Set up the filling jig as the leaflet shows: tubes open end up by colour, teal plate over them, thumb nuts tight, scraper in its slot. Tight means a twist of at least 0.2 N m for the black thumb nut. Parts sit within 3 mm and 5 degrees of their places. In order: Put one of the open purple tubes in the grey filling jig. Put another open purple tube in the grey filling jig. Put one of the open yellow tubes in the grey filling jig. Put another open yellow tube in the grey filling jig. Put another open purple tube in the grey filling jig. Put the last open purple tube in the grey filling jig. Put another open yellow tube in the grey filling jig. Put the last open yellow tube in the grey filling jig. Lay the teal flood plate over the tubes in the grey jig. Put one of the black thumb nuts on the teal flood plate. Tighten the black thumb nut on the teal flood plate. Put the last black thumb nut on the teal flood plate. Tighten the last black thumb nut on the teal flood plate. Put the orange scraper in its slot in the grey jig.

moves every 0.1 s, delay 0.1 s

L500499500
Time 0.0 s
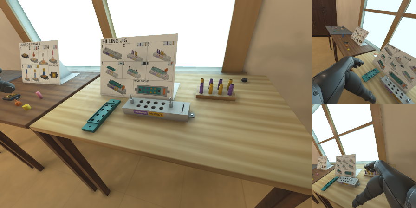C536 R564518284424554535525475593096t515488623i521606624m504606625r487607622l472604602e623564210 L430517299544566561580502440096t515512623i521394624m504394625r487393622l472396602e368532236 E530525

B502501504
B507505515
R500499501 B514509530
B520514544
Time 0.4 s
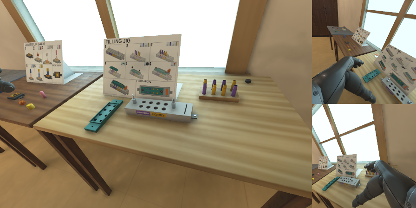C536 R564518284424554536525474593096t515488623i521606624m504606625r487607622l472604602e623564209 L430516299544566561580503440096t515512623i521394624m504394625r487393622l472396602e368532237 E530525

B526518557
B530522567
B532524572
L499500500 B533525574
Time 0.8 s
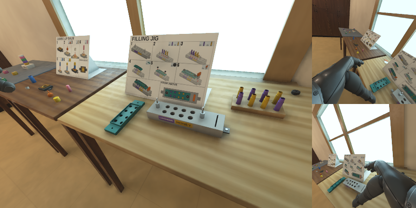C536 R564518284424554535525475593096t515488623i521606624m504606625r487607622l472604602e623564210 L430517299544566561580502440096t515512623i521394624m504394625r487393622l472396602e368532236 E530525

B533525574
B532523571
B529521565
B525518556
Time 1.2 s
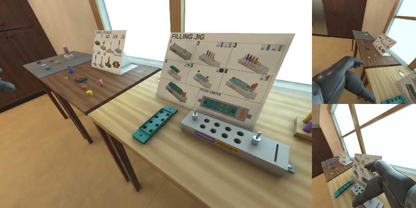C536 R564518284424555535525475593096t515488623i521606624m504606625r487607622l472604602e623564205 L430517298544566561580502440096t515512623i521394624m504394625r487393622l472396602e369532236 E530525

B519514543
B513509527
B506504513
hold
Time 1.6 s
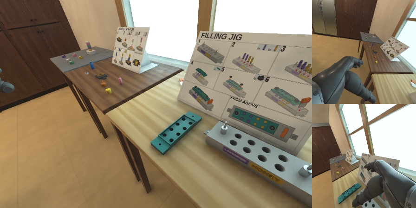C536 R564518284424555535525475593096t515488623i521606624m504606625r487607622l472604602e623564209 L430517298544566561580502440096t515512623i521394624m504394625r487393622l472396602e368532235 E530525

hold
hold
hold
hold
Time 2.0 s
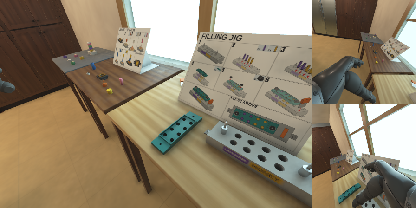C536 R564518284424554535525475593096t515488623i521606624m504606625r487607622l472604602e623564211 L430517299544566561580502440096t515512623i521394624m504394625r487393622l472396602e368532236 E530525

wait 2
E499500
E484502
E456506
E421510
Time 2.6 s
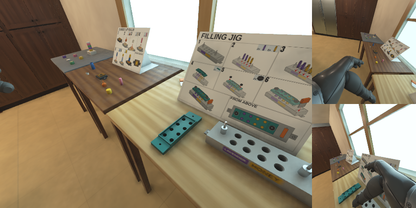C536 R563518285424555534524475594096t515488623i521606624m504606625r487607622l472604602e623564212 L429517298543566562580502441096t515512623i521394624m504394625r487393622l472396602e368532234 E529525

E391514
E374516
E374516
E390514
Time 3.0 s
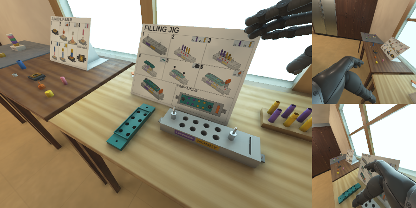C541 R537516305416555504488475596096t515488623i521606624m504606625r487607622l472604602e619562259 L407515267518566573597502475096t515512623i521394624m504394625r487393622l472396602e374530186 E507528

E422510
hold
hold
hold
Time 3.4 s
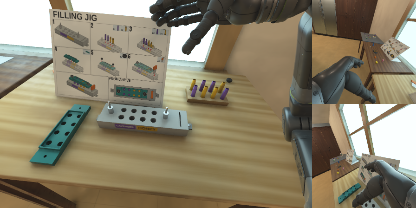C543 R504515314421555472452475584096t515488623i521606624m504606625r487607622l472604602e597562303 L398514230488566574599502513096t515512623i521394624m504394625r487393622l472396602e398529142 E484531

hold
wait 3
Rm500499500
Ri498500500m500485500r500492501l500499501
Ri496500500m500453485r500462496l502480507
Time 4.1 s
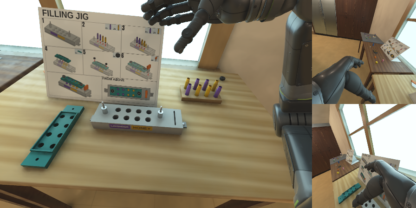C544 R503515314421555471451475584096t515488623i521606624m504605625r487606622l472604602e596562304 L398514229488566574599502514096t515512623i521394624m504394625r487393622l472396602e399529141 E483531

Ri495500500m501445465r502437471l505448498
Rm502459453r502447450l507438471
Ri498500500m502483465r502475452l505460452
Rr501496474l502487464
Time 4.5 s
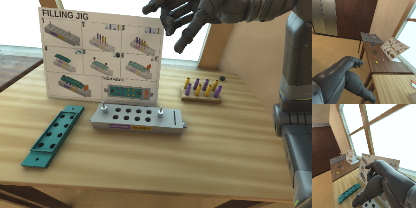C544 R503515314421555471451475584073t515488623i516604624m505548591r489544593l477551599e596562304 L398514229488566574599502514096t515512623i521394624m504394625r487393622l472396602e399529141 E483531

Rl500500483
Rr500500498
R504502502499502498500t500505501i500495501r500500498l500501497
R512507507497506494500t500511501i500489501
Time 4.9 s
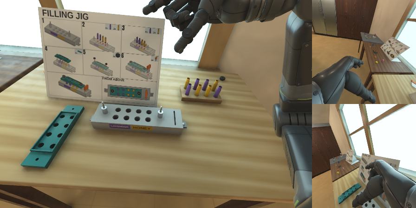C544 R503515314421555471451475584072t515488623i515605624m506543575r490540567l478538561e596562304 L398514229488566574599502514096t515512623i521394624m504394625r487393622l472396602e399529141 E483531

R521513512495510489500t500512501i500488501
R528517515493513487500t500513500i500488500
R530519517493514487500t500512500i500487500
R531520518493515487500t500513500i500487500
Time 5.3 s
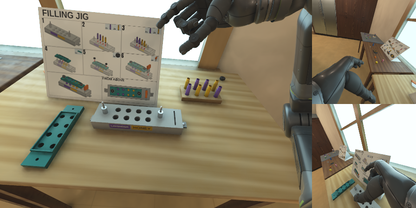C544 R511521319426563477461487591048t515503624i515589625m506543575r490540566l478539560e603558300 L398514229488566574599502514096t515512623i521394624m504394625r487393622l472396602e399529141 E483531

R531520518494515487500t500513500i500487500
R532521518494516487500t500511500i500488500
R531521517495517488500t500509500i500489500
R531521518496517488500t500509500i500496500
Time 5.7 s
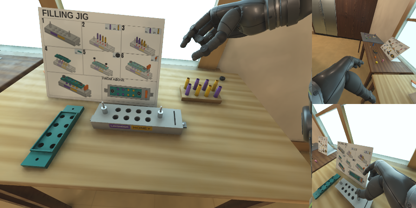C544 R522529326433572485477499597027t515517624i515575625m506543575r490540566l478539560e608556296 L398514229488566574599502514096t515512623i521394624m504394625r487393622l472396602e399529141 E483531

R531521518496517489500t500504500i500496500
R531521518496518489500t501507498i501490498m500500498r500501499l501500499
R531521517496519490500t500501500i500499500m500500499r500501500l501500500
R530521517497519490500t500506499i500495499
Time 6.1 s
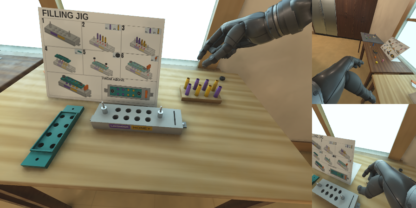C544 R535538333442581495501507600015t515525624i516566625m506543574r490540566l478539560e613555292 L398514229488566574599502514096t515512623i521394624m504394625r487393622l472396602e399529141 E483531

R530521518498519491500t501518495i502485495m500500498r500500498l500500498
R531521518499519492500t500501500i500499500m500500501r500499500l500499500
R531521518499519492500t499494502i498508502r500500501l500500501
R531521518499520493500i498512503l500500501
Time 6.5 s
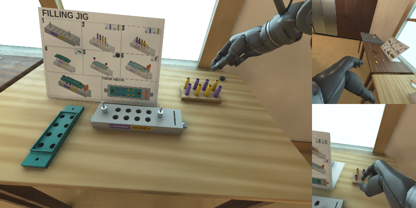C544 R547546340452587506527509596000t516537621i517556622m506543573r490540565l479539558e616555288 L398514229488566574599502514096t515512623i521394624m504394625r487393622l472396602e399529141 E483531

R530523518500520493500
R529524517500520494500
R526524515501520494500
R522525513502521495500
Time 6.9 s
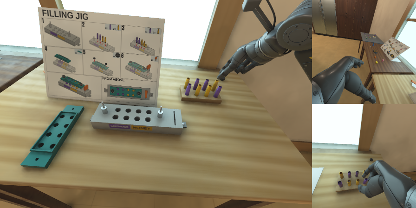C544 R559555348463591517552506585014t515527625i515567625m506543575r490540566l478539560e619556285 L398514229488566574599502514096t515512623i521394624m504394625r487393622l472396602e399529141 E483531

R516523509502518496500
R509520506502513497500
R504514503501508498500
R501508501
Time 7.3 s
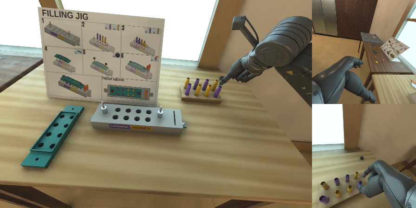C544 R567565352474593527572500569014t515526625i515567625m506543575r490540566l478539560e620559284 L398514229488566574599502514096t515512623i521394624m504394625r487393622l472396602e399529141 E483531

hold
hold
hold
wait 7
R499509501t500507500i500496500
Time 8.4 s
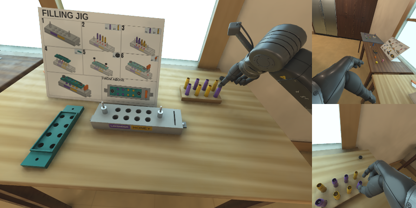C544 R567567352474593528573500568014t515526625i515567625m506543575r490540566l478539560e620559284 L398514229488566574599502514096t515512623i521394624m504394625r487393622l472396602e399529141 E483531

R498518502
R498517502t500506500i500496500
R499509501t500506499i500496500
Ri500496500
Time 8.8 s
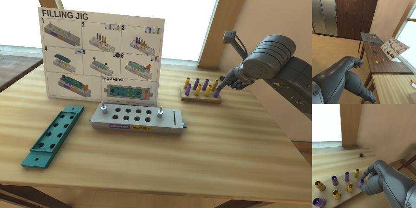C544 R567572353475593528573500568005t515533625i515563625m506543574r490540566l478539560e620560282 L398514229488566574599502514096t515512623i521394624m504394625r487393622l472396602e399529141 E483531

Rt500505500i500496500
Rt500499500i500499500
R500497500t501503499i501495499m500500499r500500499
R500489500t501508497i501491497m500500497r500500497l501500497
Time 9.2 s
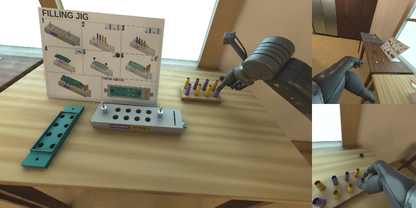C543 R567572353475593528573500568002t515535625i515561626m506543574r490540566l478539560e620560282 L398514229488566574599502514096t515512623i521394624m504394625r487393622l472396602e399529141 E483531

R498481499t501510497
R489480491t501510497i502491497m500500497r500500497
R479484482t501510497m500500497r500500497l501501497
R469489473m500500497e488491515
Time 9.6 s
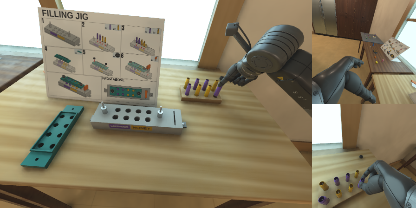C544 R564566351474593528573500568000t515536624i516559625m507543571r490540563l479539557e619559284 L398514229487566574599502514096t515512623i521394624m504394625r487393622l472396602e399529141 E483531

R463492469i501491497m500500497r500500497e488482515
R458494469m500500497r500500497l500500498e487468515
R454494471e482459517
R451494476m500500497r500501497l500500498e475453519
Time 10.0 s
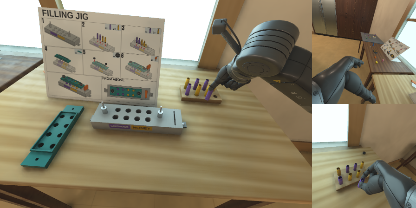C544 R550563339475593528573499568000t515536624i516559625m507544567r490540559l479540554e614553290 L398514229487566574599502515096t515512623i521394624m504394625r487393622l472396602e399529141 E483531

R447494481e465455523
R443495486m500500497l500501499e455459526
R441495490e450461524 Le500500500
R440495491m500501498r499501499l500501499e448457517
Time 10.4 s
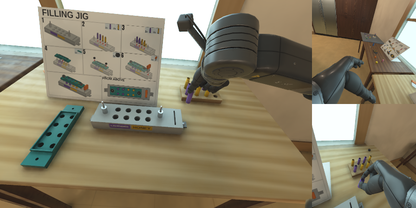C544 R529561332475593528573499568000t515536624i516559625m507544564r490541557l479540552e601536299 L398514229487566574599502515096t515512623i521394624m504394625r487393622l472396602e399529141 E483531

R441495491e445455510
R442495491e444454502
R441495491e442453495
R442495491e441456489
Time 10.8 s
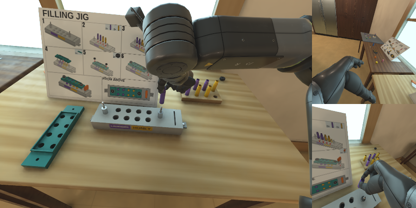C544 R506560328475593528573499568001t515536624i516559625m507545563r490542556l478541551e580518304 L398514229487566574599502515096t515512623i521394624m504394625r487393622l472396602e400529141 E483531

R441494491e440458483
R445497491e442470483
R450501492500500501500e447486489
R460507494e458499497
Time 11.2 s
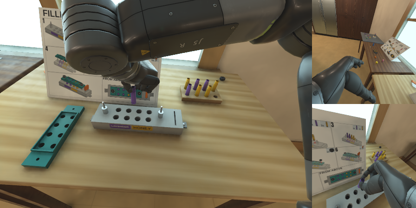C543 R484559325475593528574499568001t515536624i516559625m507545563r490542556l478541551e556503298 L398514229488566574599502515096t515512623i521394624m504394625r487393622l472396602e400529141 E483531

R473512497
R486513498
R495509499
hold
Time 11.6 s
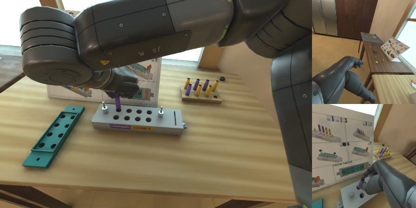C543 R473564324475593528574500568001t515536624i516559625m507545563r490542556l478541551e543504298 L398515229488566574599502515096t515512623i521394624m504394625r487393622l472396602e400529141 E483531

R501500500
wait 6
R503499500
hold
hold
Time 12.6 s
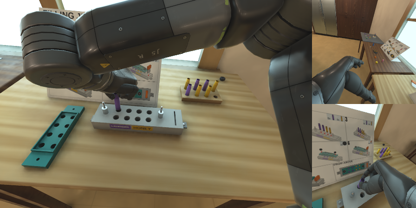C543 R474564324475593528573500568001t515536624i516559625m507545563r490542556l478541551e543504298 L398514229488566574599502514096t515512623i521394624m504394625r487393622l472396602e400529141 E483531

hold
R500502500
R500504500
R501507500t502510497r500501499l500501500
R501508500
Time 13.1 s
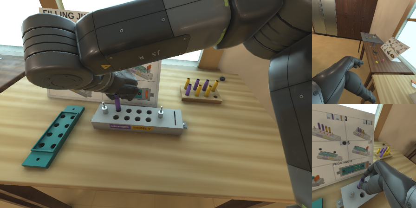C543 R474565324475593528573500568001t515536624i516559625m507545563r490542556l478541551e543505299 L398515229488566574599502514096t515512623i521394624m504394625r487393622l472396602e400529141 E483531

R501506500
hold
hold
hold
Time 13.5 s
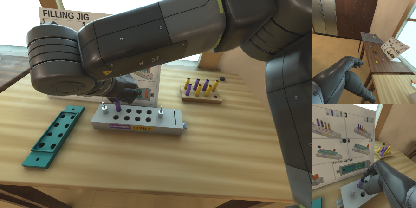C543 R474567323475593528573500568001t515536624i516559625m507545563r490543556l478542551e543505299 L398514229488566574599502514096t515512623i521394624m504394625r487393622l472396602e400529141 E483531

R501507500
R501514500
R501516500
R501510500
R501504500
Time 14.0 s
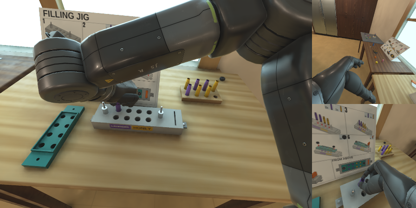C543 R474572323475593528573500568001t515536624i516559625m507545563r490543556l478542551e542508300 L398515229488566574599502514096t515512623i521394624m504394625r487393622l472396602e400529141 E483531

hold
hold
Rt501508498i500494498
Rt500503499i500498499
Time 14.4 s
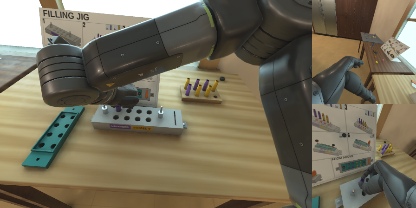C543 R474573323475593528573500568001t515536624i516560625m507545563r490543556l478542551e542508301 L398514229488566574599502514096t515512623i521394624m504394625r487393622l472396602e400529141 E483531

Rt500499500i500501500
Rt500498500
Rt500498500i500501500
Rt500498500i500502500
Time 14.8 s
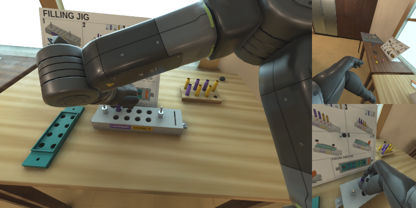C543 R474573323475593528573500568004t515534624i516561625m507545563r490543556l478542551e542508301 L398514229488566574599502514096t515512623i521394624m504394625r487393622l472396602e400529141 E483531

Rt500494500i500506500m500500502r500499501l500499501
Rt500493500r500497503l500500503
Rm500499507r500498506l500499504
Ri499501500m500500506r500499504l501498506
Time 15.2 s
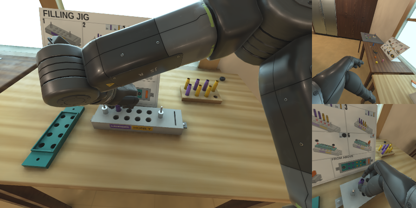C543 R474573323475593528573500568012t515528624i516567625m507545565r490540558l478542553e542508301 L398514229488566574599502514096t515512623i521394624m504394625r487393622l472396602e400529141 E483531

R501498500m499500506r500500503
R501491500m499500505r500501504l500500502
R503483501m500499504r500500504l500500502
R513482505500501500500m500500502r500500502
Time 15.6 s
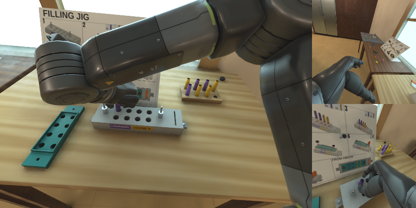C543 R474570323475593528573500568013t515527624i515567625m506543573r490540564l478540558e542507300 L398515229488566574599502514096t515512623i521394624m504394625r487393622l472396602e400529141 E483531

R525486511500502500500m500500501r500500502
R537491517500502500500
R545493522500502500500l501499501e542498500
R549495523500503500500
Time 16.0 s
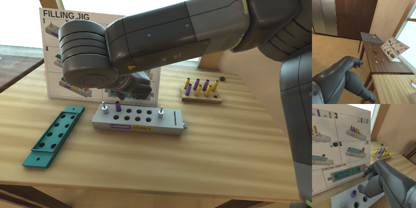C543 R486566329475593528575500566013t515527624i515567625m506543574r490540566l478539559e555505300 L398514229488566574599502514096t515512623i521394624m504394625r487393622l472396602e400529141 E483531

R550495523500503500500
R550495523500503500500
R550495524500503500500
R550495524500503500500
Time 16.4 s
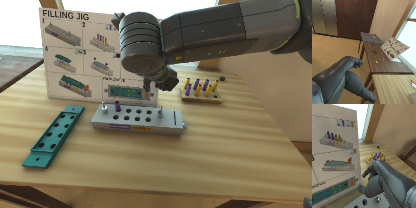C543 R503564337476593529577500564013t515527624i515567625m506543574r490540566l479539560e569507300 L398514229488566574599502514096t515512623i521394624m504394625r487393622l472396602e399529141 E483531

R550496524500503499500e541508490
R549496523
R550496523500503500500
R546500521500503500500
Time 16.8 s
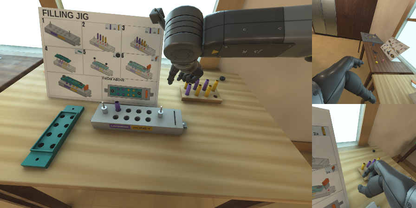C544 R522562347477593529579500561013t515527624i515567625m506543574r490540566l479539560e586510296 L398514229488566574599502514096t515512623i521394624m504394625r487393622l472396602e399529141 E483531

R540505519501503500500
R529511514
R518513509500502500500
R508510504
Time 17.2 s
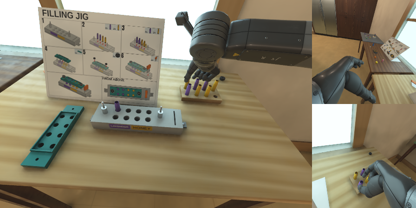C544 R536565353478593530581500559013t515527624i515567625m506543574r490540566l479539560e598517293 L398514229488566574599502514096t515512623i521394624m504394625r487393622l472396602e399529141 E483531

R502506501
R500502500
hold
hold
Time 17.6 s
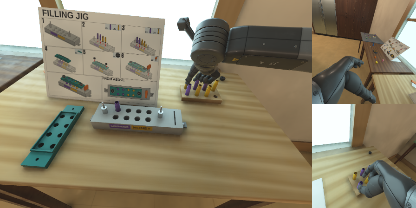C544 R537567354478593531582500558013t515527624i515567625m506543574r490540566l479539560e599518293 L398514229488566574599502514096t515512623i521394624m504394625r487393622l472396602e399529141 E483531

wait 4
R499499499
hold
hold
hold
R500509500t500502500i500497500e499500501
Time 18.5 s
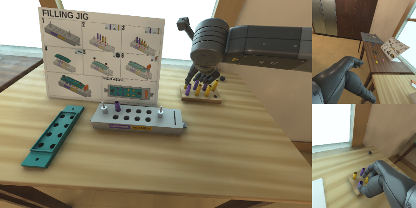C544 R537567354478593531582500558013t515527624i515567625m506543574r490540566l479539560e599518293 L398514229488566574599502514096t515512623i521394624m504394625r487393622l472396602e399529141 E483531

R499518500t500505500i500495500
R499517500
R500509500t500504500i501495500
Rt500504500i501495500
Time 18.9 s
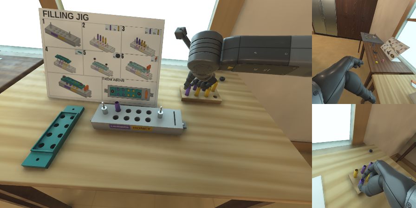C543 R536573354478593531582500558007t515531624i515563625m506543574r490540566l479539560e598519294 L398515229488566574599502514096t515512623i521394624m504394625r487393622l472396602e399529141 E483531

Rt500504500i501495500
Rt500504500i500495500
R500497500t500501499i500498499
R500489500t500505498i500494498m500500499r500500499l500500499
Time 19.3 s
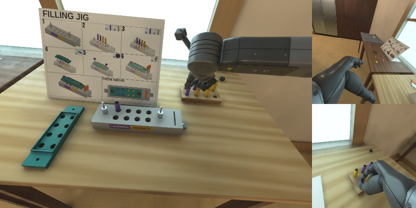C543 R537573354478593531582500558002t515534625i516559626m506543574r490540566l479539560e598520294 L398514229488566574599502514096t515512623i521394624m504394625r487393622l472396602e399529141 E483531

R499479500t501510497i502491497m500500497r500500497l501500497
R496469498
R489466494t501510497i502491497m500500497r500500497l501500497
R474470485m500500497r500500497l501500497e480478499
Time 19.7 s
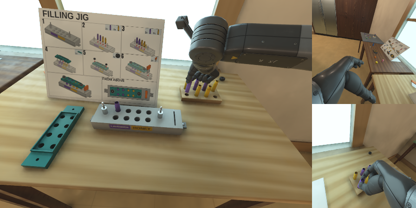C543 R536565353478593531582500558001t515535624i517558626m506543571r490540563l479539557e598517293 L398514229488566574599502514096t515512623i521394624m504394625r487393622l472396602e399529141 E483531

R459477477m500500497
R449487472m500500497r500500497l500500498
R447496471m500500497l500500498
R447501470m500500497r500501497l500500498
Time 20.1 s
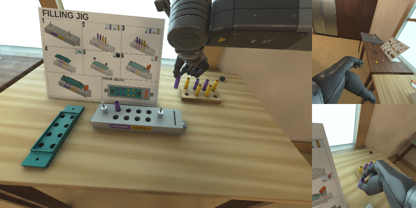C543 R520557344479593531582500558001t515535624i517558625m506544568r490540560l479539554e587509294 L398514229488566574599502515096t515512623i521394624m504394625r487393622l472396602e399529141 E483531

R447502470e450484505
R446501470m500500497r500501498l500501499
R447501470
R451505472
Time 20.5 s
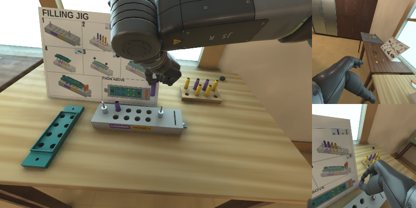C544 R499557332479593531582500557001t515535624i517558625m506544564r490541558l479540552e567503297 L398514229487566574599502515096t515512623i521394624m504394625r487393622l472396602e400529141 E483531

R458509476m500501499r499501499l500501499
R470514483
R481515490
R492512496r500501499l500501499
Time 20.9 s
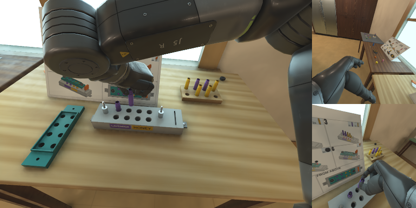C543 R483562324479593531582500558001t515535624i517558625m506545563r490542557l478541551e548502298 L398514229488566574599502515096t515512623i521394624m504394625r487393622l472396602e400529141 E483531

R498507499
hold
hold
hold
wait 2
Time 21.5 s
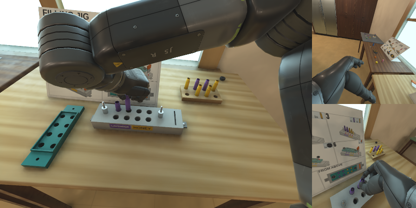C543 R482564323478593531582500558001t515535624i517558625m506545563r490542556l478542551e547503298 L398514229488566574599502514096t515512623i521394624m504394625r487393622l472396602e400529141 E483531

hold
hold
R502499500
hold
R502499500
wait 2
R501501500501500499500
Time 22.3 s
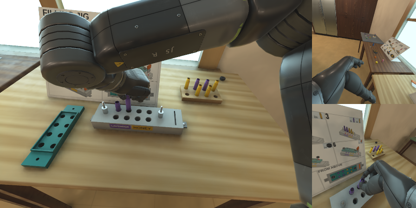C544 R482564323478593531582500558001t515535624i517558625m506545563r490542556l478542551e547503298 L398514229488566574599502514096t515512623i521394624m504394625r487393622l472396602e400529141 E483531

R500504500
R500507499t502509498r500501500
R501508499500500499500e495501500
R501506500e497499499
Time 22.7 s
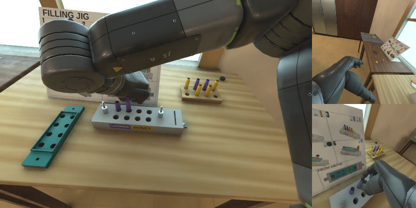C543 R482566323479593531582499558002t516535624i517558625m506545563r490543556l478542551e546503298 L398514229488566574599502514096t515512623i521394624m504394625r487393622l472396602e400529141 E483531

hold
hold
hold
R502507500
R501514500
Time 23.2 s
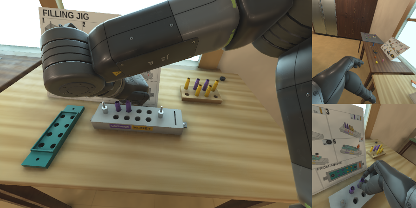C543 R482567323480593531582498558002t516535624i517558625m506545563r490543556l478542551e545504298 L398514229488566574599502514096t515512623i521394624m504394625r487393622l472396602e400529141 E483531

R501516500
R501510500
R501505500
hold
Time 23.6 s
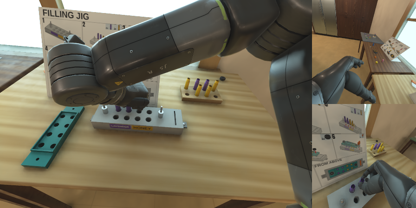C544 R482572323480593531582498558002t516535624i517558625m506545563r490543556l478542551e544506300 L398514229488566574599502514096t515512623i521394624m504394625r487393622l472396602e400529141 E483531

hold
hold
Rt500505499i500495499
Rt499500500i500499500
Rt500499500i500501500
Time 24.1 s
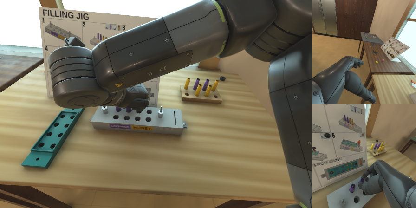C543 R482573323480593531582498558003t516534625i516559626m506545563r490543556l478542551e544506300 L398514229488566574599502514096t515512623i521394624m504394625r487393622l472396602e400529141 E483531

Rt500498500i500501500
Rt500498500i500502500
Rt500497500i500503500
Rt500494500i499507500m500499504r500498503l500499503
Rr500499503
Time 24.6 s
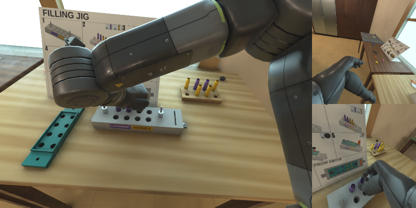C543 R482573323480593531582498558007t516531625i516562626m506545563r490543556l478542551e544506300 L398514229488566574599502514096t515512623i521394624m504394625r487393622l472396602e400529141 E483531

Rm500499508r500498506l501498506
Rt499499500r500500504l501499503
Rm500501504r500499502
Rm500500502r500500502l500500502
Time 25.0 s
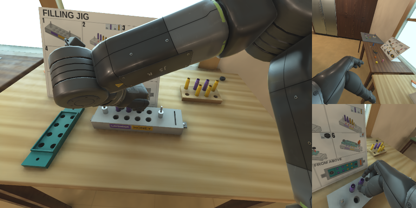C543 R482573323480593531582498558014t516527625i516567626m506543570r490541562l478540556e544506300 L398514229488566574599502514096t515512623i521394624m504394625r487393622l472396602e400529141 E483531

Rm500500502
Rm500500502r500500502
R501494500m500500502r500500502l500500502
R501486500
R507481504l501500501
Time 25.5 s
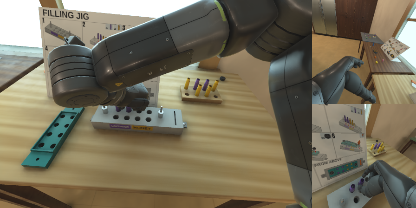C544 R482572323480593531582498558014t515526625i516567626m507543574r490541565l478539559e544506300 L398514229488566574599502514096t515512623i521394624m504394625r487393622l472396602e400529141 E483531

R517482512r500499501
R529485521500500501500
R539489529
R545491533
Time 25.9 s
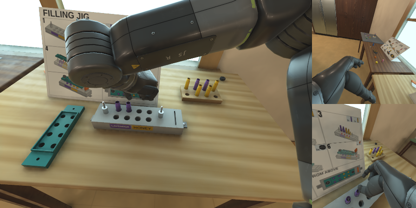C543 R489565328480593531582498558014t515526625i516567626m507543574r490540566l479539559e552504299 L398514229488566574599502514096t515512623i521394624m504394625r487393622l472396602e400529141 E483531

R548491535e548503497
R547490534
R547490533500500500500
R547491534
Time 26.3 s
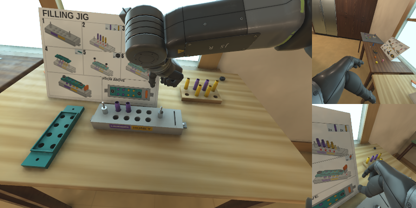C543 R507562342479593531581499558014t515526625i516567626m507543574r490540566l479539559e570505299 L398514229488566574599502514096t515512623i521394624m504394625r487393622l472396602e399529141 E483531

R547491534
R547491535
R548490535500500501500
R543498531e528512492
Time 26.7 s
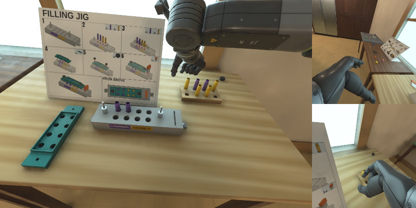C543 R525559355479593530581499558014t515526625i516567626m507543574r490540566l479539559e586510296 L398514229488566574599502514096t515512623i521394624m504394625r487393622l472396602e399529141 E483531

R535511525
R522521516
R511524508
R503519502
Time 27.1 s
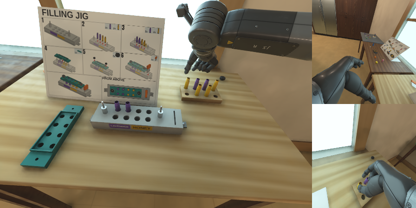C544 R537564364478593530581500558014t515526625i516567626m507543574r490540566l479539559e595516295 L398514229488566574599502514096t515512623i521394624m504394625r487393622l472396602e399529140 E483531

R500511500
R500504500
hold
hold
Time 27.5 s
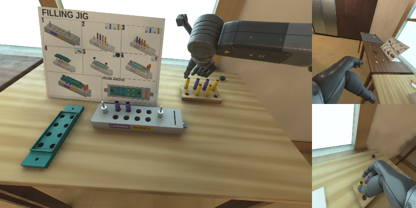C544 R537567364478593531581500558014t515526625i516567626m507543574r490540566l479539559e595518295 L398514229488566574599502514096t515512623i521394624m504394625r487393622l472396602e399529140 E483531

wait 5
R499499499
hold
hold
hold
R500509500t500504500i500495500
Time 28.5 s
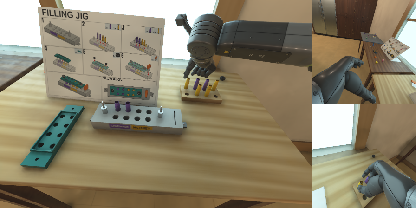C544 R537567364478593531581500558014t515526625i516567626m507543574r490540566l479539559e595518295 L398514229488566574599502514096t515512623i521394624m504394625r487393622l472396602e399529140 E483531

R500517500t500506500i500493500
R500517500t500506500i500493500
R500508500t500506500i500493500
Rt500506500i501493500
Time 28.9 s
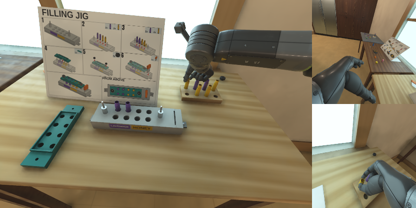C544 R537572364478593531581500558004t515532625i516560626m507543574r490540566l479539559e595519296 L398514229488566574599502514096t515512623i521394624m504394625r487393622l472396602e399529140 E483531

Rt500504499i501494499
Rt500505498i501493497
R501498500t501509497i502490496m500500497r500500497l500500498
R500489500t501512496i502489496
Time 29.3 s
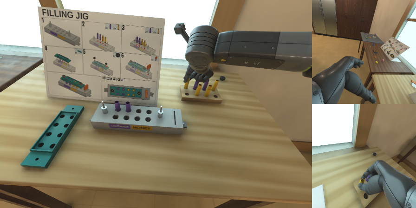C544 R537572364478593531581500558002t515533625i516557626m507543574r490540566l479539559e595520296 L398514229488566574599502514096t515512623i521394624m504394625r487393622l472396602e399529141 E483531

R499480498m500500497r500500497l501500497
R492479489m500500497r500500497
R484485477m500500497r500500497l501500498e493486496
R474490465m500500497r500500497l500500498
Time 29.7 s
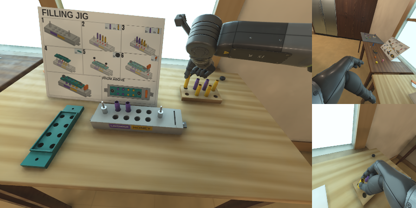C544 R534566360478593531581500558001t515534624i516557626m507543569r490540561l479540556e594516295 L398514229488566574599502514096t515512623i521394624m504394625r487393622l472396602e399529140 E483531

R469491457
R466493454m500500497r500501497l500500498
R465493454
R462493455m500500497l500501498e469479501
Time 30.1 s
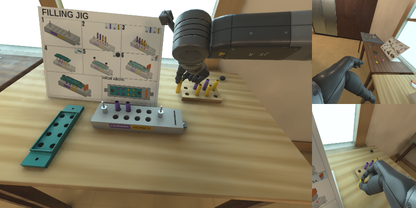C544 R523563345478593531581500558001t515534624i516557626m507544566r490540559l479540554e589511295 L398514229488566574599502514096t515512623i521394624m504394625r487393622l472396602e400529141 E483531

R459493459t502511497m500500497r499501498e463478501
R455492464
R452492469m500501499r500501499l500501499
R452495476
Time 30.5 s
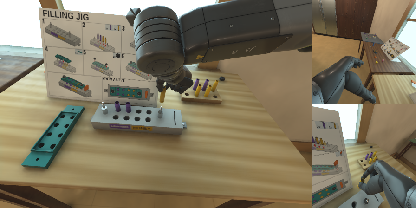C543 R507561330478593531581499558001t516534624i516557626m507544563r490541557l478541552e575504296 L398514229487566574599502515096t515512623i521394624m504394625r487393622l472396602e399529141 E483531

R457500482m500501499r500502499l500501499
R469507489
R481512494
R492511498e489501501
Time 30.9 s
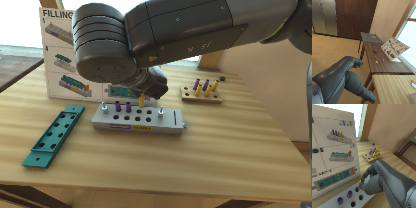C543 R491563323479593531582499558002t516534624i516557626m507545562r490543556l478542551e556502297 L398514229488566574599502515096t515512623i521394624m504394625r487393622l472396602e400529141 E483531

R498506499
hold
hold
hold
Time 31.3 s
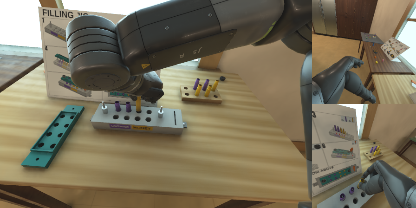C544 R490564323478593531581500558002t516534624i516557626m507545562r490543556l478542551e555501297 L398514229488566574599502514096t515512623i521394624m504394625r487393622l472396602e400529141 E483531

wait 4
R502500501
hold
hold
hold
R501502500
R502504500
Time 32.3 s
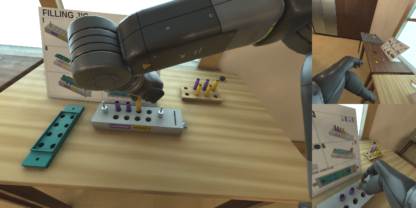C544 R491564323478593531581500558002t516534624i516557626m507545562r490543556l478542551e555501297 L398514229488566574599502514096t515512623i521394624m504394625r487393622l472396602e400529141 E483531

R502507501
R501508501
R501506500
hold
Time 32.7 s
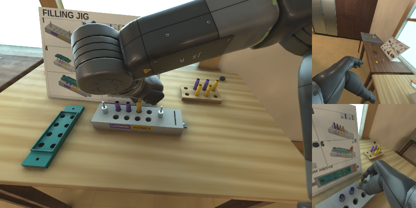C544 R491567323478593531581500558002t516534624i516557626m507545562r490543556l478542551e555502298 L398514229488566574599502514096t515512623i521394624m504394625r487393622l472396602e400529141 E483531

R501500500
hold
hold
R501507500
R501514500
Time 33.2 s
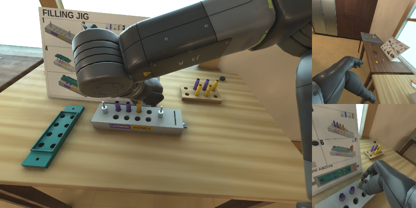C544 R491567323478593531581500558002t516534624i516557626m507545562r490543556l478542551e555503298 L398514229488566574599502514096t515512623i521394624m504394625r487393622l472396602e400529141 E483531

R501516500
R501510500
R501505500
R501501500
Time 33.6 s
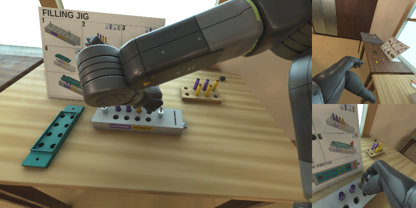C544 R491573323478593531581500558002t516534624i516557626m507545562r490543556l478542551e554505300 L398514229488566574599502514096t515512623i521394624m504394625r487393622l472396602e400529141 E483531

hold
hold
hold
Rt501505498i501494498
Rt500501500i500499500
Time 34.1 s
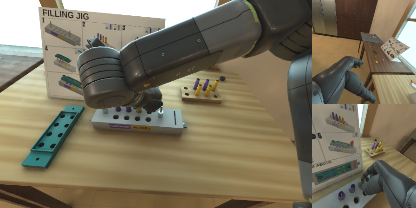C544 R491573323478593531581500558002t516534624i516557626m507545562r490543556l478542551e554505300 L398514229488566574599502514096t515512623i521394624m504394625r487393622l472396602e400529141 E483531

Rt500499500i500501500
Rt500499500i500502500
Rt500498500i500502500
Rt500497500i500503500
Rt500492500i499509500m500499504r500498504l500499503
Rt500495500r500499504
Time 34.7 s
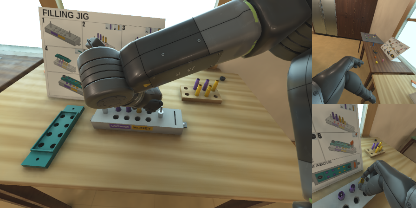C544 R491573323478593531581500558008t516530625i516561626m507545562r490543556l478542551e554505300 L398514229488566574599502514096t515512623i521394624m504394625r487393622l472396602e400529141 E483531

Ri499505500m500499508r500498507l501498506
Rt499500500m500500504l500499503
Ri499500499r500500503l500500503
Rm499500502r500500502l500500502
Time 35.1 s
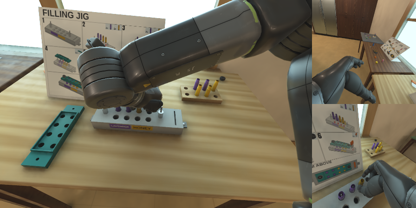C544 R491573323478593531581500558015t515526625i515568626m507543569r490541563l478540556e554505300 L398514229488566574599502514096t515512623i521394624m504394625r487393622l472396602e400529141 E483531

R501495500r500500502
R501487500m500500502
R507482504m500500502r500500502l501500501
R519483510i500499500m500500502
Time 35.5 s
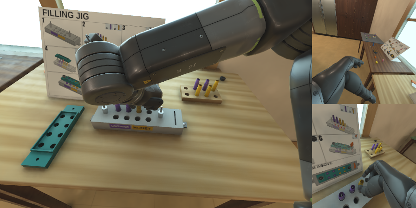C544 R491570323478593531581500558015t515526625i515568625m506543571r490541565l478540558e554504299 L398514229488566574599502514096t515512623i521394624m504394625r487393622l472396602e400529141 E483531

R533488517m500500502
R544492523m500500502l500499501e545503496
R551493527e551505493
R552493527
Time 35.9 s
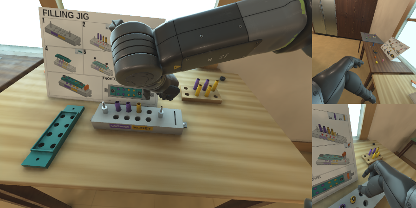C543 R504566330478593530581500558014t515526625i515567625m506543574r490541566l479539560e567504298 L398514229488566574599502514096t515512623i521394624m504394625r487393622l472396602e400529141 E483531

R551494526
R551494527
R552495528
R552495528e542517485
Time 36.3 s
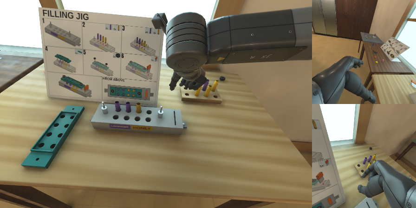C543 R526563342478593530581500558014t515526625i515567625m506543574r490541566l479539560e591511294 L398514229488566574599502514096t515512623i521394624m504394625r487393622l472396602e399529141 E483531

R550497526e537516484
R546500524e532519487
R535506519e525524494
R524512514e517523499
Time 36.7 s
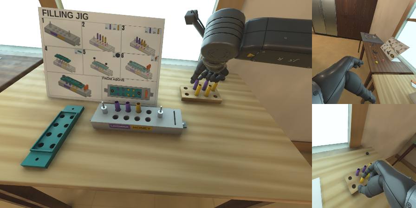C544 R543563351478593530581500558014t515526625i515567625m506543574r490541566l479539560e605518289 L398514229488566574599502514096t515512623i521394624m504394625r487393622l472396602e399529141 E483531

R513513508
R506508503
R501503500
hold
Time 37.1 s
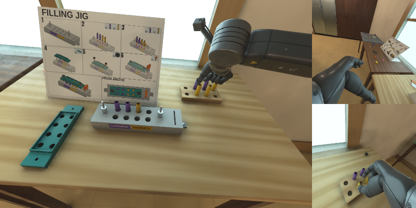C544 R547567353478593530581500558014t515526625i515567625m506543574r490541566l479539560e607522288 L398514229488566574599502514096t515512623i521394624m504394625r487393622l472396602e399529140 E483531

hold
R500500500
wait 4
R499499500
hold
hold
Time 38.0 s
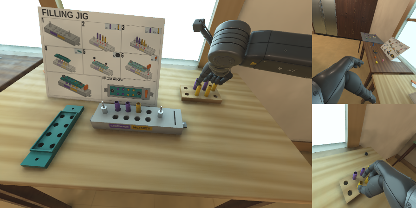C544 R547567353478593531581500558014t515526625i515567625m506543574r490541566l479539560e607522288 L398514229488566574599502514096t515512623i521394624m504394625r487393622l472396602e399529141 E483531

hold
R500509500t500504500i500498500
R500517500t500506500i500496500
R500517500t500506500i500495500
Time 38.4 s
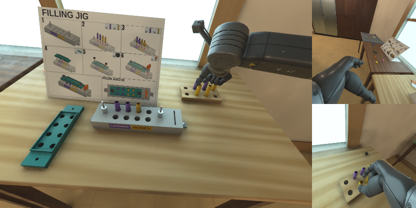C544 R547570353478593531581500558010t515529625i515566625m506543574r490541566l479539560e607524289 L398514229488566574599502514096t515512623i521394624m504394625r487393622l472396602e399529141 E483531

R500508501t500506500i500495500
Rt500505500i500495500
Rt500505500i501495500
Rt500506500i501495500
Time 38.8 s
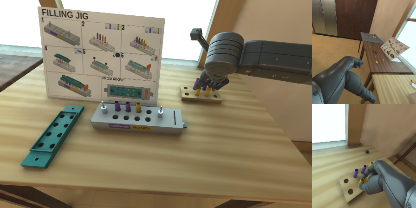C544 R547573353478593531581500558002t515535625i515561626m506543574r490541566l479539560e607524290 L398514229488566574599502514096t515512623i521394624m504394625r487393622l472396602e399529141 E483531

R500498500t500504499i500496499r500500499
R500490500t501508497i501492497m500500497r500500497l500501498
R498481499t501511496i502490496l501500497
R488478492500496500500m500500497r500500497l501501497
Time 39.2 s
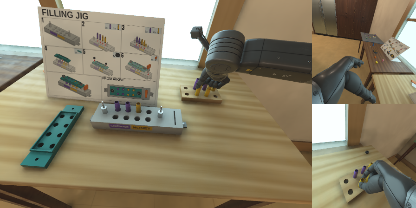C544 R547570353478593531581500558001t515536625i516559625m506543573r490541564l478539559e607524289 L398514229488566574599502514096t515512623i521394624m504394625r487393622l472396602e399529140 E483531

R475483484499491499500t501512496i502489497m500500497r500500497l501501497
R462487476499487499500m500500497r500500497e486484503
R453489471499486499500m500500497r500500497l500500498
R448490467499485500500m500500497r500500497l500500498
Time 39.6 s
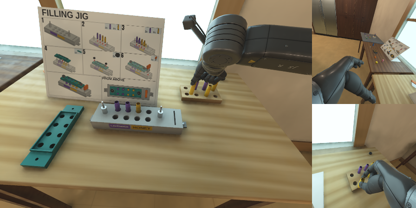C544 R536564347476593527574500567000t515537624i516560626m506544569r490541561l479540555e604520290 L398514229488566574599502514096t515512623i521394624m504394625r487393622l472396602e399529141 E483531

R447491466499485500500
R448491467500485500500m500500497r500501497l500501498e472480507
R449492468500485501500e470481506
R452494470500485501500m500500497l500501498e472484506
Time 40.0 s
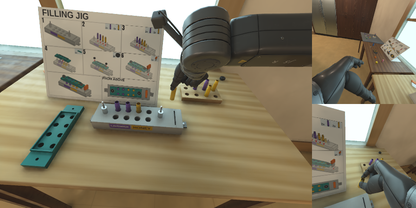C544 R516561333471593522559499581000t515537624i516560626m507544566r490541558l479541553e594513293 L398514229487566574599502515096t515512623i521394624m504394625r487393622l472396602e399529141 E483531

R458500474500485501500m500501498r499501499e475491507
R470507481500488501500e482496506
R481513488500492501500
R492511494500496501500
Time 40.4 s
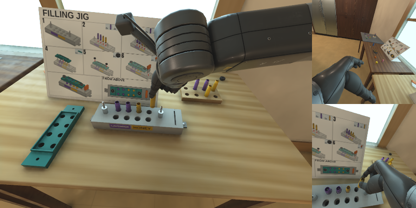C544 R500562323467593516543500590000t515537624i516560626m507545563r490542556l478541551e583508296 L398514229488566574599502514096t515512623i521394624m504394625r487393622l472396602e400529141 E483531

R497506499
hold
R501500500
Rt502510497m500501499r500501499
hold
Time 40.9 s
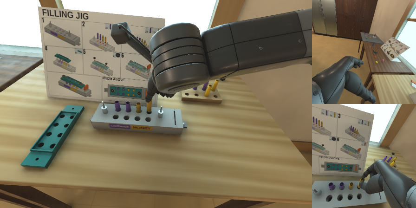C544 R499564323466593516542500591000t515537624i516560626m507545563r490542556l478541551e582508297 L398514229488566574599502514096t515512623i521394624m504394625r487393622l472396602e400529141 E483531

hold
hold
hold
R502500501
hold
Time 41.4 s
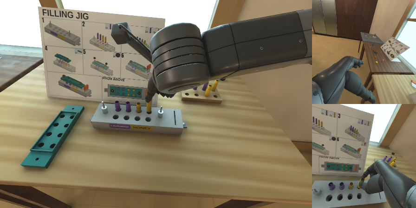C544 R499564323466593516542500591001t516537625i516560626m507546562r490543556l478541551e582508297 L398514229488566574599502514096t515512623i521394624m504394625r487393622l472396602e400529141 E483531

hold
hold
R500501499
R500503499501500500500
R500507499
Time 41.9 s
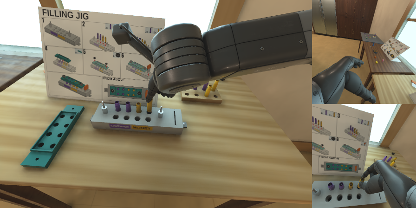C544 R499564323466593516542500591001t516537625i516560626m507546562r490543556l478541551e583509297 L398514229488566574599502514096t515512623i521394624m504394625r487393622l472396602e400529141 E483531

R501508500
R501506500
hold
hold
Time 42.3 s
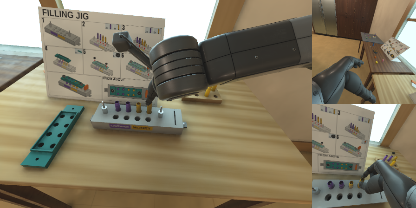C544 R499567323466593517542499591001t516537625i516560626m507546562r490543556l478541551e582510297 L398514229488566574599502514096t515512623i521394624m504394625r487393622l472396602e400529141 E483531

hold
R500507500
R500514500
R501516500
R501511500
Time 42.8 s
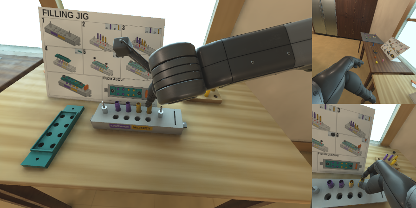C544 R499570322466593517542499591001t516537625i516560626m507546562r490543556l478541551e581511299 L398514229488566574599502514096t515512623i521394624m504394625r487393622l472396602e400529141 E483531

hold
hold
R501500500
hold
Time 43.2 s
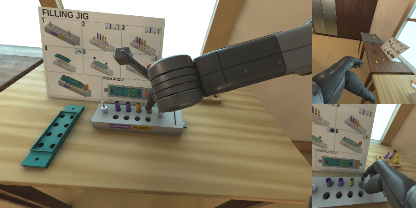C544 R499573322466593517542499591001t516537625i516560626m507546562r490543556l478541551e581512299 L398514229488566574599502514096t515512623i521394624m504394625r487393622l472396602e400529141 E483531

hold
Rt501505498i500494498
Rt499500500i500500501
Rt500499500i500501500
Rt500499500i500502500
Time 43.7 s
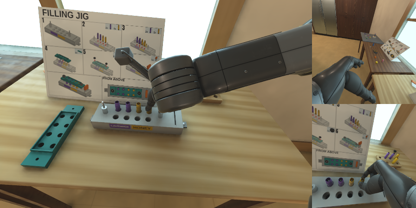C544 R499573322466593517542499591002t516535625i516560626m507546562r490543556l478541551e581512299 L398514229488566574599502514096t515512623i521394624m504394625r487393622l472396602e400529141 E483531

Rt500498500i500502499
Rt500498500i500503500
Rt500492500i500507500m500499504r500499504l500500502
Ri499505500m500500505l500499503
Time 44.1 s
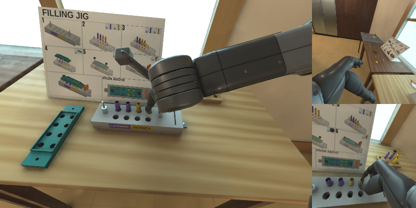C544 R499573322466593517542499591006t515533625i516563626m507546562r490543556l478541551e581512299 L398514229488566574599502514096t515512623i521394624m504394625r487393622l472396602e400529141 E483531

Rm500499504r500498507l501498506
Rm500499507
Rr500501503l500500503
Rm500500505r500500502l500500502
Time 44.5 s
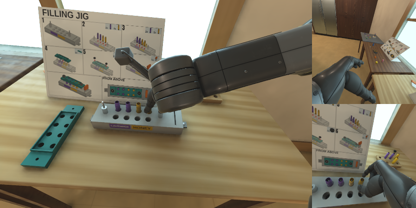C544 R499573322466593517542499591014t515526625i515568626m507544568r490541563l479539557e581512299 L398514229488566574599502514096t515512623i521394624m504394625r487393622l472396602e400529141 E483531

R500495501r500500502l500500502
R500486501m500500502r500499502
R506481505500502500500
R516483513500505499500
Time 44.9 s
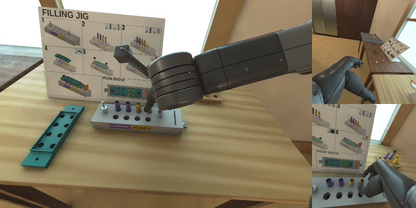C544 R499571322466593516542499591015t515526625i515568626m507544573r490541565l478540559e581511299 L398514229488566574599502514096t515512623i521394624m504394625r487393622l472396602e400529141 E483531

R528489523500509499500e520500491
R537492531499511500500
R543493536499513500500
R545494537500513500500
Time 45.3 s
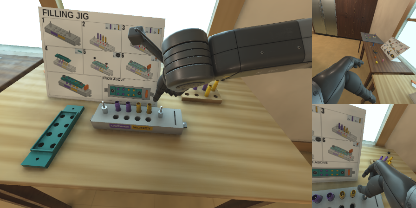C544 R508566330469593519551499586014t515526625i515568626m507544574r490540566l478540559e588511296 L398514229488566574599502514096t515512623i521394624m504394625r487393622l472396602e400529141 E483531

R544495537500512500500
R543495537500512500500e521510492
R544494537500513500500e517509493
R544494537501513500500e514508494
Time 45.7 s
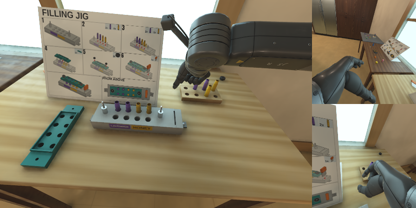C544 R525564345472593523564500577014t515526625i515568626m507544574r490540566l478540559e598517293 L398514229488566574599502514096t515512623i521394624m504394625r487393622l472396602e399529141 E483531

R542498535501513500500e511508496
R538502532501512500500
R530507525500511500500
R521512518501509501500
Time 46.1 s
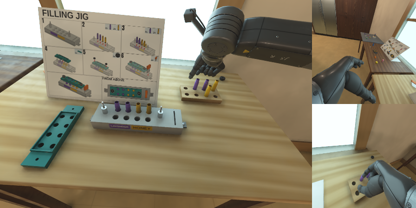C544 R541563359476593528576500565014t515526625i515568626m507544574r490540566l478540559e603520291 L398514229488566574599502514096t515512623i521394624m504394625r487393622l472396602e399529141 E483531

R511512510
R504508504501502500500
R501503501
hold
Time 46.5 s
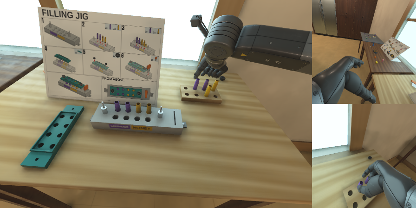C544 R547567364478593531581500558014t515526625i515568626m507544574r490540566l478540559e604523292 L398514229488566574599502514096t515512623i521394624m504394625r487393622l472396602e399529140 E483531

hold
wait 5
R499499499
hold
hold
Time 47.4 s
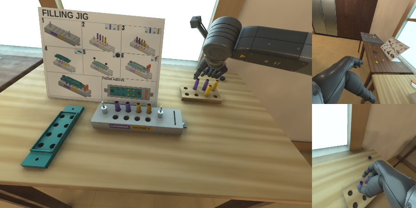C544 R547567364478592531581500558014t515526625i515568626m507544574r490540566l478540559e604523292 L398514229488566574599502514096t515512623i521394624m504394625r487393622l472396602e399529141 E483531

hold
R500508500t500504500i500495500
R500516500t499506500i500493500
R500517500t499506500i500493500
R500508500t500506500i501492500
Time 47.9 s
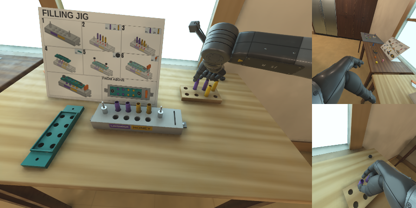C544 R547572364478593531581500558006t515531625i515562626m507544574r490540566l478540559e604524293 L398514229488566574599502514096t515512623i521394624m504394625r487393622l472396602e399529141 E483531

R500502500t500506500i501493500
Rt500506499i501492499
Rt501504498i501494498
R500498500t501508497i502490496m500500497r500500498l501500498
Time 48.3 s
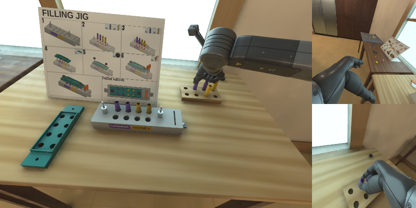C544 R547573364478592531581500558002t515533625i516558627m507544574r490540566l478540559e604525293 L398514229488566574599502514096t515512623i521394624m504394625r487393622l472396602e399529141 E483531

R500489500t501512496i502488495r500500497
R498480499i501489496m500500497l501500497
R489478493m500500497r500500497
R478482485t502511497i502490497m500500497r500500497l500500498e487484502
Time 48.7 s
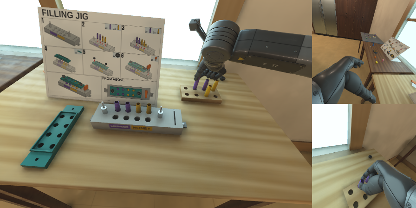C544 R546568364478592531581500558002t515533625i516556626m507544571r490540563l479540557e604524292 L398514229488566574599502514096t515512623i521394624m504394625r487393622l472396602e399529140 E483531

R465485477m500500497l500500498
R457486473m500500497r500500497l500500498
R453488470
R453488469t501511497m500500497r500501497l500501498
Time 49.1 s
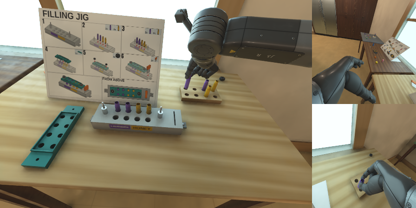C543 R530562353478592531581500558002t515534625i516557626m507544567r490540559l479540554e593516295 L398514229487566574599502515096t515512623i521394624m504394625r487393622l472396602e399529141 E483531

R453488469499500500500e463478506
R453488469m500500497l500501498e460478504
R453488470e458480503
R454488470i501489496m500501498r500501499l500501499e458483502
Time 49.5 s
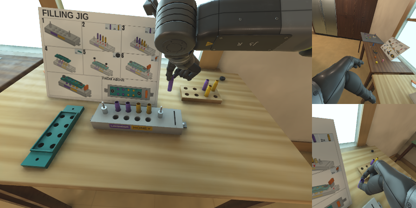C544 R512557341478593531582500558001t515534625i516557626m507544564r490541557l478541552e578507297 L398514229488566574599502515096t515512623i521394624m504394625r487393622l472396602e400529141 E483531

R454488470e456483500
R454488469
R453488469r499501499e453480490
R453489470e452478484
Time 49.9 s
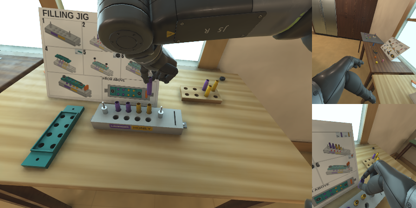C543 R493553329478593531582500558002t515534625i516557626m507545563r490542556l478542551e560500296 L398514229488566574599502515096t515512623i521394624m504394625r487393622l472396602e400529141 E483531

R454493470e452483484
R456500471e454492489
R466516477
R476528485
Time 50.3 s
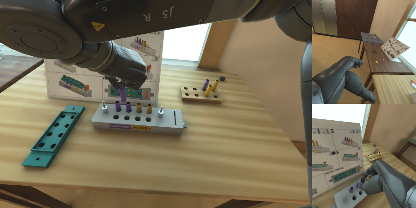C543 R478552319479593531582500558002t515534625i516557626m507545563r490543556l478542551e546496292 L398514229488566574599502515096t515512623i521394624m504394625r487393622l472396602e400529141 E483531

R488531492
R496525497
R500515499
R501507500
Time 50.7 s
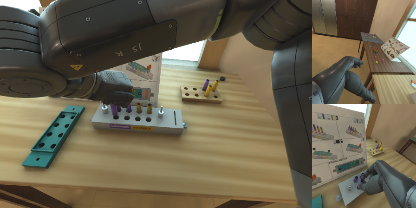C543 R473563316478593531582500558002t515534625i516557626m507545563r490543556l478542551e538499293 L398514229488566574599502514096t515512623i521394624m504394625r487393622l472396602e400529141 E483531

hold
hold
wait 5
R502499500
hold
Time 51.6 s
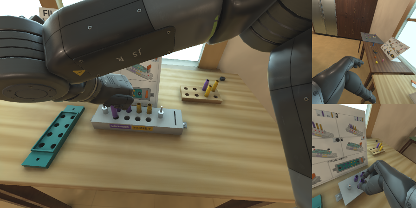C543 R473564316478593531581500558002t515534625i516557626m507545563r490543556l478542551e537500294 L398514229488566574599502514096t515512623i521394624m504394625r487393622l472396602e400529141 E483531

hold
hold
R501501501
R501503501501500499500
R501506500
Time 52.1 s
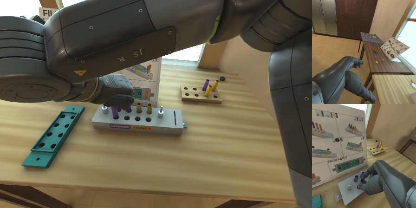C543 R473565316479593531582500558002t515534625i516557626m507545563r490543556l478542551e537500294 L398514229488566574599502514096t515512623i521394624m504394625r487393622l472396602e400529141 E483531

R501508500
R501506500
hold
hold
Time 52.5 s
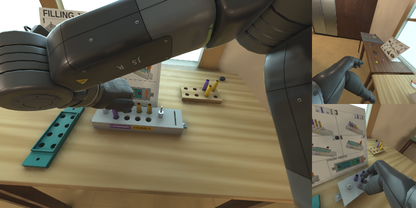C543 R473567316479593531581499558002t515534625i516557626m507545563r490543556l478542551e536501294 L398514229488566574599502514096t515512623i521394624m504394625r487393622l472396602e400529141 E483531

hold
R501507500
R501514500
R501516500
R501510501
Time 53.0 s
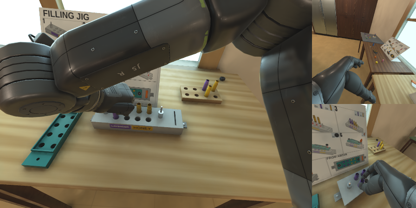C543 R473571316479593531581499558002t515534625i516557626m507545563r490543556l478542551e535503295 L398514229488566574599502514096t515512623i521394624m504394625r487393622l472396602e400529141 E483531

R501504500
R501501500
hold
hold
Rt501506498i501495498
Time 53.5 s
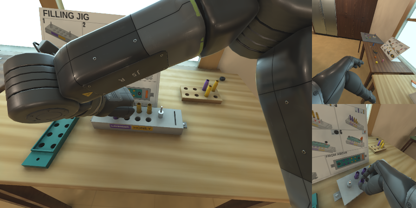C543 R473573316479593531581499558002t515534625i516557626m507545563r490543556l478542551e535504296 L398514229488566574599502514096t515512623i521394624m504394625r487393622l472396602e400529141 E483531

Rt499500500i500499500
Rt500499500i500501500
Rt500498500i500501500
Rt501498500i500502500
Rt500497500i499503500
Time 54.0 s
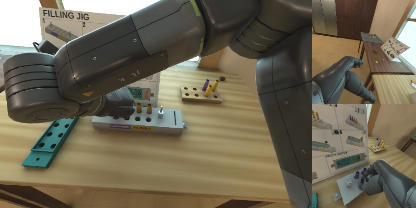C543 R473573316479593531581499558005t515532625i516559626m507545563r490543556l478542551e535504296 L398514229488566574599502514096t515512623i521394624m504394625r487393622l472396602e400529141 E483531

Rt500493500i499509500m500499504r500500503l501498502
Rt500495499i499508499r500499504l501498503
Rm499499508r500498507l501498506
Rm499500505
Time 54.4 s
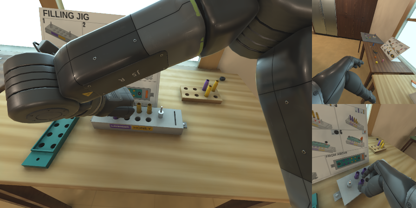C543 R473573316479593531581499558014t515526625i515566626m507544566r490542558l479540553e535504296 L398514229488566574599502514096t515512623i521394624m504394625r487393622l472396602e400529141 E483531

Rm500501504r500500503
Rt500501500m500500502r500500502l500500502
R501495500i500499500m500500502r500500502l500500502
R501486500m500500502
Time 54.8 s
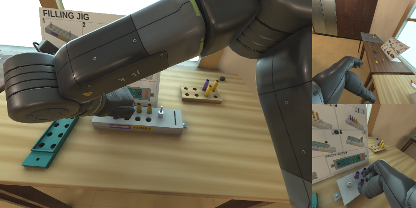C543 R473573316479593531581499558015t515526624i515568625m506544571r490541564l479539558e535504296 L398514229488566574599502514096t515512623i521394624m504394625r487393622l472396602e400529141 E483531

R507482504m500500502r500500502
R519484510m500500502e521491498
R533490518
R543493524
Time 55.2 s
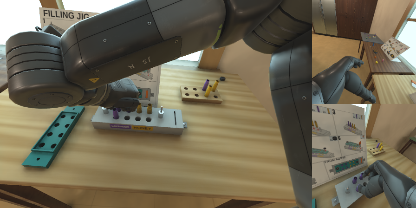C543 R478567318479593531581499558014t515527624i515568625m506543574r490541566l478539559e539501295 L398514229488566574599502514096t515512623i521394624m504394625r487393622l472396602e400529141 E483531

R549495527
R551496528
R550497528
R550496528e551506497
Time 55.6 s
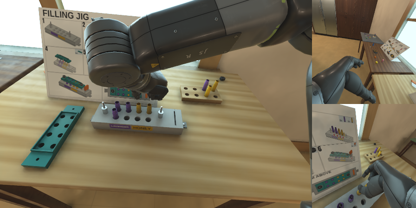C543 R498565330479593531581499558014t515527624i515568625m506543574r490541566l478539559e563502297 L398514229488566574599502514096t515512623i521394624m504394625r487393622l472396602e400529141 E483531

R550496528500500500500e550507494
R551496528e549510492
R551497528e548514492
R551496529e545516491
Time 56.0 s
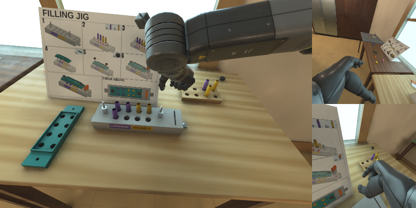C544 R518563341479593531581499558014t515527624i515568625m506543574r490541566l478539559e582506295 L398514229488566574599502514096t515512623i521394624m504394625r487393622l472396602e399529141 E483531

R551496529
R550497528e542526492
R551497528500501500500
R550497528
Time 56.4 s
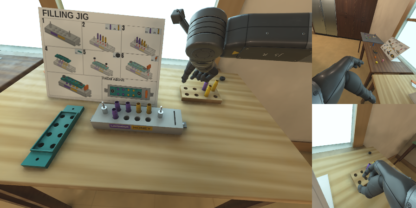C544 R535562351478593531581500558014t515527624i515568625m506543574r490541566l478539559e595512292 L398514229488566574599502514096t515512623i521394624m504394625r487393622l472396602e399529141 E483531

R548498527
R543503525500500500500e526523491
R535508520e520524495
R524513514
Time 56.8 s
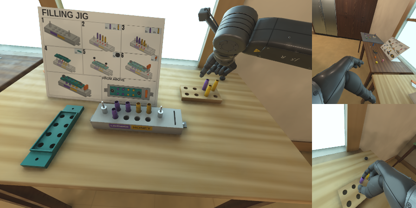C544 R554563362478593530581500558014t515527624i515568625m506543574r490541566l478539559e609524288 L398514229488566574599502514096t515512623i521394624m504394625r487393622l472396602e399529141 E483531

R512513507
R504508502
R500502500
hold
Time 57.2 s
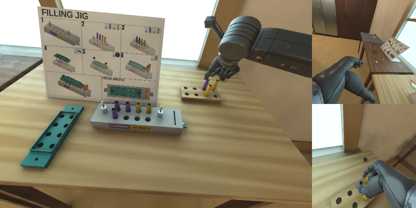C544 R557567363478593531581500558014t515527624i515568625m506543574r490541566l478539559e611527287 L398514229488566574599502514096t515512623i521394624m504394625r487393622l472396602e399529141 E483531

R500500500
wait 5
R499499500
hold
hold
R499500500
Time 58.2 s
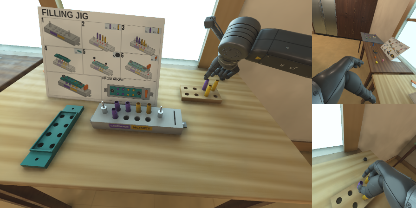C544 R557567363478593531582500558014t515527624i515568625m506543574r490541566l478539559e610527287 L398514229488566574599502514096t515512623i521394624m504394625r487393622l472396602e399529140 E483531

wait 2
R500508500t500501500i500498500
R500516500t500503500i500495500
R500516500
R500508500t500503501i501495500
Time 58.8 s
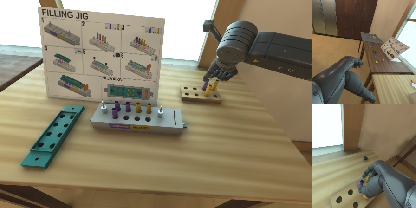C544 R557570364478593530581500558012t515528624i515566625m506543574r490541566l478539559e611528288 L398514229488566574599502514096t515512623i521394624m504394625r487393622l472396602e399529141 E483531

Rt500503500i501495500
Rt500503500i501495500
Rt499504500i500495500
R500498500i500495500
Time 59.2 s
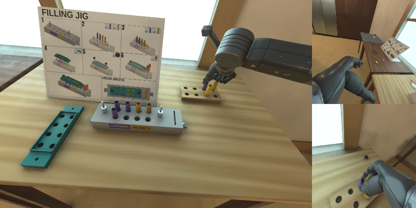C544 R557572363478593531582500558005t515532624i516559626m506544574r490541566l478539559e611529288 L398514229488566574599502514096t515512623i521394624m504394625r487393622l472396602e399529141 E483531

R500489500t500499500i500499500
R498481499t501504498i501495498m500500499r500500499
R488478493t501509497i501492497m500500497r500500497l501500498
R477482486t501511497i501491497
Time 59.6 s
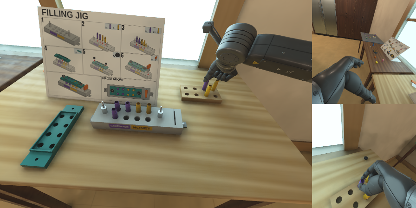C544 R557569363478593531582500558004t515532624i516557626m506544574r490541566l478539559e611528288 L398514229488566574599502514096t515512623i521394624m504394625r487393622l472396602e399529140 E483531

R465485478m500500497r500500497l501500497e484481506
R456487472m500500497r500500497e478478509
R452487469i502491497m500500497l501500498e471476511
R452488469m500500497r500500497l500500498e469477511
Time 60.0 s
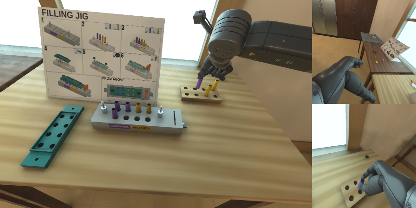C544 R545563356478593531582500558002t515534624i516557625m506544570r490541562l479539556e604521290 L398514229487566574599502515096t515512623i521394624m504394625r487393622l472396602e399529140 E483531

R452488470
R452488470m500500497r500501497l500500498
R452488470
R452488470m500500497r500501497l500501498
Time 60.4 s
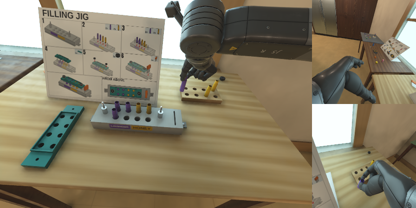C543 R524558342479593531582499558002t515534624i517557626m507544566r490541559l479539554e587511296 L398514229487566574599502515096t515512623i521394624m504394625r487393622l472396602e399529141 E483531

R452488469e456478503
R453489470e455479500
R452488470m500501498r500501499l500501499e453479497
R453488470e452475489
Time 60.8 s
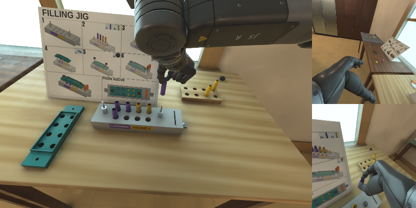C544 R507554332479593531582499558002t515534624i517557626m507544564r490541557l478540552e574504296 L398514229488566574599502515096t515512623i521394624m504394625r487393622l472396602e400529141 E483531

R453493469e451477486
R454500470e452485489
R463515476e459498498
R475527484e470504503
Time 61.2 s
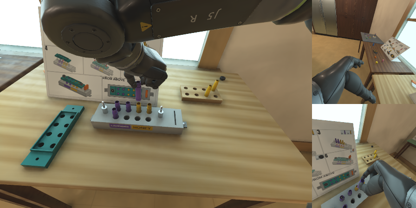C544 R489551320479593531582499558002t515534624i517557626m507545563r490542556l478541551e555496292 L398514229488566574599502515096t515512623i521394624m504394625r487393622l472396602e400529141 E483531

R489531493
R496526497
R500516500
R500508500
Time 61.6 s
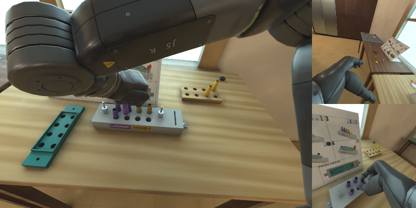C543 R482563315479593531582500558002t515534624i517557626m507545562r490542556l478541551e545499294 L398514229488566574599502515096t515512623i521394624m504394625r487393622l472396602e400529141 E483531

R501501500500500501500
hold
hold
Rt502508498r499501499l500501500
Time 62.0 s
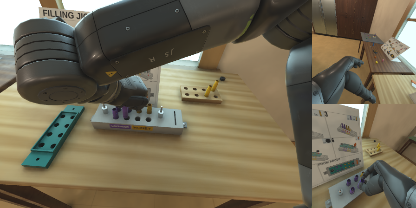C543 R481564315478593531582500558002t515534624i517557626m507545562r490542556l478541551e545499295 L398514229488566574599502514096t515512623i521394624m504394625r487393622l472396602e400529141 E483531

hold
hold
hold
hold
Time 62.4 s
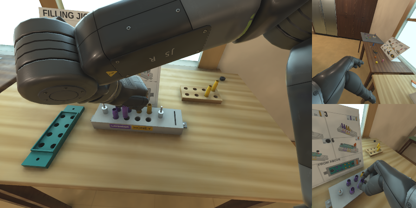C543 R481564315478593531582500558002t516533624i517557625m507545562r489543556l478542551e545499295 L398514229488566574599502514096t515512623i521394624m504394625r487393622l472396602e400529141 E483531

R502500501
hold
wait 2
R502501500501500499500
R502503500501500498500
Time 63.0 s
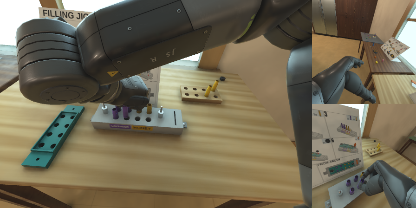C543 R482564315478593531582500558002t516533624i517557625m507545562r489543556l478542551e545499295 L398514229488566574599502514096t515512623i521394624m504394625r487393622l472396602e400529141 E483531

R502506500
R501508500
R501506500
hold
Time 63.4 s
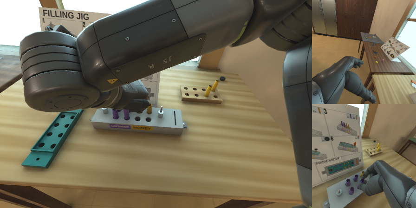C543 R482567315480593531582498558002t516533624i517557625m507545562r489543556l478542551e544500295 L398514229488566574599502514096t515512623i521394624m504394625r487393622l472396602e400529141 E483531

hold
R501507500
R501514501
R501516501
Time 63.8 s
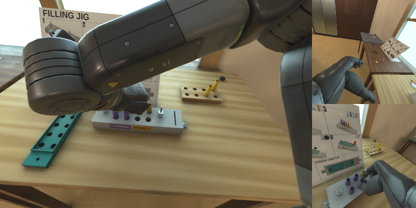C543 R482570315480593532582498558002t516533624i517557625m507545562r489543556l478542551e543501296 L398514229488566574599502514096t515512623i521394624m504394625r487393622l472396602e400529141 E483531

R501510501
R501505500
hold
hold
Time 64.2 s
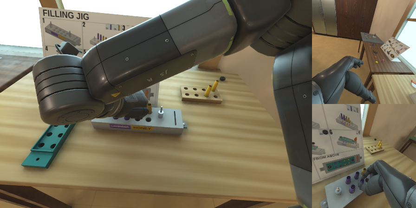C543 R482573316480593531582498558002t516533624i517557625m507545562r489543556l478542551e543503297 L398514229488566574599502514096t515512623i521394624m504394625r487393622l472396602e400529141 E483531

hold
Rt500504499i500495499
Rt501500500i500499500
Rt500499500i500501500
Rt500498500i500502500
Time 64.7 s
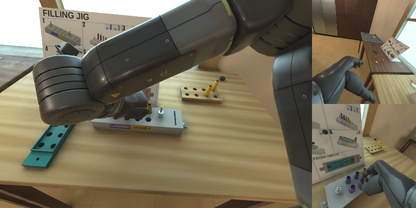C543 R482573316480593531582498558004t516532624i516558626m507545562r489543556l478542551e543503297 L398514229488566574599502514096t515512623i521394624m504394625r487393622l472396602e400529141 E483531

Rt500498500i500502500
Rt500497500i500503500
Rt499495500i499508500m500499504r500498504l501498502
Rt499496500r500499504l500499503
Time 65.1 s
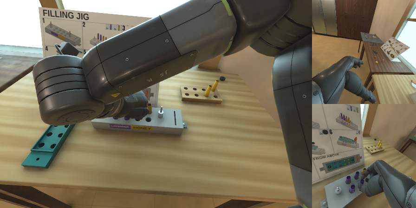C543 R482573316480593531582498558008t516529624i517560626m507545563r489543556l478542551e543503297 L398514229488566574599502514096t515512623i521394624m504394625r487393622l472396602e400529141 E483531

Rt499498500m500499508r501498507l501498505
Rm500500505l500499503
Rr500500503
Rm500500502r500500502l500500502
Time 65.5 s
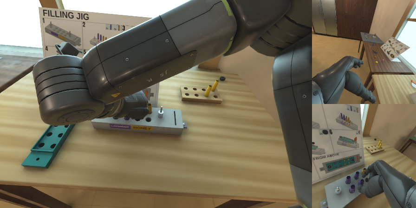C543 R482573316480593531582498558014t515526624i516567626m507544570r490541563l478540556e543503297 L398514229488566574599502514096t515512623i521394624m504394625r487393622l472396602e400529141 E483531

R501495500m500500502r500500502
R501486500
R507481503m499500502r500500502l501500502
R518484509500502500500
R532490516500504500500m500500502
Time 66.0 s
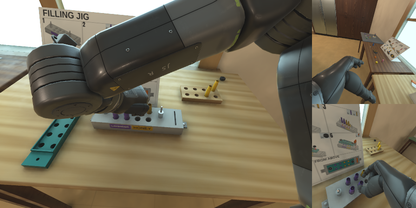C543 R483568316480593532582498558014t515526624i516567626m506544572r490541565l478540558e545501296 L398514229488566574599502514096t515512623i521394624m504394625r487393622l472396602e400529141 E483531

R543493522500505500500e541498500
R549495524500504500500m500500501
R552496525500505500500
R551496524500505500500
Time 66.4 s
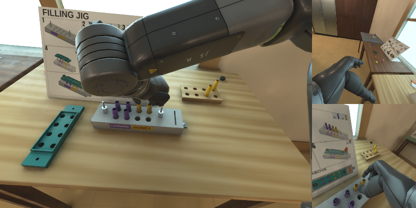C544 R500565324481593532585499553014t515526624i516567626m506543574r490541566l479540559e564501296 L398514229488566574599502514096t515512623i521394624m504394625r487393622l472396602e400529141 E483531

R551496525500505500500
R550495525500505500500e546509493
R551495525500505500500e545509490
R551496525500505500500e542511489
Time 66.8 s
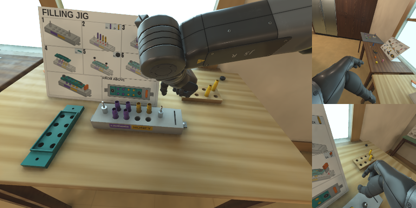C544 R519564334483593533588499547014t515526624i516567626m506543574r490541566l479540559e582505294 L398514229488566574599502514096t515512623i521394624m504394625r487393622l472396602e399529141 E483531

R551497525500505500500e540514489
R551496526500505500500
R550496525500505500500
R547499524500505500500
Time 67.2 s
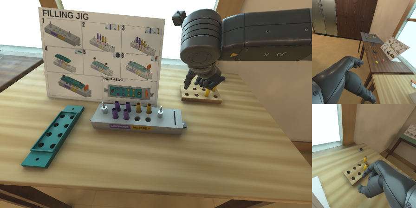C543 R539562344485593534591500542014t515526624i516567626m506543574r490541566l479540559e597512290 L398514229488566574599502514096t515512623i521394624m504394625r487393622l472396602e399529141 E483531

R544503522500505500500e527522493
R535507517500504500500e521523497
R523513511500503500500
R512512506
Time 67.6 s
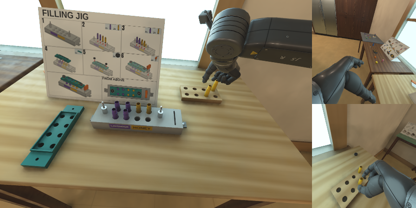C544 R554563351486593534593500537014t515526624i516567626m506543574r490541566l479540559e605518288 L398514229488566574599502514096t515512623i521394624m504394625r487393622l472396602e399529141 E483531

R505509503
R501503501501501500500
hold
hold
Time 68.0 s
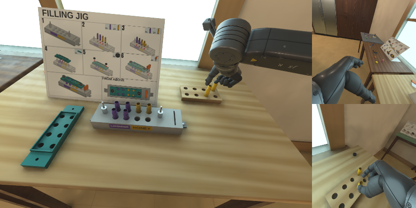C544 R557567353487593535594500535014t515526624i516567626m506543574r490541566l479540559e607521288 L398514229488566574599502514096t515512623i521394624m504394625r487393622l472396602e399529141 E483531

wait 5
R499499500
hold
hold
hold
R500509500t500503500i500495499
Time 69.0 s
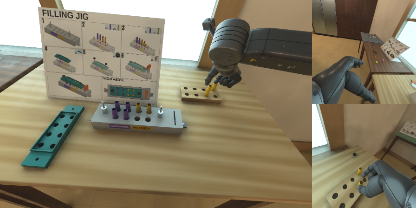C544 R557567353487593535594500535014t515526624i516567626m506543574r490541566l479540559e607521288 L398514229488566574599502514096t515512623i521394624m504394625r487393622l472396602e399529141 E483531

R500517500t500505500i500493499
R500517500i500494500
R500508500t500504500i500496500
Rt499504500i500496500
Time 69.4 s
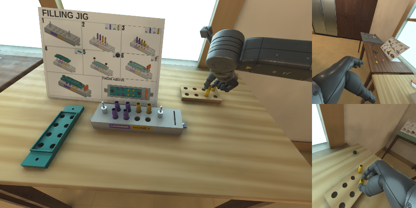C544 R556572353487593535594500535005t515531624i516560626m506543574r490541566l479540559e607523289 L398514229488566574599502514096t515512623i521394624m504394625r487393622l472396602e399529140 E483531

Rt500504500i501495500
Rt500504500i501495500
R500498500t501503499i501497499r500500499
R500490500t501508498i501493497m500500497r500500497l500500498
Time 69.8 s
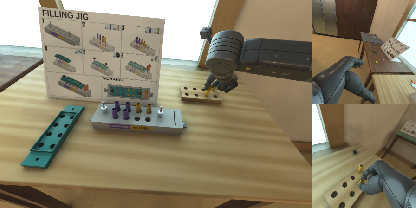C544 R556572353487593535594500535003t515533625i516558626m506543574r490541566l479540559e607523289 L398514229488566574599502514096t515512623i521394624m504394625r487393622l472396602e399529141 E483531

R498481499t501510496i501491496
R489478494500498500500m500500497r500500497l501500497
R477480487500497500500t501511497i501490497m500500497r500500497
R464484480499496499500t501510497m500500497r500500497l501501498e481480505
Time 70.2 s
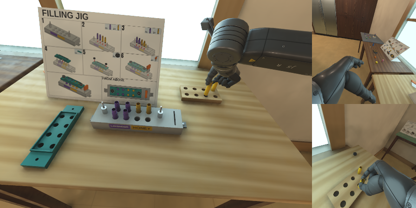C544 R554566351486593535593500536001t515534624i516557625m506544571r490541563l479540557e606521288 L398514229488566574599502514096t515512623i521394624m504394625r487393622l472396602e399529141 E483531

R456485476500496499500t501507499i501493498m500500497r500500497l500500498e474477507
R452486473500495500500t501504499i501495498m500500497r500500497l500500498e469477508
R451486472500495500500i501495499m500500497r500501498l500501498e468478508
R452486473499495500500t500506498l500501499e465478507
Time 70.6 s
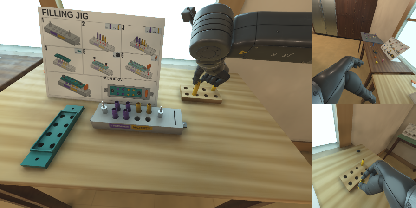C544 R535560340485593534591500542002t516534624i516558625m506544567r490541559l479540554e594511292 L398514229487566574599502515096t515512623i521394624m504394625r487393622l472396602e399529141 E483531

R452487473499495500500t500507498i501494498e463479506
R452487473499495501500t500508498i501492497r499501499e461481504
R453486474500495501500t501506498i501493497e461482502
R453486474500495501500t500506499i500495499e459482500
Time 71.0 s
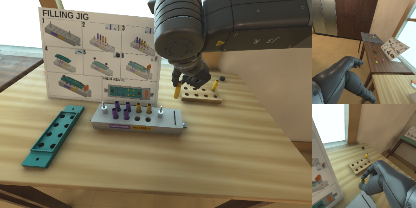C544 R518555331483593533588500547001t515534624i516557625m506544566r490542558l479541553e582504293 L398514229488566574599502515096t515512623i521394624m504394625r487393622l472396602e399529141 E483531

R453487473500495500500t500505499i500496499r500500501e457483498
R452492472500495500500m500500501l500500501e455485497
R454499474500495500500i501494498
R464514480500495501500r500500501
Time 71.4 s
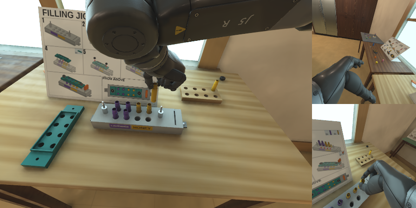C544 R497552319481593532585499553002t515534624i516558626m506544567r490542559l478541554e561497293 L398514229488566574599502515096t515512623i521394624m504394625r487393622l472396602e400529141 E483531

R475527486499495501500i501495499m500500501l501499501
R488531493i501495498
R495525497500497500500
R500515499
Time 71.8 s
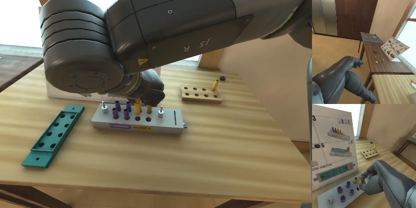C544 R490562315479593530582500557002t515534625i516558625m506544568r490542560l479540555e554500296 L398514229488566574599502514096t515512623i521394624m504394625r487393622l472396602e400529141 E483531

R501507500
Rt501505499
hold
hold
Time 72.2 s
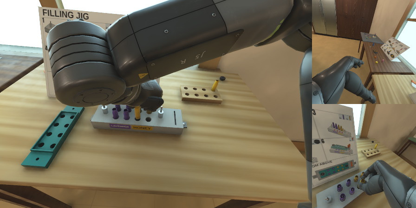C544 R490564315479593531581499558002t515534625i516557625m506544568r490542560l479540555e553500296 L398514229488566574599502514096t515512623i521394624m504394625r487393622l472396602e400529141 E483531

hold
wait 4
R502500500
hold
hold
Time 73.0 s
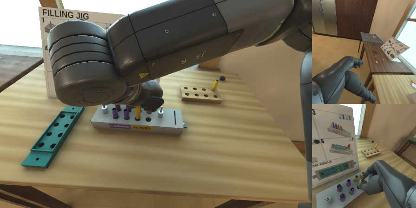C544 R490564315479593530581499558002t515534625i516557625m506544568r490542560l479540555e554500296 L398514229488566574599502514096t515512623i521394624m504394625r487393622l472396602e400529141 E483531

Ri500496499
hold
R501500501
R501502501
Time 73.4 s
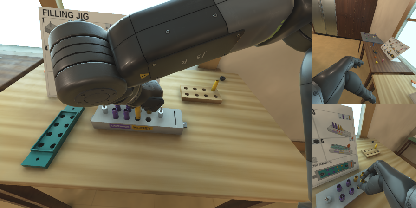C544 R490564315479593531581499558002t516534625i516558625m506544568r490542560l479540555e554500296 L398514229488566574599502514096t515512623i521394624m504394625r487393622l472396602e400529141 E483531

R501505501
R501508501
R501508501500500499500
hold
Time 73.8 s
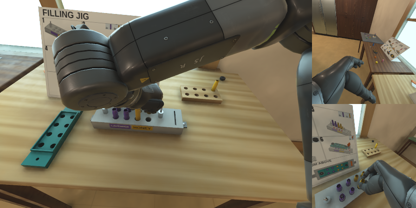C544 R490566315479593530581499558002t516534625i516558625m506544568r490542560l479540555e553501297 L398514229488566574599502514096t515512623i521394624m504394625r487393622l472396602e400529141 E483531

hold
hold
R501507500
R501514500e495503502
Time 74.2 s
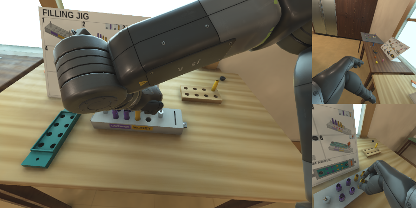C543 R490568315480593531581499558002t516534625i516558626m506544568r490542560l479540555e552502298 L398514229488566574599502514096t515512623i521394624m504394625r487393622l472396602e400529141 E483531

R501515500
R501510500
R501505500
hold
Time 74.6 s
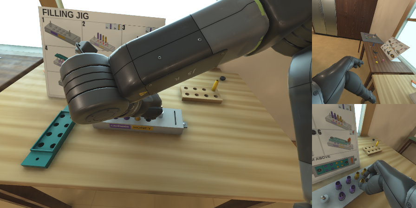C544 R490572315480593531581499558002t516534625i516558625m506544568r490542560l479540555e551503298 L398514229488566574599502514096t515512623i521394624m504394625r487393622l472396602e400529141 E483531

hold
Rt500504499i501496499
Rt500501500i500499500
Rt500499500i500501500
Rt500499500i500501500
Rt500498500i500502500
Rt500497500i499503500
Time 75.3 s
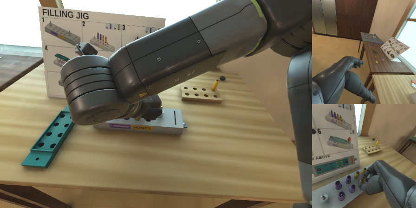C544 R490572315480593530581499558004t516533625i516559626m506544568r490542560l479540555e551503298 L398514229488566574599502514096t515512623i521394624m504394625r487393622l472396602e400529141 E483531

Rt500495500i499506500m500500501r500500501l500500501
Rt499494500i499507500m500499503r500500502l500500502
Rm500499504r500500503l500499503
Rt500498500
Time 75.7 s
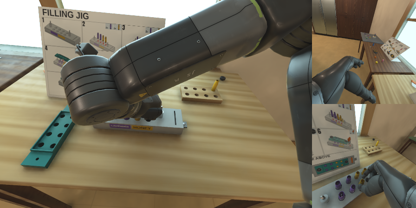C544 R490573315480593530581499558011t516528625i515564626m506544569r490541561l478540556e551503298 L398514229488566574599502514096t515512623i521394624m504394625r487393622l472396602e400529141 E483531

Rm500500502r500500502l501499502
Rm500500502r500500502l500500502
R501498500
R501491500m500501502r500499501l500500501
R503483502r500499501
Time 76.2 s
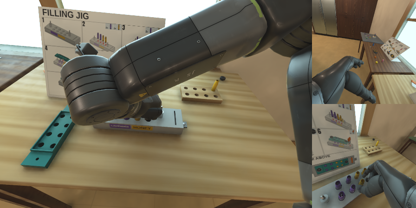C544 R490572315480593530581499558014t515526625i515567626m507543573r490541565l478539559e551503298 L398514229488566574599502514096t515512623i521394624m504394625r487393622l472396602e400529141 E483531

R513482508500502501500
R526487515500503500500
R539492523500504500500
R548494529500504500500e547505498
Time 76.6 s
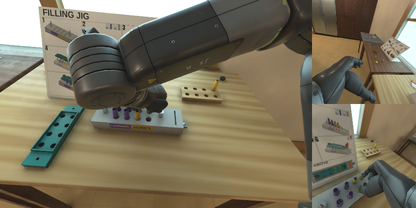C544 R495567318480593531582499557015t515526625i515567626m507544574r490540566l478539560e557502297 L398514229488566574599502514096t515512623i521394624m504394625r487393622l472396602e400529141 E483531

R552495532500505500500e551508496
R552495532500505500500e550510494
R552496532500505500500e547513493
R552496532500505500500e545514491
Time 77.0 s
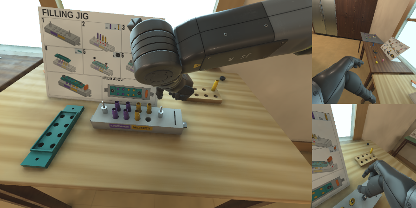C544 R516564331482593532586500551015t515526625i515567626m507544574r490540566l478539560e581506295 L398514229488566574599502514096t515512623i521394624m504394625r487393622l472396602e399529141 E483531

R553496532500505500500e543516490
R552496532500505500500e539517489
R552495532501505500500e535516488
R551496532501505500500e532517488
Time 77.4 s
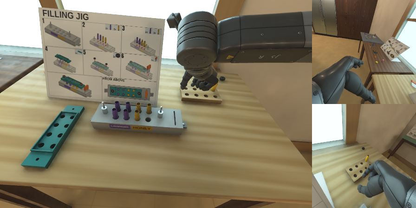C543 R536563344483593532589500545015t515526625i515567626m507544574r490540566l478539560e596513291 L398514229488566574599502514096t515512623i521394624m504394625r487393622l472396602e399529141 E483531

R551495532501505500500e528516488
R550497531500505500500e524516490
R548500529501505500500e521519493
R542504526501505500500e517521497
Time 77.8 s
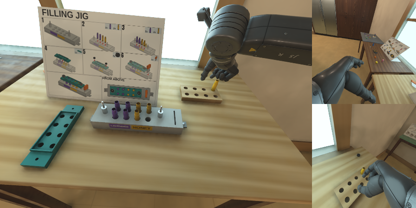C544 R556562356485593534592501539015t515526625i515567626m507544574r490540566l478539560e607519287 L398514229488566574599502514096t515512623i521394624m504394625r487393622l472396602e399529140 E483531

R530511518501504500500e511519500
R519514512
R508511505
R502505502500501499500
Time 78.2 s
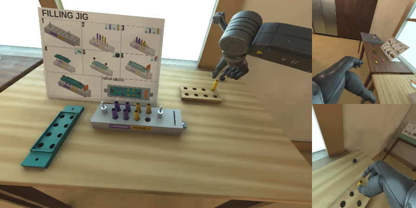C544 R566566363486593535593501536015t515526625i515567626m507544574r490540566l478539560e610525287 L398514229488566574599502514096t515512623i521394624m504394625r487393622l472396602e399529141 E483531

R499501500
hold
hold
hold
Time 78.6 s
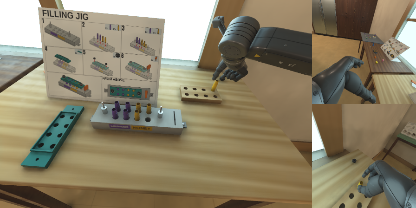C543 R567567363487593535594500535015t515526625i515567626m507544574r490540566l478539560e610525287 L398514229488566574599502514096t515512623i521394624m504394625r487393622l472396602e399529141 E483531

hold
hold
hold
R499499500
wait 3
R499509499t500507500i501493500
R499517499
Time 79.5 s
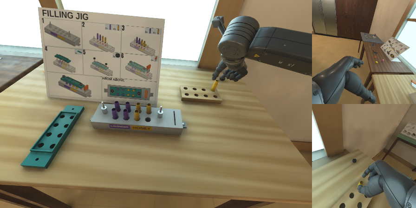C543 R567567363487593535594500535014t515526625i515567626m507544574r490540566l478539560e610525288 L398514229488566574599502514096t515512623i521394624m504394625r487393622l472396602e399529141 E483531

R500516499t500507500i501493500
R500507500t500506500i501493500
Rt499506500i500494500
R500500500t500503499i500497499
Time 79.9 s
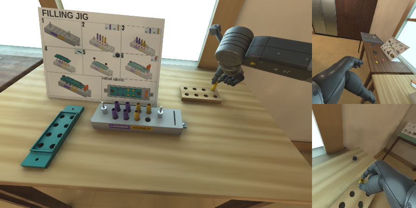C544 R567572363487593535594500535003t515534625i516559626m507544574r490540566l478539560e610527288 L398514229488566574599502514096t515512623i521394624m504394625r487393622l472396602e399529141 E483531

Rt500507497i501493497m500500499r500500499l501500499
R500499500t501511496i502489496m500500497r500500497l501500497
R500490500i502489496
R498480499500499500500m500500497r500500497l501500497
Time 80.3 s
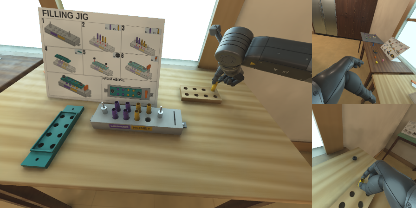C544 R567572363487593535594500535001t515535625i516558626m507544573r490540564l479539558e610527288 L398514229488566574599502514096t515512623i521394624m504394625r487393622l472396602e399529141 E483531

R489477492500496500500m500500497r500500497l501500497
R477481484500493500500t501511497m500500497
R464484475499490500500m500500497r500500497l500500498
R456485470499489500500m500500497l500500498e488483502
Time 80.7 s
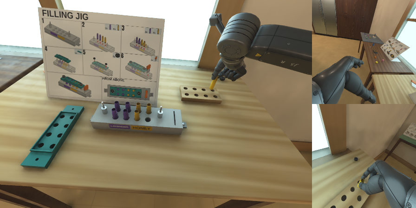C543 R561565359485593534591500540001t515535625i516558625m507544569r490540560l479539555e609525287 L398514229488566574599502514096t515512623i521394624m504394625r487393622l472396602e399529141 E483531

R451485466499488500500m500500497r500501497e485481503
R451486466499488499500e482479504
R451487466499488500500t502511497m500500497l500501499e479480505
R451487466499488500500
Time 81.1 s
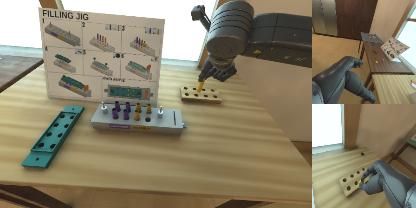C543 R542559346481593530584499554001t515535625i516558625m507544566r491541557l479539553e604518289 L398514229487566574599502515096t515512623i521394624m504394625r487393622l472396602e399529141 E483531

R451487466499488500500m500501498r499501499l500501499
R451486466500488500500
R451486466500488501500e470478503
R452487466500488501500m500500499r500501499l500501499e469478501
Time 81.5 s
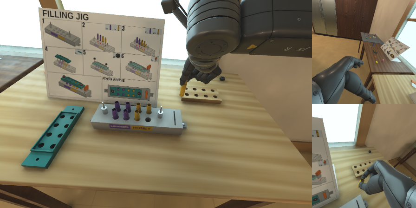C543 R523554332477593527574499567002t515535625i516558626m507545563r490542557l479540552e594510291 L398514229488566574599502515096t515512623i521394624m504394625r487393622l472396602e399529141 E483531

R452491466499488501500e466480501
R453497467500488501500e465484503
R462512474500488501500e472493506
R473526481500489501500e481502510
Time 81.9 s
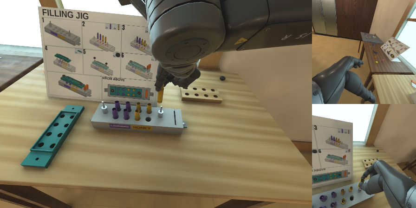C544 R503553318472593523561499579002t515535625i516558626m507545563r490542556l478541551e579501292 L398514229488566574599502515096t515512623i521394624m504394625r487393622l472396602e400529141 E483531

R486532490500491501500e490509512
R495528496500493502500e497510509
R500517500
R501508501
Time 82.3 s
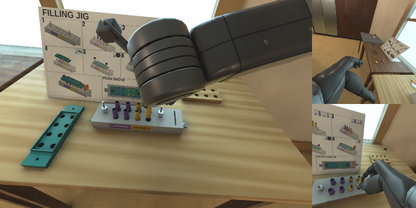C544 R498563315468593520553500585002t515535625i516558626m507545563r490542556l478541551e576504295 L398514229488566574599502514096t515512623i521394624m504394625r487393622l472396602e400529141 E483531

hold
hold
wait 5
R502500500
Rt503511496i501490497r500501500l500501500
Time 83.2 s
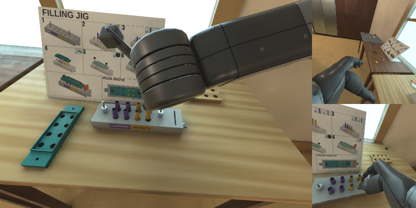C544 R498564315468593520553500585002t515535625i516558626m507545563r490542556l478541551e576504296 L398514229488566574599502514096t515512623i521394624m504394625r487393622l472396602e400529141 E483531

hold
R501499501
hold
hold
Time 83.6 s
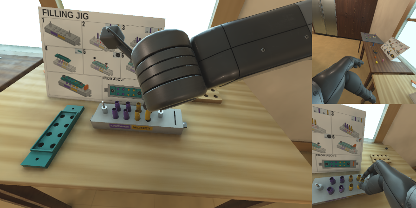C544 R499564315468593520553500585001t517536624i516559626m507545563r490543556l478542551e576504296 L398514229488566574599502514096t515512623i521394624m504394625r487393622l472396602e400529141 E483531

R501501500501500499500t500510497
R501504499
R501507499
R501509500
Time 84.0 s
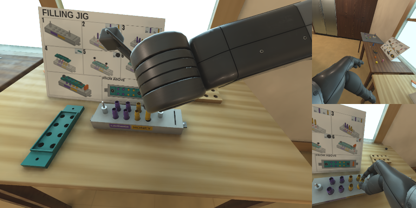C544 R499564315469593521553499585001t516536624i516559626m507545563r490543556l478542551e576504296 L398514229488566574599502514096t515512623i521394624m504394625r487393622l472396602e400529141 E483531

R501506500
hold
hold
hold
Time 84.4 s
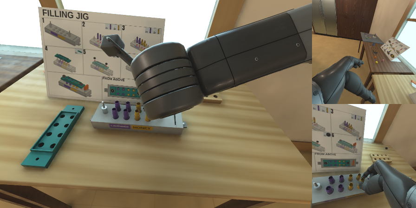C543 R499566315469593521553499585001t517536624i516559626m507545563r490543556l478542551e575505297 L398514229488566574599502514096t515512623i521394624m504394625r487393622l472396602e400529141 E483531

R500499500t499509497i502488496
R500496500
R501496502
R502498503
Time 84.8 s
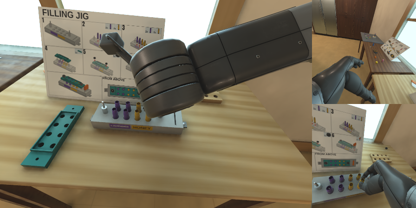C544 R499565315469593521553499585001t515535624i516558626m507545562r490543556l478542551e576505296 L398514229488566574599502514096t515512623i521394624m504394625r487393622l472396602e400529141 E483531

R502500502
R501503501
R500504501
R501504500
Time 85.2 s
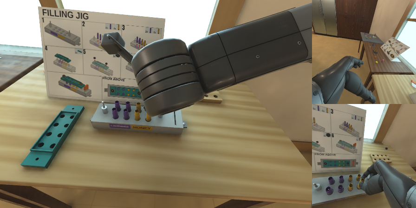C544 R499566315469593521553499585001t515535624i516558626m507545562r490543556l478542551e576505297 L398514229488566574599502514096t515512623i521394624m504394625r487393622l472396602e400529141 E483531

R501502500
hold
hold
R501508500
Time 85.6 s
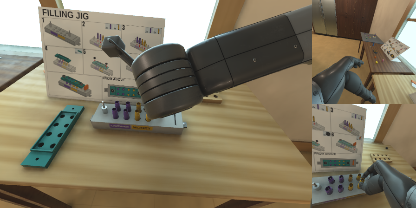C544 R499567315469593521553499585001t515535624i516558626m507545562r490543556l478542551e576505297 L398514229488566574599502514096t515512623i521394624m504394625r487393622l472396602e400529141 E483531

R501515500
R501516500
R501510501
R501505501
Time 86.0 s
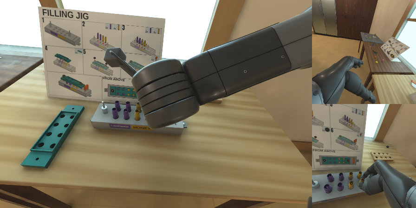C544 R499571315469593521553499585002t515535624i516558626m507545562r490543556l478542551e575507299 L398514229488566574599502514096t515512623i521394624m504394625r487393622l472396602e400529141 E483531

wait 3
Rt500508498i501492497
Rt500503499i500497499
Rt500499500i500501500
Rt500499500i500502500
Rt500499500i500502500
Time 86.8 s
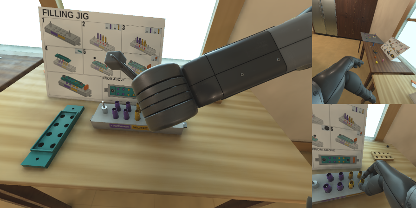C544 R499572315469593521553499585005t515532625i516559625m507545562r490543556l478542551e574508299 L398514229488566574599502514096t515512623i521394624m504394625r487393622l472396602e400529141 E483531

Rt500498500i499503500
Rt500495500i499507500m500500502r500499501l500499501
Rt500491500i499510500r500500503l500500503
Rt500494500m500499507r500498506l500499504
Ri500504500m500497506r500499503l501498506
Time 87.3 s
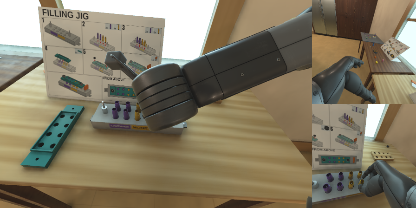C544 R499572315469593521553499585013t515527625i515565625m507545564r490543557l478542552e574508299 L398514229488566574599502514096t515512623i521394624m504394625r487393622l472396602e400529141 E483531

Rm499499507r500497504
Rm499500505r500498504l500500502
R501498500l500500502
R501491500
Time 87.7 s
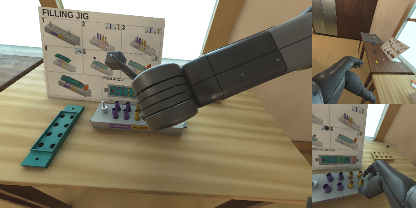C544 R499572315469593521553499585017t515524625i515570626m506543573r490539564l478540558e574508299 L398514229488566574599502514096t515512623i521394624m504394625r487393622l472396602e400529141 E483531

R502482501501499500500m500500501r500501502l501499502
R507475506502497500500e517493489
R515473514503493500500e531499487
R527475525503491500500e548510486
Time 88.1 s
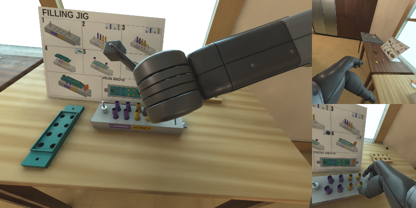C544 R501565317468592521551498586017t515524625i515570626m506543574r490540566l479539560e581506295 L398514229488566574599502514096t515512623i521394624m504394625r487393622l472396602e400529141 E483531

R537480535504489499500m500501501e557521485
R543486540505489499500
R544488542505488499500
R544490541505489500500
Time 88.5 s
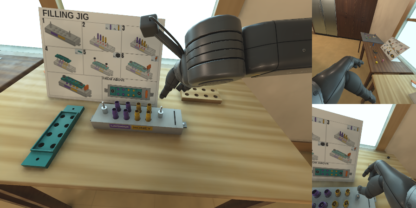C543 R514558330466592521538492592018t515524625i515570626m506544574r490540566l479539560e602517289 L398514229488566574599502514096t515512623i521394624m504394625r487393622l472396602e399529141 E483531

R544490542505489500500
R544490541505489499500
R544490542505489499500e528527480
R544490542506489499500e523523481
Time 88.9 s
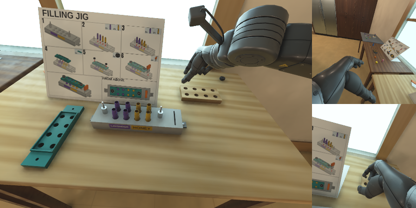C543 R529555344464591521525487596018t515524625i515570626m506544574r490540566l479539560e614527284 L398514229488566574599502514096t515512623i521394624m504394625r487393622l472396602e399529141 E483531

R543490541506489499500e517519485
R544489542506489499500
R543489542506489499500
R543490541506489499500
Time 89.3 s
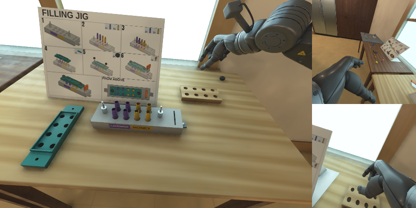C544 R546551361461590522510480598018t515524625i515570626m506544574r490540566l479539560e621535278 L398514229488566574599502514096t515512623i521394624m504394625r487393622l472396602e399529141 E483531

R542491540506489499500
R540494538506489499500
R535499534506490499500
R526508525505492499500
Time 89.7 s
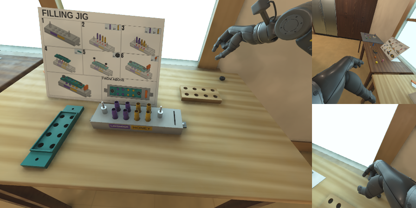C544 R562548376459588522495473596018t515524625i515570626m506544574r490540566l479539560e621538278 L398514229488566574599502514096t515512623i521394624m504394625r487393622l472396602e399529141 E483531

R517513516504494499500
R507511508
R502504503
hold
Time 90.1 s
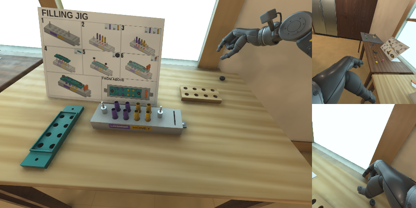C544 R570552384457588523486469594018t515524625i515570626m506544574r490540566l479539560e620540280 L398514229488566574599502514096t515512623i521394624m504394625r487393622l472396602e399529140 E483531

hold
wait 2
R498499499
hold
R498499499
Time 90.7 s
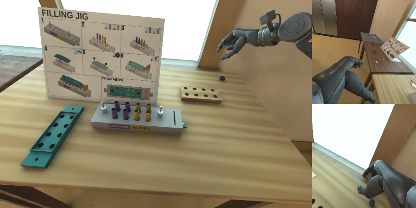C544 R570552384458588523486469594018t515524625i515570626m506544574r490540566l479539560e621540280 L398514229488566574599502514096t515512623i521394624m504394625r487393622l472396602e399529141 E483531

hold
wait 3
Li501500500r500508501l500501501
Li502500500m501500500r500538496l502520507
Lm502500500r502563471l505552498
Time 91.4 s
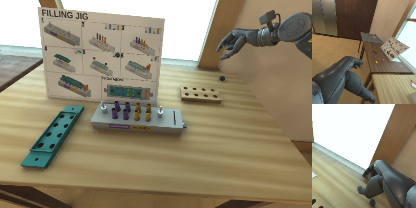C544 R570552384458588523486469594018t515524625i515570626m506544574r490540566l479539560e621540280 L398514229487566574599502514096t515512623i522395624m504394625r487399622l472397603e399529141 E483531

Li502500500r502553451l507562471
Lr502525452l505540452
Ll502513464
Lr501500491l500500483
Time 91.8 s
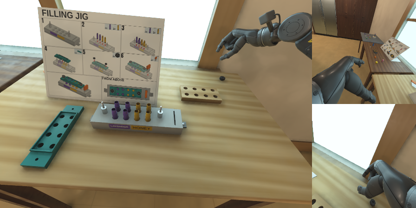C544 R570552384458588523486469594018t515524625i515570626m506544574r490540566l479539560e621540280 L398514229487566574599502514096t515512623i524395624m506394625r489460571l479462569e399529141 E483531

hold
L499500500r500500499l500499497
L498501501501500499500
L496502502501501497500
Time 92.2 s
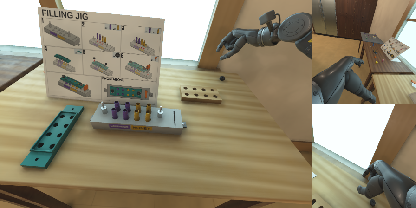C544 R570552384458588523486469594018t515524625i515570626m506544574r490540566l479539560e621540280 L398514229488566574599502515096t515512623i524395624m506394625r490460567l478461560e399529141 E483531

R499499500 L493504503502501495500
L490506505503502493500l501500500
L488509508504502491500
L487511511504503489500
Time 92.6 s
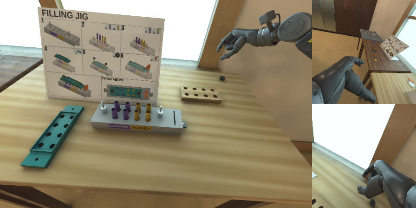C544 R569552384458588523486469594018t515524625i515570626m506544574r490540566l479539560e621540280 L395516231495564577599493512096t515512623i524395624m506394625r490460567l479461560e394534143 E483531

L487513515504503488500e477519516
L487514519504504487500e473522521
L489516524504505486500e472522526
L491517528503506486500e473521529
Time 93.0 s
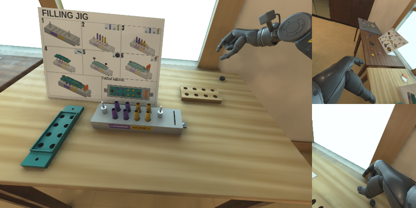C544 R570552384458588523486469594018t515524625i515570626m506544574r490540566l479539560e621540280 L391522238511558580597475505096t515512623i524395624m506394625r490460567l479461560e385542151 E483531

L495518533502507487500e473520534
Re500497499 L500518538501508487500e472519540
L506518542500509488500e474514546
L512516545498509489500e475509550
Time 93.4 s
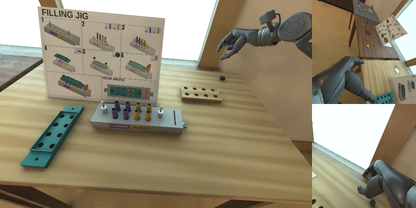C544 R570552384458588523486469594018t515524625i515570626m506544574r490540566l479539560e621540280 L391528250527554580591460496096t515512623i524395624m506394625r490460567l479461560e377548161 E483531

L519515548496510491500
L525514549495510494500e482498558
L530513548494509497500
L535512546493508500500
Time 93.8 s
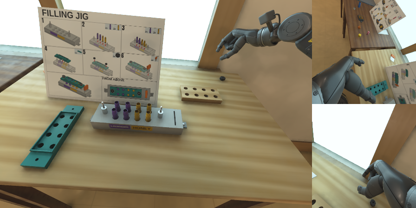C543 R569552384458588523486469594018t515524625i515570626m506544574r490540566l479539560e621539280 L401535272545555571585449486096t515512623i524395624m506394625r490460567l479461560e367550189 E483531

L538511543493508502500e497484564
L540511540493507505500
L538509534493505508500
Re499500500 L536511529492504511500e513451530
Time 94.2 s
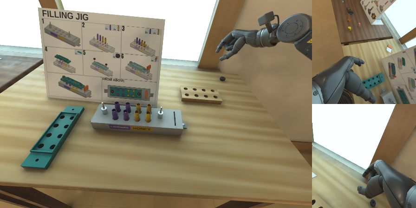C543 R569552384458588523486469594018t515524625i515570626m506544574r490540566l479539560e621539280 L416540287547565560586453483096t515512623i524395624m506394625r490460567l479461560e367544215 E483531

L531512526492502513500e515442516
L527514522493501515500e520440514
L523517519492500516500e523452524
L515516515493499515500e523463524
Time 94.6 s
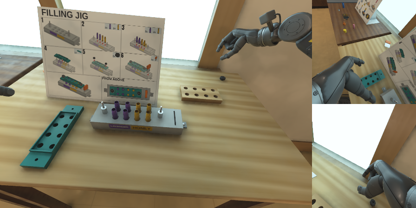C544 R570551383458588523486469594018t515524625i515570626m506544574r490540566l479539560e621539279 L427546296535578551594468485096t515512623i524395624m506394625r490460567l479461560e374523223 E483531

L508515510493498514500e521469519
L503514506493498514500e521472516
L500513504494497514500e519475513
L497511503495497512500e518480511
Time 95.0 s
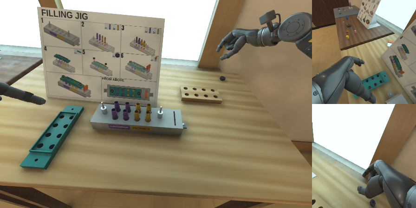C544 R569552384458588523486469594018t515524625i515570626m506544574r490540566l479539560e621539279 L428552299520587545598483490096t515512623i524395624m506394625r490460567l479461560e380515228 E483531

L495509502495497510500e515483508
L494507500496498509500e513486506
L495505499497498507500e512488505
L496503499498498505500e508492504
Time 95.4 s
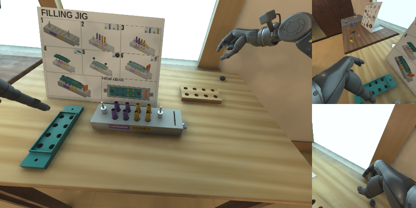C544 R569552384458588523486469594018t515524625i515570626m506544574r490540566l479539560e621539279 L426556300506592540600496494096t515512623i524395624m506394625r490460567l479461560e386508231 E483531

L497501499499499503500e505495502
L498500499
hold
hold
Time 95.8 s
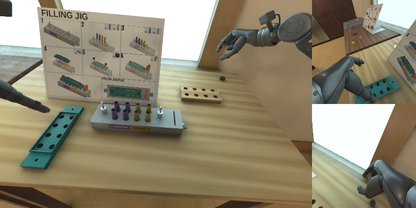C544 R569552384458588523486469594018t515524625i515570626m506544574r490540566l479539560e621539279 L425557300502592539600500495096t515512623i524395624m506394625r490460567l479461560e388506232 E483531

hold
hold
hold
L499498498
L499498497
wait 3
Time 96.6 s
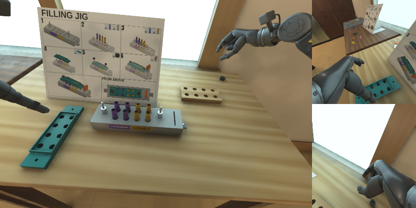C544 R569552384458588523486469594018t515524625i515570626m506544574r490540566l479539560e621539279 L425557299502592539600500495096t515512623i524395624m506394625r490460567l479461560e388506232 E483531

L504513503t500498501i500505501m500502500
L508527506t500493501i500511501m500508500
L511539509t500489501i500507501m500512500
L512540510500500500500t500493501i500505500m500511500
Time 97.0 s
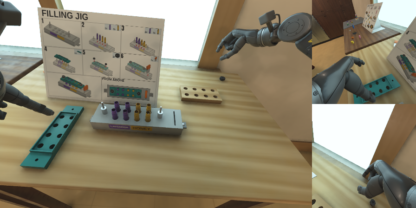C544 R569552384458588523486469594018t515524625i515570626m506544574r490540566l479539560e621539279 L427563301502592539600500495091t515507624i524403626m506399625r490460567l479461560e390508238 E483531

L510535508t500495500i500504500m500505500e510510525
L508526505t500495501i500502500r500500499e509506518
L504515502t500482501i499507501m500507500r500500497l500500498
L501507499t500498500i500501500m500501500r500500499l500500499
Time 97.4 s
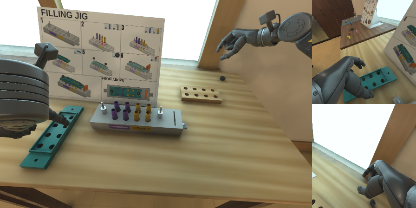C544 R569552383458588523486469594018t515524625i515570626m506544574r490540566l479539560e621539279 L431576304502592538600500495077t515499625i524407626m506407625r490460566l479461560e393511245 E483531

Lt500488500i500507500m500507500r500500499l500500499
Lt500508499i500498499m500497500r500500501l500500501
hold
hold
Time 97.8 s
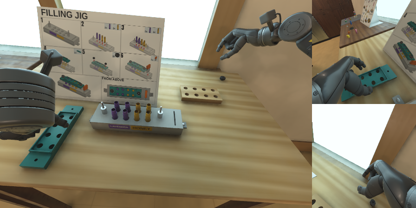C544 R569552383458588523486469594018t515524625i515570626m506544574r490540566l479539560e621539279 L431577304502592538600500495063t515490625i524412626m506412625r490460565l478461559e393511245 E483531

Li500498500
hold
L499499499
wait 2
L500507499t500496500i500505500m500505500
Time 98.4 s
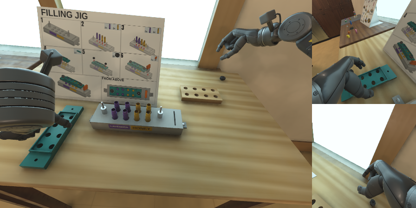C544 R569552383458588523486469594018t515524625i515570626m506544574r490540566l479539560e621539279 L431577304502592538600500495076t515499625i523408625m506408625r490460566l478461559e393511245 E483531

L500515499
L500519498t500496500i500505500m500505500
L499516499t500496500i500505500m500505500
L499510499t500496500i500505500m500505500
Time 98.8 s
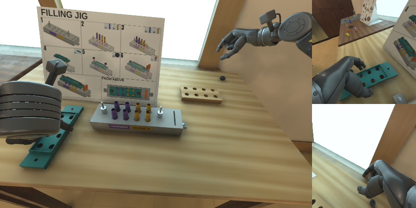C544 R569552383458588523486469594018t515524625i515570626m506544574r490540566l479539560e621539279 L431583304502592538600500495067t515495625i523413625m506413625r490460566l478461559e393513247 E483531

L499506499t500496500i500505500m501505500
Lt500496500i500505500m501505500
Lt500496500i500505500m500505500
Lt500496500i500505500m500505500
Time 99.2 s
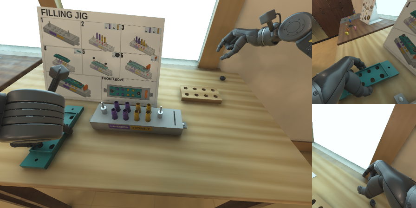C544 R569552383458588523486469594018t515524625i515570626m506544574r490540566l479539560e621539279 L431585304502592539600500495057t515490625i523419625m507419625r490460566l478461559e392515248 E483531

Li500501500m500502500
Lt500487499i500505500m500505499r500499498l501500498
L500498499t501479497i499509499m499509498r500500497
L500493499t501478497i499510499r500500497l501499497
L499487499t501477496i499513498m499512497r500500497
L499481499499505501500m500513497r500500497l501500498
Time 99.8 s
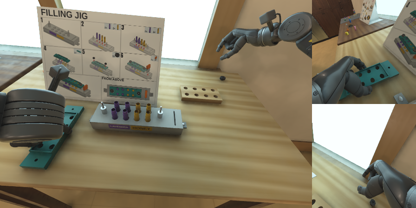C544 R570552383458588523486469594018t515524625i515570626m506544574r490540566l479539560e621539279 L431584304502592538600500495053t515488624i523420626m506420625r490460563l479460557e393514248 E483531

L499476499497512502500r500500497l500500498e494489483
L499471499496517502500r500500497l500500498e491489478
L500466500496519502500e490489475
L504465501497520502500r500499497l500499498
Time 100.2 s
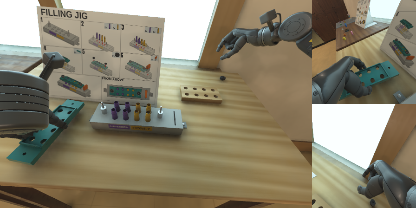C544 R569552383458588523486469594018t515524625i515570626m506544574r490540566l479539560e621539279 L431575304506594534598502479053t515488624i524421625m506421625r490460559l479460554e389510240 E483531

L509466503497521501500
L516471504497520501500
L522476506497520501500t502477496r500499499l500499498
L528482507498521500500
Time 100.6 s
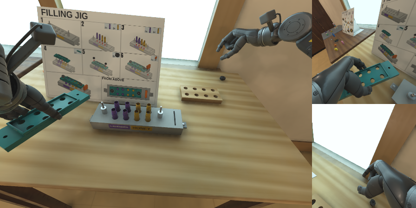C544 R570552383458588523486469594018t515524625i515570626m506544574r490540566l479539560e621539279 L435564306512595528590502456053t515488624i524421625m507421625r490459557l478459552e388508235 E483531

L531488508498521500500e506497507
L531494508499521499500t503477497r499499499e508498509
L531496508499521499500
L532497508500521498500
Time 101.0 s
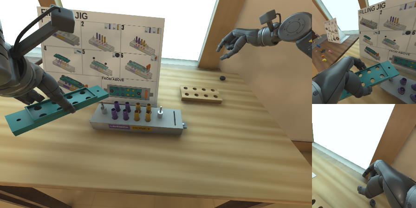C544 R570552383458588523486469594018t515524625i515570626m506544574r490540566l479539560e621539279 L448559309519596520572500430053t516489624i524421625m507421625r490458556l478458551e391507239 E483531

L533497508500520498500
L533497509500520498500
L532497508500520498500
L532497508501521497500e506506513
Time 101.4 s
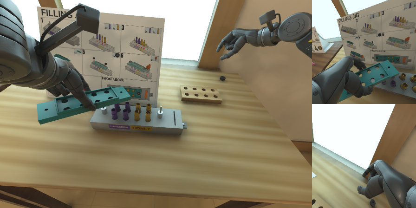C544 R569552383458588523486469594018t515524625i515570626m506544574r490540566l479539560e621539279 L462558313525596513550498413053t516489624i524421625m506421625r489458556l478458551e393509244 E483531

L532498508501521496500t501476496m500511497r500499500
L532498508501520496500
L532500508501520496500
L528504508502520495500
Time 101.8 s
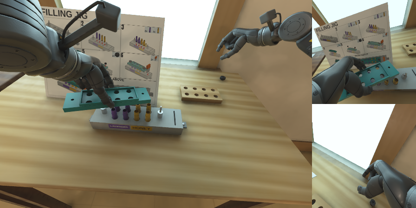C544 R569551383458588523486469594018t515524625i515570626m506544574r490540566l479539560e621539279 L475558316532595505523497403053t516489624i524421625m507421625r490457556l478458551e396513250 E483531

L523509506503519495500
L515510504503516496500
L508510501502511497500e498512506
L503507500
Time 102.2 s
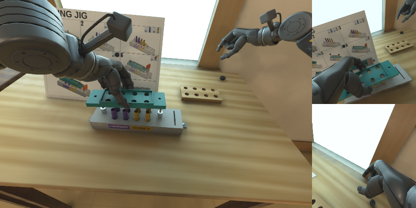C544 R569551383458588523486469594018t515524625i515570626m506544574r490540566l479539560e621539279 L483561318537593500501499400053t516489624i524421625m507421625r490457556l478458551e396518254 E483531

hold
hold
hold
L499499499
hold
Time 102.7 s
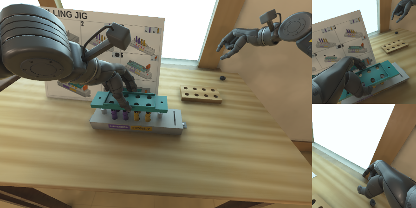C544 R569552383458588523486469594018t515524625i515570626m506544574r490540566l479539560e621539279 L484563319538592499497500400053t516489624i524421625m507421625r490457556l478458551e395520255 E483531

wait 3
L499499499501501500500
L499500500
hold
L499501499t500476496
L500502499
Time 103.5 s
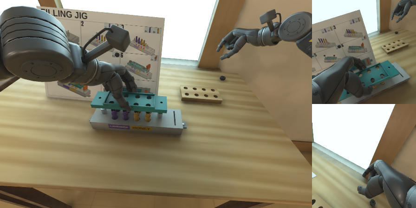C544 R569552383458588523486469594018t515524625i515570626m506544574r490540566l479539560e621539279 L484564319538592499496501400053t516489624i524421625m507421625r490457556l478458551e395520255 E483531

L499503499
L499504499
L499504498
hold
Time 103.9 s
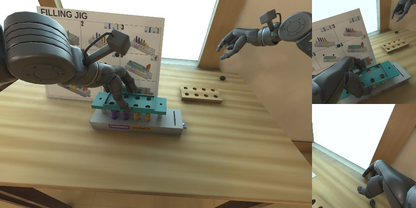C544 R569552383458588523486469594018t515524625i515570626m506544574r490540566l479539560e621539279 L484565319538592499496501400053t514489624i524421625m507421625r490457556l478458551e395521255 E483531

hold
hold
L499502499
L499506499
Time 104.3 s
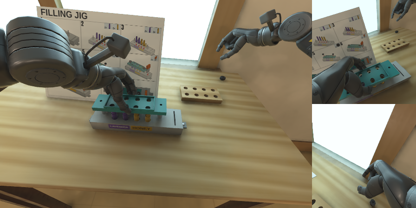C544 R569552383458588523486469594018t515524625i515570626m506544574r490540566l479539560e621539279 L484566319538592499496501400053t515489624i524421625m507421625r490457556l478458551e395521255 E483531

L499509499t502476496
L500508499
L500507499
L499505498
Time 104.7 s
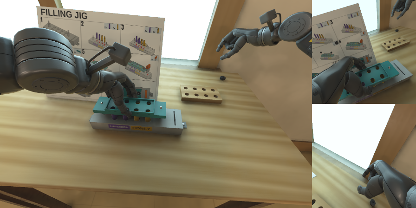C544 R569552383458588523486469594018t515524625i515570626m506544574r490540566l479539560e621539279 L484569319538592499496501400053t515489624i524421625m507421625r490457556l478458551e394523256 E483531

hold
hold
hold
Rt500499500i500501500
Rt500492501i501510502m500501510
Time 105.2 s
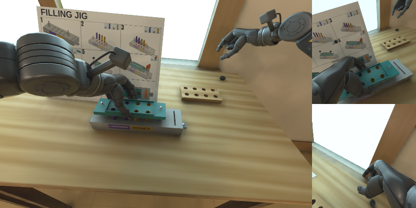C544 R569552383458588523486469594018t515524625i515570626m506544574r490540566l479539560e621539279 L484571319538592499496501400053t515489624i524421625m507421625r490457556l478458551e394524256 E483531

Rt500479502i501522502m499513534
Rt500470499i504529499m497543547
Rt500473497i504523497m498556537
Ri507514497m502546516
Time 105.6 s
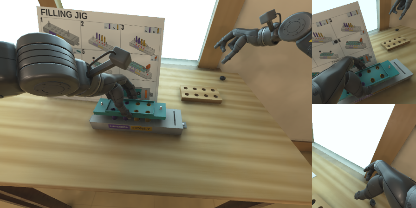C544 R569552383458588523486469594068t515499626i518596627m504569619r490540566l479539560e621539279 L484571319538592499496501400053t516489624i524421625m507421625r490457556l478458551e394524256 E483531

Rm503525502
Rm502510499
hold
R501500500499501499500t500509501i500495501m500495500 L500500499t501487499i499507499m499506499
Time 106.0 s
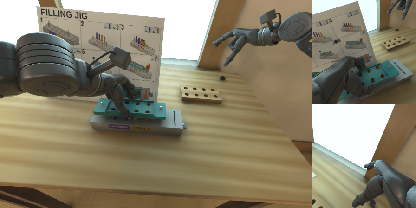C544 R569552383458588523486469594096t515488623i524606624m506606625r490540566l479539560e621539279 L484571319538592499496501400053t516489624i524421625m507421625r490457556l478458551e394524256 E483531

R505504502497505497500t500514501i500489501m500488500 Lt500499500i500501500m500501500
R508507504495508495500t500515501i500488501m500488500 L500496499t500501500i500499500m500499500
R509509504495510494500t500512500i500489500m500488500 L499488499t500501500i500498500m500498500
R509509504495509494500t500513500i500489500m500488500 L495481496501499501500t500501500i500498500m500498500e499489493
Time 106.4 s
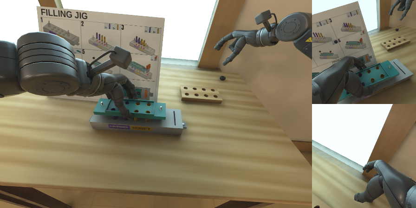C544 R572555385464591521493475596072t515505625i524592626m506592625r490540566l479539560e619538280 L484569319538592499496501400057t515491624i524419625m507419625r490457556l478458551e395523256 E483531

R510509504494509494500t500513500i500490500m500488500 L484478489501498503500t500502500i500497500m500497500e494484484
R510509505494510494500t500505500i500489500m500488500 L472480481502497506500t500506500i500493500m500493500r500501502l500501501e486486476
R509509505494510494500t500503500i500491500m500495500 L461483475502496508500t500504500r500500504l501502505e480491470
R509510505494510494500t500502500i500495500m500495500 L455484472502495509500r500501504l500501504e476493464
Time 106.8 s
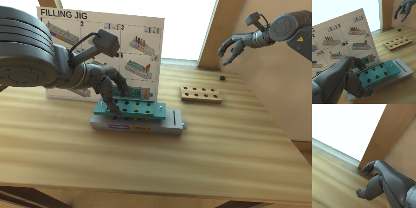C544 R577559387474595518504483598048t515515625i523578626m506578625r490540566l479539560e617535283 L475562313532595503500503400067t515495624i524413625m507413625r490458558l478459552e389518247 E483531

R509509505494509494500i500497500m500497500 L453484470502495509500r500502506l500500504e476495461
R510510505494509494500t500499500m500499500 L452485469502495509500r500502505l501501504e477498459
R510510505495509494500t501505499i500496499m500497499r500500499l500500499 L452485469502496509500t500499500r500501504e478502458
R510510505495510493500t500501500i500499500m500499500r499500500l500500499 L452485470502496509500l501501503e479506458
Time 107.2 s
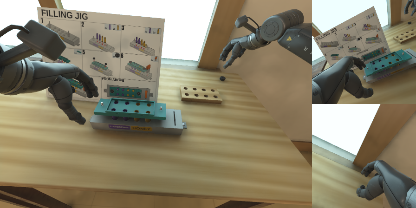C544 R581563389482598513514489598045t515516625i523575626m506576625r490540566l479539560e614534285 L458557304522597507506506400069t515496624i524412625m507412625r490460564l478461557e382517236 E483531

R509509505494510494500t500505500i500498500m500497500r500500499 L452485470502495509500r500500502e481508458
R509509505494509494500t500499500i500502500m500501500r500500501l500500501 L452484470502495509500e483510457
R510511505494509494500m500501500 L453484469502495509500e485513458
R510512505495509494500t500499500 L453485469503495509500e487517459
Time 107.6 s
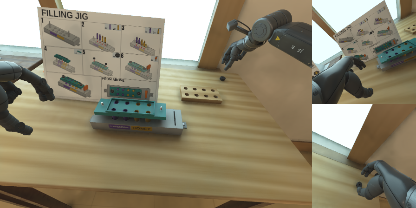C544 R586568392493600506527496596041t515519624i523575625m506575625r490540566l478539560e609531291 L437551291508599512512511401068t515495624i524412625m507412625r490460566l479461559e373521214 E483531

R509513505495509494500 L452485470503495509500e487523462
R507514504496508495500 L451485470503495509500e488528465
R504514503497505496500 L452485470503495509500
R503512501 L452485470503495509500
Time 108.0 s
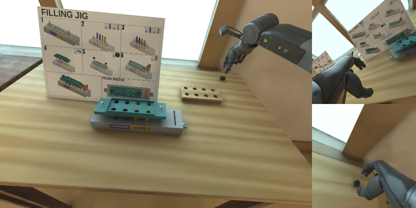C544 R589574394499600500537500593042t515519624i523575625m506575625r490540567l478539560e604531295 L418545280496599517517517403068t515495624i524412625m507412625r490460566l479461559e369532199 E483531

R501510499 L452485469503495509500
R501507499500500500500 L452485469503495508500
R500504499 L452485469504495508500
R499502499 L454487471504495508500
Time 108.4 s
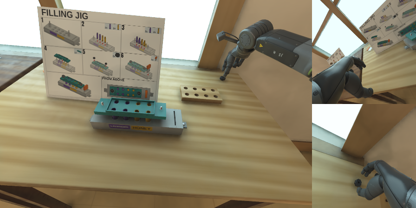C544 R590578394500600500537500593042t515519624i523575625m506575625r490540567l478539560e604532295 L401541270485597520520523405068t515495624i524412625m507412625r490460566l479461559e367540190 E483531

R499500499 L458492473504495509500
L465499477504495508500
L475508483503497506500
L486512490502498504500
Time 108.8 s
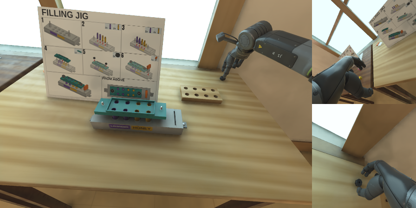C544 R590578394500600500537500593042t515519624i523575625m506575625r490540567l478539560e604532295 L386539260474593524524531408068t515495624i524412625m507412625r490460566l479461559e369551179 E483531

L494508496
hold
hold
hold
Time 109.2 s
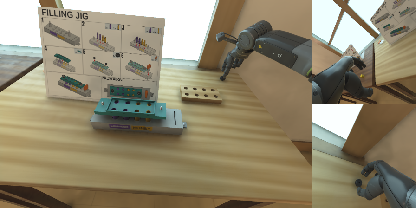C544 R590578394500600500537500593042t515519624i523575625m506575625r490540567l478539560e604532295 L383541259471592525524532408068t515495624i524412625m507412625r490460566l479461559e370557175 E483531

hold
hold
hold
R501498498
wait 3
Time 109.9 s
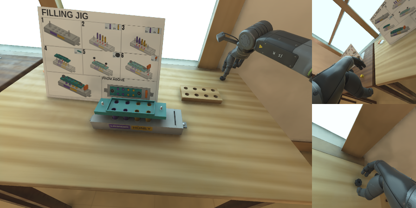C544 R590578394500600500537500593042t515519624i523575625m506575625r490540567l478539560e605532295 L383541259471592525524532408068t515495624i524412625m507412625r490460566l479461559e370556175 E483531

R501504499t500502500i500498500m500498500
R502510499t500505500i500495500m500495500
R502514499
R501513499t500504500i500495500m500495500
R501510499t500504500i500495500m500495500
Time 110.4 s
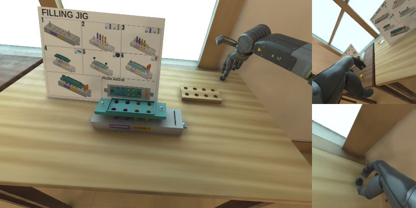C544 R590582394500600500537500593033t515523624i523571625m506571625r490540567l478539560e605534295 L383541259471592525524532408068t515495624i524412625m507412625r490460566l479461559e370556175 E483531

R501505499i500495500m500495500
R500501499t500504500i500495500m500495500
Rt500504500i500495500m500495500
Rt500504500i500495500m500495500
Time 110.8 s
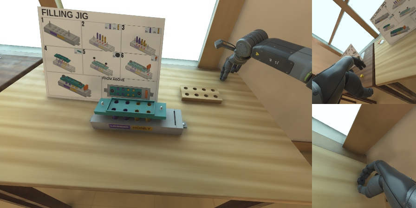C544 R590585394500600500537500593024t515526624i524566625m506565625r490540567l478539560e605535295 L383541259471592525524532408068t515495624i524412625m507412625r490460566l479461559e370556175 E483531

R500498499t500501500i500499500m500499500e498495500
R500492499t500507498i500498499m500498499r500500499l501500499e498494500
R498485498t501512497i499496498m500497498r500500497l501500497
R490482490500499500500t501514496i499494498m500495497
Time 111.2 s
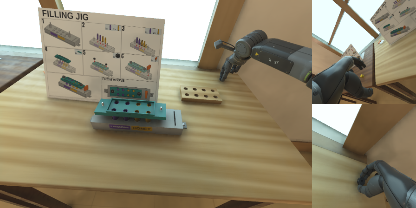C543 R590584394500600500537500593021t515528624i524564626m506563626r490540566l479539560e605534295 L383542259471592525524532408068t515495624i524412625m507412625r490460566l479461559e370557175 E483531

R480483481500497500500t501512497r500500497l501500497
R469485470500496500500t501512497i499492498m500494498r500500497l501500497
R461485463500495500500r500500497
R456486459500495500500r500500497l500500498
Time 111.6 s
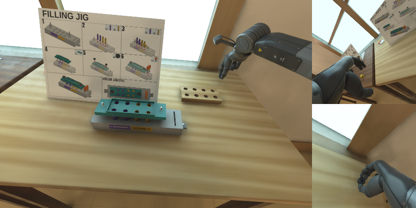C543 R581578386500600500534500594020t515529624i524564625m506563625r490540562l479539556e609531290 L383542259471592525524532408068t515495624i524412625m507412625r490460566l479461559e370557175 E483531

R455487459499495500500t501513497r500500497l500500498e506492490
R456487459499495500500e503490492
R456486459499495500500r500501497l500501498e500488494
R456486459499495501500
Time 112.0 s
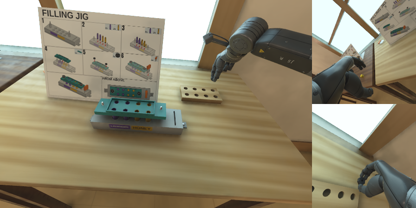C544 R566573372500600500528499596020t515528624i524564625m507563625r490540559l479539553e611528287 L383542259471592525524532408068t515495624i524412625m507412625r490460566l479461559e370556176 E483531

R455487459499495501500
R455487459499495500500t502513496r499501499l500501499
R455487459499494500500
R456487460499495500500e486481503
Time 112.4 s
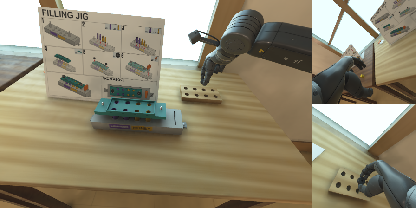C544 R549568356500600500522500598020t515528624i524564625m507563625r490541557l479541552e610524287 L383542259471592525524532408068t515495624i524412625m507412625r490460566l479461559e370556176 E483531

R456487459500495501500r500502499l500501499e482478503
R456487459500495500500e480477504
R456487459499494500500e477478505
R457487460499495500500e473477505
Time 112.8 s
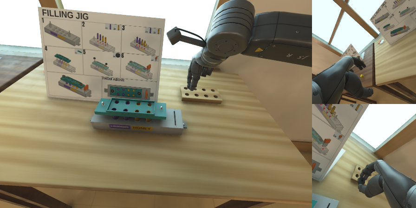C544 R530563339500600501514499599020t515529624i524564625m507563625r490543556l478542551e601514289 L383542259471592525524532408068t515495624i524412625m507412625r490460566l479461559e370557176 E483531

R458488461499495501500e471477504
R460492463500495501500e471479504
R465497466500495500500e472482504
R474505475500496500500e478489504
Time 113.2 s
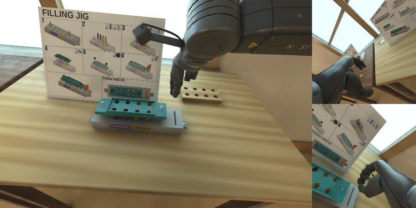C544 R515559326500600500508500600020t515529624i524564625m507563625r490543556l478542551e593507290 L383542259471592525524532408068t515495624i524412625m507412625r490460566l479461559e370556176 E483531

R484510484499497500500
R493510493
R499505497
R501501500500500501500
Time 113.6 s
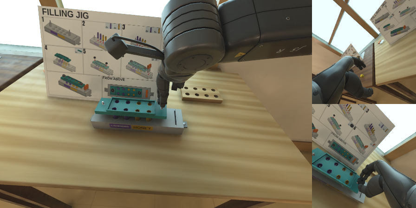C544 R508562318501600500504500600020t515529624i524564625m507563625r490543556l478542551e586504291 L383541259471592525524532408068t515495624i524412625m507412625r490460566l479461559e370556176 E483531

hold
hold
hold
hold
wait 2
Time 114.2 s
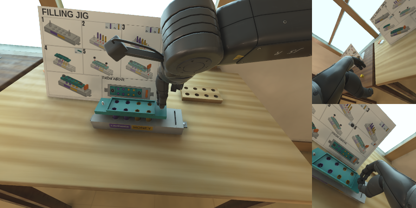C544 R507563318500600500504500600020t515529624i524564625m507563625r490543556l478542551e586504292 L383541259471592525524532408068t515495624i524412625m507412625r490460566l479461559e370556176 E483531

Rt503513497
hold
R502500500
hold
hold
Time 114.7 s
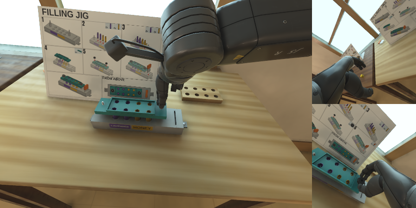C544 R507563318500600500504500600020t517528624i524564625m506562625r490543556l478542551e586504292 L383541259471592525524532408068t515495624i524412625m507412625r490460566l479461559e370556176 E483531

R502499499
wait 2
R503499499
R504500499
hold
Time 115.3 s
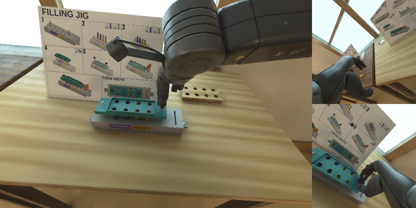C544 R508563318500600500504500600020t517528624i524564625m506562625r490543556l478542551e586505292 L383541259471592525524532408068t515495624i524412625m507412625r490460566l479461559e370556176 E483531

R502501500t500513497
R501502500
R501503499
R501504499
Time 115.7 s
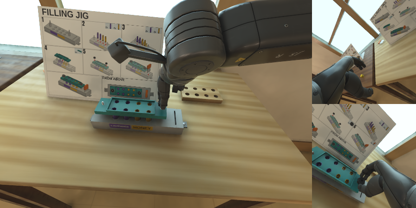C544 R508564318500600500504500600020t516528625i524564625m506563625r490543556l478542551e587505292 L383541259471592525524532408068t515495624i524412625m507412625r490460566l479461559e370556176 E483531

R502503499
R502502500
hold
hold
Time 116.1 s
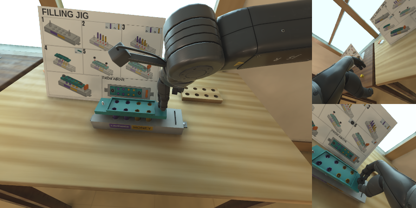C544 R508565318500600500504500600020t516528625i524564625m507563625r490543556l478542551e587506292 L383541259471592525524532408068t515495624i524412625m507412625r490460566l479461559e370556176 E483531

hold
R501501499t502515496i498491498m499494498
R501503499t502516495i498491497
R501504500500501500500
R501501500500505500500
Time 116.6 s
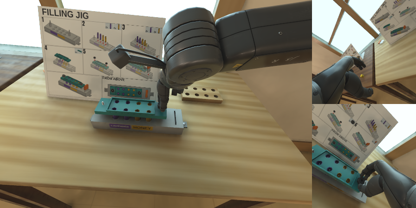C544 R508566318500600500504500600019t516529624i524564625m506562625r490543556l478542551e586506292 L383541259471592525524532408068t515495624i524412625m507412625r490460566l479461559e370556176 E483531

R501500500500524500500
R501500500500545500500e454479502
R501500500500557499500
R501500500500562499500e444483501
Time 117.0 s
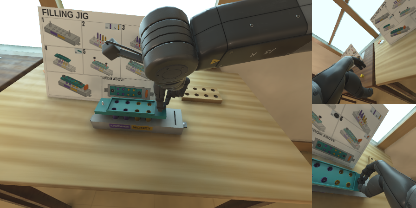C544 R508566318499600500541500591019t516528624i523563625m506561625r490543556l478542551e578502293 L383541259471592525524532408068t515495624i524412625m507412625r490460566l479461559e370556176 E483531

R501501500500562500500
R501500500500562500500
R501500500500562500500e464503505
R501500501500562500500
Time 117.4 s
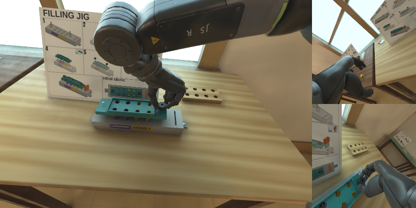C543 R508566318500600500595500532019t515528624i523563625m505562625r490543556l478542551e560499295 L383542259471592525524532408068t515495624i524412625m507412625r490460566l479461559e370556176 E483531

R501500500500562500500
R502500500500561500500e488508506
R502500500499561500500
R501500500500561500500
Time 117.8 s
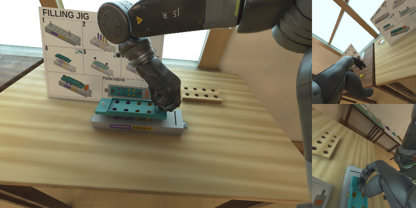C544 R508566318500600501588500452019t514528624i523563625m505562625r490543556l478542551e552501296 L383542259471592525524532408068t515495624i524412625m507412625r490460566l479461559e371556176 E483531

R501500500500561501500e518509508
R501500500500562501500e533514510
R502500500500562501500e545518511
R502500500500562501500e552520508
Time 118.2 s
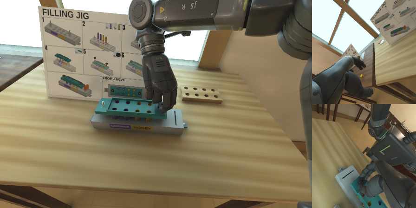C544 R508566318501600501515500401019t514529624i523563625m505562625r490543556l478542551e562506300 L383541259471592525524532408068t515495624i524412625m507412625r490460566l479461559e370556176 E483531

R502500500500562501500e558518500
R502500500500561501500e560518494
R502500500500562501500e559515487
R502500500500562501500e558513481
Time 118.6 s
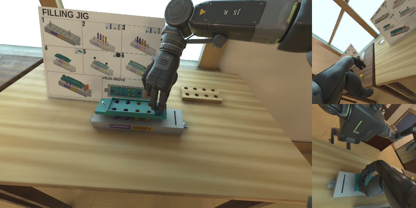C544 R508567318501600500438501421019t514529624i523563625m505562625r490543556l478542551e583512299 L383542259471592525524532408068t515495624i524412625m507412625r490460566l479461559e370556176 E483531

R502500499500561501500e551511478
R502499499501558501500t504515496e543505475
R501499499501540502500
hold
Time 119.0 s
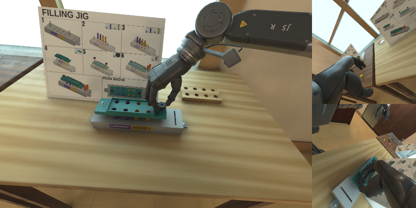C544 R508566318501600500402501483019t514529624i523563625m505563625r490543556l478542551e599514290 L383542259471592525524532408068t515495624i524412625m507412625r490460566l479461559e370556176 E483531

R501500499500504501500t505516496
hold
L501499499
Rt502509498i499495499m500497499
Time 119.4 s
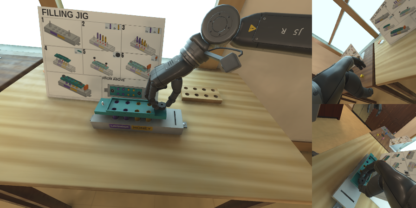C544 R508566318500600500401500486019t515529624i523563625m505562625r490543556l478542551e600514290 L383541259471592525524532408068t515495624i524412625m507412625r490460566l479461559e370556176 E483531

R501499499500498500500t500501500i500499500m500499500
R501499499500497500500t500499500i500501500m500501500e500506504
R501500499500496500500t500499500i500501500m500502500e500509506
R501500499500487500500t500498500i500502500m500502500e496512511
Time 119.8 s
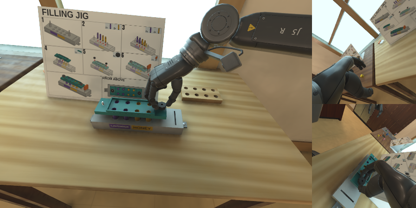C544 R507566318500600500401500484022t514527625i524564625m505563625r490543556l478542551e600515290 L383541259471592525524532408068t515495624i524412625m507412625r490460566l479461559e370556176 E483531

R502499500500467500500t500498500i500503500m500503500
R501499500500450500500t501496500i500505500m500507500r500499502l500499501
R500499500500442500500m501507500r500498506l501498505
R500499499500442500500m501504500r500499505l500498504e453506527
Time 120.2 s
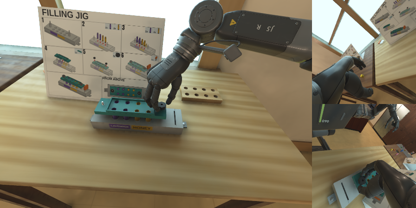C544 R508566318500600500420500441030t515524625i524569625m505569625r490542557l478541551e594520297 L383541259471592525524532408068t515495624i524412625m507412625r490460566l479461559e370556176 E483531

R500499499500441500500m501500500r500499503l501498504e450499521
R500499499500442500500m500499500r500500502l500499504
R500499499500442500500r500500502l501500504
R501500499500442499500r500500502e453493507
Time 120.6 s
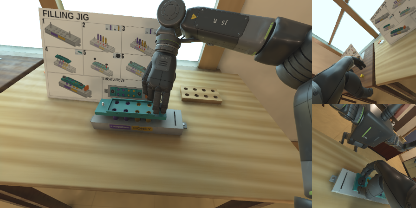C543 R508567319499600500486500401033t515523625i524570625m506571625r490541562l478539557e576522306 L383542259471592525524532408068t515495624i524412625m507412625r490460566l479461559e370557175 E483531

R501499500501441499500r500500502e456477496
R501499499501441499500r500500502l500500501e457460484
R501497499501441499500r500500502e463457478 L501498499500500500500
R502498499501441499500e473465479
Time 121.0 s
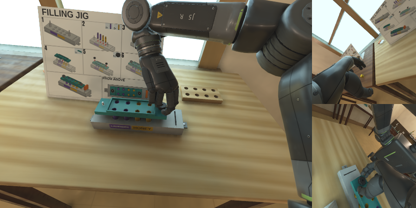C544 R507567318499600500560500420033t515522625i524570625m506571625r490541565l479539559e560515305 L383542259471592525524532408068t515495624i524412625m507412625r490460566l479461559e370557175 E483531

R502499500501442500500r500499501e484472480 L502499499
R502499500500442500500e492473479
R502499500500441500500e502476480
R501498499500441500500
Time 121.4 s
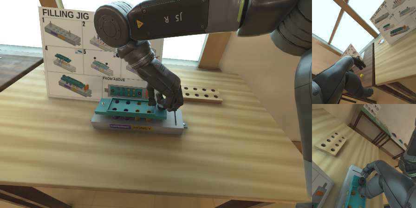C544 R508567318500600500599500486033t515522625i524570625m506571625r490540566l479539560e553502297 L383542259472593525524532408068t515495624i524412625m507412625r490460566l479461559e370556176 E483531

R501499499500441500500e524493493
R501499500501442500500
R501499499501442500500
R501499499500442500500
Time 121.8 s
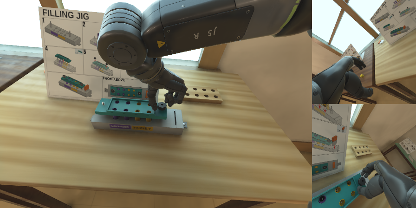C544 R508567319500600500573500569033t515522625i524570625m506571625r490540566l479539560e565499294 L383542259472593525524532408068t515495624i524412625m507412625r490460566l479461559e370556176 E483531

R501498499500442500500
R502499499500442500500
R502499499500442500500
R502500499500442500500e556534495
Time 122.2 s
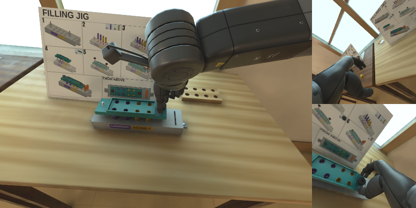C544 R508566318500600500512500599033t515522625i524570625m506571625r490540566l479539560e581505294 L383542259472593525524532408068t515495624i524412625m507412625r490460566l479461559e370556176 E483531

R501499500500442501500
R501500500500443501500
R502499500500446501500
R501499500500452501500e521527497
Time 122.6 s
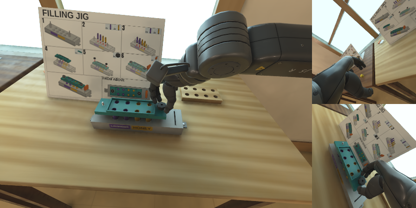C544 R507566318501600500439500579033t515522625i524570625m506571625r490540566l479539560e600519293 L383542259472593525524532408068t515495624i524412625m507412625r490460566l479461559e370557176 E483531

R501499500499470501500
hold
hold
hold
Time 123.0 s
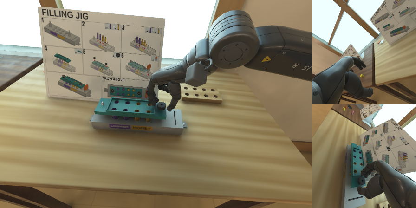C544 R508566318500600500415500553033t515522625i524570625m506571625r490540566l479539560e606526292 L383542259472593525524532408068t515495624i524412625m507412625r490460566l479461559e370556176 E483531

Rt500501500m500499500
R501499500500501500500t500506500i500495500m500495500
R501499500500502500500m500495500
R501499500500502500500t500505500i500495500m500495500
R501499499500503500500t500505500i500495500m500495500
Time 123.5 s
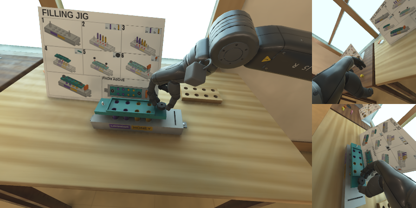C544 R508566318500600500416500555024t515527625i524566625m506566625r490540566l479539560e606526292 L383542259472593525524532408068t515495624i524412625m507412625r490460566l479461559e370556176 E483531

R500499499500504500500t500500499i500495500m500495500
R500500499500507500500t500499500i500500499m500497500
R501500499500522500500t501507498i499497498m500498498l500500499
R501500499500540500500t502515496i499495498m500496497r500500497l500500497
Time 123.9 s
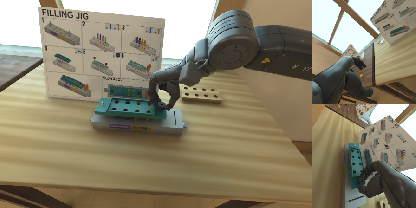C544 R507566318500600500421500561022t515526625i524564625m506563626r490540566l479539560e605525292 L383542259472593525524532408068t515495624i524412625m507412625r490460566l479461559e370556176 E483531

R501499499500552500500t502517495i499493498m500494497l501500497e471466503
R500498499500557500500t502513497i499493499m500494498r500500497
R500498500500558500500t502514497m500493498r500500497l501501498e449459505
R500499500500559500500t502515496i499492498l501500498
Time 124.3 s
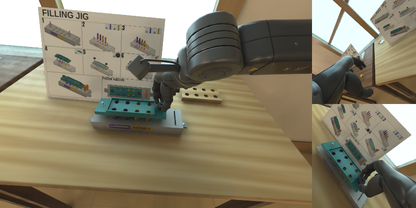C544 R508567318500600499478501598019t515529624i524564625m506564625r490540563l479539557e595514293 L383542259471593525524532408068t515495624i524412625m507412625r490460566l479461559e370556176 E483531

R500499500500558499500t502516495r500500497l500500498e441469503
R500499500500558499500r500500497l500500498
R501499500500559499500t503516495m499493497l500500498
R501499500500559500500e451489502
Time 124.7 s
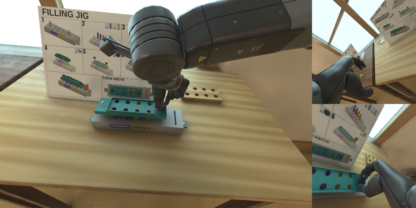C544 R508566318500600500553500585019t514529624i524563625m507563625r490540559l479540554e574502294 L383541259472593525524532408068t515495624i524412625m507412625r490460566l479461559e370556176 E483531

R501499500500559500500r500501498l500501498
R501498500500559500500
R501499500499559500500e470505505
R501499500499560500500t504516495r499501499l500501499
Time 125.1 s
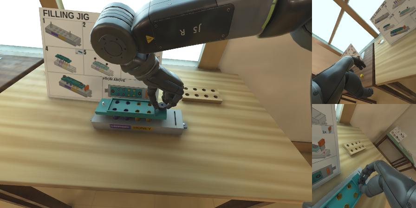C543 R508567319500600501597500522019t514529624i524563625m506563625r491541557l479541552e558500296 L383542259472593525524532408068t515495624i524412625m507412625r490460566l479461559e370556176 E483531

R501499500499559500500
R501498500500558501500e493506505
R501499500500558501500i498493498r500502499
R502498500500559501500e508502502
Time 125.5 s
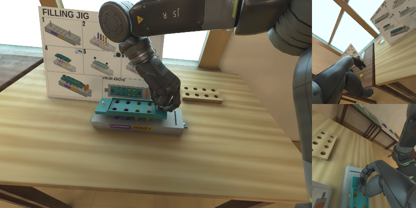C544 R508566318501600501585500447019t515529624i524563625m506563625r490541556l478542551e552502297 L383542259472593525524532408068t515495624i524412625m507412625r490460566l479461559e371556176 E483531

R502499500499559501500e521507505
R501498500500559502500e533513509
R501499500500559502500e545519510
R502499500500560502500e551516504
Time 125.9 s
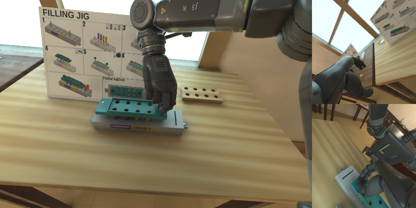C544 R508566318501600501522501402019t515529624i523564625m506563625r490543556l478542551e558505300 L383542259472593525524532408068t515495624i524412625m507412625r490460566l479461559e371556176 E483531

R502498500499559502500e555515498
R501498500500559501500e556513492
R501499500500559501500e556514488
R501498500500560502500e555513483
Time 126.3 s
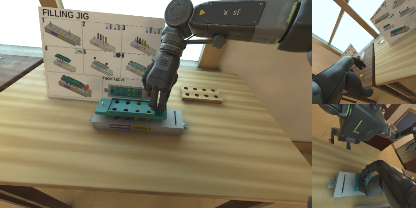C544 R508567318502600500438502421019t515530624i523564625m506563625r490543556l478542551e583512298 L383542259472593525524532408068t515495624i524412625m507412625r490460566l479461559e370556176 E483531

R502498499500558502500e551513480
R501498499501556502500e544510478
R501498499501542502500
R501497499500521502500
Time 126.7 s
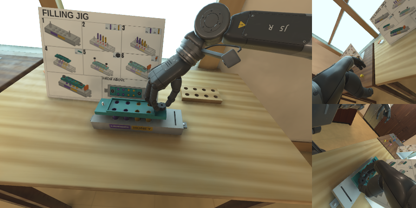C544 R508567318502600500403501476019t515530624i523564625m506563625r490543556l478542551e597515293 L383542259472593525524532408068t515495624i524412625m507412625r490460566l479461559e370557175 E483531

hold
R500498500
R501498500501500501500
R501498499
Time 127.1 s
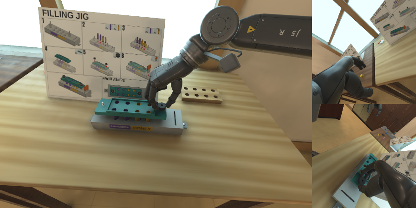C544 R508567318501600499401500486019t516529624i523564625m506563625r490543556l478542551e600515290 L383542259472593525524532408068t515495624i524412625m507412625r490460566l479461559e370557175 E483531

hold
Rt501510497i499494498m500495498
R501498499500499500500t500502500i500499500m500499500
R501498499500498500500t500499500i500501500m500501500
R501498499500496500500t500499500i500502500m500502500
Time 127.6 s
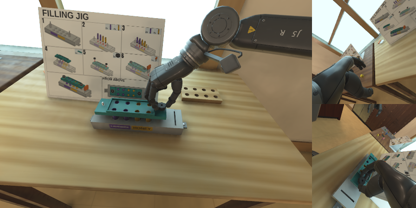C544 R508567318500600500401500485021t515528624i524565626m506564625r490543556l478542551e600515290 L383542259472593525524532408068t515495624i524412625m507412625r490460566l479461559e370557176 E483531

R501499499500489500500t500499500i500502500m500502500
R501499500500471500500t500498500i500502500m500503500
R501500500500453500500t500496500i500505500m500505500r500499502l500499501
R500500500500443500500i500504500r500497503l501497503
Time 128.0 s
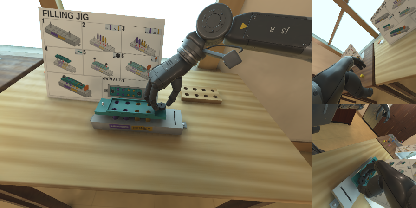C543 R508566319500600500408500461026t515526624i524567626m506567625r490543556l478542551e598517293 L383542259471593525524532408068t515495624i524412625m507412625r490460566l479461559e370557176 E483531

R500500499500442500500r500498506l501498505
R500499499500442500500m501501500r500499504
R501499499500442499500t500499500l500500502e450502519
R501499499500441499500r500500502l500500502
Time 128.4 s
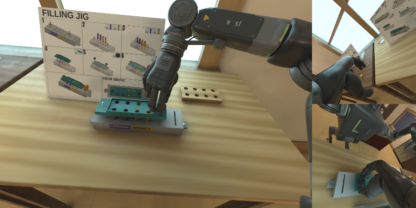C544 R508566318499600500462500407032t515523624i524571626m506570625r490541561l479539556e582522304 L383542259471593525524532408068t515495624i524412625m507412625r490460566l479461559e370556175 E483531

R500499499500441499500e454497509
R500499499500441499500r500500502e457483499
R501499499501441499500r500500502l500500502e456462486
R502499499501442499500r500500502e462456478
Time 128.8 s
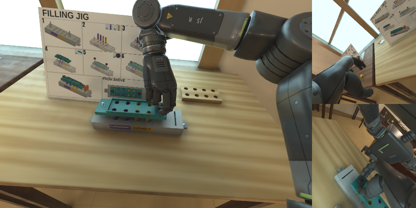C544 R507567318499600500549500413033t515523624i524571626m507571625r490540564l478539558e560516306 L383542259472593525524532408068t515495624i524412625m507412625r490460566l479461559e370556175 E483531

R502498499501442499500r500500502e471462477
R502498500500441500500l501500501e482470479
R502499500500441500500r500500501e492476482
R502499500500442500500e500476481
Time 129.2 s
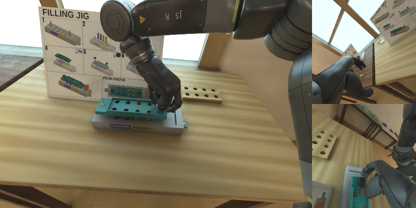C544 R508566318499600500593500464033t515523624i524571626m507571625r490540566l479539559e553505300 L383542259472593525524532408068t515495624i524412625m507412625r490460566l479461559e371556176 E483531

R501499499501442500500
R501498499501441500500e520488489
R501499499500441500500
R501499499500441500500
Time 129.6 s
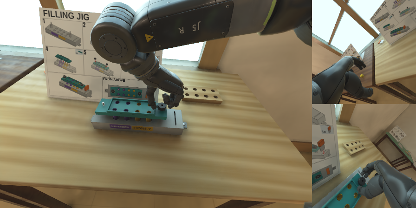C543 R508567319500600500587500550033t515523624i524571626m507571625r490540566l479539559e561498294 L383542259472593525524532408068t515495624i524412625m507412625r490460566l479461559e370556176 E483531

R501499499500442500500
R501498499500442500500
R501499499500442500500
R501499499500442500500
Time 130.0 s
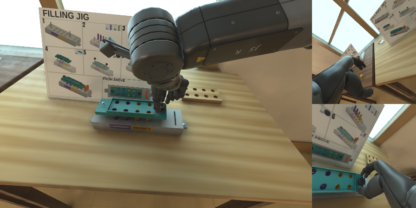C543 R507567319500600499526501597033t515523624i524571626m507571625r490540566l479539559e579504294 L383542259472593525524532408068t515495624i524412625m507412625r490460566l479461559e370556176 E483531

R502500500500441501500e558534495
R502499500500442501500
R502500500500442501500
R501499499500446501500
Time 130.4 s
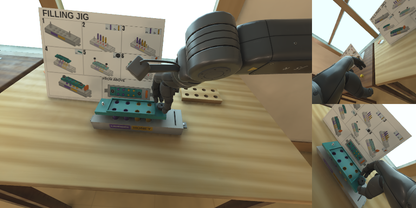C543 R507566318501600500458501591033t515523624i524571626m507571625r490540566l479539559e595514293 L383542259472593525524532408068t515495624i524412625m507412625r490460566l479461559e370557176 E483531

R501499500500450501500
R501499500500466501500e514518498
R501500501500485501500
hold
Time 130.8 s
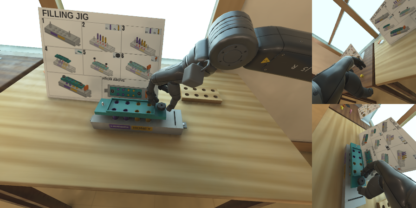C544 R507566318500600501415500553033t515523624i524571626m507571625r490540566l479539559e605526292 L383542259472593525524532408068t515495624i524412625m507412625r490460566l479461559e370557175 E483531

hold
R501499499499500500500
hold
hold
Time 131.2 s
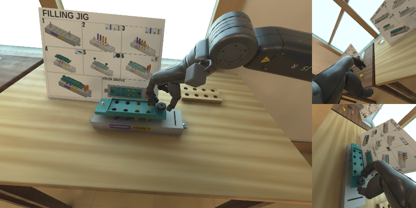C544 R507566318500600500415500553033t515523624i524571626m507571625r490540566l479539559e606526292 L383542259472593525524532408068t515495624i524412625m507412625r490460566l479461559e370557176 E483531

hold
R501499500500501500500t500505500i500494500m500495500
R501500500500502500500
R501500499500503500500i500494500m500495500
R501499499500503500500t500501500i500494500m500495500
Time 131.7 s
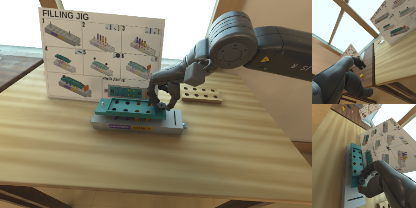C543 R507567319500600500416500554024t515526624i524566626m507566625r490540566l479539559e605526292 L383542259472593525524532408068t515495624i524412625m507412625r490460566l479461559e370557176 E483531

R501499499500504500500t500499500i500494500m500495500
R501499499500507500500t500501499i500498499m500499499
R501500499500523500500t501508498i499496498m500498498r500500499l500500499
R501499499500540500500t501514497i499494498m499495498r500500497l500500497
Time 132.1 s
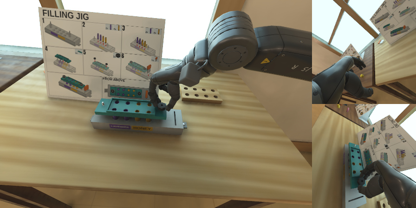C544 R508567319500600500421500561022t515526624i524563626m507564625r490540566l479539559e605525292 L383542259472593525524532408068t515495624i524412625m507412625r490460566l479461559e370557176 E483531

R501499499500552500500t502516496i498492498m499493498e469464502
R500499499500556500500r500500497l501500497
R500499500500558500500t503515496i498491497m500493497r500500497l501501498
R501499500500559500500l501501498e443465505
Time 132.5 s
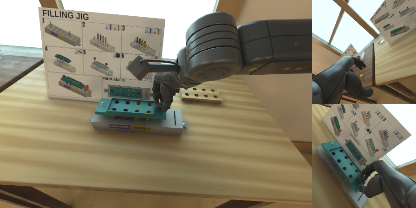C543 R508567318500600499487501599019t514529624i524563626m506563625r490540562l479539556e591510293 L383542259471593525524532408068t515495624i524412625m507412625r490460566l479461559e370556176 E483531

R501499500500559499500r500500497l500500498
R501498500500559499500l500500498e441475502
R501499500500559500500r500501497l500500498
R501499499500558500500e452490502
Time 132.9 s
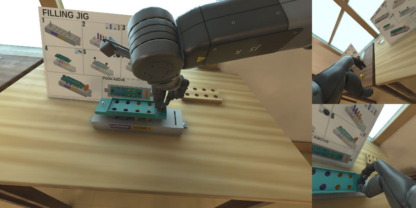C543 R508567319500600500561500579019t514528624i524562625m506563625r490540559l479540553e569500295 L383542259472593525524532408068t515495624i524412625m507412625r490460566l479461559e370556176 E483531

R501499499500559500500l500501498
R501498500500559500500r499501498
R501499500500558500500e471504504
R501499499500558500500
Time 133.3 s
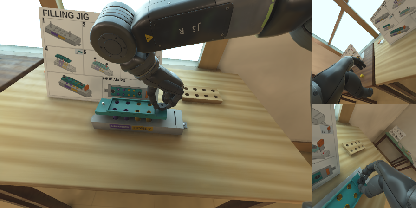C544 R508567318500600500599500512019t514529624i524562625m506563625r490542556l479541551e555500296 L383542259472593525524532408068t515495624i524412625m507412625r490460566l479461559e370556176 E483531

R501498499500559500500e484505504
R501499500500558501500
R501499500500558501500
R501499500500558501500e508505504 L501499499
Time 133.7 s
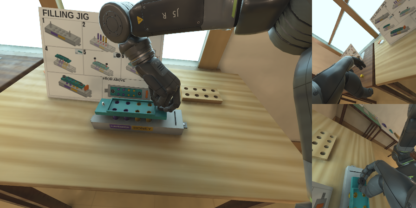C544 R508567318500600500584500446019t514529624i524563625m506563625r490542556l478541551e551502297 L383542259472593525524532408068t515495624i524412625m507412625r490460566l479461559e370556176 E483531

R501498500500559501500e519506505
R501498500500559501500e532512508
R501499500500559501500e545518510
R502499500500558501500e551519506
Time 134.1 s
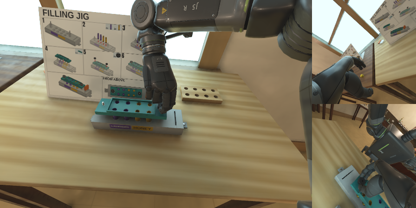C544 R508566318500600500521500402019t515529624i524563625m506563625r490542556l478541551e558505299 L383542259472593525524532408068t515495624i524412625m507412625r490460566l479461559e370556176 E483531

R501498500500559500500e557518499
R501499499500559501500e556516494
R501498499501558501500e555511486
R502498499501558501500e554510481
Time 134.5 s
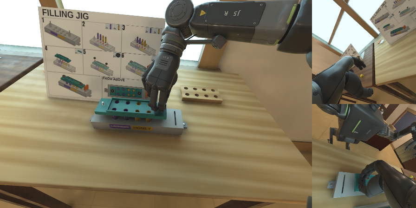C544 R508567318501600500438500422019t515529624i524563625m506563625r490542556l478541551e583512298 L383542259472593525524532408068t515495624i524412625m507412625r490460566l479461559e370556175 E483531

R501498500501558501500e549510479
R501498500501556501500e543508478
R501498499501540501500
R501498499501520502500
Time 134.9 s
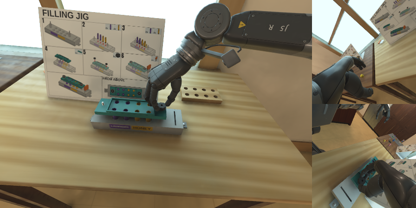C543 R507567319501600499402501481019t515529624i524563625m506563625r490542556l478541551e599515291 L383542259472593525524532408068t515495624i524412625m507412625r490460566l479461559e370557176 E483531

hold
hold
R501498500500500500500
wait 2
R501498499500499500500t502510497i499494498m500495498r500501500l500501500
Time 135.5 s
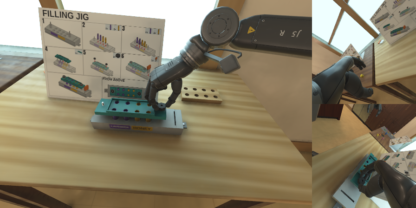C543 R507567319500600500401500486019t515529624i524563625m506563625r490542556l478541551e600515290 L383542259472593525524532408068t515495624i524412625m507412625r490460566l479461559e370557176 E483531

R501498499500498500500t500502500i500498500m500499500r500501500l500501500
R501498499500496500500t500499500i500501500m500501500r500499500l500499500
R501498499500492500500t500499500i500501500m500501500r500499500l500499500
R501499499500475500500t500498500i500502500m500502500
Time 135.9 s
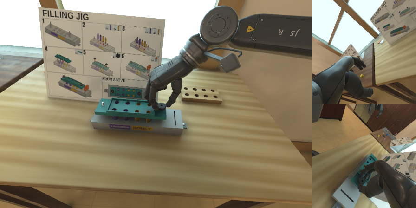C543 R507567319500600500402500483022t515527624i524565626m506565625r490542556l478541551e600515290 L383542259472593525524532408068t515495624i524412625m507412625r490460566l479461559e370557176 E483531

R501500499500457500500t500498500i500502500m500503500
R500500500500445500500t500495500i500506500m500505500r500500502l501500502
R500500500500442500500t500497500l501499505
R500499499500441500500i500503500r500499506l501499504
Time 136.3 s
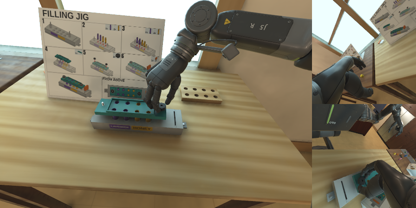C544 R507567319500600500426500432030t515524624i524569626m506569625r490541557l478540552e592519298 L383542259471593525524532408068t515495624i524412625m507412625r490460566l479461559e370557175 E483531

R501499499500442500500r500499504
R501499499500442499500l500500502e451501515
R501500499500442499500r500500502 Le499499500
R501500499501442499500r500500502l500500502e456488503
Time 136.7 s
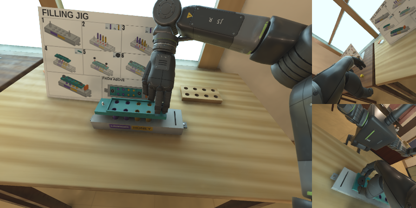C544 R508566318499600500505500400032t515523624i524571626m506570625r490540562l478540557e570521307 L383541259472593525524532408068t515495624i524412625m507412625r490460566l479461559e370556175 E483531

R501498499501441500500r500500502e458468490
R502499499501441499500r500500502l500500502e460457480
R502498499501442499500r500500502e467458476
R502499499501442499500l501500501e477466477
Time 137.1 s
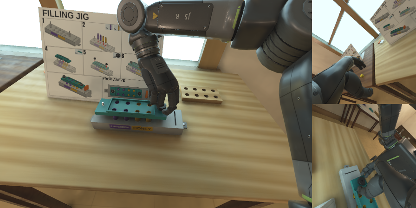C544 R508566318500600500575500434032t515523624i524571626m506570625r490540565l478539559e555509302 L383542259472593525524532408068t515495624i524412625m507412625r490460566l479461559e371556175 E483531

R502499500500442500500r500500501l501500501e489473480
R502499500500442500500
R501499500500442500500e508482485
R501499499501442500500e516483485
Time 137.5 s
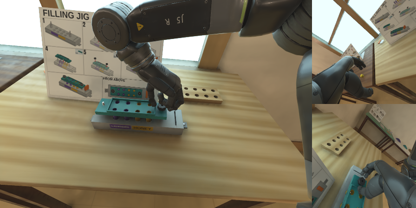C543 R508567319500600500600500497032t515523624i524571626m506570625r490540566l479539560e553502297 L383542259472593525524532408068t515495624i524412625m507412625r490460566l479461559e371556176 E483531

R501498499501443500500
R501498499500443500500
R501499500500442500500
R501499499500442500500
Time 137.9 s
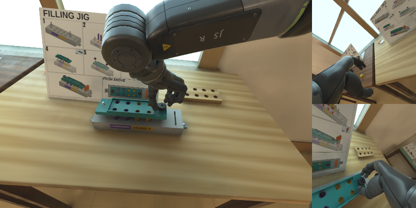C543 R508567319500600500567500575032t515523624i524571626m506570625r490540566l479539560e567499294 L383542259472593525524532408068t515495624i524412625m507412625r490460566l479461559e370556176 E483531

R501499499500441500500
R502499499500442500500
R502499499500443500500e557531496
R502500499500442501500
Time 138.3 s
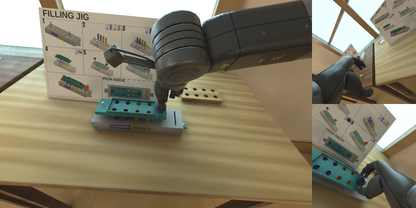C543 R507567319500600500504500600032t515523624i524571626m506570625r490540566l479539560e583505294 L383542259472593525524532408068t515495624i524412625m507412625r490460566l479461559e370556176 E483531

R501499500500442501500e549538493
R501499500500443501500
R501499500500448501500
R502500500500464501500
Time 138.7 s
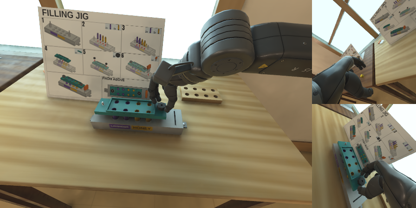C544 R507566318501600500427500569032t515523624i524571626m506570625r490540566l479539560e604522292 L383542259472593525524532408068t515495624i524412625m507412625r490460566l479461559e370556175 E483531

R501499501500482501500
hold
hold
hold
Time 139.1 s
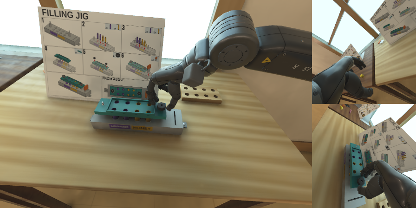C544 R507566318500600501417499556032t515523624i524571626m506570625r490540566l479539560e605525292 L383542259472593525524532408068t515495624i524412625m507412625r490460566l479461559e370556175 E483531

hold
R501500499499502500500t500501500i500496500m500498500
Rt500505500i500493500m500495500
R501500499500502500500i500493500m500495500
R501499500500503500500t500504500i499493499m500495500
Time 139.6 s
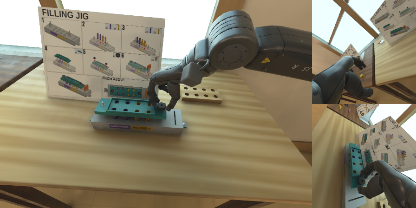C544 R507566318500600500418500558026t515526624i524566626m506567626r490540566l479539560e605525292 L383542259472593525524532408068t515495624i524412625m507412625r490460566l479461559e370556175 E483531

R501499500500504500500t500499500i499493499m500495500
R501499499500508500500i499498499m500495500e497492498
R501499499500523500500m500497500
R502499499500539500500t501508499i499496499m500498499r500500499l500500499
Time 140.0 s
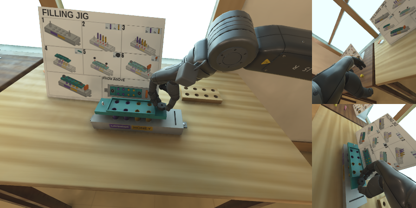C544 R507566318500600500427500568023t514525624i524563626m506563626r490540566l479539560e604522291 L383542259472593525524532408068t515495624i524412625m507412625r490460566l479461559e370556175 E483531

R502499499500551500500t502513497i499492498m500494497r500500497l500500497e469466503
R501499499500555500500t502517496i499490498m500492496
R501499499500557499500i499490497r500500497l501500497
R501499499500558499500t502514496m499492496r500500497l501501498e443464504
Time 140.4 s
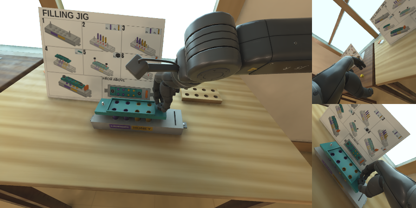C544 R507567319499600499480500598019t514528624i524562626m507563626r490540563l479539557e595513293 L383542259471593525524532408068t515495624i524412625m507412625r490460566l479461559e370556176 E483531

R501499499500559499500i498491497l501501498
R501499499500559500500r500500497l500500498
R501499499500558500500t503515496m500493497l500500498e447484502
R501499499500557500500r500501497l500500498
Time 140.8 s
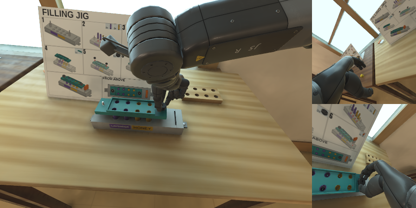C544 R508567318499600500563501577019t514528624i524561626m506562625r490540560l479540554e569500294 L383542259472593525524532408068t515495624i524412625m507412625r490460566l479461559e370556175 E483531

R501499499500557499500
R501499499500558500500r500501498l500501498e464502504
R501499499500558500500
R501499499500557500500e478505504
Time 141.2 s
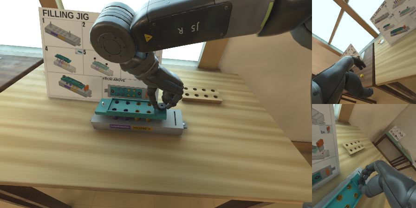C544 R508566318500600500599500511019t514528624i524561626m506563625r490541557l478541552e555500295 L383542259472593525524532408068t515495624i524412625m507412625r490460566l479461559e370556175 E483531

R501499499500557500500r499501499l500501499
R501499499500557500500
R501499500500557501500e500506505
R501499500500558501500
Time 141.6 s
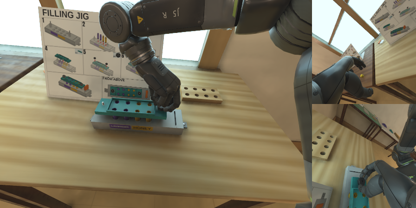C544 R508567318500600500578500438019t514528624i524562626m506563625r490542556l478542551e552502297 L383542259472593525524532408068t515495624i524412625m507412625r490460566l479461559e370556175 E483531

R501498500500557501500r500501499e518506505
R501499500500558500500e532514510
R501499500500558500500e543518510
R501499500500557501500e552519506
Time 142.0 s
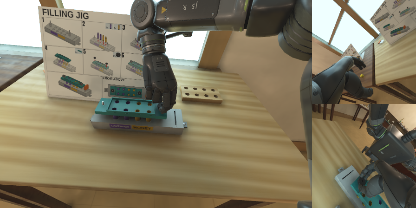C544 R508566318501600500513500401019t514529624i524562626m506563625r490543556l478542551e562506300 L383541259472593525524532408068t515495624i524412625m507412625r490460566l479461559e370556175 E483531

R501499500501558501500e556518501
R501499500501557501500e556515494
R501499500501557501500t503514496i498490496e554511487
R502499500501558501500e553510482
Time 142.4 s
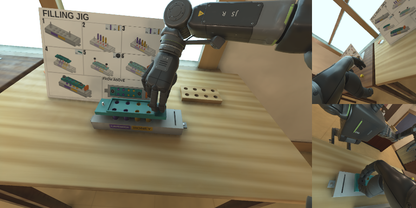C544 R507567318501600500440501420019t514529624i524562626m506563625r490543555l478542551e582512299 L383542259472593525524532408068t515495624i524412625m507412625r490460566l479461559e370556175 E483531

R502498500501558501500e551511479
R502498500501556501500e544509478
R501498500501539502500
R501498500501519502500
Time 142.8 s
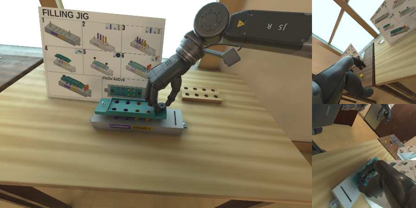C544 R508567318501600499403501474019t515529624i524562625m506563625r490543555l478542551e596515293 L383542259472593525524532408068t515495624i524412625m507412625r490460566l479461559e370556175 E483531

Rt503512496i498490497m500494498
Rt503513496
Rt503514496i498489497
R501498499501499500500t501509498i498494498m500496499
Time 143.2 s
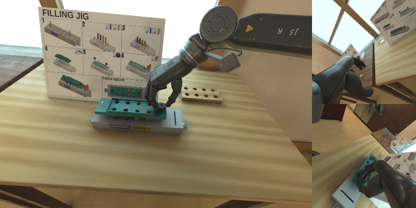C544 R507567318500600499401500483019t515528624i524562625m507563625r490543555l478542551e599515290 L383542259472593525524532408068t515495624i524412625m507412625r490460566l479461559e370556175 E483531

R501498499501498500500t500502500i500499500m500499500
R501499499501497500500t500499500i500501500m500501500
R502499500500496500500t500499500i500501500m500501500
R502499499500488500500t500498499i500502499m500502499
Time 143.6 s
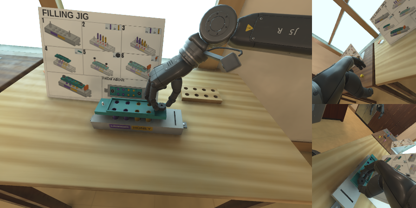C544 R507566318500600500402500480022t515527624i525564626m507564626r490543555l478542551e599515291 L383542259472593525524532408068t515495624i524412625m507412625r490460566l479461559e370556175 E483531

R501499499500470499500t500498499i500502499m500503499
R501499499500452499500t500496500i500506499m500507499r500499502l500499502
R500500500500443500500i499506500r500499504l500499503
R500500500499442500500t500498501m500503500r500498507l501498506
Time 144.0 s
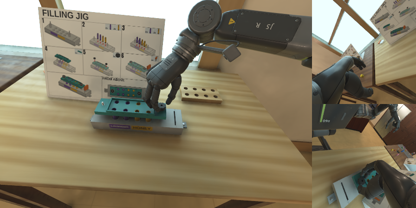C544 R508566318501600500421501439030t515524624i525568625m507570625r490542557l478541552e593518297 L383542259471593525524532408068t515495624i524412625m507412625r490460566l479461559e370556175 E483531

R501499499499442500500i499501500l501499503
R501499499500442500500r500500503e452503518
R501499499500441500500r500500502l500500502
R501499499500442499500r500500502e454494507
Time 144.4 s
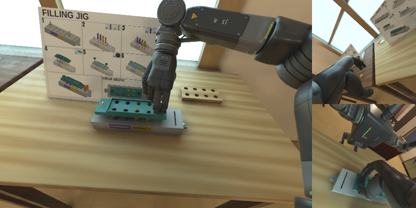C544 R508567319499600500486500401033t515523624i523571625m507571625r490541563l478540556e576522306 L383542259471593525524532408068t515495624i524412625m507412625r490460566l479461559e370556175 E483531

R501500499501442499500r500500502e458480497
R501499499501442499500r500500502l500500502e460462484
R501498499501442499500e465458478
R502498499500441499500e473466479
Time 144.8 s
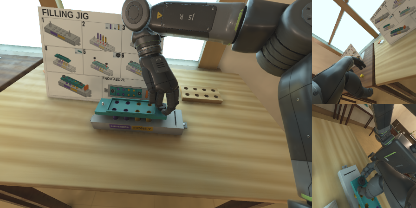C544 R507566318499600500560500420033t515523624i523571625m507571625r490540565l478540558e560515305 L383542259472593525524532408068t515495624i524412625m507412625r490460566l479461559e370556175 E483531

R502499500500442500500l501499501e484472480
R502499500500441500500e492473479
R502499499501442500500e502475480
R501499499501441500500
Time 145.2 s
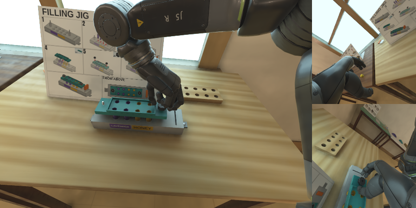C544 R508566318500600500599500486033t515523624i523571625m507571625r490540566l479539560e553502297 L383541259472593525524532408068t515495624i524412625m507412625r490460566l479461559e371556175 E483531

R501499499500442500500e523492493
R501499500500442500500
R501498499500442500500
R501499499500442500500
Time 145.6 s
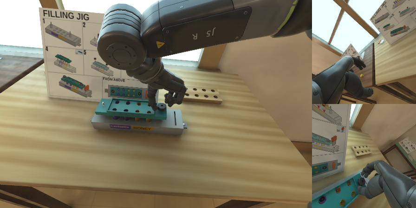C543 R508567319500600500580500561033t515523624i523571625m507571625r490540566l479539560e561498294 L383542259472593525524532408068t515495624i524412625m507412625r490460566l479461559e370556176 E483531

R501499499500442500500
R502499499500443500500
R502499499500442500500
R502499499500443501500e556534495
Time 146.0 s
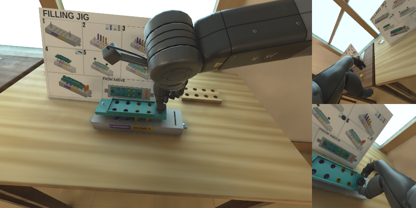C543 R508567319500600499513501599033t515523624i523571625m507571625r490540566l479539560e580505294 L383542259472593525524532408068t515495624i524412625m507412625r490460566l479461559e370556176 E483531

R501499500500442501500
R501499500500443501500
R501500500500446501500
R501500500500451501500e524528496
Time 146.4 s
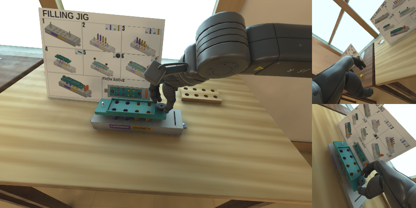C543 R507567318501600500433500575033t515523624i523571625m507571625r490540566l479539560e602522293 L383542259472593525524532408068t515495624i524412625m507412625r490460566l479461559e370556175 E483531

R501499500500468501500
hold
hold
hold
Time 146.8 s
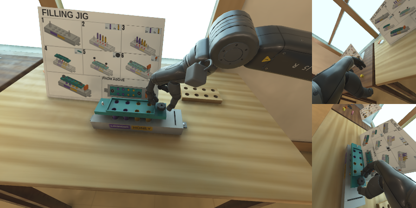C544 R507566318500600501415500553033t515523624i523571625m507571625r490540566l479539560e606526292 L383542259472593525524532408068t515495624i524412625m507412625r490460566l479461559e370556175 E483531

hold
R501500500499501500500t500505500i500497500m500495500
R501500500499502500500
R501500500500503500500t500505500i500497500m500495500
R501499499500503500500t500505500i500497500m500495500
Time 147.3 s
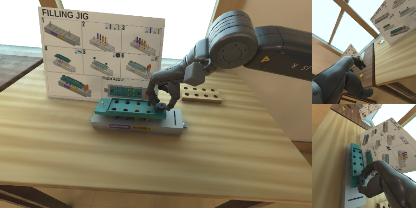C544 R507566318500600499416500555026t515526624i523568625m507567625r490540566l479539560e605526292 L383542259472593525524532408068t515495624i524412625m507412625r490460566l479461559e370556175 E483531

R501499499500503500500t500499500i500497501m500495501
R501499499500507500500t500499500i500497501m500495500
R501499499500522500500i500496500m500500499
R501500499500539500500i500494500
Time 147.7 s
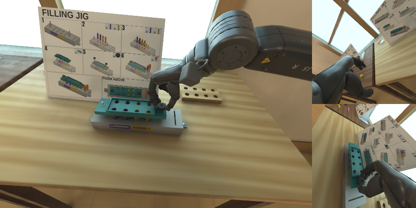C544 R508566318500600499424500565023t515526625i523565626m507564626r490540566l479539560e605524292 L383542259472593525524532408068t515495624i524412625m507412625r490460566l479461559e370556175 E483531

R501499499500551500500t500503499i500498499m500497499e472467503
R500499499500556500500t501509498i499496499m499493499r500500499l500500499
R501499499500558500500t501515496i499494497m499491497r500500497l500500497e449460505
R501499500500560500500t502516495i499492497m499490496l501500497
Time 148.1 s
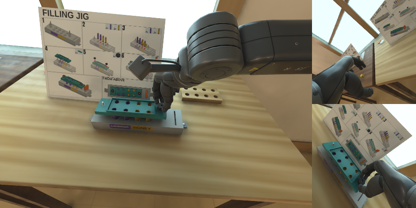C544 R507567318500600499476501597020t515528624i524563626m506563626r490540565l479539559e596514293 L383542259471593525524532408068t515495624i524412625m507412625r490460566l479461559e370556176 E483531

R501499500500559499500r500500497e441468503
R501498500500559499500t501512497i499494498m500493497r500500497l501501497
R501498499501559500500i499495499
R501499499500559500500t501514496i499494498m500492497r500500497l500500498e451490502
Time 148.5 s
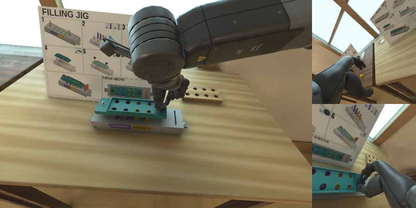C544 R508566318500600500562500579019t515528624i524562625m506563625r490540561l479540555e569501295 L383541259472593525524532408068t515495624i524412625m507412625r490460566l479461559e370556176 E483531

R501499499500559500500t501515496i498493498r500501497l500500498
R501498499500558500500m500491497l500500498
R501499499500558500500r500501498l500501498e471503504
R501499499500559500500r500501498
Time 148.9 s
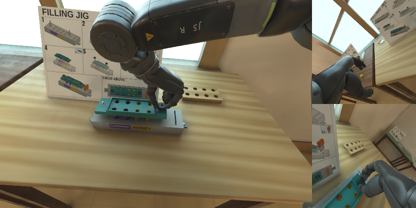C544 R508566318500600500599500511019t515529624i524563625m507563626r490541558l479540552e555500296 L383541259471593525524532408068t515495624i524412625m507412625r490460566l479461559e370556175 E483531

R501499499500559500500
R501499500500558500500e492506505
R501499500500558500500m499490496r499501499l500501499
R501499499500559500500
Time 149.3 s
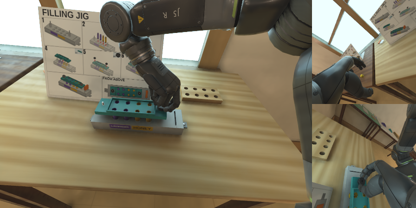C544 R508567318500600500584500445019t514529624i523563625m507563626r490542557l479541552e552502297 L383542259472593525524532408068t515495624i524412625m507412625r490460566l479461559e370556175 E483531

R501499499500559501500
R501499500500559501500i499493498m500491496r500501499e533512508
R501499500501558500500t501510498i499495499m500493497e545517508
R501499500500558500500t501511497i499494498m500492496e552520506
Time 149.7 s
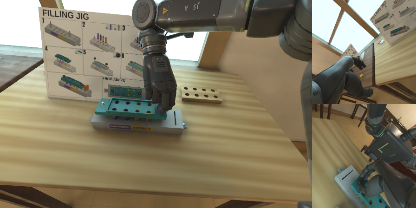C544 R508567318501600500509500400019t515529624i524563625m506563626r490543556l478542551e563507300 L383542259472593525524532408068t515495624i524412625m507412625r490460566l479461559e370556175 E483531

R501499500500559500500t501513497i499493498m500491496e556519500
R501499500500559501500t501514496i499492498m500490496e556515493
R502499500501559501500e556511485
R502498500501559501500m499490496e554509480
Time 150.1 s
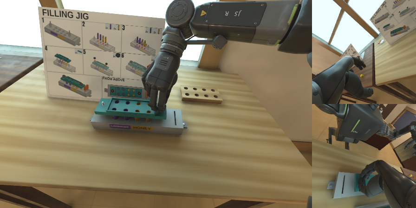C544 R507567318501600499435500424019t515529624i524563626m507563626r490543556l478542551e584512298 L383542259472593525524532408068t515495624i524412625m507412625r490460566l479461559e370556175 E483531

R502499499501558501500e549511479
R501499500501557501500e543508477
R501498500501543501500
R501498500501522501500
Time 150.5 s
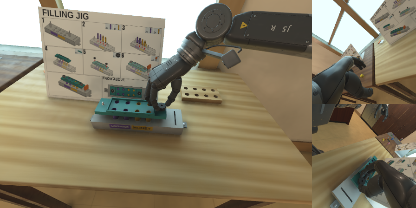C544 R507567318501600499402501481019t514529624i524563626m506563626r490543556l478542551e597515292 L383542259472593525524532408068t515495624i524412625m507412625r490460566l479461559e370556175 E483531

hold
Rt502512497i499494498
Rt503514497i498493498
Rt502510497i499495498m500492497
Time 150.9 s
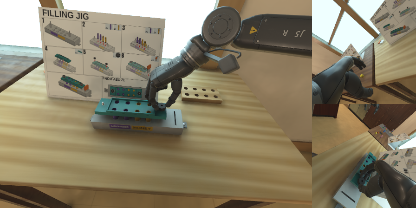C544 R507567318500600499400500491019t514529624i524562626m506563626r490543556l478542551e600514289 L383542259472593525524532408068t515495624i524412625m507412625r490460566l479461559e370556175 E483531

R501499500501498500500t500503499i500499499m500498499
R501499500501496500500t499500500i500501500m500501500
R501499500500491500500t499499500i500501500m500501500
R501499500500483500500t500498500i500502500m500502500
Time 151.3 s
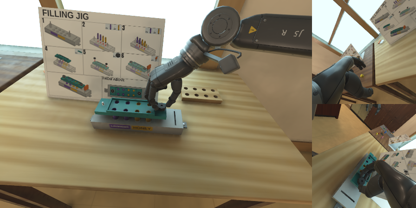C544 R507566319500600500401500486022t514527624i524564626m506565626r490543556l478542551e600515290 L383542259472593525524532408068t515495624i524412625m507412625r490460566l479461559e370556176 E483531

R501499500500467500500t500498500i500502500m500502500
R501499499500451500500t500495500i500507500m500506500r500499502l500499501
R501500499499442500500t500497500i499505500r500498504l500499504
R500500499500441500500t501498500m500503499l500499503
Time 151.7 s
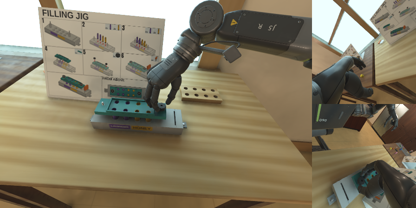C544 R508566318500600500424500435031t514523624i524570626m506570626r490542558l478541552e590520299 L383542259471593525524532408068t515495624i524412625m507412625r490460566l479461559e370556175 E483531

R500499499500440500500r500499506l501499505
R501499498500440500500e450501518
R501499498500440499500l500500503
R501499499500441499500r500500502l500500502e453493507
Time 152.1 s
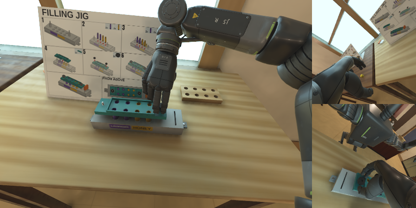C544 R508566318499600500495500400032t515523624i524571626m506570625r490541563l478540557e572521307 L383541259472593525524532408068t515495624i524412625m507412625r490460566l479461559e370556175 E483531

R501499499501441499500r500500502e456480498
R501499499501445499500r500500502e460464486
R501501499501465499500l501500501e472468485
R502502499500485499500
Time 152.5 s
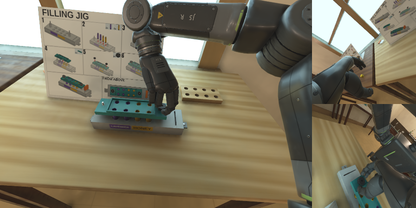C544 R507567318499600500557500418032t515523624i524571626m506570625r490541565l478540559e560515306 L383542259472593525524532408068t515495624i524412625m507412625r490460566l479461559e370556175 E483531

Rl500499501
R502502501
hold
hold
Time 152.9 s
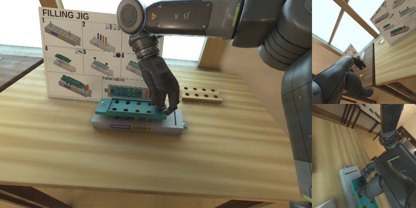C544 R508567319500600500562500421032t514523624i524571626m506570625r490541566l478539560e557511304 L383542259472593525524532408068t515495624i524412625m507412625r490460566l479461559e370556176 E483531

Ri500499500
R502502499500502500500t501504500i500494500m500495500
hold
R502502499500502499500i500494499
Rt501505500i500494500m500495500
R501502500i500499500
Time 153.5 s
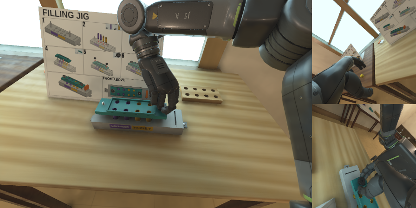C544 R508567318500600500560500420027t514524624i524565625m506566625r490541566l478539560e557511304 L383542259472593525524532408068t515495624i524412625m507412625r490460566l479461559e370556176 E483531

R501502501500501500500t501506500m499500500
R500502502500504500500t501506500m500501500
R500502502500507500500t501506500
R501502501500513500500t501506500
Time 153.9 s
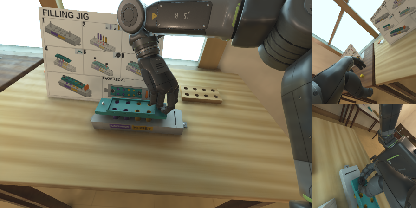C544 R507567319500600500558500419022t514529625i524566626m506566626r490541566l478539560e557511304 L383542259472593525524532408068t515495624i524412625m507412625r490460566l479461559e370556176 E483531

R501502501500518500500t501506500e505499499
R502502501500521500500t502508498i499493498m500494498
R501501500500521500500t505522492i498486496m499487495r500500498l501501498
R501501500500521500500t507535483i497479493m499480491r500500497
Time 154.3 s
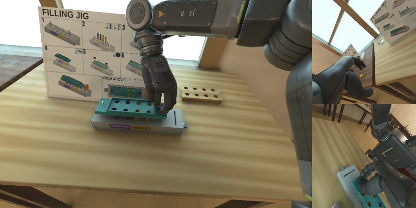C544 R507567319500600500536500407019t513532624i524565626m507566626r490541565l478539559e560511303 L383542259472593525524532408068t515495624i524412625m507412625r490460566l479461559e370556176 E483531

R501500500500522500500t507538481i496478492m499479490l501501497
R502500500500522500500i496478492m499478490r500500497
R502500500500522500500t508537481r500500497l501500498
R502500500500521500500l500500498
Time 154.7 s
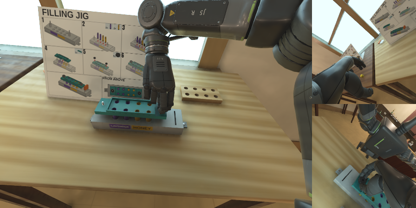C544 R508567319501600500512499401017t511533624i525564625m508566625r490541562l479540556e563511303 L383541259472593525524532408068t515495624i524412625m507412625r490460566l479461559e370556176 E483531

R502500500501521500500t511537481i495480492r500500497l500500498
R502500500501521501500
R501500500501521501500t512538481m496477489r500501497l500501498
R501500501500522501500e518503498
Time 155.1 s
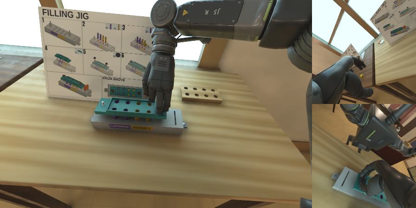C544 R508567319500600500480500402017t510533624i525563625m507566626r490541559l479540554e571510302 L383542259472593525524532408068t515495624i524412625m507412625r490460566l479461559e370556176 E483531

R501500501500520500500t513538480r500501498l500501498
R501500500500514500500t514538480i496478491m502482491l500501498
hold
R500500501t517538480m503482492r499501499
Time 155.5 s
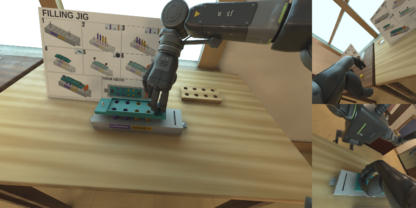C544 R508567319500600499463499407015t508533623i525563625m503563624r490542557l478542551e575511301 L383542259472593525524532408068t515495624i524412625m507412625r490460566l479461559e370556176 E483531

hold
hold
R502500500501499500500t508521493i497489497m500490497
R502500499501496500500t499500500i500499500m499500500r501500500
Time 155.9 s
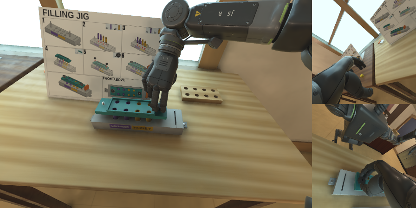C544 R508567319500600499462499407015t510533624i526564625m506564625r490542556l478542551e576511301 L383542259472593525524532408068t515495624i524412625m507412625r490460566l479461559e370556175 E483531

R502500498501491500500t499499500i499500500m499501500
R501500497500485500500t499499500i500501500m499501500
R500500498500474499500t500499499i500502499m499502499
R500500498500464499500t500499499i500503499m499503499
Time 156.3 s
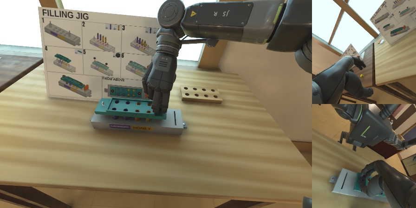C544 R508567319500600500476500403021t508530624i526565626m504565625r491542556l478542551e574511301 L383542259472593525524532408068t515495624i524412625m507412625r490460566l479461559e370556175 E483531

R500500498500457500500t503492500i499506500m500508500r500499504l500499503
R501499498500455500500t505491500i499504500m501506501
R502499499500455500500t506494500i499502500m502503501r500497504l501498506e474500503
R501499499500458500500t504499500i499500500m502498500r499499505l500499503e477495499
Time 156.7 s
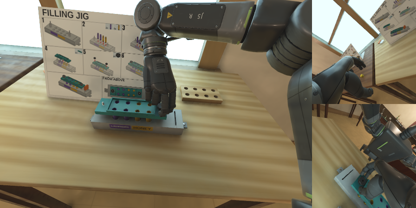C544 R508568318500600500533500405034t512522624i525570625m505572625r491541560l478541554e564513305 L383542259472593525524532408068t515495624i524412625m507412625r490460566l479461559e370556175 E483531

R501499499500472500500t501501501m501498500l500500503
Rr500501503l500500502
Rr500500502
Rr500500502
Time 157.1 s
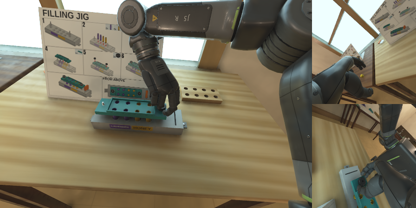C544 R508568318500600500561500421031t517525624i524570625m506571625r490540565l478540558e558512305 L383542259472593525524532408068t515495624i524412625m507412625r490460566l479461559e370556175 E483531

Rt497498500l500500501
Rt498504500i500495500m500496500l501499501
R500500500500501500500
Ri500495500m500496500
R501499499500501500500t498498500i500495500m500496500
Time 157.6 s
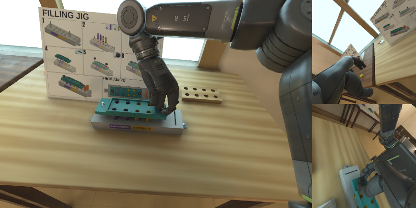C544 R508568319500600500560500420023t517528624i524566625m506567625r490540566l479539559e557512304 L383542259472593525524532408068t515495624i524412625m507412625r490460566l479461559e370556175 E483531

Ri500495500m500496500
R501499499i499500500m500496500
R500500501500502500500m500495500
R499500502500504500500t500514497i499492498m500495498r500500499l500500499
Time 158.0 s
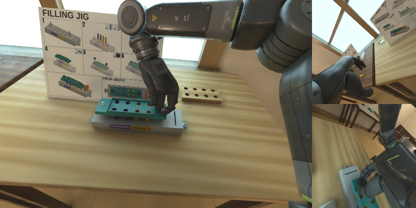C544 R508568318500600500560500420022t516527624i524564626m506564626r490540566l479539559e558512305 L383542259472593525524532408068t515495624i524412625m507412625r490460566l479461559e370556175 E483531

R499500502500509500500t502528490i498483494m500488494r500500497l500500498
R500500502501514500500t504538483i497478492m499481490l501500497
R501499501501518501500t504535483i496478491m499480490r500500497
R501499501501520501500t505534484r500500497l501501497e508497498
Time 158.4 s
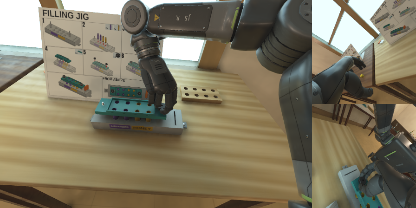C543 R507568319501600500549499413017t514532623i525563625m506565625r490540563l479539557e558513305 L383542259472593525524532408068t515495624i524412625m507412625r490460566l479461559e370556175 E483531

R500499501500521501500t507534484r500500497
R500499501500521500500t509534484r500500497l500500498
R500499501501521501500t511534484i496480492m498478489r500500497l500500498
R500499500501521501500
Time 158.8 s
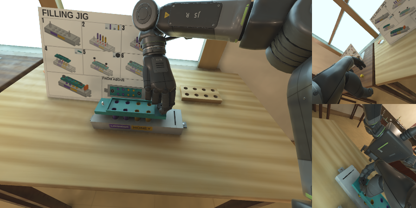C544 R508568319501600500521499402017t511532623i525562625m507566626r490540559l479539554e562512304 L383542259472593525524532408068t515495624i524412625m507412625r490460566l479461559e370556175 E483531

R500499501501521501500
R500499501500521500500t513534483r500501498l500501499
R500499501500521501500
R500499501501521501500
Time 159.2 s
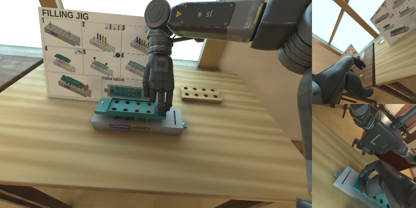C544 R508568319501600500498500400017t511532623i525562625m507566626r490540558l479540552e566512303 L383542259472593525524532408068t515495624i524412625m507412625r490460566l479461559e370556176 E483531

R499499501501521501500r499501499l500501499e515495493
R499499501501521500500
R499499501500521500500e518503497
R499499501501522501500t512533484m498476488r500502499
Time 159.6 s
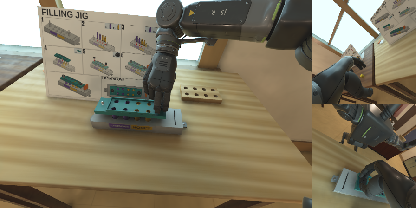C544 R508567319501600500469500405016t513532623i525561625m506566626r490541556l478541551e574511301 L383541259471593525524532408068t515495624i524412625m507412625r490460566l479461559e370556176 E483531

R499499501501518501500
Ri495480492m501480491
Rt498528485m505479491
R496498508501503501500t495516492i498487495m505481492
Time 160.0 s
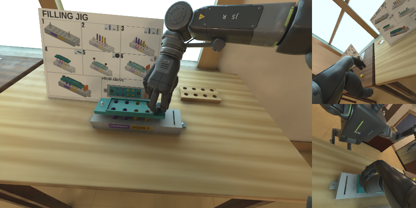C543 R508568318501600500456500410000t526549617i523554623m502562624r490543556l478541551e577512301 L383541259471592525524532408068t515495624i524412625m507412625r490460566l479461559e370556176 E483531

Rt494517491i497485494m503480491
Rt497516492
R497499505t495505497i498492496m498487493r500499502l500499501
R497499505t491484505i501507500m496500498r500499503l500499503
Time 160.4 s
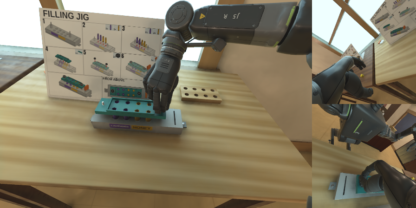C543 R508568318501600499455500411000t527551617i521555624m511561625r490543556l478541551e578512301 L383542259471592525524532408068t515495624i524412625m507412625r490460566l479461559e370556176 E483531

Rt489469507i502518501m498512500r500498508l501498507
R498497506t488466508i501520502m500515501r500499505
R498493506t486460507i501514501m499513501
R499492505t484462504i500505500m499505500r500500502l500500502
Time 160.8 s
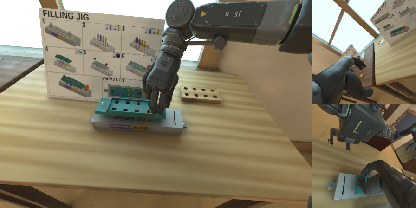C543 R508566318500600500454500411027t524531623i523573625m507573625r490541563l479539558e578511300 L383542259471592525524532408068t515495624i524412625m507412625r490460566l479461559e370556176 E483531

R500491501t491486500l500500502
R502491499t499503500m500499500r500500502
R502495498t502510500r500500502
Rt503509500
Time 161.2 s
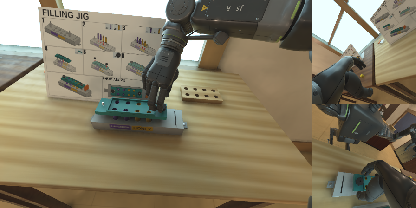C544 R508564318501600500454500411049t512511624i523576625m507576625r490541565l479539560e578510299 L383542259472593525524532408068t515495624i524412625m507412625r490460566l479461559e370556175 E483531

Rt502505500r500499501
hold
hold
R501490499
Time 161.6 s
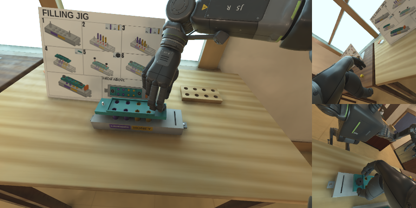C544 R508564318500600500454500411042t515518624i523576625m506575625r490540566l479539560e578510299 L383542259472593525524532408068t515495624i524412625m507412625r490460566l479461559e370556175 E483531

R503481499500501500500
R509478497503505501500e513497493
R519481495505510501500e529501488
R529482493507514501500e542504482
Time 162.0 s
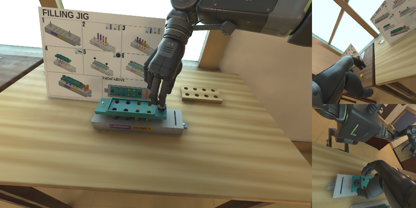C544 R509558318500600502451502413042t515518624i523576625m506575625r490540566l479539560e580509298 L383542259472593525524532408068t515495624i524412625m507412625r490460566l479461559e371556175 E483531

R536481492508516502500e548509479
R539481491509517502500e551516478
R539482491509517503500e548522478
R539482492509517503500e544525478
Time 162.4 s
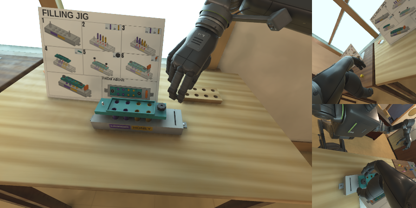C543 R524550315499599515431510429042t515518624i523576625m506575625r490540566l479539560e602515288 L383542259472593525524532408068t515495624i524412625m507412625r490460566l479461559e370556175 E483531

R539482492508517503500e540529479
R540481491508517504500e536530479
R540484491508516505500e533533479
R538488492509516505500e530532477
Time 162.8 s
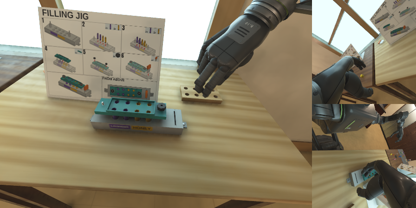C544 R539543313498596527416513448042t515518624i523576625m506575625r490540566l479539560e617527279 L383542259472593525524532408068t515495624i524412625m507412625r490460566l479461559e370556175 E483531

R534494493508516505500e525530478
R525502494506513504500e519527482
R515508496504508503500
R507508498502504501500
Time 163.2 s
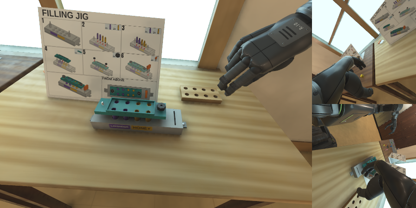C544 R549542311498594535408512464042t515518624i523576625m506575625r490540566l479539560e624535273 L383541259471593525524532408068t515495624i524412625m507412625r490460566l479461559e370556176 E483531

hold
R500500500
hold
hold
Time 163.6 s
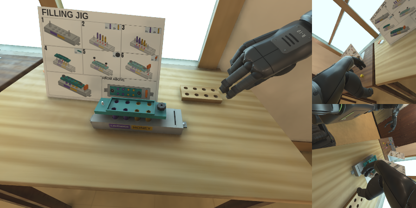C544 R551544311498593536407512466042t515518624i523576625m506575625r490540566l479539560e626538271 L383541259471593525524532408068t515495624i524412625m507412625r490460566l479461559e370556176 E483531

hold
hold
R499500500
hold
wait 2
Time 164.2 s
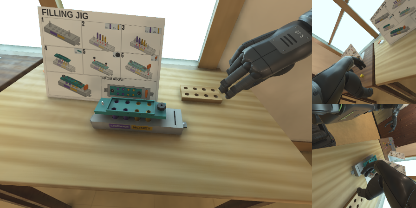C544 R550544311498593536407512466042t515518624i523576625m506575625r490540566l479539560e626538271 L383541259471593525524532408068t515495624i524412625m507412625r490460566l479461559e370556176 E483531

R500498499 L500498499
R501492498e499500503 L501492498e503489492
R501483497501500500500e498495506 L501483497501500500500e505475484
R501475497e497488506 L501475497e507463479
R501473498e496484505 L501473498e507459480
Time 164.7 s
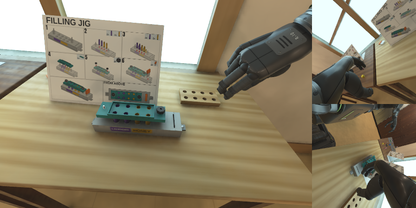C542 R549546314498593537407512466042t515518624i523576625m506575625r490540566l479539560e624543278 L382543262471592526524533409068t515495624i524412625m507412625r490460566l479461559e370555175 E483531

R500476500e495485506 L500476500e507459481
R500483503e494491507 L499483503e507465484
R499493504499500500500e494501509 L499493504499500500500e506475485
Re495506508 Le504487492
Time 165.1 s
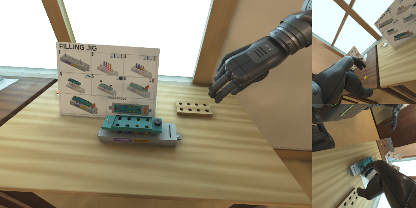C539 R547548321498593537407512465042t515518624i523576625m506575625r490540566l479539560e620549286 L380546268471592526524533409068t515495624i524412625m507412625r490460566l479461559e371554175 E483531

hold
hold
hold
hold
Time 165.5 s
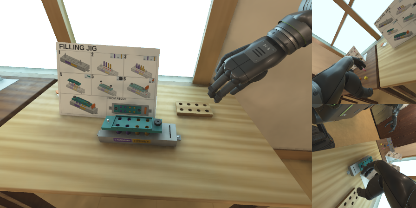C539 R547548321498593536407512465042t515518624i523576625m506575625r490540566l479539560e619550287 L380546268471592525524532408068t515495624i524412625m507412625r490460566l479461559e372550173 E483531

B500501498
B501506491
B503513480
B505521468
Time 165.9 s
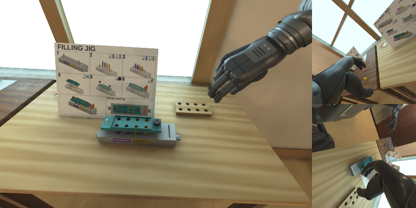C539 R547549321498593536407511465042t515518624i523576625m506575625r490540566l479539560e618550287 L380545268471592525524532408068t515495624i524412625m507412625r490460566l479461559e371550173 E483531

B507528457
B509535446
B510540437
B512544431
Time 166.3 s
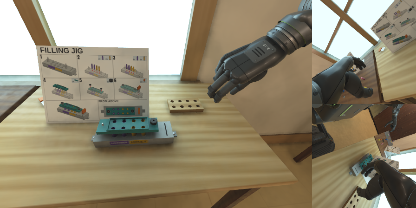C539 R547548321498593537407512465042t515518624i523576625m506575625r490540566l479539560e619550290 L380545268471592525524532409068t515495624i524412625m507412625r490460566l479461559e374550170 E483531

B513548425
B514551420
B514551420
B515551420
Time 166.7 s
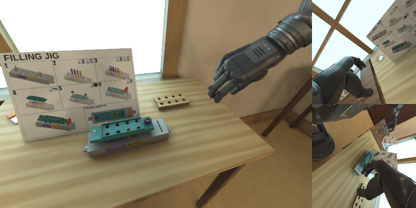C539 R547548321498593537407512465042t515518624i523576625m506575625r490540566l479539560e619550291 L380546268471592525524532409068t515495624i524412625m507412625r490460566l479461559e375550170 E483531

B514550422
B513546427
B512543431
B510538440
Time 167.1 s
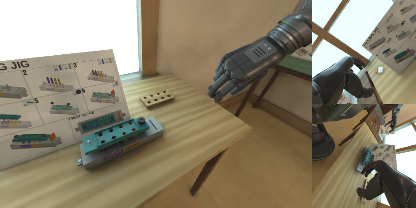C539 R547548321498593537407512465042t515518624i523576625m506575625r490540566l479539560e620550291 L380546268472593525524532408068t515495624i524412625m507412625r490460566l479461559e375550170 E483531

B508533449
B507526460
B505518472
B502511483
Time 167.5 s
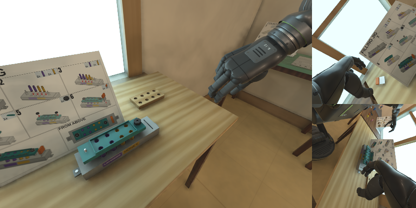C539 R547548321498593537407512465042t515518624i523576625m506575625r490540566l479539560e620550287 L380546268472593525524532408068t515495624i524412625m507412625r490460566l479461559e372550174 E483531

hold
hold
hold
hold
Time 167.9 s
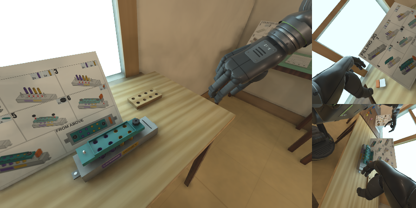C539 R547548321498593536407512465042t515518624i523576625m506575625r490540566l479539560e619550287 L380546268471592525524532408068t515495624i524412625m507412625r490460566l479461559e371550174 E483531

hold
E505502
E526508
E558518
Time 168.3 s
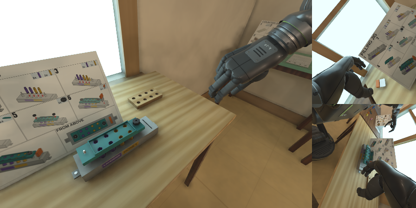C539 R548548320498593536407512466042t515518624i523576625m506575625r490540566l479539560e620550286 L380546269472593525523532408068t515495624i524412625m507412625r490460566l479461559e371550174 E484531

E590527
E610533
E609532
E587526
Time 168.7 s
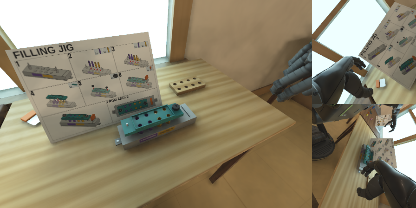C547 R582545294513593534401512507042t515518624i523576625m506575625r490540566l479539560e634547234 L408543314484592535484532407068t515495624i524412625m507412625r490460566l479461559e361547231 E508538

E554516
hold
hold
hold
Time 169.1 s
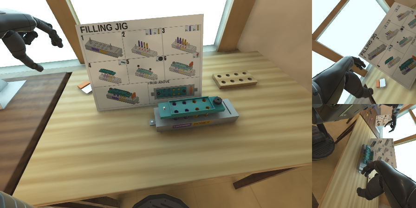C550 R592544278519593531404512524042t515518624i523576625m506575625r490540566l479539560e633546210 L425541330491592537468532411068t515495624i524412625m507412625r490460566l479461559e364546257 E518541

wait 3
Li500499500
Lt500503501i499496501m499508498
Lt500509500i496490500m498524488
Lt500514499i494486499m499540466
Lt500514498i494488498m500532459
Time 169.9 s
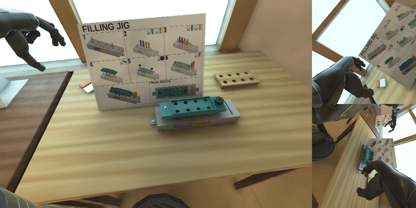C550 R593544278519593531404512525042t515518624i523576625m506575625r490540566l479539560e633546209 L426541330491592537467532411069t515498625i522407626m506423622r490460566l479461559e365546257 E518541

Li495493498m501517465
Lm501505482
hold
Lm500501497
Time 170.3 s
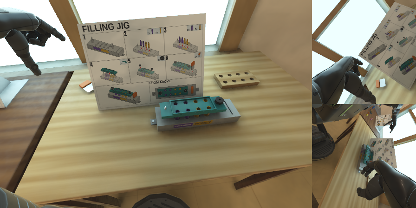C550 R593544278519593531404512525042t515518624i523576625m506575625r490540566l479539560e633546209 L426541330491592537467532411072t515512623i515395624m506456577r490460566l479461559e365546257 E518541

L499501502499500499500t500492502i500509502
L493508512496501496500t500486502i500514502
L485517523493503493500t500484501i500516501
L477526534490504490500t500489500i500512500
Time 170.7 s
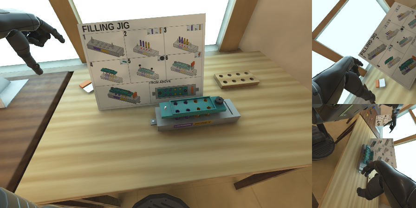C550 R593544278519593531404512525042t515518624i523576625m506575625r490540566l479539560e633546209 L425543332493593535468531411061t515505625i515403626m506457574r490460566l479461559e364546257 E518541

L474530540489504488500t500491500i500511500
L474533545489503488500t500489500i500511500
L478533548489504488500t500496500i500502500
L483532550489504488500t500490499i501508499m500500498r500500498l500500498
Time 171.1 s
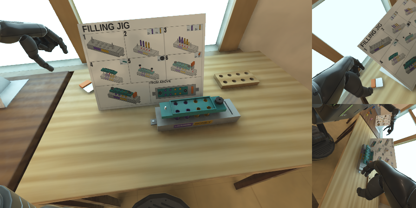C550 R593544278519593531404512525042t515518624i523576625m506575625r490540566l479539560e633546209 L415556348510598519467522408035t515489625i515421626m506457574r490460566l479461559e365546258 E518541

L488531551489504487500t500499500i500502500m501500500r500501500l500500501
L492530552489503487500t500497500m500500501r500500501l500500501
L496530552490503488500t500496500i500504500m500500501r500500501l500500501
L502529552490503488500t500488498i501513498m500500497r500500497l501499498
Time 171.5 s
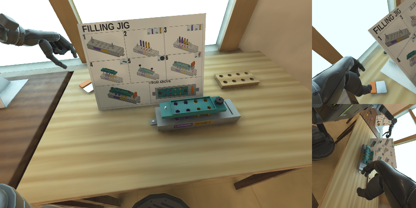C550 R593544278519593531404512525042t515518624i523576625m506575625r490540566l479539560e633546209 L411567365526596505465514407030t515485625i515423625m506457574r490460566l478461560e368550271 E518541

L509529550490504488500t499500500i500499500m500499500r500500499l501500500
L523528543490504487500m500500501e538515552
L536526534490504487500t500506501i499492501
L547520522490503488500r500500501
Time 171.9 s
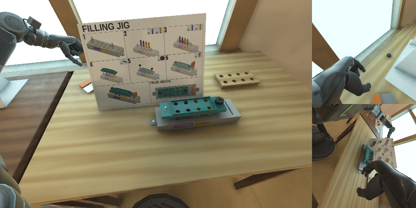C550 R593544278519593531404512525042t515518624i523576625m506575625r490540566l479539560e633546209 L415578384542590489462507408026t515482624i516425625m506456574r490460565l479461559e381558293 E518541

L552516513491503488500
L551513507491503488500
L546512505492502488500
L538509504495501493500
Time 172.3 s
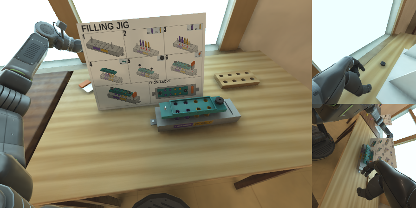C550 R593544278519593531404512525042t515518624i523576625m506575625r490540566l479539560e633546209 L436586390558578474458501409029t515484625i515423626m506457574r490460566l479461560e396563306 E518541

L529507503
L517503501
hold
hold
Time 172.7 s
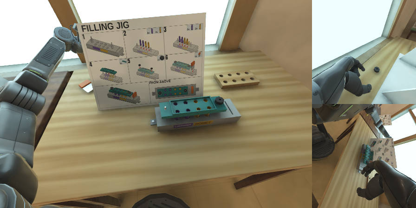C550 R593544278519593531404512525042t515518624i523576625m506575625r490540566l479539560e632546209 L446589391560574471457500410029t515484625i515423626m506457574r490460566l479461560e398565308 E518541

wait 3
L500498499
L501498499
hold
L501498499
hold
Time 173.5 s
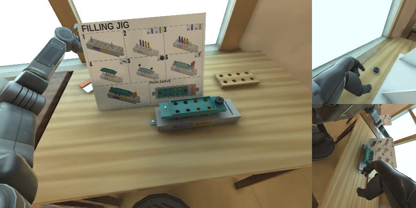C550 R593544278519593531404512525042t515518624i523576625m506575625r490540566l479539560e633546209 L447589391561574471457500409029t515484625i515423626m506457574r490460566l479461560e398565308 E518541

hold
L502499499
L513502498
L525506497
L534508498e506504503
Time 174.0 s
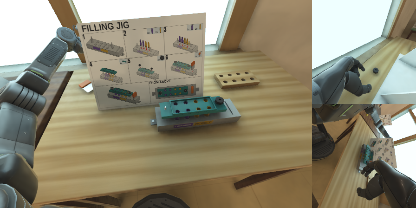C550 R593544278519593531404512525042t515518624i523576625m506575625r490540566l479539560e633546209 L450589391561574472458500409029t515484625i515423626m506457574r490460566l479461560e399566308 E518541

L535508501
L531508502
L526511502
L518512501
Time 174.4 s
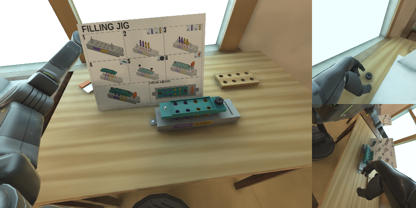C550 R593544278519593531404512525042t515518624i523576625m506575625r490540566l479539560e632546209 L462594392560574471457500410029t515484625i515423626m506457574r490460566l479461560e402568309 E518541

L512511501
L506508500
L503505499
L500501499
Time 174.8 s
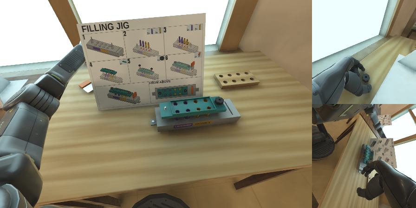C550 R593544278519593531404512525042t515518624i523576625m506575625r490540566l479539560e632546209 L467598392561574471457500409029t515484625i515423626m506457574r490460566l479461560e405570310 E518541

hold
hold
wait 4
L500499499500501500500t500494500i500505500
L499500498500502500500
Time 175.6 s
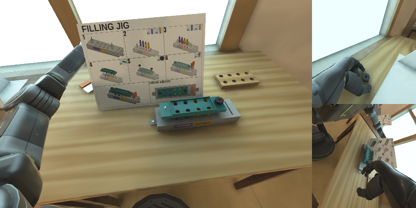C550 R593544278519593531404512525042t515518624i523576625m506575625r490540566l479539560e632546209 L467598392560574471457500410029t515484625i515423626m506457574r490460566l479461560e405570310 E518541

Lt500494500i500506500
Lt500495500i500506500
Lt500495500i500506500
Lt500495500i500506500
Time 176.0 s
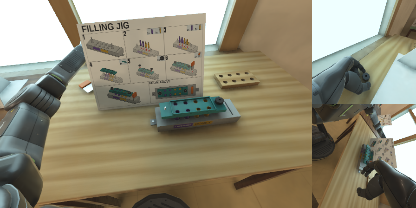C550 R593544278519593531404512525042t515518624i523576625m506575625r490540566l479539560e632546209 L467598392560574470456500410018t515476625i515430626m506457574r490460566l479461560e405570311 E518541

Lt500495500i500506500
Lt500495500i500506500
Lt500497499i500504499
Lt500493498i501507498m500500498r500500498l500500499
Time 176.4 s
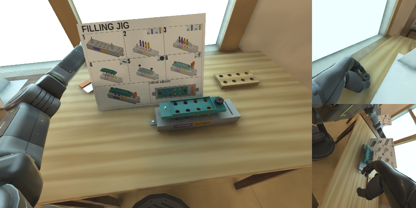C550 R593544278519593531404512525042t515518624i523576625m506575625r490540566l479539560e632546209 L467598392560574470456500410012t515473625i515435626m506457574r490460566l479461560e405570311 E518541

Lt501488496i502511496m500500497r500500497l500500497
L500498499i502511496m500500497l501500497
L500495499t501487497i502512497m500500497r500500497
L500491499i501512497m500500497r500500497l501499497
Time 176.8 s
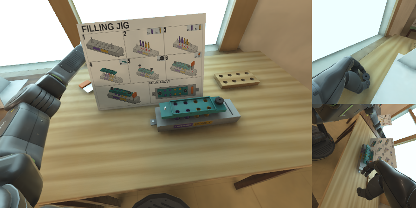C550 R593544278519593531404512525042t515518624i523576625m506575625r490540566l479539560e632546209 L467598392560574470456500410011t516472624i516436625m506457571r490460563l479461557e405570311 E518541

L500487499m500500497
L500485499m500500497r500500497l500500498
L499487499m500500497r500499497l500500498
L499491499
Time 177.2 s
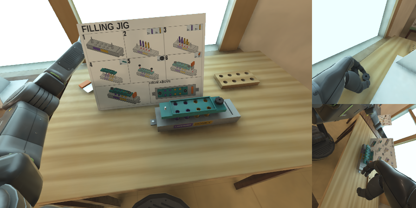C550 R593544278519593531404512525042t515518624i523576625m506575625r490540566l479539560e632546209 L467593392560574470456500410011t516472624i515436625m506456567r490460559l479460554e405569311 E518541

Lm500500497r500499498l500499498
hold
hold
L500498499t500488497m500499498r500499499l500499499
hold
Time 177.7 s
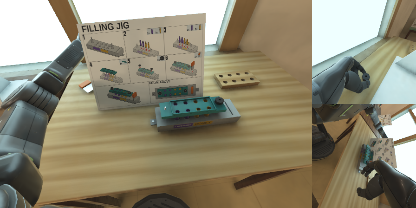C550 R593544278519593531404512525042t515518624i523576625m506575625r490540566l479539560e632546209 L467593392560574470456500410011t516472624i515435625m506456564r490459558l479460552e405568311 E518541

hold
Lm500499500r499499499
hold
hold
L485498498500501500500
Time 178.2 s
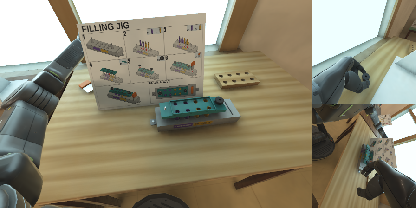C550 R593544278519593531404512525042t515518624i523576625m506575625r490540566l479539560e632546209 L467592392560574470456500410012t515472624i515435625m506455563r490458556l478459551e405568311 E518541

L469496496
L452494495
L444493494500501499500e483491491
L440492493
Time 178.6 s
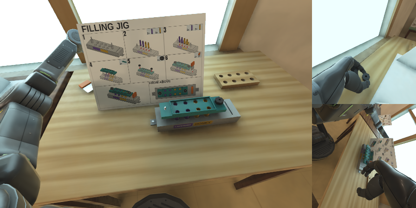C550 R593544278519593531404512525042t515518624i523576625m506575625r490540566l479539560e632546209 L454591391560574470455500411012t515472624i515435625m506455563r490458556l478459551e401567309 E518541

L439492493500501500500
L441492490
L444491485500501500500
L450490473
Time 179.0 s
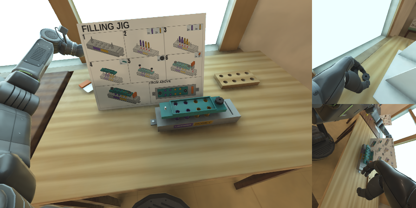C550 R593544278519593531404512525042t515518624i523576625m506575625r490540566l479539560e633546209 L428588387560574469454500411012t515472624i515435625m506455563r490458556l478459551e394563305 E518541

L459489462500501500500
L474490451
L489490444500501500500
L501490440
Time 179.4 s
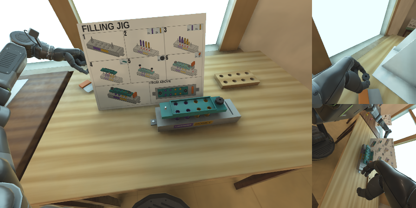C550 R593544278519593531404512525042t515518624i523576625m506575625r490540566l479539560e633546209 L417585373559574469454500411012t515472624i515435625m506455563r490458556l478459551e383563294 E518541

L508490439500502500500
L511490439
L511491439e481455446
L512491440499501499500
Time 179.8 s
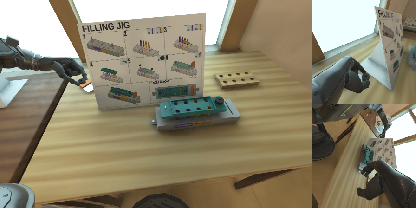C550 R593544278519593531404512525042t515518624i523576625m506575625r490540566l479539560e633546209 L419581347558575468452500412012t515472624i515435625m506455563r490458556l478459551e367546265 E518541

L516491441
L524491446
L534491453
L545491464499501500500e499495479
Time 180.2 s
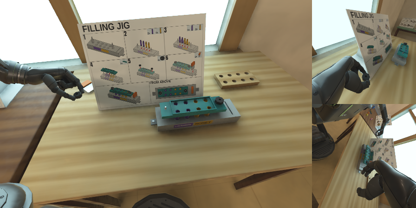C550 R593544278519593531404512525042t515518624i523576625m506575625r490540566l479539560e633546209 L428578326559574468452500413012t515472624i515435625m506455563r490458556l478459551e365534248 E518541

L552492474
L557493485500501500500
L559494492500501500500
L561494496
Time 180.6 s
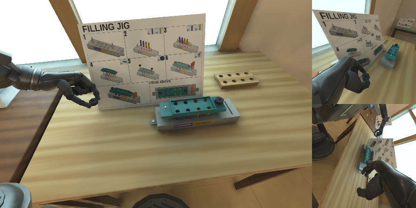C550 R593544278519593531404512525042t515518624i523576625m506575625r490540566l479539560e633546209 L446576319558574467451499413012t515472624i515435625m506455563r490458556l478459551e365535247 E518541

L561494497500501499500
L561494497500501499500
L560494496
L560494497e528574569
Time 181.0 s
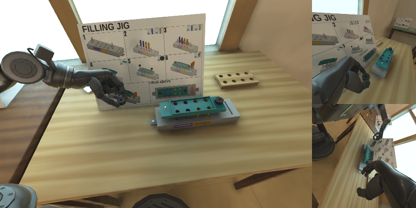C550 R593544278519593531404512525042t515518624i523576625m506575625r490540566l479539560e633546209 L470574317557574465448499414012t515472624i515435625m506455563r490458556l478459551e366542263 E518541

L559494498500500500500e543574572
L556497499e551557565
L550501498
L538506497
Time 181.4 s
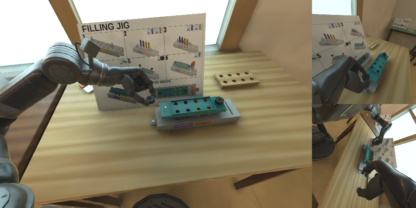C550 R593544278519593531404512525042t515518624i523576625m506575625r490540566l479539560e632546209 L495573316557574465448499415012t515472624i515435625m506455563r490458556l478459551e385572294 E518541

L526510497
L512509498
L504505499500500499500
hold
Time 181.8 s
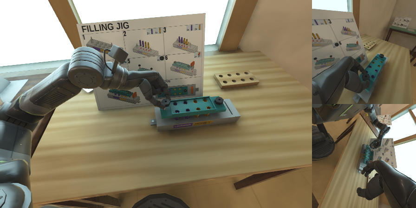C550 R593544278519593531404512525042t515518624i523576625m506575625r490540566l479539560e632546209 L502576315557574465448499414012t515472624i515435625m506455563r490458556l478459551e391576299 E518541

hold
hold
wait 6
L498500500
hold
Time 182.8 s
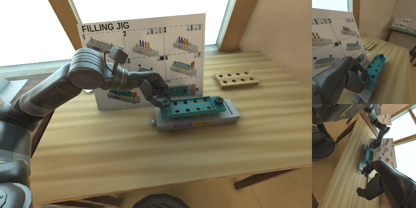C550 R593544278519593531404512525042t515518624i523576625m506575625r490540566l479539560e632546209 L502576315557574465448499415012t515472624i515435625m506455563r490458556l478459551e391576299 E518541

hold
hold
L500501498
L499503498500500501500
L499504498
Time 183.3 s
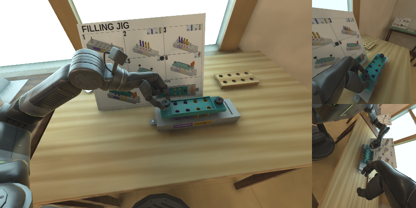C550 R593544278519593531404512525042t515518624i523576625m506575625r490540566l479539560e632546209 L501577315557574465448499415012t515472624i515435625m506455563r490458556l478459551e390576298 E518541

L499504499
L499504499
L499503499
hold
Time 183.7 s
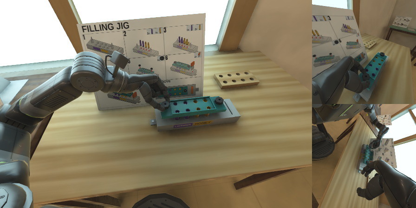C550 R593544278519593531404512525042t515518624i523576625m506575625r490540566l479539560e632546209 L501579315557574465448499415012t515472624i515435625m506455563r490458556l478459551e390577298 E518541

hold
L500500500
hold
hold
hold
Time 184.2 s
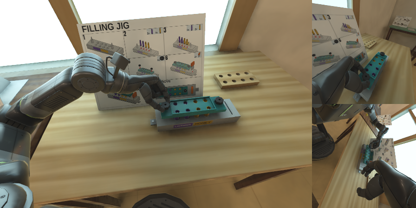C550 R593544278519593531404512525042t515518624i523576625m506575625r490540566l479539560e632546209 L501579315557574464448499415012t515472625i515436625m506455563r490458556l478459551e390577298 E518541

L499501500
L499503500
L500503500500503500500
L500501500500506500500
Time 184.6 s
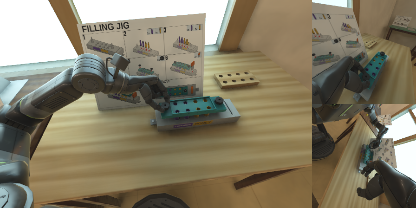C550 R593544278519593531404512525042t515518624i523576625m506575625r490540566l479539560e632546209 L501580315557574464448499415012t515472625i515436625m506455563r490458556l478459551e390577297 E518541

L501501501500512500500
L501501502500517500500
L501500501500519500500
L501500501500516500500
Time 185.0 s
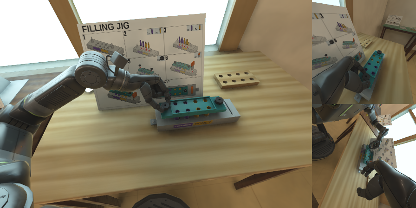C550 R593544278519593531404512525042t515518624i523576625m506575625r490540566l479539560e632546209 L501580315551574457437499423012t516472625i515436625m506455563r490458556l478459551e392578299 E518541

L501500500500511500500
hold
hold
hold
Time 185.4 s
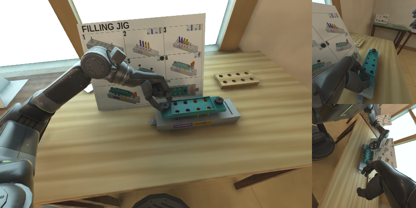C550 R593544278519593531404512525042t515518624i523576625m506575625r490540566l479539560e632546209 L501580315544574449425499434012t516472625i515436625m506455563r490458556l478459551e395579301 E518541

L500499499t499494499i501506499
L500498499t500501500i500501500
L500496499i500499500
L500493499500499501500t500501500i500498500
L500491498503497506500t500501500i500498500
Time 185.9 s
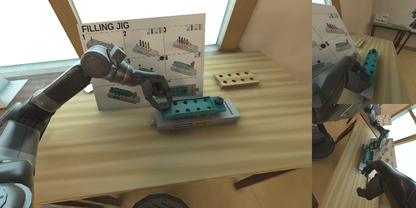C550 R593544278519593531404512525042t515518624i523576625m506575625r490540566l479539560e632546209 L501579315544574449425499434015t516474625i515435626m506455563r490458556l478459551e395579301 E518541

L501491497506494511500t500502500i500497500
L501491496507492514500t500507500i500492500m500502503r500500503l500501502
L502492496508491515500m500501506r500501504l501502505
L501493497508490514500t500504500r501503504l500501504
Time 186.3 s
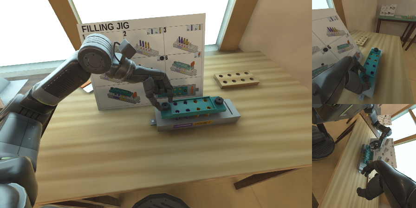C550 R593544278519593531404512525042t515518624i523576625m506575625r490540566l479539560e632546209 L502576315535585460433492426023t516480625i515428626m506456566r490458559l478460553e400573307 E518541

L501495497509490513500m500500506r500501505
L500497497510489512500i500499500m500500506r500500505l500500502
L501497497510490512500
L501497497510490512500r500500502
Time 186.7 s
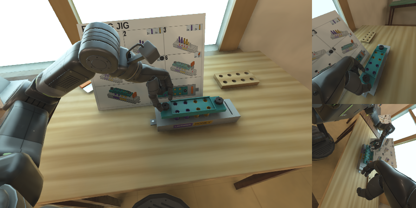C550 R593544278519593531404512525042t515518624i523576625m506575625r490540566l479539560e632546209 L502576314526593474444492417025t516481625i515426626m506456572r490460564l478460556e405568312 E518541

L501497498510490512500r500500501l500500502
L501498497510489512500e525473514
L501497497510489513500r500500501e526466513
L501497497510489513500l501500501e526462511
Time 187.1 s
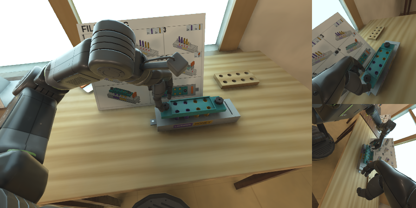C550 R593544278519593531404512525042t515518624i523576625m506575625r490540566l479539560e632546209 L502575314513599489458495409025t516481625i515425626m506456574r490459565l478460559e414560317 E518541

L501497498509491511500e525466507
L500498499506494507500
L499499499
Ll500501500
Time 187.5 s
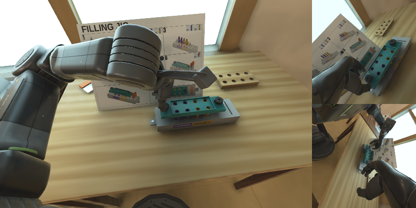C550 R593544278519593531404511525042t515518624i523576625m506575625r490540566l479539560e632546209 L502575315500600500468500405025t516481625i515425626m506456574r490460566l479460559e423548321 E518541

L498499499500500500500
hold
hold
Li500499500m500500501
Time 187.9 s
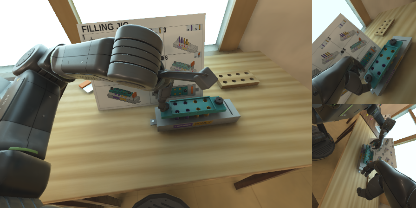C550 R593544278519593531404512525042t515518624i523576625m506575625r490540566l479539560e632546209 L502575314500600500468500405025t516481625i515425626m506456574r490460566l478461559e424548321 E518541

Lt499507501i501491501m499499510
Lt499518501i502481501m498488534
Lt500526499i507474499m498459547
Lt500524497i506482498m499446538
Li506488498m502452516
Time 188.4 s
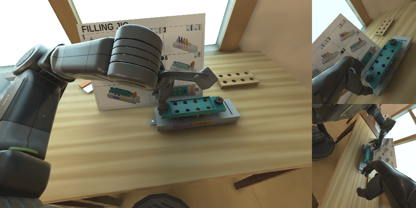C550 R593544278519593531404512525042t515518624i523576625m506575625r490540566l479539560e632546209 L502575314500600500468500405058t515498626i518406627m504443609r490460566l478461559e424548321 E518541

Lm502474502
Lm502489499
hold
L499499499500488500500t500495501i500509501m500507500e508484501
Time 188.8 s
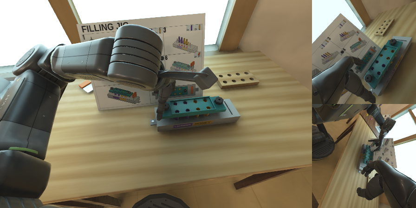C550 R593544278519593531404512525042t515518624i523576625m506575625r490540566l479539560e632546209 L502575314500600500468500405096t515512623i524394624m506395625r490460566l478461559e424548321 E518541

L499500499500467500500t500489501i500515501m500512500e523458500
L500499499500449500500t500486501i500514500m500512500e538437496
Re500500501 L500498499500441500500t500487500i500512500m500512500e543430489
L499498499500440501500t500488500i500512500m500512500e542433482
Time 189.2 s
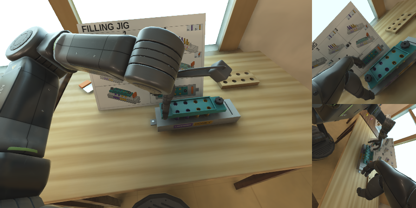C550 R593544278519593531404512525042t515518624i523576625m506575625r490540566l479539560e632546209 L502575314500600499504499400080t515502624i524409625m506405625r490460566l478461559e431535320 E518541

L498498500501440501500t500487500i500513500m500512500e540436475
L498499500501441500500t500487500i500512500m500512500e538443470
L498498500501440500500t500489500i500505500m500512500e537448465
L499499500500448500500t500492500i500504500m500505500e532460468
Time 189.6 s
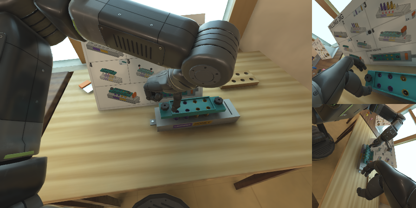C550 R593545278519593531404512525042t515518624i523576625m506575625r490540566l479539560e632546209 L502575314500600500575500434049t515486624i524424625m506420625r490460566l478461559e447510312 E518541

L499502500500462500500t500498500m500504500e524475477
L499506499500478499500t500501500i500500501m500501500
L498509499t500497500i500502500m500504500r500500499e507499498
L498509499499498500500t500499500i500501500m500501500r500501500e504502501
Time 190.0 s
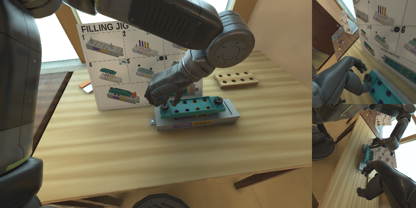C550 R592544278519593531404511525042t515518624i523576625m506575625r490540566l479539560e632546210 L502577315500600501599500485039t515480624i524427626m506427625r490460566l478461559e456499303 E518541

L498506500t500495499i500504499m500502499r500500499
L499503499t500499500i500500499m500499500r500500501
Li500499500
Lt500501501
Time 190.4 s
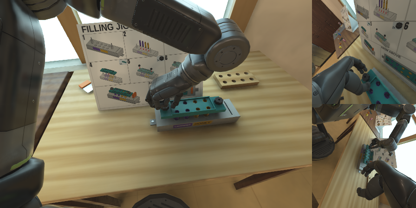C550 R593544278519593531404512525042t515518624i523576625m506575625r490540566l479539560e632546209 L502579315500600500599500485032t515477624i524430625m506429625r490460566l478461559e457499303 E518541

Lt500501500
hold
Lt500496500i500503500m500503500
L499499500500501500500t500495500i500505500m500505500
L499499500500502500500t500495500i500505500m500505500
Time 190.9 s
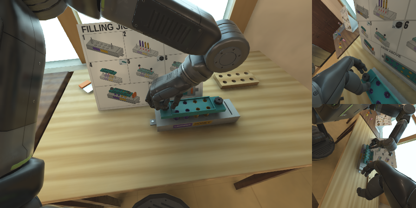C550 R593544278519593531404512525042t515518624i523576625m506575625r490540566l479539560e632546209 L502579315500600500599500485032t515476624i524429625m506430625r490460567l478461559e457499303 E518541

Lt500495500i500505500m500505500
L499499499500503500500t500496500i500505500m500505500r500500499
L499499499500504499500t500501500i500505500m500502500
L499499499500508499500i500505500m500500499
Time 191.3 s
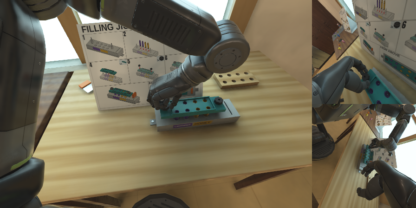C550 R593544278519593531404512525042t515518624i523576625m506575625r490540566l479539560e632546209 L502579315499600500598500482022t515472625i524435626m506435626r490460566l478461559e457499303 E518541

L499499499500524500500t500494498i500502499m500503498
L499499499500544500500t501487497i499505498m500506498r500500497l501499498
L499499499501555500500t501483495i499507497m499508497e474494498
L498499500501558499500t501486497m499507498r500500497l501499497
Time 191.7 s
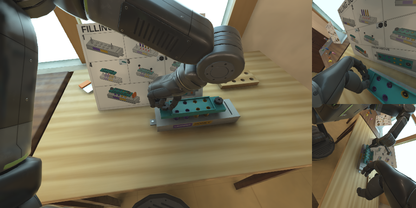C550 R593544278519593531404511525042t515518624i523576625m506575625r490540566l479539560e632546209 L502579314500600499583500445020t516471624i524437625m506435625r490460564l479461558e454499303 E518541

L499499500500558499500t501485496m500508498r500500497e458500501
L499498500500558500500r500500497l500500498
L499498500500558500500t500485495r500500497l500500498
L499499500500559500500m500507497r500500497l500500498e439521504
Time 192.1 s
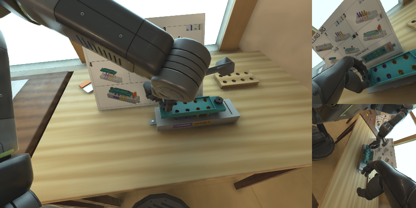C550 R592544278519593531404511525042t515518624i523576625m506575625r490540566l479539560e632546210 L502579314500600500520500402019t516471624i524437625m506436625r490460561l479460555e438498303 E518541

L499499500500558499500
L499499500501557499500r500499498l500499498e439531498
L499499500500553499500
L499498500500550499500
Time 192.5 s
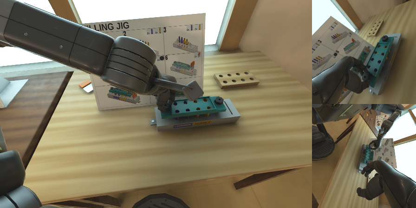C550 R593544278519593531404511525042t515518624i523576625m506575625r490540566l479539560e632546209 L502579314499600500445500416019t516471624i524438625m506437625r490460558l479460553e415508304 E518541

L499498501500547499500r500499498l500499499
L499498501500544499500
L500498501500543500500e488530507
L500498501499544500500t499485496r499498499l500500499e496539514
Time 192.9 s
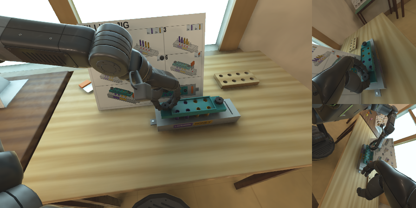C550 R593544278519593531404512525042t515518624i523576625m506575625r490540566l479539560e632546209 L502579314499600501404499471019t516471624i524437625m506437625r490458556l478458551e401523304 E518541

Re500501501 L500499501499547500500e504550520
L500499501499550500500e515547523
L500499501499554500500
L500499500499557500500
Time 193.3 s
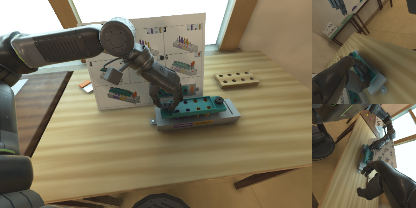C550 R593544278519593531404512525042t515518624i523576625m506575625r490540566l479539560e632546210 L502579314499600501404499527019t517470624i524437625m506437625r490457556l478458551e403536310 E518541

L500498500498559500500
L500498500498560500500t497486496e551509521
L500499500499560501500e552500517
L500498499499560501500e554494513
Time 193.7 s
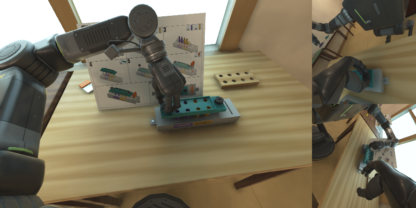C550 R593544278519593531404512525042t515518624i523576625m506575625r490540566l479539560e632546210 L502579315500600501451500587019t517470624i525436625m506436625r490457556l478458551e417544318 E518541

L500498499500560501500
L501498499499559501500e549489505
L501498499500559501500e547473500
L500498499500559501500e539457493
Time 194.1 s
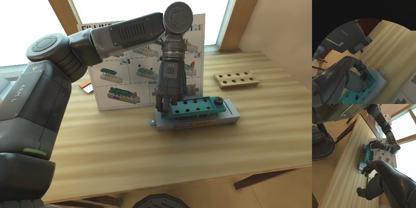C550 R593544278519593531404512525042t515518624i523576625m506575625r490540566l479539560e632546209 L502579315501600500537499593019t516469624i525436625m506435625r490457556l478458551e440538322 E518541

L500498498500559501500e535452488
L499498498500549502500t498487496m500509496e528458486
Re500498498 L499498499500528502500
hold
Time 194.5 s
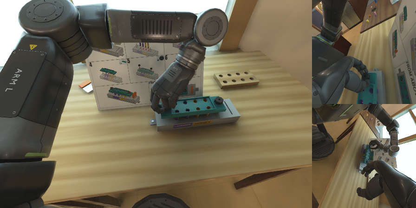C550 R593544278519593531404512525042t515518624i523576625m506575625r490540566l479539560e632546209 L502579314500600500584500554019t515470624i525436625m507435625r490457556l478458551e450524318 E518541

L499498499
hold
hold
hold
hold
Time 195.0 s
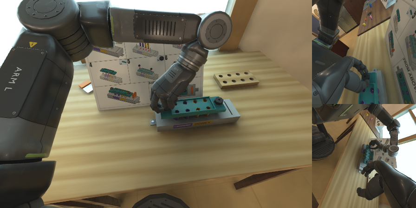C550 R593544278519593531404512525042t515518624i523576625m506575625r490540566l479539560e632546209 L502579314500600500585500553019t515470624i524437625m507435625r490457556l478458551e450524318 E518541

L499497498
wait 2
Lt500489497i499505499m499508497e502495498
L499497498500498500500t500496499i499502500m500503499
L499497498500497500500t500501500i500499500m500499500e502490496
L499498499500492500500m500499500e498491496
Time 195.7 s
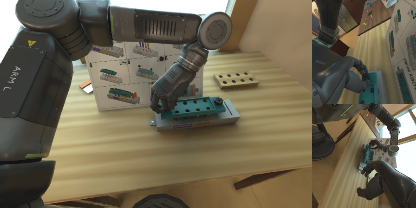C550 R593545278519593531404512525042t515518624i523576625m506575625r490540566l479539560e632546208 L502580314500600500584500554020t515471624i524436625m507435625r490457556l478458551e451523318 E518541

L499498499500475499500t499501500i500498500m500498500
L499499500500456499500t500502500i500498500m500497500e481500501
L498498500500445500500t500505500i500496500m500495500r500501501l500500501
L497499500500442500500i499495500m500497500r500502504l501501504
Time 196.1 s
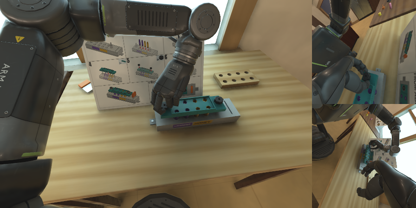C550 R592544278519593531404511525042t515518624i523576625m506575625r490540566l479539560e632546209 L502578314500600500548500587027t515474624i525433625m507431625r490457556l478458551e444520317 E518541

L498500499500442500500i499497500m500498500l501503504
L499500500500442499500r500501506l500501504e453512499
L499499499500442499500l500500502
L498499499500441499500r500500504l501500502
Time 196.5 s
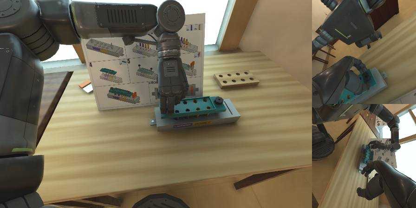C550 R593544278519593531404511525042t515518624i523576625m506575625r490540566l479539560e632546209 L502579314499600500472499596033t515477624i524429625m507429625r490459562l478460556e427523316 E518541

L498498499500442499500l501500502e451495482
L498499499500442499500r500500502e453497480
L499499499500442499500r500500502l500500502
L499500499500443499500e468480473
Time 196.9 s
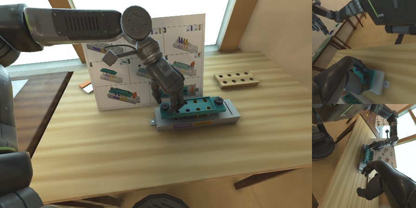C550 R593544278519593531404511525042t515518624i523576625m506575625r490540566l479539560e632546209 L502579314499600500412499548033t515477624i524429625m507429625r490459565l478460558e409522309 E518541

L499499499501447499500r500501501
L499499499501452499500l501500501
L500499498501457499500e509449468
L500499498500463500500
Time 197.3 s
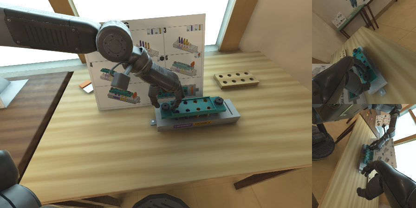C550 R593544278519593531404512525042t515518624i523576625m506575625r490540566l479539560e632546209 L502579315500600500400500490033t515477624i524429625m507429625r490460566l479461559e404512301 E518541

L499498499500468500500e533442462
L499499499500469500500e535452466
L498499499500469500500e529467475
L499499499500468500500e520484490
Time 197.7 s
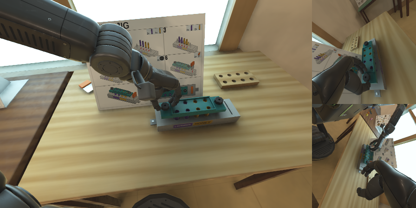C550 R593544278519593531404511525042t515518624i523576625m506575625r490540566l479539560e632546209 L502579314500600500417500444033t515477624i524429625m507429625r490460566l479461559e417488285 E518541

L499499500500467500500e514496502
L499499501500464500500e514503511
L499500501500456500500e521507520
L500499500500447500500e532511527
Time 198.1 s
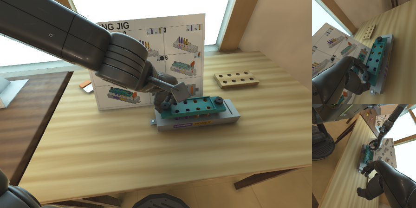C550 R593544278519593531404512525042t515518624i523576625m506575625r490540566l479539560e632546209 L502579314500600500453499412033t515477624i524429625m507429625r490460566l479461559e423488288 E518541

L500499500501442500500e540517533
L500499499500441500500e545520533
L499500499500442500500
L499500499499441500500
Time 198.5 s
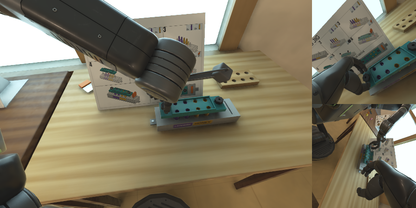C550 R593544278519593531404512525042t515518624i523576625m506575625r490540566l479539560e632546209 L502578314500600500519500402033t515477624i524429625m507429625r490460566l479461559e434493297 E518541

L498500499500441500500e546505504
L499500499499441500500
L499500499499442500500
L499500499499447500500
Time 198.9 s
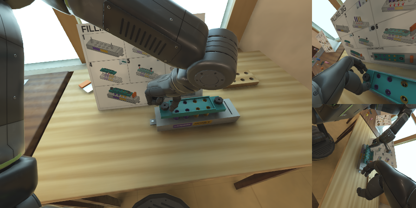C550 R592544278519593531404512525042t515518624i523576625m506575625r490540566l479539560e632546209 L502579315501600500588500452033t515477624i524429625m507429625r490460566l479461559e454496301 E518541

L498499499500466501500
L499499499500486500500
hold
hold
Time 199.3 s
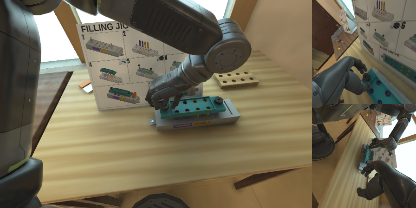C550 R592544278519593531404512525042t515518624i523576625m506575625r490540566l479539560e632546209 L502579314500600500598500481033t515477624i524429625m507429625r490460566l479461559e458498301 E518541

hold
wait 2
L498500501
hold
L498500500
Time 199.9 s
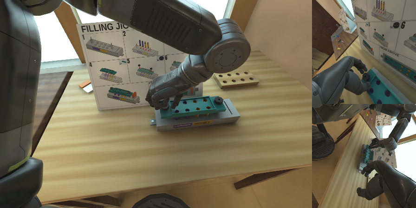C550 R592544278519593531404512525042t515518624i523576625m506575625r490540566l479539560e632546209 L502579315500600500598500481033t515477624i524429625m507429625r490460566l479461559e457498302 E518541

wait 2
L499499499500501500500t500497500i500503500m500503500
L499499499500502500500t500495500i500505500m500505500
L499499499500502500500i500505500
L499499500500503500500t500496500i500505500m500505500
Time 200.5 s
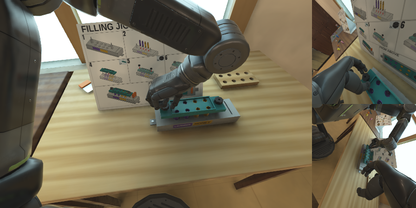C550 R592544278519593531404512525042t515518624i523576625m506575625r490540566l479539560e632546209 L502579315500600500598500480028t515475624i524432625m507432625r490460566l479461559e457498302 E518541

L498499500500504500500t500496500i500505500m500505500
L498499499500508500500t500501500i500506500m499500500
L499499499500524500500t501496499i500502499m499502499
L499499499500543500500t501489497i499503498m500504498r500499498l500500498e483492496
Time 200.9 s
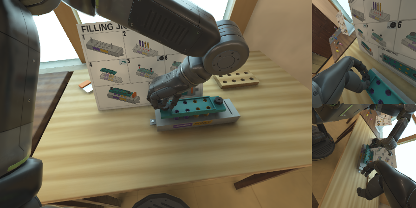C550 R592544278519593531404512525042t515518624i523576625m506575625r490540566l479539560e632546209 L502579315500600500596500471022t515473625i524437626m506435626r490460566l479461559e456497301 E518541

L499499499500554500500t501484496i499505498m500507498r500500497
L498499499500557499500t500484495i499506498m500507497r500500497l501500497
L498499500500557499500r500500497e457503503
L498499500500558499500t498485495r500500497l501500498
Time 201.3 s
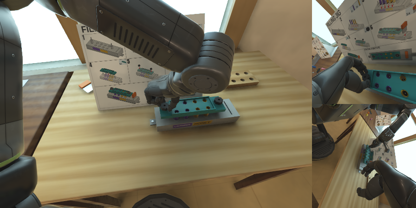C550 R592544278519593531404511525042t515518624i523576625m506575625r490540566l479539560e632546209 L502579315500600499553499415019t517471624i524437625m506436625r490460563l479461557e443496302 E518541

L498498500501557500500t498485496m500506498r500500497l500500498e444512504
L498498500501557500500r500500497l500500498
L498499500500557500500e437527502
L498499501500557499500r500499497l500499498
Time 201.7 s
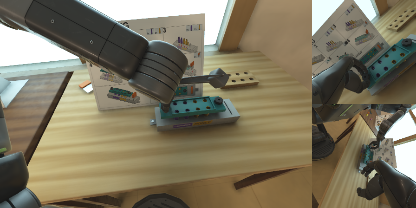C550 R593544278519593531404511525042t515518624i523576625m506575625r490540566l479539560e632546209 L502579314499600500479500402019t516471624i524437625m506436625r490460560l479460554e420503303 E518541

L498499501500553499500e447533498
L499498501500549499500
L499499502500545499500t498486495r500499499l500499498
L499499502500543499500
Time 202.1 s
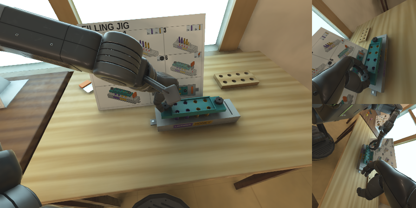C550 R593544278519593531404511525042t515518624i523576625m506575625r490540566l479539560e632546209 L502579314499600500421499439019t516471624i524437625m506436625r490459557l479459552e404515303 E518541

L499498502499543499500e484538509
L500498502499544499500t497486496r499499499e494549517
Re500501501 L500499502499546499500e502554521
L499499502499549499500
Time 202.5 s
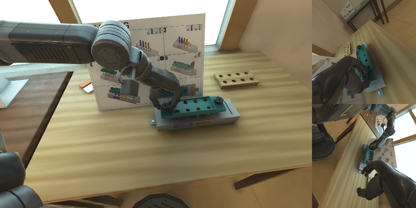C550 R593544278519593531404512525042t515518624i523576625m506575625r490540566l479539560e632546209 L502579314499600501400499494019t516471624i524437625m506436625r490458556l478459551e401532308 E518541

L500498502499553500500
L500498501499555500500
L500498501499558500500
L500499501499558500500
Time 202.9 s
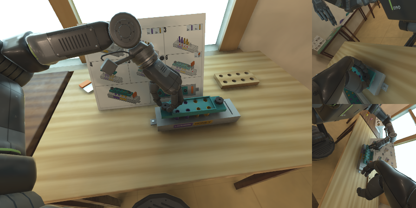C550 R593544278519593531404512525042t515518624i523576625m506575625r490540566l479539560e632546209 L502579314499600501415499553019t516470624i524437625m506436625r490458556l478459551e408539314 E518541

L501499501499558500500e552504518
L501498500499557500500e551495513
L501498500499558501500
L501498500500557501500e549492506
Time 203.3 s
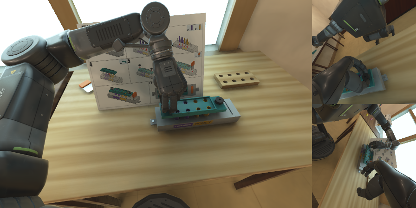C550 R593544278519593531404512525042t515518624i523576625m506575625r490540566l479539560e632546209 L502579314501600501486500599019t516470624i524437625m506435625r490458556l478459551e431541322 E518541

L501498499500558501500e547479501
L500498499500558500500t496487496i498507498m500508497r500499499e541460494
L500498499500558501500e537454489
L500498499500548501500e527462489
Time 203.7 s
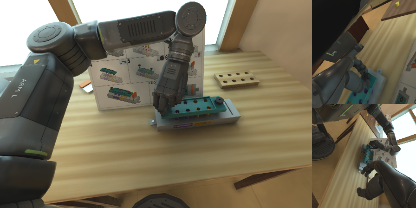C550 R593544278519593531404512525042t515518624i523576625m506575625r490540566l479539560e632546209 L502579314501600500551499586019t515470624i524436625m506435625r490458556l478459551e443534321 E518541

L500498498500528501500
hold
hold
hold
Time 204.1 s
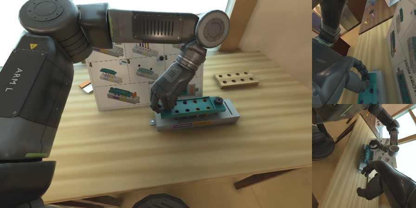C550 R593544278519593531404512525042t515518624i523576625m506575625r490540566l479539560e632546209 L502579315500600500583500556019t514470624i524437625m506435625r490457556l478459551e449525319 E518541

L500498498500499500500t499489497i499505499m500506498e501493497
L500498498500498500500t500496499i500502499m500502499e502490496
L499498498500496500500t500501500i500499500m500499500e501490496
L499498499500492500500t500501500i500499500m500499500e501492497
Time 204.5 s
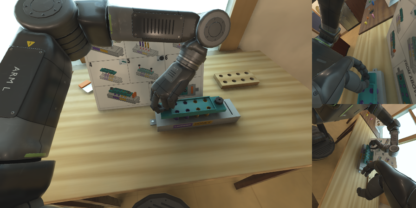C550 R593544277519593531404512525042t515518624i523576625m506575625r490540566l479539560e632546209 L502579314500600500582500557020t514470624i524436625m507434625r490457556l478459551e450522317 E518541

L499498499500475500500t499501500i500498500m500498500
L499499499500456500500t500502500i500498500m500498500e482498500
L499500499499445500500t500505500i499496500m500496500r500500501l500500501
L498499500499443500500i500496500r500502504l500501504
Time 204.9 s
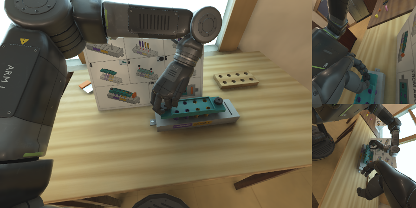C550 R593545278519593531404511525042t515518624i523576625m506575625r490540566l479539560e632546209 L502579315500600501561500579025t514473624i524434625m507432625r490457556l478459551e446521318 E518541

L498498500500442499500t501503500r500501504l501503504
L498499500500443499500r500502506l500501504e449513498
L499498499500442499500i500499500l500500502
L499499499500442500500r500500504l500500502
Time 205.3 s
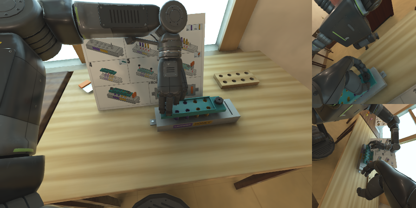C550 R593544278519593531404511525042t515518624i523576625m506575625r490540566l479539560e632546209 L502579315500600501490499599032t514477624i524430625m507429626r490459560l478461555e431523317 E518541

L499499499500443500500r500500502e453492481
L499499499500443499500r500500502l501500502
L498499499500443499500r500500502e461481473
L498499499500443499500l501500502
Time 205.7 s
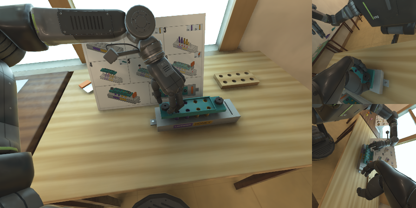C550 R593544278519593531404512525042t515518624i523576625m506575625r490540566l479539560e632546209 L502579314499600500423499564033t515477624i524429625m507429626r490460564l478461557e413522311 E518541

L499498499500446499500r500500501e484460467
L500499499501450499500
L500498499501457500500l500500501
L500498498500466500500
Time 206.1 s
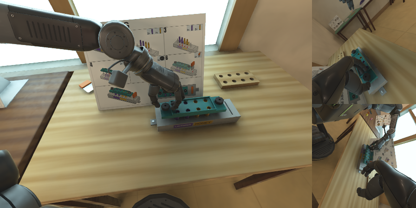C550 R593544278519593531404512525042t515518624i523576625m506575625r490540566l479539560e632546209 L502579315500600500401500489033t515477624i524429625m507429626r490460566l479461559e408503295 E518541

L499499499500471500500e528454468
L498499500500473500500e524467476
L498499500500473500500e520478483
L499499500500471500500e516486491
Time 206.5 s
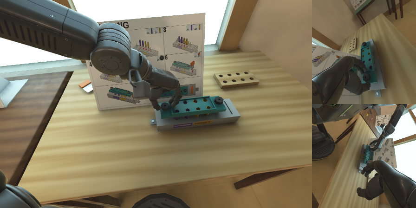C550 R593544278519593531404512525042t515518624i523576625m506575625r490540566l479539560e632546209 L502579315500600500411499455033t515477624i524429625m507429626r490460566l479461560e415490287 E518541

L499500500501469500500e514494499
L500499500501467500500e511501508
L500499500500460500500e516506517
L499499500500451499500e526510525
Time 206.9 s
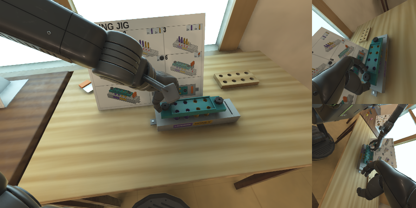C550 R593544278519593531404512525042t515518624i523576625m506575625r490540566l479539560e632546209 L502579315499600500440500420033t515477624i524429625m507429626r490460566l479461560e422488288 E518541

L499499500500445499500e535515531
L499499500500443500500e544514528
L499500499500442500500
L499500499500442501500
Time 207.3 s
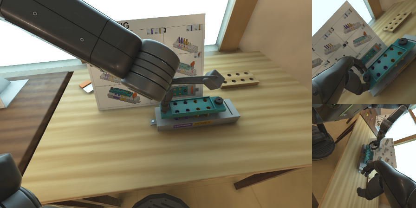C550 R593544278519593531404512525042t515518624i523576625m506575625r490540566l479539560e632546209 L502579315501600500509500400033t515477624i524429625m507429626r490460566l479461560e437492297 E518541

L500499498500443500500e548505506
L499500498499443500500
L498500499499442500500
L498500500499443500500
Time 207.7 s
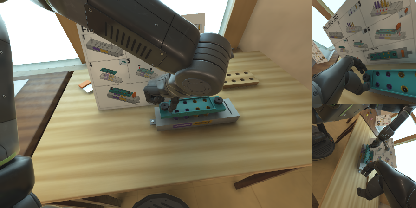C550 R593544278519593531404512525042t515518624i523576625m506575625r490540566l479539560e632546209 L502579315500600501576500435033t515477624i524429625m507429626r490460566l479461560e453495299 E518541

L499500499499459500500
L499499499500480500500
hold
hold
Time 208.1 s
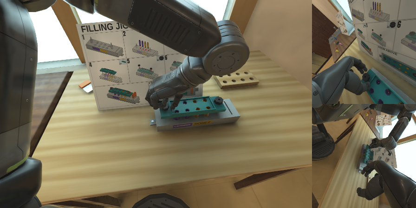C550 R592544278519593531404512525042t515518624i523576625m506575625r490540566l479539560e632546209 L502579314500600500597500476033t515477624i524429625m507429626r490460566l479461560e458496300 E518541

hold
L499500500500501500500t500497500i500504500m500505500
L499500500500502500500t500495500i500505500m500506500
L499500500500503500500i500505500m500506500
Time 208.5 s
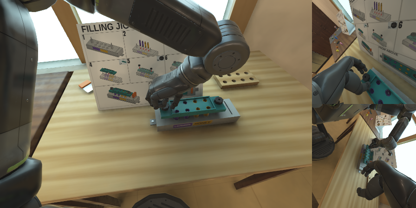C550 R592544278519593531404512525042t515518624i523576625m506575625r490540566l479539560e632546209 L502579315500600500597500476029t515476624i524431625m507431626r490460566l479461560e458496300 E518541

L499499499500503500500t500496500i500505500m500506500
L499499499500503500500t500496500i500505500m500501499
L499499499500508500500t500501500i500505500
L499499499500526499500t500497499i499501499m499504498
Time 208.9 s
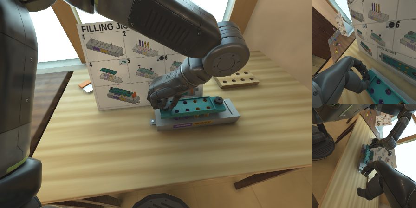C550 R592544278519593531404512525042t515518624i523576625m506575625r490540566l479539560e632546209 L502579315500600500596500472022t515472625i524436626m507435626r490460566l479461560e458496300 E518541

L499499499500546499500t501491498i499503499m499507499r500500498l500500498
L498499499500558500500t501488497i499504498m500508498r500500497l501500497e468494498
L498499499500561500500t500487497i499506499
L499499500500561500500t499486496i499506498m500507497r500500497l501499497
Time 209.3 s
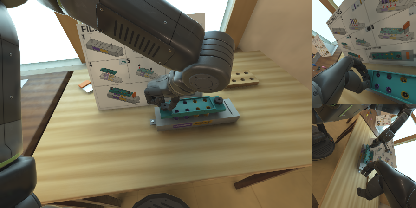C550 R592544278519593531404511525042t515518624i523576625m506575625r490540566l479539560e632546209 L502579314500600500563500422020t517472624i524437625m506437625r490460564l479461557e450495300 E518541

L499499500500560500500t499484495i499506498r500500497e444509505
L499499500500561500500l500500498
L499498500500560500500t498484495r500500497l500500498e435525504
L498499500500558499500l500500498
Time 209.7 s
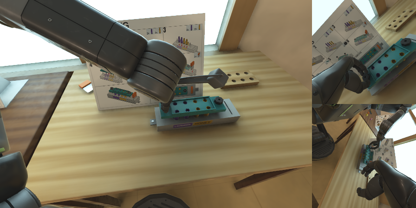C550 R593544278519593531404511525042t515518624i523576625m506575625r490540566l479539560e632546209 L502579314499600499476499403019t516471624i523437625m506437625r490460560l479460554e423501302 E518541

L498499500500554499500e443533499
L499498501500550499500r500499498l500499498
L499498501500546499500
L499498501500542499500
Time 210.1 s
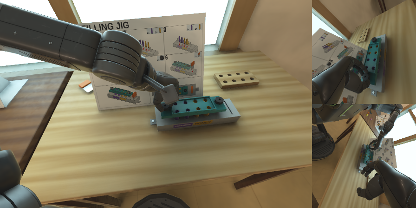C550 R593544278519593531404511525042t515518624i523576625m506575625r490540566l479539560e632546209 L502579314499600500419499441019t516471624i524437625m506437625r490459558l478459552e405513302 E518541

L499498501500542499500t497486496r500499498l500499499
L499499502499541499500
L499499502499542500500
L499498502499545500500r499498499
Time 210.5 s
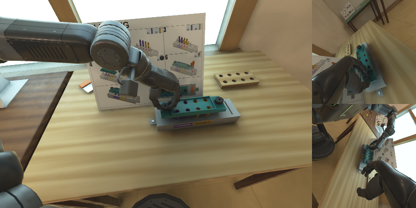C550 R593544278519593531404512525042t515518624i523576625m506575625r490540566l479539560e632546209 L502579314500600501401500486019t516471624i524437625m506437625r490458556l478458551e401521304 E518541

L500498501499549500500
L500499501498553500500e526521522
L500499501499557500500
L500498501499560500500e545513524
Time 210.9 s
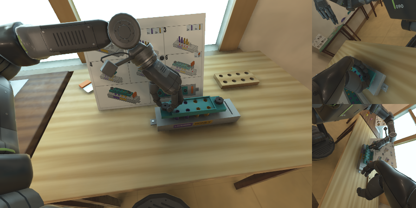C550 R593544278519593531404512525042t515518624i523576625m506575625r490540566l479539560e632546209 L502579314500600501419499558019t516470624i524437625m506436625r490457556l478458551e409533313 E518541

L500498501499561500500e551509522
L500498501499562501500
L501498500499562501500t496487496i499508498e558503515
L501498500499562501500
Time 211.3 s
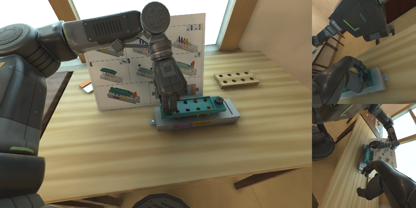C550 R593544278519593531404512525042t515518624i523576625m506575625r490540566l479539560e632546209 L502579315501600501477499597019t516470624i524436625m506436625r490457556l478458551e423535319 E518541

L501498499499561501500e552494505
L501498499500561501500e546476497
L501498499500561501500e542458490
L500498499500549501500e531460487
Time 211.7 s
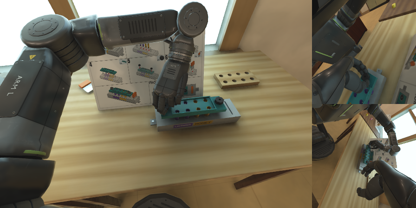C550 R593544278519593531404512525042t515518624i523576625m506575625r490540566l479539560e632546209 L502579314501600500564499577019t514470624i524437625m506435626r490457556l478458551e446528320 E518541

L500498499500526502500
L499498499500509501500
hold
hold
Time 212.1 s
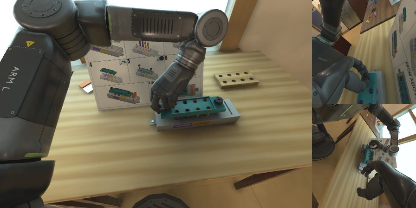C550 R593544278519593531404512525042t515518624i523576625m506575625r490540566l479539560e632546209 L502579315500600500581500559019t513470624i524437625m506435626r490457556l478458551e449523318 E518541

L500498498t499492497i499504498m500507498
hold
L500498498500499500500t499495499i499502499m500504499
L500498499500498500500t500499500i500500501m500500499
L500498499500497500500t500500501i500499501m500499500
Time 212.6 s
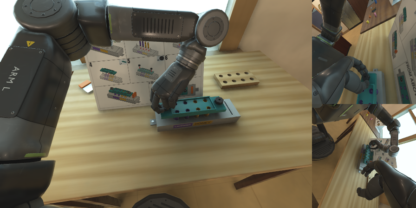C550 R593544278519593531404512525042t515518624i523576625m506575625r490540566l479539560e632546209 L502579314500600500580500560021t513471624i524437625m506435626r490457556l478458551e450523318 E518541

L499498499500496500500t500501500i500499500m500498500
L499499499500484500500t500502500i500499500m500498500
L499499499500464500500t500503500i500498500m500498500e484499500
L498500499500448500500t501505500i500494500m500496500r500502504l501502502
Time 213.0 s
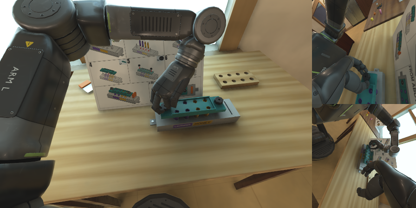C550 R593544278519593531404511525042t515518624i523576625m506575625r490540566l479539560e632546209 L502579314500600500564500577026t513473624i524434626m506432626r490457556l478458551e447523318 E518541

L498499500500442499500l500501503e465496498
L498499500500441499500i499497499m500498499r500502507l501502506
L498498500500440499500t501501500r500500504l500500504e452503495
L498499498500441500500r500500504l500500502e447512494
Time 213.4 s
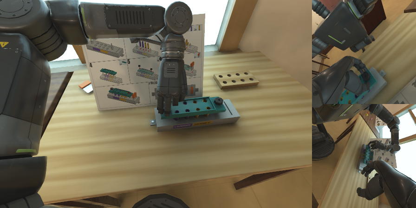C550 R593545278519593531404512525042t515518624i523576625m506575625r490540566l479539560e632546209 L502579315500600500490500600033t514477624i524429625m506429625r490459562l478460556e431523317 E518541

L499499499500441500500l500500502
L499498499500440499500r500500502
L499498499500440499500r500500502
L498498499500441499500l501500501e458483473
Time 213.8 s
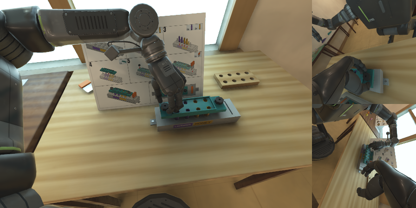C550 R593544278519593531404511525042t515518624i523576625m506575625r490540566l479539560e632546209 L502579314499600500429499570033t515477624i523429625m506429625r490459565l478460558e416524313 E518541

L499499499501444499500r500501501
L499499499501447499500e482464470
L500499498501454499500l500501501
L500498499500459499500e509449468
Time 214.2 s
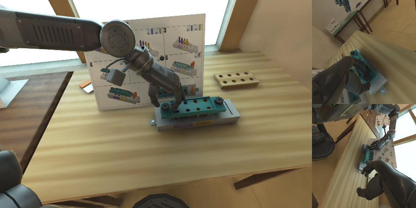C550 R593544278519593531404512525042t515518624i523576625m506575625r490540566l479539560e632546209 L502579315499600500400499503033t515477624i523429625m506429625r490460566l479460559e405516303 E518541

L500499499500462500500
L499499499500465500500
L499498498501468500500e535452467
L498498499500469500500e528470478
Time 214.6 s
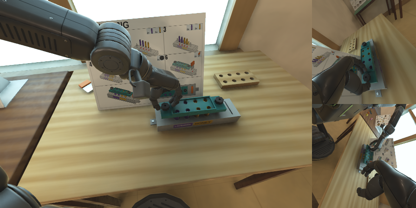C550 R593544278519593531404511525042t515518624i523576625m506575625r490540566l479539560e632546209 L502579315500600500413500451033t515477624i523429625m506429625r490460566l478461560e415490287 E518541

L498499500500467500500e519486493
L499500500500460500500e516499507
L500499501500455500500e519506517
L500499500500449500500e528510524
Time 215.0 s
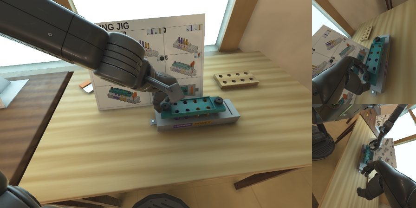C550 R593544278519593531404512525042t515518624i523576625m506575625r490540566l479539560e632546209 L502579315499600500441499419033t515477624i523429625m506429625r490460566l478461560e420487286 E518541

L500499500500444500500e537513530
L500500499500441500500e546516531
L499500499500440500500
L499500499500440500500
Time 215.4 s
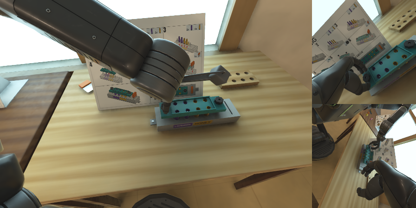C550 R593544278519593531404512525042t515518624i523576625m506575625r490540566l479539560e632546209 L502579315500600500512500401033t515477624i523429625m506429625r490460566l478461560e433492296 E518541

L499499499500440500500e547508508
L499500499499440500500
L498500499499442500500
L498500499499458501500
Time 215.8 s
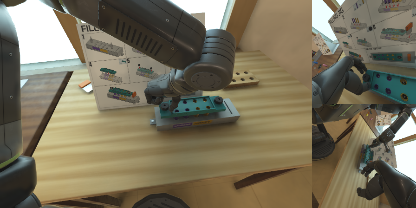C550 R592544278519593531404512525042t515518624i523576625m506575625r490540566l479539560e632546209 L502579315501600500580500440033t515477624i523429625m506429625r490460566l478461560e450494300 E518541

hold
L499499499500495500500
hold
L499499499
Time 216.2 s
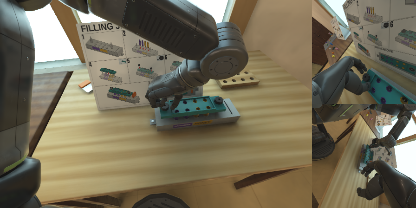C550 R592544278519593531404512525042t515518624i523576625m506575625r490540566l479539560e632546209 L502579315500600500593500464033t515477624i523429625m506429625r490460566l478461560e456496300 E518541

hold
Lt500496500i500503500m500504500
L499499499500502500500t500495500
L498499499500503500500m500504500
L498499500500503500500t500496500i500503500m500504500
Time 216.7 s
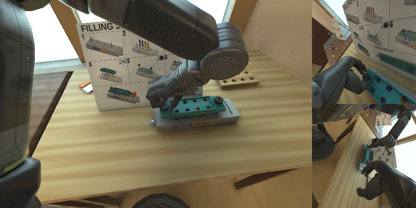C550 R592544278519593531404512525042t515518624i523576625m506575625r490540566l479539560e632546209 L502579314500600500593500462027t515474624i523432625m506432625r490460566l478461560e456496300 E518541

L499499500500503500500t500496500m500504500
L499499500500504500500t500501500i500503500m500504500
L499499499500512499500i500503501m500499500
L499499499500530499500i500503501m500499500
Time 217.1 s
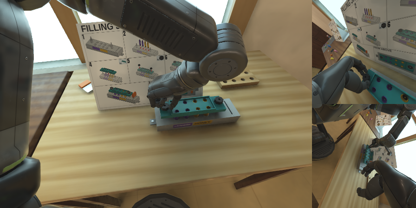C550 R592544278519593531404512525042t515518624i523576625m506575625r490540566l479539560e632546209 L502579315499600500590501457023t515473625i523435625m506435625r490460566l478461560e456496300 E518541

L499500500500547500500i500504500
L498499500500556500500t500498500i500502500m500501500e464498501
L499499499500557500500t501492498i500504498m500504498r500500499l501500499
L499498499500558500500t501485497i499506498m500507498r500500497l501500497
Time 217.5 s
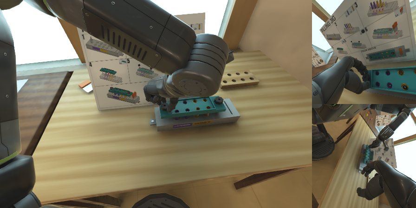C550 R592544278519593531404511525042t515518624i523576625m506575625r490540566l479539560e632546209 L502579315500600500541500409022t515473624i524438626m506435625r490460566l479461559e442496301 E518541

L498499499500558500500t501483495i499507497m500507497e441516505
L498499500500557499500t500485496r500500497l501500497
L498499500500556499500t500485496i499508498m500507498r500500497l501499497e437529502
L498499500500555499500
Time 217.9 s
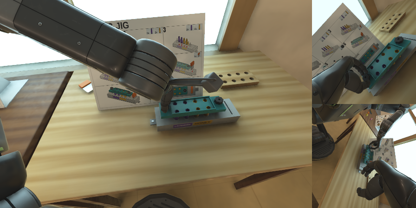C550 R593544278519593531404511525042t515518624i523576625m506575625r490540566l479539560e632546209 L502579314499600500474499403019t516472624i524438625m506436624r490460562l479461556e425501303 E518541

L498499500500553499500t499485496r500500497l500500498e450532497
L498499500500549499500r500499497l500500498
L498499501500545499500
L499499501500544499500e480532505
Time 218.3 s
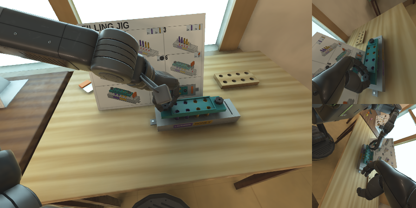C550 R593544278519593531404511525042t515518624i523576625m506575625r490540566l479539560e632546209 L502579314499600500414500449019t516471624i524438625m507436625r490459559l479460553e403515302 E518541

L499499501499543500500r500499498l500499499e487542513
L499499501499544500500e496550519
L499499502499548500500e507555523
L499499502499553500500r500499499l500499499
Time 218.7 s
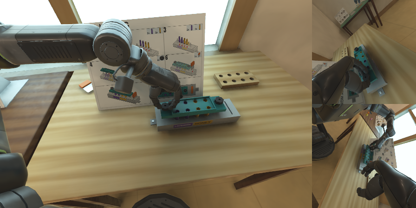C550 R593544278519593531404512525042t515518624i523576625m506575625r490540566l479539560e632546209 L502579314499600501400499498019t516471624i524438625m507436625r490459557l478459552e401528306 E518541

L499499501499557500500
L499499501499558500500e539515522
L500499501498558500500
L500499501498558500500e549505519
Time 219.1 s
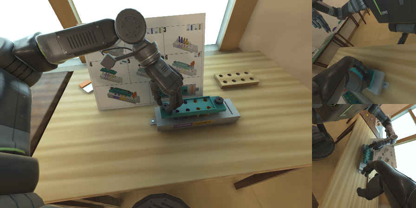C550 R593544278519593531404512525042t515518624i523576625m506575625r490540566l479539560e632546209 L502579314500600501433499574019t517471624i524437626m507436625r490458556l478458551e414541317 E518541

L500499501499558500500e552500516
L500499501500558500500e552495512
L500499500500558501500t497487496m499508497r499499499
L500499500500558501500e548487504
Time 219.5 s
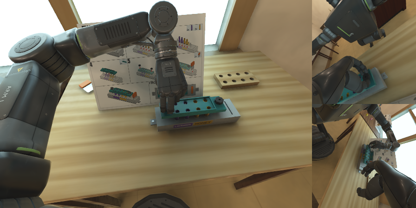C550 R593544278519593531404512525042t515518624i523576625m506575625r490540566l479539560e632546209 L502579314501600501504499600019t516470624i524437626m506436625r490458556l478458551e433541322 E518541

L501499500500558501500e544471498
L501498500500556501500e539458492
L500498499500540501500
L500498499500520501500e515486496
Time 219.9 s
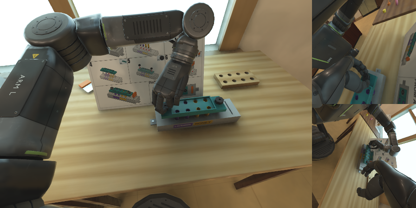C550 R593544278519593531404512525042t515518624i523576625m506575625r490540566l479539560e632546209 L502579315501600500568499573019t515470624i524437626m506436625r490457556l478458551e446530320 E518541

hold
hold
hold
L500499499500499500500t500492498i499505498m500505498e501497499
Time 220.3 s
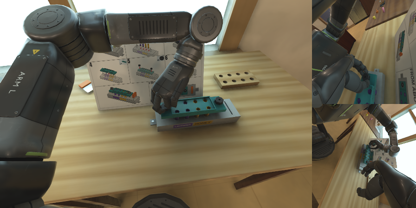C550 R593544278519593531404512525042t515518624i523576625m506575625r490540566l479539560e632546209 L502579315500600500572500570019t515470624i524437626m506436625r490457556l478458551e447529320 E518541

L500499499500497500500t500499500i500501500m500501500e502493498
L500499499500496500500t500501500i500499500m500499500e501490497
L500499499500492500500t500501500i500499500m500499500e498490497
L500499499500474500500t500502500i500498500m500498500
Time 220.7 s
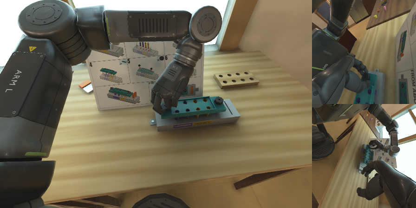C550 R593544278519593531404512525042t515518624i523576625m506575625r490540566l479539560e632546209 L502579314500600500568500573022t515472624i524436626m506434626r490457556l478458551e447526319 E518541

L499498499500454500500t500503500i500498500m500498500
L498499500500442500500t500505500i499493500m500495500r500502502l500501502
L498499500500439500500i499493499r500501504l500501503e455502497
L498499499500439499500i499496500m500498500r501503505l501503504e450497491
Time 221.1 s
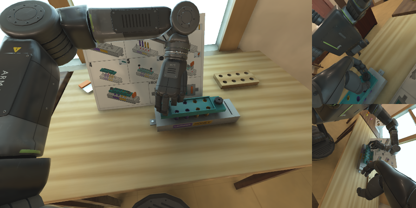C550 R592544278519593531404511525042t515518624i523576625m506575625r490540566l479539560e632546209 L502579315499600501506499600032t515476624i524429626m506429626r490459558l478459553e434527319 E518541

L499498498500440499500r500501506l501501505
L499499498500440499500i500502500e448492482
L499499500500440499500r500499503l500500503
L499499500500439499500r500500502e455482473
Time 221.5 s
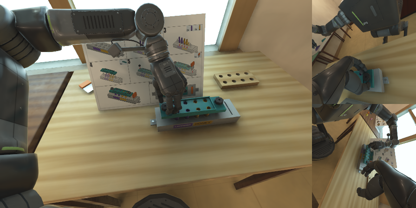C550 R593544278519593531404512525042t515518624i523576625m506575625r490540566l479539560e632546209 L502579314499600501440499580033t515477624i523429626m506429626r490460563l478461557e420525315 E518541

L499499499500439499500r500500502l500500502
L499499498500444499500m501499500e476467469
L499499498500449499500r500500501
L499499499501456499500e505450467
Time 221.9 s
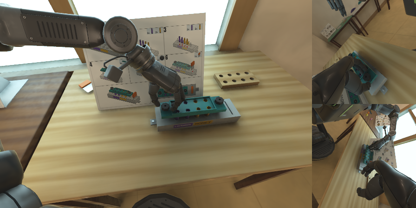C550 R593544278519593531404512525042t515518624i523576625m506575625r490540566l479539560e632546209 L502579315499600500400499505033t515477624i524430625m507429626r490460566l478461559e405512301 E518541

L500498499501464500500l501500500
L499498499500470500500m499500500
L499499499500472500500e529456470
L498500499500473500500e526467476
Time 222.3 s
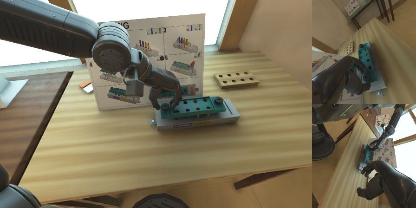C550 R593544278519593531404512525042t515518624i523576625m506575625r490540566l479539560e632546209 L502579315500600500406500466033t515477624i524430625m506429626r490460566l479461559e410497292 E518541

L499499499500471500500e524475481
L499499500500470500500e519485489
L499499500500469500500e515493498
L499499501500466500500e512501508
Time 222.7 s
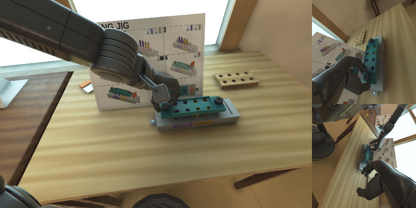C550 R593544278519593531404512525042t515518624i523576625m506575625r490540566l479539560e632546209 L502579314499600500429499429033t515477624i524430625m506429626r490460566l479461559e420486285 E518541

L499499500500456500500e519506518
L499499500500446500500e531510527
L500499500501440499500e541515532
L500499500500439500500e548514528
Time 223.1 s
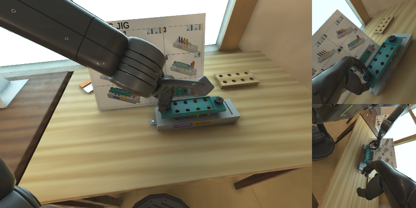C550 R593544278519593531404512525042t515518624i523576625m506575625r490540566l479539560e632546209 L502579315500600500478500402033t515477624i524430625m506429626r490460566l479461559e427489290 E518541

L499501499500440500500
L499500499499439500500e552506509
L499500498500439500500e546510509
L499500499499439500500
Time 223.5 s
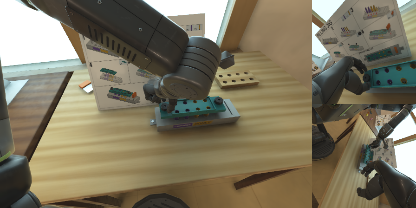C550 R593544278519593531404512525042t515518624i523576625m506575625r490540566l479539560e632546209 L502579315501600500556500417033t515477624i524430625m506429626r490460566l479461559e445492297 E518541

L498500499499439501500
L499500499499444500500
L499499499500464500500
hold
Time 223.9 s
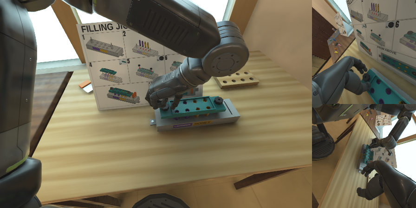C550 R592544278519593531404512525042t515518624i523576625m506575625r490540566l479539560e632546209 L502579314500600500599500483033t515477624i524430625m506429626r490460566l479461559e458497300 E518541

hold
hold
Lt500499500i500501500m500501500
Lt500495500i500505500m500505500
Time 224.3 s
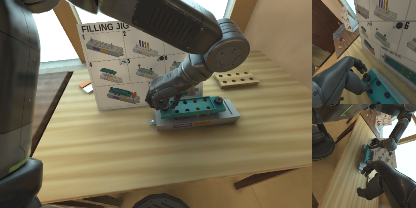C550 R592544278519593531404512525042t515518624i523576625m506575625r490540566l479539560e632546209 L502579315500600500599500485033t515477624i524430625m506429626r490460566l479461559e458497301 E518541

L499499500500502500500i500505500m500505500
L499499499500503500500t500495500i500505500m500506500
L499499499500503500500t500496500i500505500m500506500
L499499499500503500500t500501500i500505500m500506500
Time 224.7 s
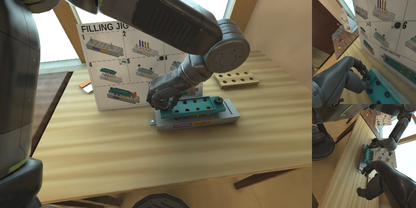C550 R592544278519593531404512525042t515518624i523576625m506575625r490540566l479539560e632546209 L502579315500600500598500482022t515472625i524436626m506435626r490460566l479461559e458497301 E518541

L499499499500508500500t500499499i500501499m500502499
L499500499500526499500t500492498i499503499m500503498r500500499l500500499e492494496
L499500500500545499500t501485496i499505498m500505497r500500497l500500497
L499499500500557500500t501483496i499507498m500507497
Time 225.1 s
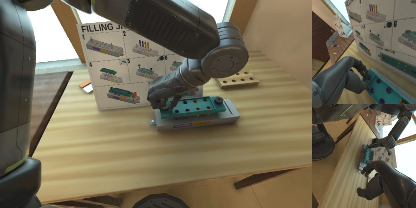C550 R593544278519593531404511525042t515518624i523576625m506575625r490540566l479539560e632546209 L502579314500600500592500461020t515472624i523437625m506436625r490460565l479461559e457496300 E518541

L499499500500560500500t501485496r500500497l501500497e463497501
L499499500500561500500i499507498m500507497r500500497l501499498
L498499500500561500500l501499498
L499499500500560500500r500500497l500500498e440513505
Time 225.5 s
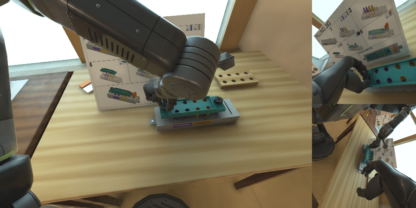C550 R592544278519593531404511525042t515518624i523576625m506575625r490540566l479539560e632546210 L502579315500600499535500406019t516471624i524437625m506437625r490460561l479460555e443495300 E518541

L499499500500559499500
L499499500500559499500t500484495r500499497l500500498e435528502
L499499500500558499500
L499498500501553499500
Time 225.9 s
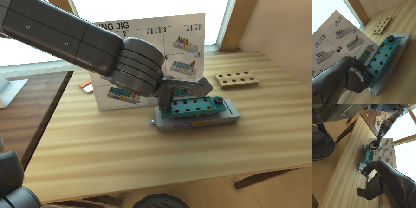C550 R593544278519593531404511525042t515518624i523576625m506575625r490540566l479539560e632546209 L502579314499600499449499414019t516471624i524437625m506437625r490459558l479460553e414506302 E518541

L499499501500548499500t499485496r500499498l500499499
L499499501500544499500e471526499
L499499501500543500500e481530505
L499499501500543500500r499499499l500499499e488539512
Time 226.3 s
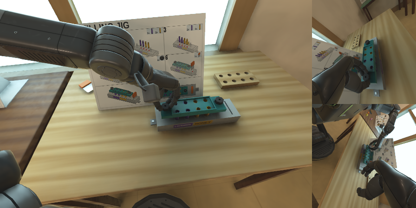C550 R593544278519593531404511525042t515518624i523576625m506575625r490540566l479539560e632546209 L502579314500600500411500454019t516471624i524437625m506437625r490458556l478459552e404515302 E518541

L499499501499544500500
L499499501499546499500
L500499501499548500500
L500499501499552500500e525520521
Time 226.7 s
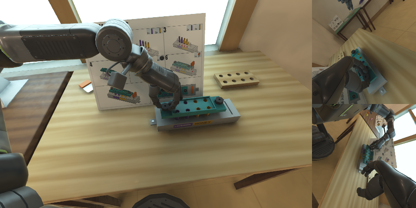C550 R593544278519593531404512525042t515518624i523576625m506575625r490540566l479539560e632546209 L502579314499600501402499521019t516470624i524437625m506436625r490458556l478458551e403530309 E518541

L500499501499556500500
L500499500498560500500e544513524
L500499500498561500500
L500499500499561501500e554506519
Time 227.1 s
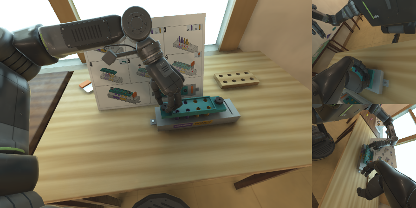C550 R593544278519593531404512525042t515518624i523576625m506575625r490540566l479539560e632546209 L502579314500600501445499583019t516470624i524436625m506436625r490458556l478458551e417536317 E518541

L500499500499561501500
L500498499499561501500t498487495i499509497r500499500e556501511
L500499499499560501500e551496506
L500498499500543501500
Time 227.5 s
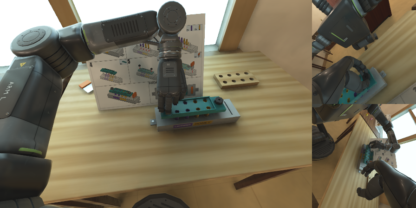C550 R593544278519593531404512525042t515518624i523576625m506575625r490540566l479539560e632546209 L502579315501600500522500598019t515470624i524436625m506436625r490457556l478458551e437537322 E518541

L500498499500521501500
hold
hold
hold
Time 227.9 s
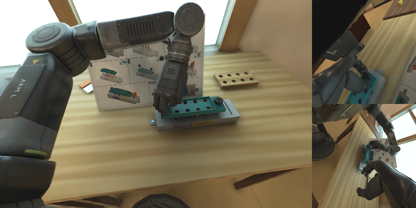C550 R593544278519593531404512525042t515518624i523576625m506575625r490540566l479539560e632546209 L502579315501600500540500592019t515470623i525437625m506436625r490457556l478458551e441536322 E518541

L500498499500498500500t499492498i499505499m500505499
L499498499500496500500t500499500i500501500m500501500
L499498499500491500500t500501500i500499500m500499500e495496499
L499498499500485500500t500501500i500499500m500499500
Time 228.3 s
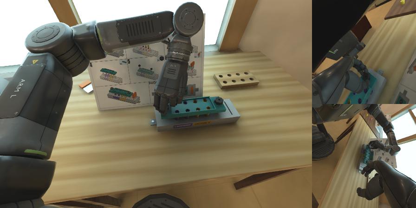C550 R593544278519593531404512525042t515518624i523576625m506575625r490540566l479539560e632546209 L502579315500600500537500593021t515471624i525436625m506435626r490457556l478458551e440536322 E518541

L499499499500469500500t500502500i500498500m500498500
L499499499500454500500t500502500i500498500m500498500e465500496
L498499500500445500500t500504500i500497500m500497500
L498498500500443499500t500502500e452495488
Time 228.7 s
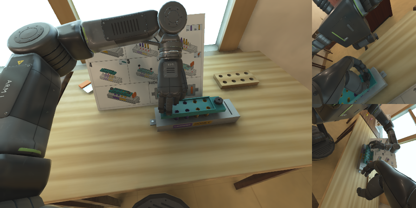C550 R593544278519593531404511525042t515518624i523576625m506575625r490540566l479539560e632546209 L502579314499600501492499600025t515473624i525433626m506432626r490457556l478458551e432536321 E518541

L498499499500443499500t500502500i499497499m500498499r500502504l501502502
L499499499500443499500r500501504l501502503e451490480
L499500499500443499500t500501500i499499500m500499500r500503504l501503504
L499499499500444499500r500501505l500501505
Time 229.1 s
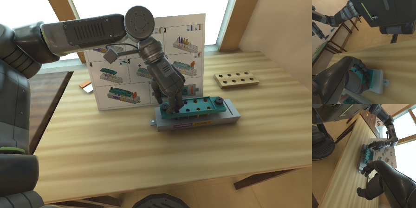C550 R593544278519593531404512525042t515518624i523576625m506575625r490540566l479539560e632546209 L502579315499600501424499566030t515475624i524430625m506430625r490458559l479460553e414533315 E518541

L499499499500446499500t500501500r500501505e471480477
L499498499500449499500r500500504e480471477
L499498499500453499500l501500502e491464478
L500499498500455499500r500500501
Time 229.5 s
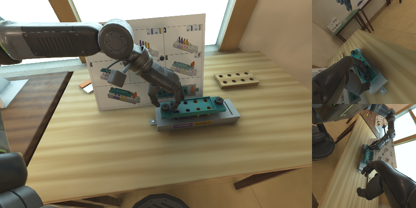C550 R593544278519593531404512525042t515518624i523576625m506575625r490540566l479539560e632546209 L502579315499600500400499500031t515476624i524430625m506430625r490460565l478461558e402526306 E518541

L500499498500457500500r500500501
L500499499500458500500l500500501e513477495
L499499500500458500500e516491505
L499499500500455500500e524498513
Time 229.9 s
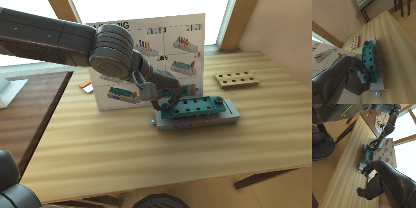C550 R593544278519593531404512525042t515518624i523576625m506575625r490540566l479539560e632546209 L502579315499600500420499440031t515476624i524430625m506430625r490460566l479461559e405513302 E518541

L499499500500449500500
L500499499500445500500
L500499499501443500500e562467502
L500499499501443501500
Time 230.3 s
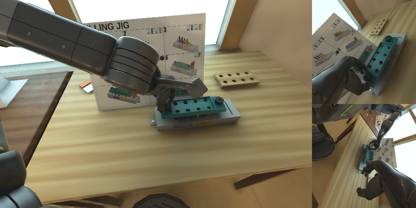C550 R593544278519593531404512525042t515518624i523576625m506575625r490540566l479539560e632546209 L502579314501600499478500402031t515476624i524430625m506430625r490460566l479461560e422506305 E518541

L499499500500442501500e563477497
L499499500500442501500e559483495
L498499499500442501500e553486491
L499500499500450500500
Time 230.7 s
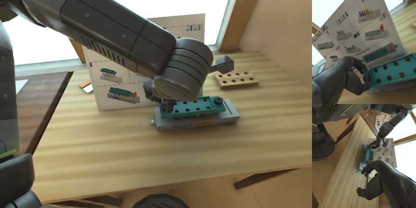C550 R593544278519593531404512525042t515518624i523576625m506575625r490540566l479539560e632546209 L502579315500600500543500410031t515476624i524430625m506430625r490460566l479461560e439500304 E518541

L499502499500470500500
L499503499
Lt500501501
hold
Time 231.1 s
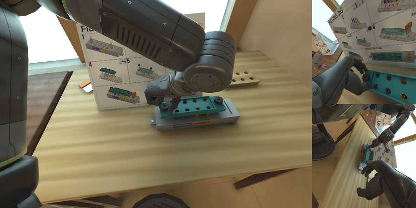C550 R592544278519593531404512525042t515518624i523576625m506575625r490540566l479539560e632546209 L502579315500600501573500432032t515476624i524430625m506430625r490460566l479461560e450498303 E518541

Lt500501501
hold
Lt500499500i500501500m500502500
Lt500495500i500505500m500505500
L498503499499502501500m500505500
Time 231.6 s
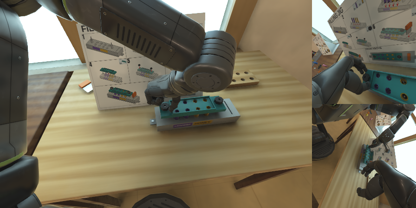C550 R592544278519593531404511525042t515518624i523576625m506575625r490540566l479539560e632546210 L502579315501600500573500432029t515476624i524432625m506432626r490460566l479461560e450498303 E518541

Lt500495500i500505500m500505500
L498503500500502501500t500494500i500505500
Li500505500m500500499
L498503499t500492499i500501500m500500499
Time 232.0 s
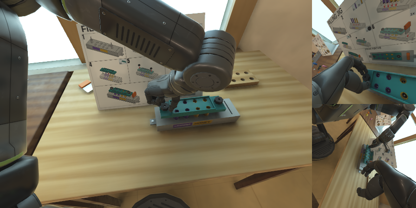C550 R592544278519593531404512525042t515518624i523576625m506575625r490540566l479539560e632546210 L502579315500600500572500430024t515474625i524437626m506434626r490460566l479461560e449498303 E518541

L499504498500503501500t500491499
L500503497500506501500
L500503497500512501500t500492499
L499503498499517500500t499494498i499505499m500503499e492499500
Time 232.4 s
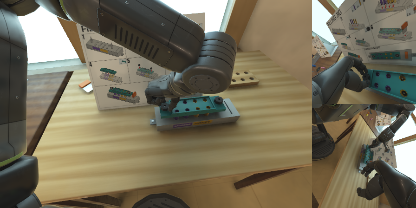C550 R592544278519593531404511525042t515518624i523576625m506575625r490540566l479539560e632546210 L502579314500600500567500425021t516470625i524435626m506433626r490460566l479461560e449498303 E518541

L498503499499521500500t500480493i498513496m500511496r500500498l500500498
L498503499500522501500t501468485i497520492m500518492r500500497l501500497
L498502498500522501500t503461480i496522491m499519491
L498501498500522500500m499518492r500500497l501499497
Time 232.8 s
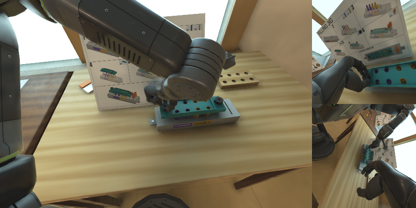C550 R593544278519593531404512525042t515518624i523576625m506575625r490540566l479539560e632546209 L502580314500600500544500410017t517468624i524437625m506435624r490460563l479461557e443498303 E518541

L498501499500521500500t503462481r500500497
L497501499500521500500t502463481i498522491l500500498
L497501499500522500500r500500497l500500498e480504501
L497501499499522500500
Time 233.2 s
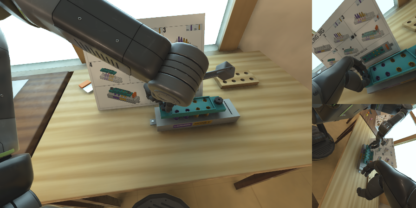C550 R593544278519593531404511525042t515518624i523576625m506575625r490540566l479539560e632546209 L502580314500600500522500402017t518468624i524437625m505435624r490460561l479460555e438499304 E518541

L498501499499522500500t500463481i496521492r500499497l500499498
L498501500500521500500
L498501500500522500500
L498501500500522500500t497463481r500499499l500499499
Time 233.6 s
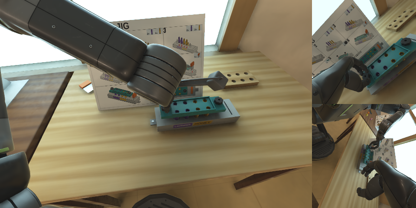C550 R593544278519593531404512525042t515518624i523576625m506575625r490540566l479539560e632546209 L502580314500600500494500400015t521467624i526438625m504436624r490459558l478460552e429502305 E518541

L499501499500516500500
hold
Lt492463481i495520492m501514493r500499499l500499499
hold
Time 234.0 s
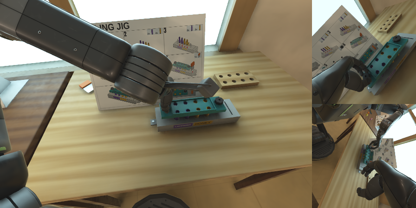C550 R593544278519593531404512525042t515518624i523576625m506575625r490540566l479539560e632546209 L502580314500600501478501402015t523467624i526437625m504438624r490458557l478459552e423504305 E518541

L500501499499502500500t491463481m501515493r499499499
L499501499
Lt491463481
Lt497477491i498512496m500510496
L498502499499499500500t499496499i500502499m500502499
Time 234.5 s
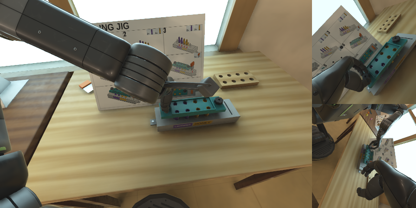C550 R593545278519593531404511525042t515518624i523576625m506575625r490540566l479539560e632546209 L502580314500600500478500402015t522467624i524437625m505436624r489458556l478458551e423505305 E518541

L499502500499496500500t500501500i500499500m500499500e506496499
L499502501500491500500t499501500i500498500m500499500
L500501502500483500500t499501500i500498500m500498500
L499501501500471501500t499501500i500497501m500497500
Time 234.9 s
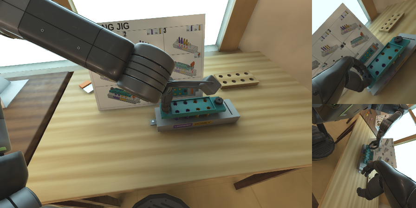C550 R593544278519593531404512525042t515518624i523576625m506575625r490540566l479539560e632546209 L502580314500600500484500401019t523470624i524436625m505435625r489458556l478458551e425503305 E518541

L499500501499461501500t497507499i500492500m500493500r501501502l501502502e542488498
L499500500500456500500t495507499i500495500m501495500r500501504l500501502
L499499500500456500500t494506500m501498501r501503505l501502505
L499499499500456500500t496501500r500501506l500501503e537496497
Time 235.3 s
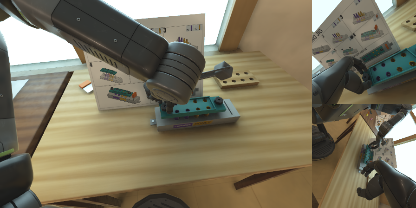C550 R593544278519593531404512525042t515518624i523576625m506575625r490540566l479539560e632546209 L502580315500600500537500407033t518477624i524430625m505429625r490459559l478459553e442499304 E518541

L499499499500461500500l501502504
L499499499501477500500m501500500r500499503
L500500500500492500500r500500502l501501503
Lt503501501r500500502
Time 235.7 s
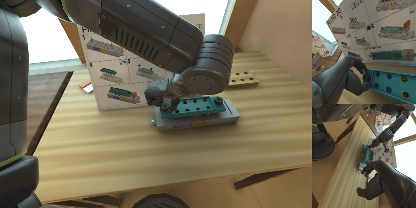C550 R593544278519593531404512525042t515518624i523576625m506575625r490540566l479539560e632546209 L501580314500600500573500431031t512476624i524430625m506430625r490460564l479461557e450498303 E518541

Lt504501501
Lt504501501i500501500m500502500l500499501
Lt503497501i500504501m500505500
L500500500500502500500t503496501m500505500
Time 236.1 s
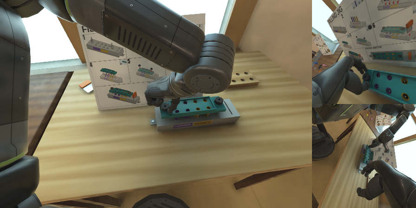C550 R593544278519593531404512525042t515518624i523576625m506575625r490540566l479539560e632546209 L502580315500600500573500431030t512475624i524430625m507430625r490460566l479461559e450498303 E518541

Lt502496500i500505500m500505500
L499500500500502500500t502501500i500507500m500505500
Lt502501500i500507500m500501500
Li500507500
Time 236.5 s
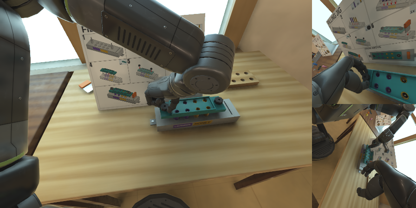C550 R593544278519593531404511525042t515518624i523576625m506575625r490540566l479539560e632546209 L502580315500600500571500430022t513473624i524437626m507436626r490460566l479461559e450498303 E518541

L501499498500502500500t503487497i499505498m499506498r500500499l500500499
L502499497500506500500t505471490i497512495m499514494r500500497l500500497
L501500497500512500500t506460481i496519491m499520490
L500499498500517499500t506463482i496521491r500500497l501500497
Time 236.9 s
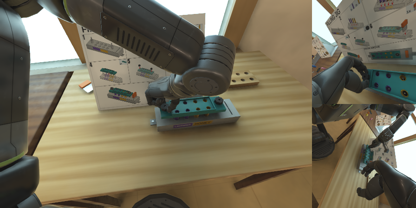C550 R593544278519593531404512525042t515518624i523576625m506575625r490540566l479539560e632546209 L502580314499600500566500425017t514469624i524437626m506436625r490460563l479461557e449498303 E518541

L500499498500520499500t505464483r500500497l501499498
L500499499500521499500t504465483l501499498
L500499499500522500500r500500497l500500498
L499499499500522500500
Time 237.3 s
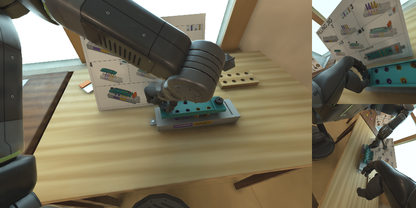C550 R593544278519593531404512525042t515518624i523576625m506575625r490540566l479539560e632546209 L502580314500600500547500412017t515469624i524437626m506436625r490460561l479460555e445499304 E518541

L499499499500522499500r500499497l500500498e480502500
L499499499500521499500
L499499499500522499500
L500499499500521500500t501465483r499499498l500499499
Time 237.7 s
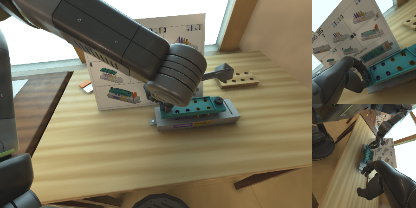C550 R593544278519593531404511525042t515518624i523576625m506575625r490540566l479539560e632546209 L502580314500600500517500401017t517469624i524436626m506437625r491459558l479460552e436500304 E518541

L500499499500516500500
Lt498464483l500499499
hold
hold
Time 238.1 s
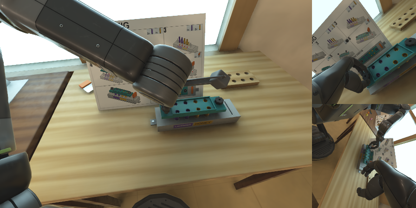C550 R593544278519593531404512525042t515518624i523576625m506575625r490540566l479539560e632546209 L502580314499600500504500400017t518469624i524436626m506438625r490458556l478459551e432501305 E518541

L500499500t498477491i498514495m500511495r500499500
L500499502t500496499i500502499m500502499r500499500
Lt500501500i500499500m500499500r500501500
L500497501t500501500i500498500m500498500r500501500
L500493501t500500499i500498500m500498500
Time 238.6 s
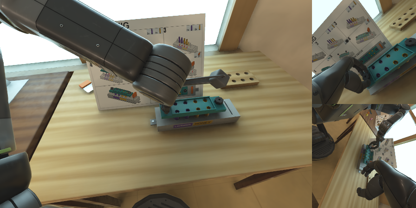C550 R593544278519593531404512525042t515518624i523576625m506575625r490540566l479539560e632546209 L502580315499600500504500400021t518472624i524435626m506436625r490458556l478459551e431502305 E518541

L500489500t500501500i500497500m500498500
L499488500t499506500i500493500m500493500r500501502l500501502
L498491500t498510500i500490500m500489500r500501504l500501503
Lt498508500i500493500m500492500l501503504
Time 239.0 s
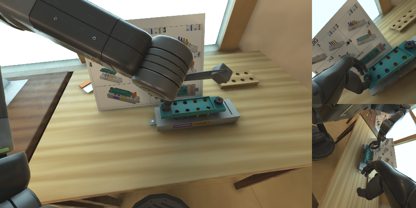C550 R593544278519593531404511525042t515518624i523576625m506575625r490540566l479539560e632546209 L502577315499600500503500400031t518476624i524430626m506431625r490459558l478459552e430501304 E518541

Lt498504500r500500506l501501505
hold
Lr500500504l500500503
hold
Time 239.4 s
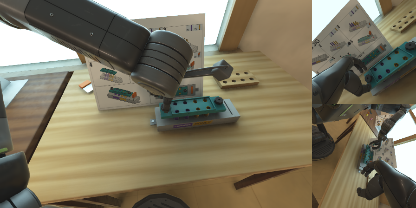C550 R593544278519593531404512525042t515518624i523576625m506575625r490540566l479539560e632546209 L502576315499600500503500400042t516482624i524425626m506425625r490460563l479461557e430500304 E518541

L499499499500496499500t500495500i500505499m500505500r500500502l500500502e504496497
L498499499500489499500i499504499m500502499r500500501l500500501
L499500499500482500500t500498500i500503500m500501500
L499503499500480500500t500499500m500501500
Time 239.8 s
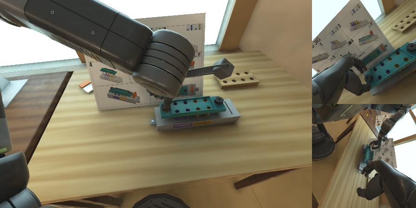C550 R593544278519593531404512525042t515518624i523576625m506575625r490540566l479539560e632546209 L502576315500600500509500400036t515479624i524428625m506428625r490460566l478461560e431499303 E518541

L499504499500476500500t500493499i500503500m500504500r500500499l501500499
L498502500500470500500t499500500i500501500m501500500r500500501l501500500
L499500500500465500500t500494499i499504499m500502499r500500499l500500499e531495497
L499500499500463500500t500502500i500499500m500500501r500500501l500500501
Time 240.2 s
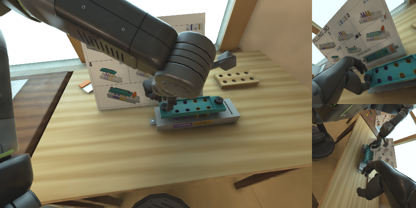C550 R593544278519593531404512525042t515518624i523576625m506575625r490540566l479539560e632546209 L502577315500600500546500411031t515475624i524430625m507429625r490460566l479461559e443497303 E518541

L499502499500471500500i500499500
L499507499500484500500t500503501
L498508500
hold
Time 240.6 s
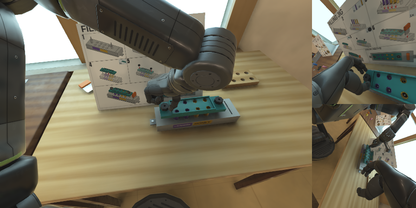C550 R592544278519593531404512525042t515518624i523576625m506575625r490540566l479539560e632546209 L502579315500600500573500431032t515476624i524430625m506430626r490460566l479461560e449498303 E518541

L498502499
hold
hold
L499503500500502501500t499495500i500504500m500506499
hold
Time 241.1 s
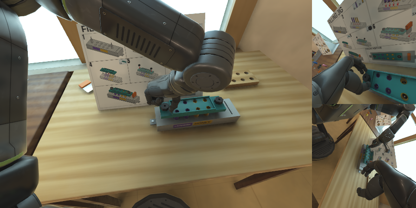C550 R592544278519593531404512525042t515518624i523576625m506575625r490540566l479539560e632546209 L502579315501600500573499432032t515476624i524430625m506430626r490460566l479461560e449498303 E518541

L498503499500502501500t500494500i500504500m500506500
Lt500494500i500504500m501500500
Lt500493499i500504500m500500499
L499503499500501501500t499492499i500505500m500500499
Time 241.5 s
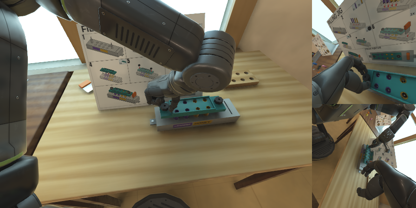C550 R592544278519593531404511525042t515518624i523576625m506575625r490540566l479539560e632546210 L502579315501600500572499430026t516475625i524435625m507434626r490460566l479461560e449498303 E518541

L499504499500504501500i500499500
L500503498500507501500t500493499i500499499
L499503498500513501500t500494500
L499503498500518501500t499494500i500501500m500501500
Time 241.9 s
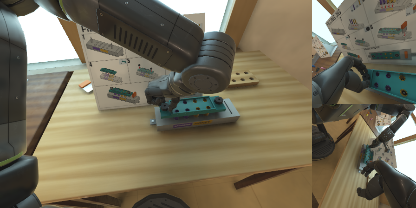C550 R592544278519593531404512525042t515518624i523576625m506575625r490540566l479539560e632546210 L502579314500600500568500427022t516470625i524434625m507432625r490460566l479461560e449498303 E518541

L498503499500521501500t498499499i500499500
L498504499500522501500t498486495i499507498m500508497r500500498l500500498e488499500
L498503499500521501500t499472488i498515495m499515494r500500497
L498502499500522500500t502462481i497520493m499520491r500500497l501500497
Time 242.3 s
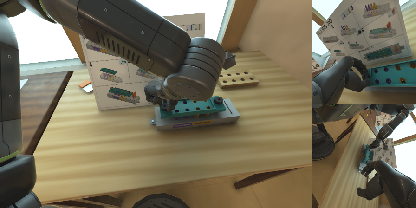C550 R592544278519593531404511525042t515518624i523576625m506575625r490540566l479539560e632546209 L502580314500600500543500410018t518467624i524436625m506434625r490460565l479461559e443498303 E518541

L497501499500522500500i497517494r500500497l501499497
L497501499500522500500t500465482r500500497
L497500499500521500500t497465482r500500497l501500498
L498500499500521500500i498518493m500517492r500500497l500500498
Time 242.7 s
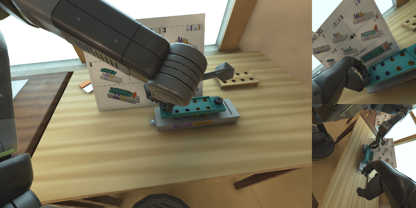C550 R593544278519593531404512525042t515518624i523576625m506575625r490540566l479539560e632546209 L502580314500600500517500401015t523465623i523436625m505435624r490460561l479460555e436500304 E518541

L498500499500522500500
L498500499500522500500t492466483m500516493r500499497l500500498e477507500
L498500499500522499500
L498500499500520499500t490467483r500499498l500499498
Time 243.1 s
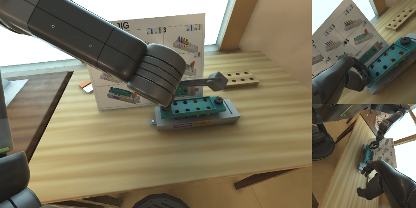C550 R593544278519593531404512525042t515518624i523576625m506575625r490540566l479539560e632546209 L502580314499600500493500400014t525465623i525436625m505436624r490459558l479460553e429501304 E518541

L498500500500514500500
L499500499500507500500t487467483r499499499
hold
Lt484467483r500499499l500499499
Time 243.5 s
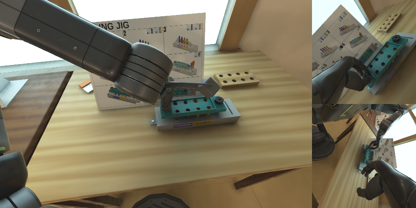C550 R593544278519593531404512525042t515518624i523576625m506575625r490540566l479539560e632546209 L502580314499600501478500402013t527464623i524435625m504437624r490458557l478459552e423504304 E518541

hold
Lt490483493i499510497m501507496
L499500500499499500500t501500500i500501500m500501500r500500501l500501501
L500500500499495500500t500501500i500499500m500499500
L500501502500490500500t499501500i500498500m500498500
L501500502500480499500t498501500i500498500m500497500e523491499
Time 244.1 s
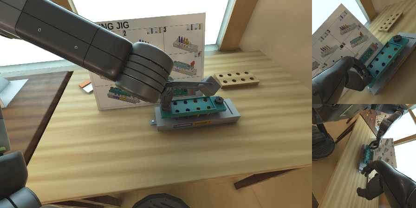C550 R593544278519593531404512525042t515518624i523576625m506575625r490540566l479539560e632546209 L502580314499600500481500402015t529466623i524434625m504437624r490458557l478459552e424503304 E518541

L500500502500468500500t499502500i500497500m500497500
L500499501500459500500t494509500i500494500m501494500r500502502l501501502
L499499500500456500500t491510501i500496501m501496501r500503504l501501504e544490497
L499499500500455500500t489509501i500499501m502497501r500501506l501501503
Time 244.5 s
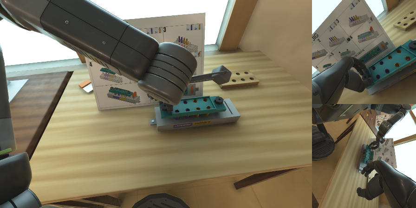C550 R593544278519593531404512525042t515518624i523576625m506575625r490540566l479539560e632546209 L502580315500600500526500403027t524472624i524430625m504431624r490459558l478460553e440499304 E518541

L498499500500455500500t489507500i500501500
L499500499500465500500t492505500r500499503l500500502
L499499499500481500500r500500502
L499499499500494500500t499503500r500500502
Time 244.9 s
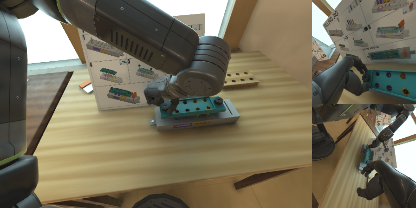C550 R593544278519593531404512525042t515518624i523576625m506575625r490540566l479539560e632546209 L502580315500600500569500427033t511478624i524430625m506430625r490460563l479461556e449499304 E518541

L499499499t502503500l500500502
Lt503502501r500500501
Lt504502501
Lt505501501l501500501
Lt505496501i500504500m500505500
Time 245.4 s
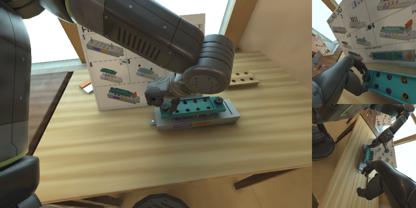C550 R593544278519593531404512525042t515518624i523576625m506575625r490540566l479539560e632546209 L502580315500600500572500431033t510478624i524430625m506430625r490460566l479461559e450499304 E518541

L500499500500501500500
Lt505495500i500504500m500505500
Lt504495500i500504500m500505500
Lt503495500i500504500m500505500
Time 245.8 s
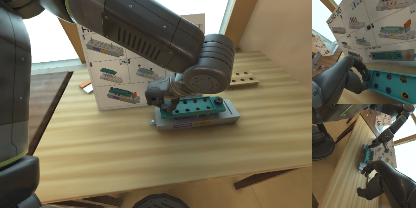C550 R593544278519593531404512525042t515518624i523576625m506575625r490540566l479539560e632546209 L502580315500600499572500430024t512473624i524434625m506435625r490460566l479461559e450499304 E518541

Lt502501500i500504500m500500499
L500500499501502500500t502499500i499500500m500502499
L501500498500505500500t503484496i499506498m500509497r500500499l500500499
L501500497500510500500t505469489i498513495m499516494r500500497l500500497
L500499498500515499500t506461482i497520492m499521490
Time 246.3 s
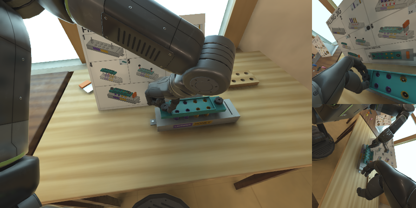C550 R593544278519593531404512525042t515518624i523576625m506575625r490540566l479539560e632546209 L502580314499600500570500428021t513471624i524436625m506436626r490460566l479461559e450499304 E518541

L500499498500519499500t506463482r500500497l501500497e488497498
L500499499500521499500i497520492m499522489r500500497l501499498
L500499499500522500500t503464482l501499498
L499499499500522500500m501520490r499500497l500500498
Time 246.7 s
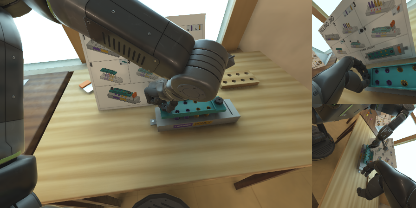C550 R593544278519593531404512525042t515518624i523576625m506575625r490540566l479539560e632546209 L502580314500600500548500413016t516468624i525437625m501438625r491460561l479460555e444498304 E518541

L497499499500522500500t501469486i496517494m506518492l500500498
L497499499500522499500t501466483i495518493m505520490r500499497l500500498
L498499499500522499500t497469486i495517494m502519491l500499498
L499499499500522500500t495466483i495520492m502519490r500499498
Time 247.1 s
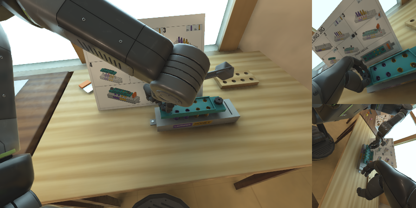C550 R593544278519593531404512525042t515518624i523576625m506575625r490540566l479539560e632546209 L502580314500600500525500403015t520467624i526437625m503438625r490460559l479460553e438500304 E518541

L498499499500522500500m504518490r499499499e477506500
L500499499500522499500t492466483i495521491r499499499l500499499
L500499499500518500500t490466483m501518491
L499499499500510500500
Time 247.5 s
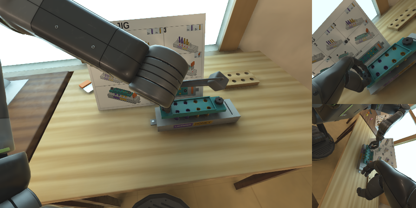C550 R593544278519593531404512525042t515518624i523576625m506575625r490540566l479539560e632546209 L502580314500600500496500400013t523467623i525437625m502441624r490459557l479459551e429502304 E518541

Lt488467483i497523491m504518490r500498499
hold
Lt487466483i496522491m501518490
Lt492471488i496515494m498515493
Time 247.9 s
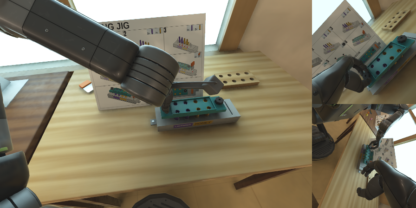C550 R593544278519593531404512525042t515518624i523576625m506575625r490540566l479539560e632546209 L502580314500600501488501401016t522468624i526438625m508437626r490457556l478458551e427503305 E518541

L500500499t496489497i499503499m498506498r500501500
L499500501t502499500i502497501m500501500
L499499501t501500500i502496501m500499500
L500498501t500500499i502496500
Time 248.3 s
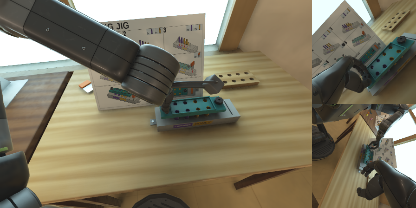C550 R593544278519593531404512525042t515518624i523576625m506575625r490540566l479539560e632546209 L502580315500600500488500401018t523471624i525438625m506437626r490458556l478458551e426503305 E518541

L500494500t499500499i501495500m500498499
L500489500t498504499i501491500m500494499r500500501l500501501
L500488500t494511500i501485501m500488500r500501502
L499491500t493511500i498491500r500502506l500501504
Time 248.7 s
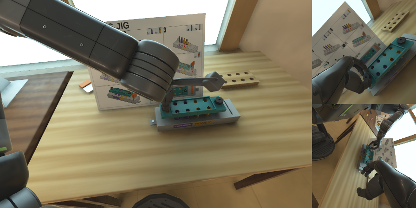C550 R593544278519593531404512525042t515518624i523576625m506575625r490540566l479539560e632546209 L502578314500600500487500401024t523472624i526433625m506434625r490458556l478459551e425503304 E518541

Lt495507501i498496500m500494500r500501504
Lt497502501i498500500m500499500l501501506
Lr500500502
Lt499499500l501501504
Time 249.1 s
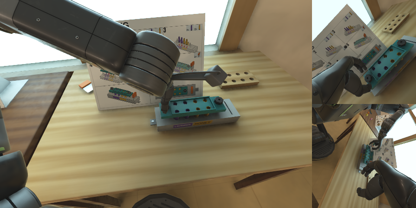C550 R593544278519593531404512525042t515518624i523576625m506575625r490540566l479539560e632546209 L502576315500600500487500401043t516483624i524424625m506424625r490459561l478460556e425502304 E518541

Lr500500502l500500502
L499499499500496500500t500495500i500505500m500505500r500500504l500500501
L499499499500489500500e513492497
L499500500500482500500t500499500i500501500m500501500
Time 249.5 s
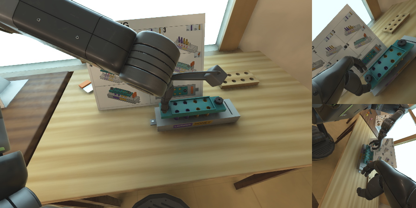C550 R593544278519593531404512525042t515518624i523576625m506575625r490540566l479539560e632546209 L502576315500600500489500401040t515481625i524425625m506426625r490459564l478461559e425502304 E518541

L499502500500479500500t500495499i499502500m500503499r500500499
L499503500500473500500t499499500i500501500m500501500r500501500
L498502499500464500500t500494499i500503500m500503499r500500499
L498501499500455500500t500490498i500505499m500505499r500500497l500500498e542491496
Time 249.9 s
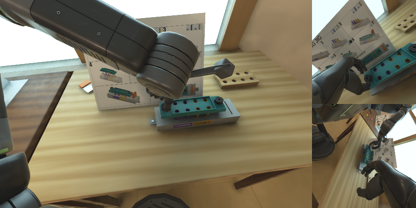C550 R593544278519593531404512525042t515518624i523576625m506575625r490540566l479539560e632546209 L502577315500600500516500401032t515476624i524429625m506430625r490460566l479461559e434499303 E518541

L499500499500451500500t500501500i499500500m500499500r500500501l501500500
L499502500500461500500i500499500m500498501r500500501
L499507499500479500500r500500502l500500501
L498508500
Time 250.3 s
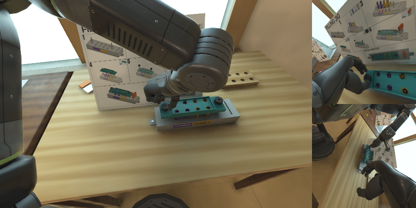C550 R593544278519593531404511525042t515518624i523576625m506575625r490540566l479539560e632546209 L502578315500600500569500427029t515474624i523431625m506431625r490460566l479461559e448497302 E518541

L498505499
hold
hold
hold
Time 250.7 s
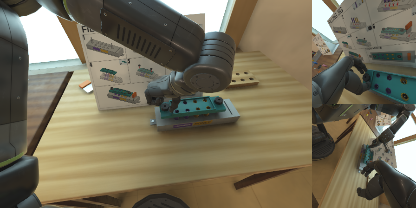C550 R592544278519593531404512525042t515518624i523576625m506575625r490540566l479539560e632546210 L502579315501600500573500431031t516476624i524430625m506430625r490460566l478461559e450498303 E518541

Lt499498501i500502501m500503500
L498503500500502501500t500496500i500504500m500505500
Lt500496500i500505500m500505500
L498503500t500495500i500506500m500505500
Li500505500m500501500
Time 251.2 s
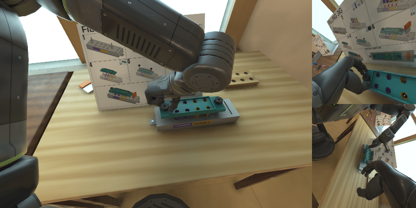C550 R593544278519593531404511525042t515518624i523576625m506575625r490540566l479539560e632546210 L502579315500600500572500430027t516476625i524434625m506434626r490460566l478461559e449498303 E518541

L499503499t499494500i500505500
L500503498500504501500t499492499i500501499m500500499
L500503497500507501500
L500504498500513500500t499492499i499501499
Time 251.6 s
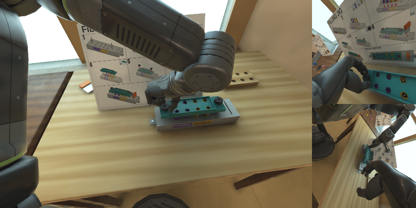C550 R592544278519593531404512525042t515518624i523576625m506575625r490540566l479539560e632546210 L502579315500600500571500430025t516474625i524436626m506433626r490460566l478461559e450498303 E518541

L499503498500517500500i499501500
L498503499500519501500t499494500
L498503499500520501500t498499500m500501500
L498503499500520501500t499486495i499509497m500508497r500500499l501500499e488500500
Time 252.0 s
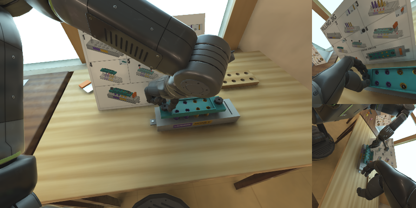C550 R593544278519593531404512525042t515518624i523576625m506575625r490540566l479539560e632546209 L502579314501600500557499418021t517469625i524434626m506432626r490460566l478461559e446498303 E518541

L498503499501520500500t501472488i498516495m499515494r500500497l501500497
L497500498501520500500t503461480i497520492m499520491
L497500498500520500500r500500497l501500497
L497500499500520500500t499464481i497520492r500500497l500500498
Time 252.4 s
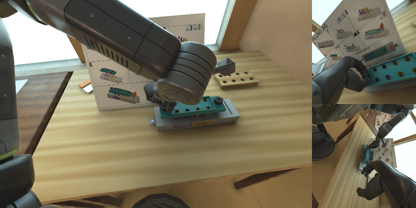C550 R593544278519593531404511525042t515518624i523576625m506575625r490540566l479539560e632546209 L502580314500600500530500405016t521466624i524436625m506435625r490460563l479461557e438499304 E518541

L498500499500520500500t497464482r500500497l500500498
L498499499500520500500t495465482r500500497l500500498
L498499499500520500500
L499499499500520500500t491465482m500516493r500499497l500499498e479505500
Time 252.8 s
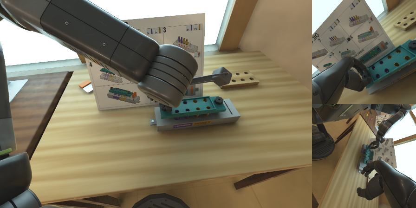C550 R593544278519593531404512525042t515518624i523576625m506575625r490540566l479539560e632546209 L502580314500600500508500400014t525465623i524436625m505436624r490460560l479461554e433500304 E518541

L498499499500519500500
L497499499500512500500t489467483i497518493l500499498
Lt488467483r499499499
L497499499500502500500
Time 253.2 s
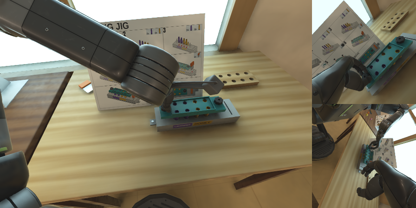C550 R593544278519593531404511525042t515518624i523576625m506575625r490540566l479539560e632546209 L502580314500600500485500401011t526464623i522437625m504437624r490459557l478459552e426503304 E518541

Lt486467482r500499499l500499499
Lt485468482m502516492r500499499
L497500500t494483494i500510497m501508497
L498500501t501500500i500501500m499500500r500501501l500501501
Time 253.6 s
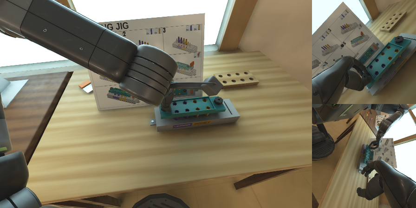C550 R592544278519593531404511525042t515518624i523576625m506575625r490540566l479539560e632546209 L502580314500600500485500401012t526463623i522437625m505437625r490458556l478459551e425503304 E518541

L498499502t500501500i500499500m499500500r500501501
Lt499501500i499498500m499498500
L499496501t498500500i500498500m500497500
L499491500t498501500i500497500m500497500
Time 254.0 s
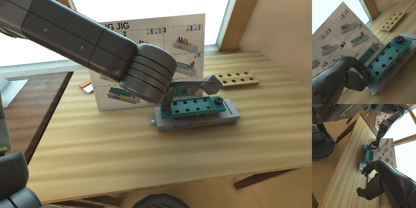C550 R593544278519593531404512525042t515518624i523576625m506575625r490540566l479539560e632546209 L502580315500600500484500401016t528467624i522436625m504436625r490459557l478459552e425503305 E518541

L498488500t493511500i500491500m500491500r500500502l501501502
L498489500t489516500i501489500m501490500r500499504l501501504
L499493500t490513500i501493500m502493500r500500505l501501503
Lt494506500
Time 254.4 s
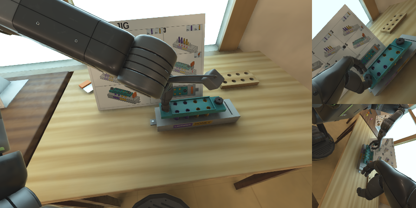C550 R593544278519593531404512525042t515518624i523576625m506575625r490540566l479539560e632546209 L502577315500600500484500401039t520479624i523426625m504426625r490459560l479461555e424502303 E518541

Lt497501500l500500503
Lr500500502
Ll500500504
L498498499t500503500i500496500m500496500r500500502l500500502
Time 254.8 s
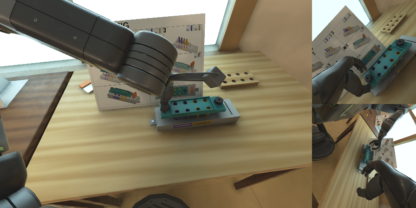C550 R593544278519593531404511525042t515518624i523576625m506575625r490540566l479539560e632546209 L502576315500600500484500401043t516482624i523425625m506425625r490459563l478461557e424502303 E518541

L499491499t500509500i500491500m500491500r500500502
L496483499500500499500t500511500i500489500m500489500
L484485500498502497500r500501501
L468492500496503495500e450514488
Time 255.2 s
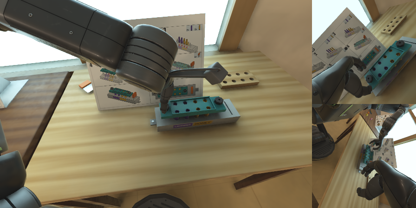C550 R593544278519593531404511525042t515518624i523576625m506575625r490540566l479539560e632546209 L502574315500600500484500401058t515490624i523417625m506417625r490459565l478461559e423501302 E518541

L451500500495505494500
L442503500495506493500
L438506500495506492500
L438507499495506492500
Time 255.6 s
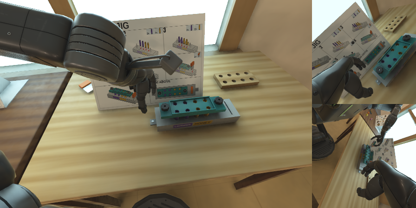C550 R593544278519593531404511525042t515518624i523576625m506575625r490540566l479539560e632546209 L486572315507600494478496403066t515494624i523413625m506413625r490460566l478461559e398512296 E518541

L438508499495506492500
L438508499495506493500
L438507500496505493500
L439507500496505493500
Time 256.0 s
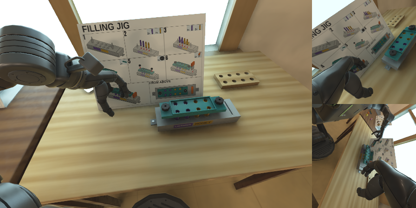C550 R593544278519593531404511525042t515518624i523576625m506575625r490540566l479539560e633546209 L463575314518597487469492405066t515494624i523413625m506413625r490460566l478461559e371542277 E518541

L438508500496506492500
L438508500495506492500
L438508501496506492500e503544460
L440508505496506492500e505531473
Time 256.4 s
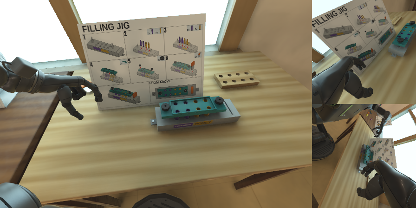C550 R593544278519593531404512525042t515518624i523576625m506575625r490540566l479539560e633546209 L439578314528594480462491408066t515494624i523413625m506413625r490460566l478461559e366569255 E518541

L445508517496506492500e502512487
L451508531496506492500e497490501
L466507545496505492500e495475520
L478506555497505492500e497468535
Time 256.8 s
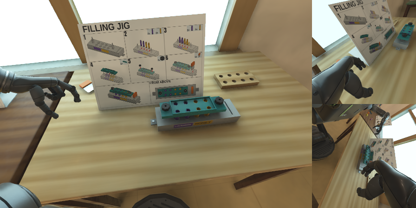C550 R593544278519593531404512525042t515518624i523576625m506575625r490540566l479539560e633546209 L416582321538588471452492412066t515494624i523413625m506413625r490460566l478461559e366573250 E518541

L488504560497505492500e500458544
L492503561498505491500e504449549
L492504562497504491500
L493505561498504491500e523453561
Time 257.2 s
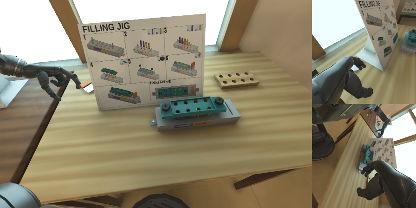C550 R593544278519593531404512525042t515518624i523576625m506575625r490540566l479539560e633546209 L411584344546581464445494417066t515494624i523413625m506413625r490460566l478461559e368554269 E518541

Re500500500 L495507554499504492500
L496510546499504492500
L498513535499503493500
L499517523499502495500e527521536
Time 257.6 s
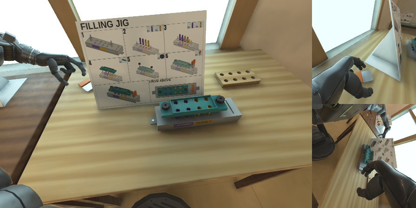C550 R593543277519593531404512525042t515518624i523576625m506575625r490540566l479539560e633545208 L408585361552575460441498420066t515494624i523413625m506413625r490460566l478461559e377543286 E518541

Re500500500 L500514512499501497500e516525519
L498510504
L498508500
hold
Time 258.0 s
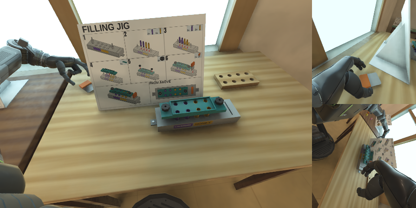C550 R593544278519593531404512525042t515518624i523576625m506575625r490540566l479539560e633546209 L408592368555572457439500421066t515494624i523413625m506413625r490460566l478461559e385551297 E518541

hold
hold
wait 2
L501498499
L502498498
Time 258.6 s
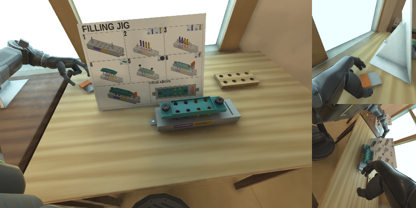C550 R593544278519593531404512525042t515518624i523576625m506575625r490540566l479539560e633546209 L408592368555572458439500421066t515494624i523413625m506413625r490460566l478461559e385551297 E518541

hold
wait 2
Li500499500m500500501
Lt500503501i499496501m500508498
Lt500509501i496489501m499527487
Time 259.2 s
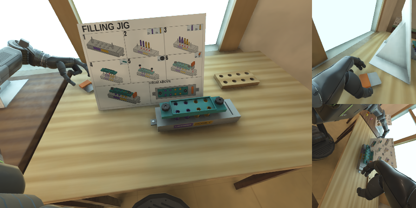C550 R593544278519593531404512525042t515518624i523576625m506575625r490540566l479539560e633546209 L408592368555572458439500421066t515494624i523412625m506413625r490460566l478461559e384551297 E518541

Lt500514500i494485499m499537468
Lt500514498i494487497m500532457
Lt500509498i496493498m501516465
Lm501505482
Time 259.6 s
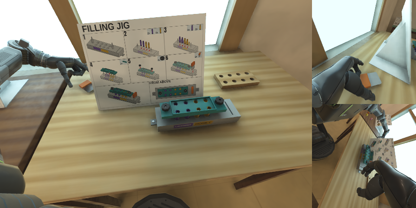C550 R593544278519593531404512525042t515518624i523576625m506575625r490540566l479539560e633546209 L408592368555572458439500421070t515510623i516395624m505456581r490460566l478461559e384551297 E518541

Lm501501494
Lt500501500
L501500499t500492501i499504501m500500499
L501507500500501500500t500486502i499509502
L501513500500502500500t500485501i499511501e506510505
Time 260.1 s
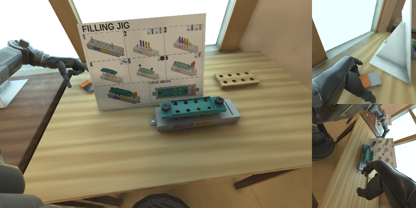C550 R593544278519593531404512525042t515518624i523576625m506575625r490540566l479539560e633546209 L408592368555572458439500421066t515507624i515397625m506456575r490460566l478461559e385551297 E518541

L501516499t500490500i500513500e504513504
L500514499t500499500i500504500
L500509499t500499500
L501504499i500501500
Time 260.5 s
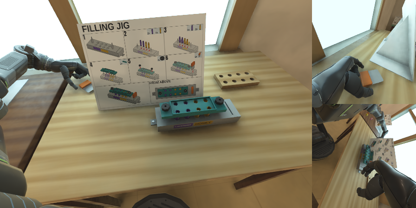C550 R593544278519593531404512525042t515518624i523576625m506575625r490540566l479539560e633546209 L408598368554572457438500422049t515497625i515409625m506456574r490460566l478461559e386555299 E518541

Lt500492500i501509500m500500499r500500499
Lt500486499i501515500m500500497r500500497l501500497
Lt500483499i501516500
Lt499505500i500495500m500500501r500500501l500500501
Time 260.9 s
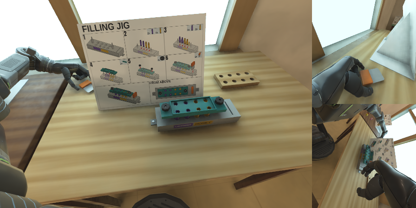C550 R593544278519593531404512525042t515518624i523576625m506575625r490540566l479539560e633546209 L409599368554572456438500422034t516487624i516420626m506456572r490460564l479461558e386555299 E518541

Lt499512500i499490500l500500502
Lt499497500i499507499
Lt500482498i501521497m500500498r500499498l500500498
Lt501473496i502528495m500500497r500500497l501500497
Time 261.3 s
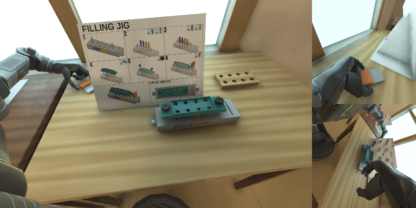C550 R593544278519593531404512525042t515518624i523576625m506575625r490540566l479539560e633546209 L409599368554572457438500422035t516488625i515421626m506456574r490460565l479461559e386555299 E518541

Lt501478496i502520496m500500497
Li502521496m500500497r500500497l501499498e499504498
Lt501478496m500500497r500500497l500500498
Lm500500497l500500498
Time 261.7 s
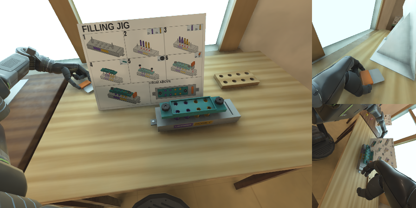C550 R593544278519593531404512525042t515518624i523576625m506575625r490540566l479539560e633546209 L409599368554572457438500422029t516484624i515425625m506456570r490460562l479461556e386556298 E518541

Lm500500497r500500497l500500498
hold
Li503521495m500500497r500499498l500499498e500504499
hold
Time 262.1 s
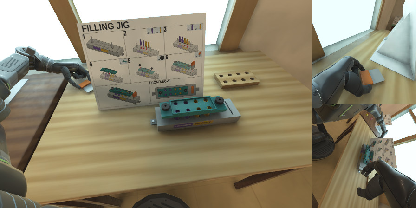C550 R593544278519593531404512525042t515518624i523576625m506575625r490540566l479539560e633546209 L409599368554572457438500422029t515484624i515425625m506456566r491460558l479460553e386556298 E518541

hold
L500496499m500499498r499499499l500499499
L500489499e499501498
L500481496502501500500
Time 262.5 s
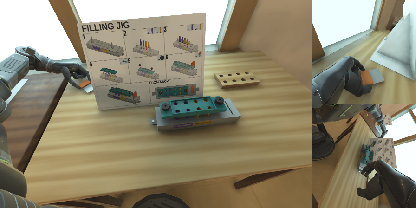C550 R593544278519593531404512525042t515518624i523576625m506575625r490540566l479539560e633546209 L408598368554572456438500422029t516484624i515425625m506456564r490459557l478459552e386557298 E518541

L500473489505504501500r500499499
L500467478508507503500
L501464464511510504500
L502466453514512504500
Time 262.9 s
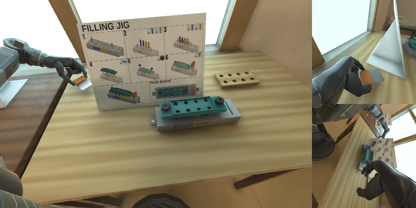C550 R593544278519593531404512525042t515518624i523576625m506575625r490540566l479539560e633546209 L408588363550576459433504426029t515484624i515425625m506455563r490458556l478459551e381555293 E518541

L505470447515513503500
L509475447515514502500
L514478449514514501500
L518479454514514500500
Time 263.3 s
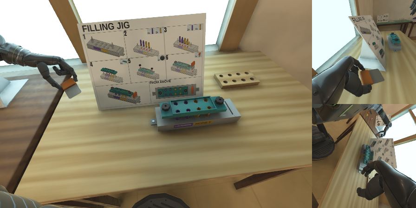C550 R593544278519593531404512525042t515518624i523576625m506575625r490540566l479539560e633546209 L411577341538587469419515443029t515484624i515425625m506455563r490458556l478459551e368551270 E518541

L524480457515514499500
L529481462515514497500
L535482466515514496500
L539483472515514495500
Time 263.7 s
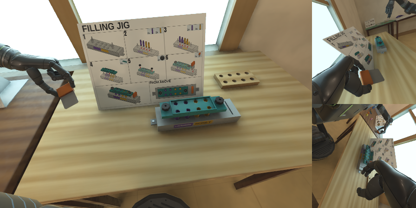C550 R593544278519593531404512525042t515518624i523576625m506575625r490540566l479539560e633546209 L421571327535591480411526463029t515484624i515425625m506455563r490458556l478459551e364550258 E518541

L543484476515513495500e498504492
L546485480515513494500e500505500
L548486482515513494500
L550487485514513494500
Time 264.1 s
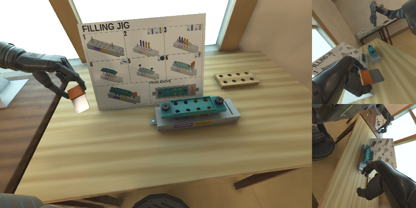C550 R593544278519593531404512525042t515518624i523576625m506575625r490540566l479539560e633546209 L436566319538592491409537483029t515484624i515425625m506455563r490458556l478459551e364551256 E518541

L553487486514512494500
L554489488514512494500
L555490489515512494500
L555491490515513495500
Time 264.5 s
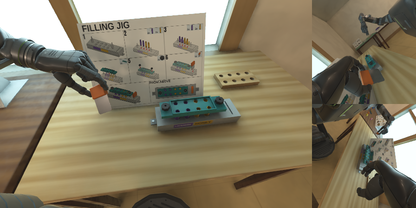C550 R593544278519593531404512525042t515518624i523576625m506575625r490540566l479539560e633546209 L457561315544590502411544506029t515484624i515425625m506455563r490458556l478459551e365551262 E518541

L557492491515513495500
L557493491515513495500
L558493492515513495500e523493546
L558493492515513496500e528489547
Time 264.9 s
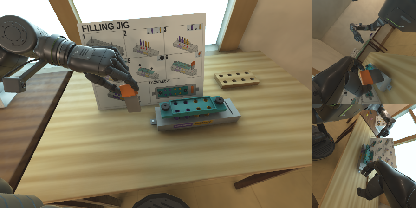C550 R593544278519593531404512525042t515518624i523576625m506575625r490540566l479539560e633546209 L482558311552585512418545534029t515484624i516425625m506455563r490458556l478459551e373549282 E518541

L558494492516513497500e533489548
L558495492516512497500
L558495494515512497500
L559495495516513497500
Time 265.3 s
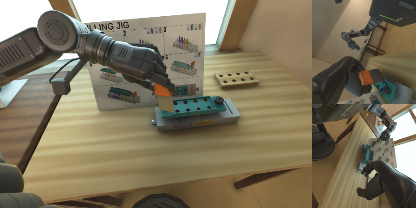C550 R593544278519593531404512525042t515518624i523576625m506575625r490540566l479539560e632546209 L505556308557579520427538557029t516484624i516425625m506455563r490458556l478459551e388545301 E518541

L557496495516513498500e552488539
L558497495516513498500e554485534
L557497497516512499500
L555499499516512499500
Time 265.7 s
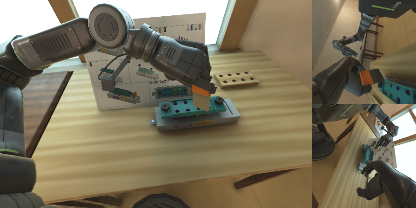C550 R593544278519593531404512525042t515518624i523576625m506575625r490540566l479539560e632546209 L525555307562574525438528573029t516484624i516425625m506455563r490458556l478459551e404541312 E518541

L553500501516513499500
L551501504515514500500e558498516
L547503507515514500500t503479496r500499499e555499511
L540507512513514501500
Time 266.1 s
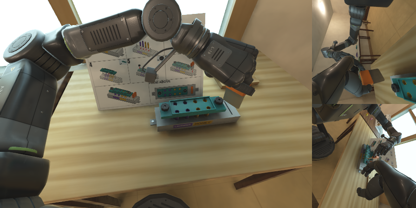C550 R593545278519593531404512525042t515518624i523576625m506575625r490540566l479539560e632546209 L549555309568568528455509589029t516484624i516425625m506455563r490458556l478459551e432539321 E518541

L530514519511516501500
L518519525508517502500
L504526526504517502500
L496529522500515502500
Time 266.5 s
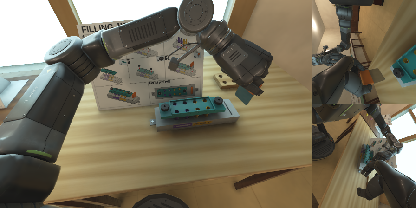C550 R592545278519593531404512525042t515518624i523576625m506575625r490540566l479539560e632546209 L557563317571567519476498597029t517484624i516425625m506455563r490457556l478459551e446547323 E518541

L494528514498512502500e510519500
L496521507498508502500t500478496
L497511502499504501500
L498504500
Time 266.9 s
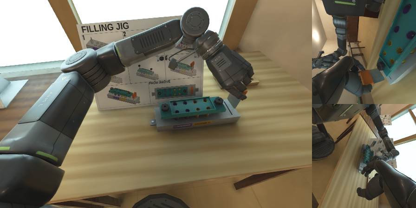C550 R592544278519593531404512525042t515518624i523576625m506575625r490540566l479539560e632546209 L556572321572569509488500599029t517484624i516425625m506455563r490457556l478459551e449552323 E518541

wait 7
L499499499
hold
L498499499
hold
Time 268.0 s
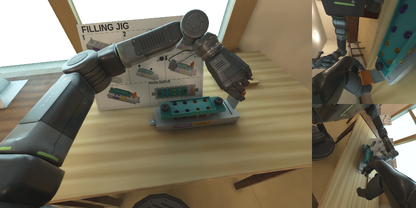C550 R593545278519593531404512525042t515518624i523576625m506575625r490540566l479539560e632546209 L556573321572569509488500599029t516484624i516425625m506455563r490457556l478459551e449553323 E518541

hold
L498499499
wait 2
L498499498500501500500
L498501497501501499500
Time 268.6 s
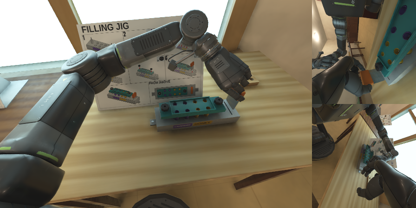C550 R593545278519593531404512525042t515518624i523576625m506575625r490540566l479539560e632546209 L556573320572569508489500599029t516484624i516425625m506455563r490457556l478459551e449553323 E518541

L498504497501501499500
L498507499
L499508500
L499507500
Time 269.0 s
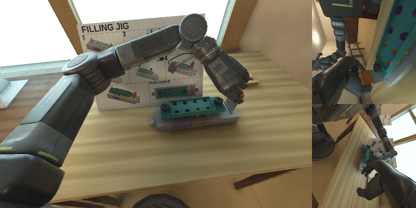C550 R593545278519593531404512525042t515518624i523576625m506575625r490540566l479539560e632546209 L555575320572569508490499599029t516484624i516425625m506455563r490457556l478459551e448555323 E518541

L499505499
L499503499
L498502499
L498502499
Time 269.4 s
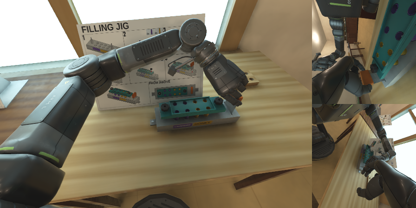C550 R593545278519593531404512525042t515518624i523576625m506575625r490540566l479539560e632546209 L556577320572569508489499599029t516484624i516425625m506455563r490457556l478459551e448556323 E518541

L498502499
hold
L499499500
hold
Lt500479496
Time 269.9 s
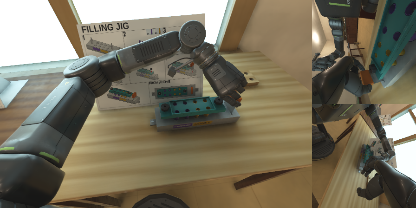C550 R593545278519593531404512525042t515518624i523576625m506575625r490540566l479539560e632546209 L556578320572569508489499599029t516484624i516425625m506455563r490457556l478459551e448557323 E518541

L499501499
L499506499
L500511499
L500512499e501504500
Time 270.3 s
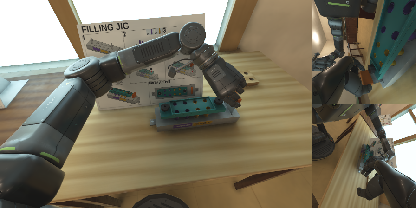C550 R593545278519593531404512525042t515518624i523576625m506575625r490540566l479539560e632546209 L556580320572569508489499599029t516484624i516425625m506455563r490457556l478459551e448558323 E518541

L500509499
L499506500
L499503500
hold
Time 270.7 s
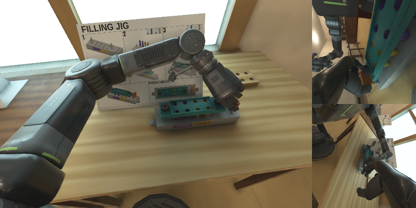C550 R593544278519593531404512525042t515518624i523576625m506575625r490540566l479539560e632546209 L556583320572569508489499599029t516484624i515425625m506455563r490457556l478459551e448559323 E518541

L499501499
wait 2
Lt501484498i502516497
Lt500495499i500505499
Lt500501500i500499500
Lt500501500i500499500
Lt500501500i500498500
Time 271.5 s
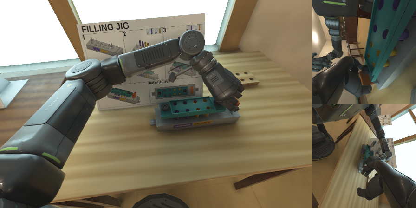C550 R593544278519593531404512525042t515518624i523576625m506575625r490540566l479539560e632546209 L556584320572569508489499599032t515487624i515424625m506455563r490457556l478459551e448560323 E518541

Lt500502500i500498500
Lt500505500i500494500m500500502r500501501l500501501
Lt500510500i500489500m500501506r500501502l500501504
Li500489500m500500506r500502506l500501503
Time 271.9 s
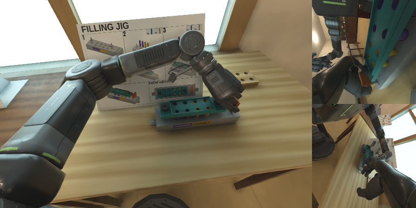C550 R593544278519593531404512525042t515518624i523576625m506575625r490540566l479539560e632546209 L556584320572569508489499599041t515492624i515417625m506456565r490458557l478459552e448560323 E518541

Lm500500506r500501504l501501506
Lm500500505r500503504
Lm500501504r500502503l501501504
L499497500m500501503r500501503l500500502
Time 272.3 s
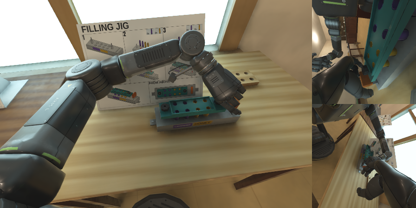C550 R593544278519593531404512525042t515518624i523576625m506575625r490540566l479539560e632546209 L556584320572569508489499599049t515497624i515410625m506456572r490461562l479461558e448560323 E518541

L499490500l500500501
L498481499500500501500t500499500m500500501
L497471497502499506500r500499501
L496465495504498512500r500499501e510461500
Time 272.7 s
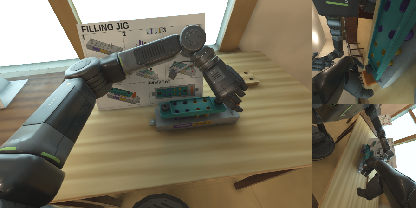C550 R593544278519593531404512525042t515518624i523576625m506575625r490540566l479539560e632546209 L556578320570571509489498599049t515497624i515410625m506457574r490461565l479461559e449556323 E518541

L495457493506497517500r500499501e516449497
L493452492507496519500r500500501e517443492
L492451491507496519500
L491456491507496519500
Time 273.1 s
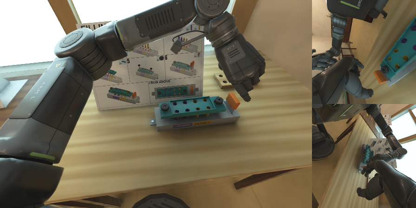C550 R592544278519593531404511525042t515518624i523576625m506575625r490540566l479539560e632546209 L553564318554582517487488598048t515497624i515410625m506457574r490460566l479461559e453540322 E518541

L492472493506497516500
L494486495504497511500
L495496497
hold
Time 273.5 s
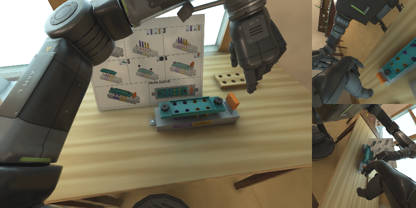C550 R592545278519593531404511525042t515518624i523576625m506575625r490540566l479539560e632546209 L550555316536590525486479597048t515497624i515410625m506457574r490460566l479461559e460526318 E518541

L498499499
hold
hold
hold
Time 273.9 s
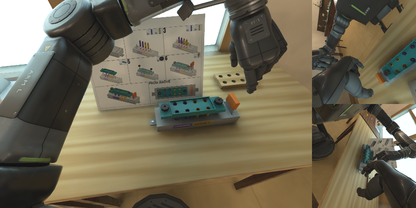C550 R592545278519593531404512525042t515518624i523576625m506575625r490540566l479539560e632546209 L550554316536590525485479597048t515497624i515410625m506457574r490460566l479461559e460526318 E518541

hold
hold
hold
hold
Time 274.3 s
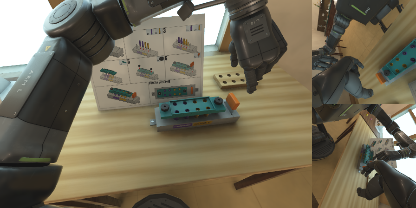C550 R592545278519593531404512525042t515518624i523576625m506575625r490540566l479539560e632546209 L550554316536590525485479597048t515497624i515410625m506457574r490460566l479461559e460526318 E518541

hold
hold
hold
hold
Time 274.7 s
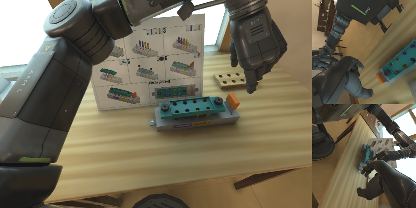C550 R592545278519593531404512525042t515518624i523576625m506575625r490540566l479539560e632546209 L550554316536590525485479597048t515497624i515410625m506457574r490460566l479461559e460526318 E518541

done
